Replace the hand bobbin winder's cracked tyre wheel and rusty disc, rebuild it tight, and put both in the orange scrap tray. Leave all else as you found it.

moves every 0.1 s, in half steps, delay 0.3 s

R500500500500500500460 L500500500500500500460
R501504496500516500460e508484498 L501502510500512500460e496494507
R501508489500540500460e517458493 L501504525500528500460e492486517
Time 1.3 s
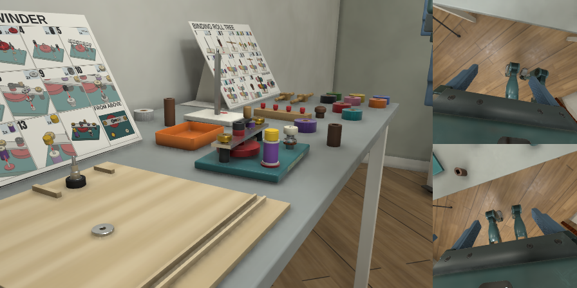C515 R612498457501600500556500583110e668468501 L574518376500600500556500583110e575496309

R502514485500570500460e518452491 L501506541500548500460e485474529
R503520481500594500460e512466491 L501508558500566500460e481462538
R502524477500608500460e504478491 L500510566500576500460e482456548
R503524472501616502461e501480489 L499510573500584500464e479468560
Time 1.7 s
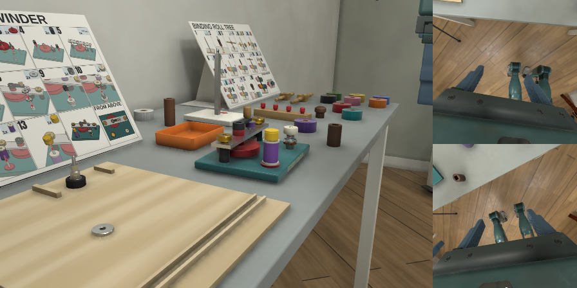C515 R612500455501600500571499570087e670464500 L574519380500600500567500574083e574494310

R503524472499618502500e501478489 L500512575500586500500e481482565
R503526472498620501500e501478487 L502512576500588500500e484484569
R503524474498618501500e495488489 L501510570501582502500e488488563
R503524474500616500500 L500508562502574501500e491496558
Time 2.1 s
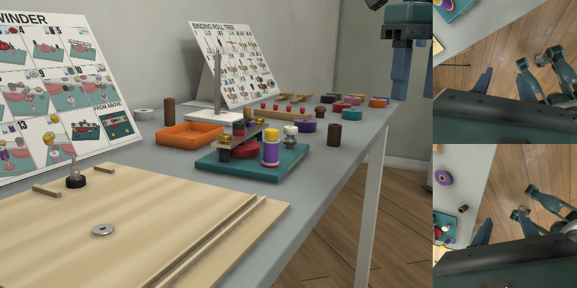C515 R613505450501600501600499499051e671457498 L574521394500600500596500527047e570487320

R503524474500616500500 L500508552502560499500
R503524474500616500500 L500506539500546500500
R503524472501618502500 L501504525500530500500
R503526472499618502500e497470474 L501502510
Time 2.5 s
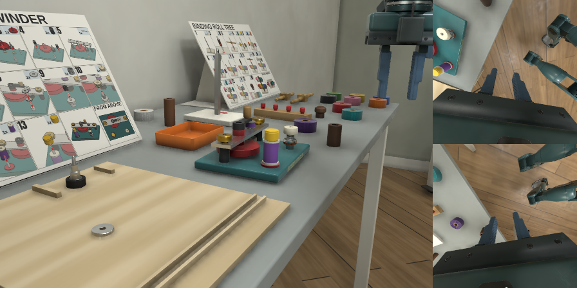C515 R614510445501600500565500424034e670454495 L575523408500600500596500470034e567485334

R503524472498618501500e498466469
R503524474498622501500
R503524474500618500500
R503526474500620500500
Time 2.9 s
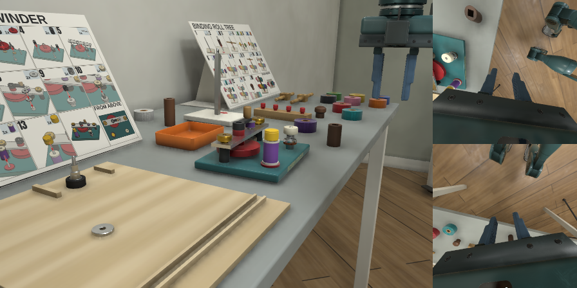C515 R614515439500600500485500401034e669449490 L575524413500600500589500454034e567485340

R503524474500616500500
R503522474498608501500
R502520479498594501500e498468455
R500514485500570500500e500474463
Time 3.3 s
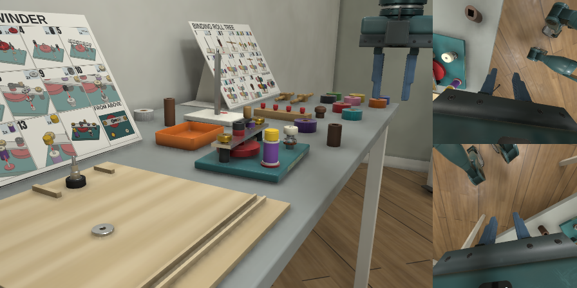C515 R615521434501600500415501447034e668442483 L575524412500600500589500454034e567485340

R500508492500544500500
R501504496
R502500499500504500500
R500500500
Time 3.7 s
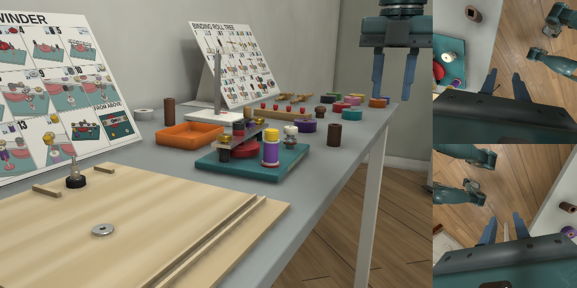C515 R615524430500600500400500505034e667436474 L575524412500600500589500454034e567485340

hold
B503502500
B510506500
B521512500
R498500501500500500500 B533519499
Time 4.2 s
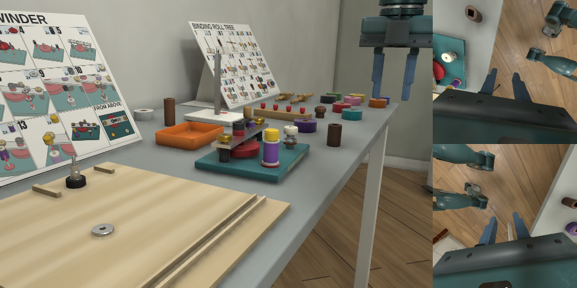C515 R616525430500600500400500509034e667435473 L575524412500600500589500454034e567485340

B542525499
B549529499
B554532500
B556533499
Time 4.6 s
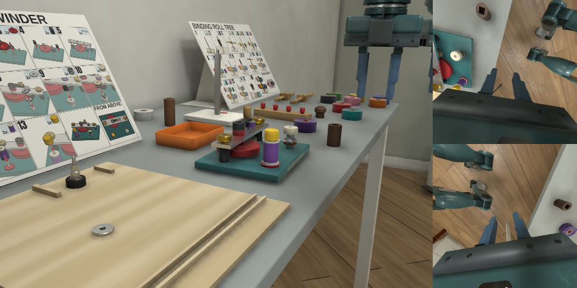C515 R607524430500600500400500509034e658435473 L566524413500600500589500454034e558485341

B556533499
B553531499
B548528500
B540523500
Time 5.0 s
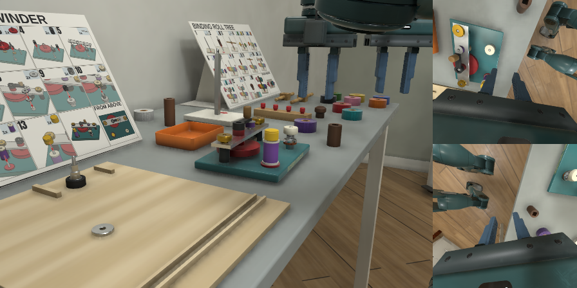C515 R581524432500600500400500510034e633435475 L540524415500600500589500454034e532485343

B531518500
B520512499
B509505499
hold
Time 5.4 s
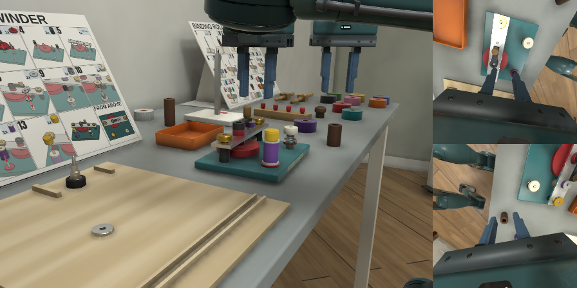C515 R555524434500600500400500510034e606435477 L514524417500600500589500454034e505485345

hold
hold
hold
hold
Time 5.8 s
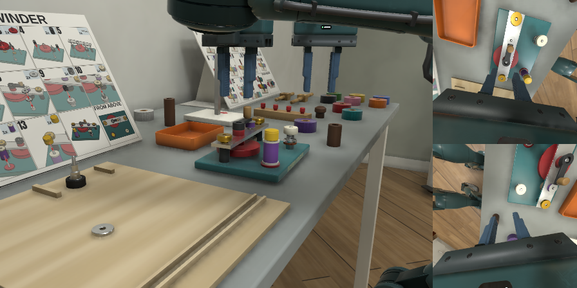C515 R551524435500600500400500510034e603435478 L510524418500600500589500454034e502485345

E500501
E500513
E500533
E500547
E500543
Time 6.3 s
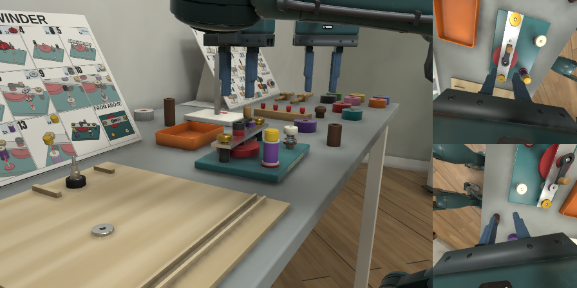C515 R552524435500600500400500510034e603435478 L510524418500600500589500454034e502485345

hold
hold
hold
hold
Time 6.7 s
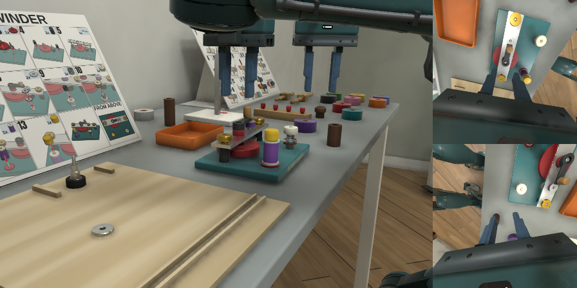C515 R551524435500600500400500510034e603435478 L510524418500600500589500454034e502485345

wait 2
L501502502
L504516507500498500500
L508534512502496499500
L505550511
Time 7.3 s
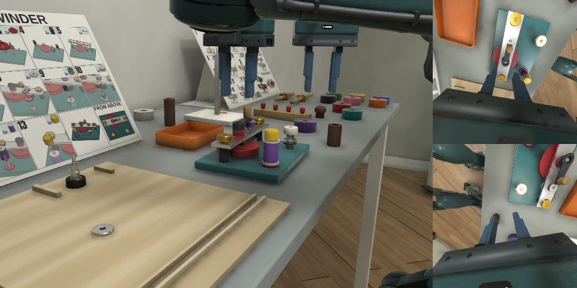C515 R551524435500600500400500510034e603435478 L510524418500600500589500454034e502485345

L501556504
L500550500
L500538500
L500522500
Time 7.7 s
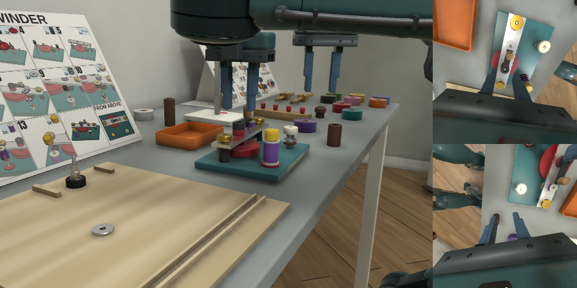C515 R551524435500600500400500510034e603435478 L511532420500600501590500455034e502488346

hold
hold
L500498500500500500476
hold
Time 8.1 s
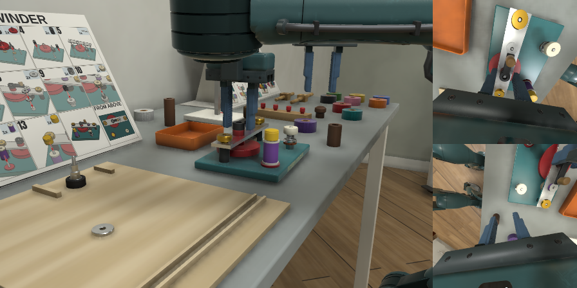C515 R551524435500600500400500510034e603435478 L511538420500600501589500455034e502492346

hold
hold
hold
hold
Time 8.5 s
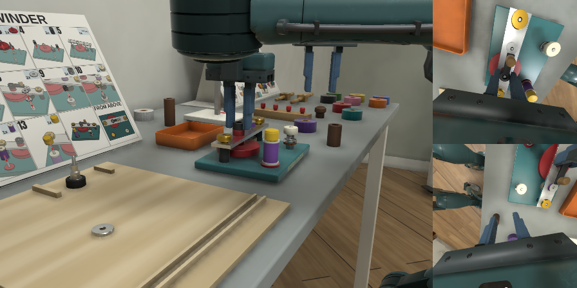C515 R551524435500600500400500510034e603435478 L511538420500600501589500455022e502492346

L500486500
L500474500
L500466500
L498466499
L487460497499500502500
R498500499500502500500 L470470496495500504500
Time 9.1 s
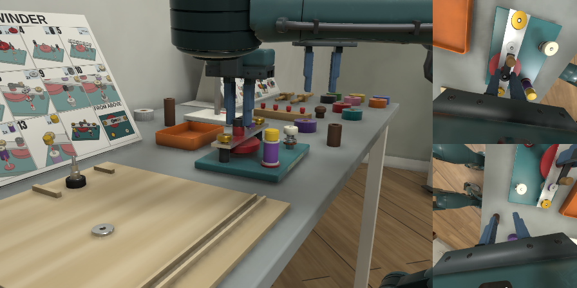C515 R551524435500600500400500510034e603435478 L511536420500600501589500455021e502491346

R485504492500510500500 L440494492489500505500
R471508485500522500500 L413520487485500506500e500492508
R454512476500536500500 L400536484486500508500
R444516470500542500500 L401544486486500508500
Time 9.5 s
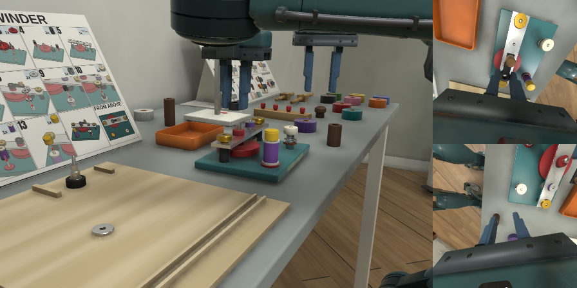C515 R551524434500600500401500510034e603435477 L508529419499600499589501455021e502488346

R444528472500542500500 L416560488488500508500
R452540478498536501500 L437576491490500507500
R471542487499520502500 L465574493
R490538494 L484564496
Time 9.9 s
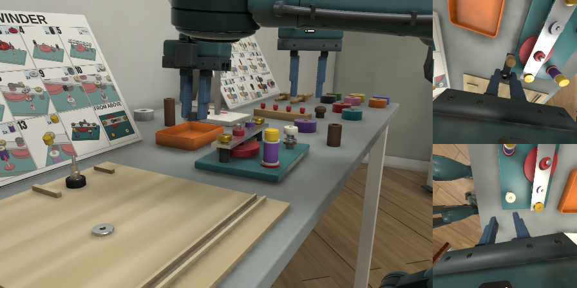C515 R543527430501600500405500533034e596437470 L489535416495599489590500455021e502488349

R500522500 L495544497
R502508499500500500500 L499528496
R500500500 L499514498
hold
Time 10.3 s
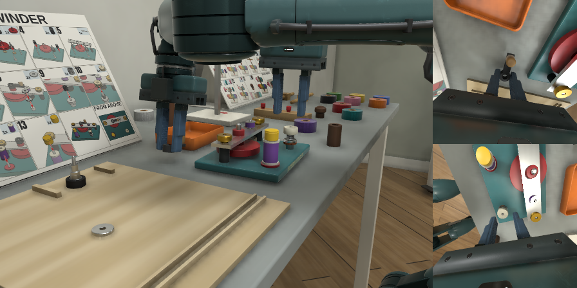C515 R536535427500600500412500548034e589441464 L480549415492598484590500455021e502494351

hold
R502502499500508500500
R504504499500514500500
R506512498499516498500
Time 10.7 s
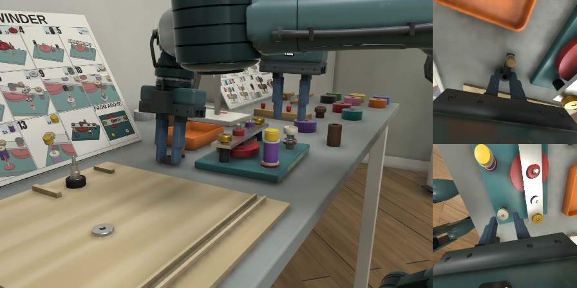C515 R536536427500600500412500548034e589441464 L480553414492598484589500455021e502496350

R504520499499516498500
R502526499
R500526500
R500518500
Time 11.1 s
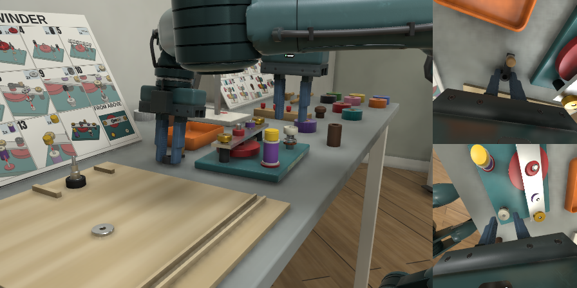C515 R537537426500600500416500555034e589441463 L480553414492598484590500455021e502496350

R500508500
hold
hold
R498500501500500500479
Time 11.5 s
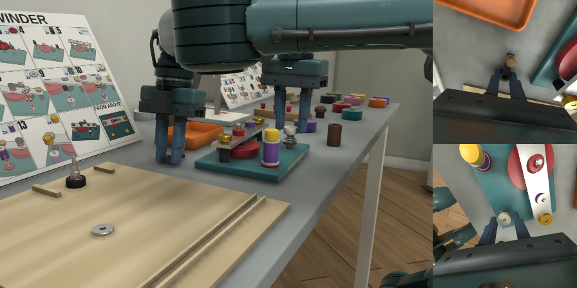C515 R537542426501600500419501558034e587443462 L480553414492598484590500455021e502496350

hold
R500500500
hold
hold
hold
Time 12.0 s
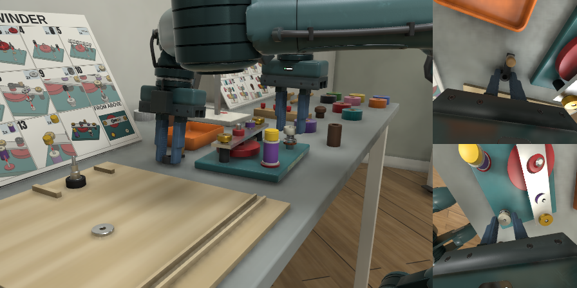C515 R537542426501600500419501558026e587443462 L480553414492598484590500455021e502496350

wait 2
R500500500500452500500 L500502500500500500514
R500500500500402500500 L500502500500500500513
R500500500500380500500
R500500500500380500500 L500496500
R500500500500378500500 L502478501500502500500
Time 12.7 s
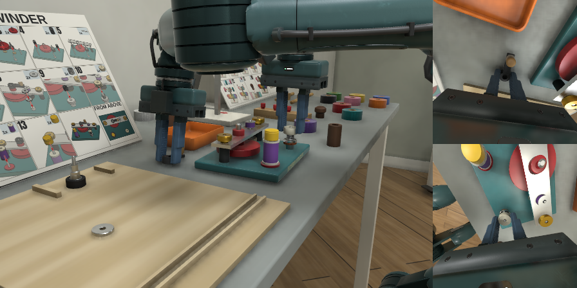C515 R537542426501600500412501548026e586444463 L480553414492598484589500455023e502496350

R500500500500378500500 L503458503499512498500
R500500500500380500500 L504454499500544492500e499474490
R500500500500380500500 L506462492500578485500e498476480
R501500502500378500500 L507466488501598483503e498484471
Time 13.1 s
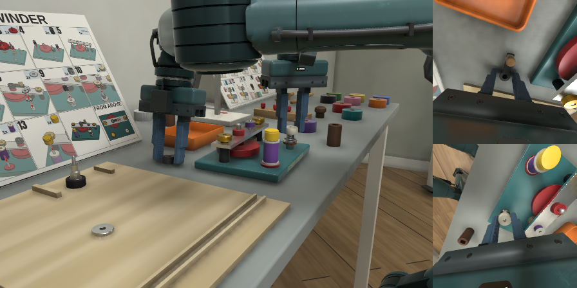C515 R537542426501600500407501463026e585451472 L480552414492598484589500455034e502495350

R501500502500378500500 L509470487501606481500e500490471
R501500502500378500500e499514513 L506472486501610483497e503488472
R501500502502380499500e498528515 L506474486503610487500
R501500502502378499500 L508472485505612488500
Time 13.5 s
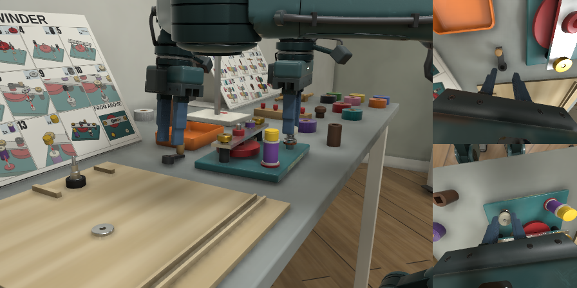C515 R537542426500600500469500405026e584457478 L481543413493599488558494419035e502491347

R501500502502378499500 L509470487505612488500
R501500502500380500500 L507474488506602490500
R501500502500378500500 L506478490507594494500
R501500502502378499500e498518507 L504482493505574496500e503492482
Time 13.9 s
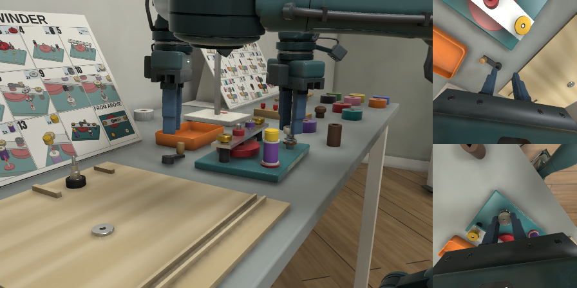C515 R537542426500600500555500416026e583464481 L482537410496600495481494402032e502489341

R501500502502376499500 L505488495503554497500e502490491
R501500502502380499500 L501494498502528499500
R501500502500378500500
R501500502500378500500 L500498500500500500500
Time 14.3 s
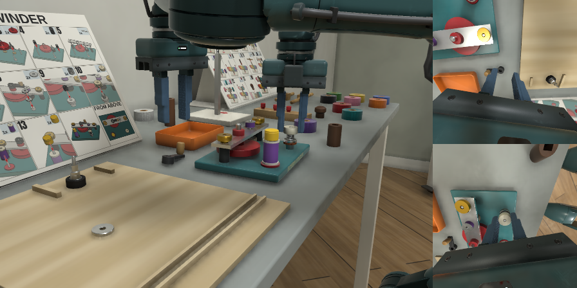C515 R537542426501600500599499489026e582469484 L484532408499600500424500435032e503488336

R501500502500378500500
R501500502500380500500e499512502
R501500502502380499500
R501500502502378499500
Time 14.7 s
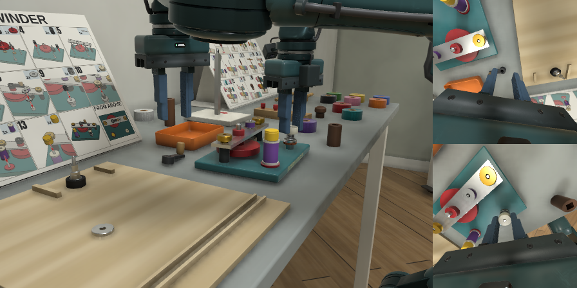C515 R537542426500600500571500570026e582473485 L484531407500600501417501445032e503488335

R501500502500384500500
R501500502500426500500
hold
R501500502502496499500
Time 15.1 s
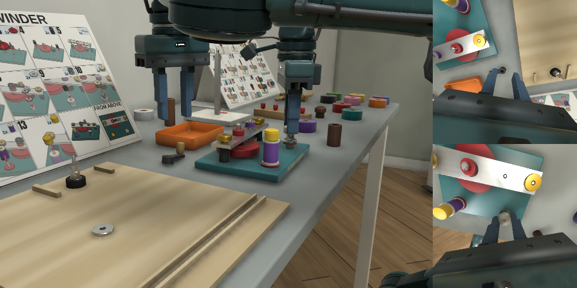C515 R537542426501600499492501600026e582477486 L484531407500600501417501445032e503488335

hold
R501500502500500500514
R501500502500502500508
hold
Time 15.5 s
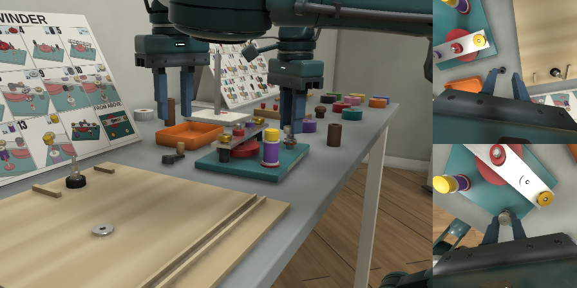C515 R537542426501600499460501592026e581478487 L484531407500600501417501445032e503488335

hold
R499500498502508499500
R499500498500546500500
R499500498500588500500e501482496
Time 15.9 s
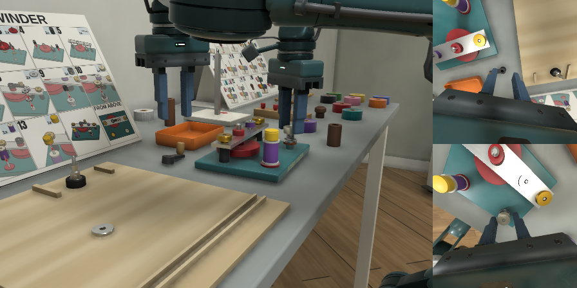C515 R537542426501600499461501592034e582478487 L484531408500600501417501445032e503488335

R500500500500610500500
R500500500500614500500
R500500500500614500500
R500500500500614500500
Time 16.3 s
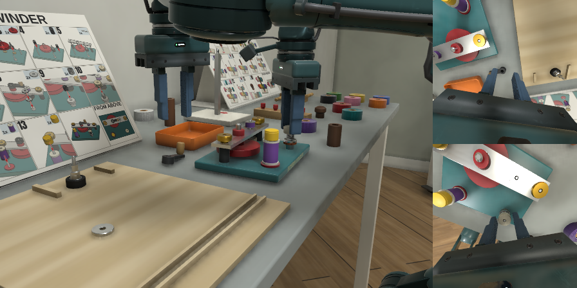C515 R537542426501600500492500600034e582477486 L484531408500600501417501445032e503488335

R500500500500616500500
R500500500500614500500e503480495
R500500500500616500500
R500500500501616502500
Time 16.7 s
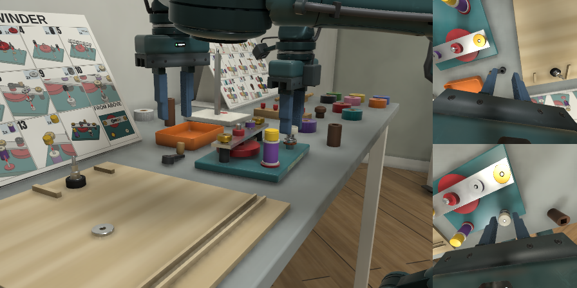C515 R537542426501600500568499573034e582473485 L484531408500600501417501445032e503488335

R500500500501614502500
R500500500500614500500e504476491
R500500500498614501500
R500500500500614500500 L500500500
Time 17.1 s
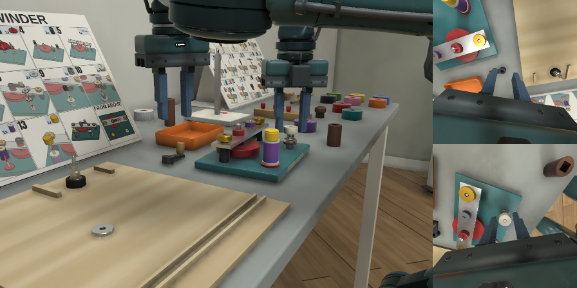C515 R537542426501600500600499499034e582470484 L484531408500600501417501445032e503488335

R502500499500616500500
R500498500500616500500e504470486
R500500500500616500500
R500500500500614500500
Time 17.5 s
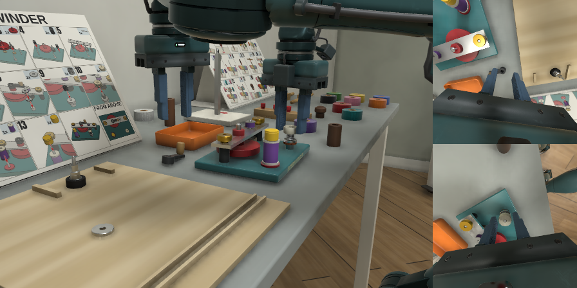C515 R537542426501600500567500426034e583465482 L484531407500600501417501444032e503488335

R500500500500616500500
R500498500500614500500
R500498500500614500500
R500500500500612500500e507466473
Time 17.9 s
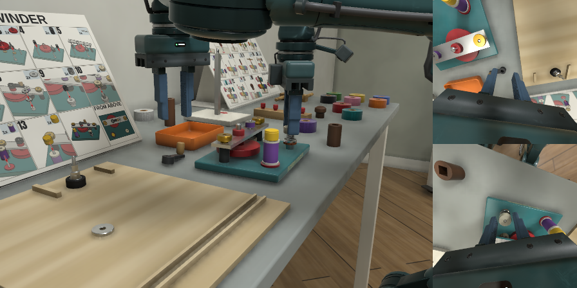C515 R537542426501600500489500401034e583459479 L484531408500600501417501445032e503488335

R500500500500616500500
R500500500500616500500
R500500500500614500500
R500500500500606500480
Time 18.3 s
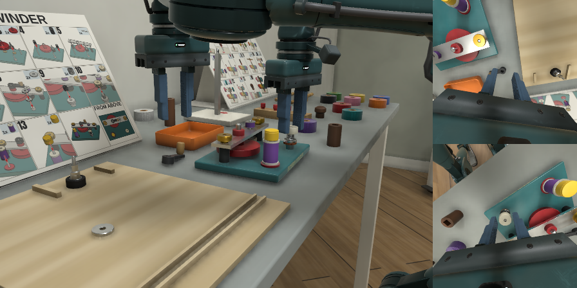C515 R537542426501600500420501440034e584453474 L484531408500600501417501445032e503488335

R500500500500566500500
R500500500500526500500
hold
hold
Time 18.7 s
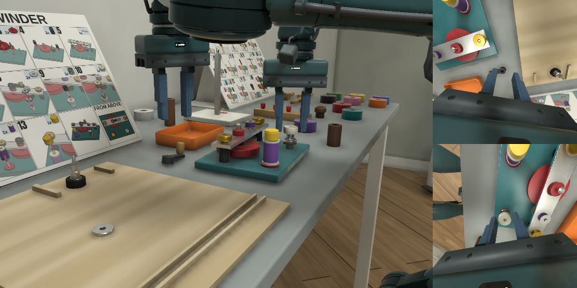C515 R537542426501600500402501518028e586447468 L484531408500600501417501445032e503488335

hold
R500500500500452500500
R500500500500406500500
R500500500500386500500
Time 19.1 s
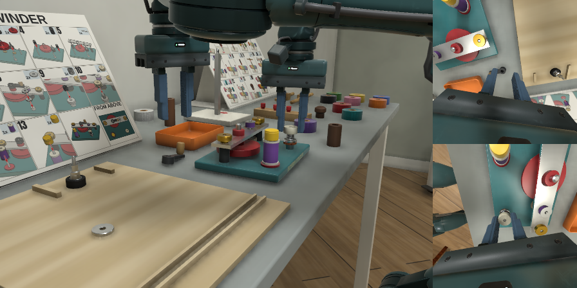C515 R537542426501600500404501529026e586446467 L484531408500600501417501445032e503488335

R500500500500386500500
R500500500500384500500
R500500500500382500500
R502500499500382500500
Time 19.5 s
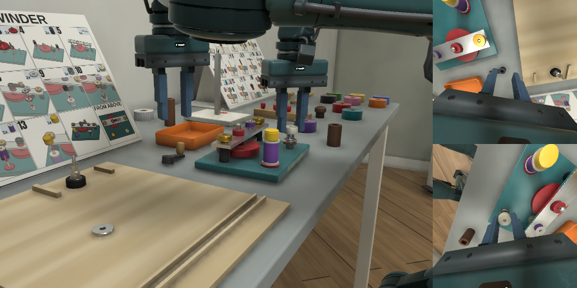C515 R537542426501600500406501466026e585450472 L484531408500600501417501445032e503488335

R502500499500386500500
R502500501500384500500e496524516
R502500501500384500500
R502500501500384500500
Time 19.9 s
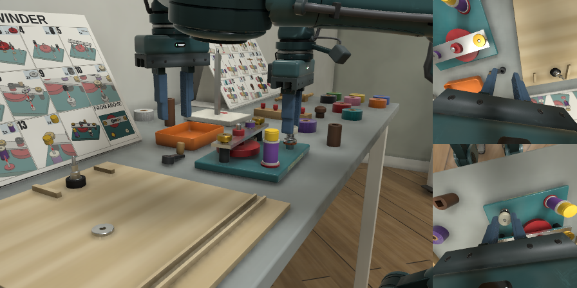C515 R537542426501600500463500407026e584457478 L484531408500600501417501445032e503488335

R502500501502384499500
R502500501502384499500
R501500502502386499500
R501500502502384499500e498518509
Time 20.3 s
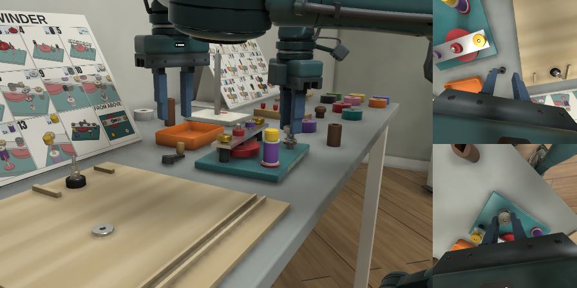C515 R537542426501600500545499411026e583463481 L484531407500600501417501444032e503488335

R501500502500384500500
R501500502500384500500
R501500502500384500500
R501500502500384500500e500514506
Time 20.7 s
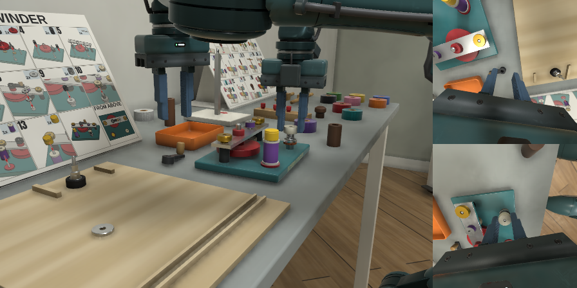C515 R537542426501600500597499474026e582468483 L484531407500600501417501445032e503488335

R501500502500384500500
R501500502500384500500
R501500502500384500500
R501500502500384500500
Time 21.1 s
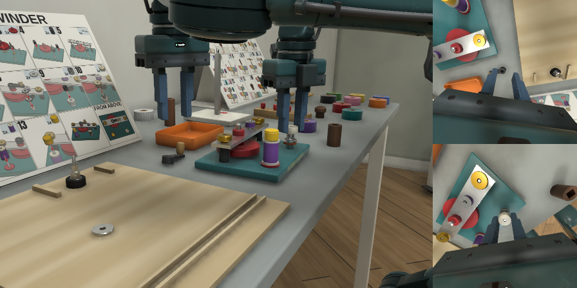C515 R537542426501600500584499555026e582472485 L484531407500600501417501445032e503488335

R501500502500382500500
R501500502500382500500e501508504
R501500502500390500500
R501500502500430500500
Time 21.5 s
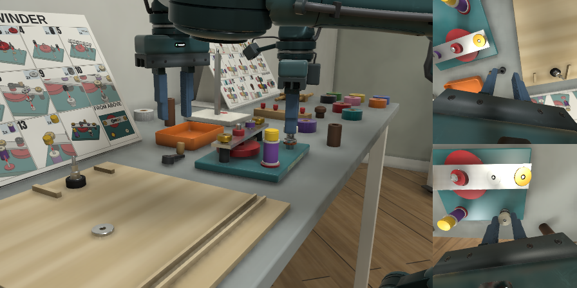C515 R537542426501600500515500599026e581476486 L484531407500600501417501445032e503488335

R501500502500472500500
hold
hold
R500500500500502500515
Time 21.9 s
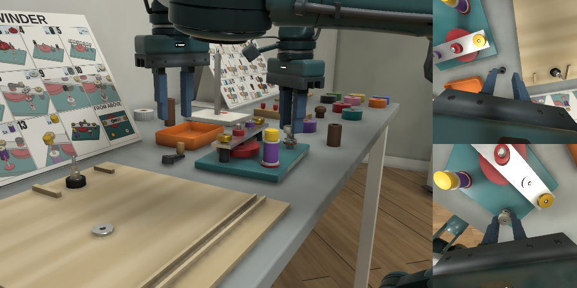C515 R537542426501600500454501589026e581478486 L484531407500600501417501444032e503488335

R500500500500502500508
R500500500
hold
R500500500500508500500
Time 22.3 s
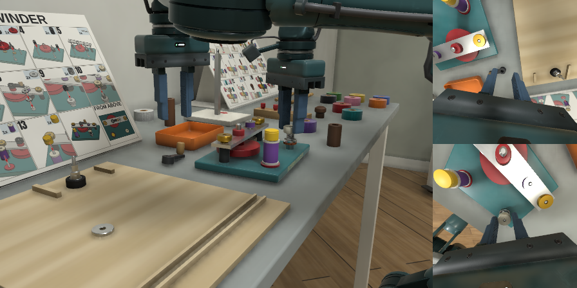C515 R537542426501600500453501588035e581478487 L484531408500600501417501445032e503488335

R500500500500546500500
R499500498500590500500
R499500498500612500500
R500500500500618500500e500480494
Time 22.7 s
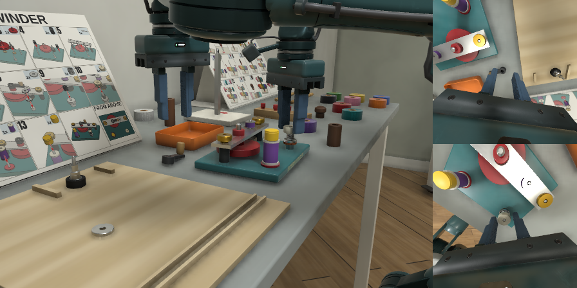C515 R537542426501600500459501591034e581478487 L484531408500600501417501445032e503488335

R500500500500616500500
R500500500501616502500
R500500500500616500500
R500500500500618500500
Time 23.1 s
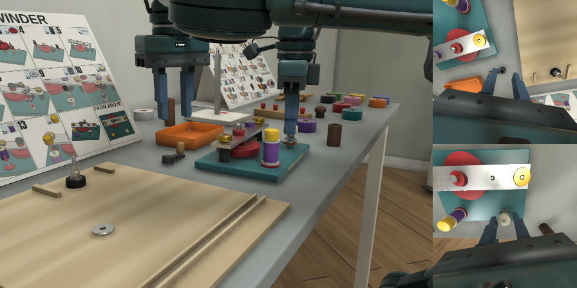C515 R537542426501600500536500593034e582476486 L484531408500600501417501445032e503488335

R500500500500616500500
R500500500500616500500e505476495
R500500500499616502500
R500498500501616502500
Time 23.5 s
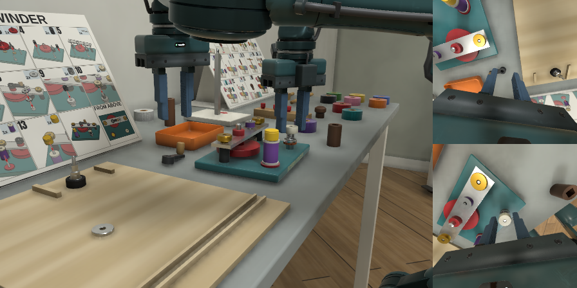C515 R537542426501600500594499535034e582472485 L484531408500600501417501445032e503488335

R500500500500618500500
R500500500500616500500
R500500500500616500500e505470488
R500500500500616500500
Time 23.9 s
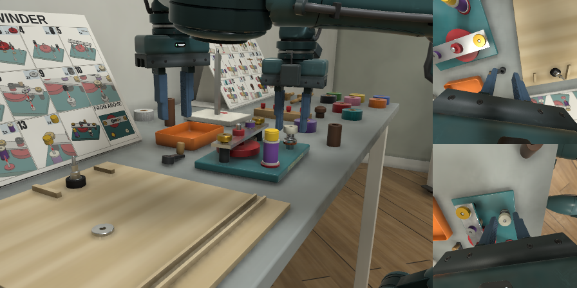C515 R537542426500600500588500453034e582468483 L484531408500600501417501445032e503488335

R500498500500618500500
R500500500500616500500
R500500500500616500500
R500500500501616502500
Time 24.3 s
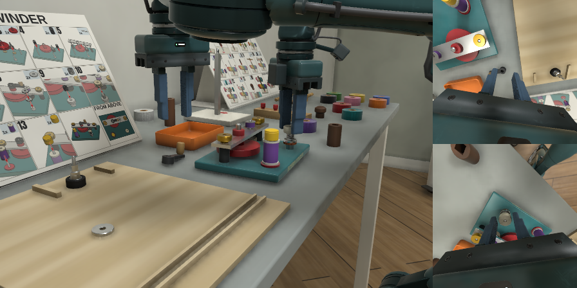C515 R537542426501600500524500403034e583462481 L484531408500600501417501445032e503488335

R500500500501616502500
R500500500500614500500e508466475
R500498500498616501500
R500498500500618500500
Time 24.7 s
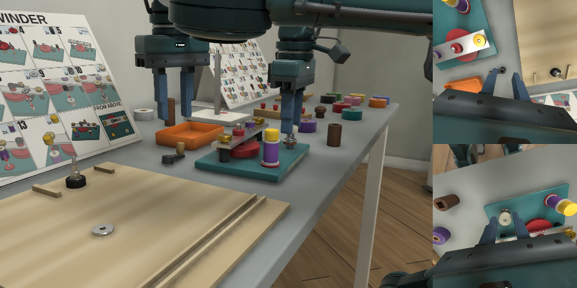C515 R537542426501600500443501418034e584457477 L484531408500600501417501445032e503488335

R500500500500616500500
R500500500500608500479
R500500500500570500500
hold
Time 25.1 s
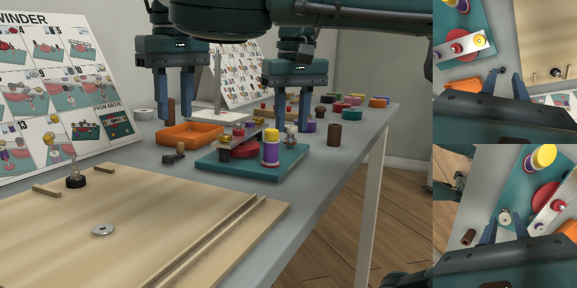C515 R537542426501600500401501489034e585450472 L484531408500600501417501445032e503488335

hold
hold
hold
R500500500500454500500
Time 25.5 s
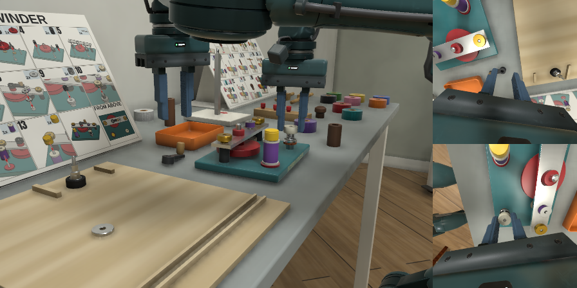C515 R537542426501600500404501530026e586446467 L484531408500600501417501445032e503488335

R500500500500406500500
R500500500500384500500
R500500500500384500500
R500500500500384500500
R502500499499386498500
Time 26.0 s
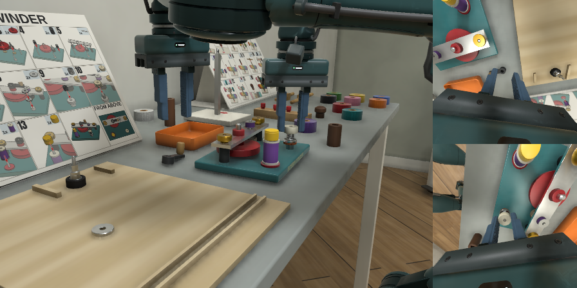C515 R537542426501600500401501487026e585449470 L484531408500600501417501445032e503488335

R502500499499384498500
R502500499500382500500
R502500501500382500500e496524516
R502500501502384499500
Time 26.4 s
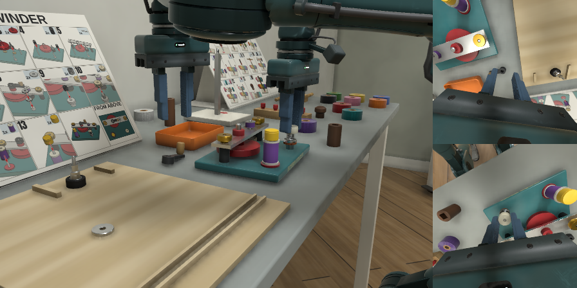C515 R537542426500600500444500417026e584456477 L484531408500600501417501445032e503488335

R502500501502384499500
R502500501502384499500
R502500501502384499500
R502500501502384499500
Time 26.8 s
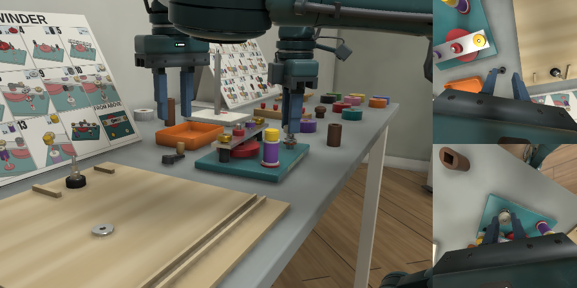C515 R537542426500600500525500403026e583462481 L484531407500600501417501445032e503488335

R501500502502382499500
R501500504502384499500e497514503
R501500504502382499500
R501500504502384499500
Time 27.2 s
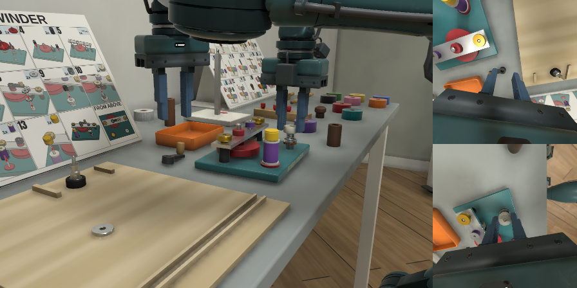C515 R537541426500600499589499455026e582468484 L484531407500600501417501445032e503488335

R501500502502386499500
R501500502502384499500
R501500502500382500500
R501500502500382500500e499512502
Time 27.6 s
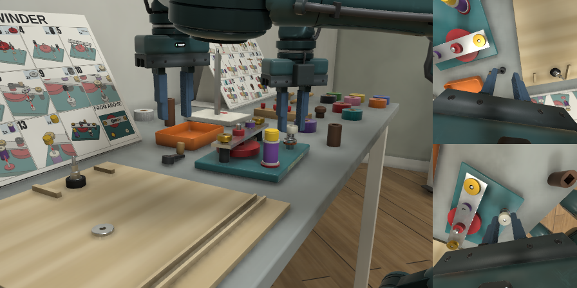C515 R537541426501600499593499537026e582472485 L484531407500600501417501445032e503488335

R501500502500384500500
R499500502500382500500
R499500502500384500500
R499500502500392500500
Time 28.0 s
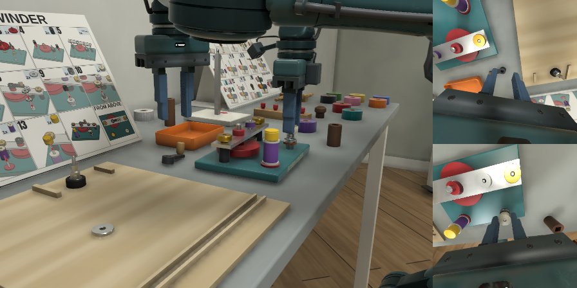C515 R537541426501600500534500594026e582475486 L484531407500600501417501445032e503488335

R501500502500430500500
hold
R500500500500496500500
hold
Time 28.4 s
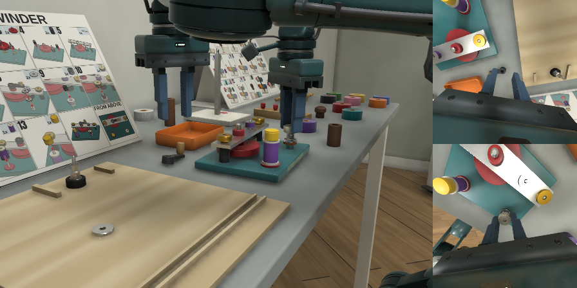C515 R537541426501600500456501590026e581479487 L484531407500600501417501445032e503488335

hold
R500500500500500500515
R500500500500500500508
hold
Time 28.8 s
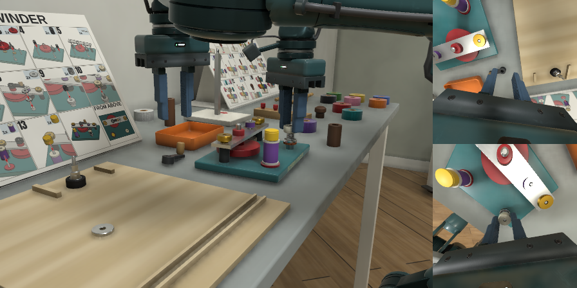C515 R537541426501600500452501588026e581479487 L484531408500600501417501445032e503488335

R500500500
R500500500500508500500
R500500500500548500500e502488499
R500500500500590500500
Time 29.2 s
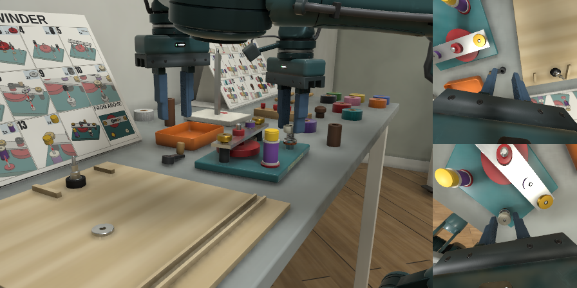C515 R537541426501600500452501588034e581479487 L484531408500600501417501445032e503488335

R500500500500612500500
R500500500500616500500
R500500500500618500500
R500500500500618500500e503480497
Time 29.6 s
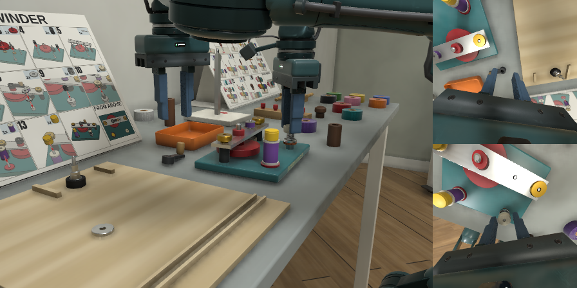C515 R537541426501600500493500600034e581477486 L484531408500600501417501445032e503488335

R500500500500616500500
R500500500500616500500
R499500498501616502500
R500500500501616502500
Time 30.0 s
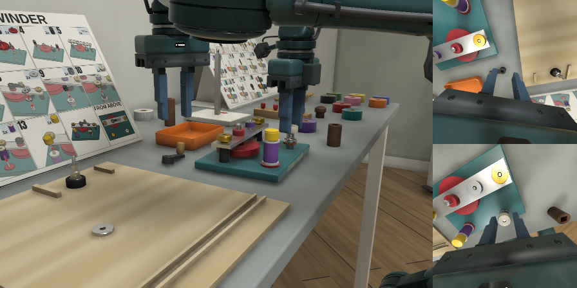C515 R537541426501600500571499571034e582474486 L484531408500600501417501445032e503488335

R500500500500616500500e502478491
R500500500498618501500
R500500500500618500500
R500498500500616500500e503474489
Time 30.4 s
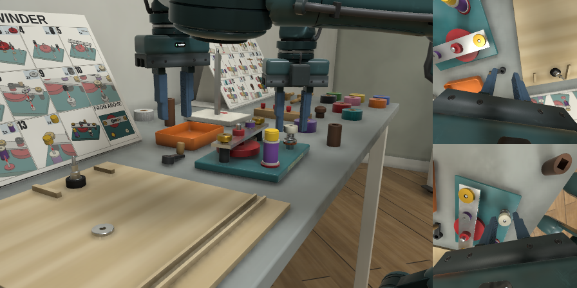C515 R537542426500600500600500495034e582471485 L484531407500600501417501444032e503488335

R500500500500616500500
R500500500500616500500
R500500500500618500500
R500498500500618500500
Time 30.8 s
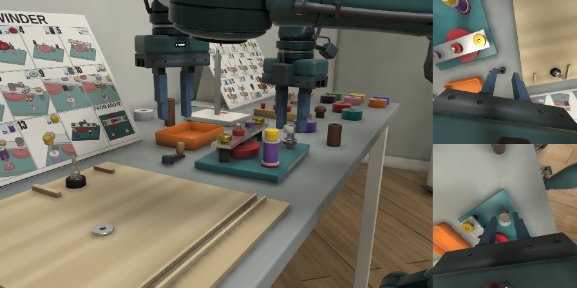C515 R537541426501600500562500421034e583466483 L484531408500600501417501445032e503488335

R500500500501616502500e505468482
R500500500500616500500
R500500500500616500500
R500500500500616500500
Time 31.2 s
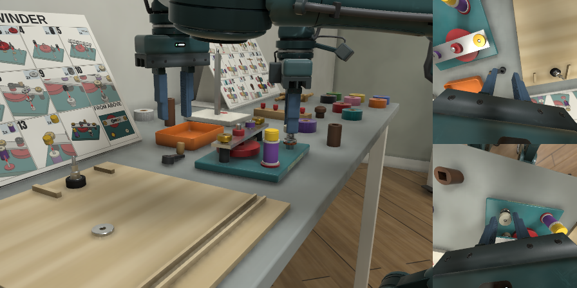C515 R537541426501600500482500402034e583461480 L484531408500600501417501445032e503488335

R500500500500618500500
R500500500500618500500e508464469
R500498500500616500500
R500498500500608500479
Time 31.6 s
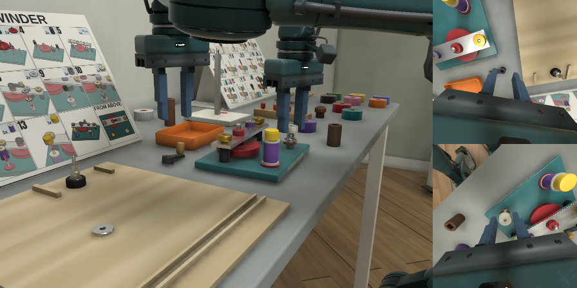C515 R537542426501600500414501448034e584455476 L484531408500600501417501445032e503488335

R500500500500568500500
R500500500500526500500
hold
hold
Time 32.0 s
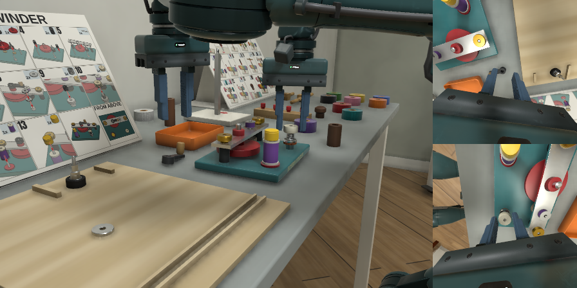C515 R537541426501600500403501525027e586448469 L484531407500600501417501445032e503488335

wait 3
R502500499
hold
hold
R502500499500452500500
R502500499500406500500
R502500499500384500500
R502500499500382500500
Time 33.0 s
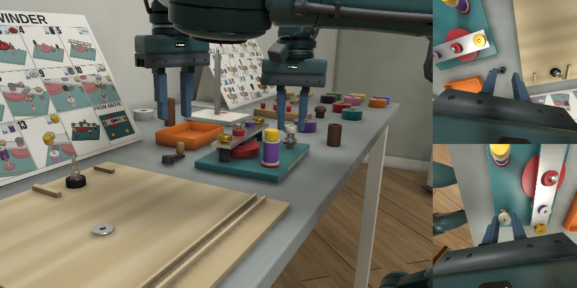C515 R537541426501600500404501529026e586447468 L484531408500600501417501445032e503488335

R502500499500382500500
R502500499500382500500
R502500499500384500500
R504500501500382500500
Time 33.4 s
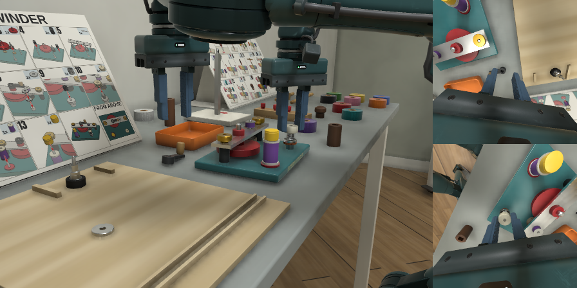C515 R537541426501600500410501457026e585453474 L484531408500600501417501445032e503488335

R504500501500380500500
R504500501502382499500e496524514
R504500501501382498500
R504500501501382498500
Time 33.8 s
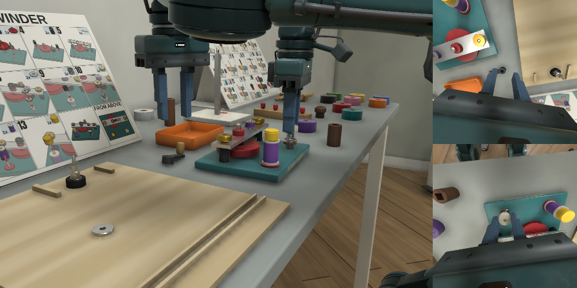C515 R537541426500600500473500404026e584459479 L484531407500600501417501445032e503488335

R502500501502382499500
R503500503502382499500
R503500503502382499500e498518507
R503502503502382499500
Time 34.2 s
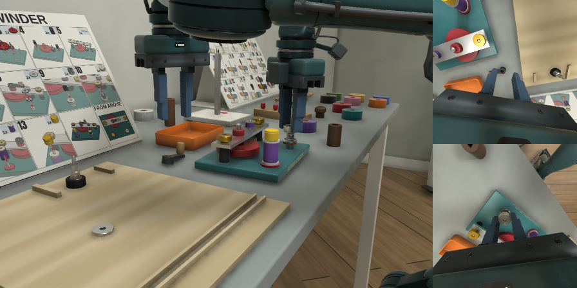C515 R537541426500600500554500416026e583465482 L484531408500600501417501445032e503488335

R503502503502382499500
R503502503502382499500
R503502503502384499500
R503502503502382499500e499514504
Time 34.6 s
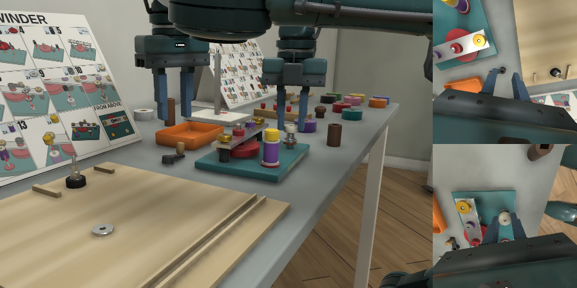C515 R537541426500600499599499485026e582470484 L484531407500600501417501445032e503488335

R503502503502382499500
R501502502502382499500
R501502502500382500500
R501502502500382500500
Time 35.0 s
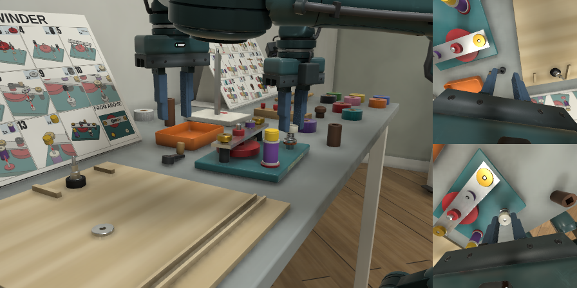C515 R537541426501600499576500564026e582474486 L484531407500600501417501445032e503488335

R501502502502384499500e501508504
R501502502500390500500
R501502502500430500500
R501502502502472499500
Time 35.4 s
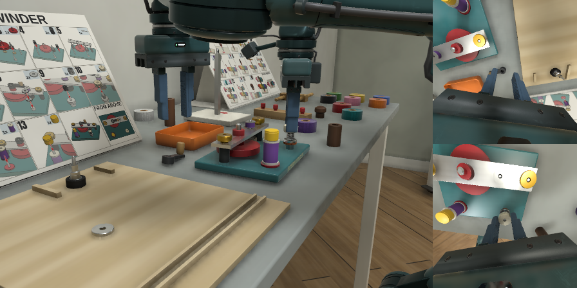C515 R537541426501600499502501600026e582477487 L484531407500600501417501445032e503488335

hold
hold
R502502501500502500515
R502502501500502500508
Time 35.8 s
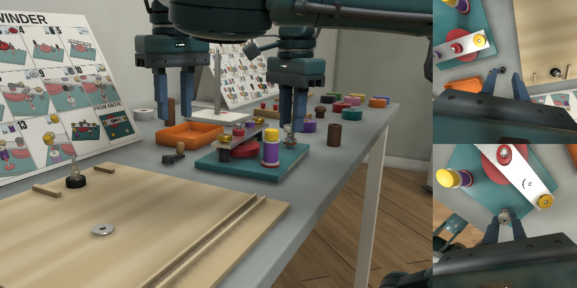C515 R537541426501600500452501588026e581479487 L484531407500600501417501445032e503488335

R500500500
hold
R500500500500508500500
R500500500500546500500
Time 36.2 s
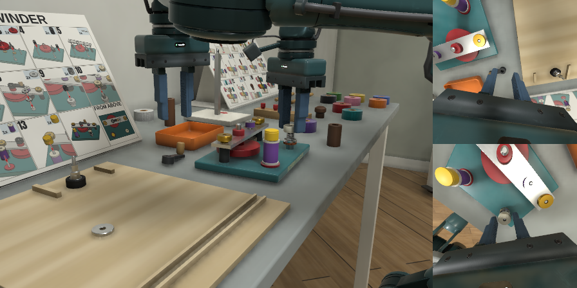C515 R538541426501600499452501588034e582479487 L484531408500600501417501445032e503488335

R500500500500588500500
R500500500500612500500
R500500500500616500500
R500500500500616500500e500480494
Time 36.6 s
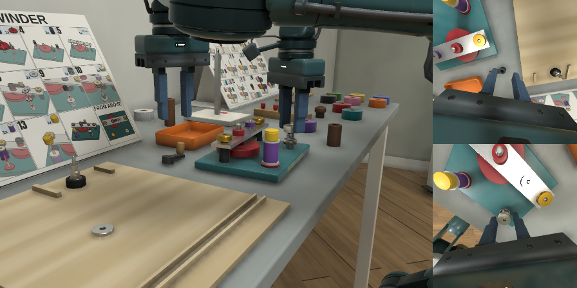C515 R538541426501600499464501593034e582478487 L484531408500600501417501445032e503488335

R499500498500616500500
R500498500500616500500
R500500500500618500500
R500500500500616500500
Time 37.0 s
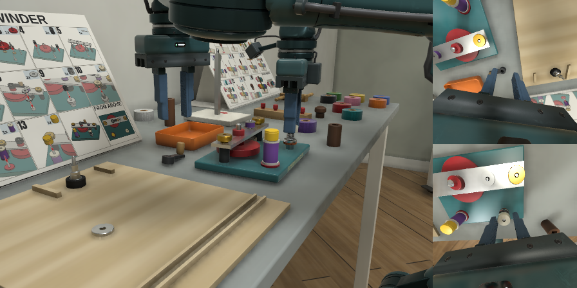C515 R538541426501600500545500590034e582475486 L484531408500600501417501445032e503488335

R500500500500616500500e502476491
R500500500500618500500
R500498500501618502500
R500500500500618500500
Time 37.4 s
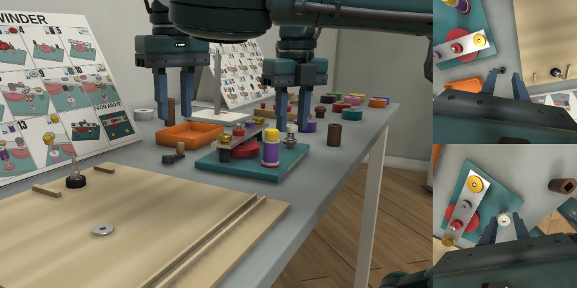C515 R538541426501600500596499526034e582472485 L484531408500600501417501445032e503488335

R500500500500618500500
R500500500500616500500
R500500500500618500500e504470486
R500500500500618500500
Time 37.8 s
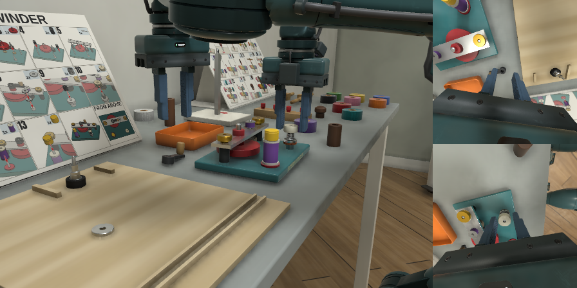C515 R538541426501600500583499444034e583467483 L484531408500600501417501445032e503488335

R498498501501616502500
R500498500501616502500
R500500500500616500500
R500500500500616500500
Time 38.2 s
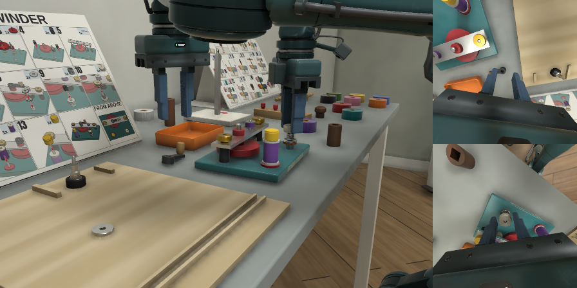C515 R538541426501600500514500401034e583462481 L484531407500600501417501445032e503488335

R500500500500610500480
R500500500500568500500
R500500500500526500500
hold
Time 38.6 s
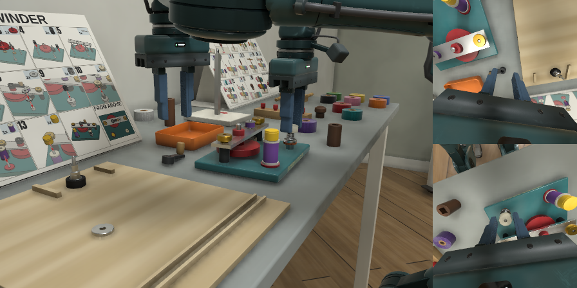C515 R537541426501600500434501425034e584456477 L484531408500600501417501445032e503488335

hold
hold
R502500501500452500500
R502500501500404500500e497522518
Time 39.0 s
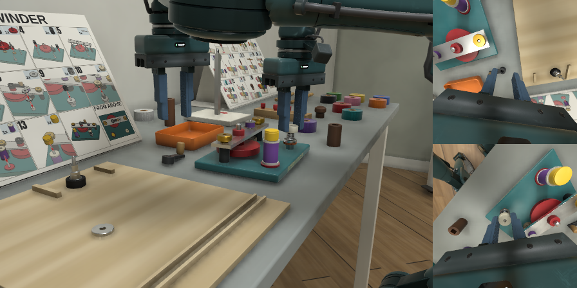C515 R537541426501600500414501448025e584454476 L484531407500600501417501445032e503488335

R502500501500382500500
R502498501500380500500
R502498501500382500500
R502498501500382500500
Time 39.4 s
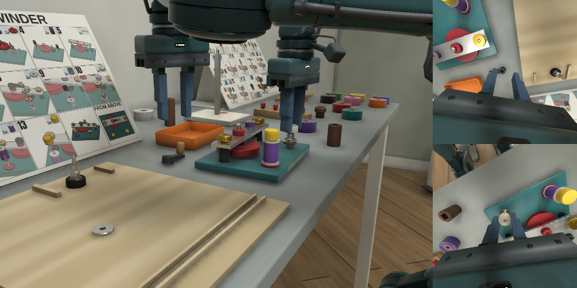C515 R537541426500600500444500417025e584456477 L484531408500600501417501445032e503488335

R502498501500380500500
R502498501502382499500e499518511
R502498501502382499500
R502498501502382499500
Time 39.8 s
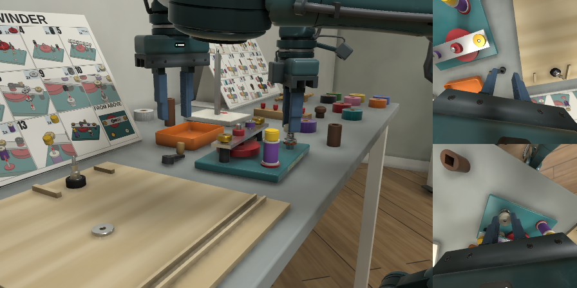C515 R537541426500600500524500403025e583463481 L484531408500600501417501445032e503488335

R502496501502380499500
R502496501502382499500
R502496501502380499500
R502496501500380500500
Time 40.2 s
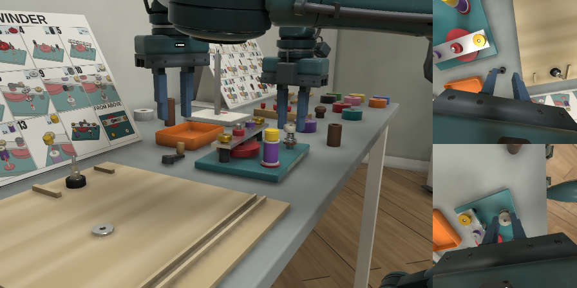C515 R537541426500600500589500453025e583467484 L484531408500600501417501445032e503488335

R502496501500382500500e499512504
R502496501502380499500
R502494501502380499500
R502496501500380500500
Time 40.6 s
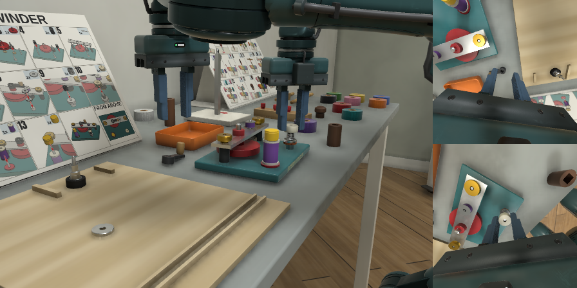C515 R537541426500600499593500536025e582472485 L484531407500600501417501444032e503488335

R502500499499382498500
R502500499501384498500
R502498501502382499500
R502500501500390500500e501508504
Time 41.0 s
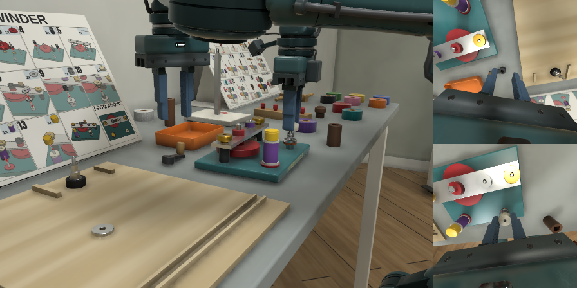C515 R537540426500600499534501594025e582475486 L484531408500600501417501445032e503488335

R502500501500428500500
hold
R502500501501494498500
hold
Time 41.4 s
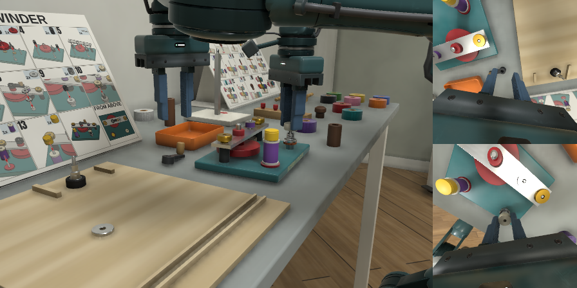C515 R537540426500600499455501589025e582478487 L484531408500600501417501445032e503488335

hold
R504478507500502500500 L518496499500508500500
R509462518500506500500 L541492499500516500500
R523482552502512499500 L563486497500524500500
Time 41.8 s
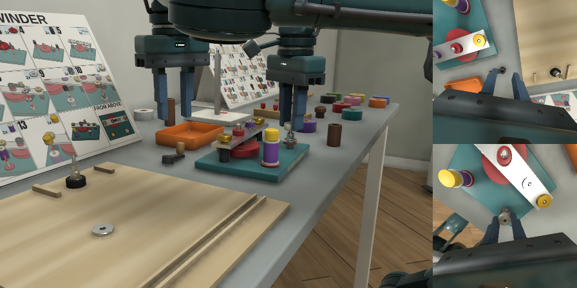C515 R537540426501600500452501588025e582478487 L484531407500600501417501445032e503488335

R530522579500518500500 L576486497500530500500
R532548593499522498500 L576500497500530500500
R530554585500522500500 L565514496500526500500
R523558558502516499500 L541530497499516498500
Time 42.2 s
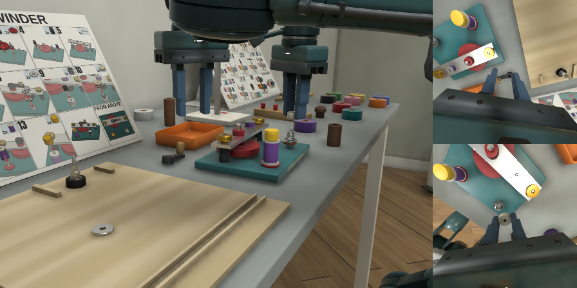C515 R540537433500600500457500591025e585476491 L494529407500600501410501456032e503488334

R512560528 L515536500
R502548508 L502526499
R499530502 L500508500500500500500
R500512500 L500500500
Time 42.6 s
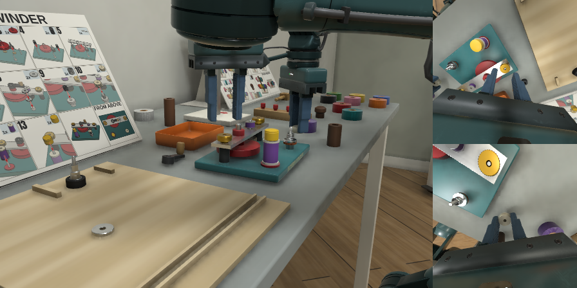C515 R546548448501600500470500595025e595482503 L505533407500600501405500470032e504489332

R500504500
hold
hold
L498502501500506500500
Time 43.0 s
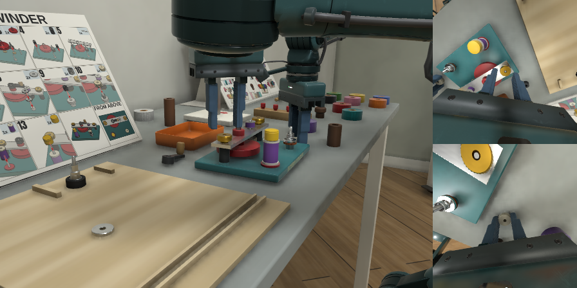C515 R546553448501600500470500595025e595485503 L505535407500600501405500470032e504490332

L498506501498512501500
L498512501498514501500
L500518500498514501500
L499522498e499502498
L500522500e501502496
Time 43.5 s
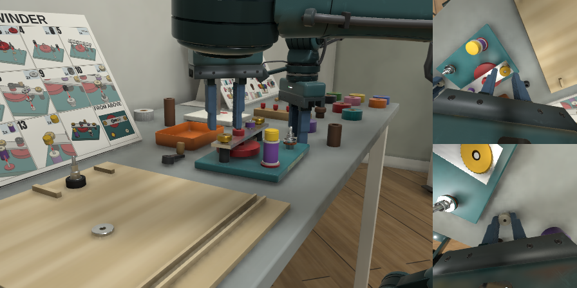C515 R546553448501600500470500595025e596486503 L505536407500600501403500474032e504491332

L498514501
L500506500
hold
L500500500500500500480
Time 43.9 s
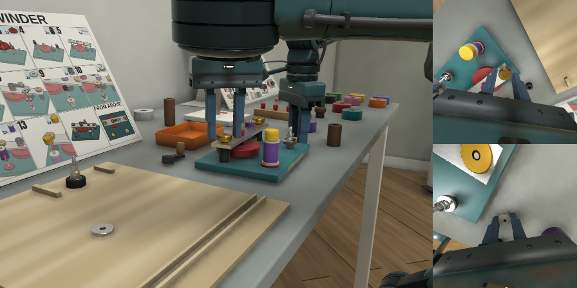C515 R546553448501600500470500595025e595485503 L505540406500600500402500480032e504491332

hold
hold
hold
hold
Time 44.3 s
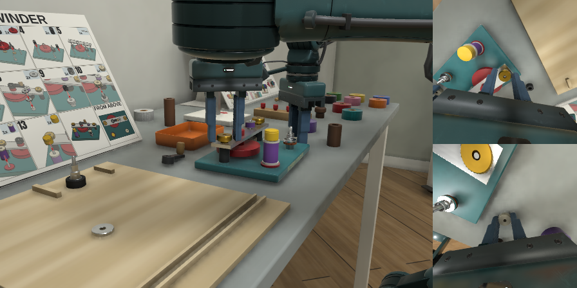C515 R546553448501600500470500595025e595485503 L505540406500600500402500480030e504492332

hold
L498500501500452500500
R500504500500500500515 L498500501500402500500
R500504500500500500509 L498500501500378500500
L498500501500378500500e499496498
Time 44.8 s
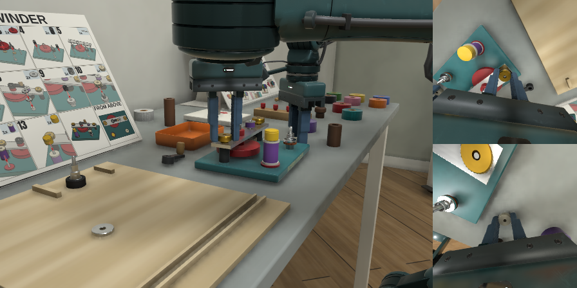C515 R546553448501600500470500595025e595485503 L505540407500600500402500480025e504492332

L498500501500378500500
R500496500500502500500 L498500501501376502500
R500478500500510500500 L498500501501376502500e499498498
R498460499500526500500 L498500501500378500500
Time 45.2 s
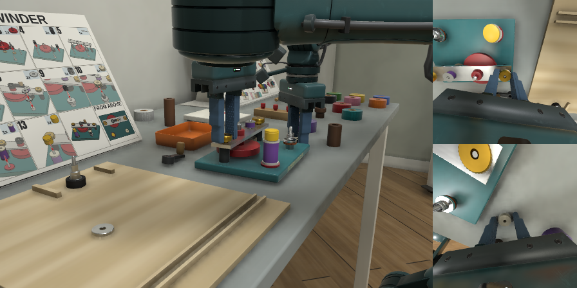C515 R546554448501600500470500595034e596486503 L505540407500600500443500418025e504492332

R494458500500560500500e501472498 L498500501500378500500
R490468501500592500503e498472494 L498500501500378500500
R488476501500612500500e498474494 L498500501498378501500
R488482501500618500495 L498500501499378502500
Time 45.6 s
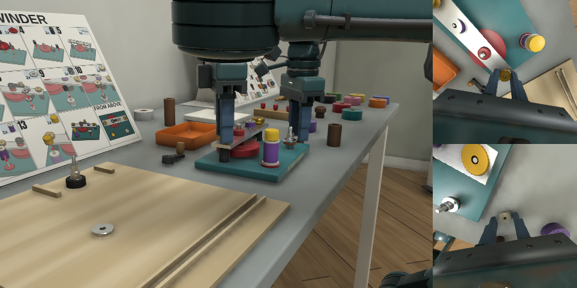C515 R546550448501600500478500598034e596484503 L505540407500600500528500404025e504492332

R490488501500618500500 L498500501499378502500e498496501
R488488501500620500500 L498500501501376502500
R487488499498620501500 L498500501501376502500
R487488499498620501500 L498500501501378502500e498498499
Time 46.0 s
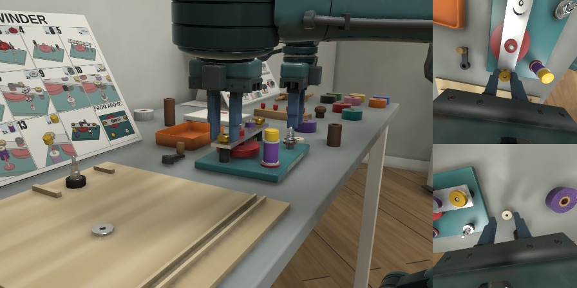C515 R543544448501600500550500586036e595478502 L505540407500600500592500461025e504492332

R488490501501620502500 L498500501501378502500
R490490501500620500500e497476490 L498500501501378502500
R490490501500620500500 L500500500499378502500
R488488501500622500500 L500500500498378501500e498496501
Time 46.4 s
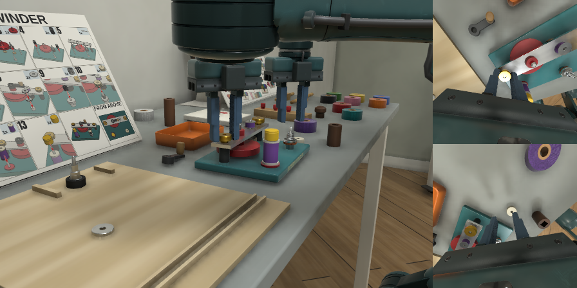C515 R541542449501600500598499518032e594476500 L505540407501600500589500546025e504491332

R488488501500620500500 L500500500500378500500
R490490501500618500500 L500500500500378500500
R488490501500618500500 L498500501498380501500e498496501
R488488501500618500500 L498500501498378501500
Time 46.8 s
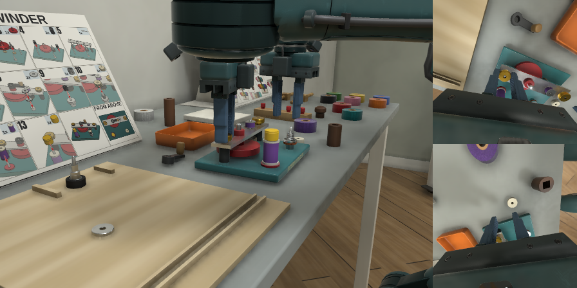C515 R539539449501600500576499435032e594471498 L505540407500600500520500598025e504491332

R490488501500618500500 L498500501499378502500
R489490499501620502500e499472482 L498500501501384502500e500496500
R488490501500620500500e498470480 L498500501500428500500
R488488501500620500500 L498500501500472500500
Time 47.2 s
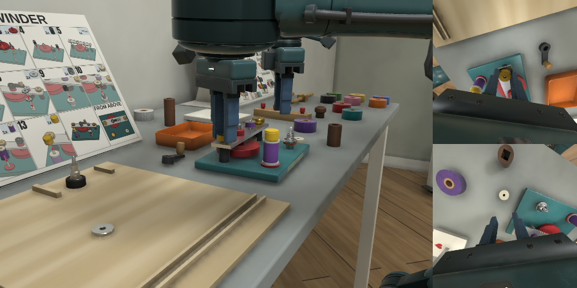C515 R536537449501600500501500400032e593467496 L505540407501600500437500578025e504491332

R488488501500620500500
R489490499500620500500
R487490499500614500500
R490490501500604500500
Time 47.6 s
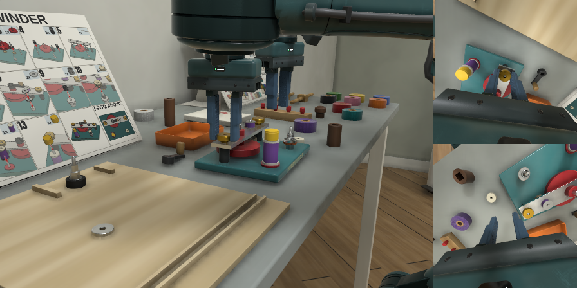C515 R534535449501600500424501435032e593461492 L505540407501600500406501534025e504490332

R492492502500582500500
R494494500500558500500
R498498501500530500500
hold
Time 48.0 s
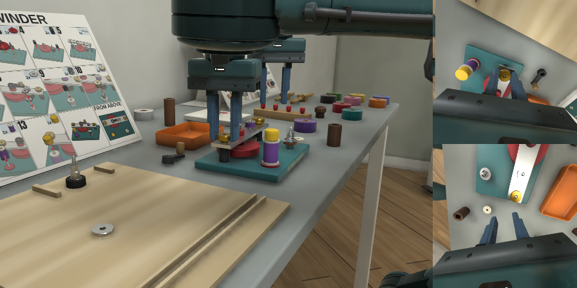C515 R532533449501600500401501511032e592456488 L505540407501600500406501533025e504490332

hold
R498500501500500500500
hold
L498500501500500500514
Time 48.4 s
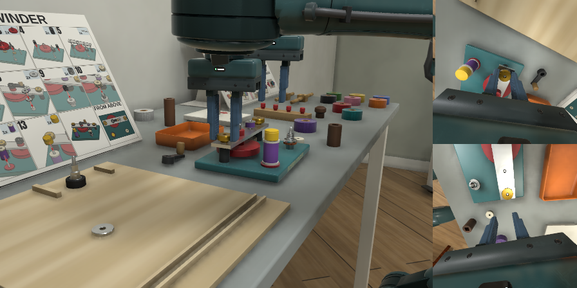C515 R531532449501600500407501537032e592454487 L505540407501600500406501533025e504490332

L498500501500500500507
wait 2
L502500499500510500500
L502500499500550500500
L500500500500594500500
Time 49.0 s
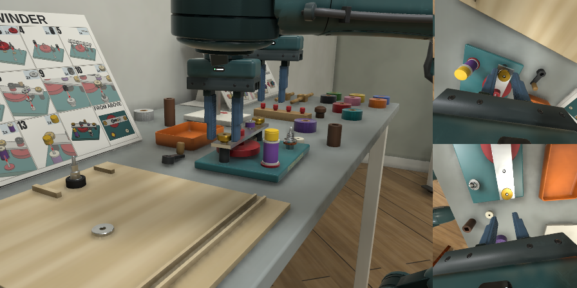C515 R531532449501600500407501537032e592454487 L504540407500600500406500533032e504490332

L500500500500616500500
L500500500500620500500e501498498
L500500500500622500500
L500500500499622498500
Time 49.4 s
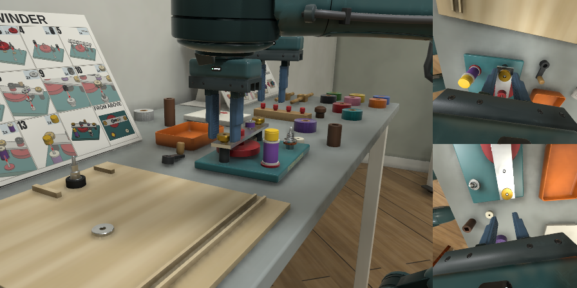C515 R531532449501600500407501537032e592454487 L505540407500600500423500563032e504491332

R500500500 L500500500499622498500
L500500500499624498500e500500500
L500500500500622500500
L500500500500622500500
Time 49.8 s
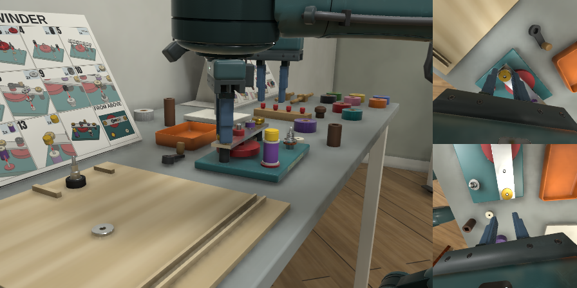C515 R531532449501600500407501537032e592454487 L505540407500600500499500600032e504491332

L500502500500622500500e499500498
L500500500500622500500
L500500500500622500500
L500500500499622498500
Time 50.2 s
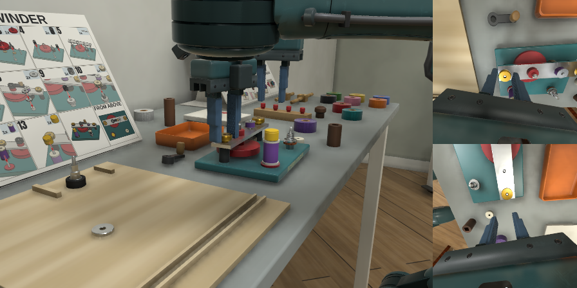C515 R531532449501600500407501537032e592454487 L505540406500600500577500564032e504491332

L500500500499622498500e499498498
L500500500500622500500
L500500500500620500500
L500500500500622500500
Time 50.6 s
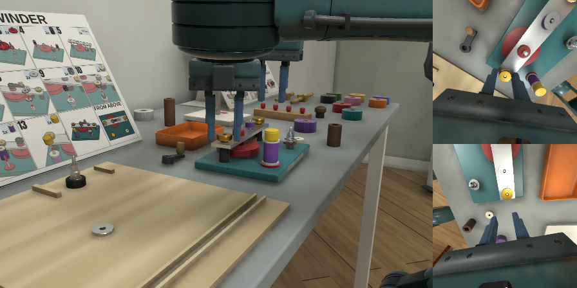C515 R531532449501600500407501537032e592454487 L505540406500600500598500481032e504492332

L498500501500622500500e499498498
L500500500500622500500
L500500500499620498500
L500500500499622498500e499500498
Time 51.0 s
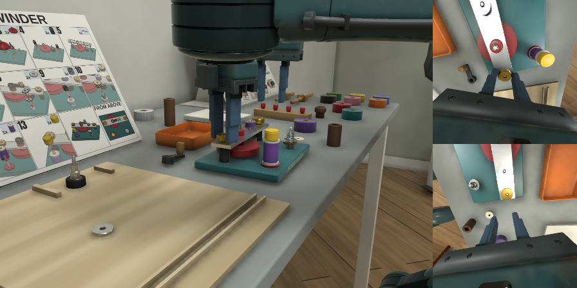C515 R531532449501600500407501537032e592454487 L505540407500600500548500412032e504492332

L500500500502620499500
L500500500502622499500
L500500500500622500500e499498498
L500500500500612500480
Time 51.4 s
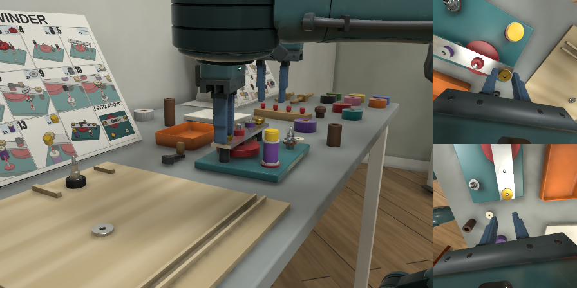C515 R531532449501600500407501537032e592454487 L504540407500600500462500407032e504492332

L500498500500572500500
L500500500500528500500
hold
hold
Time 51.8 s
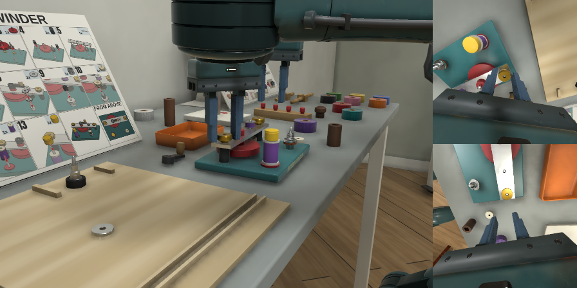C515 R531532449501600500407501537032e592454487 L505540407500600500405500468030e504492332

hold
L498500501500450500500
L498500501500402500500
L498500501500378500500e499496498
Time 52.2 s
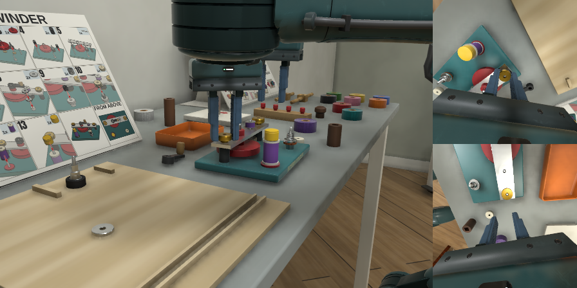C515 R531532449501600500407501537032e592454487 L505540407500600500402500481023e504492332

L498500501500378500500
L498500501500378500500
L498500501498376501500
L498500501498376501500e498496501
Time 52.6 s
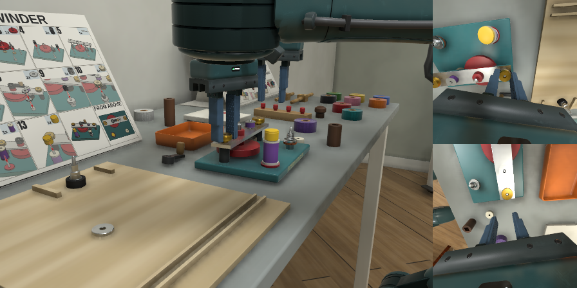C515 R531532449501600500407501537032e592454487 L505540407500600500435500424023e504492332

L498500501499376502500
R500500500 L498500501499376502500
L498500501498376501500
L498500501500376500500e498496501
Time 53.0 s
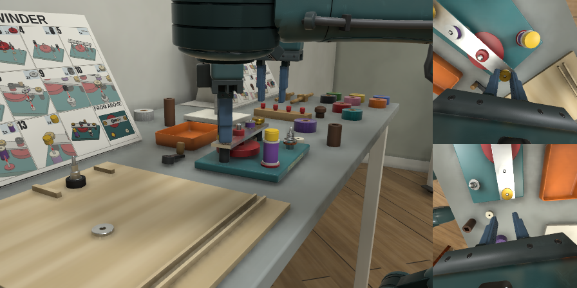C515 R531532449501600500407501537032e592454487 L505540407501600500517500401023e504492332

L498500501498376501500
L498500501498376501500
L498500501498378501500e498498501
L498500501501376502500
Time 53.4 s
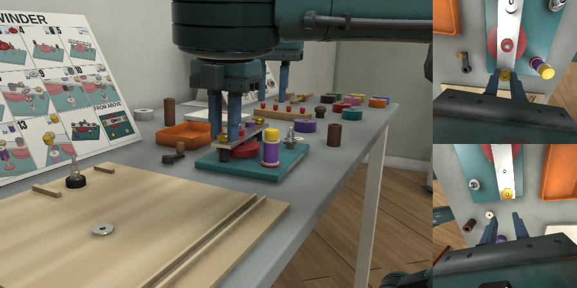C515 R531532449501600500407501537032e592454487 L505540407500600500587500451023e504492332

L498500501499376502500
L498500501499378502500e498496501
L498500501501378502500
L498500501501378502500
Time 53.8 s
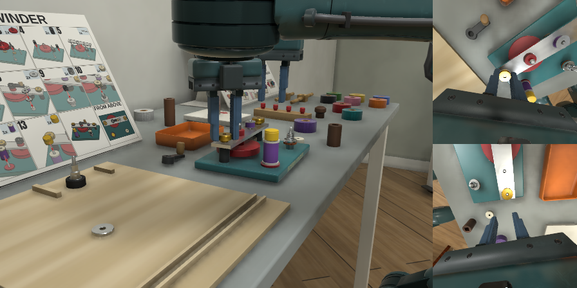C515 R531532449501600500407501537032e592454487 L505540407501600500593500537023e504491332

Re502500499 L498500501499376502500e500496500
L498500501499376502500
L500500500499378502500
L500500500500380500500
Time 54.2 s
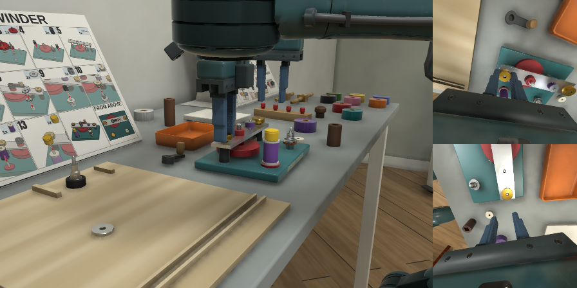C515 R531532449501600500407501537032e592454487 L505540407501600500531500595023e504491332

Re500500500 L500500500500378500500e500494500
L498500501500378500500
L498500501500384500500
L498500501498426501500
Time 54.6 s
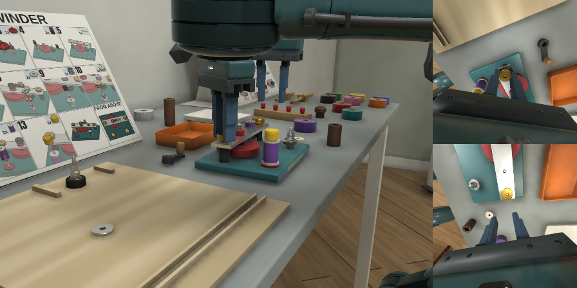C515 R531532449501600500407501537032e592454487 L505540407500600500446500584023e504491332

hold
hold
L498500501500500500500
L498500501500500500515
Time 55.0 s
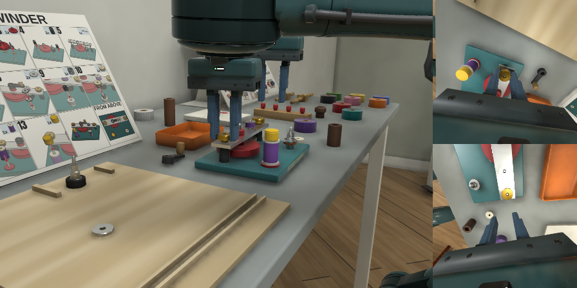C515 R531532449501600500407501537032e592454487 L505540407501600500406501533023e504490332

L498500501500500500509
hold
hold
L502500499500510500500
L502500499500550500500
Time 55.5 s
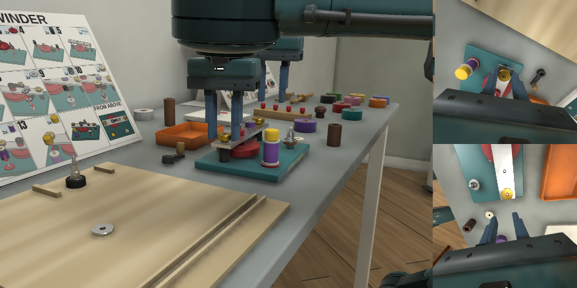C515 R531532449501600500407501537032e592454487 L504540407500600500405500532032e504491332

L500500500500594500500e501498502
L500500500500616500500
L500500500500622500500
L500500500500624500500e501500502
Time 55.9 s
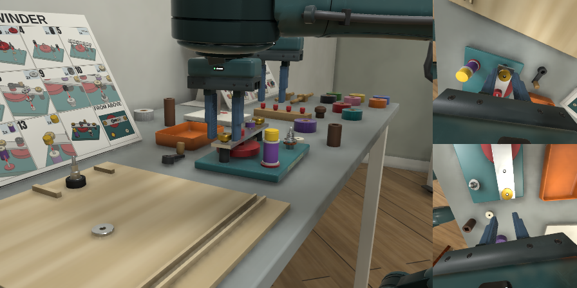C515 R531532449501600500407501537032e592454487 L505540407500600500411500546032e504491332

L500500500499622498500
L500500500499622498500
L500500500500622500500e501498498
L500500500500622500500
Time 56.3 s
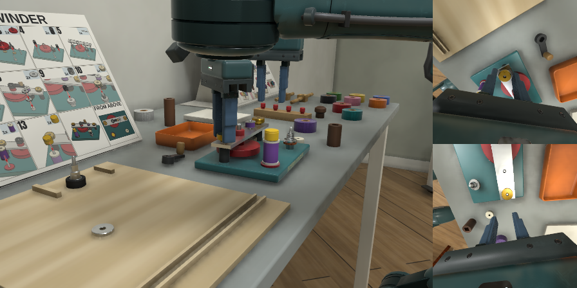C515 R531532449501600500407501537032e592454487 L504540407500600500477500597032e504491332

L500500500500620500500
L500502500499622498500
L500500500499622498500e498500501
L500500500500622500500
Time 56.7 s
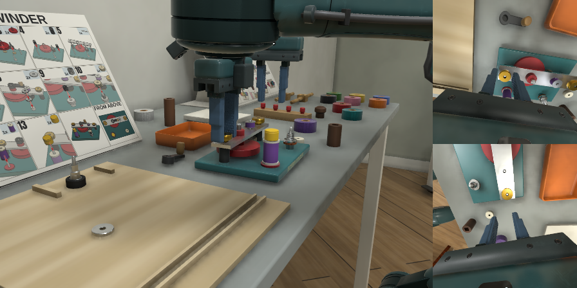C515 R531532449501600500407501537032e592454487 L505540407500600500560500580032e504491332

L500500500500622500500
L500500500500624500500e498500499
L500500500500624500500
L500500500500622500500
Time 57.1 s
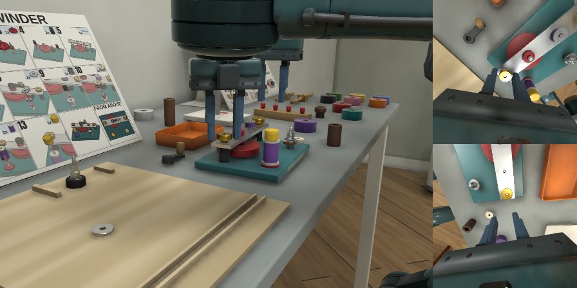C515 R531532449501600500407501537032e592454487 L505540407500600500600500504032e504491332

L500500500499622498500e498498501
L500500500499620498500
L500500500500622500500
L500500500502622499500
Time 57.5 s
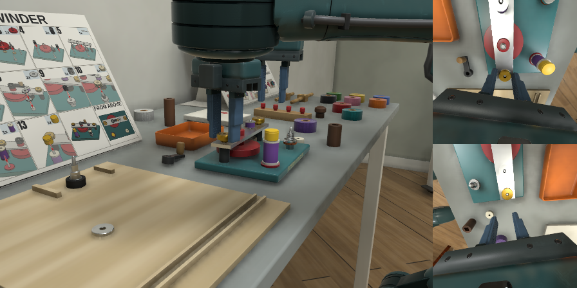C515 R531532449501600500407501537032e592454487 L505540406500600500566500424032e504492332

L500500500502622499500e499498498
L500500500500622500500
L500500500500622500500
L500500500500622500500
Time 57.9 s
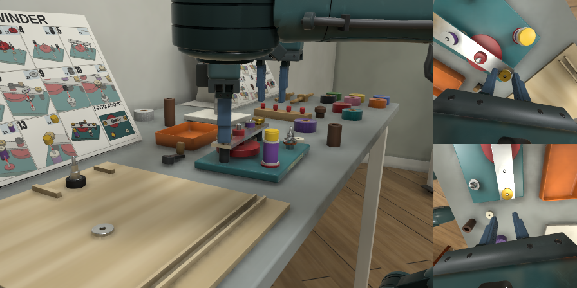C515 R531532449501600500407501537032e592454487 L505540407500600500484500401032e504492332

L498500501500614500480e499496498
L500500500500574500500
hold
hold
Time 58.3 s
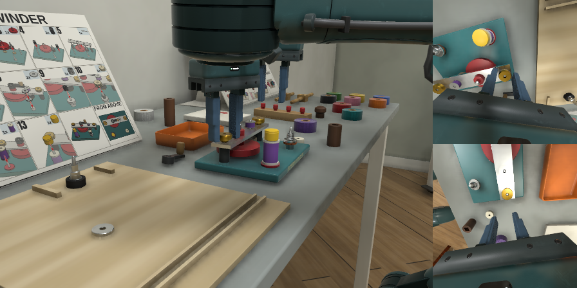C515 R531532449501600500407501537032e592454487 L505540407500600500414500450032e504492332

hold
hold
L499500498500452500500
L499500498500402500500
L499500498500380500500
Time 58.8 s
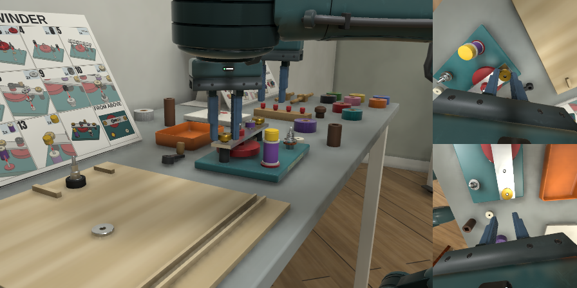C515 R531532449501600500407501537032e592454487 L505540407500600500402500480025e504491332

L500500500500376500500e499498498
L500500500500376500500
L500500500500378500500
L500500500500378500500e498496501
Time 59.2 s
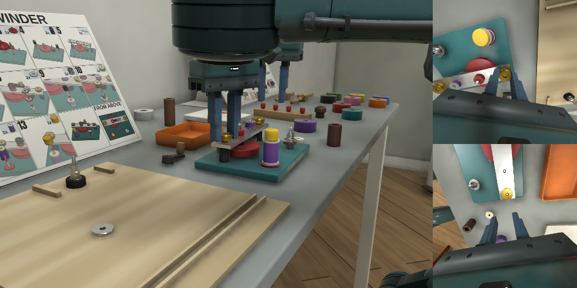C515 R531532449501600500407501537032e592454487 L505540407500600500427500432025e504492332

L500500500500378500500
L500500500500378500500
L500500500498378501500
L500500500498378501500e499498502
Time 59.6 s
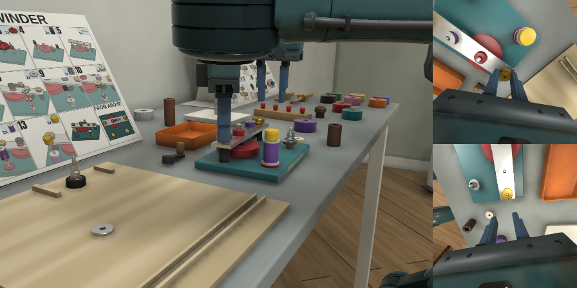C515 R531532449501600500407501537032e592454487 L505540407500600500507500400025e504492332

L500500500500380500500
L500500500500378500500
L498500501500378500500e498496501
L498500501500378500500
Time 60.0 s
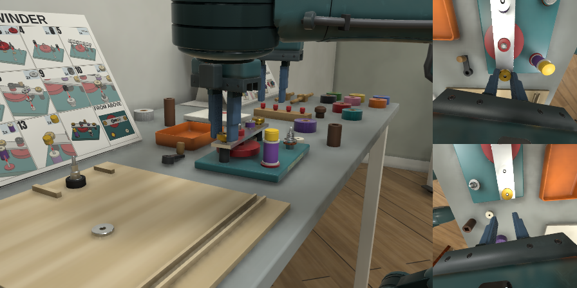C515 R531532449501600500407501537032e592454487 L505540406500600500582500442025e504491332

L498500501501378502500
L498500501501378502500e499498502
L498500501500378500500
L498500501500376500500
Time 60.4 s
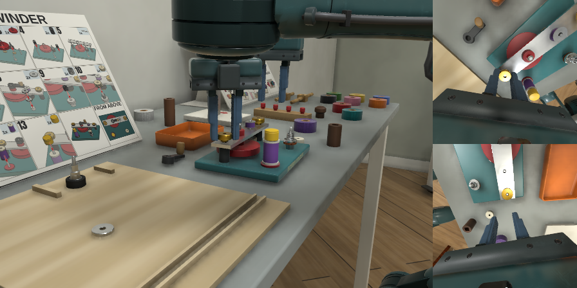C515 R531532449501600500407501537032e592454487 L505540406500600500597500526025e504491332

L498500501499378502500e498496501
L498500501499378502500
L498500501501378502500
Re502500499 L498500501501380502500e499496498
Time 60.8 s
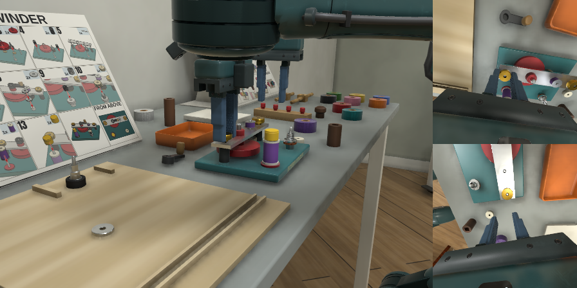C515 R531532449501600500407501537032e592454487 L505540406501600500541500591024e504491332

L498500501500378500500
L498500501500376500500
L498500499500386500500
L498500499498428501500
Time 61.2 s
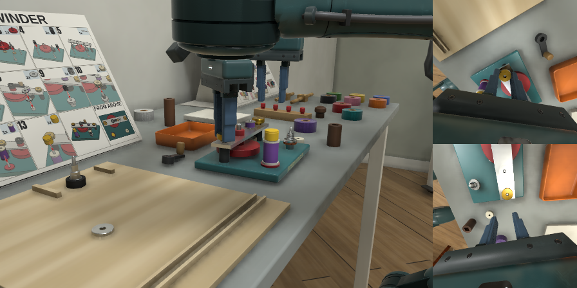C515 R531532449501600500407501537032e592454487 L505540407500600500456500590024e504491332

L498500499498472501500
hold
hold
L498500501501502502515
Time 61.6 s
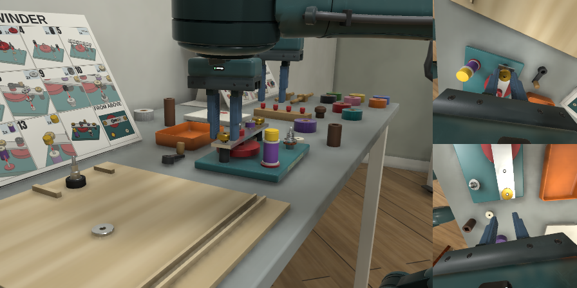C515 R531532449501600500407501537032e592454487 L505540407501600500407501536024e504491332

L498500501501502502508
hold
hold
L502500499500508500500
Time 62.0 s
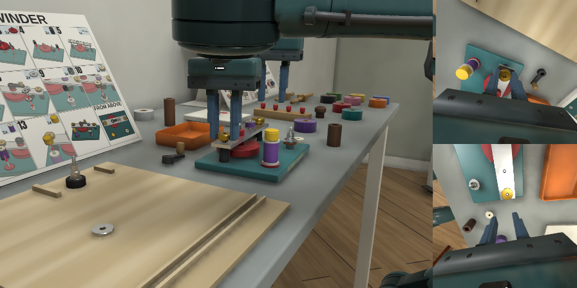C515 R531532449501600500407501537032e592454487 L505540407500600500406500533026e504491332

Re502500499 L502500499499548498500e500492500
L500500500499594498500
L500498500500616500500
L500500500500622500500
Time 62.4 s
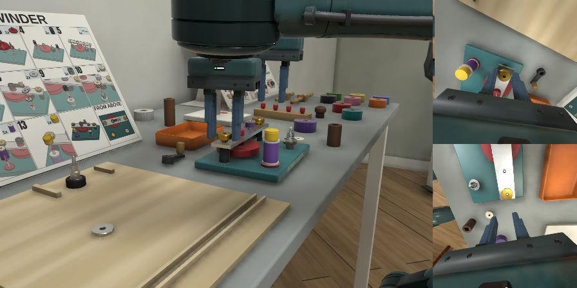C515 R531532449501600500407501537032e592454487 L505540407500600500406500535032e504491332

L500500500500624500500e501498502
L500500500499624498500
L500500500500624500500
L500500500500622500500
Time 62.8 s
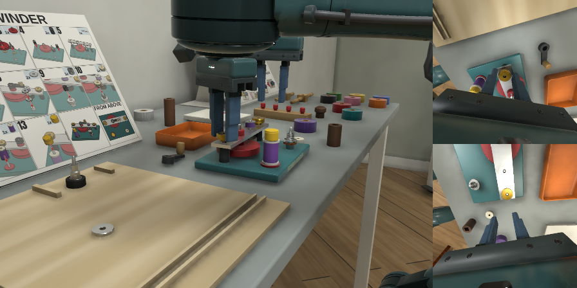C515 R531532449501600500407501537032e592454486 L505540407500600500456500590032e504491332

L500500500500622500500e501500502
L500500500499622498500
L500500500499622498500
L500502500500622500500e498500501
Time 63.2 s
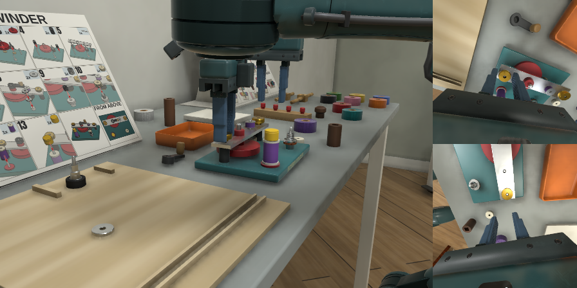C515 R531532449501600500407501537032e592454486 L505540407500600500542500591032e504491332

L500500500500622500500
L500500500500620500500
L500500500500622500500
L500500500500622500500e499498498
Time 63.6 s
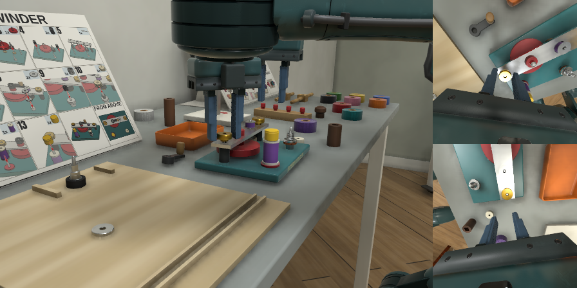C515 R531532449501600500407501537032e592454486 L505540407500600500597500525032e504491332

L500500500500622500500
L500500500499620498500
L500500500499622498500e498500501
L500500500500622500500
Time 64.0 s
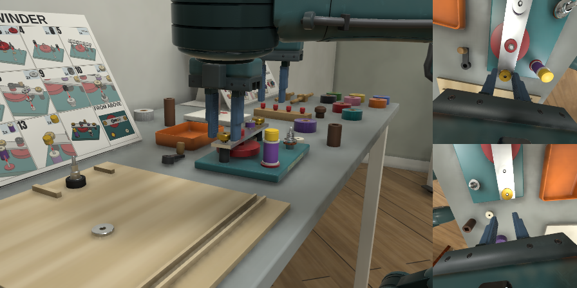C515 R531532449501600500407501537032e592454486 L505540407500600500580500440032e504491332

L500500500502622499500
L500500500500620500500e499498498
L500500500500622500500
L500500500500620500500
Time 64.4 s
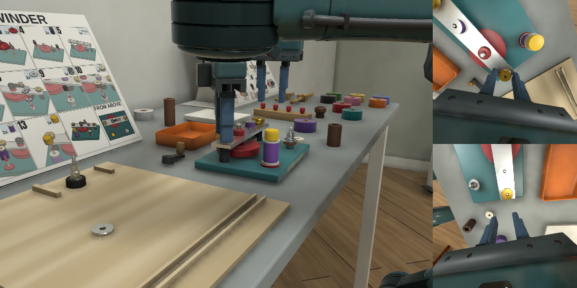C515 R531532449501600500407501537032e592454486 L505540407500600500505500400032e504492332

L500500500499622498500
L500500500499614498480e499500498
L500500500500574500500
hold
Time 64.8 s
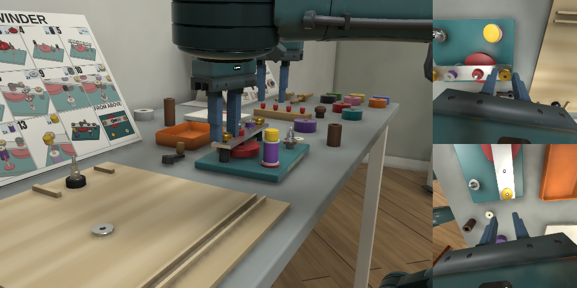C515 R531532449501600500407501537032e592454486 L505540407500600500427500432032e504492332

hold
L500500500500500500500
hold
hold
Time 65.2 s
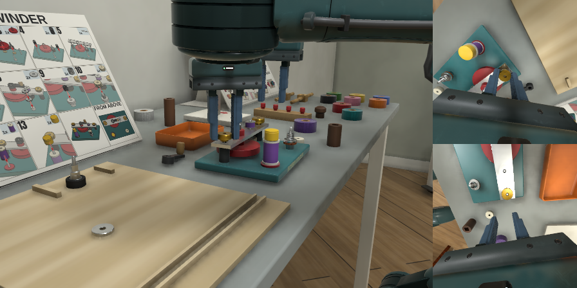C515 R531532449501600500407501537032e592454486 L505540407500600500402500481025e504492332

L498500501500450500500
L498500501500402500500
L500500500501380502500e499494498
L500500500501376502500
L500500500500380500500
L500500500500378500500
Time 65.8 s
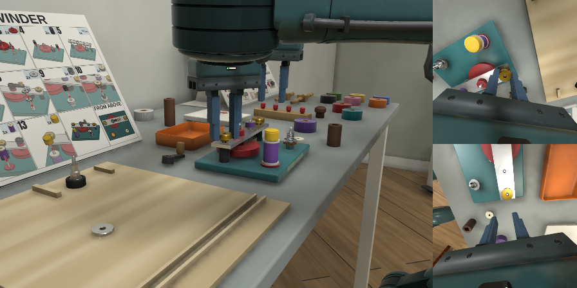C515 R531532449501600500407501537032e592454486 L505540407500600500414500450025e504492332

L500500500498378501500e498496501
L500500500498378501500
L500500500498378501500
L500500500498378501500
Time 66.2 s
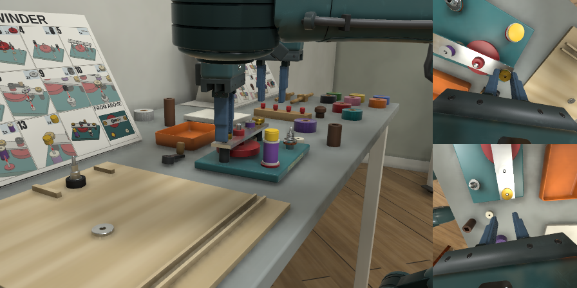C515 R531532449501600500407501537032e592454486 L505540407500600500485500401025e504492332

L500500500498378501500e498496501
L500500500498378501500
L498500501500378500500
L498500501500380500500
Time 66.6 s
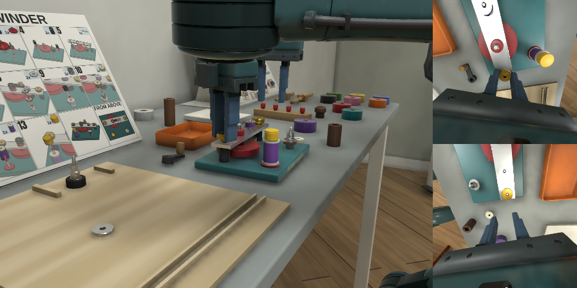C515 R531532449501600500407501537032e592454486 L505540406500600500567500426025e504492332

L498500501500378500500e498496501
L498500501501378502500
L498500501499378502500
Re502500499 L498500501498380501500e500496500
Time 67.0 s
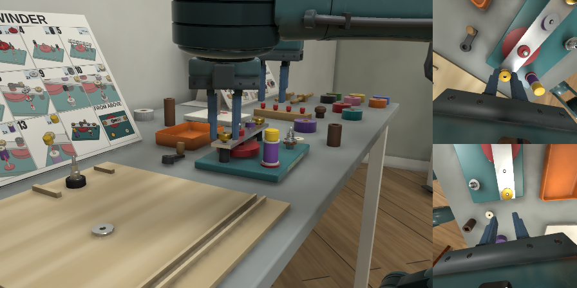C515 R531532449501600500407501537032e592454486 L505540406500600500600500505025e504492332

L498500501501378502500
L498500501501376502500
L498500501501378502500
L498500501498378501500e501496502
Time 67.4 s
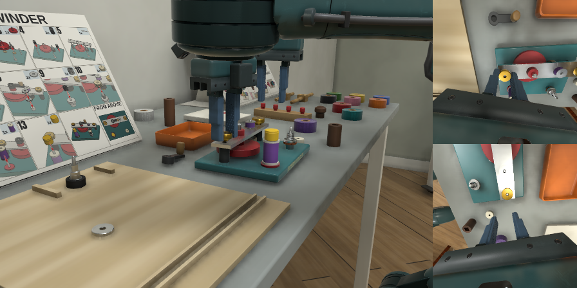C515 R531532449501600500407501537032e592454486 L505540407501600500551500586025e504491332

L498500501498378501500
L498500501499378502500
Re502500499 L498500501501378502500e499494498
L498500499501386502500
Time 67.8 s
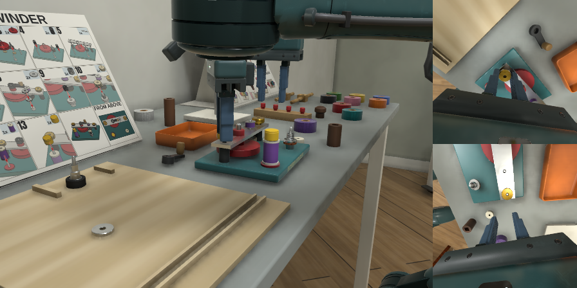C515 R531532449501600500407501537032e592453486 L505540407501600500476500597025e504491332

L498500499500426500500
L498500501500472500500
hold
hold
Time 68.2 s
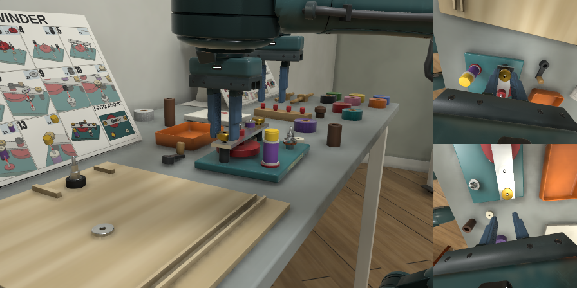C515 R531532449501600500407501537032e592453486 L505540407500600500411500545025e504490332

L498500499500500500514
L498500499500500500507
hold
hold
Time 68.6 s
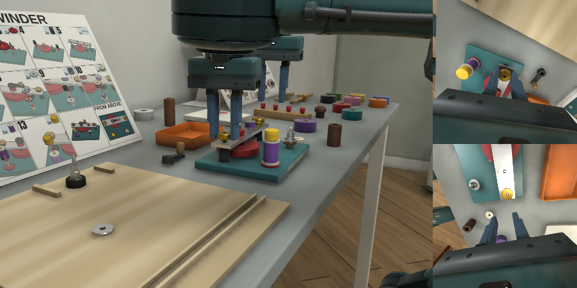C515 R531532449501600500407501537032e592453486 L505540407501600500406501533025e504490332

L502500499500508500500
L502500499500550500500
L500500500500594500500
L500500500500616500500
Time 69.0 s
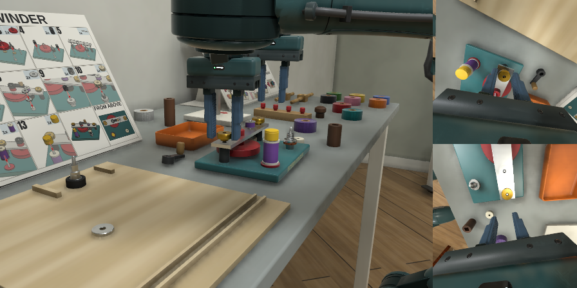C515 R531532449501600500407501537032e592453486 L504540406501600500406501533032e504490332

Re500502500 L500500500500620500500e501496502
L500500500500620500500
L500500500500620500500
L500500500500622500500
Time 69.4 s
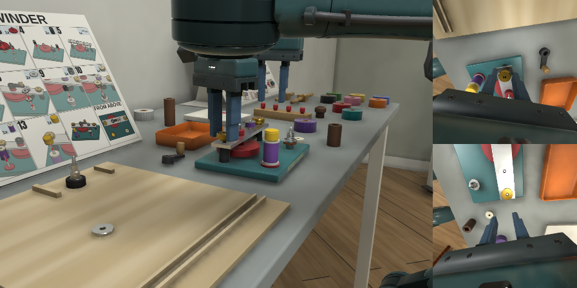C515 R531532449501600500407501537032e592453486 L504540406500600500446500584032e504491332

L500500500499622498500e501500504
L500500500499622498500
L501500502500622500500
L500500500500620500500e498500501
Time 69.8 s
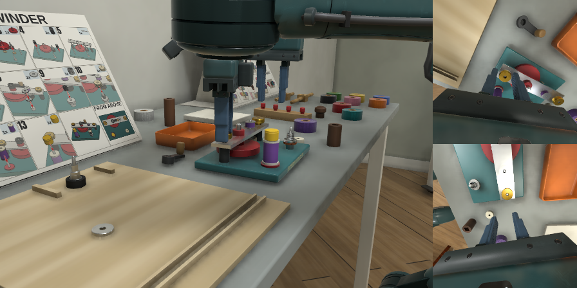C515 R531532449501600500407501537032e592453486 L504540406500600500530500595032e504491332

L500500500500620500500
L500500500500622500500
L500500500500620500500e499500498
L500500500499620498500
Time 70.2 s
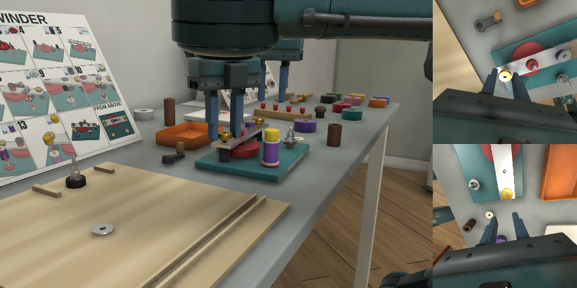C515 R531532449501600500407501537032e592453486 L504540406500600500593500538032e504491332

L500500500499620498500
L500500500500622500500e499500498
L500500500500612500480
L500500500500572500500
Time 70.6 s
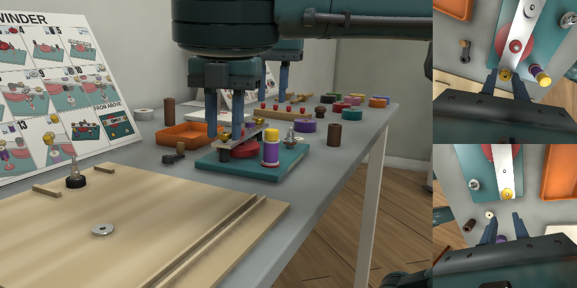C515 R531532449501600500407501537032e592453486 L505540406500600500588500453032e504491332

L500500500500526500500
L500500500
hold
hold
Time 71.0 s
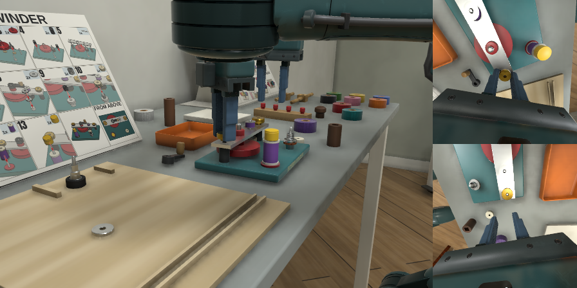C515 R531532449501600500407501537032e592453486 L505540406500600500542500409025e504491332

L500500500500452500500
L500498500500404500500e499496498
L500498500500382500500
L500498500501378502500
L498498501501378502500e499496498
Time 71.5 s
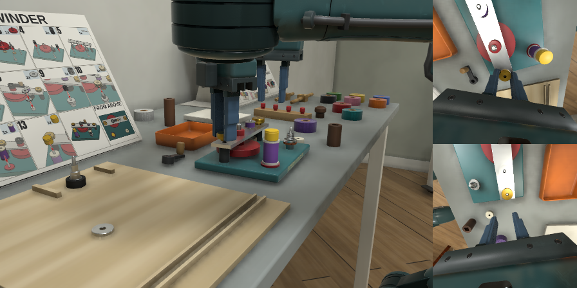C515 R531532449501600500407501537032e592453486 L505540406500600500561500421025e504492332

L498498501501378502500
L498496501501378502500
L498496501501380502500
Re502500499 L498496501501380502500e500492500
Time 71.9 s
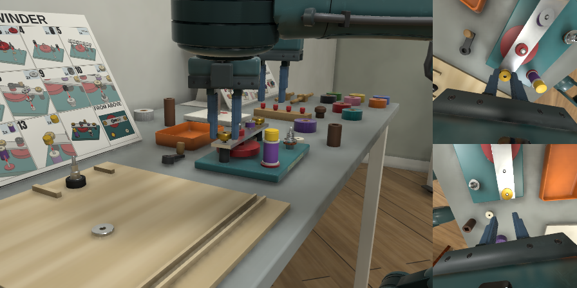C515 R531532449501600500407501537032e592453486 L505540406500600500600500496025e504491332

L498496501501380502500
L498496501499378502500
L498496501499378502500
L498494501501380502500e501492498
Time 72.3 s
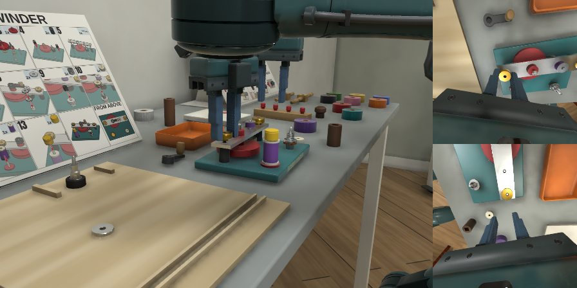C515 R531532449501600500407501537032e592453486 L505540406501600500568500574025e504491332

L498494501501378502500
L498498501500378500500
L498500501500380500500
L500500500500380500500e501496502
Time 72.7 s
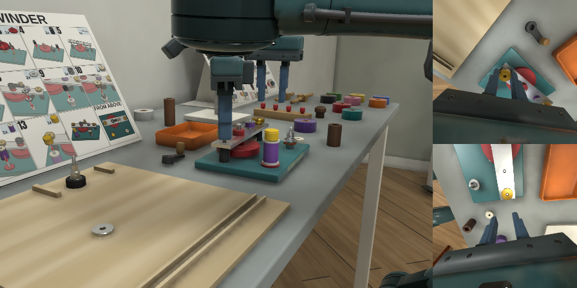C515 R531532449501600500407501537032e592453486 L505539407500600500487500599025e504490332

L500498500499388502500
L499498498501428502500
L500500500500472500500
hold
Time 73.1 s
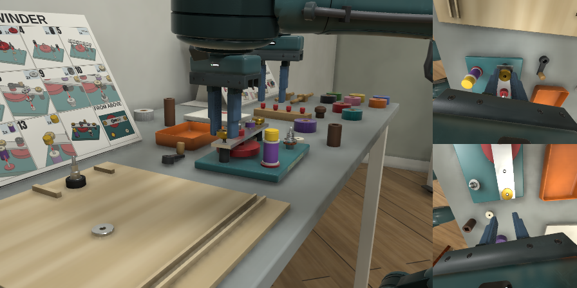C515 R531532449501600500407501537032e592453486 L505539407501600500416501554025e504490332

hold
hold
hold
hold
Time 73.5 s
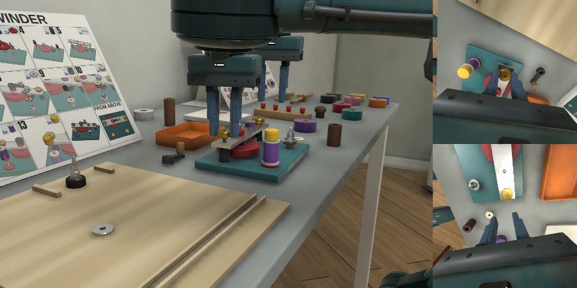C515 R531532449501600500407501537032e592453486 L505539407501600500406501534025e504490332

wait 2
L499478496
R499500498500502500500 L495462489
R490496488500508500500 L479474462
R479492477500516500500 L465504435
R469494463500526500500 L454524419
R466500460500530500500 L454534417
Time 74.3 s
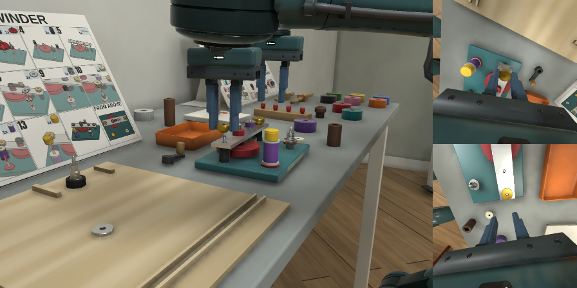C515 R531532449501600500407501538032e592453486 L504535406500600500406500534025e504488331

R475518472500522500500 L458542423
R489534489 L463546434
R498526499 L476548459e517506466
R500510500 L491548484
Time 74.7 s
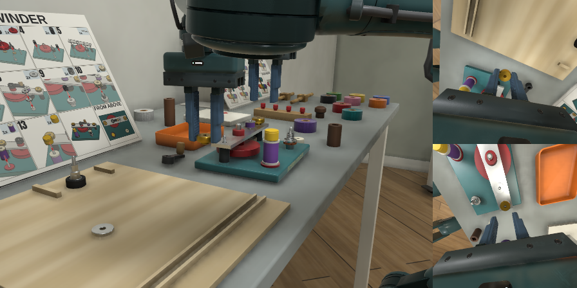C515 R525531443501600500415501552032e587453479 L496538390501600500406501534025e509490317

L499536498
L500524500
L500512500
hold
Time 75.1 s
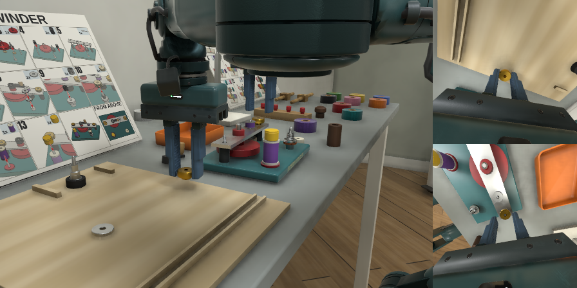C515 R524536441501600500417501556032e585456478 L490548381500600500406501534025e512492310

hold
R498502501500506500500
R498506501500514500500
R498512501500516500500
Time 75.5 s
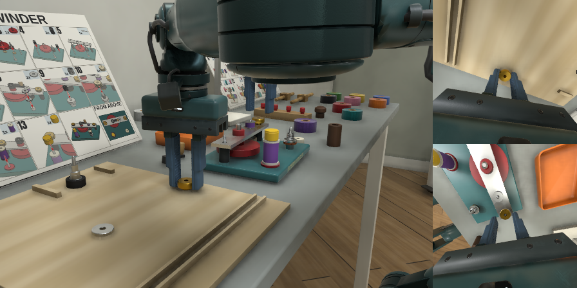C515 R524536441501600500417501556032e585456478 L490551381500600500406500534025e513493310

R498518501500514500500
R500522500
R500522500
R500514500
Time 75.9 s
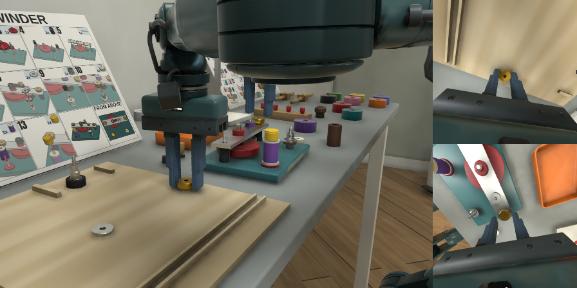C515 R524537441501600500422501563032e584456477 L490551381500600500406500534025e513493310

hold
hold
R500500500500500500480
hold
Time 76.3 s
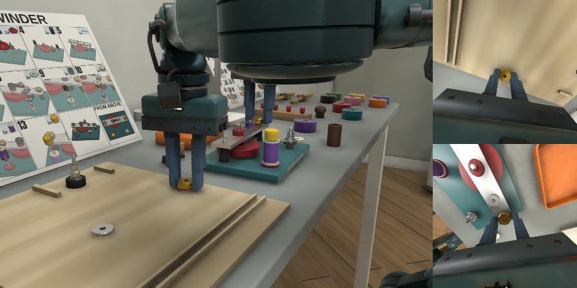C515 R524541441501600500423501564032e583457477 L490551381500600500406500534025e513493310

hold
hold
hold
hold
R498500501500452500500 L500504500500500500514
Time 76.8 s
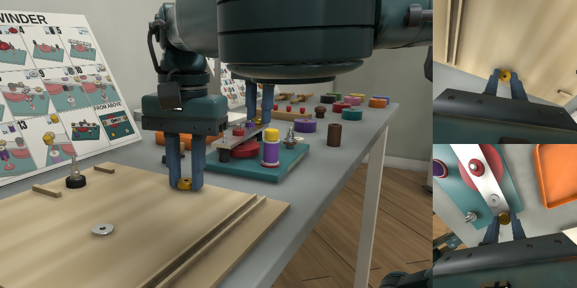C515 R524541441501600500423501564024e583457477 L490551381500600500406500534025e513493310

R498500501500402500500 L500504500500500500508
R498500501500380500500
R500500500500378500500 L500496500
R500500500500380500500 L501478502500502500500
R500500500500380500500 L502460501500510500500
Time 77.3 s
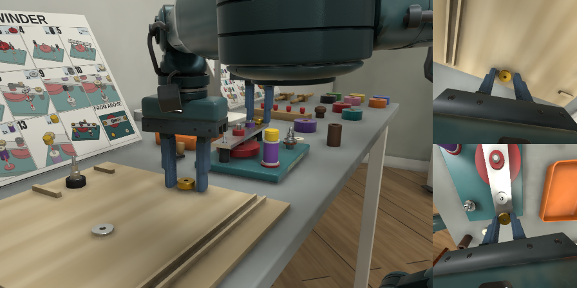C515 R524541441501600500403501525024e583460479 L490552381500600500406500534034e513493309

R500500500500378500500 L510452506500540500500
R502500499500378500500 L519456507500574500500
R502500499500380500500 L524466510500596500503
R502500501500380500500e500512506 L526474509500604500500e497490505
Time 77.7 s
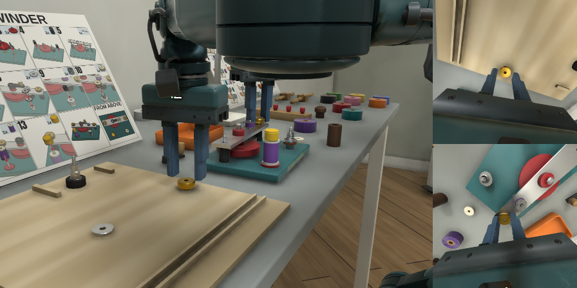C515 R523541441501600500419500441024e583465483 L491546381500600500408500540033e512492310

R502500501502378499500 L526480509499606498495e497490505
R502500501502378499500 L526482511499606498500e496492507
R502502501501378498500 L526482511500606500500
R503502503501380498500 L528482511500606500500
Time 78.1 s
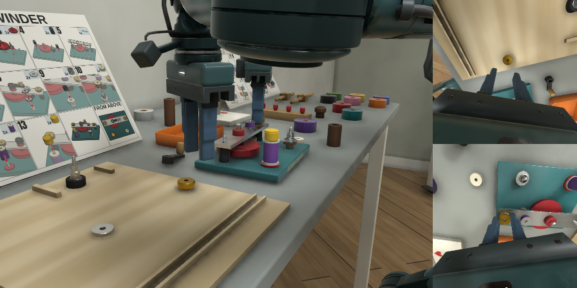C515 R523541441500600500494500400024e583469485 L496539383500600500456500590036e512491310

R503502503500378500500 L527484509499608498500
R501502504500380500500 L526484509499604498500
R501502502500378500500 L524484510500598500500
R501502502502378499500 L521484509500590500500e496492509
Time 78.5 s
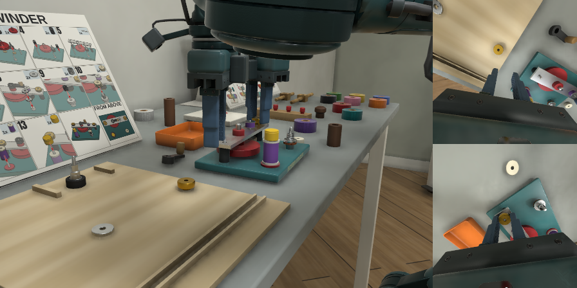C515 R523541441501600500574499433024e582473486 L501535385500600500531500595031e511489312

R501502502502378499500 L515488508500570500500e497490505
R501502502500380500500 L510492506500548500500
R501502502500378500500 L507496502499524498500
R501502502500378500500 L502500501499508498500
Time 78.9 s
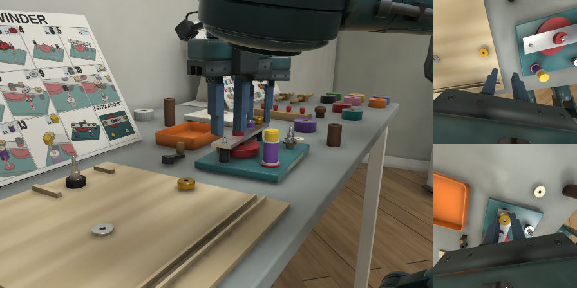C515 R523541441501600500599500514023e582477487 L506532387500600500584500554031e510489313

R501502502500378500500
R501502502500380500500
R501502502500380500500
R501502502500388500500
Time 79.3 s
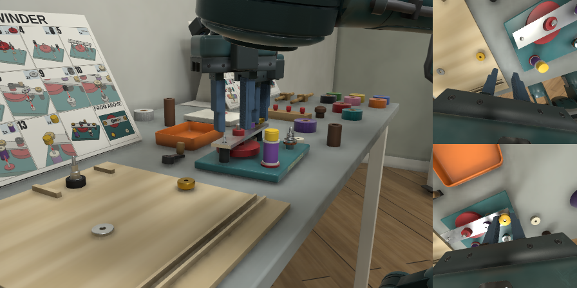C515 R523541441501600499551500586023e582480488 L507531388500600500592500539031e510488314

R501502502500428500500
R501502502500472500500e502494501
hold
hold
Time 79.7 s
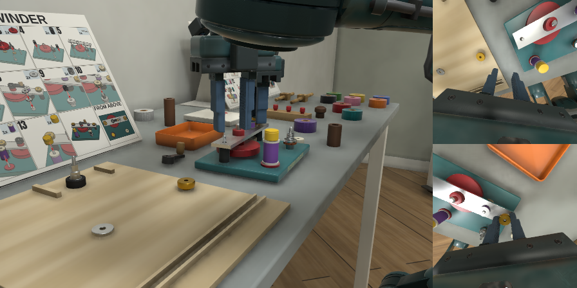C515 R523541441501600499473501596023e582482488 L507531388500600500592500539031e510488314

R501502502502500499515
R501502502502500499509
hold
hold
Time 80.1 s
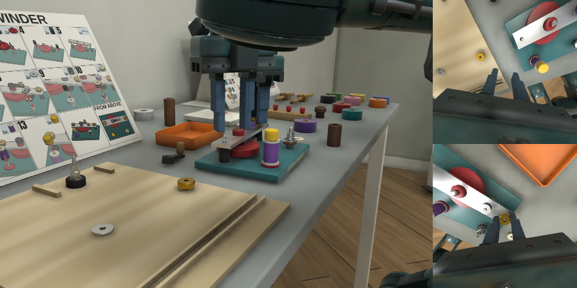C515 R523541441501600499467501594024e582481488 L507531388500600500592500539031e510488314

R500500500500510500500
R500500500500550500500
R500500500500592500500
R500500500500612500500
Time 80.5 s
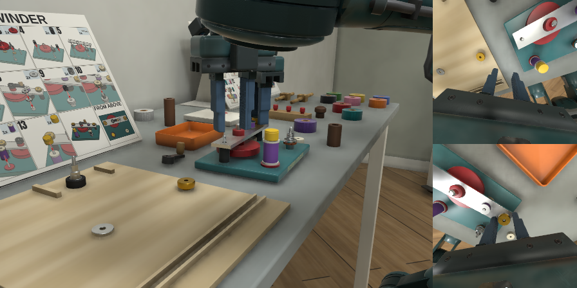C515 R523541441501600500467500594032e582481488 L507531388500600500592500539031e510488314

R500500500500618500500
R500498500501618502500
R499498498501620502500
R500500500498618501500
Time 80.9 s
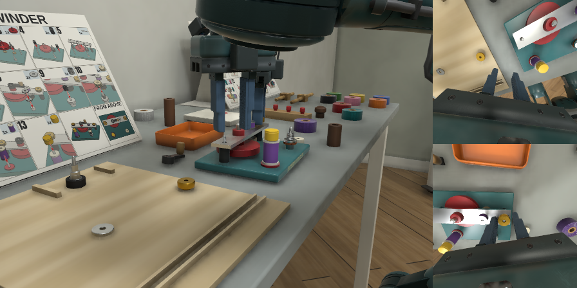C515 R523541441501600500531500595032e582480488 L507531388500600500592500539031e510488314

R500502500498620501500e501484498
R501500502500620500500
R499498498500620500500
R500500500500618500500
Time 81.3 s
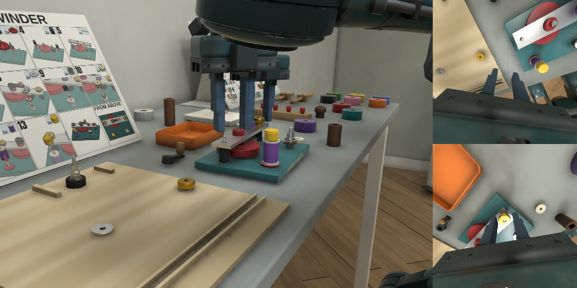C515 R523541441501600499592500539032e582479488 L507531388500600500592500539031e510488314

R500500500500618500500
R500500500500618500500
R500500500500618500500
R500500500500618500500e502478493
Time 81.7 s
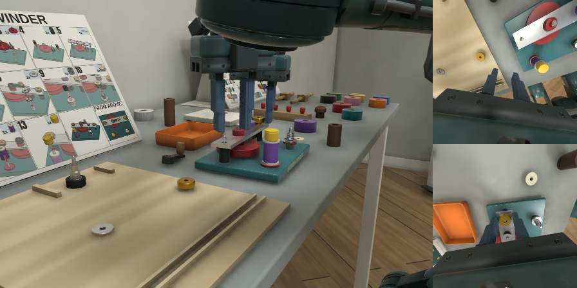C515 R523541441501600500589499454032e582475487 L507531388500600500592500539031e510488314

R500500500500620500500
R499500498500618500500
R500500500500620500500
R500500500500620500500
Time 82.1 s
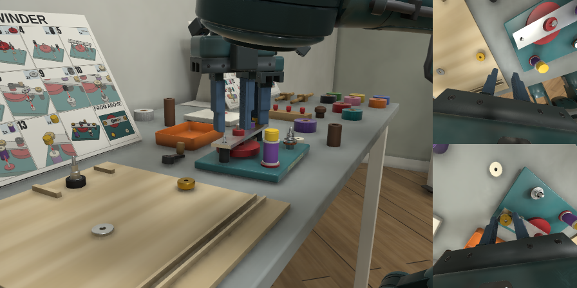C515 R523541441501600500523500403032e582472486 L507531388500600500592500539031e510488314

R500498500500618500500
R500500500500618500500
R500500500500620500500
R500500500500620500500e501472483
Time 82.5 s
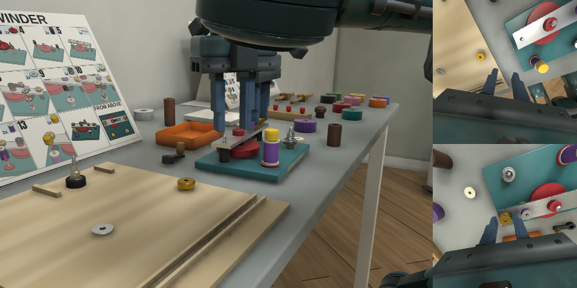C515 R523541441501600500441500419032e583469484 L507531388500600500592500539031e510488314

R500500500500618500500
R500498500500618500500
R500500500500610500480
R500500500500570500500
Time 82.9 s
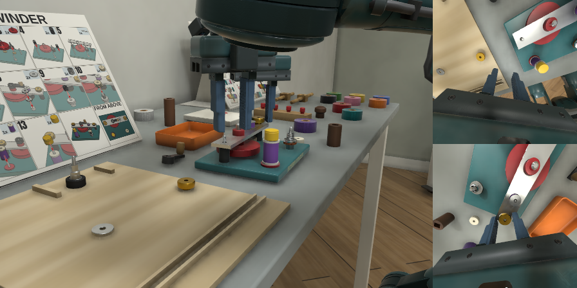C515 R523541441501600500400501493032e583464482 L507531388500600500592500539031e510488314

R500500500500528500500
hold
hold
hold
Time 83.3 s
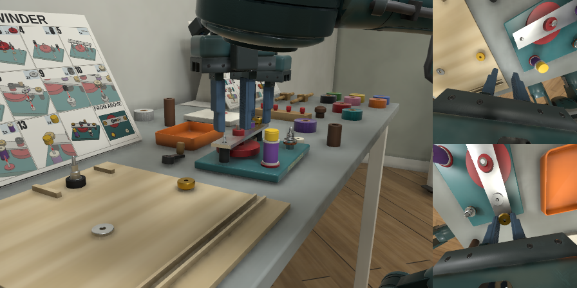C515 R524541441501600500415501553024e583459479 L507531388500600500592500539031e510488314

hold
R500500500500452500500
R500500500500404500500
R500500500500382500500
R500500500500382500500
R500500500500382500500
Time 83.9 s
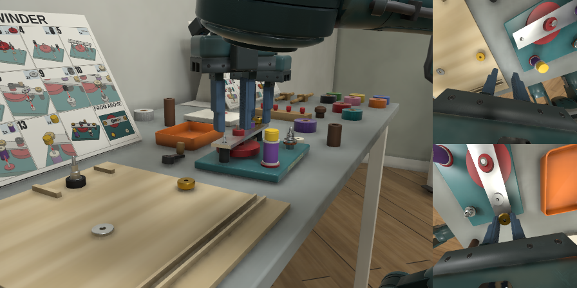C515 R524541441501600500410501543023e583460479 L507531388500600500592500539031e510488314

R500500500500380500500
R500500500500380500500
R502500499500382500500
R502500501500380500500
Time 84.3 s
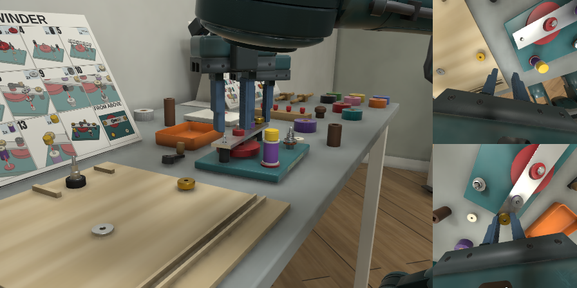C515 R523541441501600500408501460023e583466483 L507531388500600500592500539031e510488314

R502500501500380500500e500512506
R502500501500382500500
R502500501500380500500
R502500501500380500500
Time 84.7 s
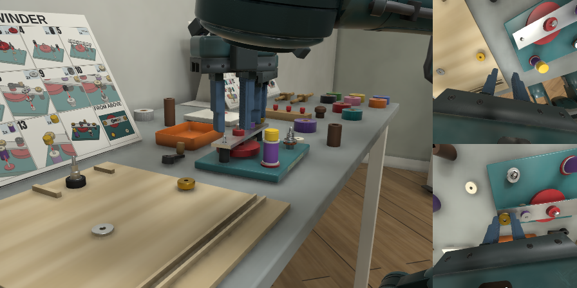C515 R523541441501600500472500404023e582470485 L507531388500600500592500539031e510488314

R503500503500380500500
R501500504500380500500
R501500504500380500500
R501500504500380500500
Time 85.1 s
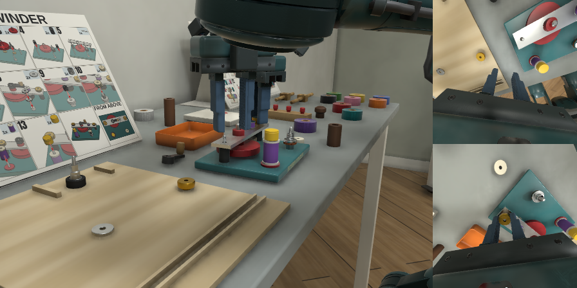C515 R523541441501600500554499416023e582473486 L507531388500600500592500539031e510488314

R501500504500382500500e501506504
R501500504500380500500
R501500504501380502500
R499500504501382502500
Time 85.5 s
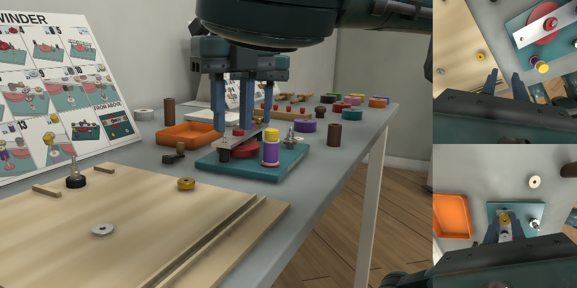C515 R523541441501600499599499487023e582477487 L507531388500600500592500539031e510488314

R499500504500380500500
R499500504500380500500
R499500504500380500500
R499500502501380502500
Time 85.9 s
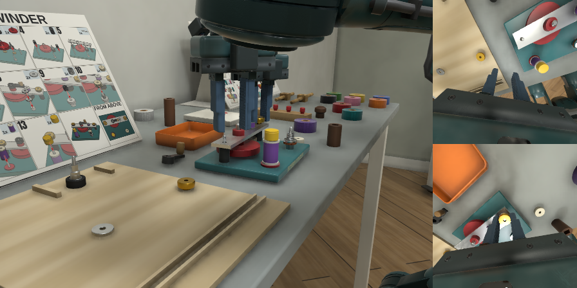C515 R524541441501600499574500567023e582479488 L507531388500600500592500539031e510488314

R499500502501390502500
R499500502500430500500
R499500502500472500500
hold
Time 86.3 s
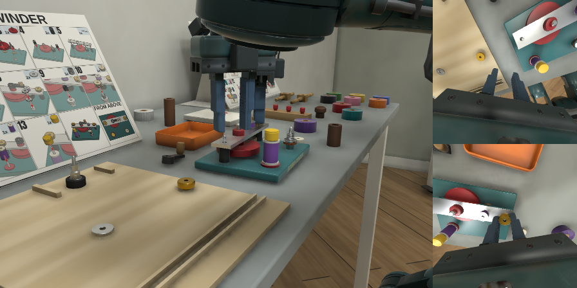C515 R524541441501600499496501600023e582482488 L507531388500600500592500539031e510488314

hold
R499500502500500500515
R499500502500500500509
hold
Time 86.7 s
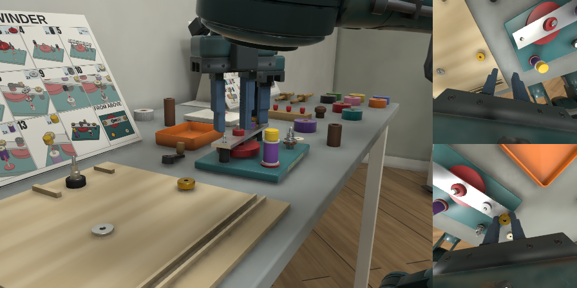C515 R524541441501600499465501594023e582482488 L507531388500600500592500539031e510488314

hold
R499500498500510500500
R499500498500550500500e499488496
R500500500500592500500
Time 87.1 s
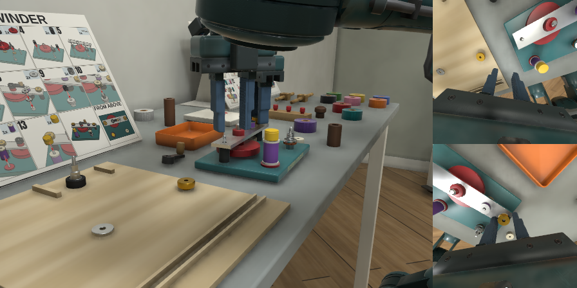C515 R523541441501600500465501594032e582482488 L507531388500600500592500539031e510488314

R500500500500614500500
R502500499500618500500
R500500500500618500500
R500500500500620500500
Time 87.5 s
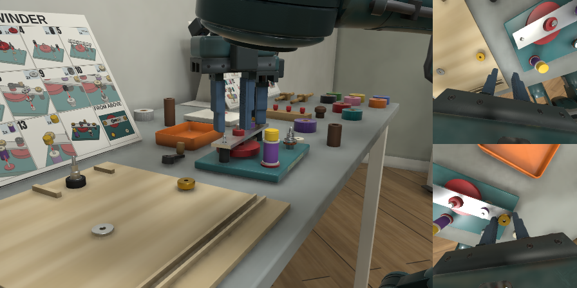C515 R523541441501600500498500600032e582481488 L507531388500600500592500539031e510488314

R500500500500620500500
R500500500500618500500
R500500500500618500500e504482499
R500500500500618500500
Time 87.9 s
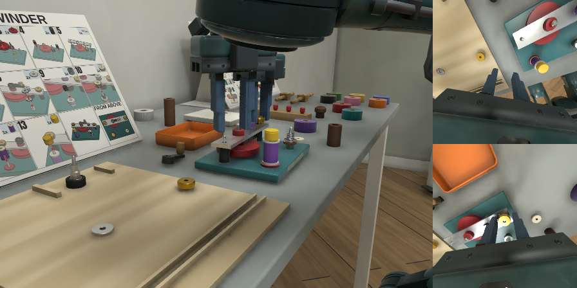C515 R523541441501600500575500566032e582479488 L507531388500600500592500539031e510488314

R500498500500620500500
R500500500500618500500
R500500500501620502500
R499500498500618500500
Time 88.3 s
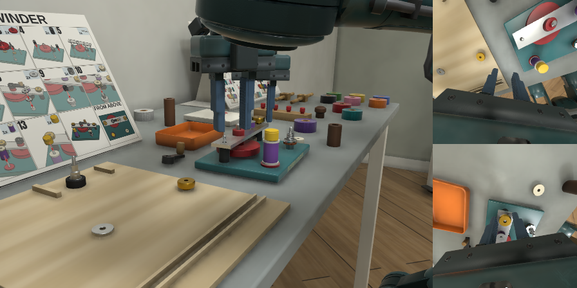C515 R523541441501600500599499486032e582476487 L507531388500600500592500539031e510488314

R500500500500620500500
R500500500500620500500e502476491
R500500500500620500500
R500498500500620500500
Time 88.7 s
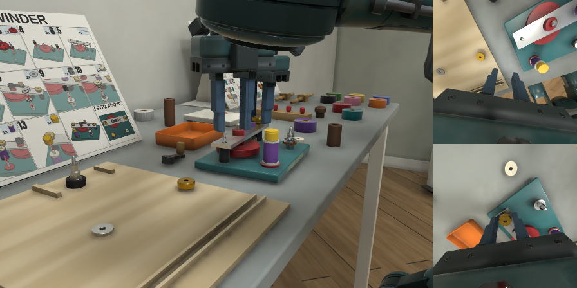C515 R523541441501600500554499416032e582474486 L507531388500600500592500539031e510488314

R500500500500618500500
R500500500500618500500
R500500500500620500500
R500500500500620500500
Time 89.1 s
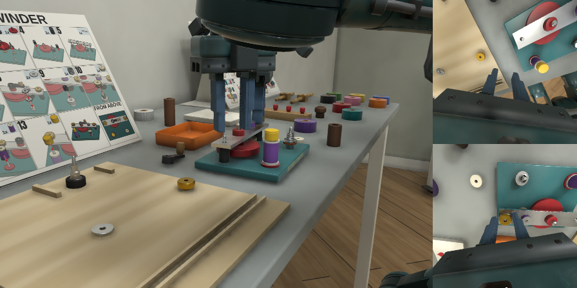C515 R523541441501600500471500404032e583469485 L507531388500600500592500539031e510488314

R500500500500618500500
R500500500500618500500
R500498500500620500500
R500500500500612500480
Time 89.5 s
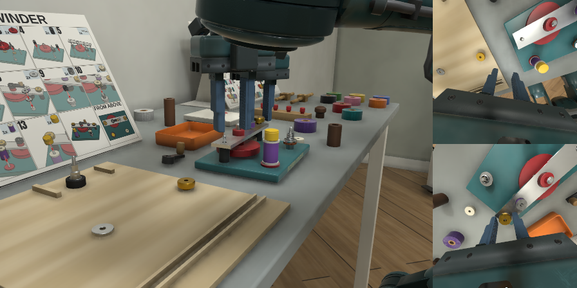C515 R523541441501600500408501461032e583466483 L507531388500600500592500539031e510488314

R500500500500572500500
R500500500500528500500
hold
hold
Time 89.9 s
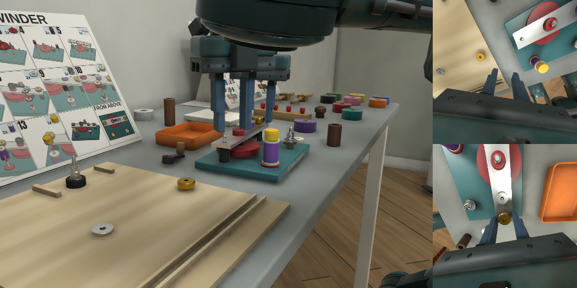C515 R523541441501600500409501542032e583461480 L507531388500600500592500539031e510488314

hold
R500500500500452500500
R500500500500404500500e499514511
R500500500500382500500
R500500500500380500500
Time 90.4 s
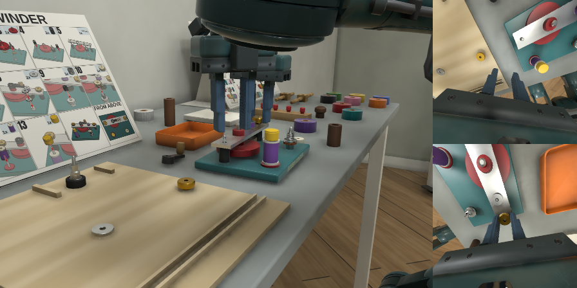C515 R524541441501600500415501553024e583460479 L507531388500600500592500539031e510488314

R500500500500382500500
R500500500500382500500
R501500502500380500500
R501500502500380500500
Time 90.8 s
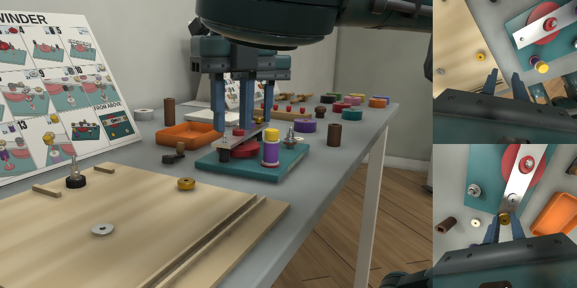C515 R523541441501600500402501479023e583464482 L507531388500600500592500539031e510488314

R501500502500380500500
R502500501500382500500
R502500501500380500500
R502500501500380500500
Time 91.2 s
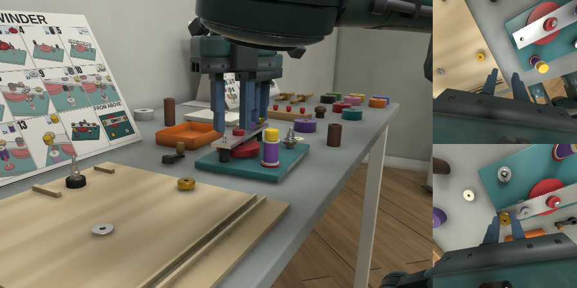C515 R523541441501600500453500412023e583469485 L507531388500600500592500539031e510488314

R501500502500380500500e501508504
R501500504502380499500
R501500504502382499500
R501500504502380499500
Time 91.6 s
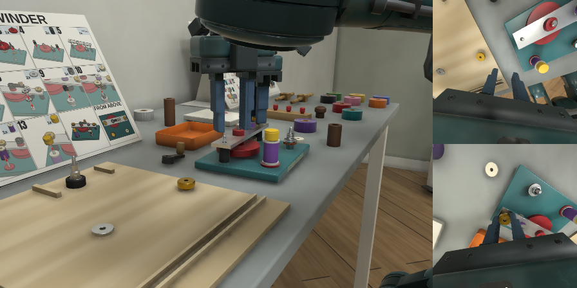C515 R523541441501600499546499411023e582474486 L507531388500600500592500539031e510488314

R501500504500380500500
R501500504500380500500
R501500504502382499500
R501500504502380501500
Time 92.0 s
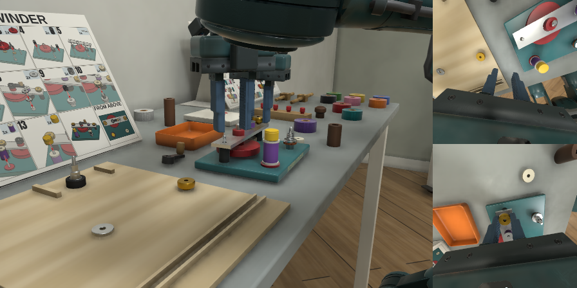C515 R523540441501600499595499467023e582476487 L507531388500600500592500539031e510488314

R499500504500380500500
R499500504500380500500
R499500504500382500500
R499500502501382502500e501502502
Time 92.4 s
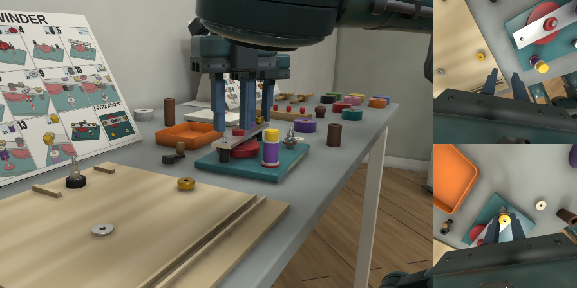C515 R523540441501600500586500551023e582479488 L507531388500600500592500539031e510488314

R499500502501380502500
R499500502500386500500
R499500502500428500500 L500500500
R499500502501474502500
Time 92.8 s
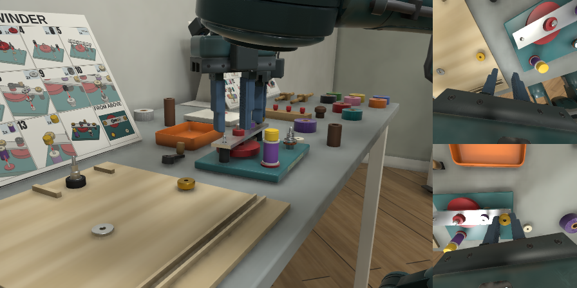C515 R524540441501600499517500598023e582481488 L507531388500600500592500539031e510488314

hold
hold
R499500502500502500515
R499500502500502500509
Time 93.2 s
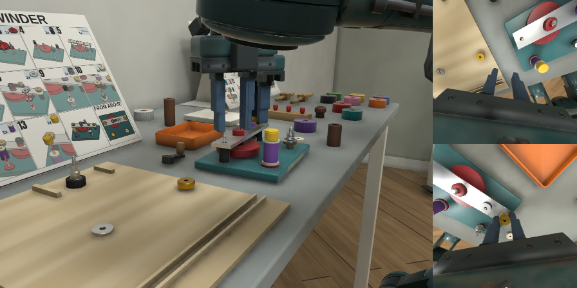C515 R524540441501600500464501593023e582482488 L507531388500600500592500539031e510488314

hold
hold
R501500498500508500500
R499500498500548500500
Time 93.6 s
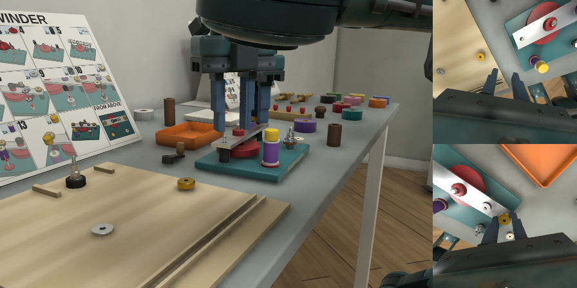C515 R523540441501600500464501593032e582482488 L507531388500600500592500539031e510488314

R500500500500592500500
R500500500500616500500
R500500500500618500500
R500500500500618500500e501484498
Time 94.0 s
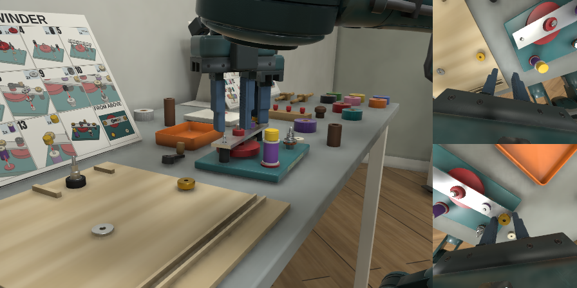C515 R523540441501600499476501597032e582482488 L507531388500600500592500539031e510488314

R500500500500620500500
R500500500500620500500
R500500500500620500500
R500500500500620500500
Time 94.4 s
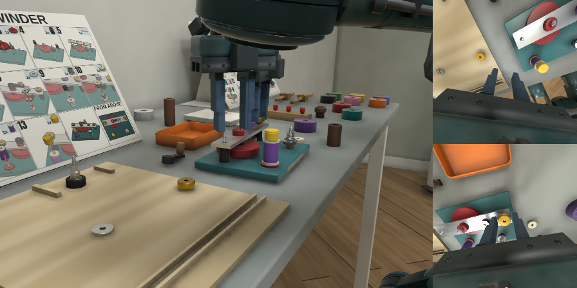C515 R523540441501600500557500582032e582480488 L507531388500600500592500539031e510488314

R500498500500620500500
R500500500500620500500
R500500500500620500500
R500500500500620500500e503478495
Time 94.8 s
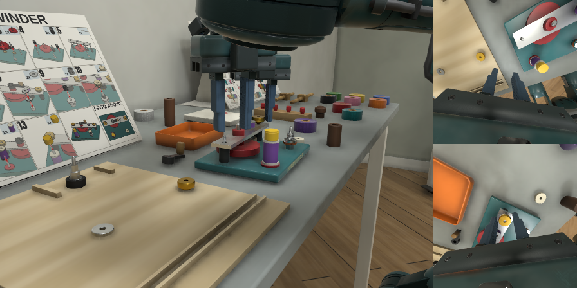C515 R523540441501600500600499509032e582477487 L507531388500600500592500539031e510488314

R500500500501620502500
R500500500500620500500
R500500500500620500500
R500500500500620500500
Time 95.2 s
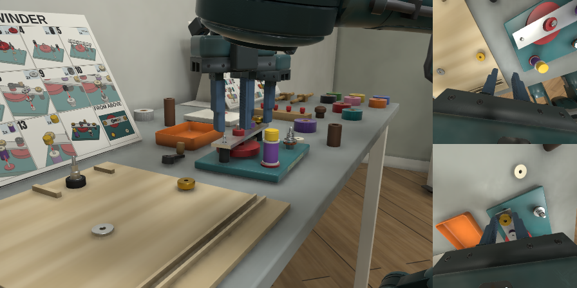C515 R523540441501600500571499430032e582474487 L507531388500600500592500539031e510488314

R502500499500618500500
R499498498500620500500
R500500500500620500500
R500500500500620500500
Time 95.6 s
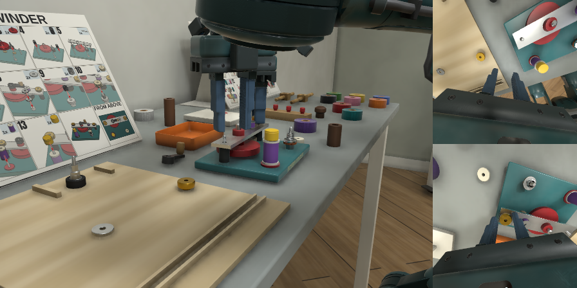C515 R523541441501600500492500400032e582471485 L507531388500600500592500539031e510488314

R500500500500620500500e503474487
R500498500500620500500
R500500500500620500500
R500500500500618500500
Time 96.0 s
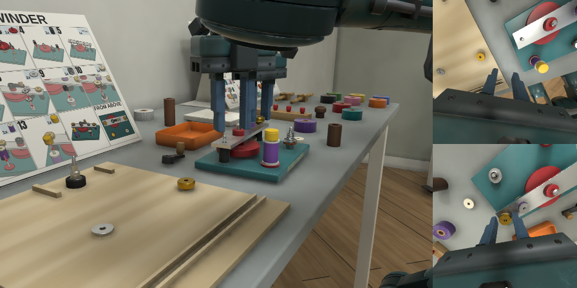C515 R524540441501600500419501441032e583467484 L507531388500600500592500539031e510488314

R500500500500610500480
R500500500500570500500
R500500500500528500500
hold
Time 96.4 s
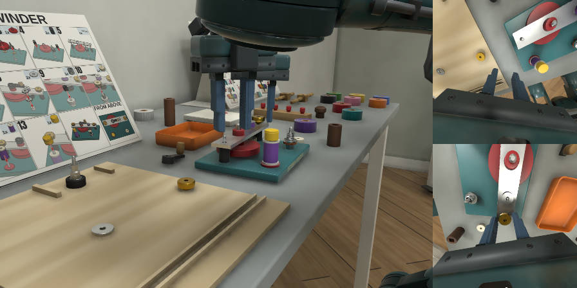C515 R524540441501600500403501524032e583462481 L507531388500600500592500539031e510488314

hold
hold
R500500500500452500500
R500500500500404500500
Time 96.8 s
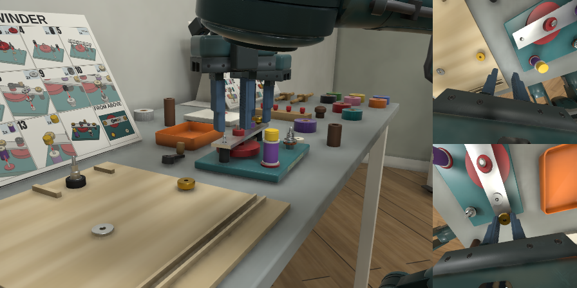C515 R524540441501600500415501553024e583460480 L507531388500600500592500539031e510488314

R500500500500380500500
R500500500500380500500
R500500500500382500500
R500500500500382500500
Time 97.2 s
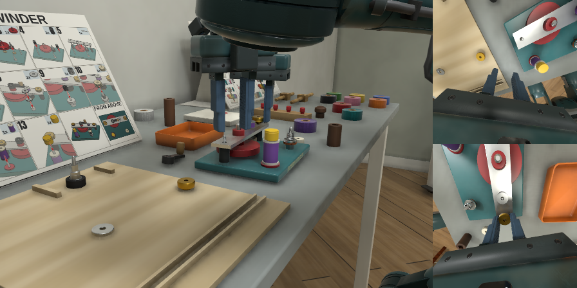C515 R523540441501600500403501522023e583462481 L507531388500600500592500539031e510488314

R500500500500380500500
R502500499500382500500e500514508
R502500501500380500500
R502500501500380500500
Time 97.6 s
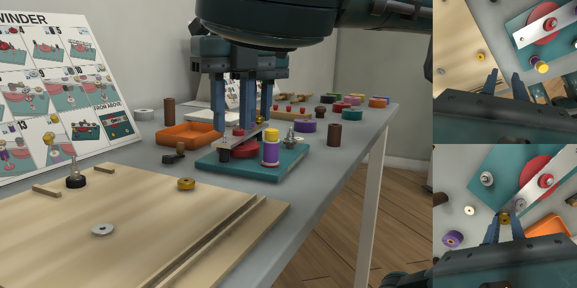C515 R523540441501600500420500440023e583468484 L507531388500600500592500539031e510488314

R502500501500382500500
R502500501500380500500
R502500501502378499500
R503500503502380499500
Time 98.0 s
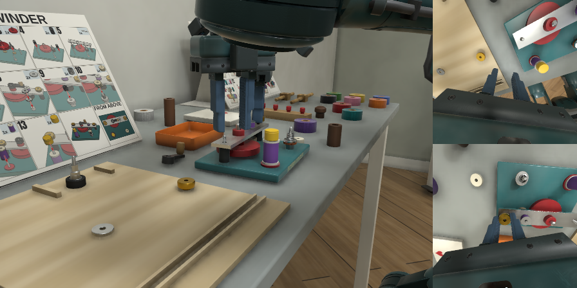C515 R523540441500600500494500400023e582471486 L507531388500600500592500539031e510488314

R501500504502380499500
R501500504502380499500e501508504
R501500504502380499500
R501500504502380499500
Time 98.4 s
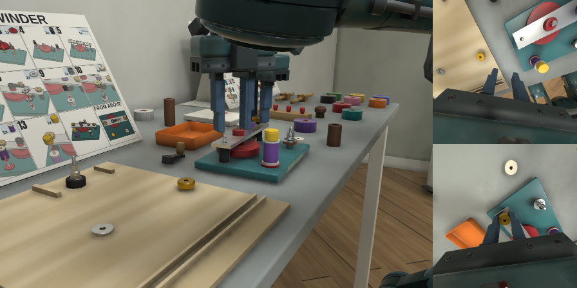C515 R523540441500600499579499439023e582476487 L507531388500600500592500539031e510488314

R501500504502382499500
R501500504500382500500
R499500504500380500500
R499500504502382499500
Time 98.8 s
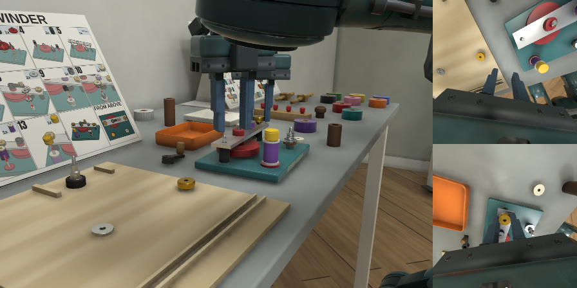C515 R523540441501600499599499510023e582478487 L507531388500600500592500539031e510488314

R499500504502380501500
R499500504501380502500
R499500502500380500500e500502500
R499500502500388500500
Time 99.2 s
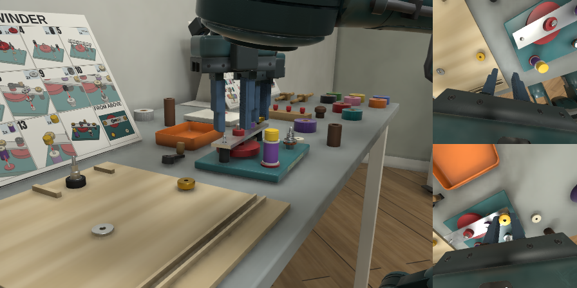C515 R524540441501600499557500582023e582480488 L507531388500600500592500539031e510488314

R499500502500428500500
hold
hold
hold
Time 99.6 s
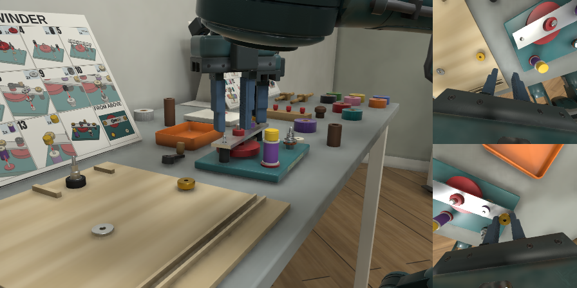C515 R524540441501600499475501597023e582482488 L507531388500600500592500539031e510488314

R499500502500500500514
R499500502501500502509
hold
hold
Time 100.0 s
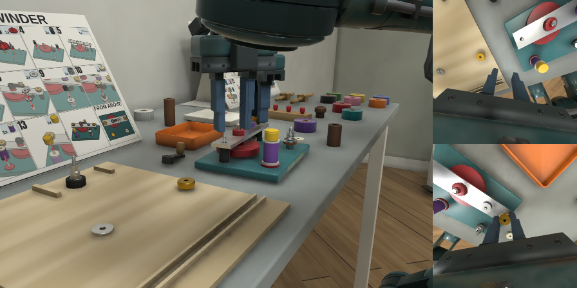C515 R524540441501600499464501593023e582482488 L507531388500600500592500539031e510488314

R499500498499526498500
R499500498499572498500
R500500500500604500500
R500500500500616500500
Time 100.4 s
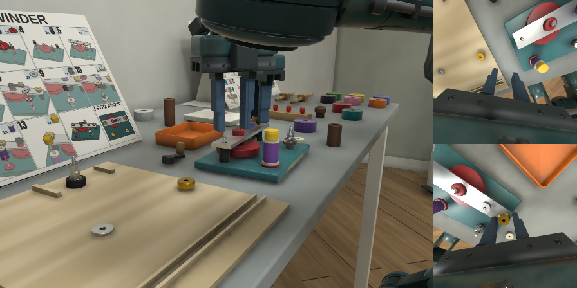C515 R523540441501600499470501595032e582482488 L507531388500600500592500539031e510488314

R500500500500616500500
R500500500500616500500
R502500499500618500500e501482498
R500500500500618500500
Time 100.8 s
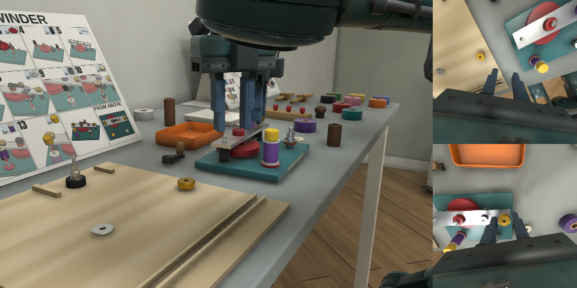C515 R523540441501600500538500593032e582481488 L507531388500600500592500539031e510488314

R500500500500616500500
R500500500500616500500
R500498500500618500500
R500500500500618500500
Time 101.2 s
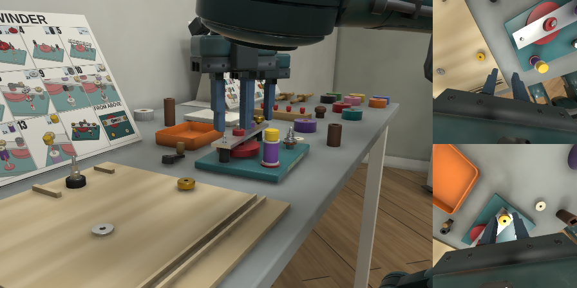C515 R523540441501600500595499532032e582478488 L507531388500600500592500539031e510488314

R500500500500618500500
R500500500500618500500
R500500500500618500500
R500500500500618500500e502478493
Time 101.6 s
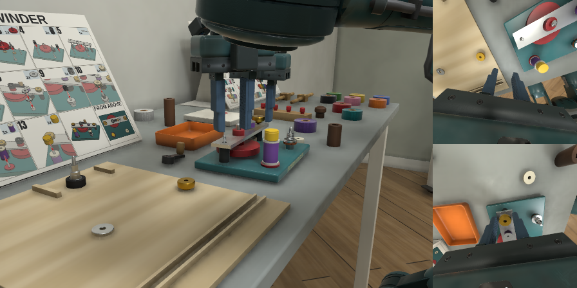C515 R523540441501600500587499451032e582476487 L507531388500600500592500539031e510488314

R500500500501618502500
R500500500500616500500
R500500500500618500500
R499500498500618500500
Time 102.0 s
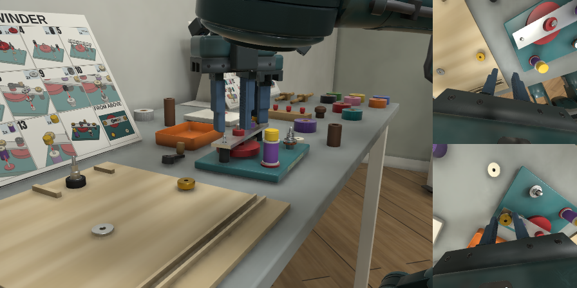C515 R523540441501600500519500402032e582473486 L507531388500600500592500539031e510488314

R500500500500590500480
R500498500500546500500
R500500500500514500500
R501500502
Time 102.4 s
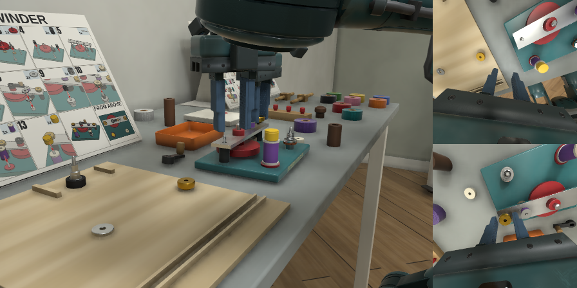C515 R523540441501600500440500420032e583469485 L507531388500600500592500539031e510488314

hold
hold
R501498502500452500500
R501498502500404500500
R501498502502382499500
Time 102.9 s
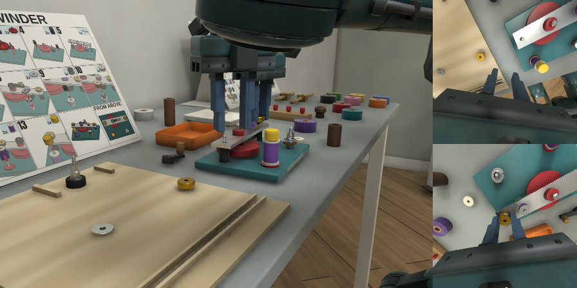C515 R523540441501600500431500428025e583468484 L507531388500600500592500539031e510488314

R501498502502382499500
R501498502500382500500
R501498502500382500500e499510504
R501496502500382500500
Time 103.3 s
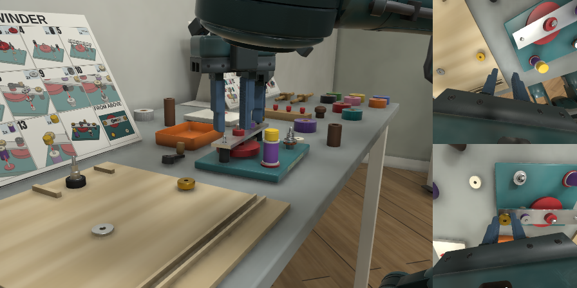C515 R523540441501600500488500401025e583471485 L507531388500600500592500539031e510488314

R501496502500380500500
R501496502500382500500
R501496502500384500500
R501496502500382500500
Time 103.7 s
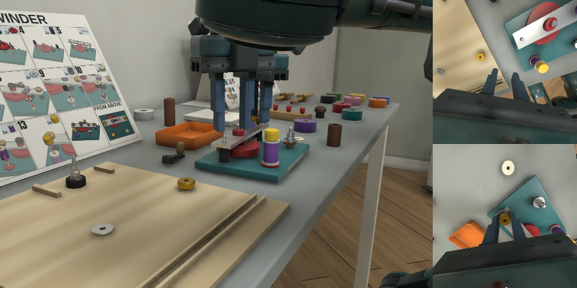C515 R523540441501600499568499426025e582474487 L507531388500600500592500539031e510488314

R501496502500382500500
R501494502500382500500
R501494502500382500500
R501494502500384500500e503502503
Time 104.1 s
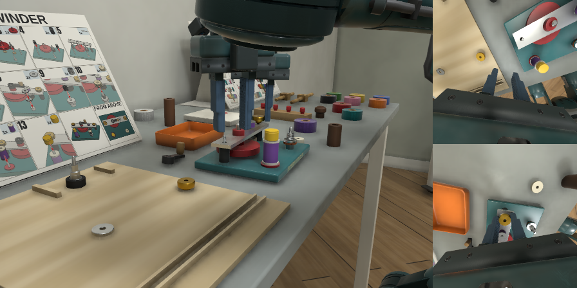C515 R523540441501600499600499502025e582477487 L507531388500600500592500539031e510488314

R501496502500384500500
R501500502500384500500
R501500502500382500500
R501498502500384500500
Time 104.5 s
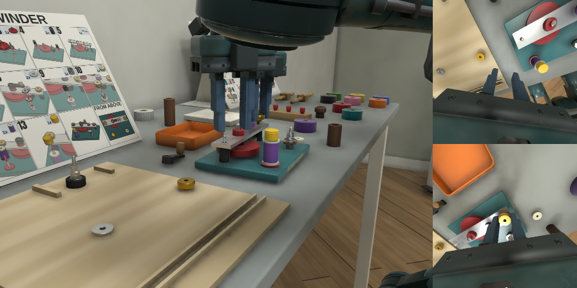C515 R523539441501600499564500576025e582479488 L507531388500600500592500539031e510488314

R500498500502390501500
R500498500502430501500
R500500500500472500500
hold
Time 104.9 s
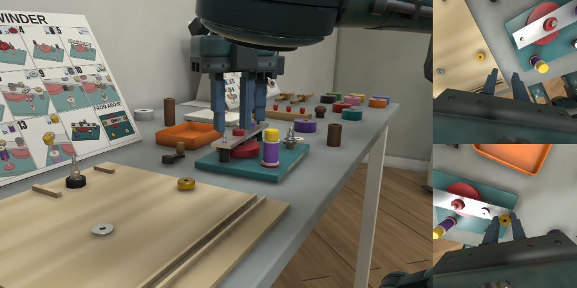C515 R523539441501600499486501599025e582481488 L507531388500600500592500539031e510488314

hold
R499478504500502500500
R497462513500506500500 L501500504
R489476541502522499500 L506498521
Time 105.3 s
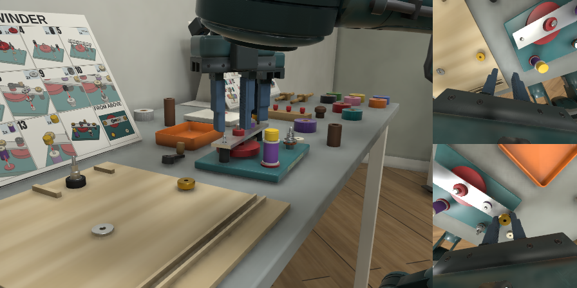C515 R523539441501600499465501594025e582482488 L507531388500600500592500539031e510488314

R480510568502536499500 L510496543
R474532586500546500500 L515492567
R473540591501548502500 L519490584
R476546584501544502500 L523490595
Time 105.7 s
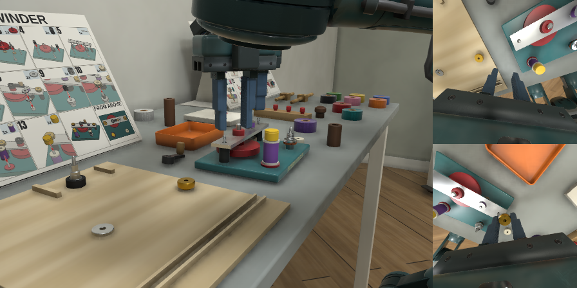C515 R522535447501600500475500597025e583480489 L508531391500600500592500539031e509488316

R479550572500538500500 L524490599501500502500e481482601
R488552545500524500500 L524490601
R495548518501510502500 L523492597
R499538502 L520506588
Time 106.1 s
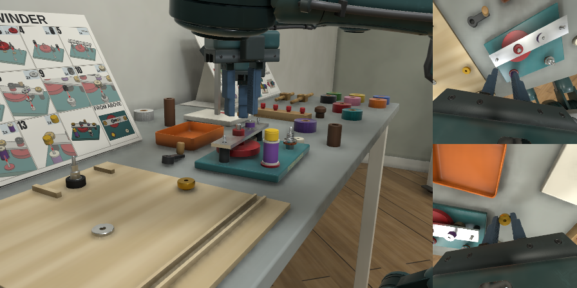C515 R517544465501600500507500600025e586484493 L512529409501600499592500539031e503487333

R498524501 L516522570
R499512498 L509534541
L504534513
L500524500
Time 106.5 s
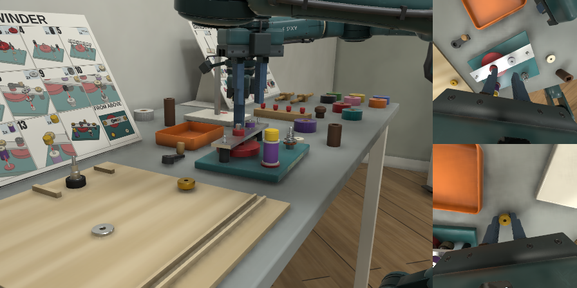C515 R515553469500600500515500599025e586490494 L517529428500600499592500539031e502484354

hold
hold
hold
L500514500
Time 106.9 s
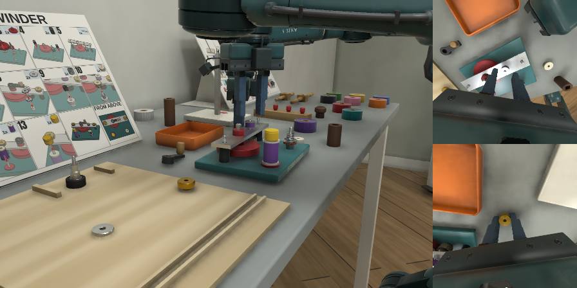C515 R515554469500600500515500599025e586490494 L518535432500600500592500539031e502487359

L501526502
L501530502
L501522502502500499500
L500512500
hold
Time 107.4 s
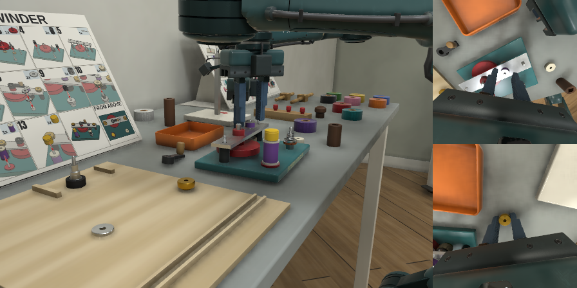C515 R515554469500600500515500599025e586490494 L518538432500600500592500539031e502489359

hold
L500500500500500500478
hold
hold
hold
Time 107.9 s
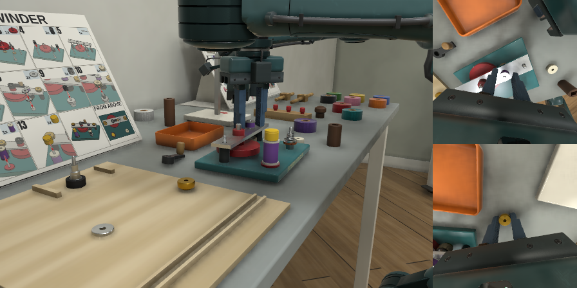C515 R515554469500600500515500599025e586490494 L518540432500600500592500539031e502491358

hold
hold
L498482501
R500502500499500498515 L496462499
R500502500500500500507 L476456494
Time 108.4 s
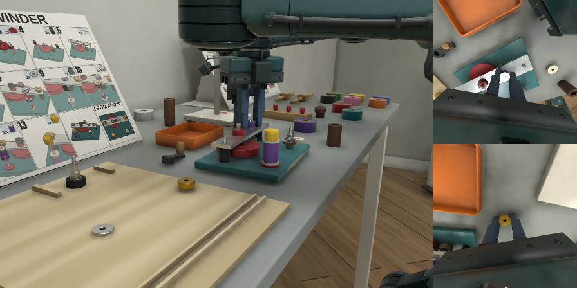C515 R515554469500600500515500599025e586490494 L518540432500600500592500539019e502491358

R500500500500500500500 L453462486
L425478477e498484471
R499496498 L409494473
R499476498 L400504470
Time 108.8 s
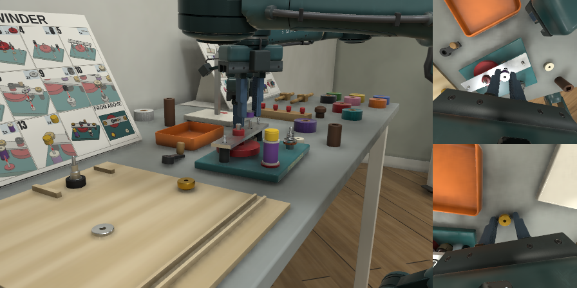C515 R515554469501600500515500599032e586490494 L514534431500600500592500539019e502487357

R500450494500506500520 L398506468
R502428477500532500500e496458493 L400502470
R501424452500560500500e491450482 L401506472
R501436429500588500500 L403520471
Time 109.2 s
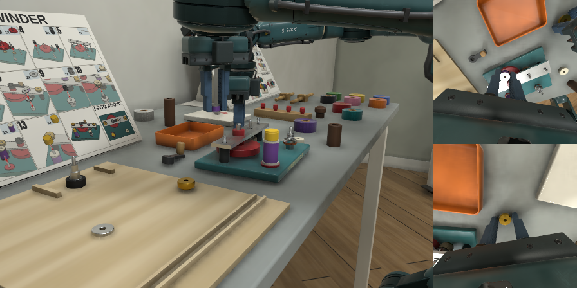C515 R515552468501600500515500599032e586490494 L498532426501600500592499539019e502487352

R500458417500604500500 L414540474
R500468411500612500500 L437560482
R499470407498616501500 L462576490
R499472409498618501500 L482572497e501528502
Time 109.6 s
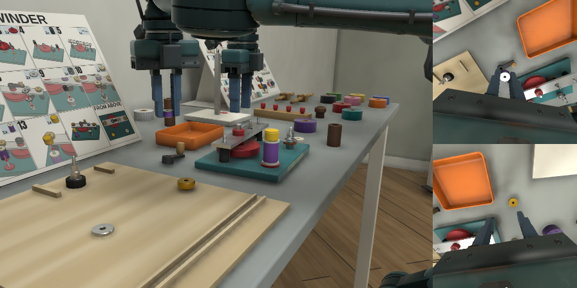C515 R515538459501600500552500585052e584480490 L477534419501600500592499539019e502488349

R500474413498616501500 L496558501e501518498
R501484415500610500500 L500540500
R500500427500594500500 L500524500
R500522454500560500500 L500512500
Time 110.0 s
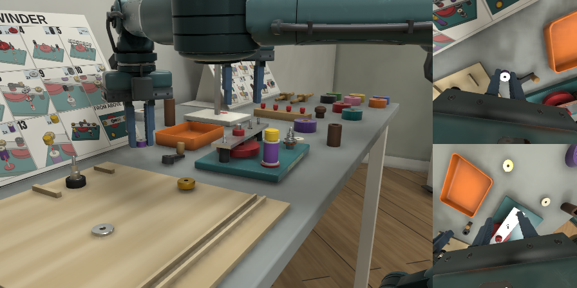C515 R515531441501600500598499520052e579475481 L467548417500600500592500539019e502494350

R500536484498524501500
R499528498
hold
hold
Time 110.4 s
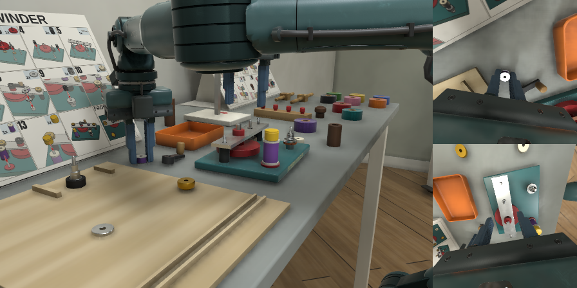C515 R515531426501600500590499456052e575473472 L467554417500600500592500539019e502496350

hold
R500524500e498502499
R502546499502498499500e496514499
R502552499
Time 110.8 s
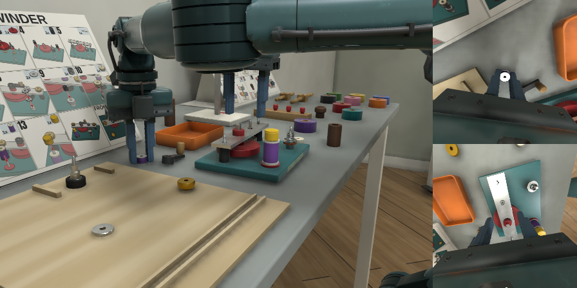C515 R515534425501600500589499454052e574475472 L467554417500600500592500539019e502496350

R500542500
R500524500
R500508500
hold
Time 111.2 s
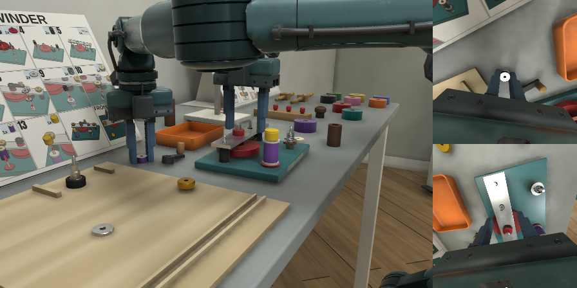C515 R516542426501600500589499455052e574477472 L467554417500600500592500539019e502495350

R500500500500500500472
hold
hold
hold
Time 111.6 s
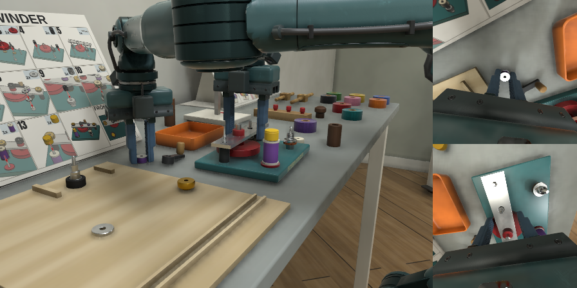C515 R516544425501600500589499455052e573479472 L467554417500600500592500539019e502495350

hold
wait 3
R498486501
R498474501
R500466500
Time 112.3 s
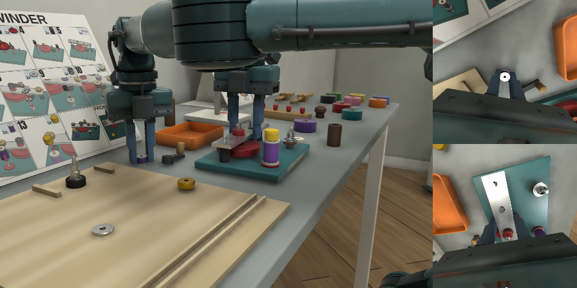C515 R516545425501600500589499455035e573479472 L467554417500600500592500539019e502495350

R501464502 L500502500500500500515
R502460506 L500502500500500500512
R503458518
R510470549
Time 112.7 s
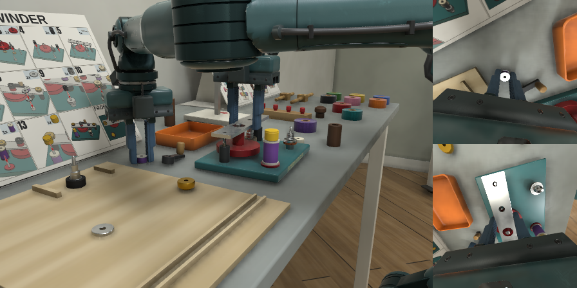C515 R516539426501600500589500455035e574477472 L467554417500600500592500539019e502495350

R515484583 L500496500
R518496603 L500476500
R520498609 L505454503500498500497
R521498612 L532442510
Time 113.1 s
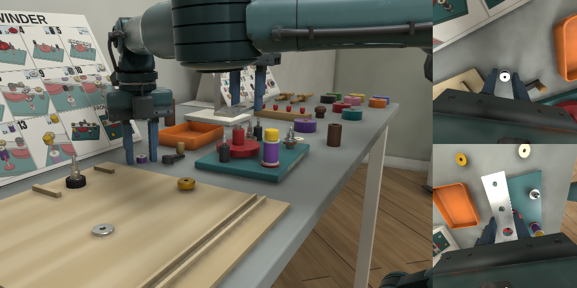C515 R517532433501600500589500455035e576473476 L467554417500600500592500539031e502495350

R521498611 L564444520
R520500607 L588450525
R519500597 L599460528
R515500577 L604464529
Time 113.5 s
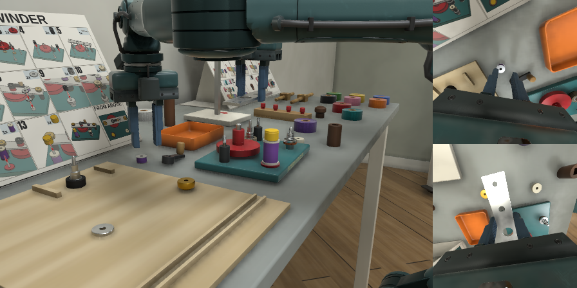C515 R522532459501600500589499455035e588473494 L474543419500600500592500540028e502491349

R511498553 L604464531e501480518
R505500526 L602466532e502476529
L602468530
L597478529
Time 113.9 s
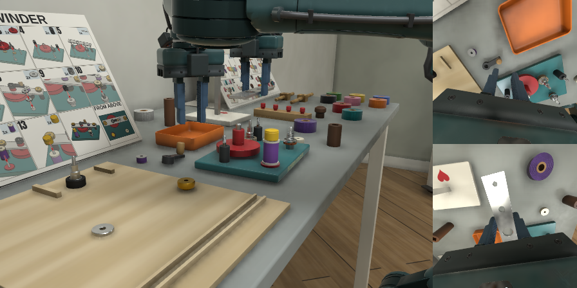C515 R525532474501600500589499455035e594474500 L492536424500600500592500540028e502489350

R500498500 L584496524
L550518515
L521534507
L502528501
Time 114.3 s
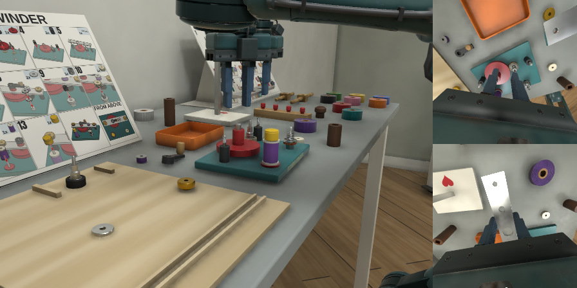C515 R525532476501600500589499455035e596475501 L513530430500600500592500540028e502485356

L500510500
R500500500
hold
hold
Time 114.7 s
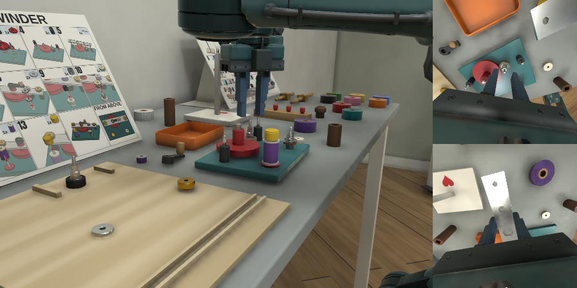C515 R525532476501600500589499455035e596475501 L518535432500600500592500540028e502488359

hold
L500524500500502500500
L500546500
L499550498
L499538498
L500522500
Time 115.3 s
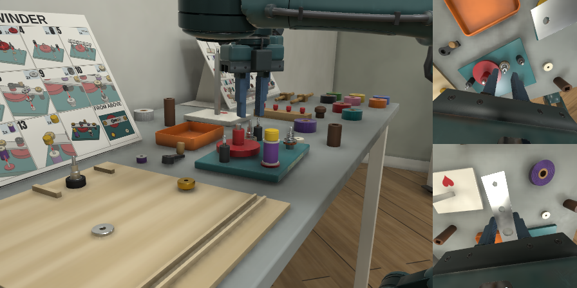C515 R525532476501600500589499455035e596475501 L518537432500600500592500540028e502489359

hold
hold
L500500500500500500472
hold
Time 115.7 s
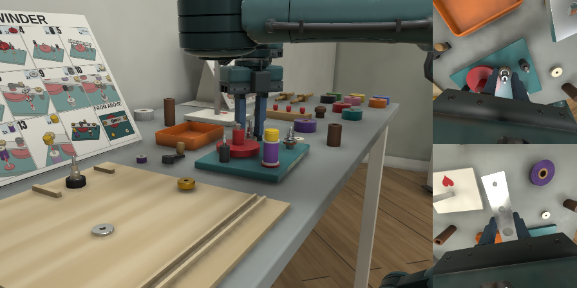C515 R525532476501600500589499455035e596475501 L518545432500600500592500539028e502493358

hold
hold
hold
hold
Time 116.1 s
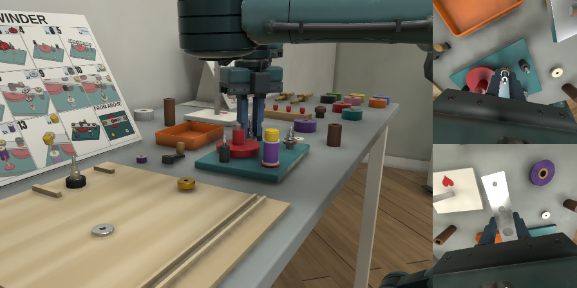C515 R525532476501600500589499455035e596475501 L518545432500600500592500539014e502493358

L500480500
Re500500500 L500458500e499474498
L494438500
L483428499
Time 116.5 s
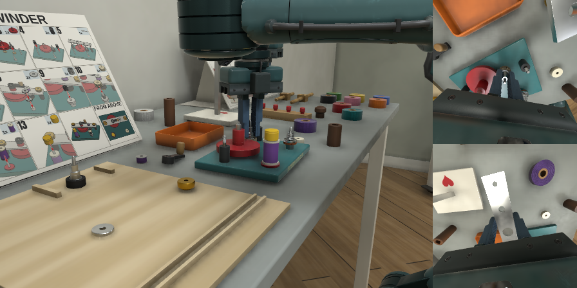C515 R525532476501600500589499455035e596475501 L518545432500600500592500539013e502493358

L458430497500500500500
L430440495
L409462494
L396482494
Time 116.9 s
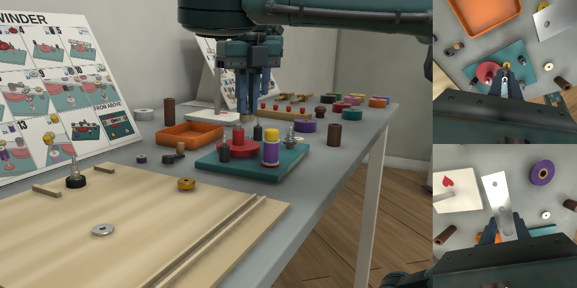C515 R525532476501600500589499455035e596475501 L515532432500600501592499539013e502487358

L394500492
L394508492e501498504
L401530495e501508510
L416554497e501522510
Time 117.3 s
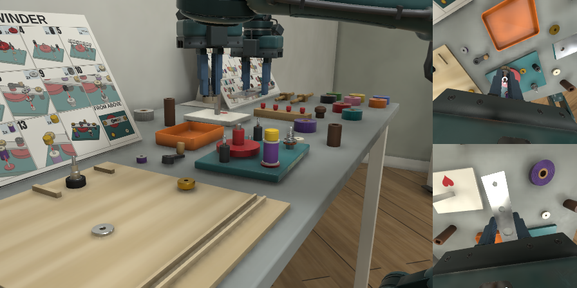C515 R525532476501600500589499455035e596475501 L495525430501600500592499539013e502484357

L445580497501500502500e499534504
L473592499e498540501
L492582500e499538498
L498562501e501528496
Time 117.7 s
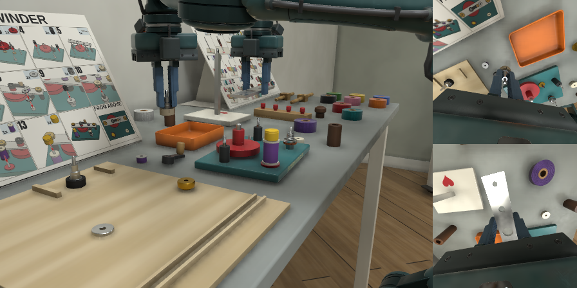C515 R525532476501600500589499455035e596474501 L476533429501600500592499539013e503486359

L500540500e501516496
L500526500
L501512502
hold
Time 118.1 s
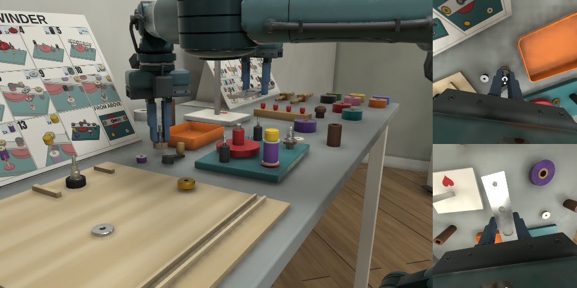C515 R525532476501600500589499455035e596474501 L474548429500600501592500539013e502493359

hold
hold
L502500499500500500515
hold
hold
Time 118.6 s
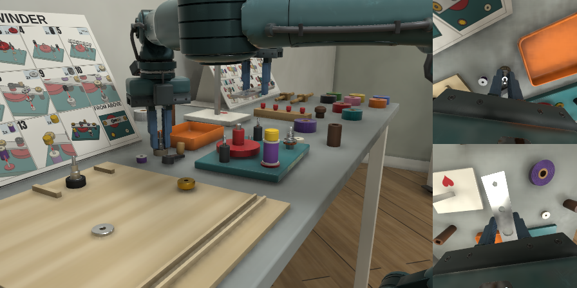C515 R525532476501600500589499455035e596475501 L474550429500600501592500539013e502494359

hold
L500490500
L500470500
L498450499
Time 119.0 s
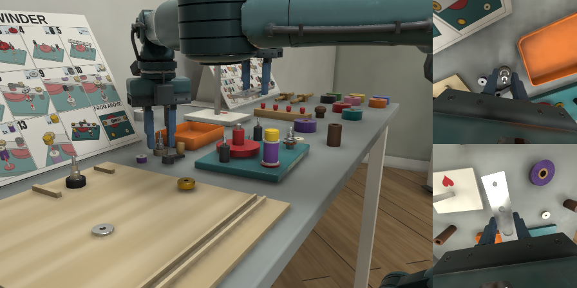C515 R525532476501600500589499455035e596475501 L475550429500600501592500539028e502494359

L496438495
L489444476500502500505
L475458447
L463472419500502500500
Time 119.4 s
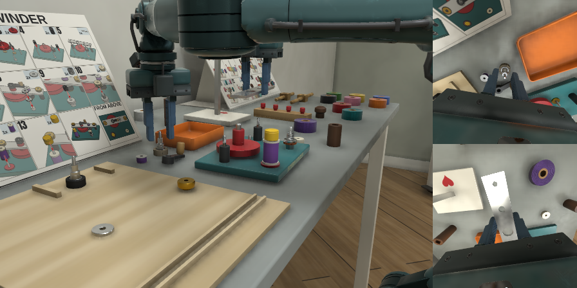C515 R525532476501600500589499455035e596475501 L474545429500600501592500539028e502492359

L456480409500504500497e498488434
L455484405500504500500e501490435
Re499494498 L455486407500504500500e505494436
L455486407500504500500e507496442
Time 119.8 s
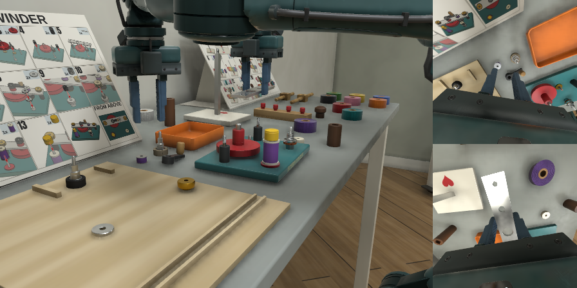C515 R525532476501600500589499455035e596475501 L470535419500600501592500538033e502489351

L455484407500504500500e510492445
L459496412
L464510423500502500500
L475524447
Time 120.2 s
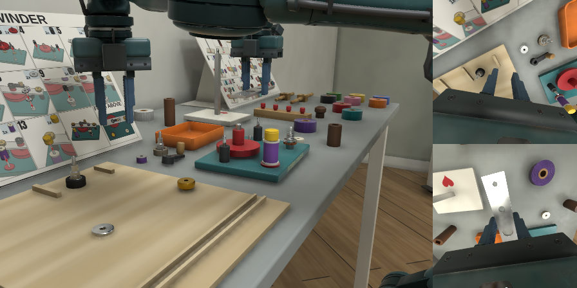C515 R525532476501600500589499455035e596474501 L460532399500600501594500535030e503487337

L487534475
L496532495
hold
hold
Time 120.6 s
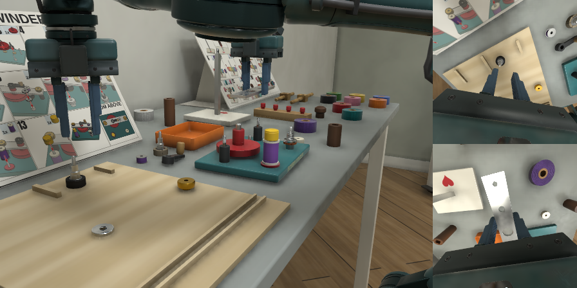C515 R525532476501600500589499455035e596474501 L453534383500600501594500534030e505488329

hold
L491510505500502500500
L482522509
L485534506
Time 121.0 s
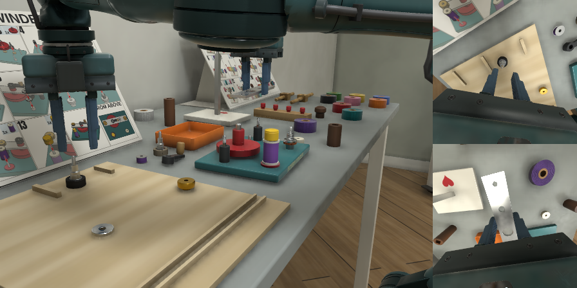C515 R525532476501600500589499455035e596474501 L452538382500600501594500534030e505489328

L495540504
L500538500
L500530500
L500516500
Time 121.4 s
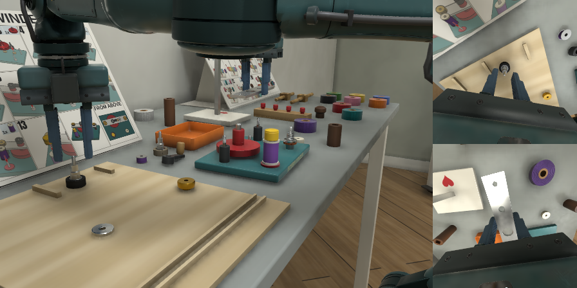C515 R525532476501600500589499455035e596474501 L450543383500600501594500533030e504491331

hold
hold
L500498500500500500470
hold
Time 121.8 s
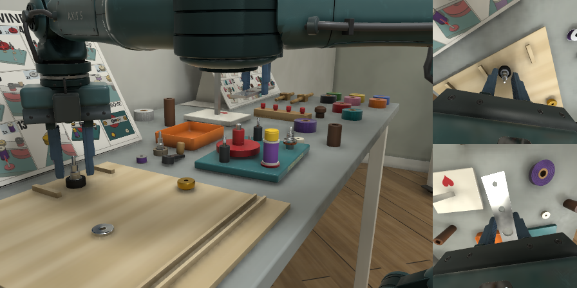C515 R525532476501600500589499455035e596474501 L450548383500600501594500533030e504493331

hold
L500500500
hold
hold
hold
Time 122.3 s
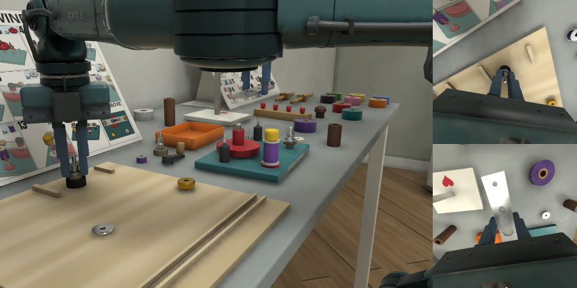C515 R525532476501600500589499455035e596474501 L450548383500600501594500533014e504493331

hold
L500478500
L500452500
L505422503
L513408509e498460507
L534414524e502460501
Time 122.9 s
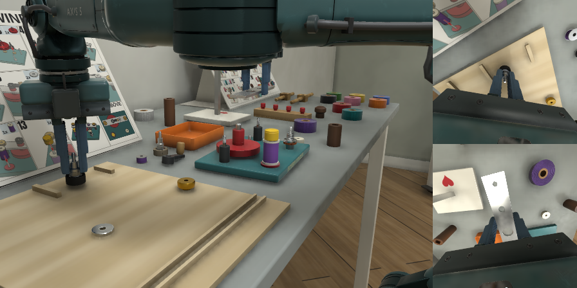C515 R525532476501600500589499455035e596474501 L450545383500600501594500533013e504493331

L557432540500498500500
L575462552498496499500
L585482559
L590498562499498498500
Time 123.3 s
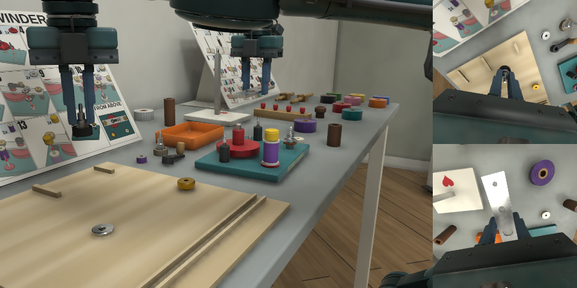C515 R525532476501600500589499455035e596474501 L455528387499600501594500533013e504486331

L590502562
L589500564502498499500e496496522
L589500564500496500500e495492533
L591500564e494492539
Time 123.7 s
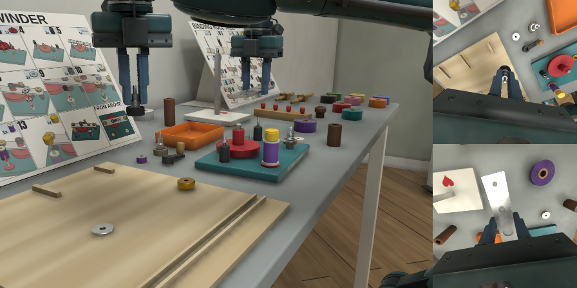C515 R525532476501600500589499455035e596474501 L472524399500600500594500535013e504484332

L590502562499498498500
L591500564501498498500
L589502564
L586508563500498500500
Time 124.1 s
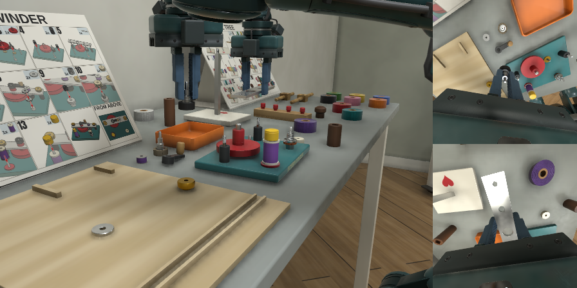C515 R525532476501600500589499455035e596474501 L491524413499600500593501537013e503483339

L583520558500496500500e502498560
L562544545
L539564528
L520566513
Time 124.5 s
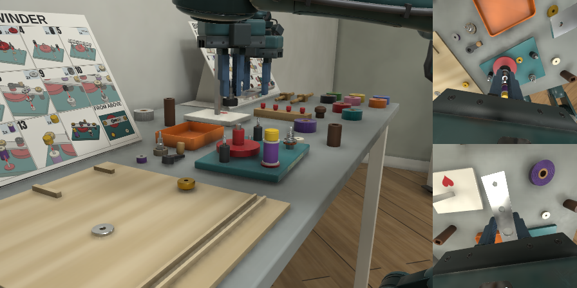C515 R525532476501600500589499455035e596474501 L510525426500600500592500538013e502483351

L507550504
L500524500
hold
L500500500
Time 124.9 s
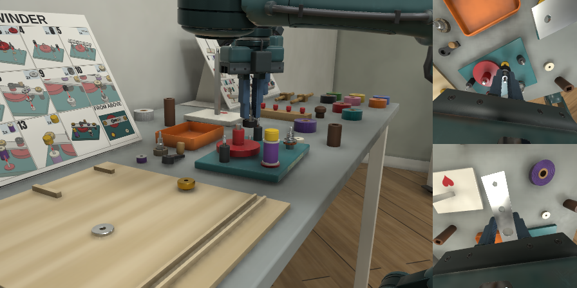C515 R525532476501600500589499455035e596474501 L518537432500600500592500539013e502487358

hold
L500502500
L501508502
L501514502
L501516502
L500514500
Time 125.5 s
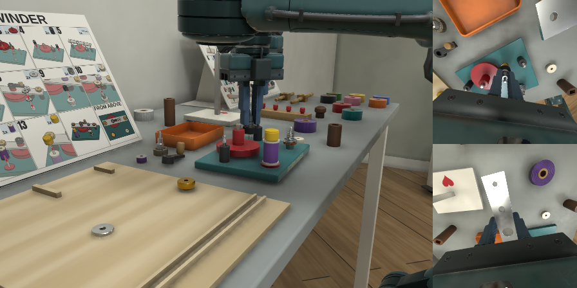C515 R525532476501600500589499455035e596474501 L518539432500600501592500539013e502489358

hold
L500504500
hold
hold
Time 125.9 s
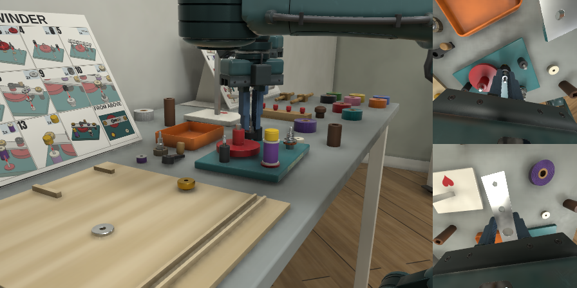C515 R525532476501600500589499455035e596474501 L518542432500600500592500539013e502490359

L501506502
L501512502
L501514502
L501512502
L501508502
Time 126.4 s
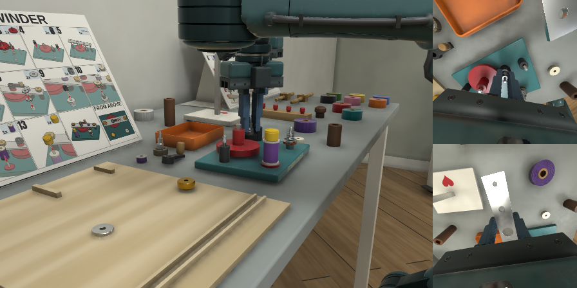C515 R525532476501600500589499455035e596474501 L518543432500600500592500539013e502491358

hold
hold
L501508502500500500515
hold
hold
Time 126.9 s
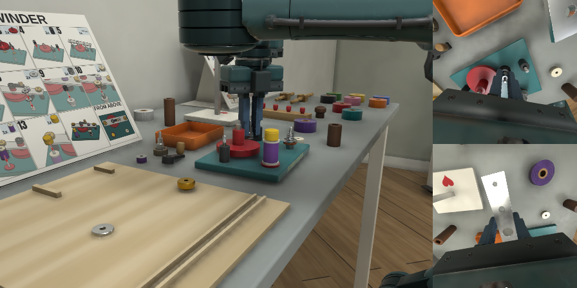C515 R525532476501600500589499455035e596474501 L518545432500600500592500539013e502492358

hold
hold
hold
L499488498
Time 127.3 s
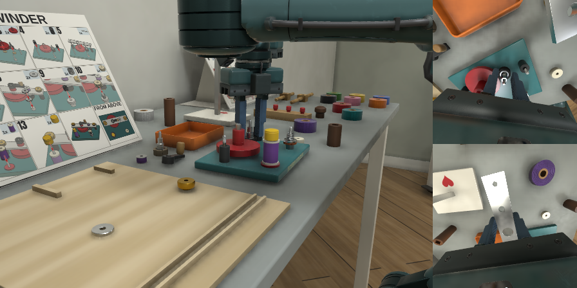C515 R525532476501600500589499455035e596474501 L518546432500600500592500539028e502492359

L499468498
L496448499
L489436497e500464494
L464446489500500500505
L430470480
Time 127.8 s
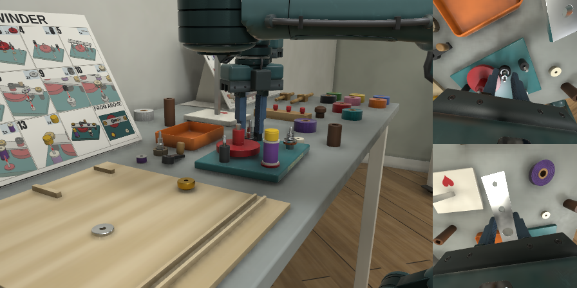C515 R525532476501600500589499455035e596474501 L518543432500600500592500539028e502491358

L405490473
L395498467
R498498486 L393500468
R494496464 L393500468
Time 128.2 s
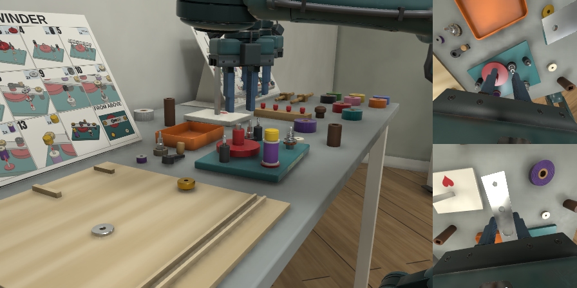C515 R525532476501600500589499455035e596474501 L510532430500600501592500539033e502486355

R488494435 L396504469
R483492411 L396510469e499498498
R481492395 L412528475e501504498
R479492389 L437554482502498501500
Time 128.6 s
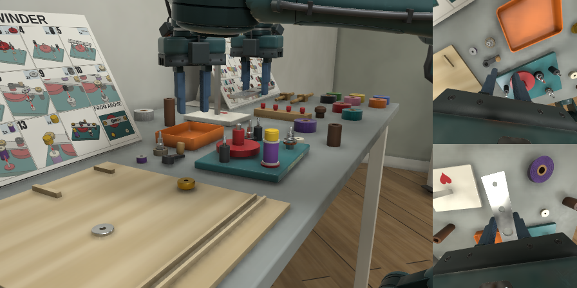C515 R524532473501600500589499455035e594474500 L488532423500600500592500539033e502487350

R479492388 L462568490
R479488388 L482558497
R482496393 L498538501
R483510403
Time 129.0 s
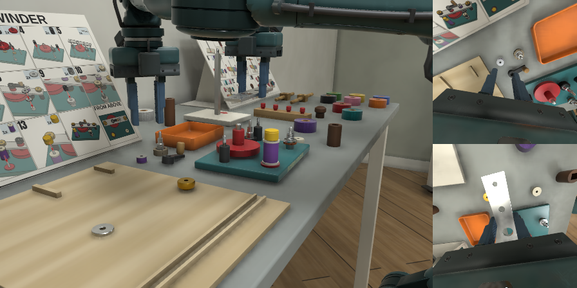C515 R521530452501600501589499455035e585472490 L469538417500600501592499540033e502489350

R486526429 L500504500
R492538465
R498534492
hold
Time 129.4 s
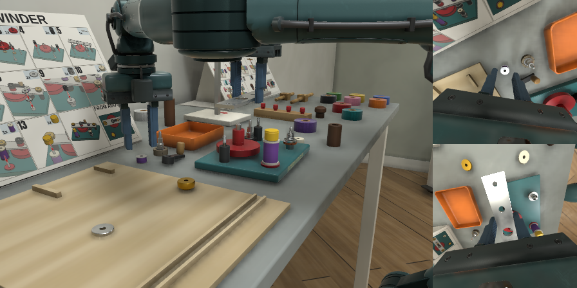C515 R517530430501600501589499455035e576472475 L467547417500600501592500540033e502493349

R501504502
hold
hold
R500498500
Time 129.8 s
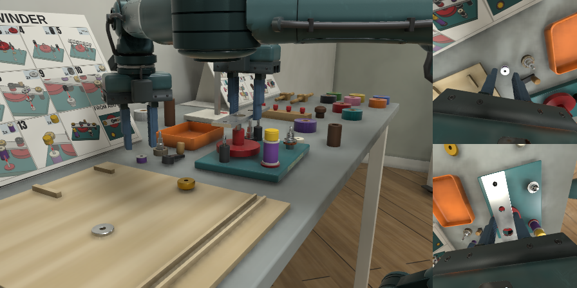C515 R516536425501600500589499455035e574475472 L467547417500600501592500540033e502493350

R500500500 L500502500
R500514500 L500516500
R500530500500502500500 L500530500
R500530500 L500534500
R500520500 L500526500
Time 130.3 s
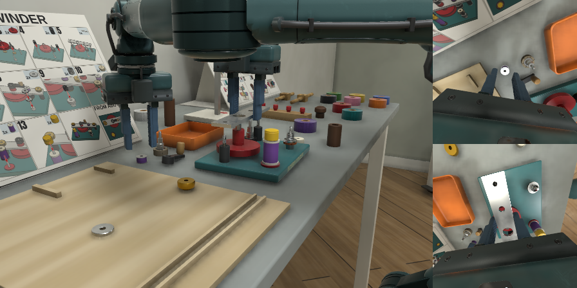C515 R516536425501600500589499455035e574475472 L467547417500600501592500540033e502493350

R500514500 L500514500
R500514500
R500508500
L500500500
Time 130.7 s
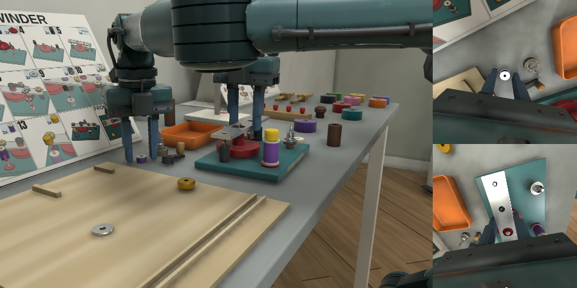C515 R516541426501600500589499454035e574478472 L467553417500600501592500540033e502496350

hold
L500500500500500500476
hold
hold
hold
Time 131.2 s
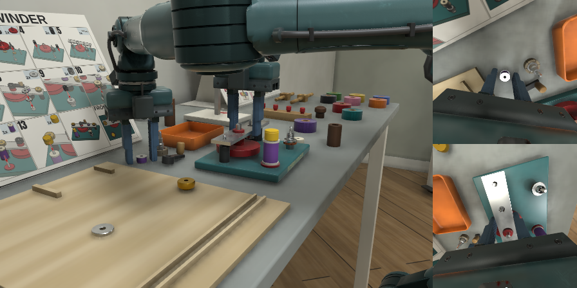C515 R516543425501600500589499454035e574479472 L467554417500600501592500540033e502496350

hold
R500500500
hold
hold
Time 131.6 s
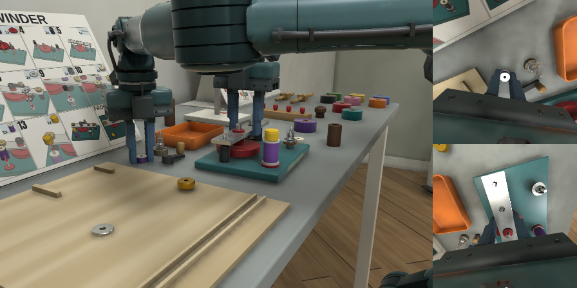C515 R516543426501600500589499454035e574479472 L467554417500600501592500540019e502496350

R500506500
R500512500
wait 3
R500502500500500500517
hold
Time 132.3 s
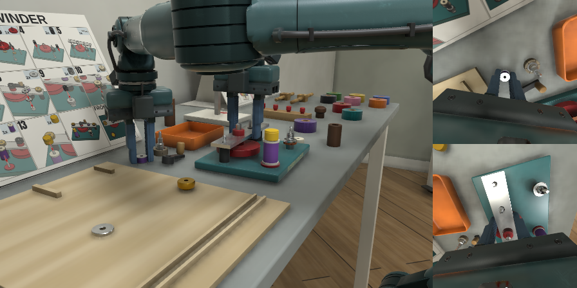C515 R516545426501600500589499454035e573480472 L467554417500600501592500540019e502496350

hold
hold
hold
hold
R500488500
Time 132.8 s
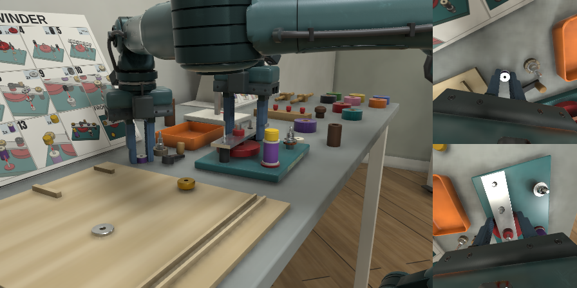C515 R516545426501600500589499454052e573480472 L467554417500600501592500540019e502496350

R502470499e501480498
R504450501500498500500e504470499 L500488500
R506440500500492500500e509464502 L500466500
R526448503500478500482 L505440503
R554470506499454498500 L514422504
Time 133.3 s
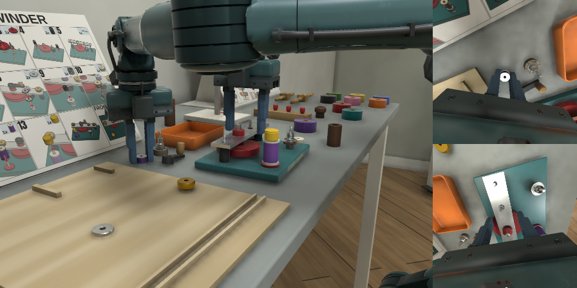C515 R516541426501600501589499454052e574478472 L467554417500600501592500540019e502496350

R575488508499436498500 L532416510e500456500
R582498510500430500500 L559428517e500462500
R584500510500428500500 L581448523
R582500510499428498500 L592470526
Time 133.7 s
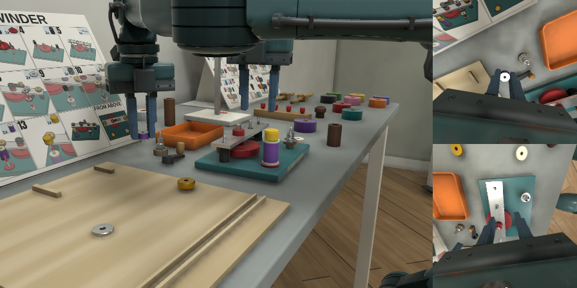C515 R526532427501600500598499482034e579472479 L470538418500600501592500540019e502489349

R581502508499430498500 L599486526
R583502508499428498500 L602488530
R581502508499430498500 L602488532498502499500
R573502509499436498500 L600490530e503486532
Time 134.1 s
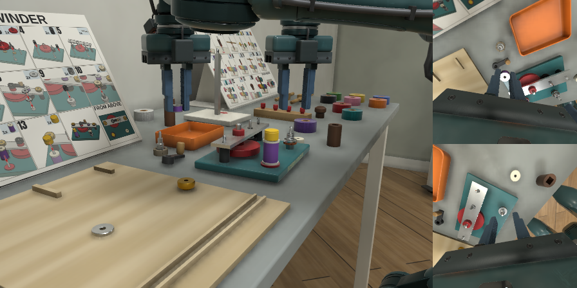C515 R541532428500600500596499528034e584471488 L486531422499600501592500540019e502486349

R562502507499446498500 L595498527
R547502505501460498500 L583512522
R528502503501476498500 L559526517
R511502501499490498500 L527536509
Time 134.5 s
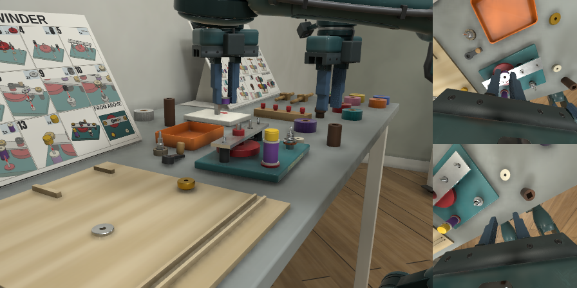C515 R557532430500600500572500569034e591472496 L508528429499600500592500539019e502484354

L507532502
R500500500500500500500
L498504501
hold
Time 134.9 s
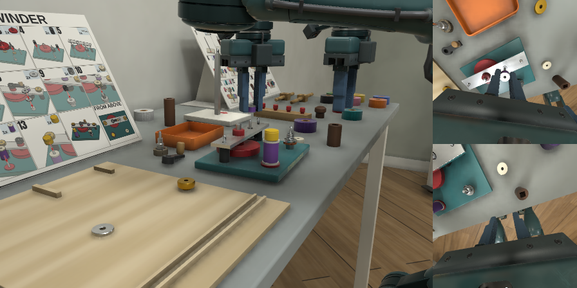C515 R562532431501600500560499580034e593473499 L518534432500600500592500539019e503486359

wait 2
L500506500
L500514500
L500516500
L500512500
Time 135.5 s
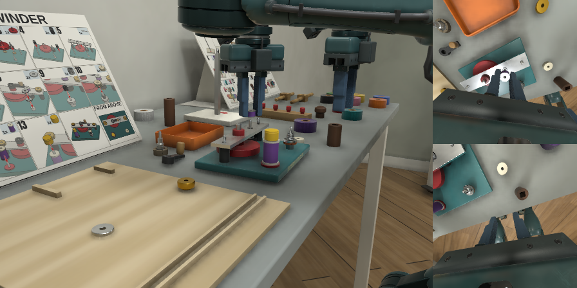C515 R562532431501600500561499580034e593473499 L518535432500600500592500539019e502487359

L500508500
hold
hold
hold
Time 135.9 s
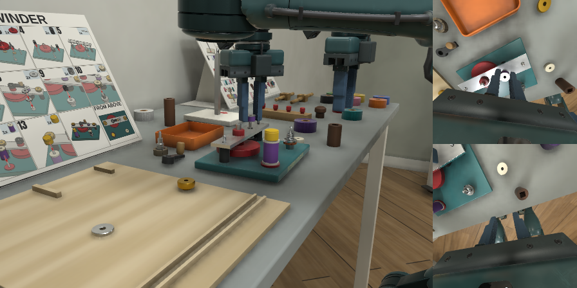C515 R562532431501600500561499580034e593473499 L518538432500600500592500539019e502488359

L500504500
L500510500
L500512500
L500512500
hold
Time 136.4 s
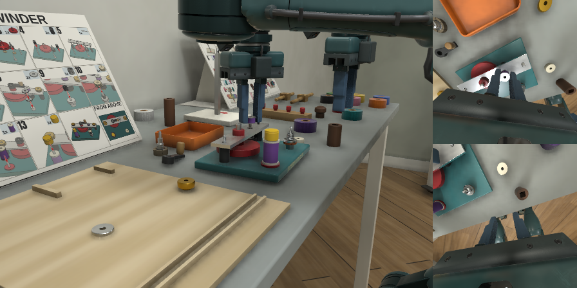C515 R562532431501600500561499580034e593473499 L518538432500600501592500539019e502489359

hold
L500502500500498500514
L500502500500498500512
hold
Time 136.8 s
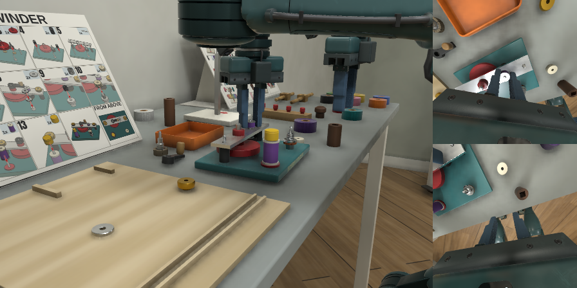C515 R562532431501600500561499580034e593473499 L518540432500600501592500539019e502490359

hold
L500496500
L500478500
L495458495500500500503
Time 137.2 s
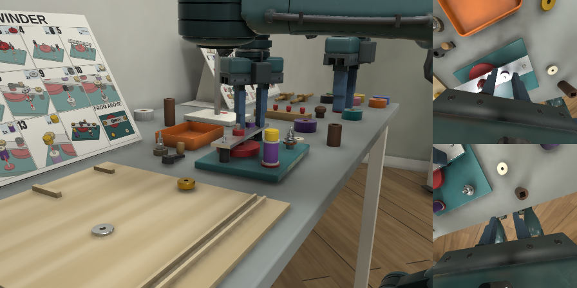C515 R562532431501600500561499580034e593473499 L518541432500600501592500540031e502490358

L476452475500496500500
R496498499 L455462452500490500500e497478445
R478498494 L438478434500486500500
R454496490 L432492428500486500500
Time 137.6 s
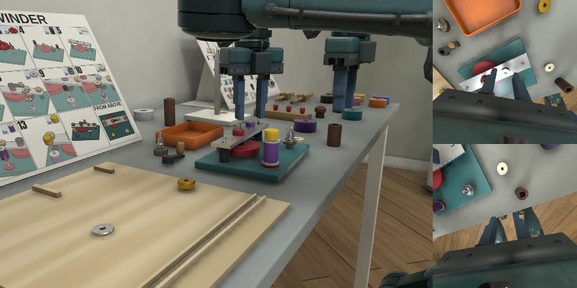C515 R562532431501600500561499580034e593473499 L516534430500600501591500541034e502487356

R428494487 L432500428500486500500
R412492483 L438502434500486500500
R412504481 L452502449500490500500
R423520484 L467502466500494500500
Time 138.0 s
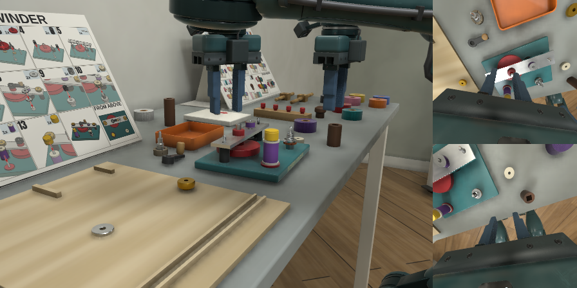C515 R555531429501600500561499580034e591473497 L504531417500600501587499549034e502486345

R454532492 L483500482
R481536497 L494500493498498501500
R498526499
R500510500
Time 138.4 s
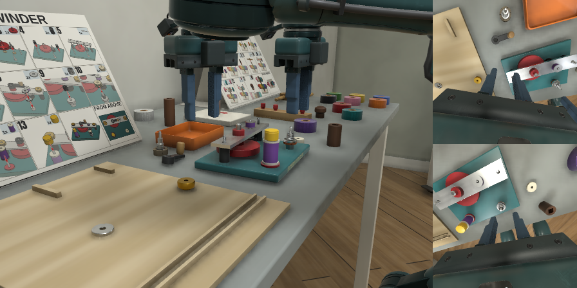C515 R538533426502600500561499580034e583475488 L495531408500600501584499555034e503487334

hold
hold
R500520500e501504502
R498540501e498512501
R499546502
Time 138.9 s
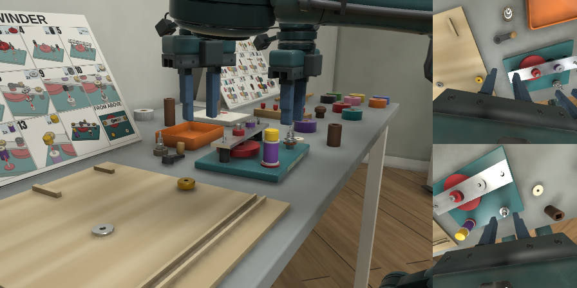C515 R537538426501600500561499580034e581478486 L494531407500600500583500555034e503487333

R498534501
R500518500
hold
hold
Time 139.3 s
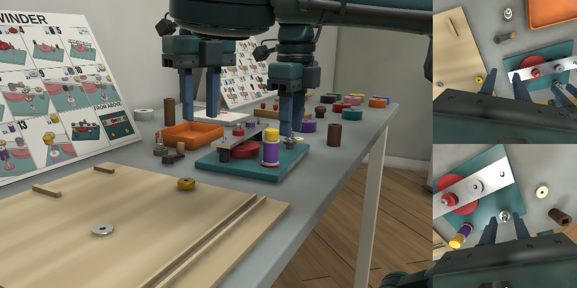C515 R537544426501600500561499580034e581481486 L494531407500600500584500555034e503487333

R500500500499500502478
hold
R500500500500500500500
hold
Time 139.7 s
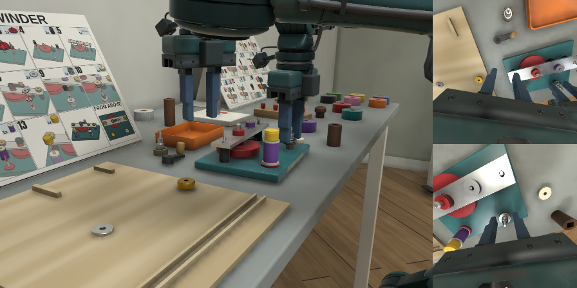C515 R537546426501600500561499580034e581482486 L494531407500600500584500555034e503487333

hold
hold
hold
hold
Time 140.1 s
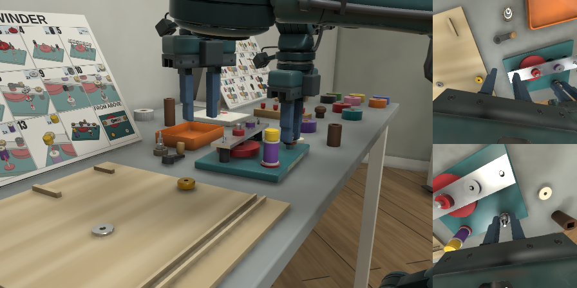C515 R537546426501600500561500580022e581482487 L494531407500600500584500555034e503487333

R500488500
R500476500
R500468500
R501470502
R501468502
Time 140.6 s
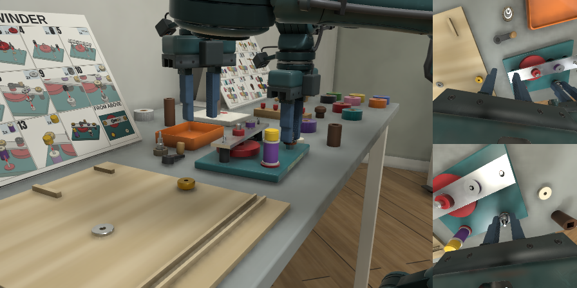C515 R537545426501600500560500580022e581481487 L494531407500600500584500555034e503487333

R502464508
R508466529
R516472556 L502500501
R522482579 L519500509
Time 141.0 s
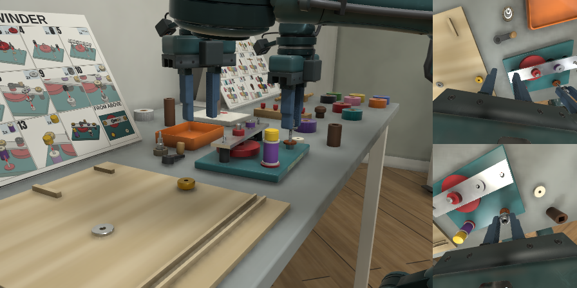C515 R537539426501600500561500580022e581478487 L494531407500600500584500555034e503487333

R526490594 L543502519
R530496600 L567502531e495494528
R531496602 L582504539e494492539
R527496596 L593504544e495490547
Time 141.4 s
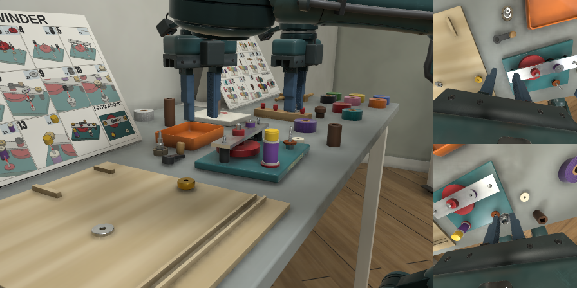C515 R540533437500600500560500580022e588476495 L496531408500600501583500555034e503487334

R523496583 L595504544e495496557
R518496565 L597502543e497494563
R513496546 L593506544
R506500523 L581522537
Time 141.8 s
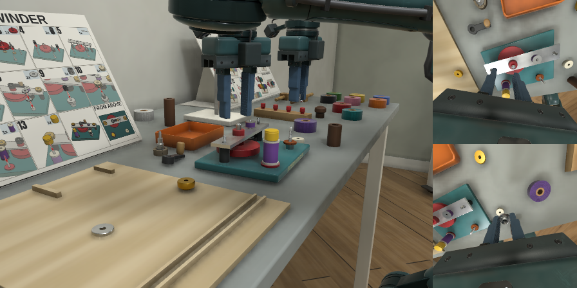C515 R546532457500600499560500580022e603477507 L512532416500600501584500555034e502486342

L564538530
L536544517
L514540506
L502524501
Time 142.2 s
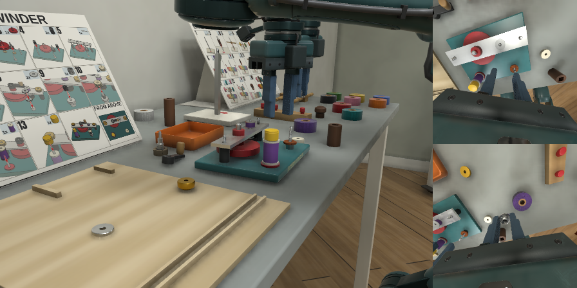C515 R549531468501600500560500580022e610478511 L532534425500600500583500555034e502485356

hold
hold
hold
L499512498
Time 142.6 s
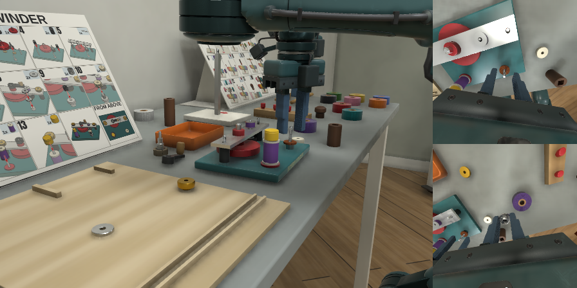C515 R549532468501600500560500580022e610478511 L537542427500600500584500555034e503489360

L499522498
L499526498500502500500
L500520500
L500512500
hold
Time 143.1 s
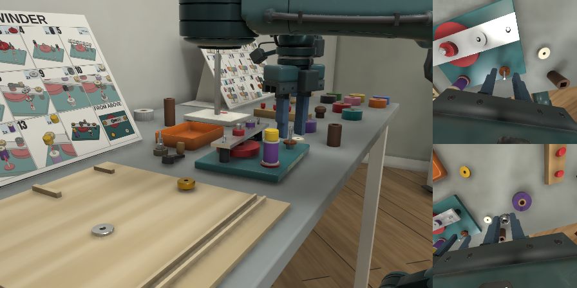C515 R549531468501600500560500580022e610478511 L537544427500600501584499555034e502491360

hold
L500500500500500500477
hold
hold
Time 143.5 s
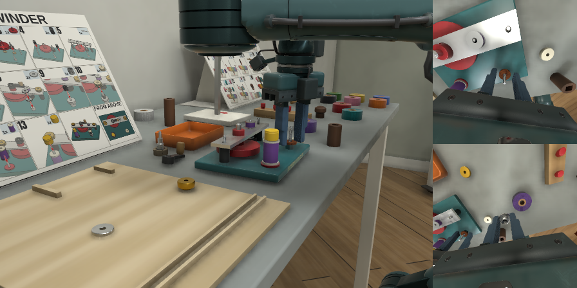C515 R549531468501600500560500580022e610478511 L536547427500600501584500554034e502492360

hold
hold
hold
L500480500
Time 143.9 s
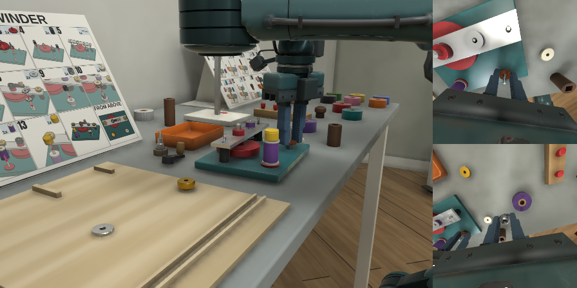C515 R549532468501600500560500580022e610478511 L536547427500600501584500554023e502492360

L500458500
L499444498
L496442493500498500500
L479448469500492500500
L460458440500484500500
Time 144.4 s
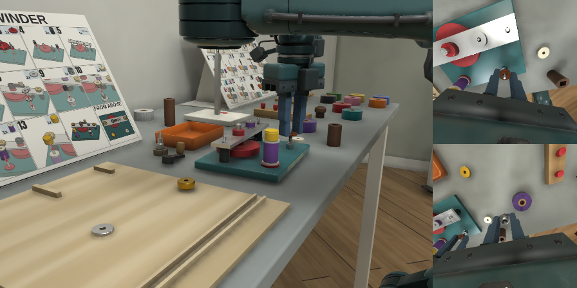C515 R549531468501600500561500580022e610478511 L536540427500600501584499554023e502489359

L446476420500480500500e499490399
R500500500 L440492411500478500500e507494384
L436500404499476498500e517506383
L436500404498476499500e524510387
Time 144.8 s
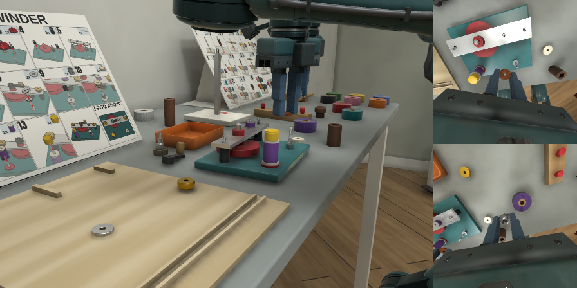C515 R549531468501600500561500580022e610478511 L531531418500600502580499561023e502485351

L436500404498476501500
L438502405500476500500
L439510407500476500500
L440522411500478500500
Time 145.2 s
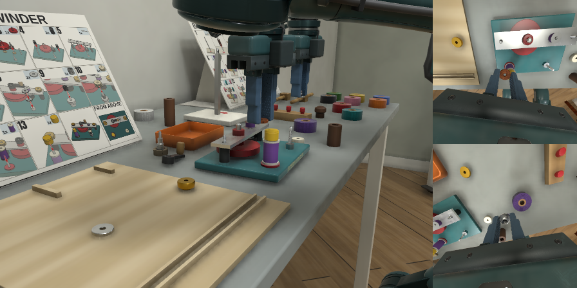C515 R549532468501600500561500580022e610478511 L517531398500600501568499573023e505486327

L451550431498482501500
L466574451498486501500
L482580474
L495566489
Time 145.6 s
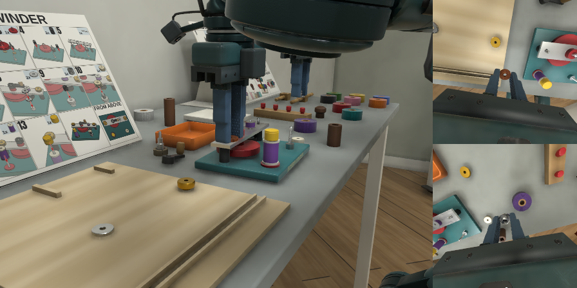C515 R549532468501600500561500580022e610478511 L505534379500600502555498583023e514489306

L499546498
L501528502
L501514502
hold
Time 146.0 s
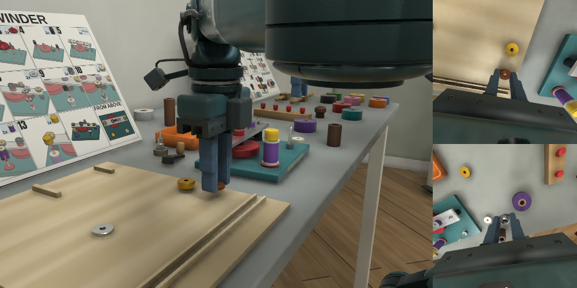C515 R549532468501600500561500580022e610478511 L501549374500600501551500586023e518493301

hold
L500502500502500499514
L500502500502500499511
hold
hold
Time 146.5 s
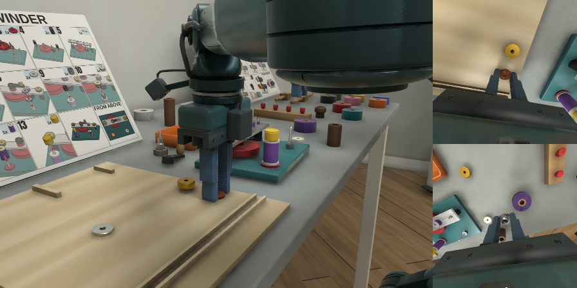C515 R549532468501600500560500580022e610478511 L501552374500600501551500586023e518493301

L499490498
L497470497
L479456485500500500503
L455458465
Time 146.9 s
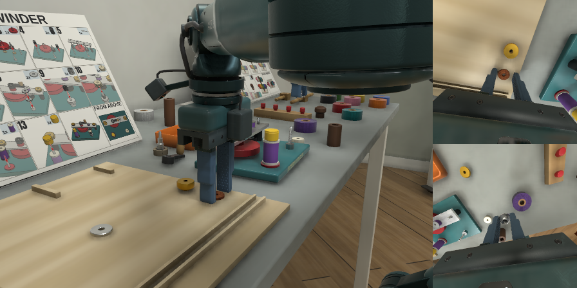C515 R549532468501600500561500580022e610478511 L501552374500600501551499586034e519493301

L433466448
L423474441
L418478438
L417480434
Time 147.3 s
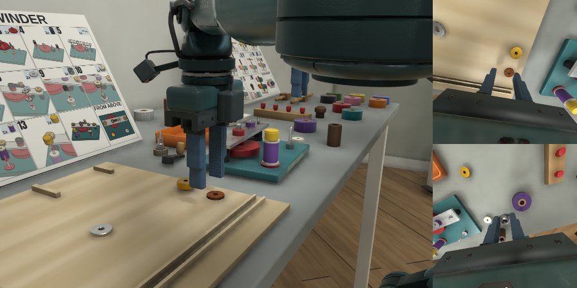C515 R549532468501600500561500580022e610478511 L497544370500600501551499586037e520492299

L423488439
L433504448
L452522464
L476534482
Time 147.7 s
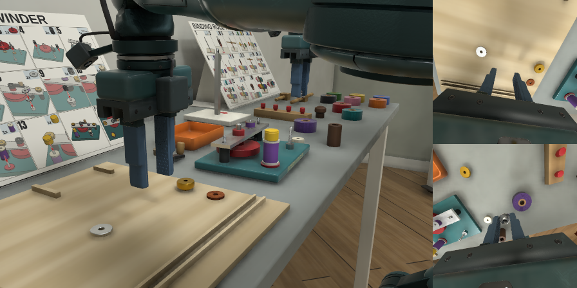C515 R549532468501600500561500580022e610478511 L480539357500600501551499586037e523491296

L495532495
hold
hold
hold
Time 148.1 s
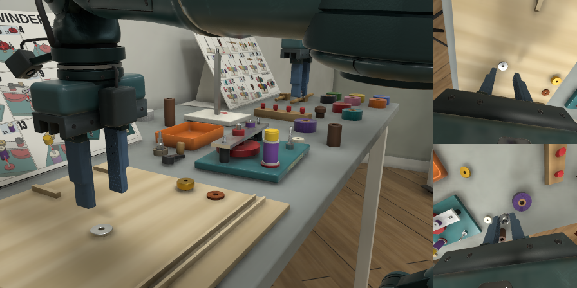C515 R549532468501600500561500580022e610478511 L470543349500600501551499586037e523492296

L495518497
L491534496500498500500e496498501
L495538497
L498526501
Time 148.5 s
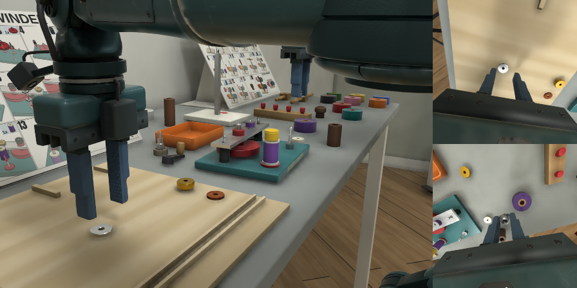C515 R549532468501600500561500580022e610478511 L470545349500600501551499586037e523492296

L500516500
hold
L500502500500500500475
hold
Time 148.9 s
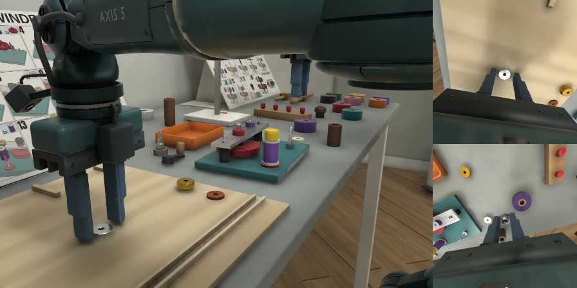C515 R549532468501600500561500580022e610477511 L469551349500600501551499586037e523492296

hold
L500502500
hold
hold
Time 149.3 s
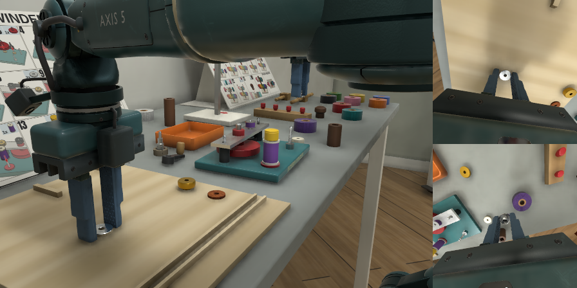C515 R549532468501600500560500580022e610477511 L469552348500600501551499586024e523492296

L501476504
L506450507
L519426522500504500500
L536422540500508500500
L555442563500512500500
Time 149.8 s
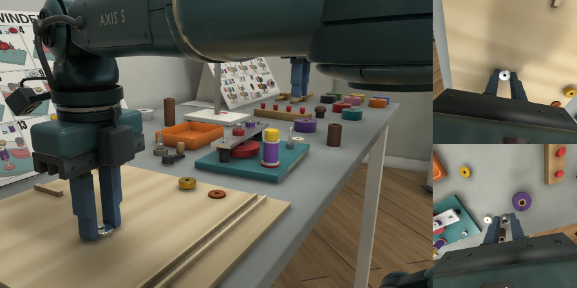C515 R549532468501600500561500580022e610477511 L469550349500600501551499586024e523492296

L570468578500514500500
Re499500498 L576484587499514498500e477492527
L577490589499514498500e471488537
L576492587500516500500
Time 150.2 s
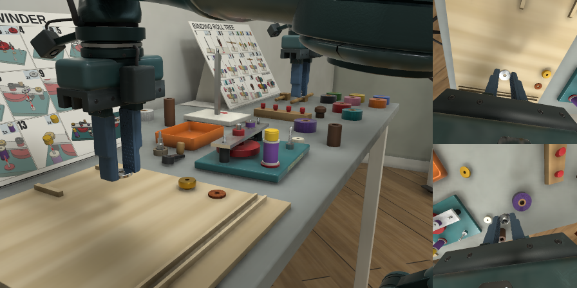C515 R549532468501600500561500580022e610477511 L476536357500600501555499584024e521490297

L576494587500516500500
L577494589500514500500
L576494587499514498500
L576492587501516498500
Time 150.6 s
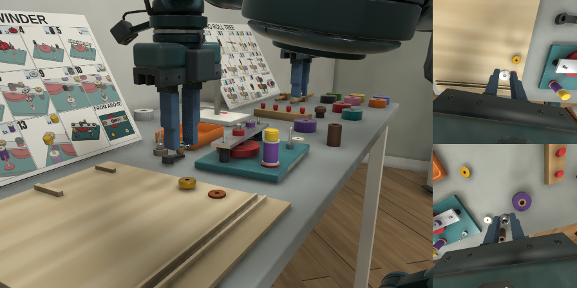C515 R549532468501600500561500580022e610477511 L492533375500600501564500577024e516489304

L576492587502516499500e467488588
L576494587500514500500e470484594
L577494589500516500500e476484606
L574494587500516500500e482490607
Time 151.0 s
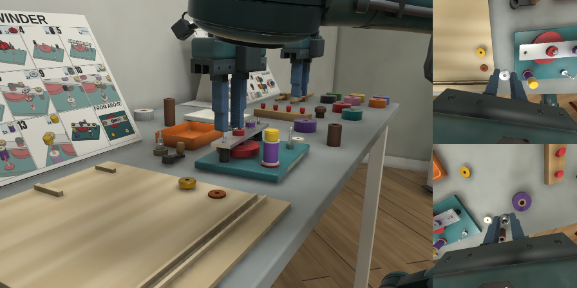C515 R549532468501600500561500580022e610477511 L508532394500600501572500570024e508488320

L574492587502514499500e492488610
L568504581502512499500e500492602
L559518569502512499500
L534532540500508500500
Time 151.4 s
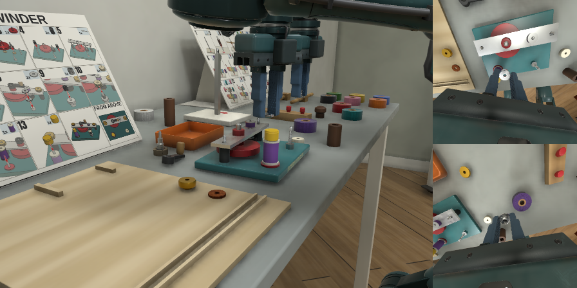C515 R549532468501600500561500580022e610477511 L524530413500600500579500561024e502485342

L514540515
L502528501
L500510500502500499500
hold
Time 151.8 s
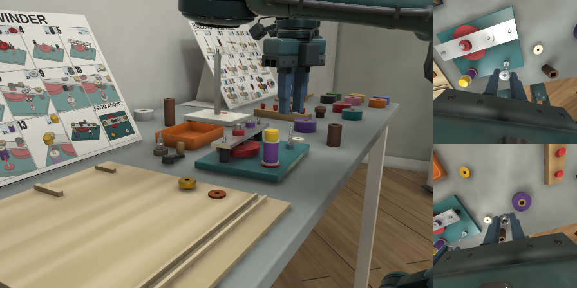C515 R549532468501600500561500580022e610477511 L536533426500600500584500555024e503485359

hold
hold
L500508500
L500516500
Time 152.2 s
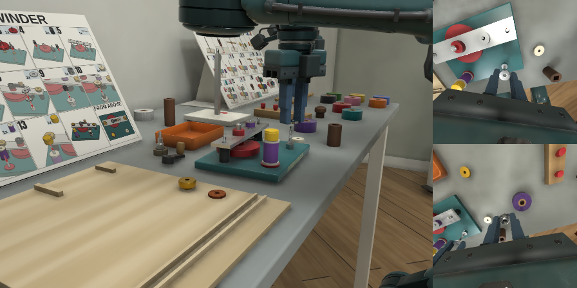C515 R549532468501600500561500580022e610477511 L537537427500600501584499555024e503487360

L499518498
L499512498
L500508500
hold
hold
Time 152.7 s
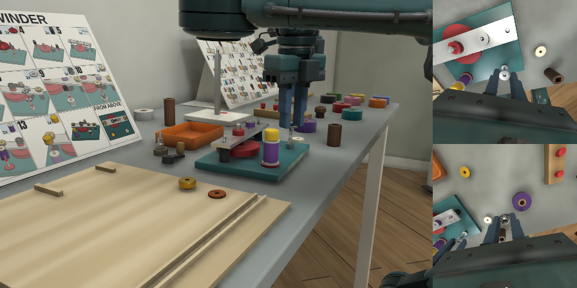C515 R549532468501600500561500580022e610477511 L536539427500600501584499555024e502488359

hold
L500516500
L500532500
L500536500
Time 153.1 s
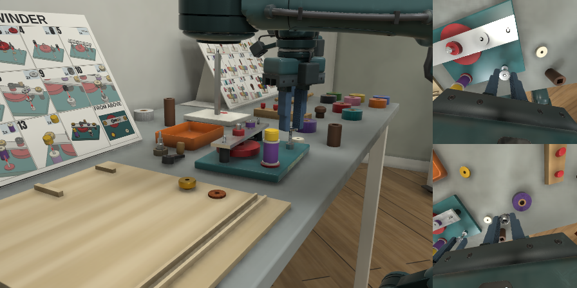C515 R549532468501600500561500580022e610477511 L536540427500600501584499555024e502489359

L500528500
L500514500
hold
hold
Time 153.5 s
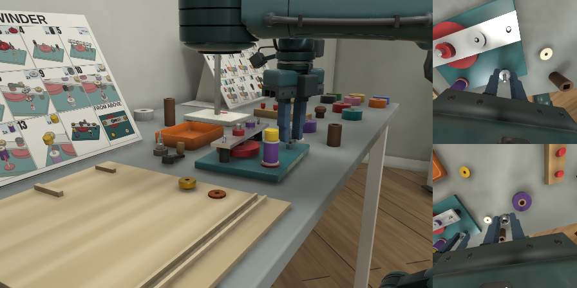C515 R549532468501600500561500580022e610477511 L536546427500600501584499555024e502491359

L500502500500500500515
L500502500500500500511
hold
hold
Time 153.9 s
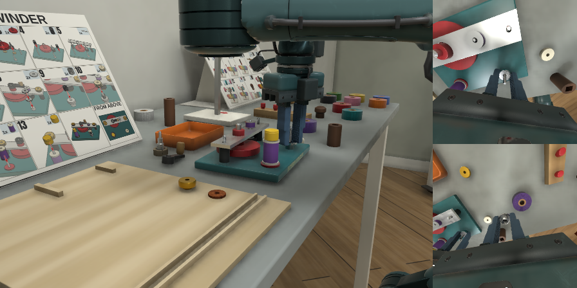C515 R549532468501600500561500580022e610477511 L536547427500600501584499555024e502492359

L499486498
L499462498
L489438489500484500500
L472426473500460500500
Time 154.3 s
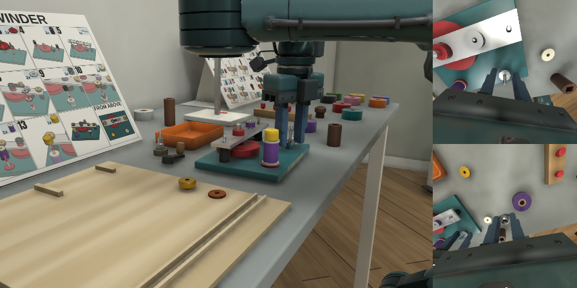C515 R549532468501600500561500580022e610477511 L536547427500600501584499555035e502492359

L454438453500436500500e499460436
L441464440500418500500e500478419
R497498490 L434486433499408498500e504494412
R491498469 L431496432499404498500
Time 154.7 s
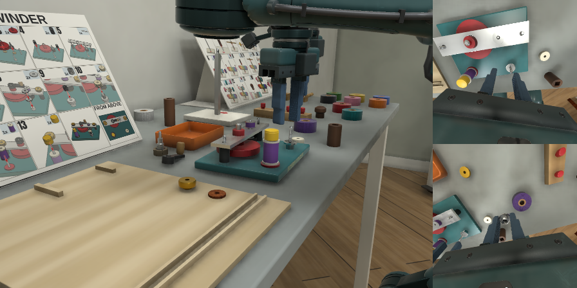C515 R549532468501600500561500580022e610477511 L532534423500600501572499570035e502487356

R485498446 L431500432500404500500
R479496427 L431500432500404500500
R476494413 L432500434500404500500
R474494406 L431500432500404500500
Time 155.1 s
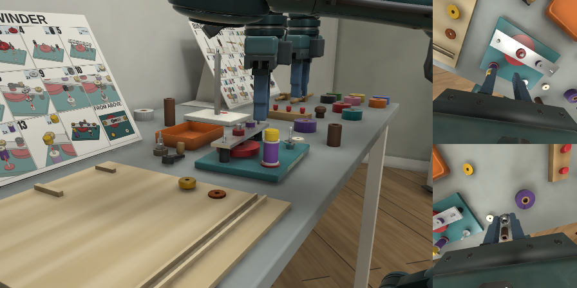C515 R548531464501600500561500580022e608477510 L518531409500600501512499599035e503484337

R473496404 L431500432499406498500
R472496402e438486434 L431502432499404498500e524500444
R475504409 L437518439500412500500e524504452
R479518425 L449544450500428500500e520512461
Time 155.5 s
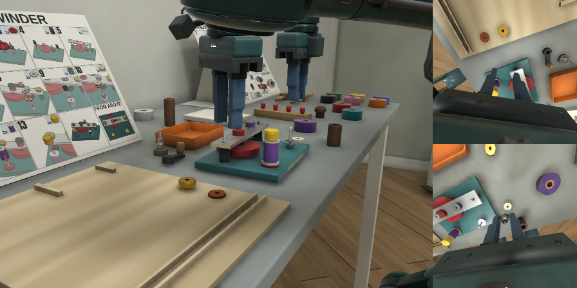C515 R543530445501600500561499580022e596475501 L504531394500600501446499584035e507486321

R486532450 L465560464500450500500
R494538477 L483558482498476501500
R497530497 L497538497
R500514500 L501518502
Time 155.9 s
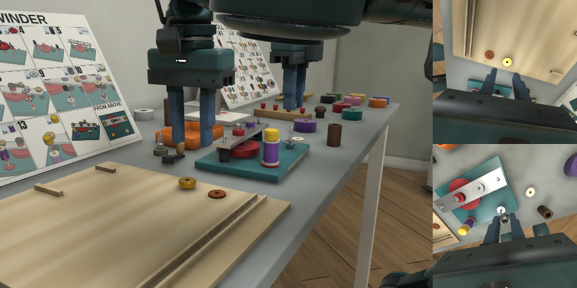C515 R538532428501600500560499580022e584474489 L492537382501600502408500539035e512488310

hold
hold
hold
R500508500 L501514504
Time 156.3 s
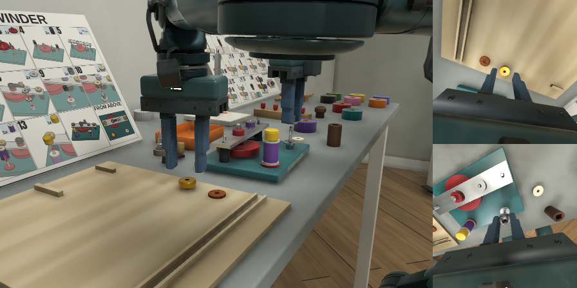C515 R537537426501600500561500580022e582477487 L490544381500600501406500534035e513490309

R500516500 L502530506
R500518500 L501534504
R498512501 L500526500
R500506500 L500516500
hold
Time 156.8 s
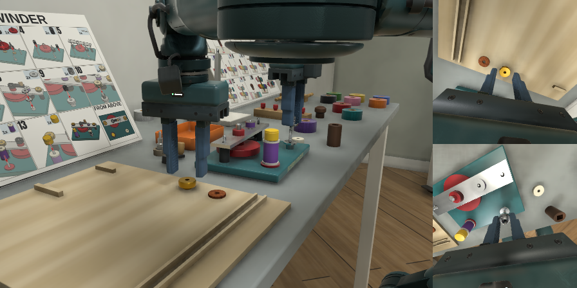C515 R537539426501600500561500580022e581478487 L491547381500600501406500534035e513491309

hold
L500500500502500499477
hold
L500500500500500500500
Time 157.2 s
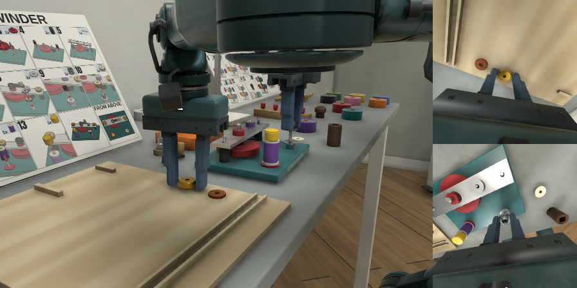C515 R537541426501600500560500580022e581479487 L491551382500600501406500534035e512492310

hold
hold
hold
R500516500
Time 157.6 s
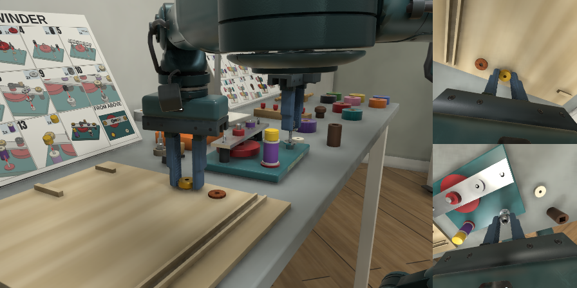C515 R537540426501600500560500580022e581479487 L491551382500600501406500534025e513492309

R500530500
R500532500
R500522500
R500512500
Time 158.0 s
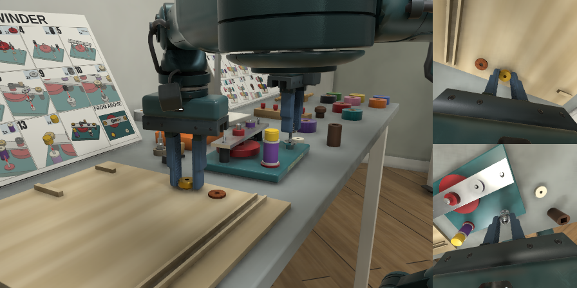C515 R537543426501600500561500580022e581479487 L491551382500600501406500534025e513492309

hold
hold
R500502500500500500515
R500502500500500500512
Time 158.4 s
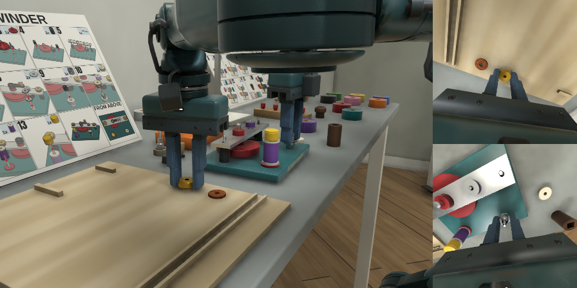C515 R537546426501600500561500580022e581482487 L491551382500600501406500534025e513492309

hold
hold
R500488500
R500466500
R496448507500498500500
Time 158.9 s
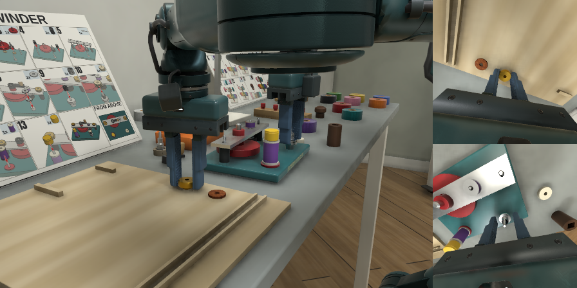C515 R537547426501600500561500580034e581482487 L491551382500600501406500534025e513492309

R488442522500492500500
R476456548500484500500 L501486502
R461480577500474500500 L504464505
R452498595500468500500 L512446521500502500500
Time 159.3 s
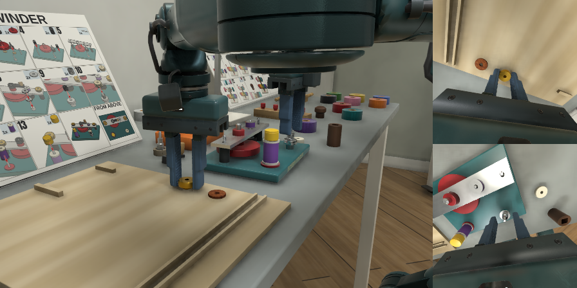C515 R537541426500600500560500580034e581479487 L491551382500600501406500534025e513492309

R448504604500466500500 L526438547500506500500
R448504604500466500500 L538438568498510501500e471474560
R450506601502466499500 L545442581498510501500e469470569
R453516592502468501500 L548452582500510500500
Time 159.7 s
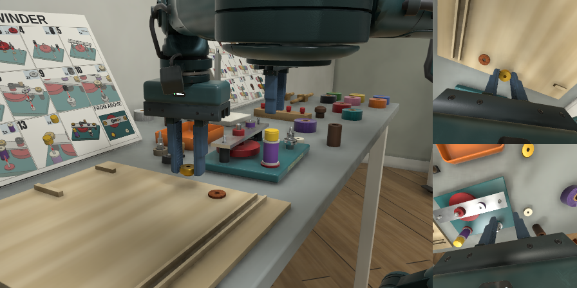C515 R530535441501600499546500589034e585478492 L492545383500600502406500535025e512490310

R460536578501472502500 L544468577500510500500
R471550554500482500500 L533494559500508500500
R486552525502492499500 L517522531
R495538504 L504532507
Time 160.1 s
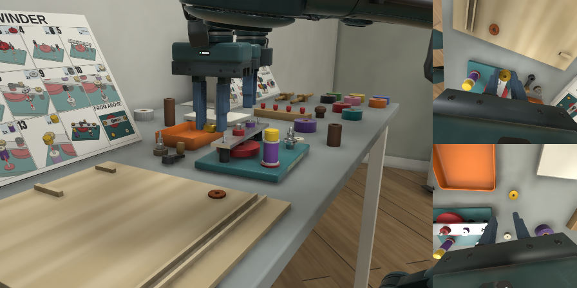C515 R519537462501600500523500597034e587481494 L501533399500600501409499541024e506485324

R499516498 L499518498502500499500
hold
hold
R500500500
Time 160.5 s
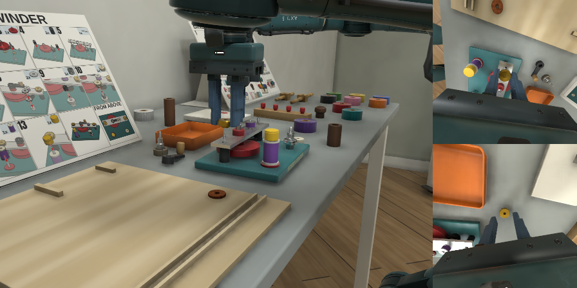C515 R515546469501600500515500599034e586487494 L505535407500600501410500544024e504486332

R500508500 L500502500500496500500
R501524502 L499506498500490500500
R501534502 L498508499500488500500
R501532502 L498508499500486500500
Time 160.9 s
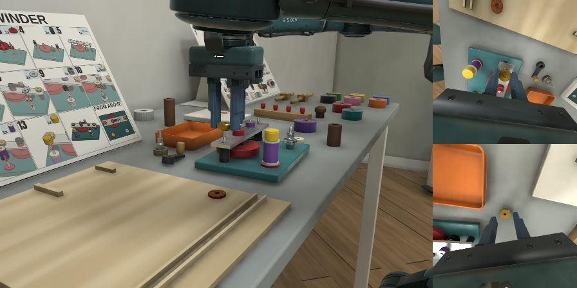C515 R515547469501600500515500599034e586487494 L505535407500600501410499544024e504486331

R500520500 L499508498500490500500
L499510498
R500502500500500500478 L500512500
L500514500
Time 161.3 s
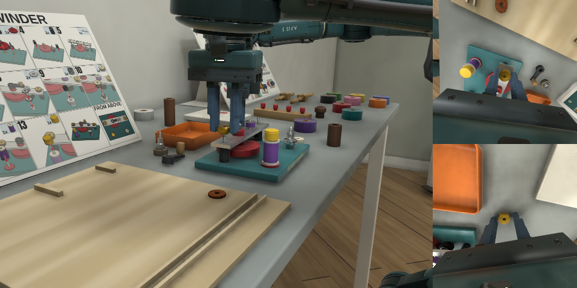C515 R516553469501600500515500599034e586490494 L505537407500600501407500536024e504487331

L500512500
hold
hold
hold
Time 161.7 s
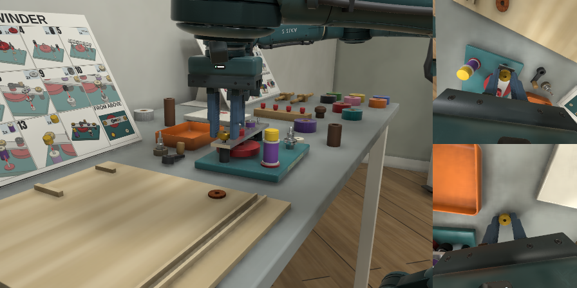C515 R516554469501600500515500599025e586491494 L505539407500600501406500535024e504488331

hold
R501476498500498500500 L500502500500548500500
R506454492500494500500 L500502500500596500500e500500500
R523436477500480500500 L500502500500620500500
R541432461500468500500 L500502500501624502500
R548434455500462500500 L500502500501622502500e501496502
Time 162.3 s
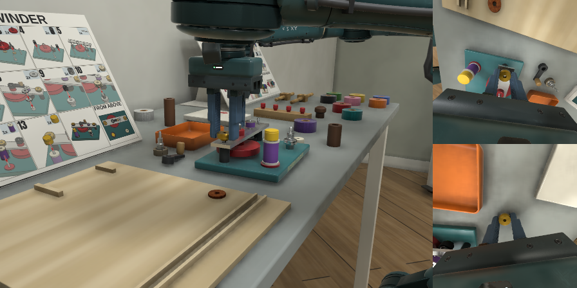C515 R516551469501600500514500599025e586490494 L505540407500600501416499555024e504488331

R550438455499460498500 L500502500501622502500
R540454464499468498500 L500502500501620502500
R528468473499478498500 L500502500501622502500
R515484486499488498500 L500502500500622500500
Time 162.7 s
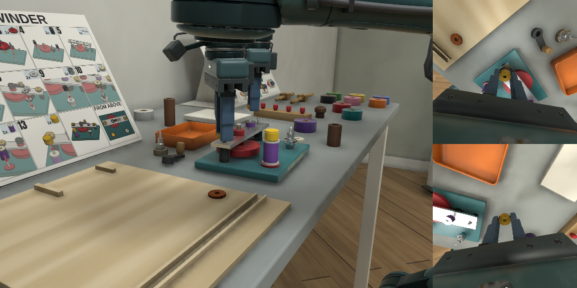C515 R524537461500600500492500600025e589482497 L505540407500600501489499599023e504488331

L500502500500624500500e500500500
L500502500501622502500
L500502500501622502500
L500502500501622502500
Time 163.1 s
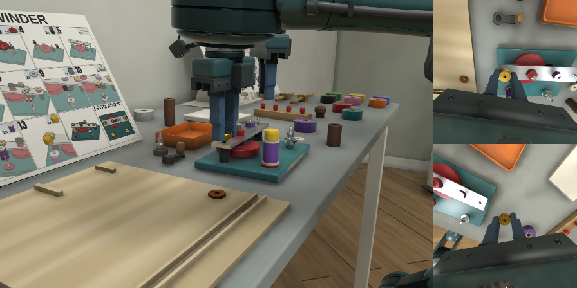C515 R529531456501600500477500597025e591479498 L505540407500600501570499571023e504489331

L500502500499620502500e500498500
Re502492499 L500502500499622502500
L500502500499622502500
L500502500501622502500
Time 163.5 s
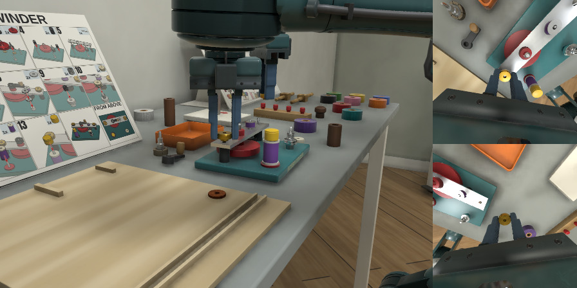C515 R529531456501600500477500597025e591479498 L505540407500600501600500491023e504489331

L500502500501622502500
L500502500501620502500e501498496
L500502500501622502500
L500502500501622502500
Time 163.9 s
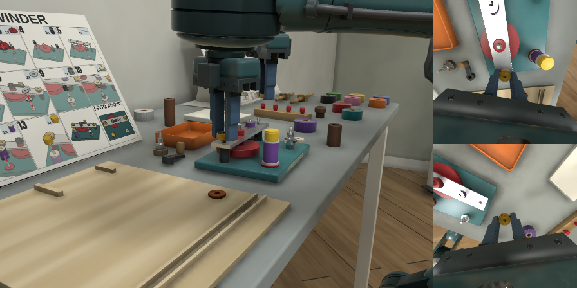C515 R529531456501600500478500597025e591478498 L505540407500600501556501417023e504489331

L500502500501622502500
L500502500501622502500e501498496
L500502500500624500500
L500502500500620500500
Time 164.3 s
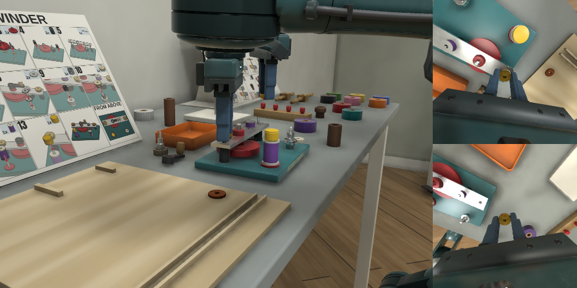C515 R529531456501600500478500597025e591478498 L505540407500600501473501404023e504490331

L500502500500612500500
L500502500500572500500
L500502500500530500500
hold
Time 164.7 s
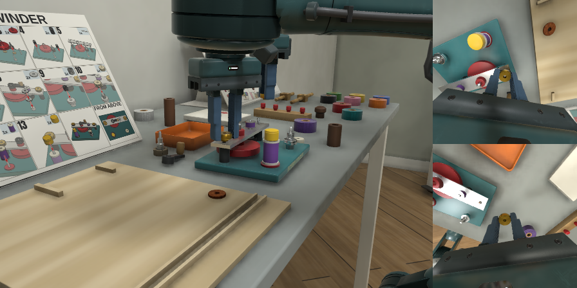C515 R529531456501600500478500597025e591478498 L505540407500600501409500459023e504490331

hold
L500502500500498500514
L500502500500498500509
L500500500
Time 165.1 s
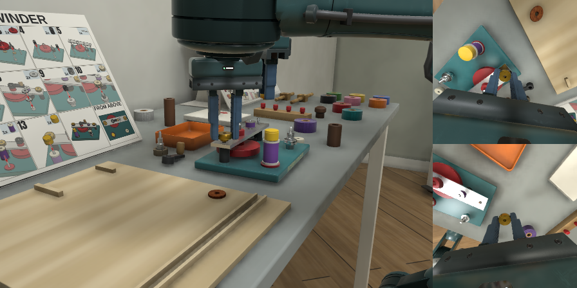C515 R529531456501600500478500597025e591478498 L505540407500600501402500481023e504490331

hold
L500498500502492499500
L500500500502452499500e501494498
L500500500500408500500
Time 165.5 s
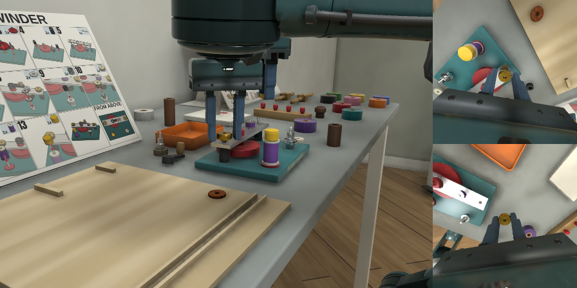C515 R529531456501600500478500597025e591478498 L505540406500600501402500481032e504491331

L500500500500382500500
L500500500500378500500
L500500500499378498500e501492502
L500500500499380498500
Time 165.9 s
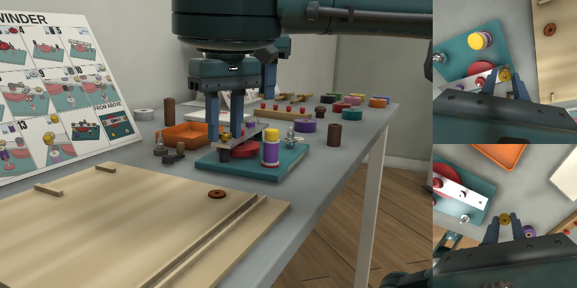C515 R529531456501600500478500597025e591478498 L505540407500600501420501441032e504490331

L500498500500380500500
L500500500500378500500
L500500500500378500500
L500500500499378498500e500496500
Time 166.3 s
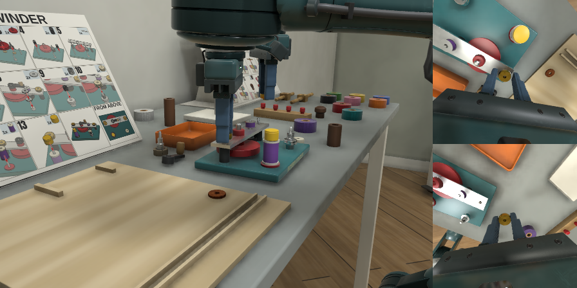C515 R529531456501600500478500597025e591478498 L505540407500600501495501400032e504489331

L500500500499380498500
L500500500500378500500
L500500500500378500500
L500500500502380499500e501494496
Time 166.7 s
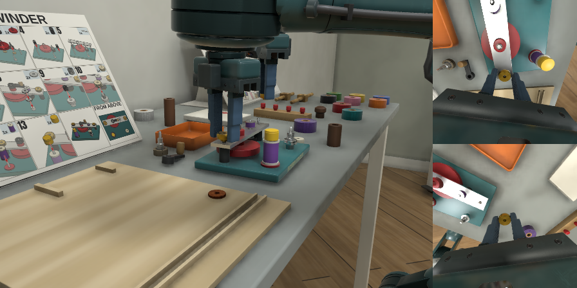C515 R529531456501600500478500597025e591478498 L505540406500600501574501433032e504489331

L500500500501380498500
L500500500499380498500
L500500500499378498500
L500498500500376500500e501494502
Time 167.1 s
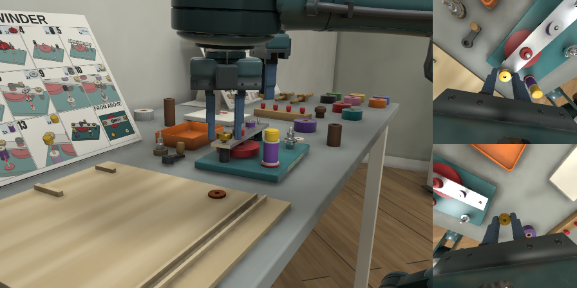C515 R529531456501600500477500597025e591478498 L505540407500600501599500515032e504489331

L500500500500376500500
L500500500499380498500
L500500500501378498500
L500500500500378500500e501492496
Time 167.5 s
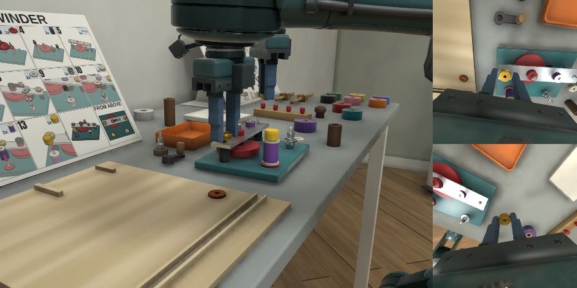C515 R529531456501600500478500597025e591478498 L505540406500600501551499586032e504489331

L500500500500378500500
L500498500500378500500
L500500500499380498500
L500500500500386500480
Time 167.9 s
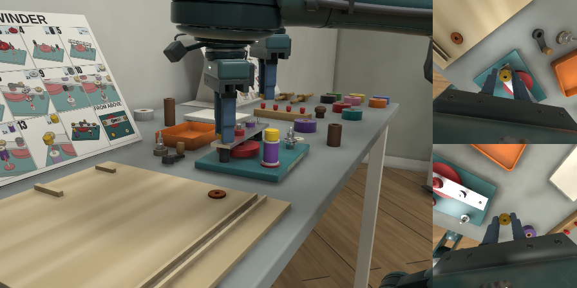C515 R529531456501600500478500597025e591478498 L505540406500600501466499594032e504488331

L500500500500428500500
hold
hold
L500500500500500500500
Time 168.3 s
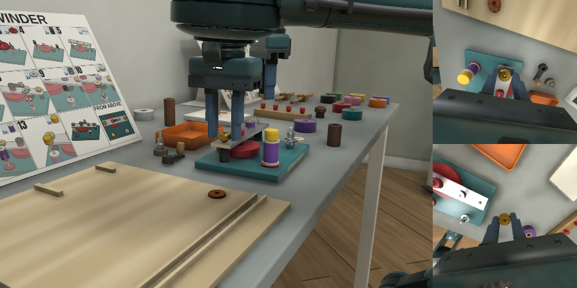C515 R529531456501600500478500597025e591478498 L505540407500600501408500539027e504488331

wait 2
L500500500500550500500e500494500
L500500500500598500500
L500500500500618500500
L500500500500620500500
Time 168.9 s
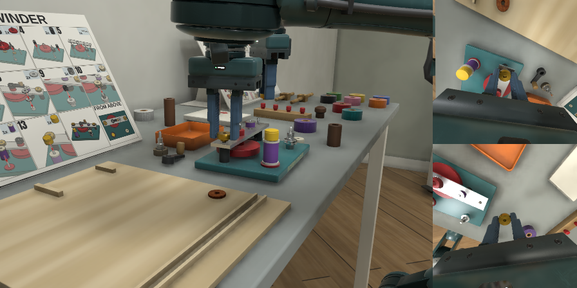C515 R529531456501600500478500597025e591478498 L505540407500600501407500537025e504488331

L500500500500622500500e500500500
L500500500500624500500
L500500500501620502500
L500500500501620502500e500502500
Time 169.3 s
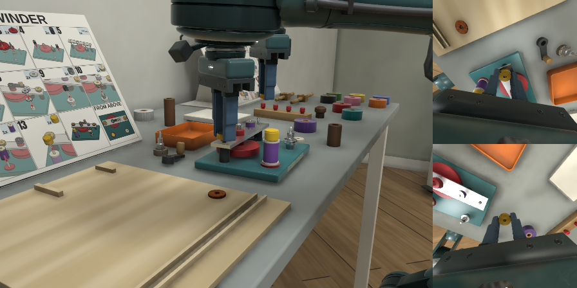C515 R529531456501600500478500597025e591478498 L505540407500600501468499595025e504488331

L500500500500622500500
L500500500500624500500
Re499500498 L500500500501622502500e499498498
L500500500501622502500
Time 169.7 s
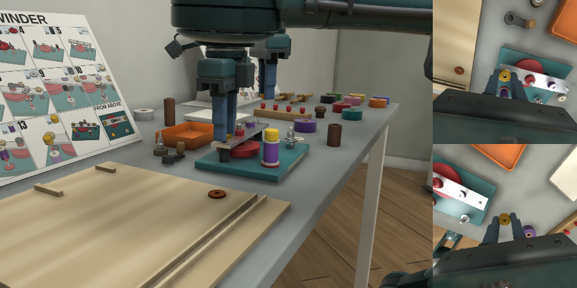C515 R529531456501600500478500597025e591478498 L505540407500600501552499585025e504489331

L500500500500622500500
L500500500498622501500
L500500500501622502500e501496502
L500500500501624502500
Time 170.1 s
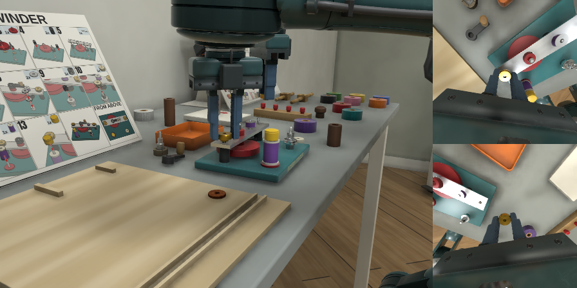C515 R529531456501600500478500597025e591478498 L505540407500600501599500513025e504489331

L500500500501622502500
L500500500501622502500
L500500500501622502500e500502500
L500500500501622502500
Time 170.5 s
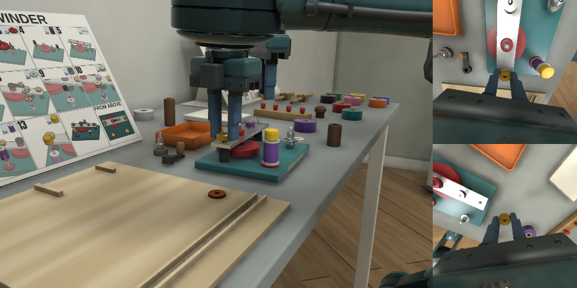C515 R529531456501600500478500597025e591478498 L505540407500600501573500432025e504489331

L500500500501622502500
L500500500501622502500e501500496
L500500500501622502500
L500500500500622500500
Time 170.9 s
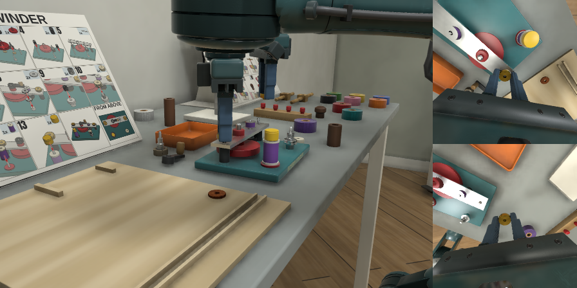C515 R529531456501600500478500597025e591477498 L505540407500600501482501402025e504490332

L500500500500622500500e501496496
L500500500500614500500
L500500500500574500500
L500500500500528500500
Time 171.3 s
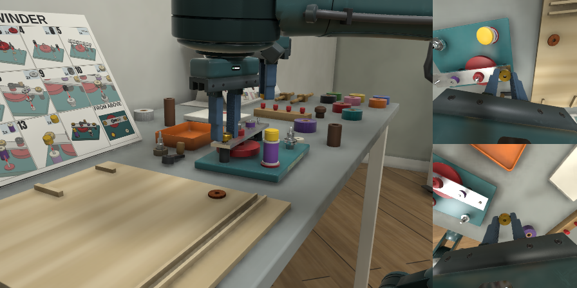C515 R529531456501600500478500597025e591477498 L505540407500600501419500442025e504490331

hold
hold
L500500500500500500515
L500500500500500500508
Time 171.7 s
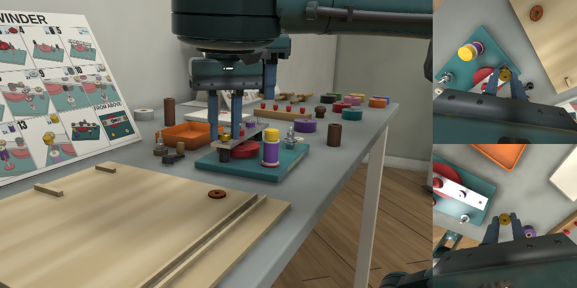C515 R529531456501600500478500597025e591477498 L505540407500600501402500482025e504490331

hold
hold
L500500500500490500500
L500500500500450500500
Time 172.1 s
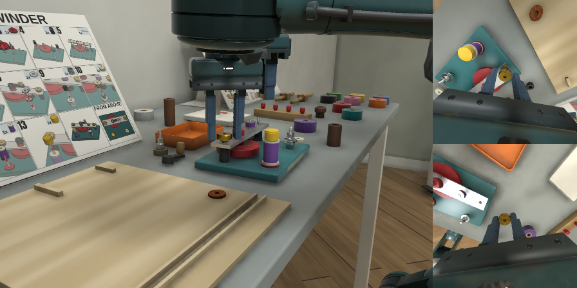C515 R529531456501600500478500597025e591477498 L505540407500600501402500482033e504490331

L500500500500406500500
L500500500500384500500
L500500500500380500500e500496500
L500500500501378498500
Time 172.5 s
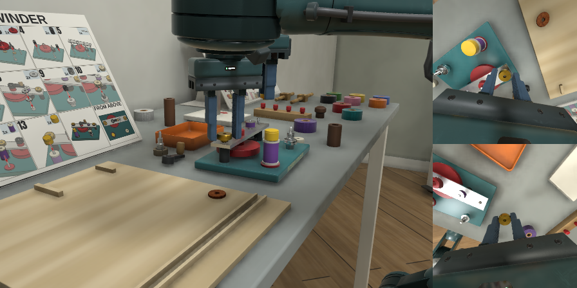C515 R529531456501600500478500597025e591477498 L505540407500600501409500459033e504490331

L500500500502378499500
Re499500498 L500502500499378498500e500496500
L500500500499376498500
L500498500500378500500
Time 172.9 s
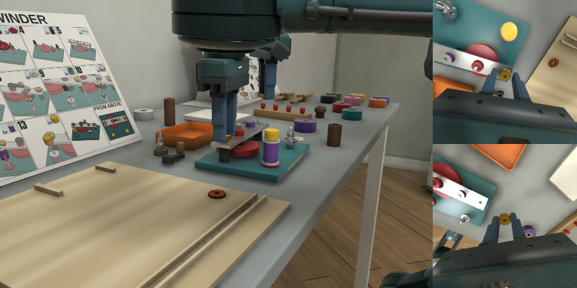C515 R529531456501600500478500597025e591477498 L505540407500600502473501404033e504490331

L500498500500378500500
L500500500499378498500e500494500
Re501506502 L500502500499378498500
L500500500500378500500
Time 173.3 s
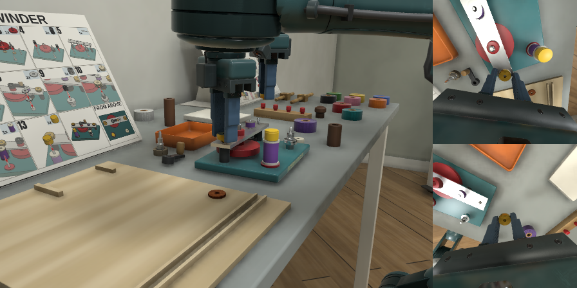C515 R529531456501600500478500597025e591477498 L505540407499600501557501418033e504490331

L500500500500378500500
L500500500499378498500
L500500500499378498500e500494500
L500500500500378500500
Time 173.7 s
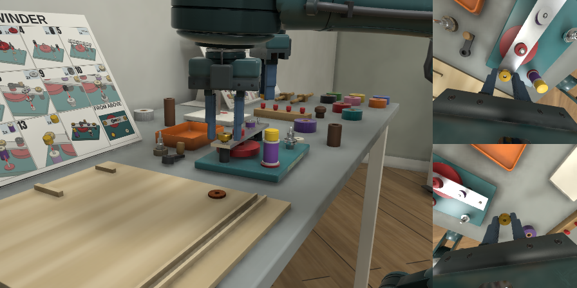C515 R529531456501600500478500597025e591478498 L505540407499600501600501492033e504489331

L500500500500378500500
L500500500502378499500
L500500500502378499500e501498496
L500500500499378498500
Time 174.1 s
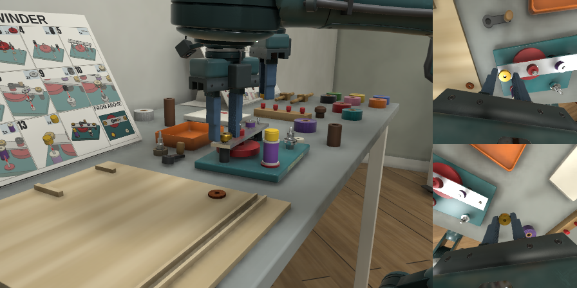C515 R529531456501600500478500597025e591478498 L505540407500600501569500572033e504488331

L500500500499378498500
L500500500500378500500e501492496
L499500498500378500500
L500498500502380499500
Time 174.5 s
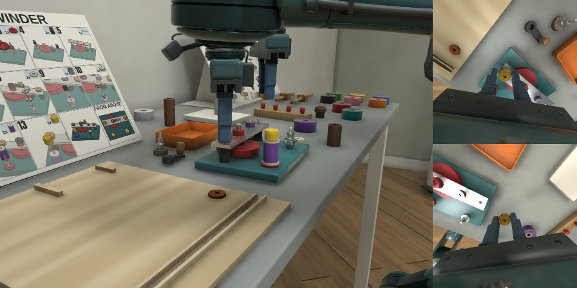C515 R529531456501600500478500597025e591478498 L505540407500600501488499599033e504488331

L500500500502388499480
L500502500500428500500
L500500500499472498500
hold
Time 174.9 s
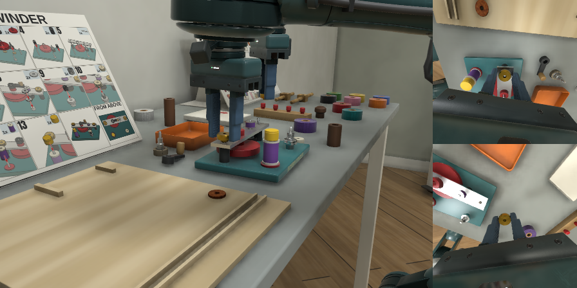C515 R529531456501600500478500597025e591478498 L505540407500600501416499554033e504488331

L500500500500500500500
hold
hold
L500500500500550500500
L500500500500598500500e500498500
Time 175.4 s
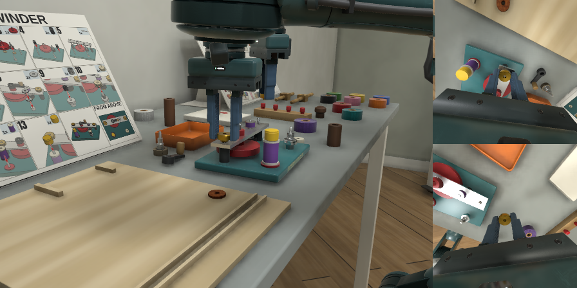C515 R529531456501600500478500597025e591478498 L505540406500600501406500534025e504488331

L500500500501620502500
L500500500501622502500
L502500499501622502500e500502500
L502500499501624502500
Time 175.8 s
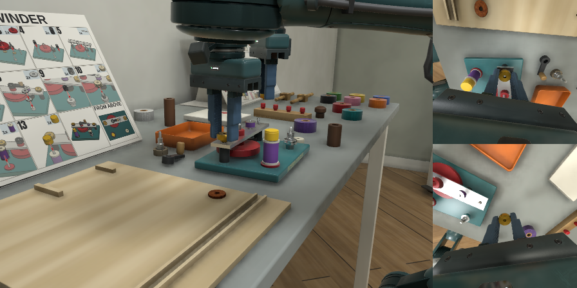C515 R529531456501600500478500597025e591478498 L505540406500600501430499572025e504488331

L502500499500622500500
L502500499500620500500e501496502
L502500499500624500500
L502500499500624500500
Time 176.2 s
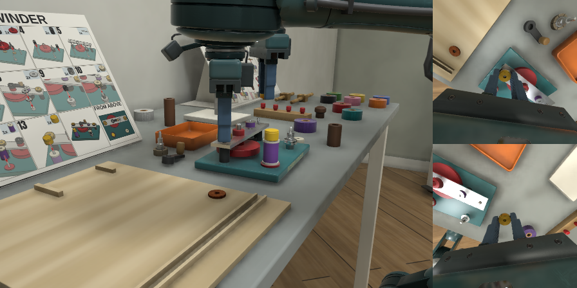C515 R529531456501600500478500597025e591477498 L504540407500600501511499599025e504488331

L501500498501622502500
L501500498501622502500
L501500498499624502500e500500500
L499500498499622502500
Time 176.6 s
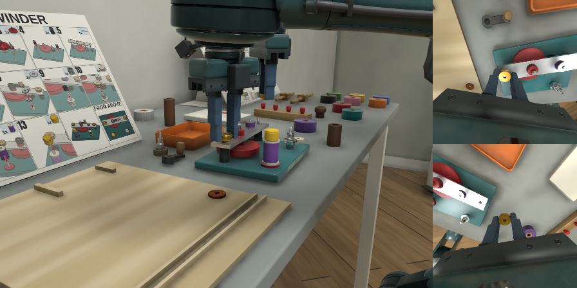C515 R529531456501600500478500597025e591478498 L505540407500600501584499555025e504489331

L499500498499620502500
L499500498499622502500e500498500
L499500498499620502500
L499500498501622502500
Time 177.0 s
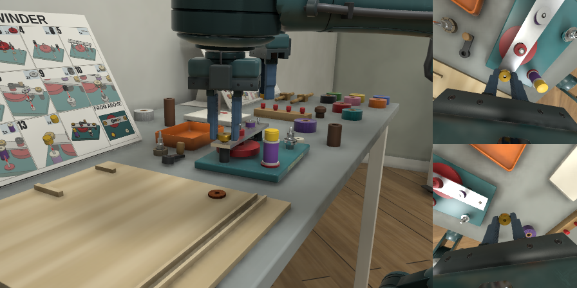C515 R529531456501600500478500597025e591478498 L505540407500600501595500469025e504489331

L499500498501624502500
L499500498501622502500e501498498
L500500500501622502500
L500500500501620502500
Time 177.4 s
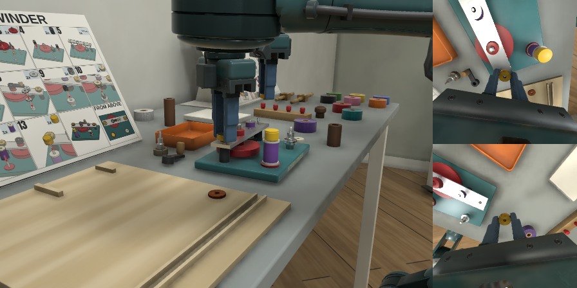C515 R529531456501600500478500597025e591477498 L505540407500600501537501407025e504490331

L500500500501622502500e501498496
L500500500501622502500
L500500500500622500500
L500500500500614500500
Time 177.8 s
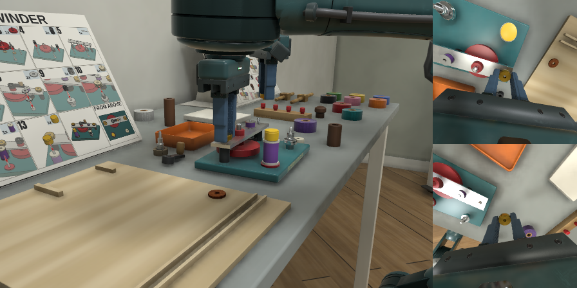C515 R529531456501600500478500597025e591478498 L505540406500600501452501412025e504490331

L500500500500574500500
hold
L500500500500504500500
hold
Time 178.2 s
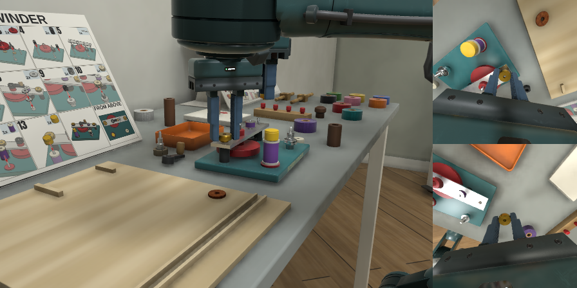C515 R529531456501600500478500597025e591478498 L505540406500600501403500477025e504491331

L500500500500500500514
L500500500500500500507
hold
hold
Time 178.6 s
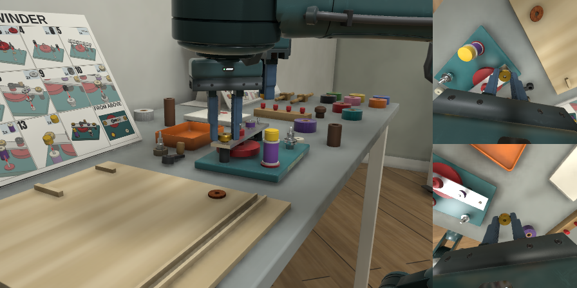C515 R529531456501600500478500597025e591478498 L505540406500600501402500482026e504491331

L500500500500492500500
L500500500500452500500e501492502
L500500500500406500500
L500500500500382500500
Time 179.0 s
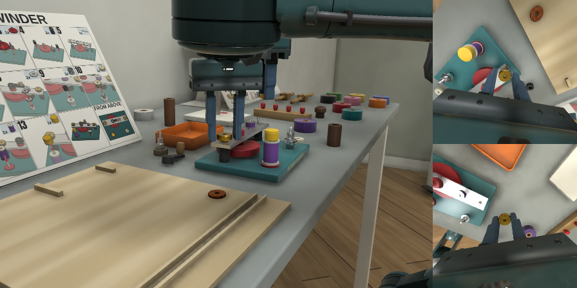C515 R529531456501600500478500597025e591478498 L505540406500600501402500481032e504491331

L500500500500380500500
L500500500500380500500e500498500
L500500500500378500500
L500500500502378499500e501496502
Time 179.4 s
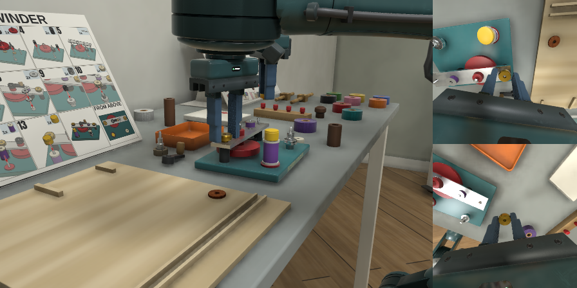C515 R529531456501600500478500597025e591478498 L505540406500600501434501425032e504490331

L500500500501378498500
L500500500499380498500
L500500500499378498500e501494502
L500500500500378500500
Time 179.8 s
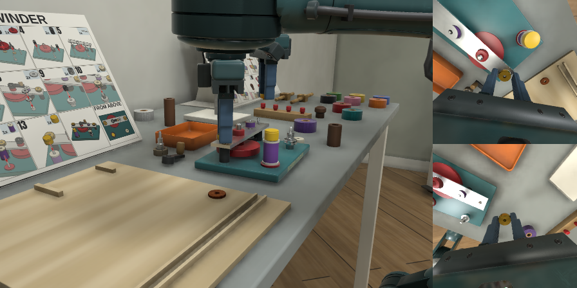C515 R529531456501600500478500597025e591478498 L505540407500600501517501401032e504490331

L500500500500378500500
L500500500499378498500
L500500500499378498500e500496500
L500500500500378500500
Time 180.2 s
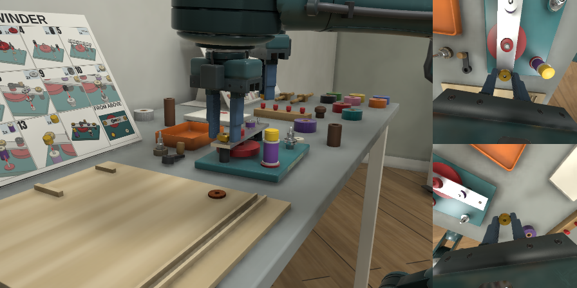C515 R529531456501600500478500597025e591478498 L505540406500600501587501450032e504489331

L500500500500380500500
L500500500499380498500
L500500500499378498500e500496500
L500500500500378500500
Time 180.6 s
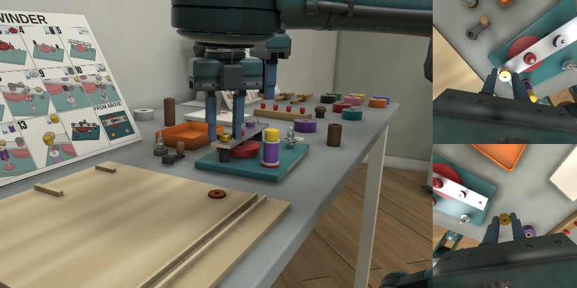C515 R529531456501600500478500597025e591478498 L505540407500600501593500536032e504489331

L500500500500378500500
L500500500502378499500e501494498
L500500500502378499500
L500500500500378500500
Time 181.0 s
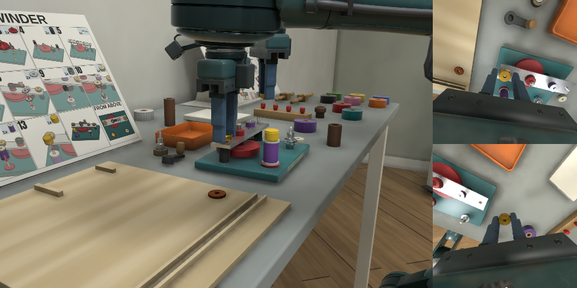C515 R529531456501600500478500597025e591478498 L505540407500600501532499595032e504489331

L500500500499378498500
L500500500499378498500
L500500500502386499480e501496496
L500500500500428500500
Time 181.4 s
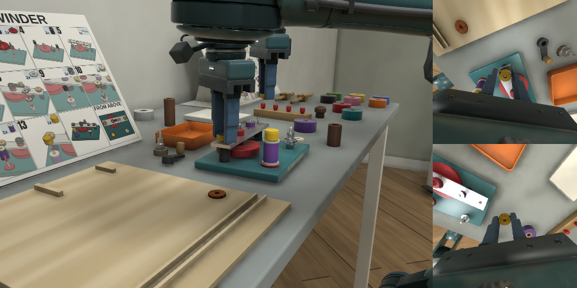C515 R529531456501600500478500597025e591478498 L505540407500600501438499578032e504488331

L500498500500472500500
hold
hold
hold
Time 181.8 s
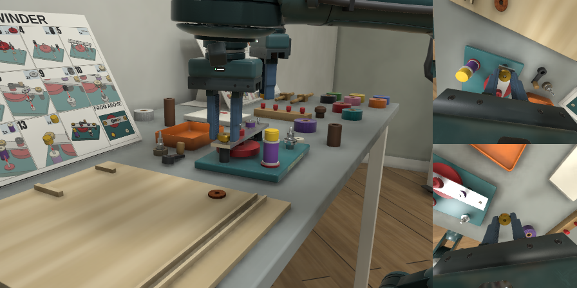C515 R529531456501600500478500597025e591478498 L505540407500600501406500535025e504488331

L500500500500548500500
L500500500500598500500
L500500500500620500500e500500500
L500500500501622502500
L500500500501622502500
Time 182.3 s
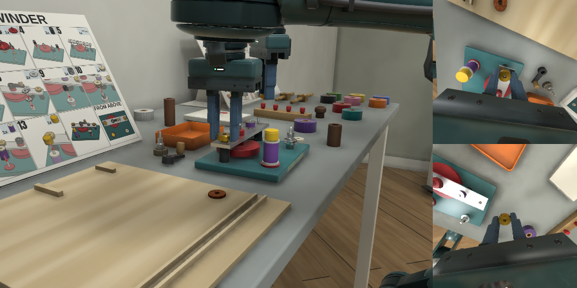C515 R529531456501600500478500597025e591478498 L505540407500600501411500546024e504488331

L500500500501622502500e500502500
L500500500500622500500
L500500500500622500500
Re500502500 L500500500500620500500e500498500
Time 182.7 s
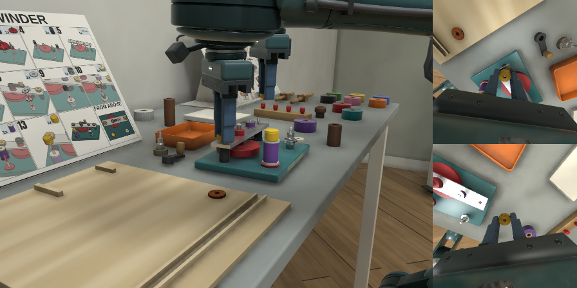C515 R529531456501600500478500597025e591478498 L505540407500600501479499598024e504489331

L500500500500620500500
L500500500501622502500
L500500500501622502500
L499500498501622502500e501500502
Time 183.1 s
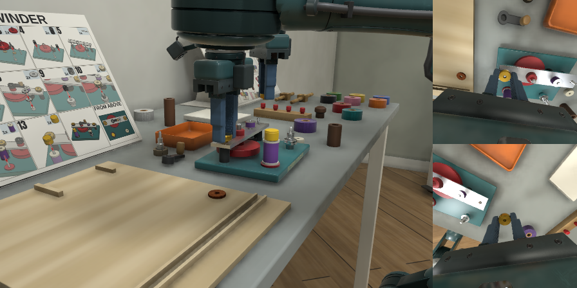C515 R529531456501600500478500597025e591478498 L505540407500600501562499578024e504489331

L499500498499620502500
L499500498501622502500
Re500502500 L500500500501622502500e500498500
L500500500501622502500
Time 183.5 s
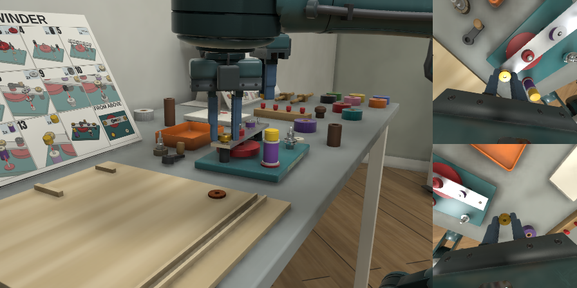C515 R529531456501600500478500597025e591478498 L505540407500600501600500502024e504489331

L500500500501622502500
L500500500501622502500
Re500502500 L500500500501624502500e499498498
L500500500501622502500
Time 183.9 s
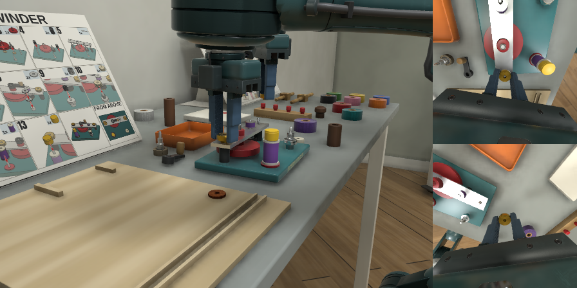C515 R529531456501600500478500597025e591478498 L505540407500600501565501424024e504489331

L500500500501622502500
L500500500501622502500
L500500500500622500500e501498496
L500500500500620500500
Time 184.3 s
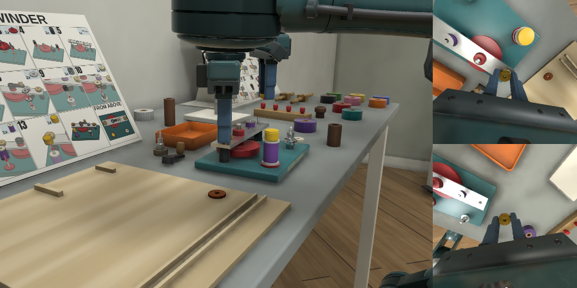C515 R529531456501600500478500597025e591478498 L505540407500600501482501402024e504490331

L500500500500614500500
L500500500500574500500
hold
L500500500501506502500
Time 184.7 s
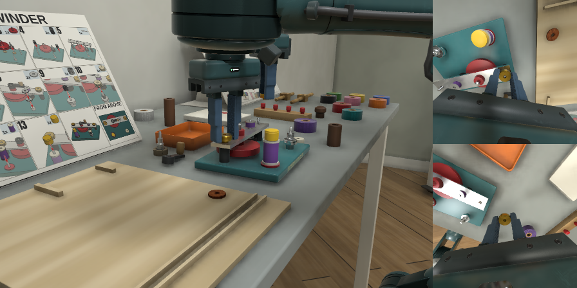C515 R529531456501600500478500597025e591478498 L505540407500600501413501451024e504490331

hold
L500500500500500500500
hold
hold
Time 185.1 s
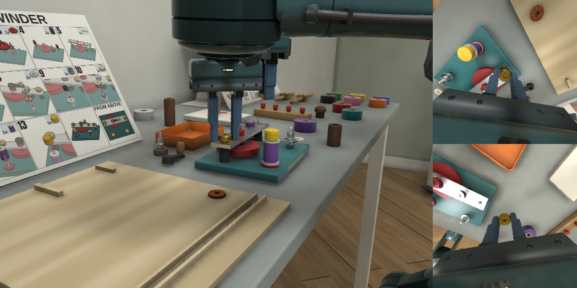C515 R529531456501600500478500597025e591478498 L505540407500600501402500482024e504491331

L500500500500500500514
L500500500500500500508
hold
hold
L500500500500492500500
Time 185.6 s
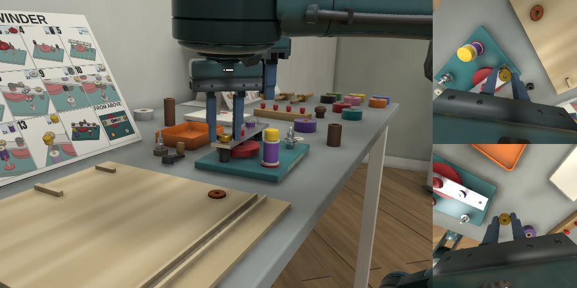C515 R529531456501600500478500597025e591478498 L505540407500600501402500482035e504491331

L500500500500452500500
L500500500500408500500e502494499
L500500500500386500500
L500498500499380498500
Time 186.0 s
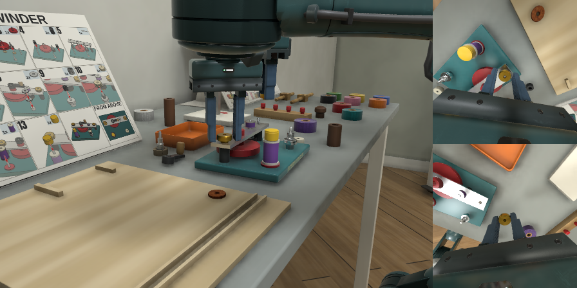C515 R529531456501600500478500597025e591478498 L505540407500600501403500476032e504491331

L500500500499380498500
L500500500500382500500e500496500
L500500500500382500500
L500500500500382500500
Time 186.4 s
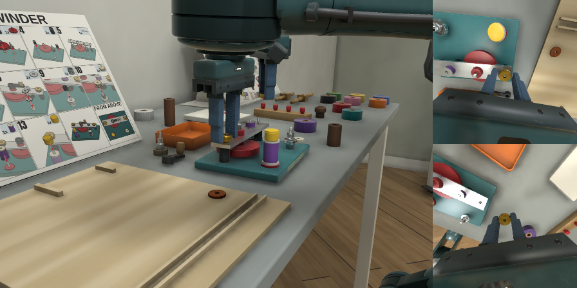C515 R529531456501600500478500597025e591478498 L505540407500600501450501413032e504490331

Re499500498 L500502500499382498500e500496500
L500500500500380500500
L500498500500382500500
L500500500500382500500
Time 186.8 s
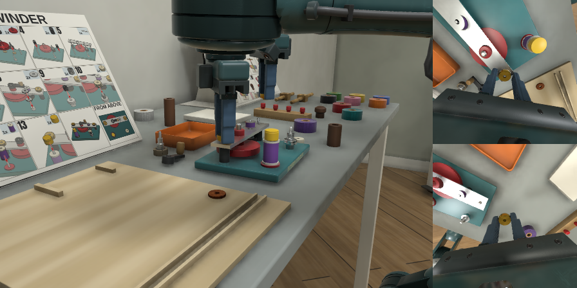C515 R529531456501600500478500597025e591478498 L505540407500600501543501410032e504490331

L500502500501380498500e501496496
L500500500501380498500
L500498500500380500500
L500500500499382498500
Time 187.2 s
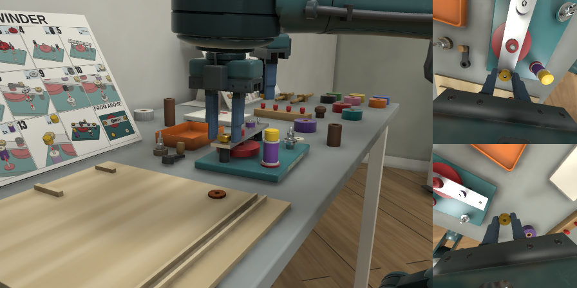C515 R529531456501600500478500597025e591478498 L505540407500600501593501464032e504490331

L500500500499384498500
L499500498500382500500e501494496
L500500500500382500500
L500500500500380500500
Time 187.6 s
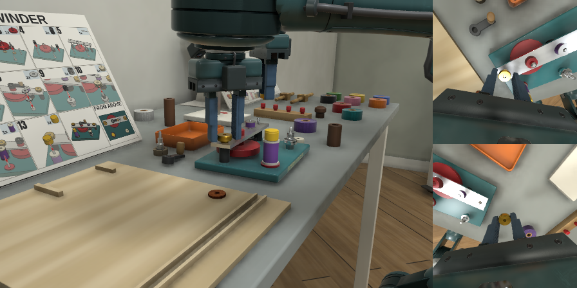C515 R529531456501600500478500597025e591478498 L505540407500600501588499547032e504489331

L500500500499380498500
L500500500499382498500e500496500
L500500500502382499500
L500500500500390500480
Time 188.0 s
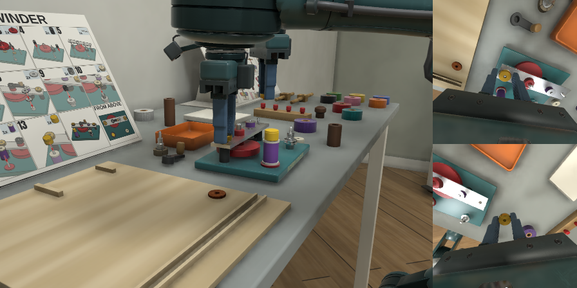C515 R529531456501600500478500597025e591478498 L505540407500600501521499598032e504489331

L500500500500428500500
L500500500500472500500
hold
hold
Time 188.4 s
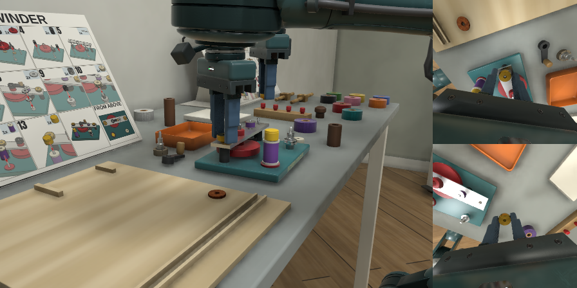C515 R529531456501600500478500597025e591478498 L505540406500600501445499583028e504489331

hold
L500500500500548500500e501492502
L500500500500596500500
L500500500501618502500
L502500499501616502500
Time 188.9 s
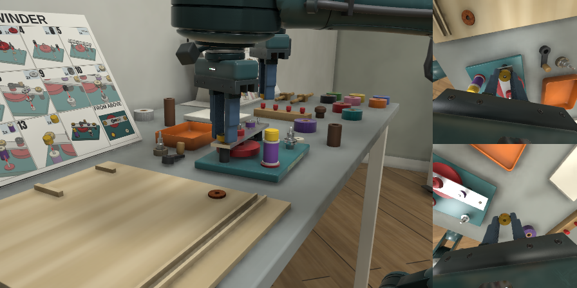C515 R529531456501600500478500597025e591478498 L505540407500600501442499582025e504489331

L502500499500616500500
L502500499500618500500e500500500
L502500499500618500500
L500500500500620500500
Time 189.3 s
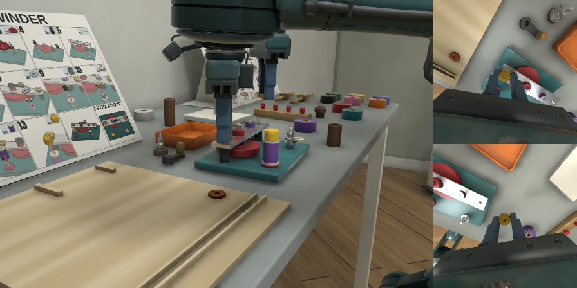C515 R529531456501600500478500597025e591478498 L505540407500600501523499597025e504489331

L500500500500620500500e500500500
L499500498500618500500
L499500498501618502500
L499500498501618502500e501500496
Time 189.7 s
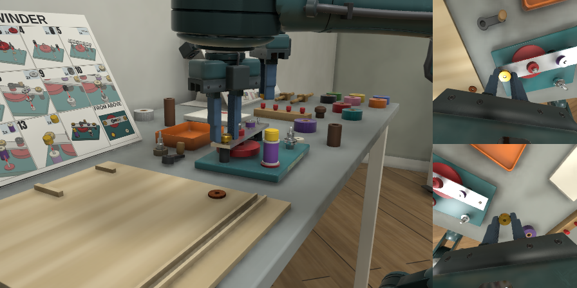C515 R529531456501600500478500597025e591478498 L505540407500600501588499547025e504489331

L499500498501618502500
L499500498499618502500
L500500500499620502500
L502500501500620500500e501498502
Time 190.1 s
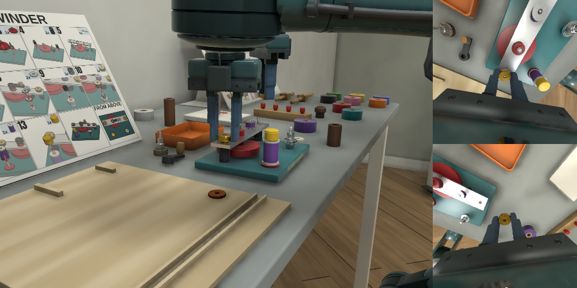C515 R529531456501600500478500597025e591477498 L505540407500600501593500464025e504489331

L502500501500622500500
L502500499500622500500
L502500499501622502500
L500500500501620502500e501496496
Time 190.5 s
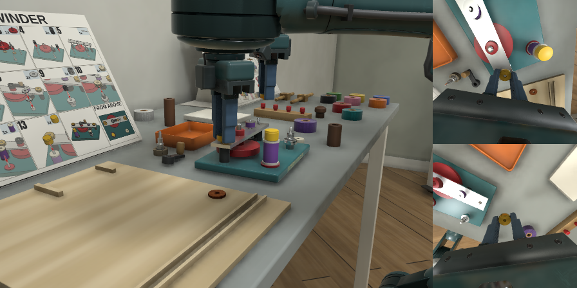C515 R529531456501600500478500597025e591478498 L504540407500600501534501406024e504490331

L500500500501622502500
L500500500500622500500
L500502500500620500500
L500502500500614500500
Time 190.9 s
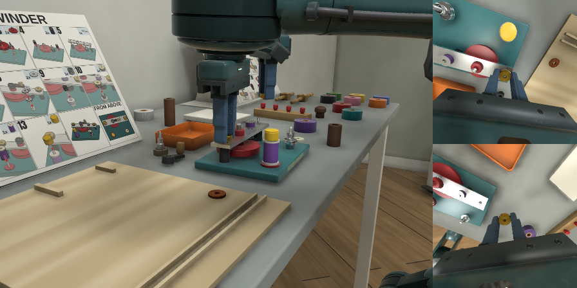C515 R529531456501600500478500597025e591477498 L505540407500600501451501413025e504490331

Re500502500 L500500500501572502500e500496500
L500500500500528500500
L500500500500506500500
hold
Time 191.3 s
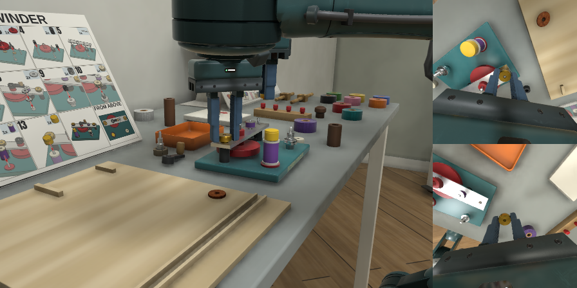C515 R529531456501600500478500597025e591477498 L505540406500600501403500475025e504491331

L500500500500502500515
L500500500500502500511
hold
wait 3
L500496500
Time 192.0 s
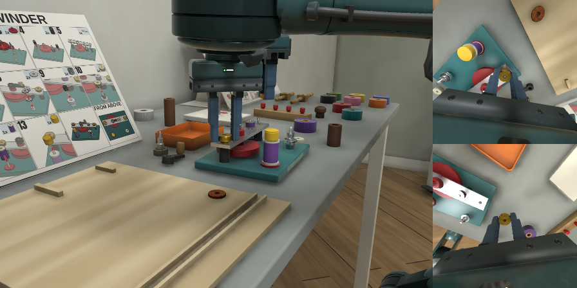C515 R529531456501600500478500597025e591478498 L505540406500600501402500480024e504490331

L498478501500496500500
L494458502500484500500
L483462507497450503500
R499498496 L472478512495414504504
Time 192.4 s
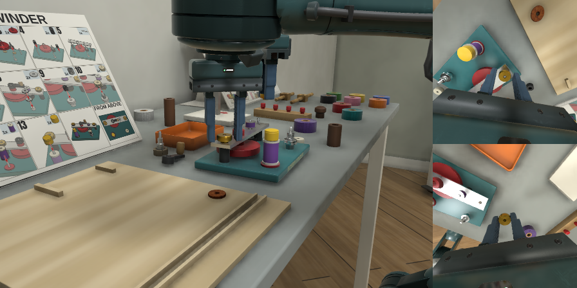C515 R529531456501600500478500597025e591478498 L505540406500600501402500481035e504490331

R491496476500494500500 L465496516493394506500e495488533
R483492453500488500500 L461504515494388508500e495490528
R477496432500484500500 L460510513496384509497e496494530
R473506427499482502500 L460510513497384511500e497498526
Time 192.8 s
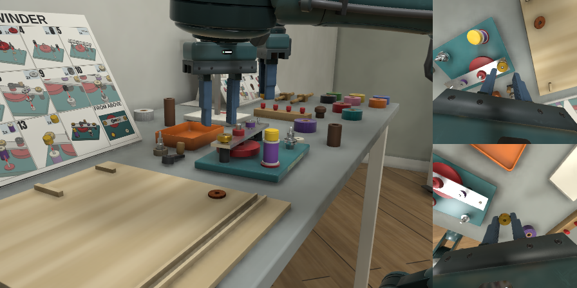C515 R529531456501600500478500597025e591478498 L501534408499600499414498448036e503487334

R482526449 L461510515497384513500e497498532
R493536481500496500500 L463510517498384515500e497498534
R499528498 L463510517499384517500e498498536
L463512515499386519500
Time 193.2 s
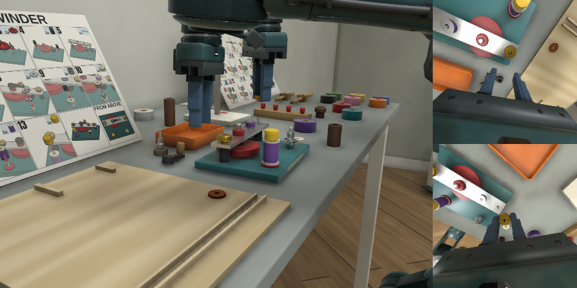C515 R524531444501600500467500594025e584478490 L493535411496600493480493402036e502486340

L464522514501394518500
L468534511501406518500
L479540506501442512500
L490540501502474506500
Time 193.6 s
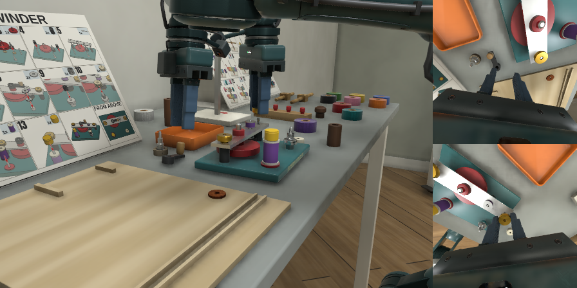C515 R524536441501600500466500594025e582480488 L485537414493599487560494420036e502486347

L497526497
hold
hold
hold
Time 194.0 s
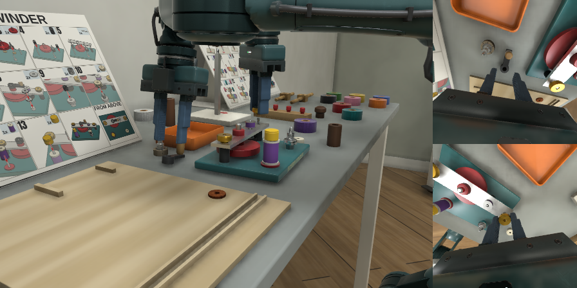C515 R524536441501600500466500594025e582480488 L481545415491598484589500455036e502490351

R500504500500492500500 L498516499500502500500
R500508500500486500500 L495530497500504500500
R500510500500486500500 L496534495
R500508500500486500500 L496526495
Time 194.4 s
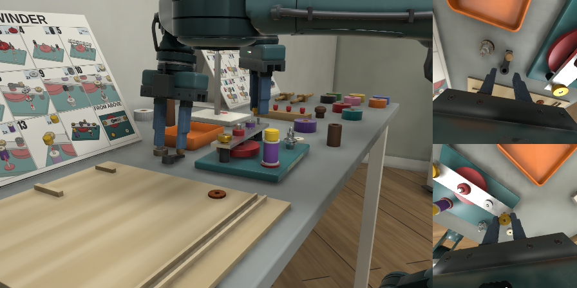C515 R524536441501600500465500594025e582480488 L480546415491598484589501455036e502490351

R500510500 L499514498e499496498
R500514500 L499506498500500500474e500492500
R500514500 Le500496500
R499512498
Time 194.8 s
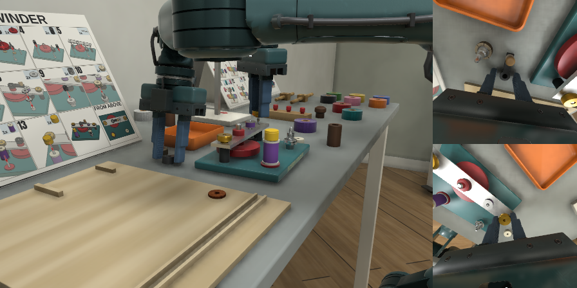C515 R524538441501600500455500590025e582481488 L480553414491598484589501454036e502493350

R500508500
R500504500
hold
hold
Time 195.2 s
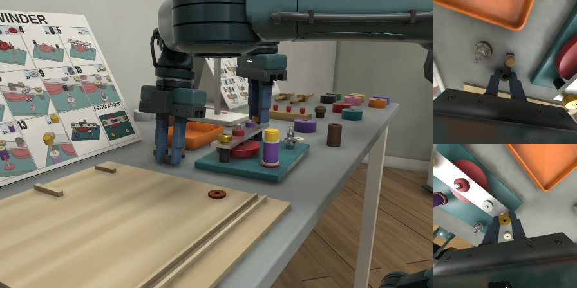C515 R524540441501600500455500589025e582483488 L480553414491598484589501454021e502492350

R500504500500548500500 L500482500
R500502500500598500500 L504462499502500499500
R500502500500620500500 L509442489509500495500
R501502502500622500500 L514434477514498492500
R501502502500620500500 L513432473518498491500
R501502502500622500500 L514438475518498489500
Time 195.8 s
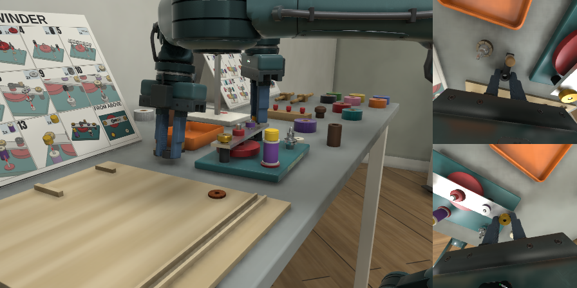C515 R524540441501600500487500599025e582482488 L480549414491598485589501454021e502491349

R501502502500624500500 L511450480512498490500
R501502502500624500500e502486499 L509466487509498493500
R501502502500622500500 L505482495
R501502504500622500500 L501494498502500499500
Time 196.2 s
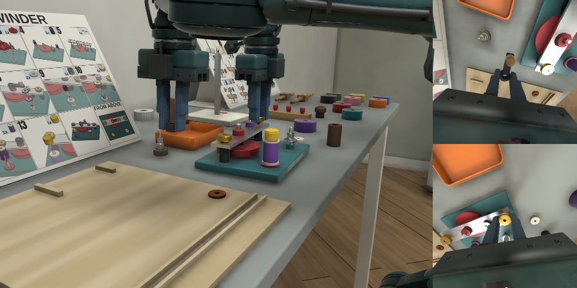C515 R524540441501600500568500573025e582481488 L483535409497600497589501455021e503487338

R501502504500622500500
R501502504500624500500
R503502503502620499500
R503502503502622499500e503480497
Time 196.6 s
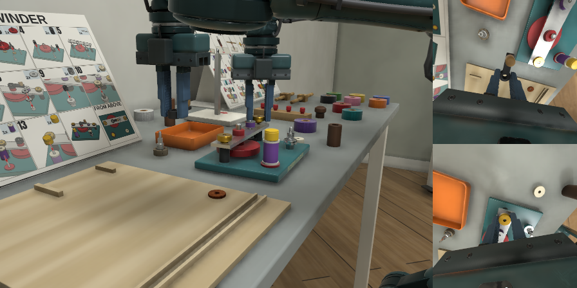C515 R523540441501600500600499494025e582479488 L484531407500600501590500456021e503486335

R503502503500622500500
R503502503502622499500
R502502501500620500500
R504502501499620498500
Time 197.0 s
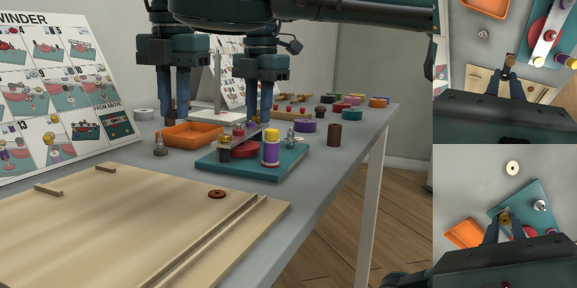C515 R523540441500600499558499419025e582476487 L484531407500600501590500456021e503486335

R504502501499624498500
R504502501499622498500
R504502501499620498500e501476489
R502502499499622498500
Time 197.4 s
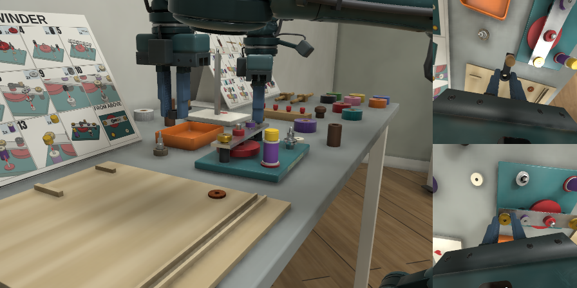C515 R523540441500600500474500403025e582473486 L484531407500600501590500456021e503486335

R502502499500622500500
R502502499500622500500
R502502499500624500500
R502500499500614500500
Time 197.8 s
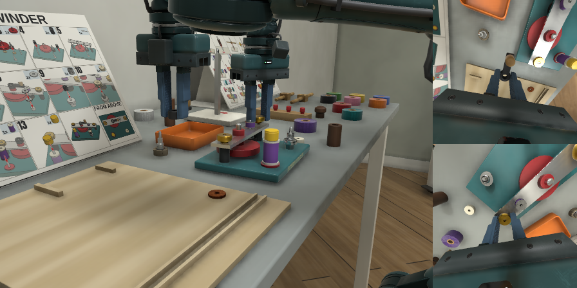C515 R523540441500600500409500459025e583468484 L484531407500600501590500456021e503486335

R502500499500572500500
hold
hold
hold
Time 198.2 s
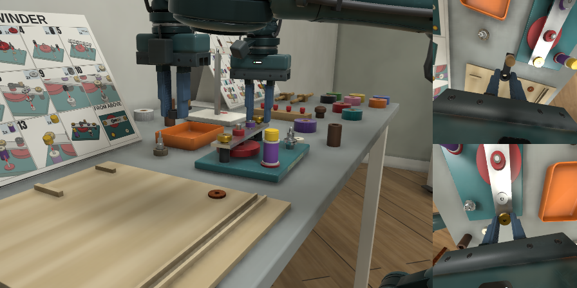C515 R524540441501600500410500543025e583464482 L484531407500600501590500456021e503486335

R500502500500500500514
R500502500500500500507
hold
R500498500
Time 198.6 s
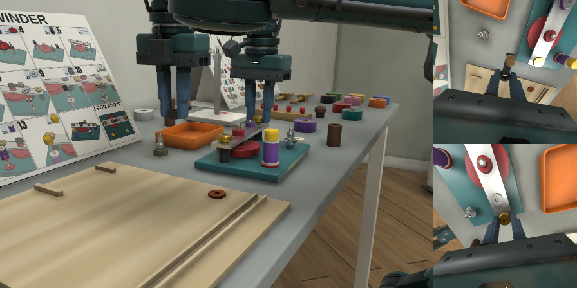C515 R524540441501600500416500554025e583463482 L484531407500600501590500456021e503486335

R500498500500474500500
R500498500500428500500
R500500500500394500500
R500500500500380500500
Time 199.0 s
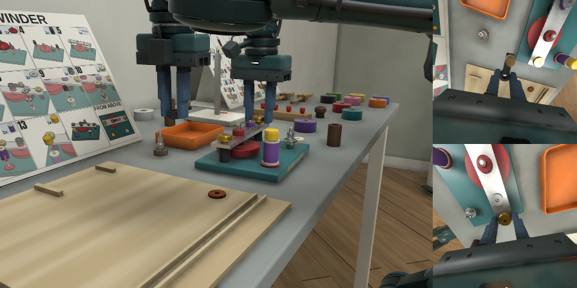C515 R524541441501600500415500552032e583464482 L484531407500600501590500456021e503486335

R500500500500380500500
R500502500500380500500
R500500500500380500500
R500500500500378500500
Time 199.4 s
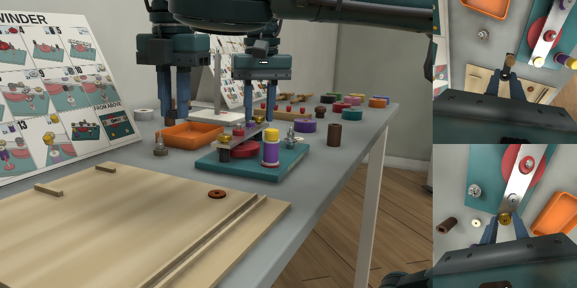C515 R524540441500600500402500479032e583467484 L484531407500600501590501456021e503486335

R500500500500380500500
R500500500502380499500
R500500500502380499500e501508504
R500500500500380500500
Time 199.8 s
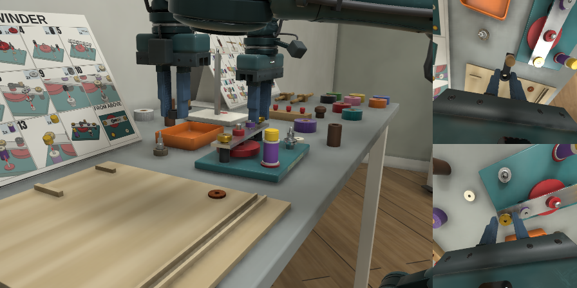C515 R524540441501600500453500412032e583472486 L484531407500600501590501456021e503486335

R500500500500382500500
R500500500500382500500
R500500500500380500500
R500500500500378500500
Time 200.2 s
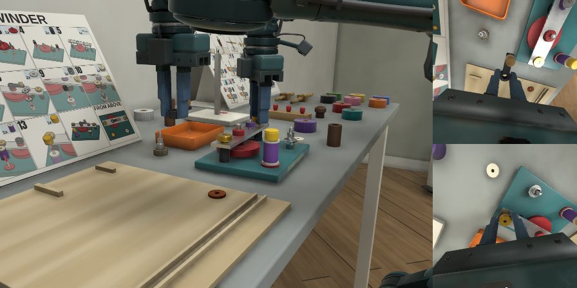C515 R524540441501600500537500407032e582474487 L484531407500600501590501456021e503486335

R500502500500380500500
R500500500500382500500
R500500500502380499500
R500500500502380499500
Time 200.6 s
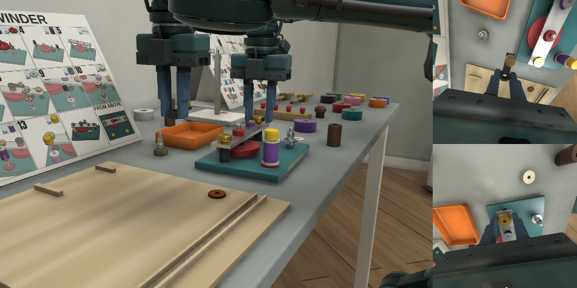C515 R524540441500600500595500469032e582478488 L484531407500600501590500456021e503486335

R499500498500380500500
R500500500500378500500e498502499
R500500500500380500500
R500498500500380500500
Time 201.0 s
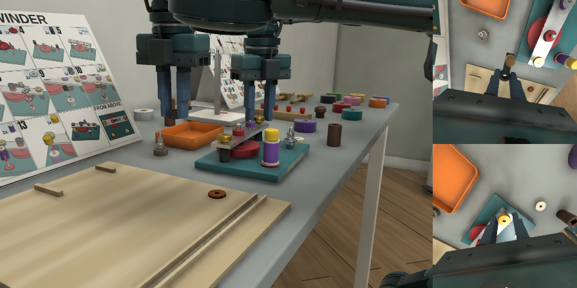C515 R524540441500600500585500552032e582480488 L484531407500600501590500456021e503486335

R500500500502382499500
R500500500502380499500
R500500500499404498480
R501500502500452500500
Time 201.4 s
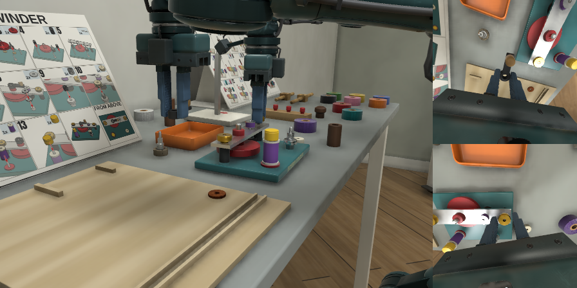C515 R524540441500600500515500599032e582482489 L484531407500600501590501456021e503486335

R500500500500486500500
hold
hold
hold
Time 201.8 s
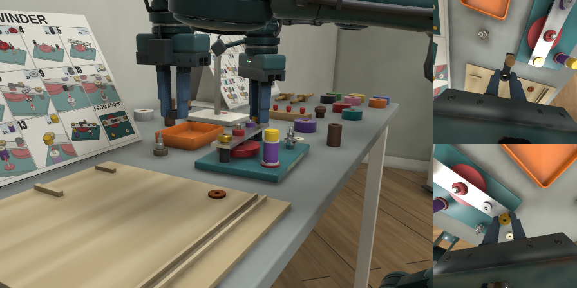C515 R524540441500600500462500593024e582483489 L484531407500600501590500456021e503486335

R500500500500548500500
R500500500500598500500
R500500500500620500500
R500500500500620500500
R501500502500620500500e502486499
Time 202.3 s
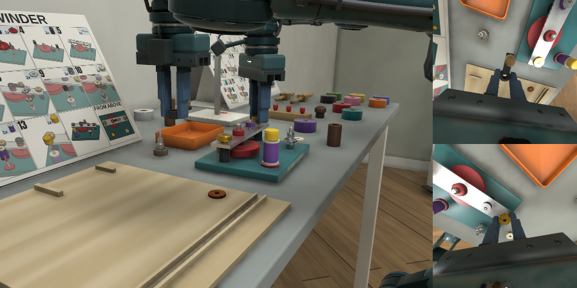C515 R524540441501600500473501596024e582483488 L484531407500600501590500456021e503486335

R501500502500620500500
R501500502500622500500
R501500502500620500500
R501500502500622500500
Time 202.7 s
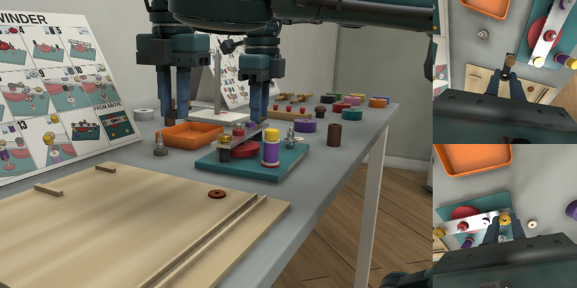C515 R524540441501600500556500583024e582481488 L484531407500600501590500456021e503486335

R501500504500620500500
R501500504500620500500
R501500504500620500500e501484498
R503500503500620500500
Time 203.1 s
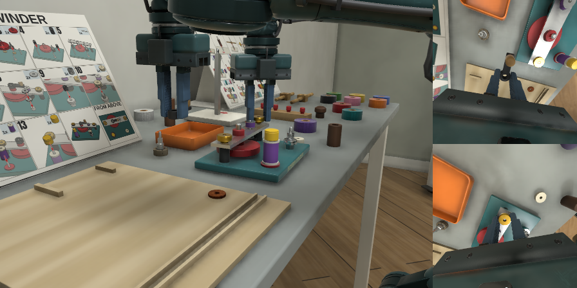C515 R523540441501600500600499510024e582479488 L484531407500600501590500456021e503486335

R503500503502620499500
R503500503499620498500
R503500503499620498500
R502500501500620500500
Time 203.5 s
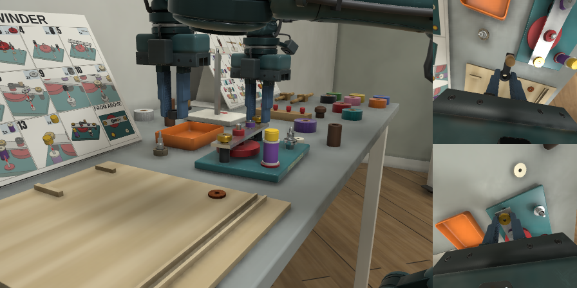C515 R523540441500600499563500423024e582476487 L484531407500600501590500456021e503486335

R502500501502620499500e502478493
R504500501499620498500
R504500501499620498500
R504500501499620498500
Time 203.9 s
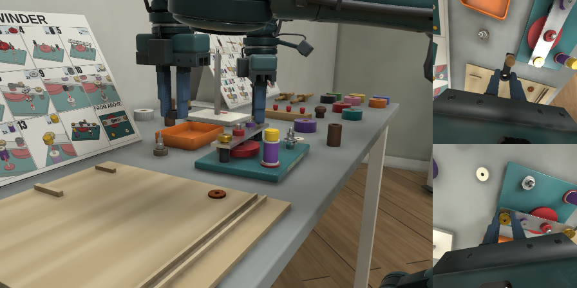C515 R523540441500600500492500400024e582474487 L484531407500600501590500456021e503486335

R502500499500620500500
R502500499499618498500
R502500499499620498500
R502500499500620500500e503472487
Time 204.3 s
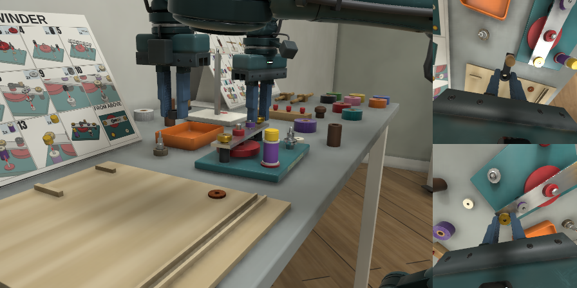C515 R523540441500600500419500442024e583470485 L484531407500600501590500456021e503486335

R502500499500612500500
R502500499500574500500
hold
hold
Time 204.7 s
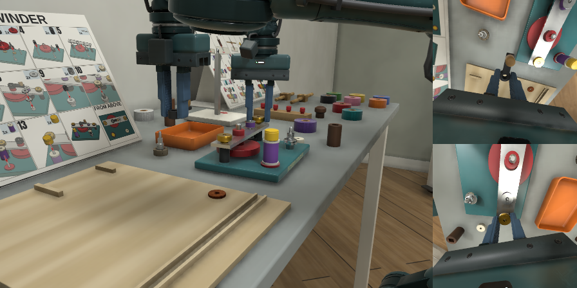C515 R523540441500600500403500524024e583466483 L484531407500600501590500456021e503486335

hold
R500500500500500500514
R500500500500500500508
hold
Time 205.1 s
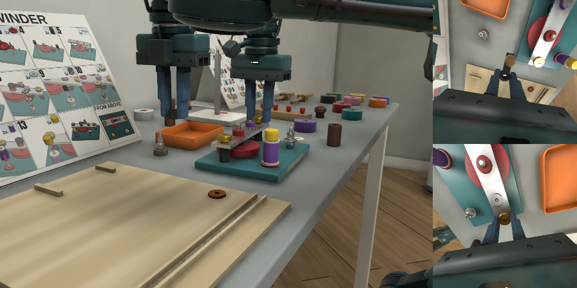C515 R524540441500600500416500554024e583464482 L484531407500600501590500456021e503486335

R500500500
R500500500500474500500
R500500500500428500500
R500500500500392500500
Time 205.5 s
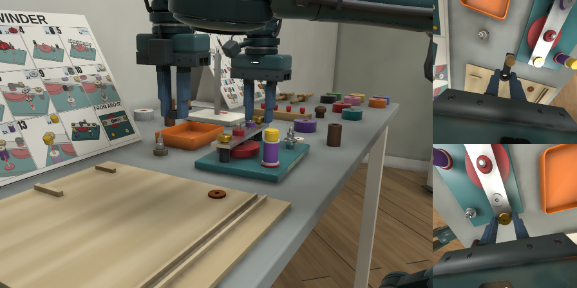C515 R524541441501600500416501554032e583464482 L484531407500600501590500456021e503486335

R500500500500382500500
R500500500500380500500
R500500500502380499500
R500500500502378499500
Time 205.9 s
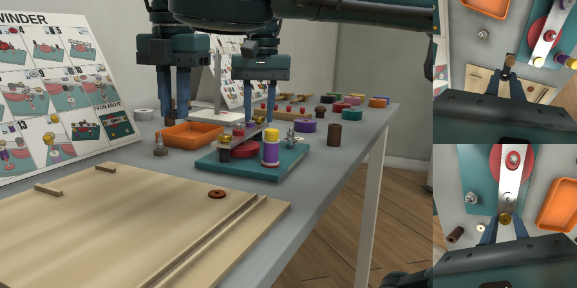C515 R524540441501600500400501502032e583466483 L484531407500600501590500456021e503486335

R500500500500378500500
R501500502500380500500
R501500502500380500500
R499500498500380500500
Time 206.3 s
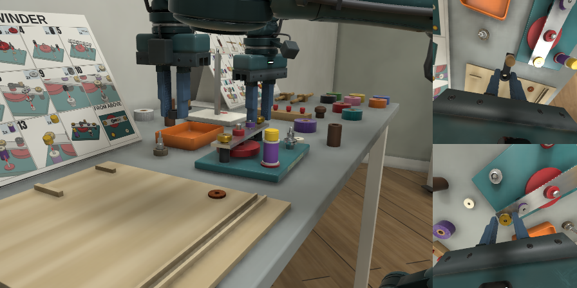C515 R524540441501600500435501424032e582471485 L484531407500600501590501456021e503486335

R498500501500382500500
R500500500500382500500e501508504
R500502500500380500500
R500500500500380500500
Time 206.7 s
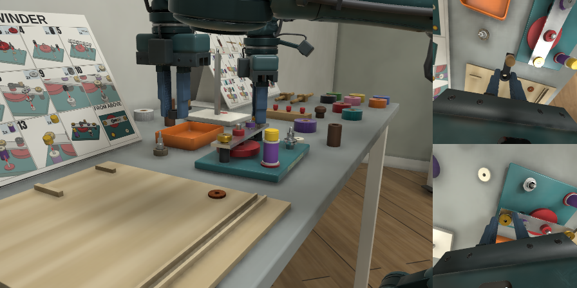C515 R524540441501600500516500401032e582475487 L484531407500600501590500456021e503486335

R500500500500380500500
R500500500500378500500
R500500500500380500500
R500500500502380499500
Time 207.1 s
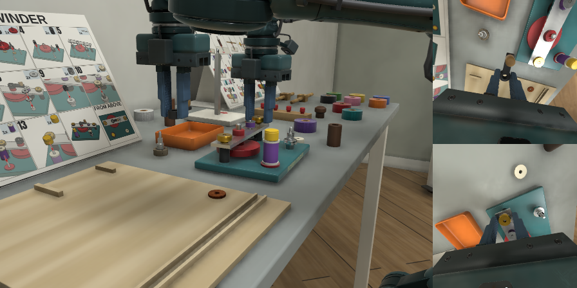C515 R524540441501600500586499449032e582477487 L484531407500600501590500456021e503486335

R500500500500380500500
R499500498500378500500
R501500502500380500500
R500500500502380499500
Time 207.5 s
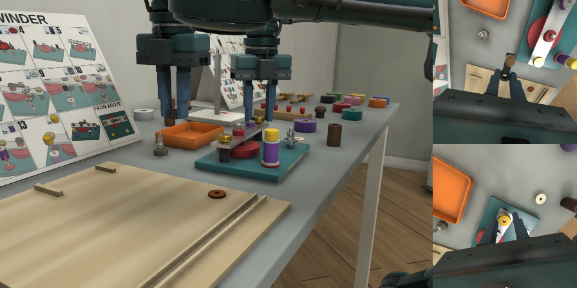C515 R524540441500600500595500533032e582480488 L484531407500600501590500456021e503486335

R500500500502382499500e500504500
R499502498500380500500
R500500500500380500500
R500500500500404500480
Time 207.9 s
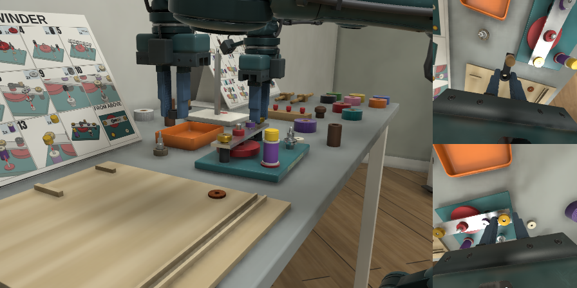C515 R524540441500600500536500593032e582482489 L484531407500600501590500456021e503486335

R500500500500452500500
hold
hold
hold
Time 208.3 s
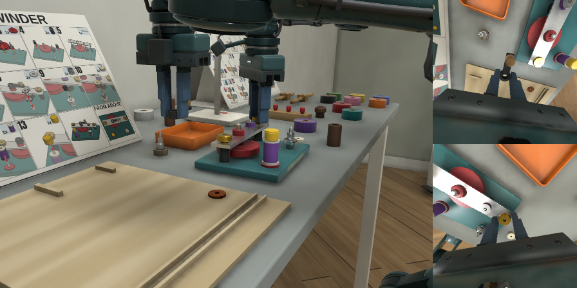C515 R524540441500600500464501593025e582484489 L484531407500600501590500456021e503486335

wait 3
R500500500500548500500
R500500500500596500500
R500500500500618500500e499484496
R501500502500620500500
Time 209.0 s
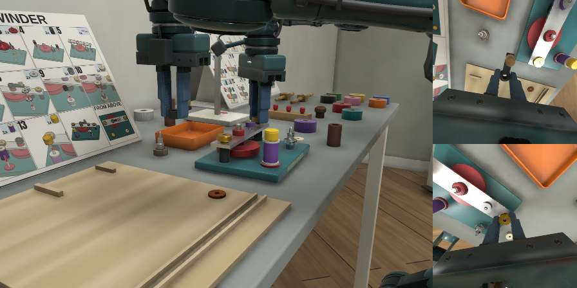C515 R524540441500600499462501593023e582484489 L484531407500600501590501456021e503486335

R501500502500622500500
R501500502500620500500
R501500502500620500500
R501500502500620500500
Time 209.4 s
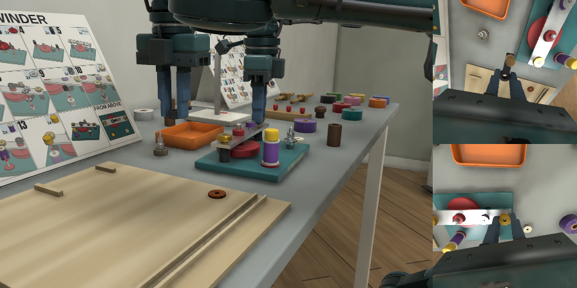C515 R524540441500600500537500593023e582481488 L484531407500600501590500456021e503486335

R501500502500622500500
R501500502500620500500
R501500504500620500500
R501500504500622500500e501484498
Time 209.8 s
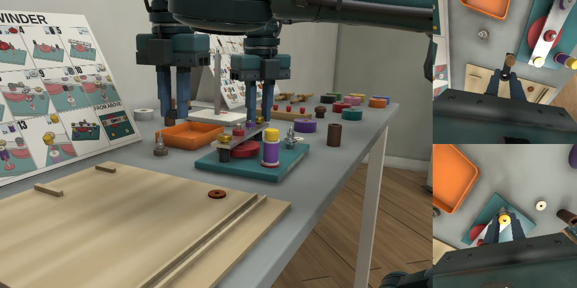C515 R523540441501600500595499532023e582480488 L484531407500600501590500456021e503486335

R503500503500620500500
R503500503500620500500
R502500501500620500500
R502500501500620500500
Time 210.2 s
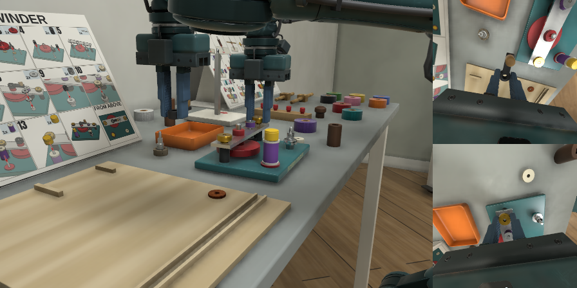C515 R523541441501600500585499447023e582478487 L484531407500600501590500456021e503486335

R502500501500620500500
R502500501500620500500
R502500501500618500500e502476493
R502500501500620500500
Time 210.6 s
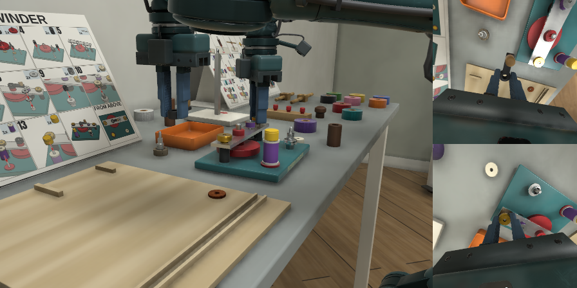C515 R523541441501600500515500401023e582475487 L484531407500600501590500456021e503486335

R502500501500620500500
R502500499500620500500
R502500499500620500500
R502500499500620500500
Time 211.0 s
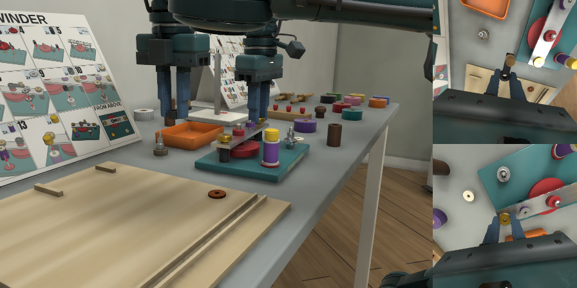C515 R523541441501600500434500425023e582471485 L484531407500600501590500456021e503486335

R502500499500620500500
R502500499500610500500
R502500499500572500500
hold
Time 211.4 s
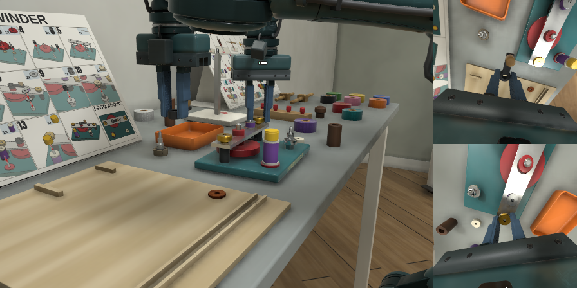C515 R523541441501600500400501503023e583467484 L484531407500600501590500456021e503486335

R500500500500504500500
hold
R500500500500500500515
R500500500500500500509
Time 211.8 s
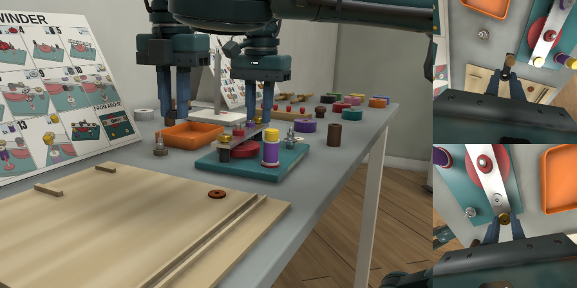C515 R524541441501600500415501553023e583465482 L484531407500600501590500456021e503486335

hold
hold
R500500500500492500500
R500500500500452500500
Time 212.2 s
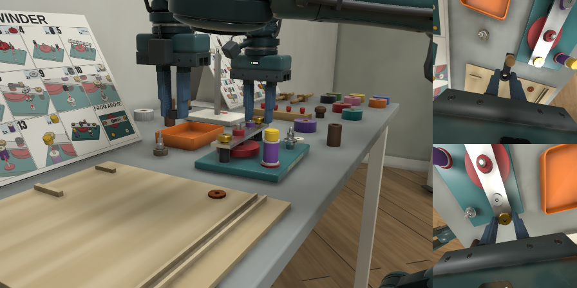C515 R524541441501600500416501554032e583465482 L484531407500600501590500456021e503486335

R500500500500408500500
R500500500500384500500
R500500500500380500500
R500500500500378500500
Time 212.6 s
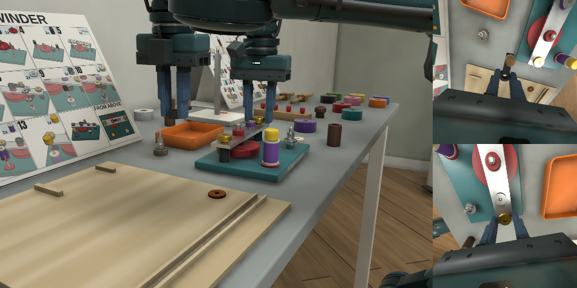C515 R524541441501600500403501522032e583467483 L484531407500600501590501456021e503486335

R500500500500382500500
R500500500500380500500
R500500500500380500500
R500500500500380500500
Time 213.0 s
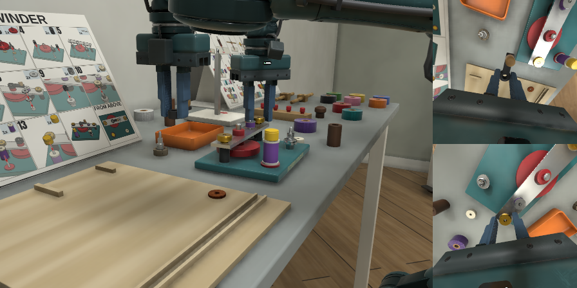C515 R524541441501600500414501449032e583470485 L484531407500600501590500456021e503486335

R500500500500380500500
R501500502500378500500e499510502
R500500500500378500500
R500502500500380500500
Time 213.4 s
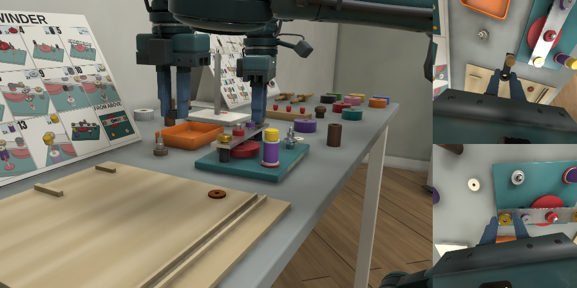C515 R524541441501600500483500401032e582474486 L484531407500600501590500456021e503486335

R500502500500380500500
R500500500500380500500
R500500500500380500500
R500500500500382500500
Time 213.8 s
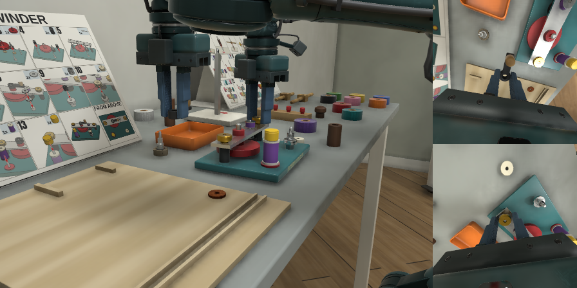C515 R524541441501600500565499424032e582477487 L484531407500600501590500456021e503486335

R500500500500380500500
R500500500500380500500
R500500500500378500500e500500500
R500500500500380500500
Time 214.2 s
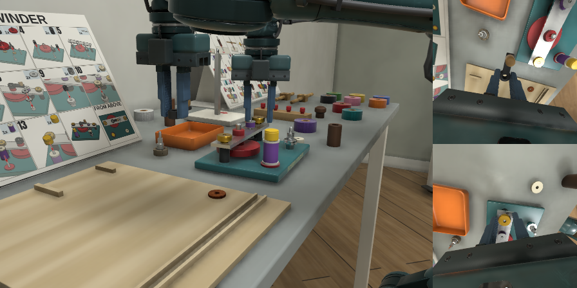C515 R524541441501600500600499500032e582480488 L484531407500600501590501456021e503486335

R500500500500380500500
R500500500500380500500
R500500500502380499500
R500500500502378499500
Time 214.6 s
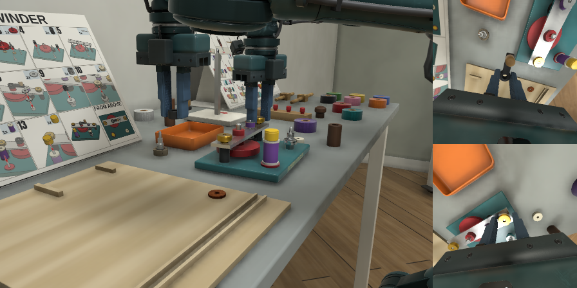C515 R524541441501600500564500577032e582481488 L484531407500600501590500456021e503486335

R500500500500388500480
R500500500500428500500
R500500500500472500500
hold
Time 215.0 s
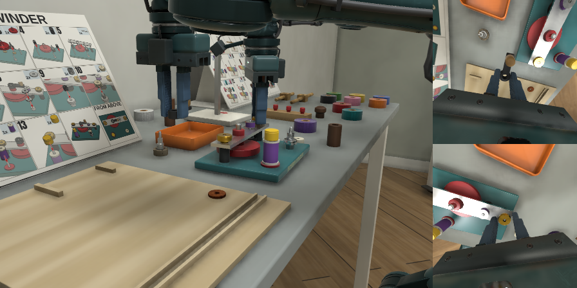C515 R524541441501600500482500598032e582483488 L484531407500600501590501456021e503486335

hold
hold
R500500500500550500500
R500500500500598500500
R500500500500618500500
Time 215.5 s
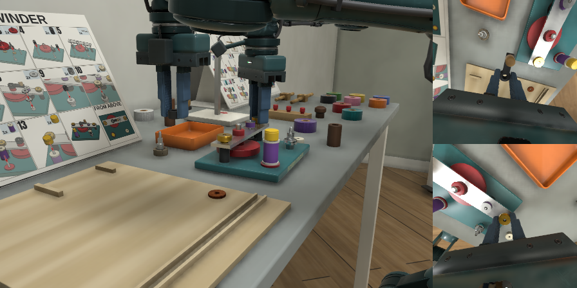C515 R524541441501600500462500592023e582484488 L484531407500600501590501456021e503486335

R500500500500620500500
R501500502500620500500
R501500502500622500500e502486499
R501500502500622500500
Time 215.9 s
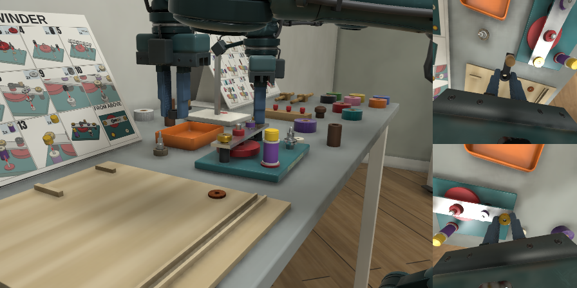C515 R524541441501600500516500599023e582483488 L484531407500600501590500456021e503486335

R501500502500620500500
R501500502500620500500
R501500504500620500500
R501500504500620500500
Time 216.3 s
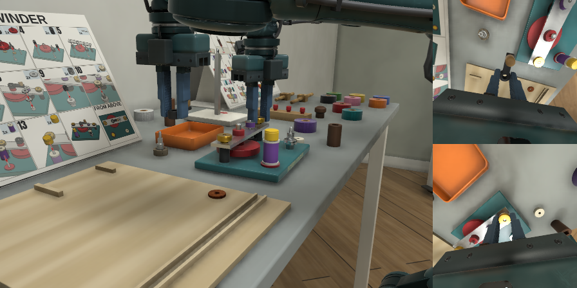C515 R524541441501600500586499551023e582481488 L484531407500600501590500456021e503486335

R501500504500620500500
R503500503500620500500e501482498
R503500503500620500500
R503500503500618500500
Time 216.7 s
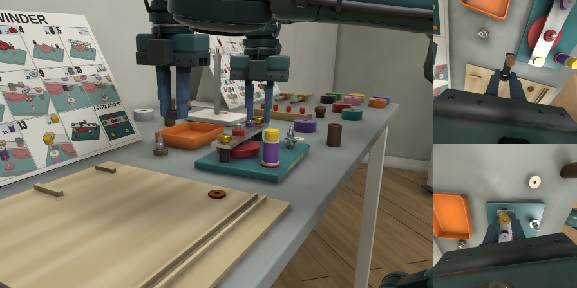C515 R523541441501600500594499467023e582479487 L484531407500600501590500456021e503486335

R503500503502622499500
R502500501502620499500
R504500501500620500500
R504500501500618500500
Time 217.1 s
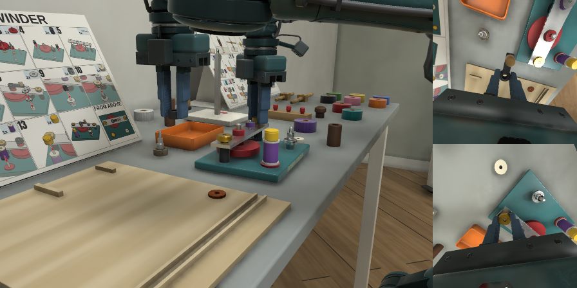C515 R523541441500600499536499407023e582476487 L484531407500600501590500456021e503486335

R504500501499622498500
R504500501499622498500
R504500499499618498500e501476489
R502500499500620500500
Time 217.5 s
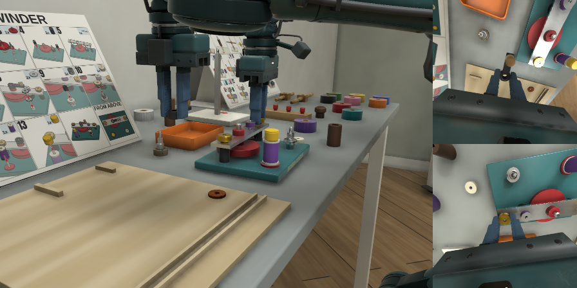C515 R523541441500600500452500412023e582473486 L484531407500600501590500456021e503486335

R502500499500620500500
R502500499498620501500
R502500499498612501500
R502500499500572500500
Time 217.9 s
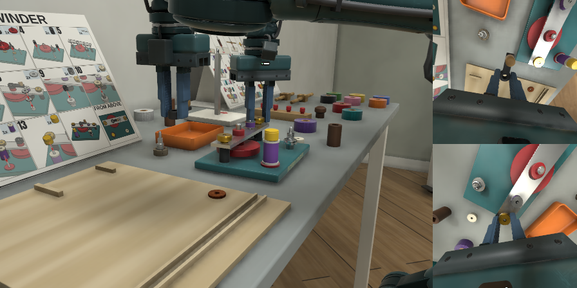C515 R523541441500600500402500481023e583469484 L484531407500600501590500456021e503486335

R500500500500528500500
hold
hold
R500500500500500500515
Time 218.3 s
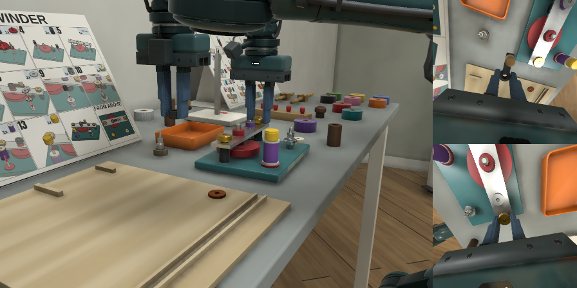C515 R524541441501600500415500552023e583465483 L484531407500600501590500456021e503486335

R500500500500500500509
hold
hold
R500500500500492500500
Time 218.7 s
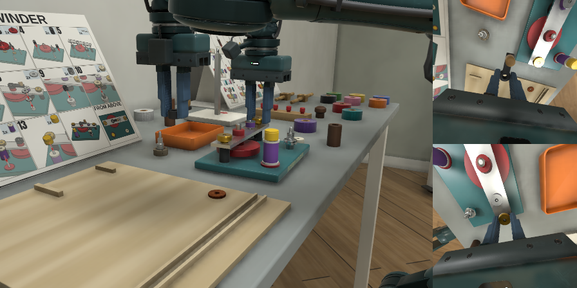C515 R524541441501600500416500554027e583465483 L484531407500600501590501456021e503486335

R500500500500454500500
R500500500500412500500
R500500500500390500500
R500500500500384500500
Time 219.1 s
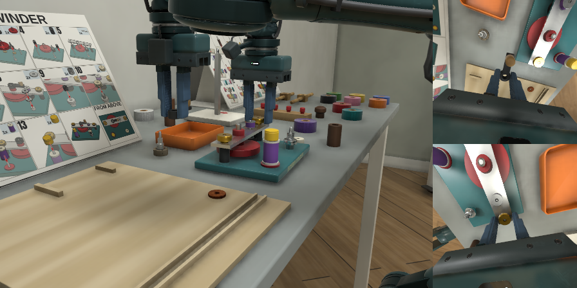C515 R524541441501600500415500552032e583465483 L484531407500600501590500456021e503486335

R500500500500384500500
R500500500500384500500
R500500500502386499500
R500500500502384499500
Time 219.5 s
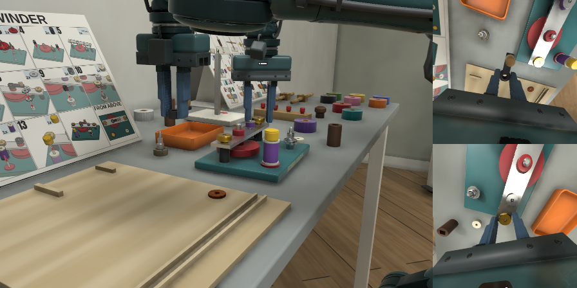C515 R524541441500600500401500484032e583469485 L484531407500600501590500456021e503486335

R500500500500386500500
R500500500500384500500
R500502500500386500500e499508502
R499500498500384500500
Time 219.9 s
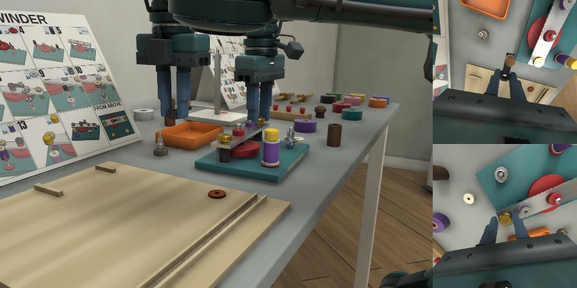C515 R524541441501600500445501416032e582473486 L484531407500600501590500456021e503486335

R500500500500386500500
R501500502500386500500 L500500500
R500500500500386500500
R500500500500386500500
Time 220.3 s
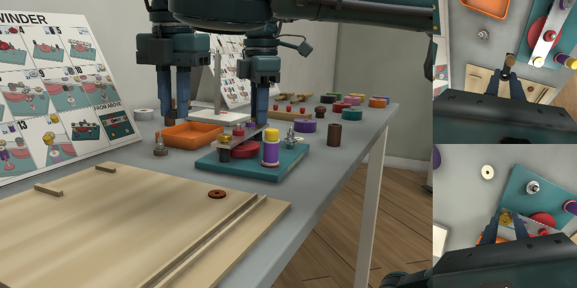C515 R524541441501600500526500403032e582475487 L484531407500600501590501456021e503486335

R500500500500386500500
R500500500500386500500
R500502500502386499500
R500500500502386499500
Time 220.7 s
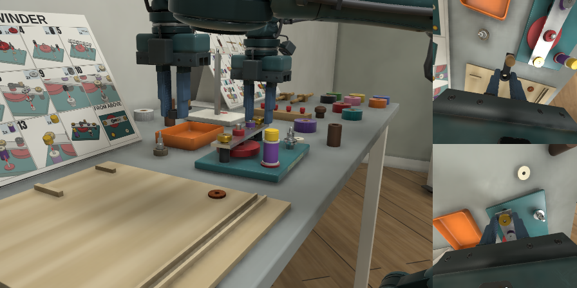C515 R524541441500600500593500463032e582479488 L484531407500600501590500456021e503486335

R500500500500386500500
R500500500500386500500
R500500500500386500500
R499500498500386500500
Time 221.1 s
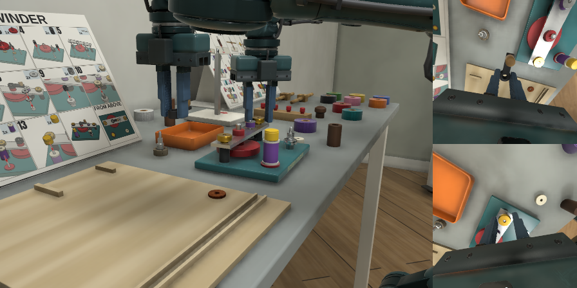C515 R524541441500600500594500534032e582481488 L484531407500600501590500456021e503486335

R500500500502386499500
R500500500502394499480
R500500500499432498500
R500500500499474498500
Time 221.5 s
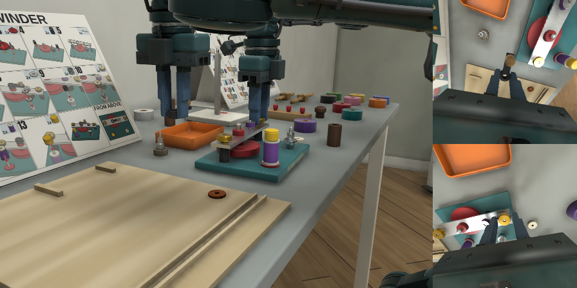C515 R524541441500600500538500593032e582483489 L484531407500600501590501456021e503486335

hold
hold
hold
R501500502501546502500e502488501
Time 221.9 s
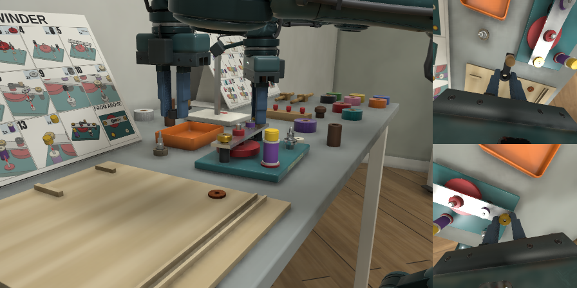C515 R524541441501600500487501599024e582484488 L484531407500600501590500456021e503486335

R501500502501592502500
R501500502500614500500
R501500502500616500500
R501500502500616500500
R501500502500616500500
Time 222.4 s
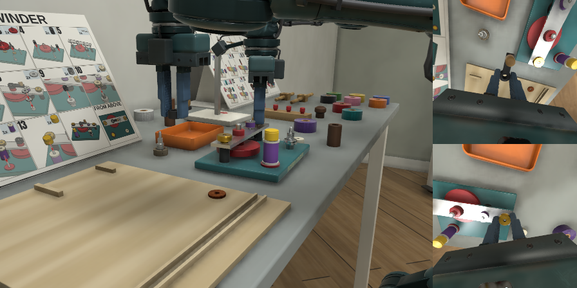C515 R524541441500600500518500598023e582482488 L484531407500600501590500456021e503486335

R501500502500616500500
R501500502500616500500
R501500502500618500500
R501500502500616500500e501484498
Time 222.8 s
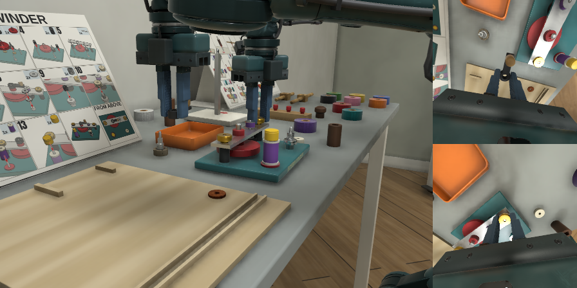C515 R523541441501600500585500553023e582481488 L484531407500600501590500456021e503486335

R501500502500616500500
R502500501500614500500
R502500501500616500500
R502500501500616500500
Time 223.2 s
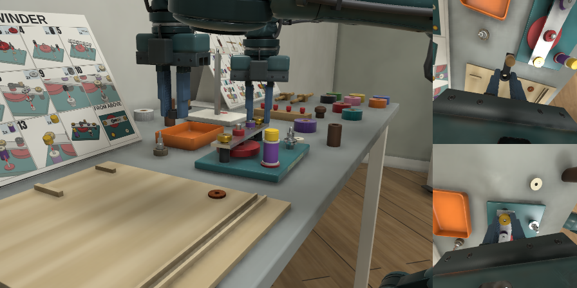C515 R523541441501600500596499472023e582479487 L484531407500600501590500456021e503486335

R502500501500616500500
R502500501500616500500
R502500501500618500500
R502500501500620500500e503478495
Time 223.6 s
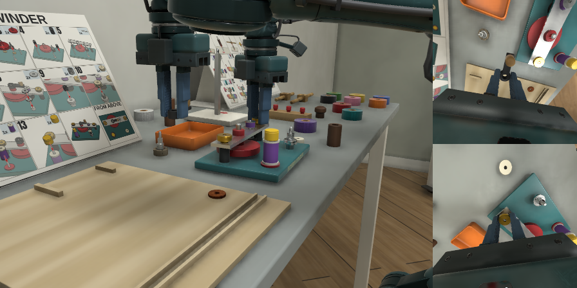C515 R523541441501600500545500411023e582477487 L484531407500600501590500456021e503486335

R501500502500620500500
R501500502500618500500
R501500502500618500500
R501500502502616499500
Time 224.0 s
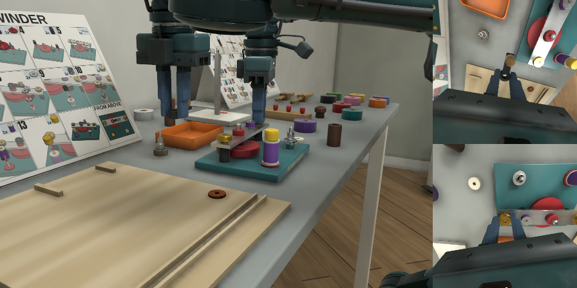C515 R524541441501600500466500406026e582474486 L484531407500600501590501456021e503486335

R501500502502616499500
R501500502500616500500
R502500501500616500500
R502500501499608498500
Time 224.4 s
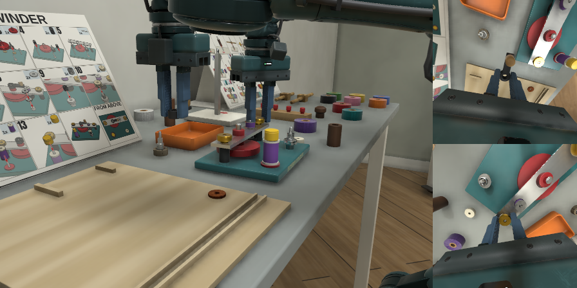C515 R523541441500600500407500463026e583470485 L484531407500600501590500456021e503486335

R502500499499572498500
R500500500500528500500
R499500498
hold
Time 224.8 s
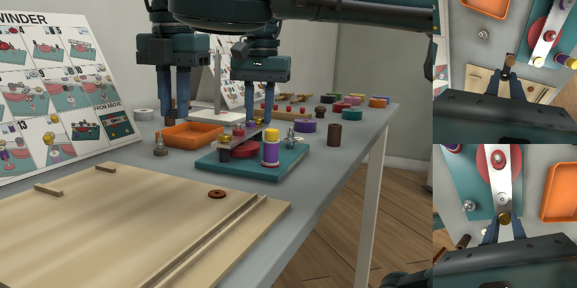C515 R524541441501600500409501542026e583467483 L484531407500600501590500456021e503486335

hold
hold
R499500498500500500515
R499500498498500501511
R500500500
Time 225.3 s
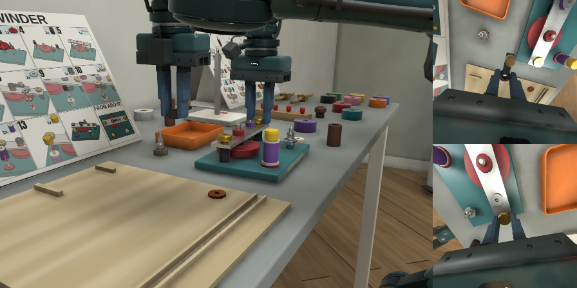C515 R524541441501600500415501553024e583466483 L484531407500600501590500456021e503486335

R501500502500500500500
R501488502500496500500
R502468499500488500500
R506460500500462500500
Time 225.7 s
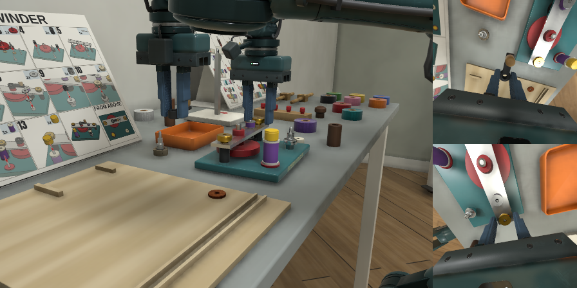C515 R524541441501600499415501553035e583466483 L484531407500600501590500456021e503486335

R511470503502426499500
R512484507500400500500
R516494506500388500500
R516498506500384500500
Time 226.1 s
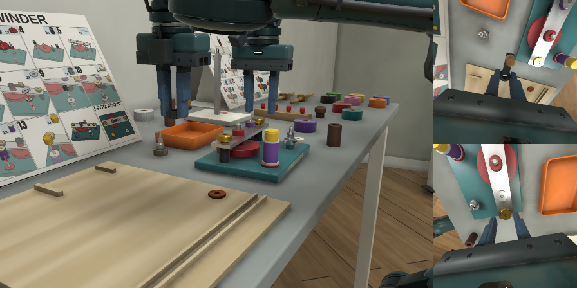C515 R524535441501600500407501535035e584464484 L484531407500600501590501456021e503486335

R516502506500382500500
R516504506500384500500
R516506506502382499500e508510514
R516504504500382500500
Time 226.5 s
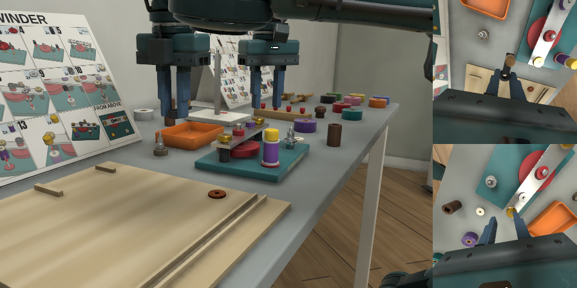C515 R528534442501600500410500456035e586467488 L484531407500600501590500456021e503486335

R516504506500384500500
R516504506500382500500
R516504506500380500500
R516504504500382500500
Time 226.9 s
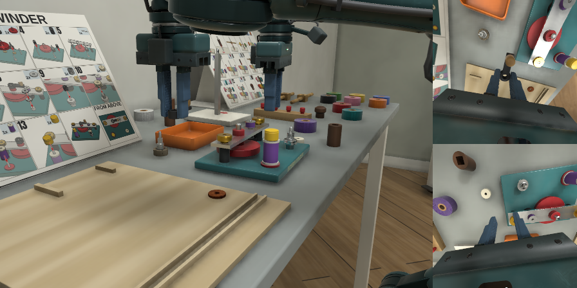C515 R531535443501600500473500404035e588470491 L484531407500600501590500456021e503486335

R516506506500384500500
R516506506500384500500 L509498504
R516504504500382500500e507510510 L526492511
R516504506502382499500e510508512 L545484521
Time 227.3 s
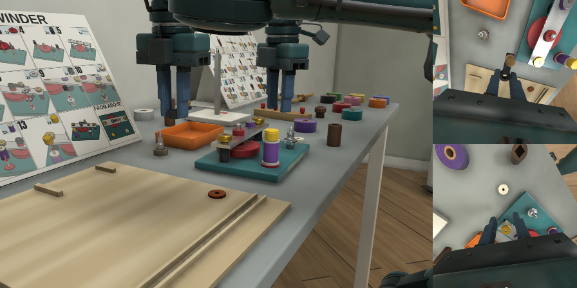C515 R534535445500600500556500417035e589474495 L484531407500600501590500456021e503486335

R516504506502382499500e510510512 L564480528
R516506506500382500500e510512512 L576478533
R516504506500382500500 L583474537
R516504506500382500500 L578484534
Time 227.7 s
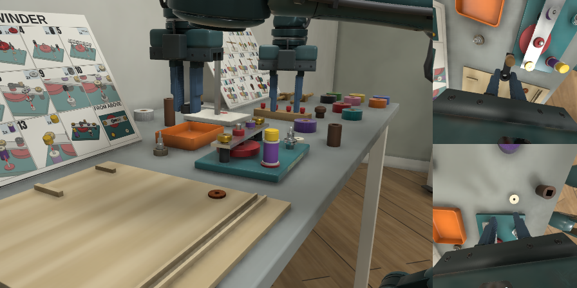C515 R538536446500600500599500487035e591477498 L491528410500600501590501456021e503485336

R516506504499382498500 L566504529
R516508504501382498500 L545522521e498502523
R516508506502382499500 L520532511e499508511
R516514506500386500500 L505526503e499506498
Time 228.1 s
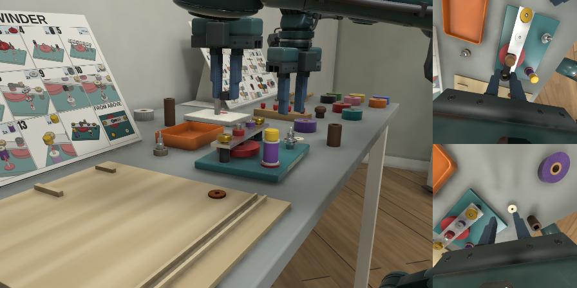C515 R541537447500600500575500567035e594479501 L507525418499600501590501456021e502483343

R514522504500394500500 L499514498
R511530503500416500500
R507538502500452500500
R502534501500482500500
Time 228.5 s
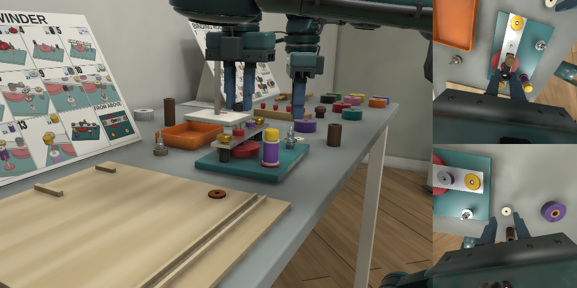C515 R545540448501600500501500600035e596483503 L511530420500600501590500456021e502484345

hold
R500504500 L500500500
hold
R500500500
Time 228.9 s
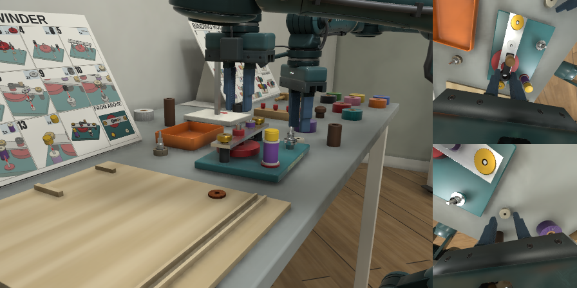C515 R546547448500600500470500595035e596487504 L511530420500600501590500456021e502484345

R500508500 L500510500
R501522502 L502526501
R501532502 L502534501500502500500
R501532502 L501530502
R500522500 L500516500
hold
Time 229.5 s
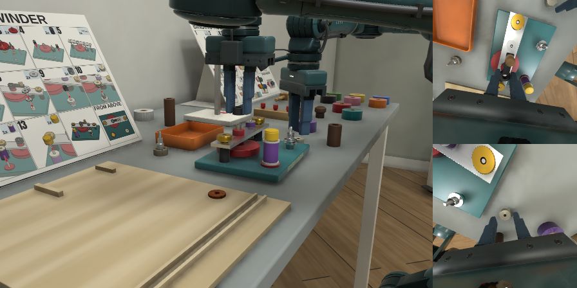C515 R546549448500600500470500595035e596488504 L511532420500600501590500456021e502485345

L500504500
R500500500500500500478
L500504500
hold
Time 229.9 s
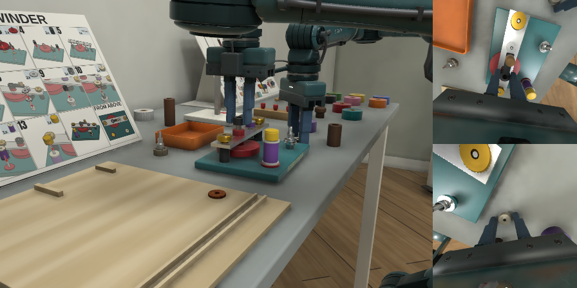C515 R546553449500600500470500595035e596491504 L511536420500600501589501455021e502487345

hold
hold
hold
L500506500
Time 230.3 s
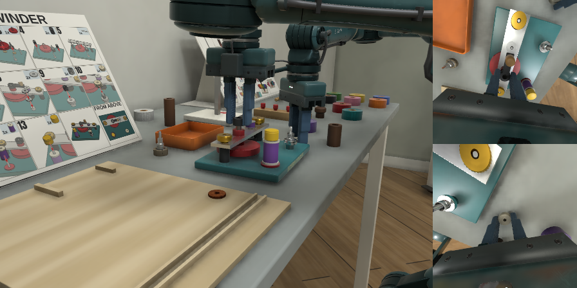C515 R546553449500600500470500595025e596491504 L511537420500600501589501455021e502487345

L500512500
L500514500
L500512500
L500512500
L500510500
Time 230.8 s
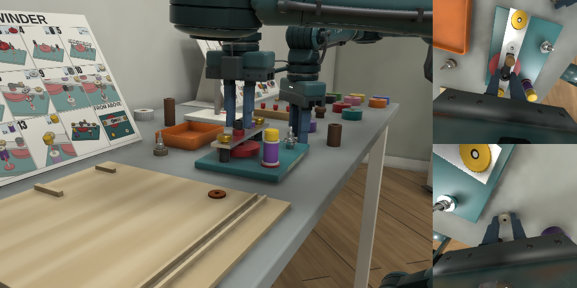C515 R546553449500600500470500595025e596491504 L511538420500600501589500455021e502488345

L500500500
L500492500
L500490500
hold
hold
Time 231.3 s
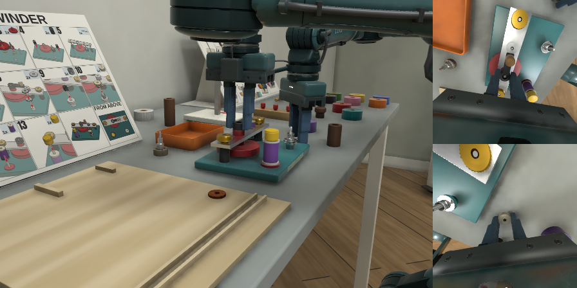C515 R546553449500600500470500595025e596491504 L511538420500600501589501455021e502488345

hold
L500506500
L500514500
L500512500
hold
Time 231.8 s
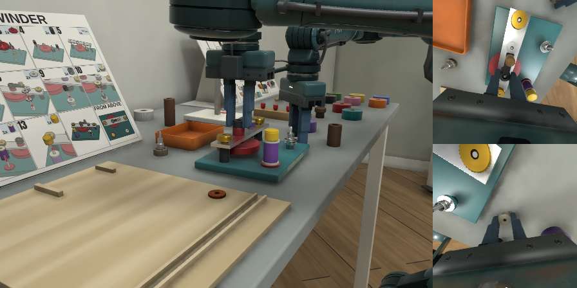C515 R546553449500600500470500595025e596491504 L511537420500600501589500455021e502488345

hold
L500508500500500500514
L500508500500500500513
hold
hold
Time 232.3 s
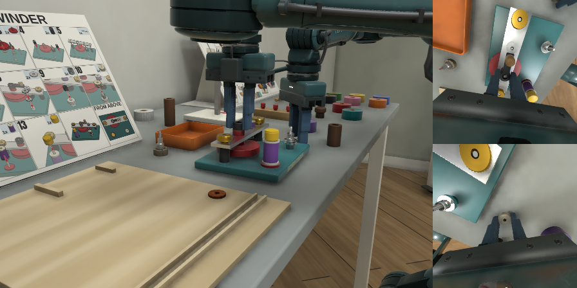C515 R546553449500600500470500595025e596491504 L511538420500600501589500455021e502488345

R499488498 L500486500500498500500
R499466496500498500500 L499462496500496500500
R494442485500494500500 L496456478500480500500
R488426466500486500500 L489470447500450500500
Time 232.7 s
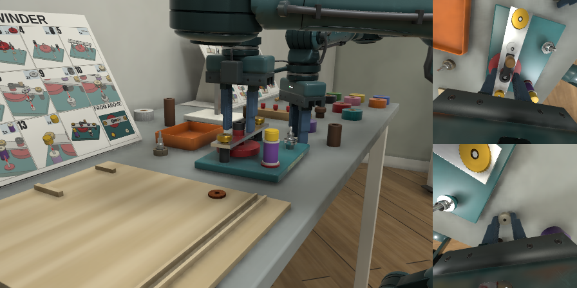C515 R546553449500600500470500595025e596491504 L511539420500600501589500455034e502489345

R478426444500476500500e460454459 L482492422500428500505e513492420
R473436427501468498500 L480504412500418500500
R469456419499466498500 L479510410499416498500
R470478423500468500500 L481512410499414498497
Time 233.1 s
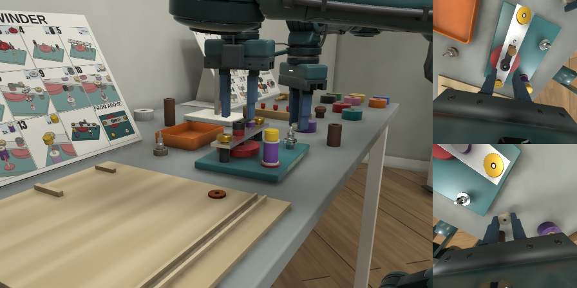C515 R545543445500600499466501594025e594486502 L510532415500600501596501471034e502486340

R478500444501476502500 L481512410499414498500
R491524474 L481512412499416498500
R498530494 L480518414499418498500
R500518500498500501500 L482528420500424500500
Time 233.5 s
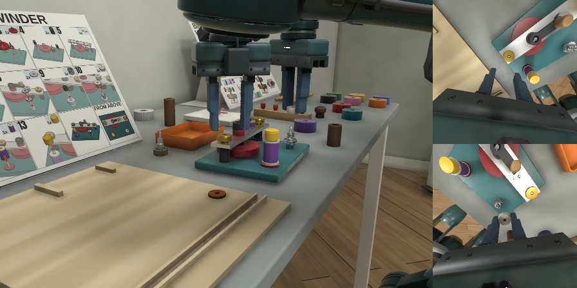C515 R538533430501600500445501583025e583480490 L506534396500600501595500531038e507487321

L488538441500444500500
L494544471498472501500
L498538494
L500520500500500500500
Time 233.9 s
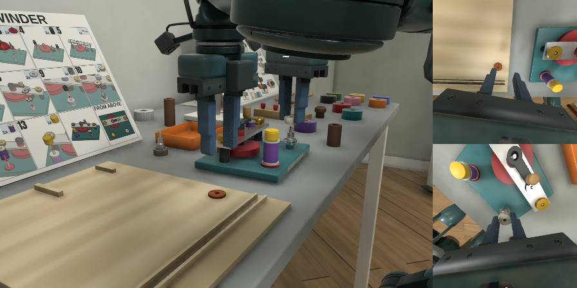C515 R537537426500600500441500581025e581482487 L502538378500600502562499579036e516490304

R500500500
hold
hold
R500504500500494500500 L501516504
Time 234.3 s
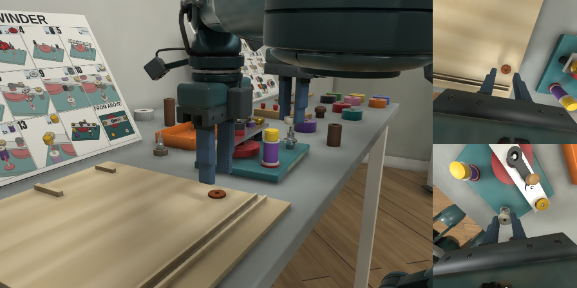C515 R537537426500600500441501580025e581482487 L501545374500600501551499586036e519491301

R500506500500488500500 L502534506
R500508500500486500500 L504536505
R500508500500488500500 L501526502
R502510501500492500500 L500514500
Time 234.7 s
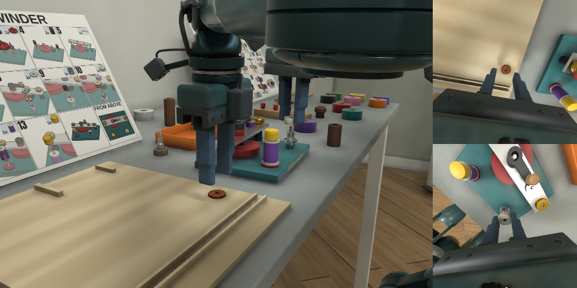C515 R537537426500600500439501580025e581482487 L501546374500600501551499586036e519492301

R502512501 L500506500500500500476
R500514500 L500502500e498494501
R500516500 Le500494500
hold
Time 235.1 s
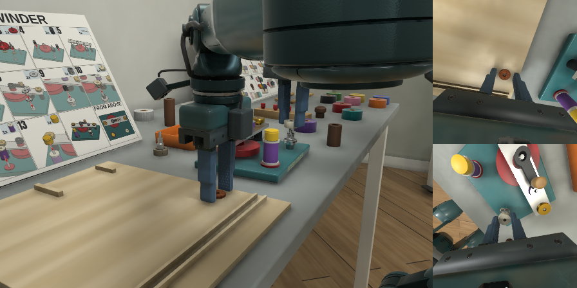C515 R537539426500600500433501574025e581483488 L502552375500600501552499586036e518493301

hold
R502504499499550498500 L497478505
R502502499500598500500 L492456515500504500500
R502502499500620500500 L476446542500514500500
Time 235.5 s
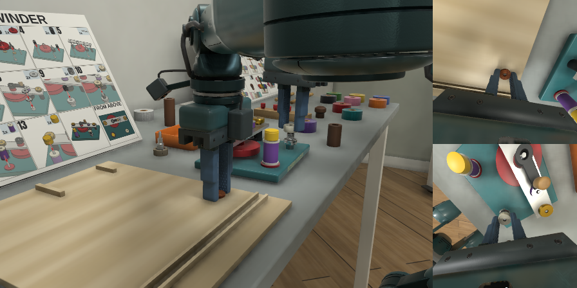C515 R537541426500600500433500574025e581484488 L502552375500600501551499586023e518492301

R500502500499622498500 L464450570500522500500
R500502500499624498500 L454454588500528500500
R501502502500624500500 L451458591500530500500e456476593
R501502502500622500500e502486499 L452462586500528500500e463476591
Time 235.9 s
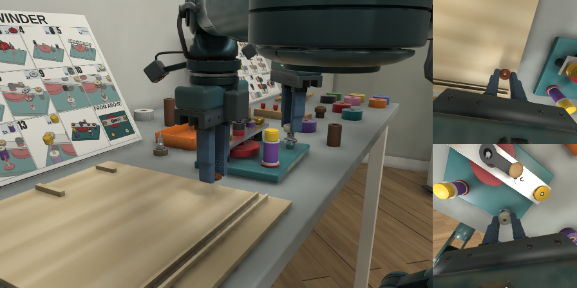C515 R537541426500600500481500598025e581484487 L499545378500600501555499584022e516491305

R501502502500622500500 L454462581501526502500
R501502502500622500500 L466472564501520502500
R501502502500624500500 L476482546501514502500
R501502502500624500500 L488490522
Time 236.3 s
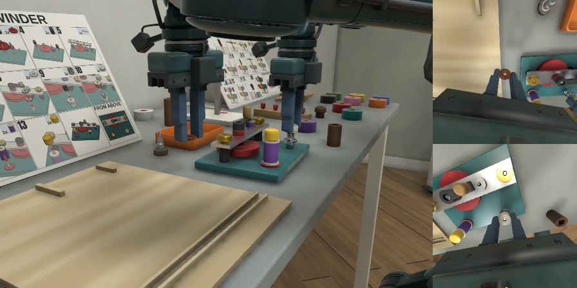C515 R537541426501600500565500576025e581482487 L489536397501600501571499570022e506487324

R501502502500622500500 L496496507501502502500
R501502502500624500500
R503502503500624500500e501482496
R503502503502620499500
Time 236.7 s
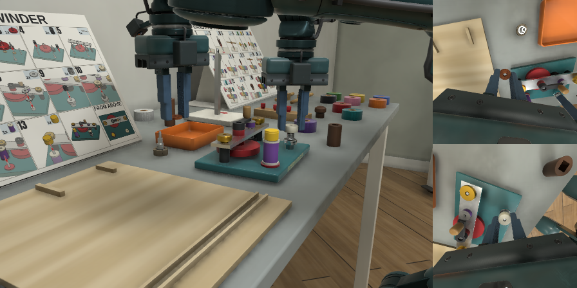C515 R537541426501600499600499499025e581479487 L484531407500600501578499562022e503485335

R502502501501622498500
R502502501499624498500
R502502501500624500500
R502502501500624500500
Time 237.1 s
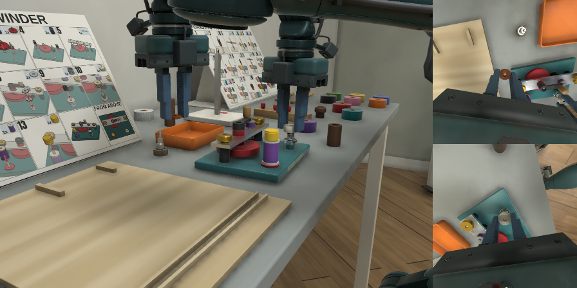C515 R537541426500600500563500422025e582476486 L484531407500600501578499562022e503485335

R502502501499622498500
R502502501499622498500e502476493
R502502501500622500500
R502502501500622500500
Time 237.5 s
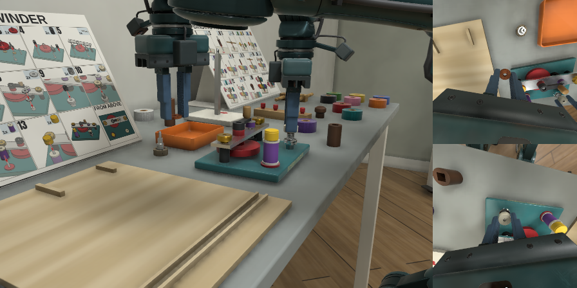C515 R537541426500600500479500402025e582473485 L484531407500600501578499562022e503485335

R502502499500622500500
R502502499500624500500
R502502499500612500500
R502502499500572500500
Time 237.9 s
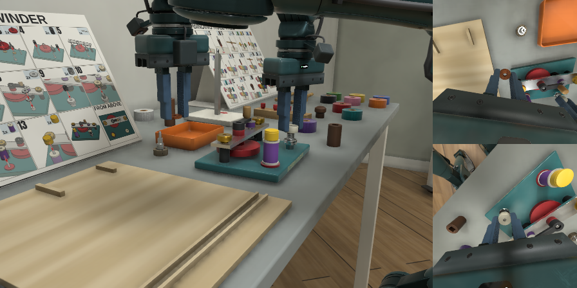C515 R537541426501600500411500454025e582469484 L484531407500600501578499562022e503485335

R502500499500528500500
hold
hold
R502500499500498500515
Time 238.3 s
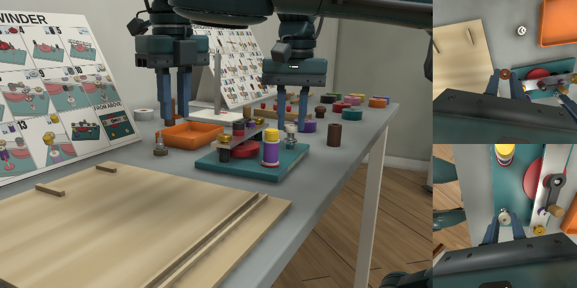C515 R537541426501600500404501527025e583465482 L484531407500600501578500562022e503485335

R502500499500498500509
R500500500
R498500501500500500500
R498500501500492500500
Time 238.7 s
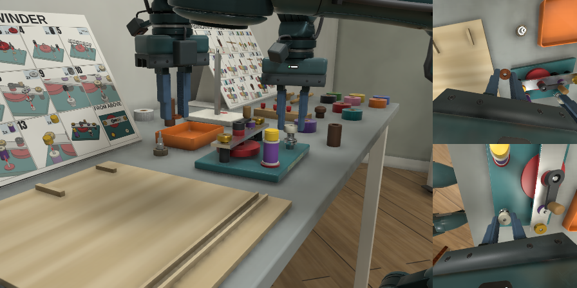C515 R537541426501600500404501529029e583465482 L484531407500600501578499562022e503485335

R500500500500452500500
R500500500500408500500
R500500500500384500500
R500500500500380500500
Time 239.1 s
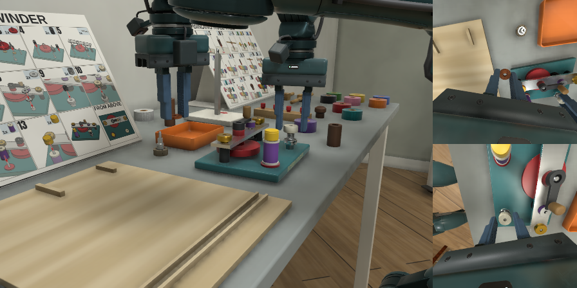C515 R537541426501600500404501527034e583465482 L484531407500600501578500562022e503485335

R500500500500380500500
R500500500500380500500
R500500500500380500500
R500500500500378500500
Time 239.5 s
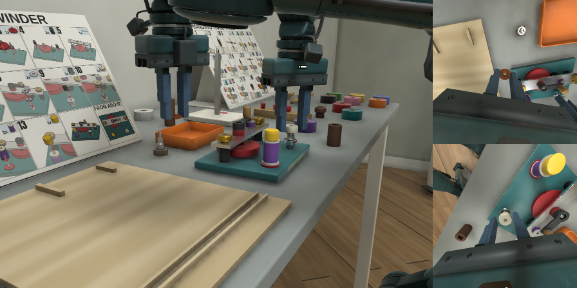C515 R537541426501600500411501454034e582469484 L484531407500600501578500562022e503485335

R500500500500380500500
R500500500500380500500e498510501
R500500500500380500500
R500500500500380500500
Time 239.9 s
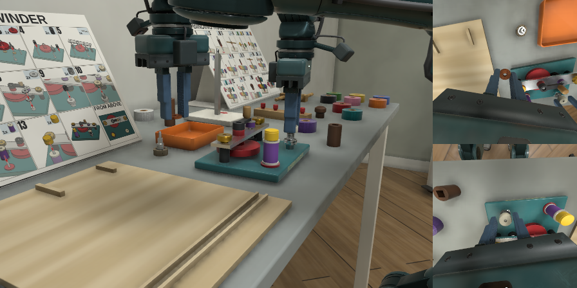C515 R537541426501600500478500402034e582474486 L484531407500600501578500562022e503485335

R500500500500380500500
R500500500500380500500
R500500500500378500500
R500500500500380500500
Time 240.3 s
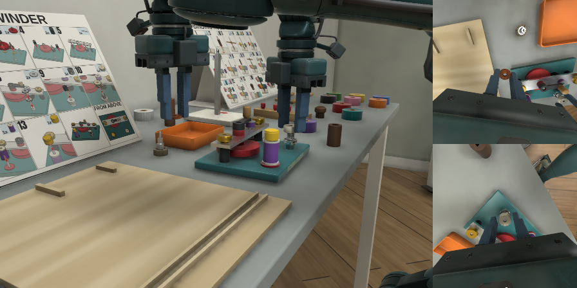C515 R537541426501600500561499421034e582476486 L484531407500600501578499562022e503485335

R500500500500380500500
R500500500500378500500
R500500500500380500500
R500500500500378500500
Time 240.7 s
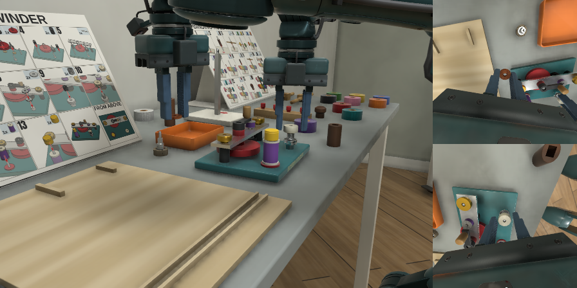C515 R537541426501600500600499495034e581480487 L484531407500600501578500562022e503485335

R500500500500380500500
R500500500500378500500e500502500
R500500500502382499500
R500500500502380499500
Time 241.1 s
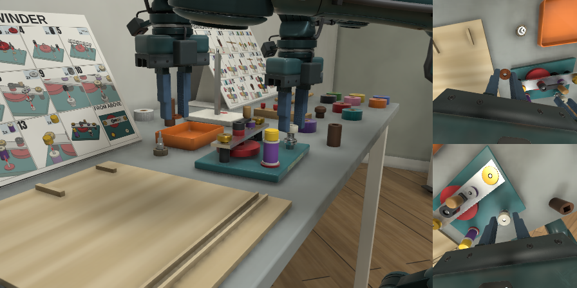C515 R537541426500600500568500574034e581482487 L484531407500600501578500562022e503485335

R500500500500380500500
R500500500500388500479
R500500500500428500500
R499500498500474500500
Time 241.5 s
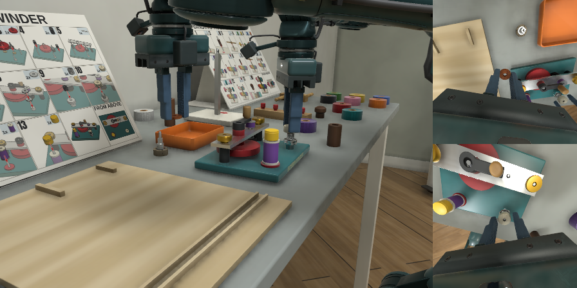C515 R537541426501600500486500599034e581483487 L484531407500600501578499562022e503485335

R500500500500496500500
hold
hold
R500500500500548500500
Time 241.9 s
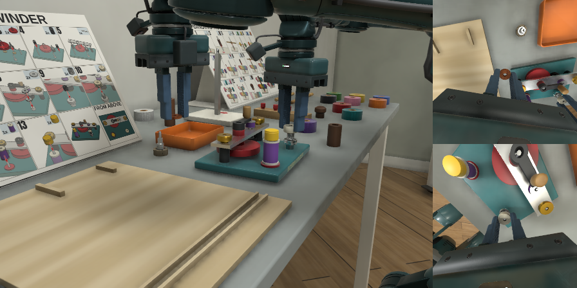C515 R537541426501600500437501578024e581485488 L484531407500600501578500562022e503485335

R500500500500598500500
R500500500500618500500
R500500500500618500500
R500500500500620500500
R498500501500620500500e502484499
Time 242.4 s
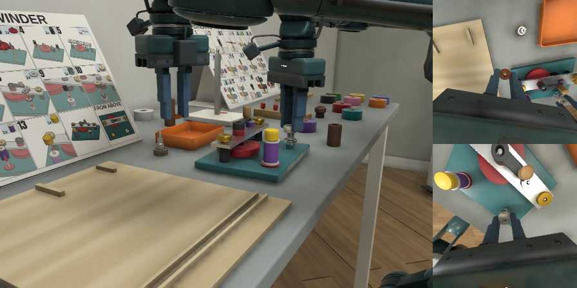C515 R537541426501600500467500594024e581484487 L484531407500600501578500562022e503485335

R499500502500620500500
R499500502500620500500
R501500502500622500500
R501500504500622500500
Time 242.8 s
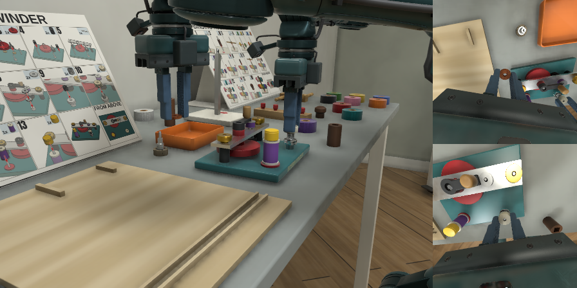C515 R537541426501600500551500586024e581482487 L484531407500600501578500562022e503485335

R501500504500620500500
R501500504500620500500
R501500504500622500500
R503500503500622500500
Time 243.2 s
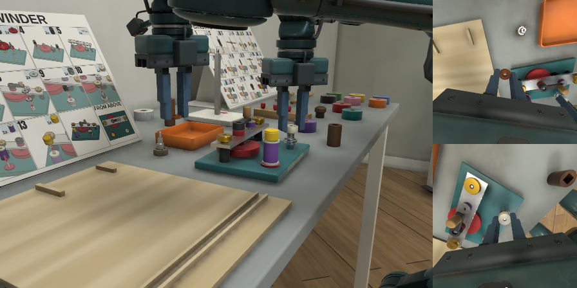C515 R537541426501600500599499517024e581480487 L484531407500600501578499562022e503485335

R503500503502620499500e504478499
R503500503502622499500
R505500503502620499500
R505500503500622500500
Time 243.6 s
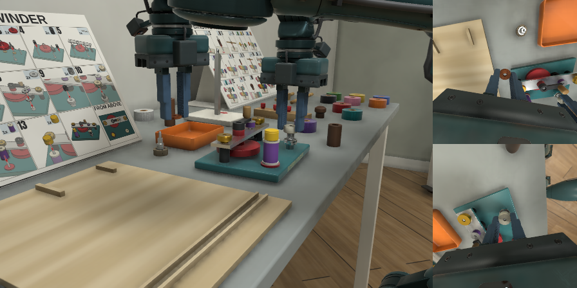C515 R537541426501600499576499435024e581478486 L484531407500600501578499562022e503485335

R505500503500618500500
R504500501499620498500
R504500501499620498500
R504500501499620498500
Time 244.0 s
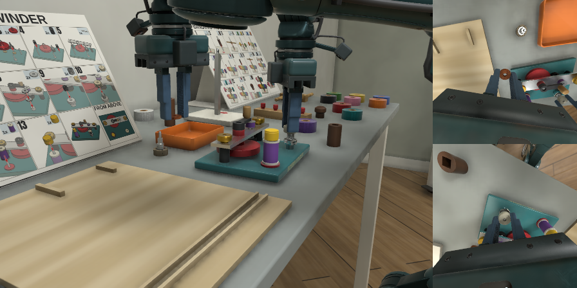C515 R537541426500600500499500400024e582474486 L484531407500600501578499562022e503485335

R504500499499622498500
R504500499499620498500e503472489
R504500499500620500500
R503500497500614500500
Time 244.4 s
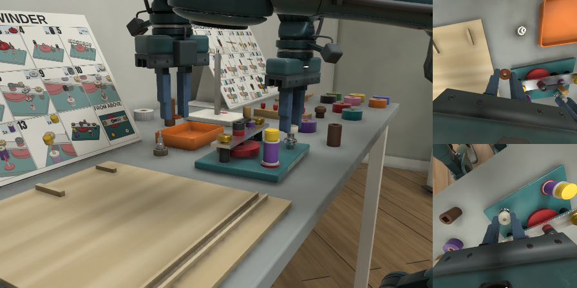C515 R537541426500600500423500437024e582471485 L484531407500600501578499562022e503485335

R501500498498570501500
R501500498498526501500
hold
hold
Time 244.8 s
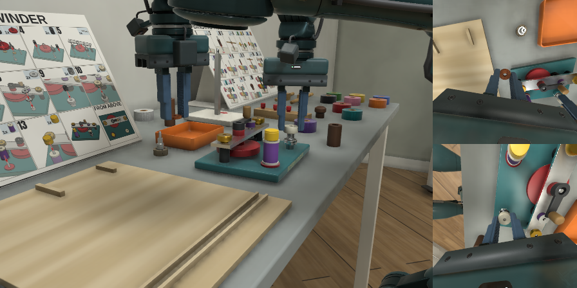C515 R537541426501600500402500518024e583465482 L484531407500600501578499562022e503485335

R501500498500500500515
R501500498500500500510
hold
hold
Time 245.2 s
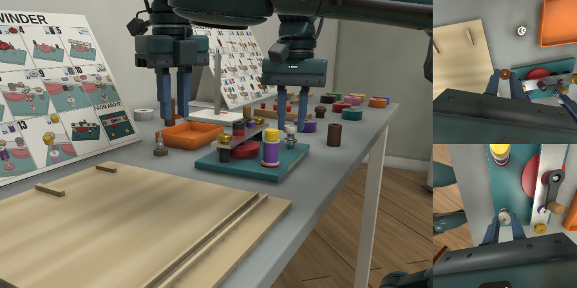C515 R537541426501600500404500529024e583464482 L484531407500600501578499562022e503485335

R498500501498492501500
R500500500498450501500
R500500500500406500500
R500500500502384499500
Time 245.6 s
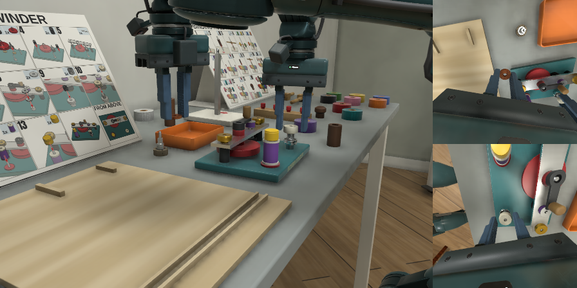C515 R537541426501600500404500529034e583464482 L484531407500600501578500562022e503485335

R500500500502380499500
R501500502500380500500
R500500500500380500500
R500500500500378500500
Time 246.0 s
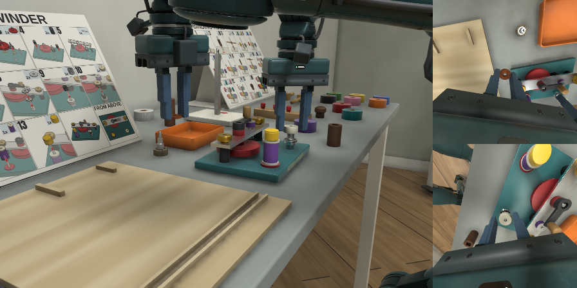C515 R537541426501600500403501474034e582468484 L484531407500600501578500562022e503485335

R500500500500380500500
R501500502500380500500
R500500500500382500500
R500500500500380500500
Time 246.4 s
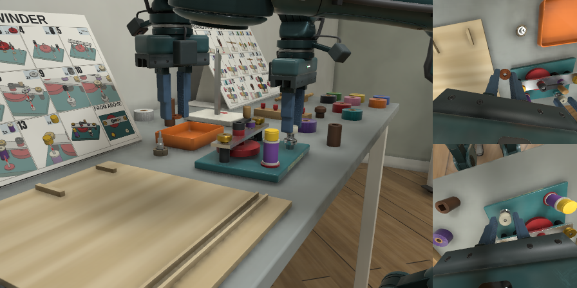C515 R537541426501600500458500409034e582472485 L484531407500600501578500562022e503485335

R500500500500380500500
R500500500500378500500
R499500498500380500500e498510501
R500500500500382500500
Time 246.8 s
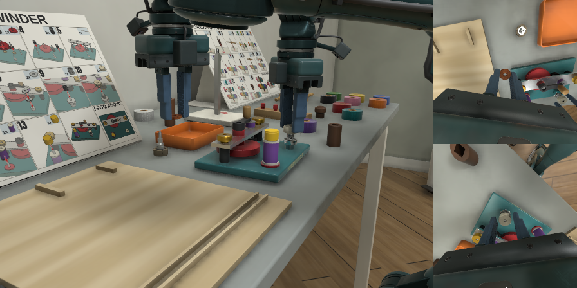C515 R537541426501600500542499409034e582476486 L484531407500600501578499562022e503485335

R500502500500380500500
R500502500500380500500
R500500500500380500500
R500500500500380500500
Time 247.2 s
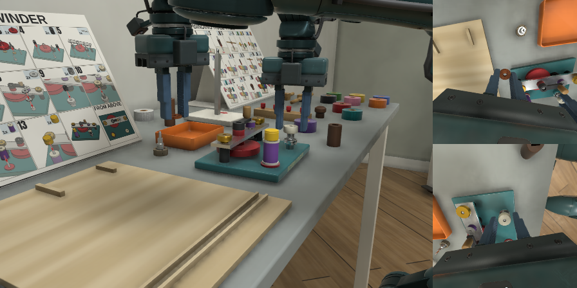C515 R537541426501600500597499474034e581479487 L484531407500600501578500562022e503485335

R500500500500380500500
R500500500500378500500
R500500500500380500500
R500500500500380500500e500500500
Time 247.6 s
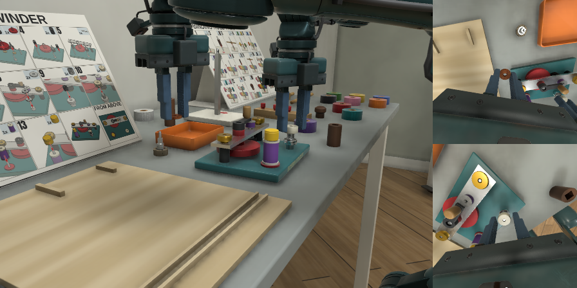C515 R537541426501600500582500557034e581482487 L484531407500600501578500562022e503485335

R500500500500380500500
R500500500500380500500
R500500500500386500479
R500500500500428500500
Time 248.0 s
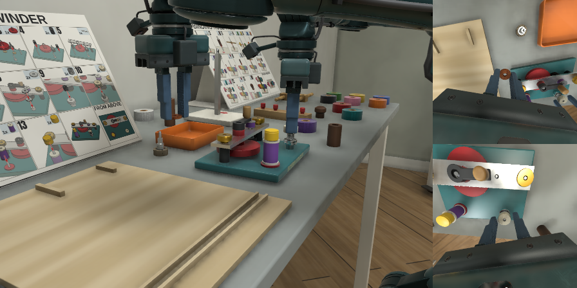C515 R537541426501600499508501600034e581483487 L484531407500600501578500562022e503485335

hold
hold
R500500500500500500500
hold
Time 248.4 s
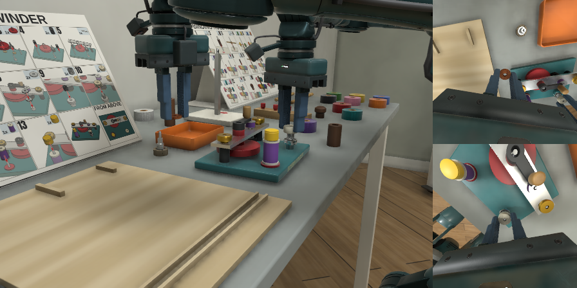C515 R537541426501600499439501579026e581485488 L484531407500600501578500562022e503485335

hold
R500500500500548500500
R500500500500598500500
R500500500500620500500
R500500500500622500500
R500500500500620500500
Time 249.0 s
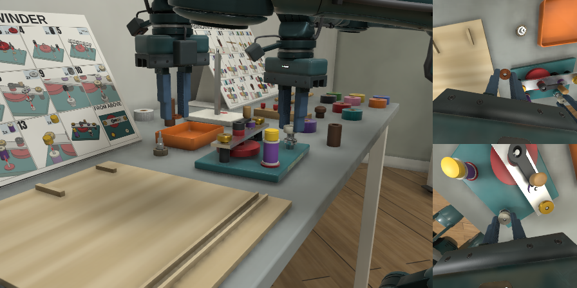C515 R537541426501600499447501585025e581485488 L484531407500600501578500562022e503485335

R501500502500620500500
R501500502500620500500
R501500502500620500500e502484499
R501500502500620500500
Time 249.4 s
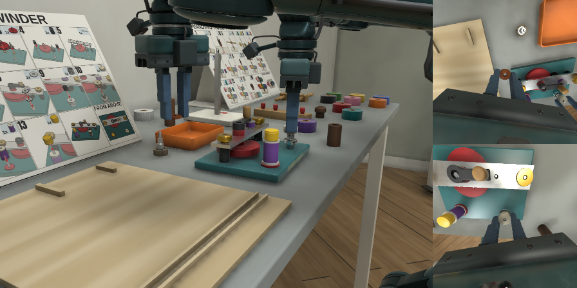C515 R537541426501600499531500595025e581483487 L484531407500600501578499562022e503485335

R501500504500620500500
R501500504500620500500
R501500504500620500500
R503500503502620499500
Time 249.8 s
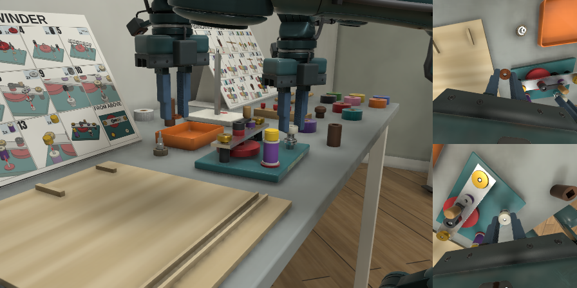C515 R537541426500600500593500537025e581481487 L484531407500600501578499562022e503485335

R503500503502622499500
R503500503502622499500e504480499
R503500503500622500500
R502500501499622498500
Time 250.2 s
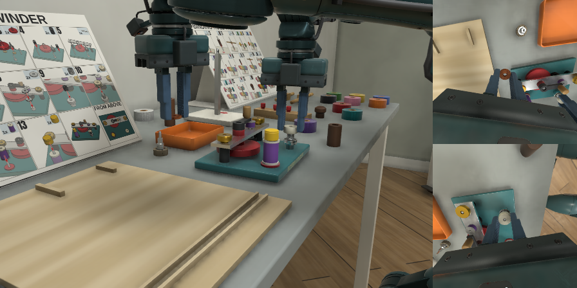C515 R537541426500600499588500453025e581479487 L484531407500600501578499562022e503485335

R502500501499620498500
R502500501499618498500
R502500501500620500500
R502500501500620500500e502476493
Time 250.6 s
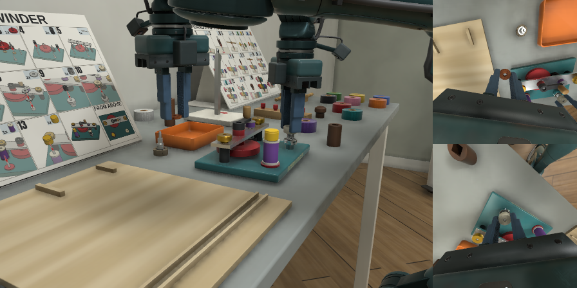C515 R537541426500600500519500402024e582476486 L484531407500600501578499562022e503485335

R502500501499620498500
R502500501499618498500
R502500499500622500500
R502500499500620500500
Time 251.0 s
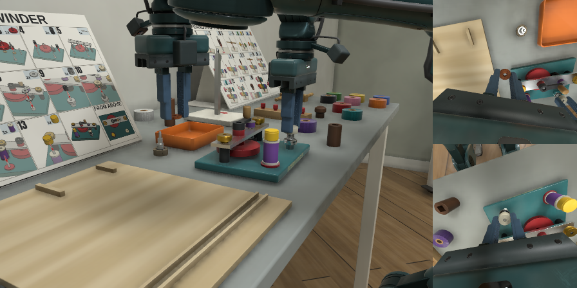C515 R537541426500600500437500422024e582472485 L484531407500600501578499562022e503485335

R502500499500612500500
R502500499500570500500
R502500499500528500500
hold
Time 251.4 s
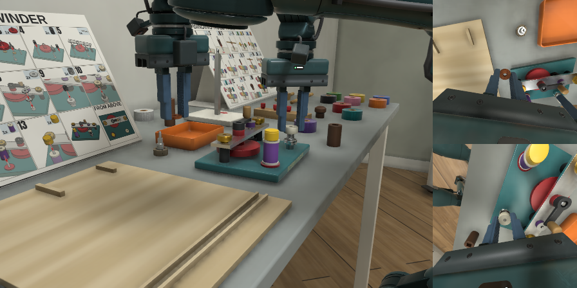C515 R537541426501600500400501498024e582467483 L484531407500600501578500562022e503485335

hold
R502500499500498500515
R502500499500498500510
hold
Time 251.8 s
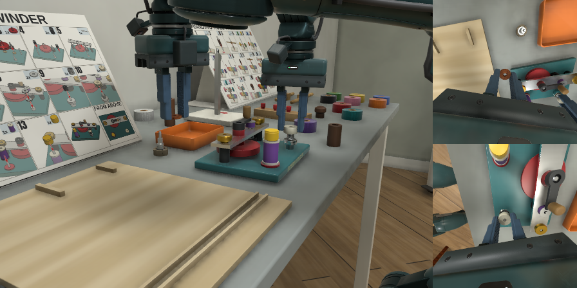C515 R537541426501600500405501530024e582466482 L484531407500600501578499562022e503485335

hold
R500500500500492500500
R500500500500452500500
R500500500500408500500
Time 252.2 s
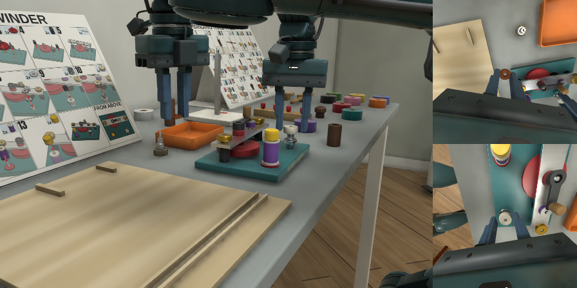C515 R538541426501600500404501530034e582466482 L484531407500600501578500562022e503485335

R500500500500384500500
R500500500500380500500
R500500500500378500500
R499500502500378500500
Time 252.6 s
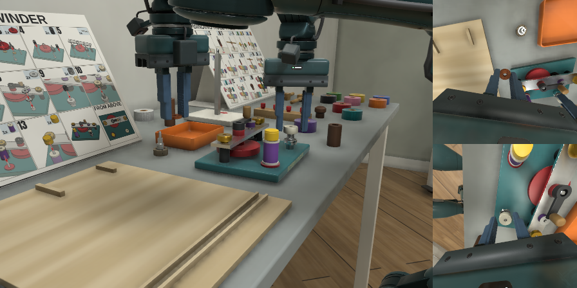C515 R537541426501600500400501496034e582468483 L484531407500600501578500562022e503485335

R500500500500378500500
R500500500500380500500
R500500500500382500500
R500500500500380500500
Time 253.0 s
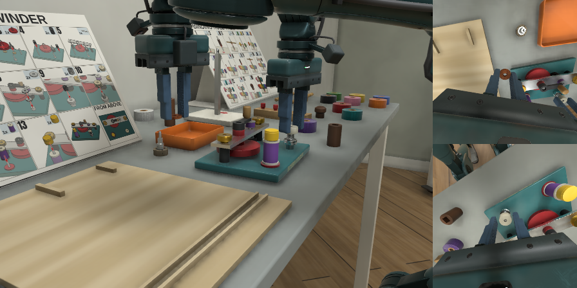C515 R537541426501600500439500421034e582472485 L484531407500600501578500562022e503485335

R500500500500378500500e498510501
R500500500500378500500
R500500500500378500500
R500500500500380500500
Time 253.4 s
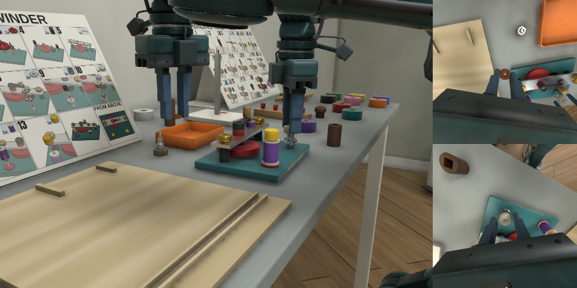C515 R537541426501600500521500402034e582476486 L484531407500600501578500562022e503485335

R500500500500380500500
R500500500500378500500
R500500500500380500500
R500500500500380500500
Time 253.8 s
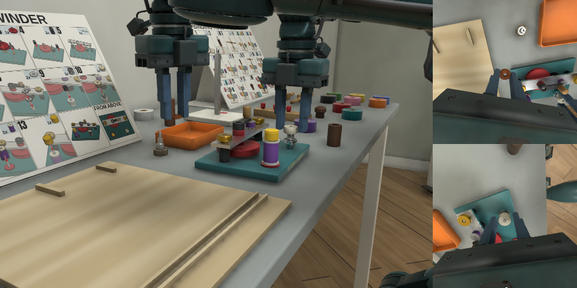C515 R537541426500600500589499454034e581479487 L484531407500600501578499562022e503485335

R500502500500382500500
R500500500500378500500
R500500500500378500500
R500500500502380499500e500500500
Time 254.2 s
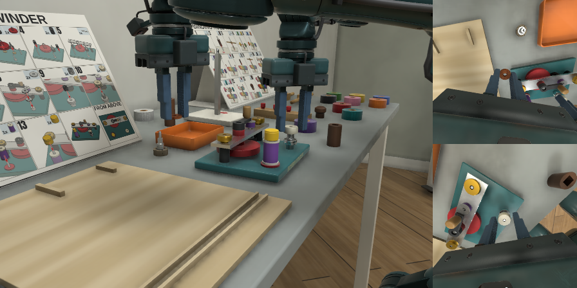C515 R537541426501600500592500539034e581482487 L484531407500600501578500562022e503485335

R500500500502380499500
R500500500500380500500
R500500500500380500500
R500500500500386500479
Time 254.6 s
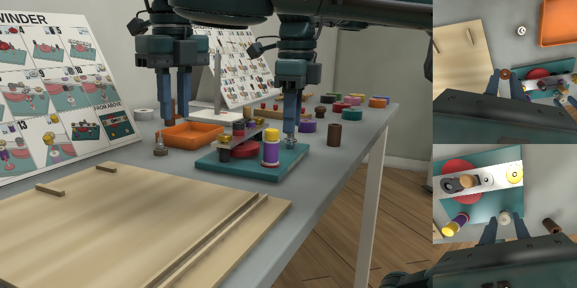C515 R537541426501600500529500596034e581483487 L484531407500600501578500562022e503485335

R500500500500426500500
hold
hold
R500500500500500500500
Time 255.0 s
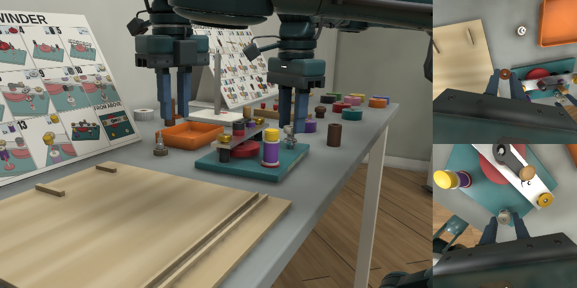C515 R537541426501600500447501585029e581485488 L484531407500600501578500562022e503485335

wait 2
R500500500500548500500
R500500500500598500500
R500500500500620500500
R500500500500622500500
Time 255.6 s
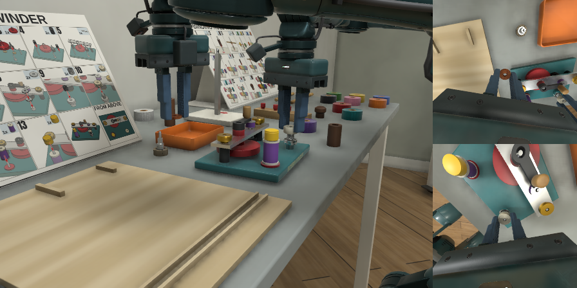C515 R537541426501600500436501577025e581485488 L484531407500600501578500562022e503485335

R500500500500620500500
R500500500500622500500e502484499
R499500502500622500500
R501500502500622500500
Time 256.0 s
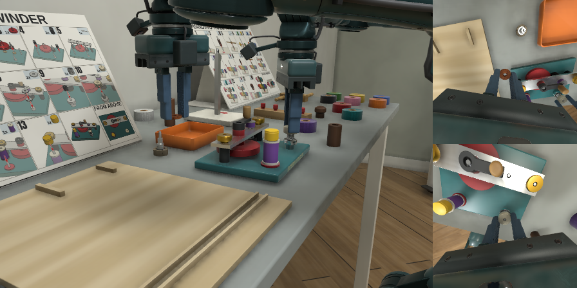C515 R537541426501600500508500600025e581484487 L484531407500600501578499562022e503485335

R501500502500622500500
R501500504500620500500
R501500504500620500500
R501500504500622500500
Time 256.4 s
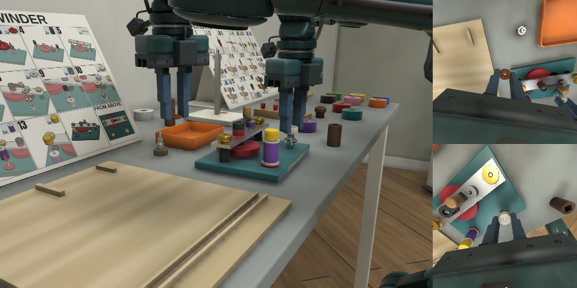C515 R537541426501600500582500557025e581481487 L484531407500600501578499562022e503485335

R501500504500622500500
R503500503502622499500
R503500503502622499500
R503500503502620499500e501482496
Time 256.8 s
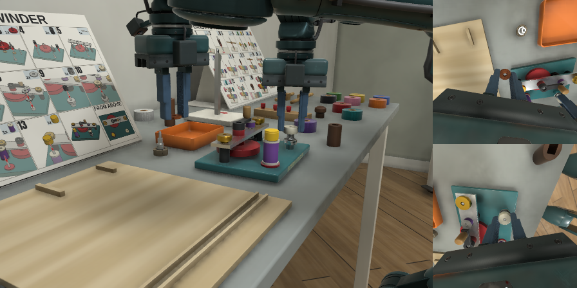C515 R537541426501600499596499474025e581480487 L484531407500600501578499562022e503485335

R505500503502620499500
R505500503500620500500
R504500501499620498500
R504500501499622498500e503478495
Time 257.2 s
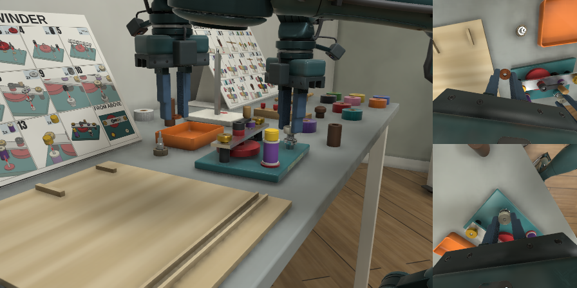C515 R537541426500600499541499409025e581477486 L484531407500600501578499562022e503485335

R504500501499620498500
R504500501499620498500
R504500499499622498500
R504500499499620498500
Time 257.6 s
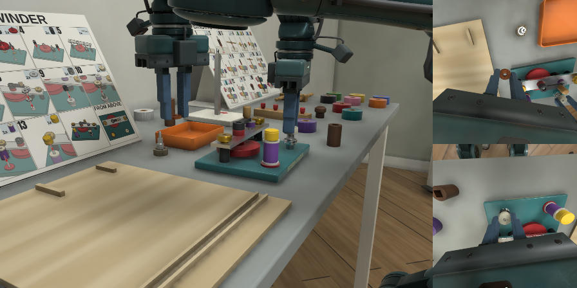C515 R537542426500600500456500410025e582473486 L484531407500600501578499562022e503485335

R504500499500620500500
R504500499500614500500
R502500499500574500500
hold
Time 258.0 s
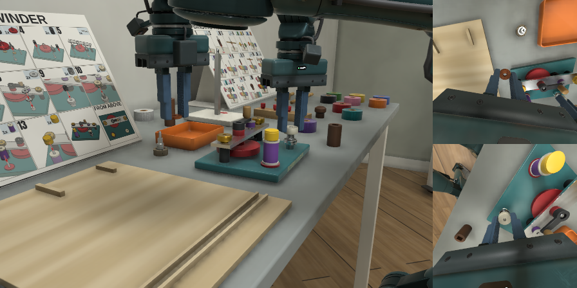C515 R537542426500600500403500475025e582469484 L484531407500600501578499562022e503485335

hold
hold
R501500498498500501514
R501500498498500501509
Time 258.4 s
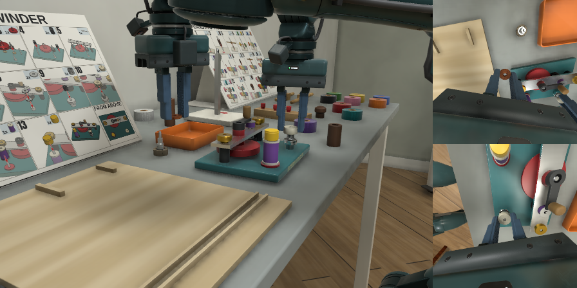C515 R537542426501600500404500529025e583467483 L484531407500600501578499562022e503485335

hold
hold
R501500502500474500500
R501500502502426499500
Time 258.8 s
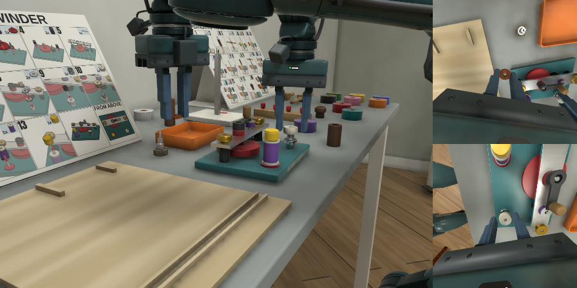C515 R537542426500600500404501529034e583467483 L484531407500600501578500562022e503485335

R500500500502392499500
R498500501500378500500
R498500501500378500500
R500500500500378500500
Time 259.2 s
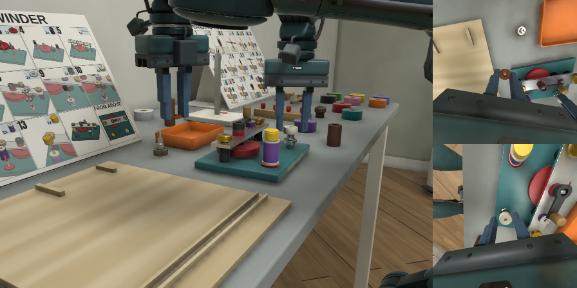C515 R538542426501600500400501495034e583468484 L484531407500600501578500562022e503485335

R500500500500376500500
R500502500500378500500
R500500500500378500500e499510502
R500500500500378500500
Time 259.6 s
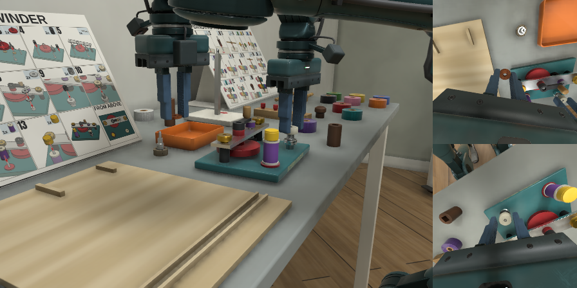C515 R537541426501600500440500420034e582473485 L484531407500600501578499562022e503485335

R500500500500378500500
R500502500500376500500
R500500500500376500500
R500500500500376500500
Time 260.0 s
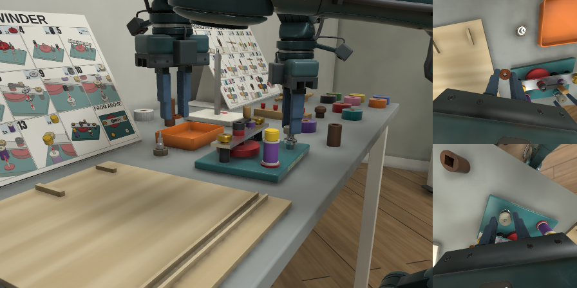C515 R537542426501600500525500403034e582476486 L484531407500600501578500562022e503485335

R500500500500380500500
R500500500500378500500
R500500500500378500500
R500500500500378500500
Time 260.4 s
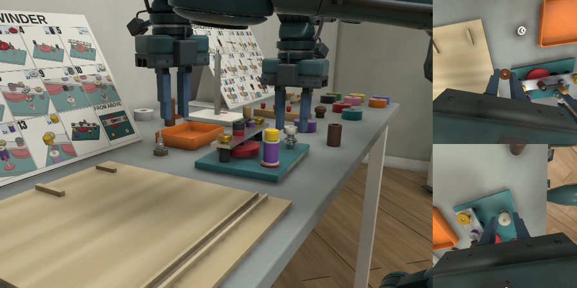C515 R537542426501600500591499459034e581479487 L484531407500600501578500562022e503485335

R500500500500380500500
R500500500500378500500
R500500500500378500500
R500500500500378500500e500500500
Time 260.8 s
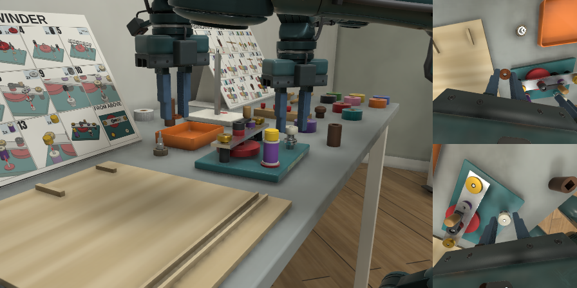C515 R537542426501600500590500545034e581482487 L484531407500600501578500562022e503485335

R500500500500378500500
R500500500500376500500
R500502500500404500479
R500500500502450499500
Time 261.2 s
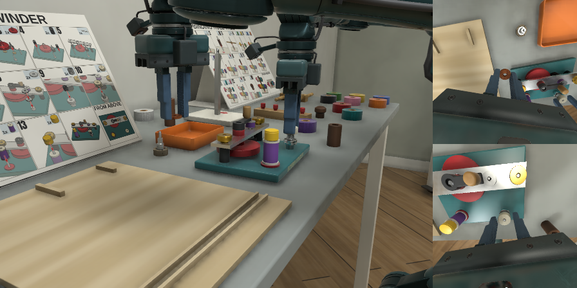C515 R537542426501600499522500597034e581483487 L484531407500600501578499562022e503485335

hold
hold
hold
hold
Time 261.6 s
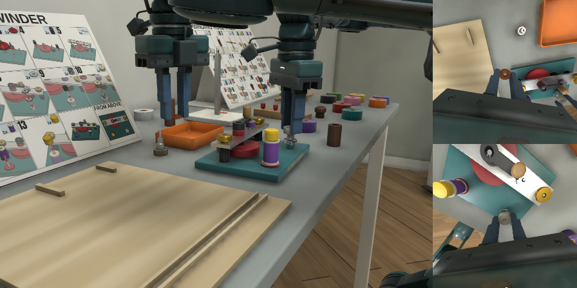C515 R537542426501600500468500595025e581484487 L484531407500600501578500562022e503485335

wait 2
R500498500500548500500
R500498500500598500500
R500498500500622500500
R501498502501622502500
R501498502501622502500
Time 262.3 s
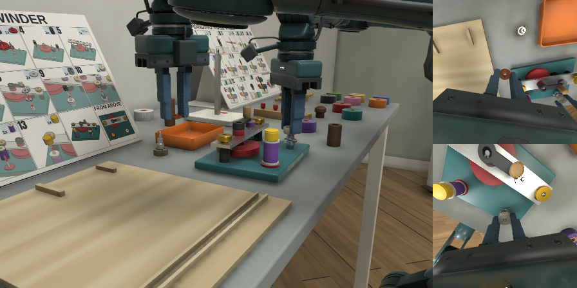C515 R537542426501600500480500598024e581484487 L484531407500600501578499562022e503485335

R501498502500622500500
R501498502500622500500
R501498502500622500500e502486499
R501498502500622500500
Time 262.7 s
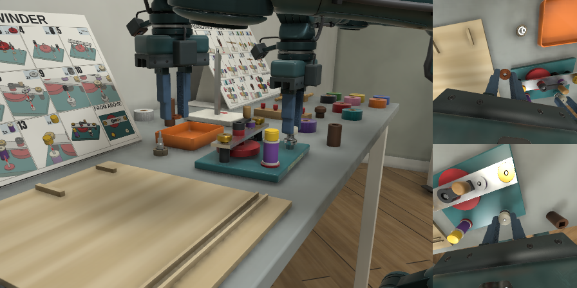C515 R537542426501600500563500578024e581483487 L484531407500600501578499562022e503485335

R501498504500620500500
R503498503500622500500
R503498503500624500500
R503498503500622500500e501480496
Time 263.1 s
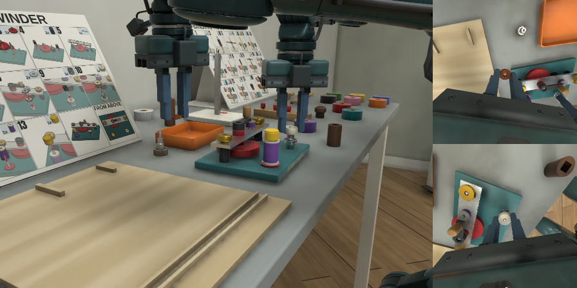C515 R537542426501600500600499500024e581481487 L484531407500600501578499562022e503485335

R503498503500622500500
R503498503500622500500
R505498503500622500500
R504498501499624498500
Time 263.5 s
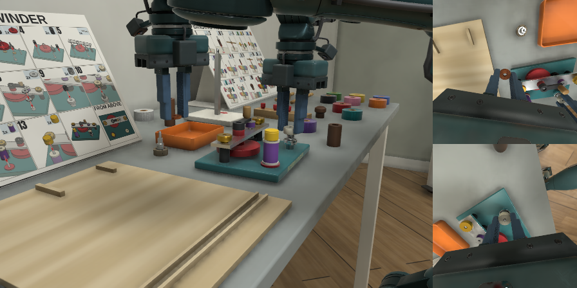C515 R537542426500600500563499423024e581478486 L484531407500600501578499562022e503485335

R504498501499626498500
R504498501499628498500
R501500502500628500500
R499500502500626500500e505474495
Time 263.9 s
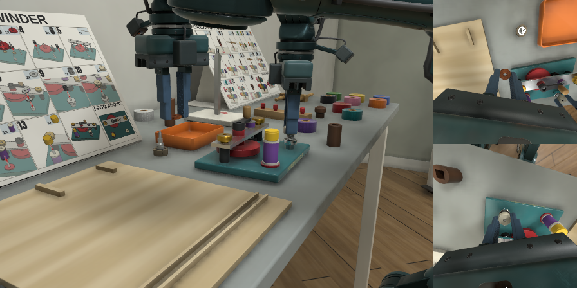C515 R537542426500600500482500402024e582475486 L484531407500600501578499562022e503485335

R501500504500626500500
R501500502500628500500
R502500501499618498500
R502500501499576498500
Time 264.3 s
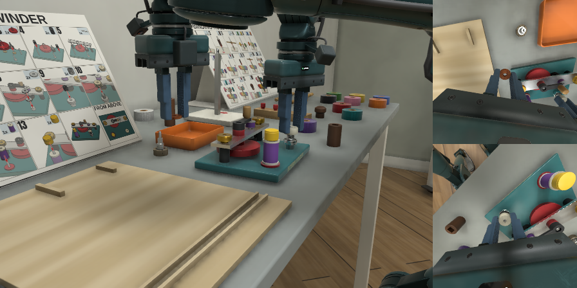C515 R537542426500600500412500452026e582471485 L484531407500600501578499562022e503485335

R502500501500528500500
hold
hold
R502500499500502500515
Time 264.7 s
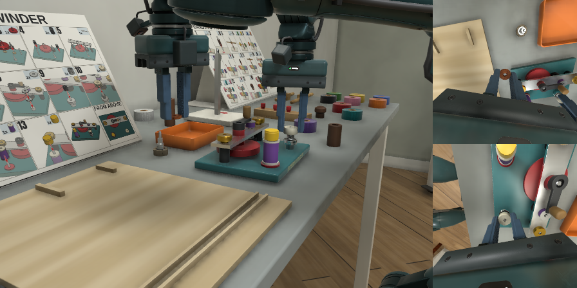C515 R537542426501600500403501525025e582467483 L484531407500600501578499562022e503485335

R502500499500502500512
hold
hold
R500496500 L501500504
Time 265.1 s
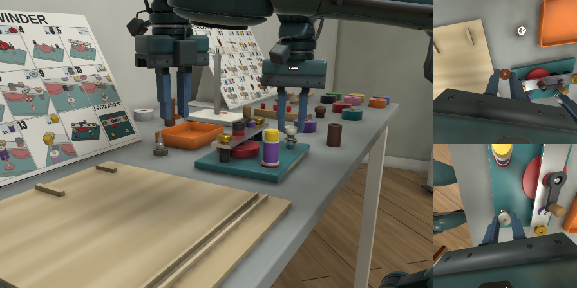C515 R537542426500600500404501527029e583467483 L484531407500600501578499562022e503485335

R501478502 L505500524
R505458505500498500523 L512500549
R525452524500488500500 L517502576
R548456545500476500500 L520502594
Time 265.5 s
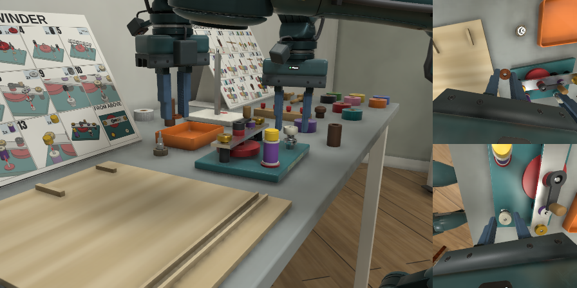C515 R537541426500600500404500528037e583467483 L484531408500600501578499562022e503485335

R563466563500468500500 L524502608e501492601
R571476567499464498500 L525502611e509488607
R570482565501464498500 L526502613
R562484559502468499500 L524506608
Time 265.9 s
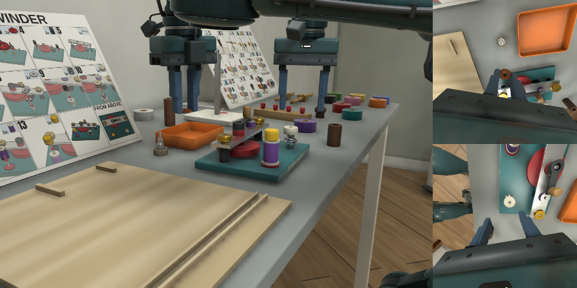C515 R544532433500600500401500517060e589462489 L488532425500600501578499562022e502485349

R548486547500476500500 L521522596
R534490534499482498500 L518538578
R517496518 L509548545
L502544516
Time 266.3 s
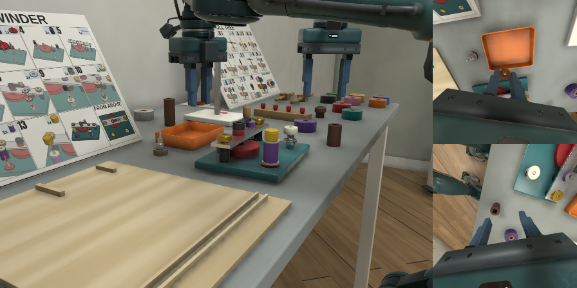C515 R558528446500600500400500493060e604462502 L493533448500600501578499562022e505484371

L498528501
hold
hold
hold
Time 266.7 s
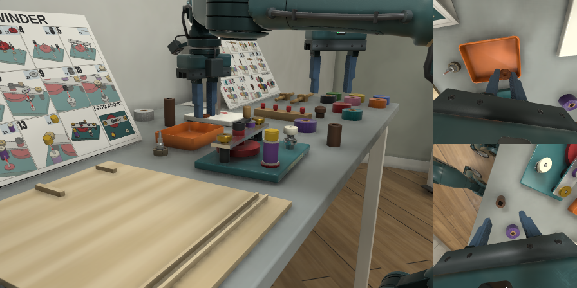C515 R561527449501600500401501487060e609462506 L495542456500600501578499562022e509488382

L492514500
L484530500500498500500
L488542501
L496542501
L500534500e500510500
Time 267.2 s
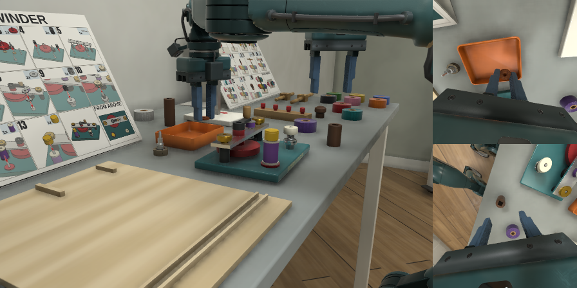C515 R561527449501600500401501487060e609462506 L494543456500600501578499562022e509489382

L500524500
L500510500
hold
hold
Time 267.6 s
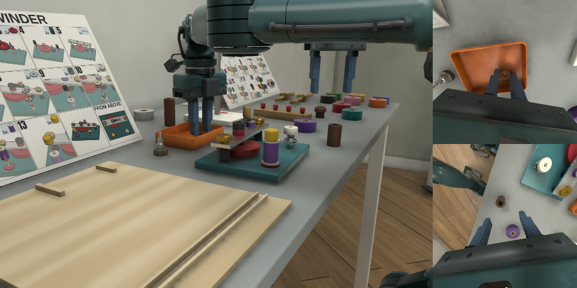C515 R561527449501600500401501487060e609462506 L493552456500600501578499563022e509493383

hold
L500498500500500500515
L498498501500500500510
hold
hold
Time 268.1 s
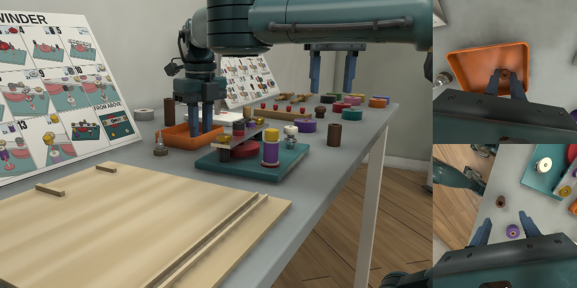C515 R561527449501600500401501487060e609462506 L493553456500600501578499563022e509494382

L502496499
L502478499
L499458498
L496442493500502500500
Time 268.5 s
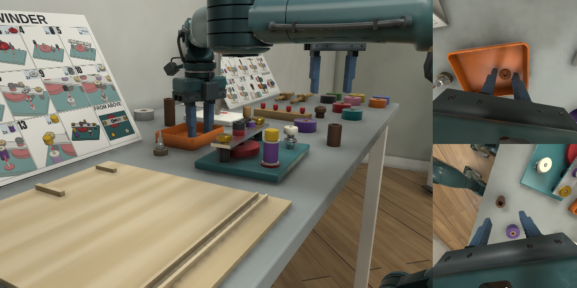C515 R561527449501600500401501487060e609462506 L492553456500600501578499563032e509494383

L489436484500504500503
L471448456500512500500
L451462429500520500496e476478438
L440472413500526500500e476482422
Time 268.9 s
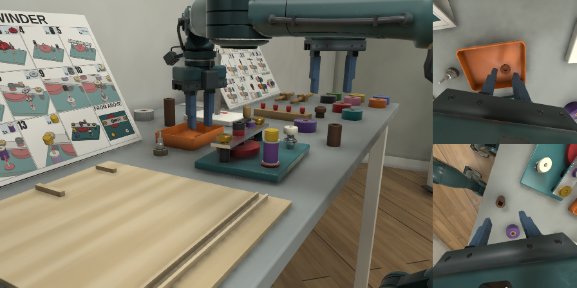C515 R561527449501600500401501487060e609462506 L492545455500600501578499562032e509490382

L442476412500526500500
L448490419498524501500
L454508432498520501500
L472526460499512498500
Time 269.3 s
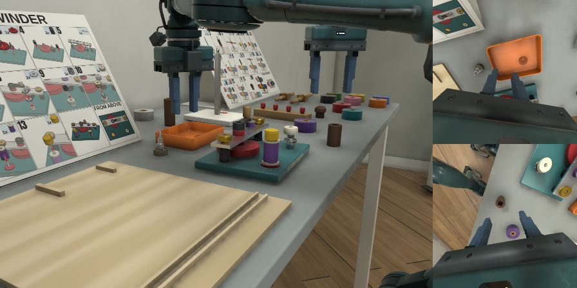C515 R561527449501600500401501487060e609462506 L484536443500600502585499552030e505485370

L489536484
L499526498
hold
hold
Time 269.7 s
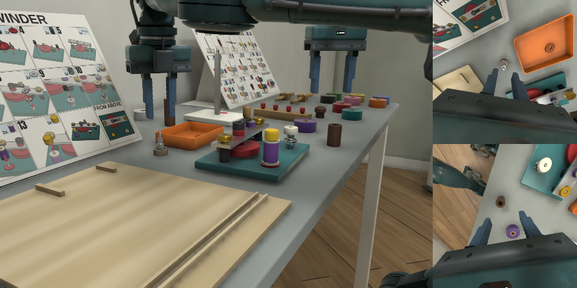C515 R561527449501600500401501487060e609462506 L474537429500600501592499540030e503487359

L501524502
L501546502
L501554502
L500540500e499512502
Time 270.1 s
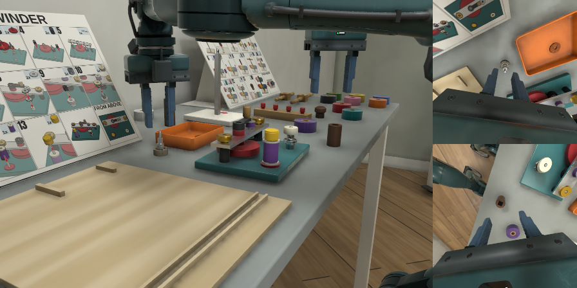C515 R561527449501600500401501487060e609462506 L474540429500600501592499539030e502488359

L500524500
hold
hold
L500500500500500500470
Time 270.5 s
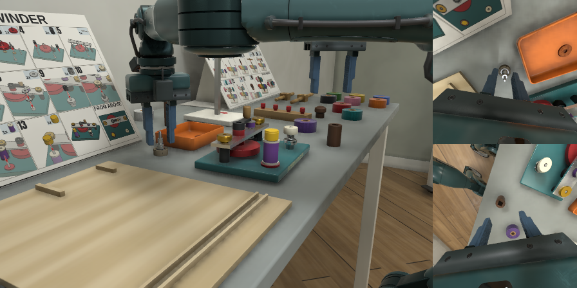C515 R561527449501600500401501487060e609462506 L474550429500600501592499539030e502492359

hold
hold
hold
hold
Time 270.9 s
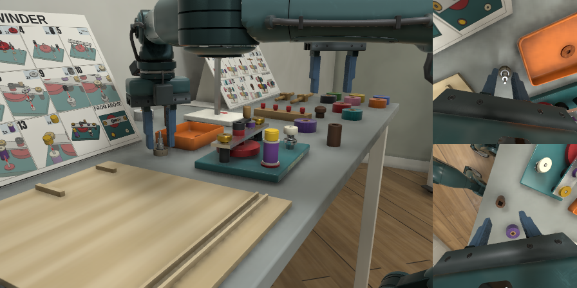C515 R561527449501600500401501487060e609462506 L474550429500600501592499539027e502493359

hold
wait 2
L500478500
L501454502
L504428505501498502500
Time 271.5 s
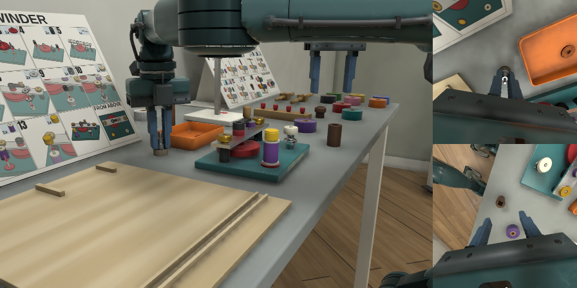C515 R561527449501600500401501487060e609462506 L474550429500600501592499539013e502493359

L510420512498492501500
L521424529500482500500
L533442545500472500500
L540464553500466500500e511472547
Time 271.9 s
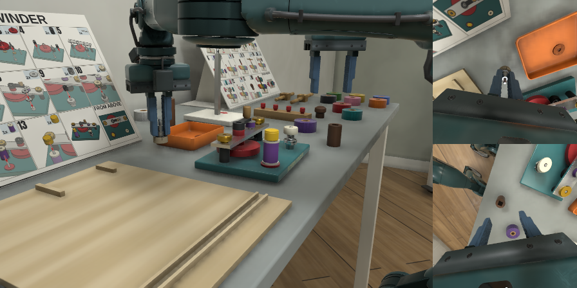C515 R561527449501600500401501487060e609462506 L475540429500600501591500541013e503487360

L538488556500466500500
L534518549500470500500
L527540538500478500500
L514546521500488500500
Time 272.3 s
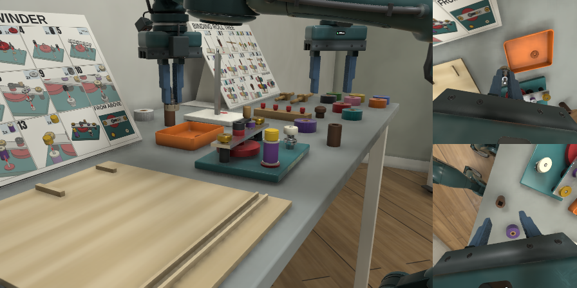C515 R561527449501600500401501487060e609462506 L481529438500600501583500556013e504483366

L505540509
L501524502502498499500
hold
hold
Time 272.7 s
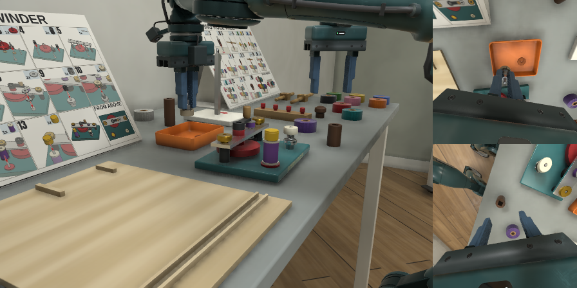C515 R561527449501600500401501487060e609462506 L486535446500600500573500569013e506485373

hold
L500518500
L500536500
L499544498
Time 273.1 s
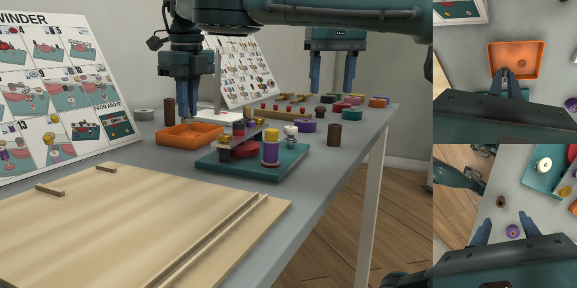C515 R561527449501600500401501487060e609462506 L486539446500600501572499569013e506487373

L499538498
L500528500
L500520500
L500512500
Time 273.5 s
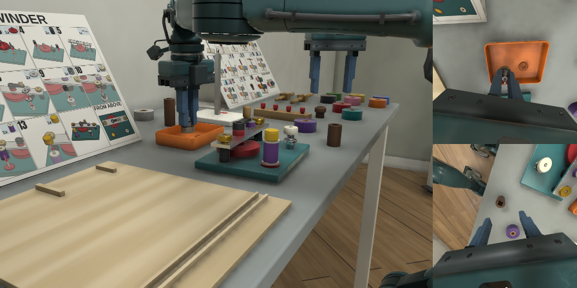C515 R561527449501600500401501487060e609462506 L486545446500600501572499569013e505490373

hold
hold
hold
L500498500500500500514
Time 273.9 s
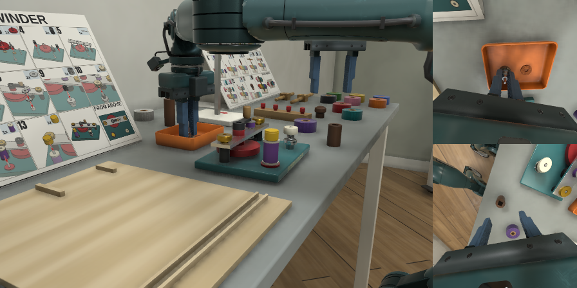C515 R561527449501600500401501487060e609462506 L486549446500600501572499569013e505492372

L500498500500500500513
hold
hold
L500490500
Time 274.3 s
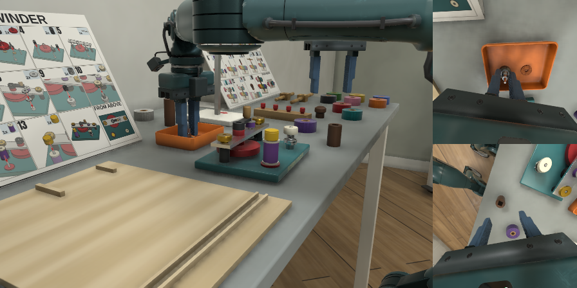C515 R561527449501600500401501487060e609462506 L486549446500600501572499569023e505492372

L500470500
L501450498
L505440495e499466496
L514440477500500500534e494466477
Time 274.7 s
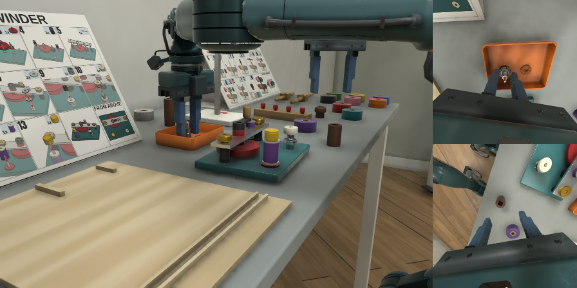C515 R561527449501600500401501487060e609462506 L486546446500600501572499569026e505491372

L528444451e487470447
L540450428e485476425
L544454419
L547456416
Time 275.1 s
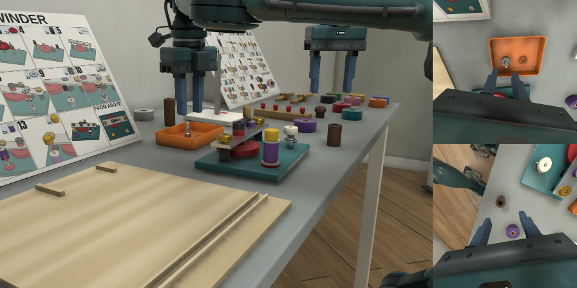C515 R561527449501600500401501487060e609462506 L489535442500600501572499569035e505486370

L549456416498500499500
L548456418
L543460424
L536468436
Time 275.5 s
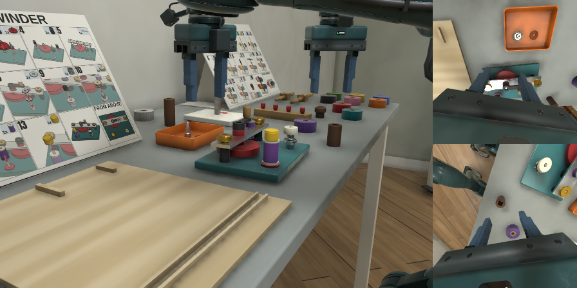C515 R561527449501600500401501487060e609462506 L498525426499600502572499569060e502482353

L528476453e508488460
L517484472e506490476
L507494488e503494489
R500500500
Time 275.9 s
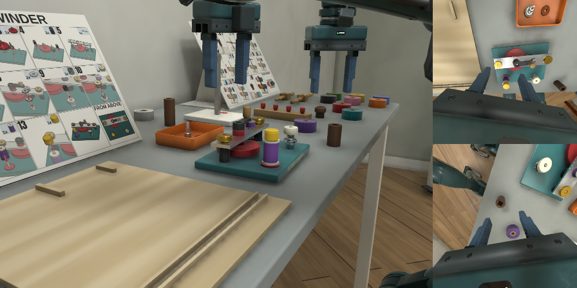C515 R561527449501600500401501487060e609462506 L506518411499600501572500569060e503480339

hold
hold
hold
hold
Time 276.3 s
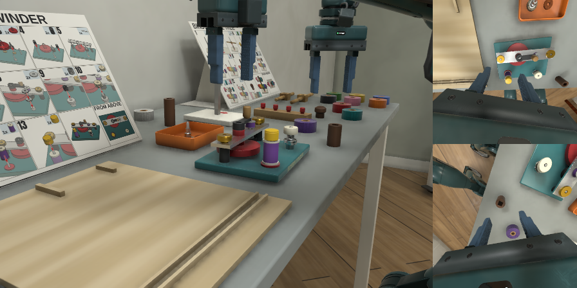C515 R561527449501600500401501487060e609462506 L508516409500600501572499569060e504478335

hold
hold
hold
hold
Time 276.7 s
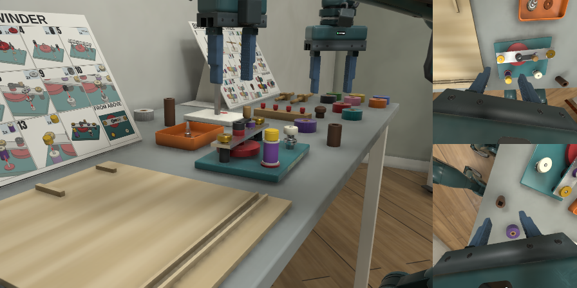C515 R561527449501600500401501487060e609462506 L508516409500600501572500569060e504478335

hold
hold
hold
hold
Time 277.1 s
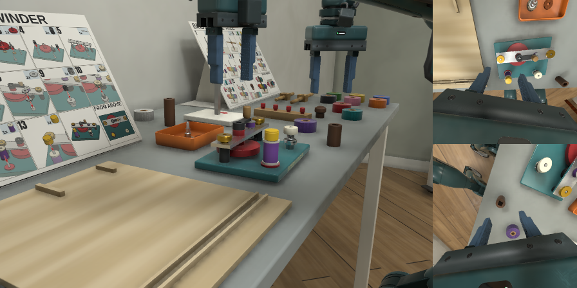C515 R561527449501600500401501487060e609462506 L508516409500600501572500569060e504478335

done
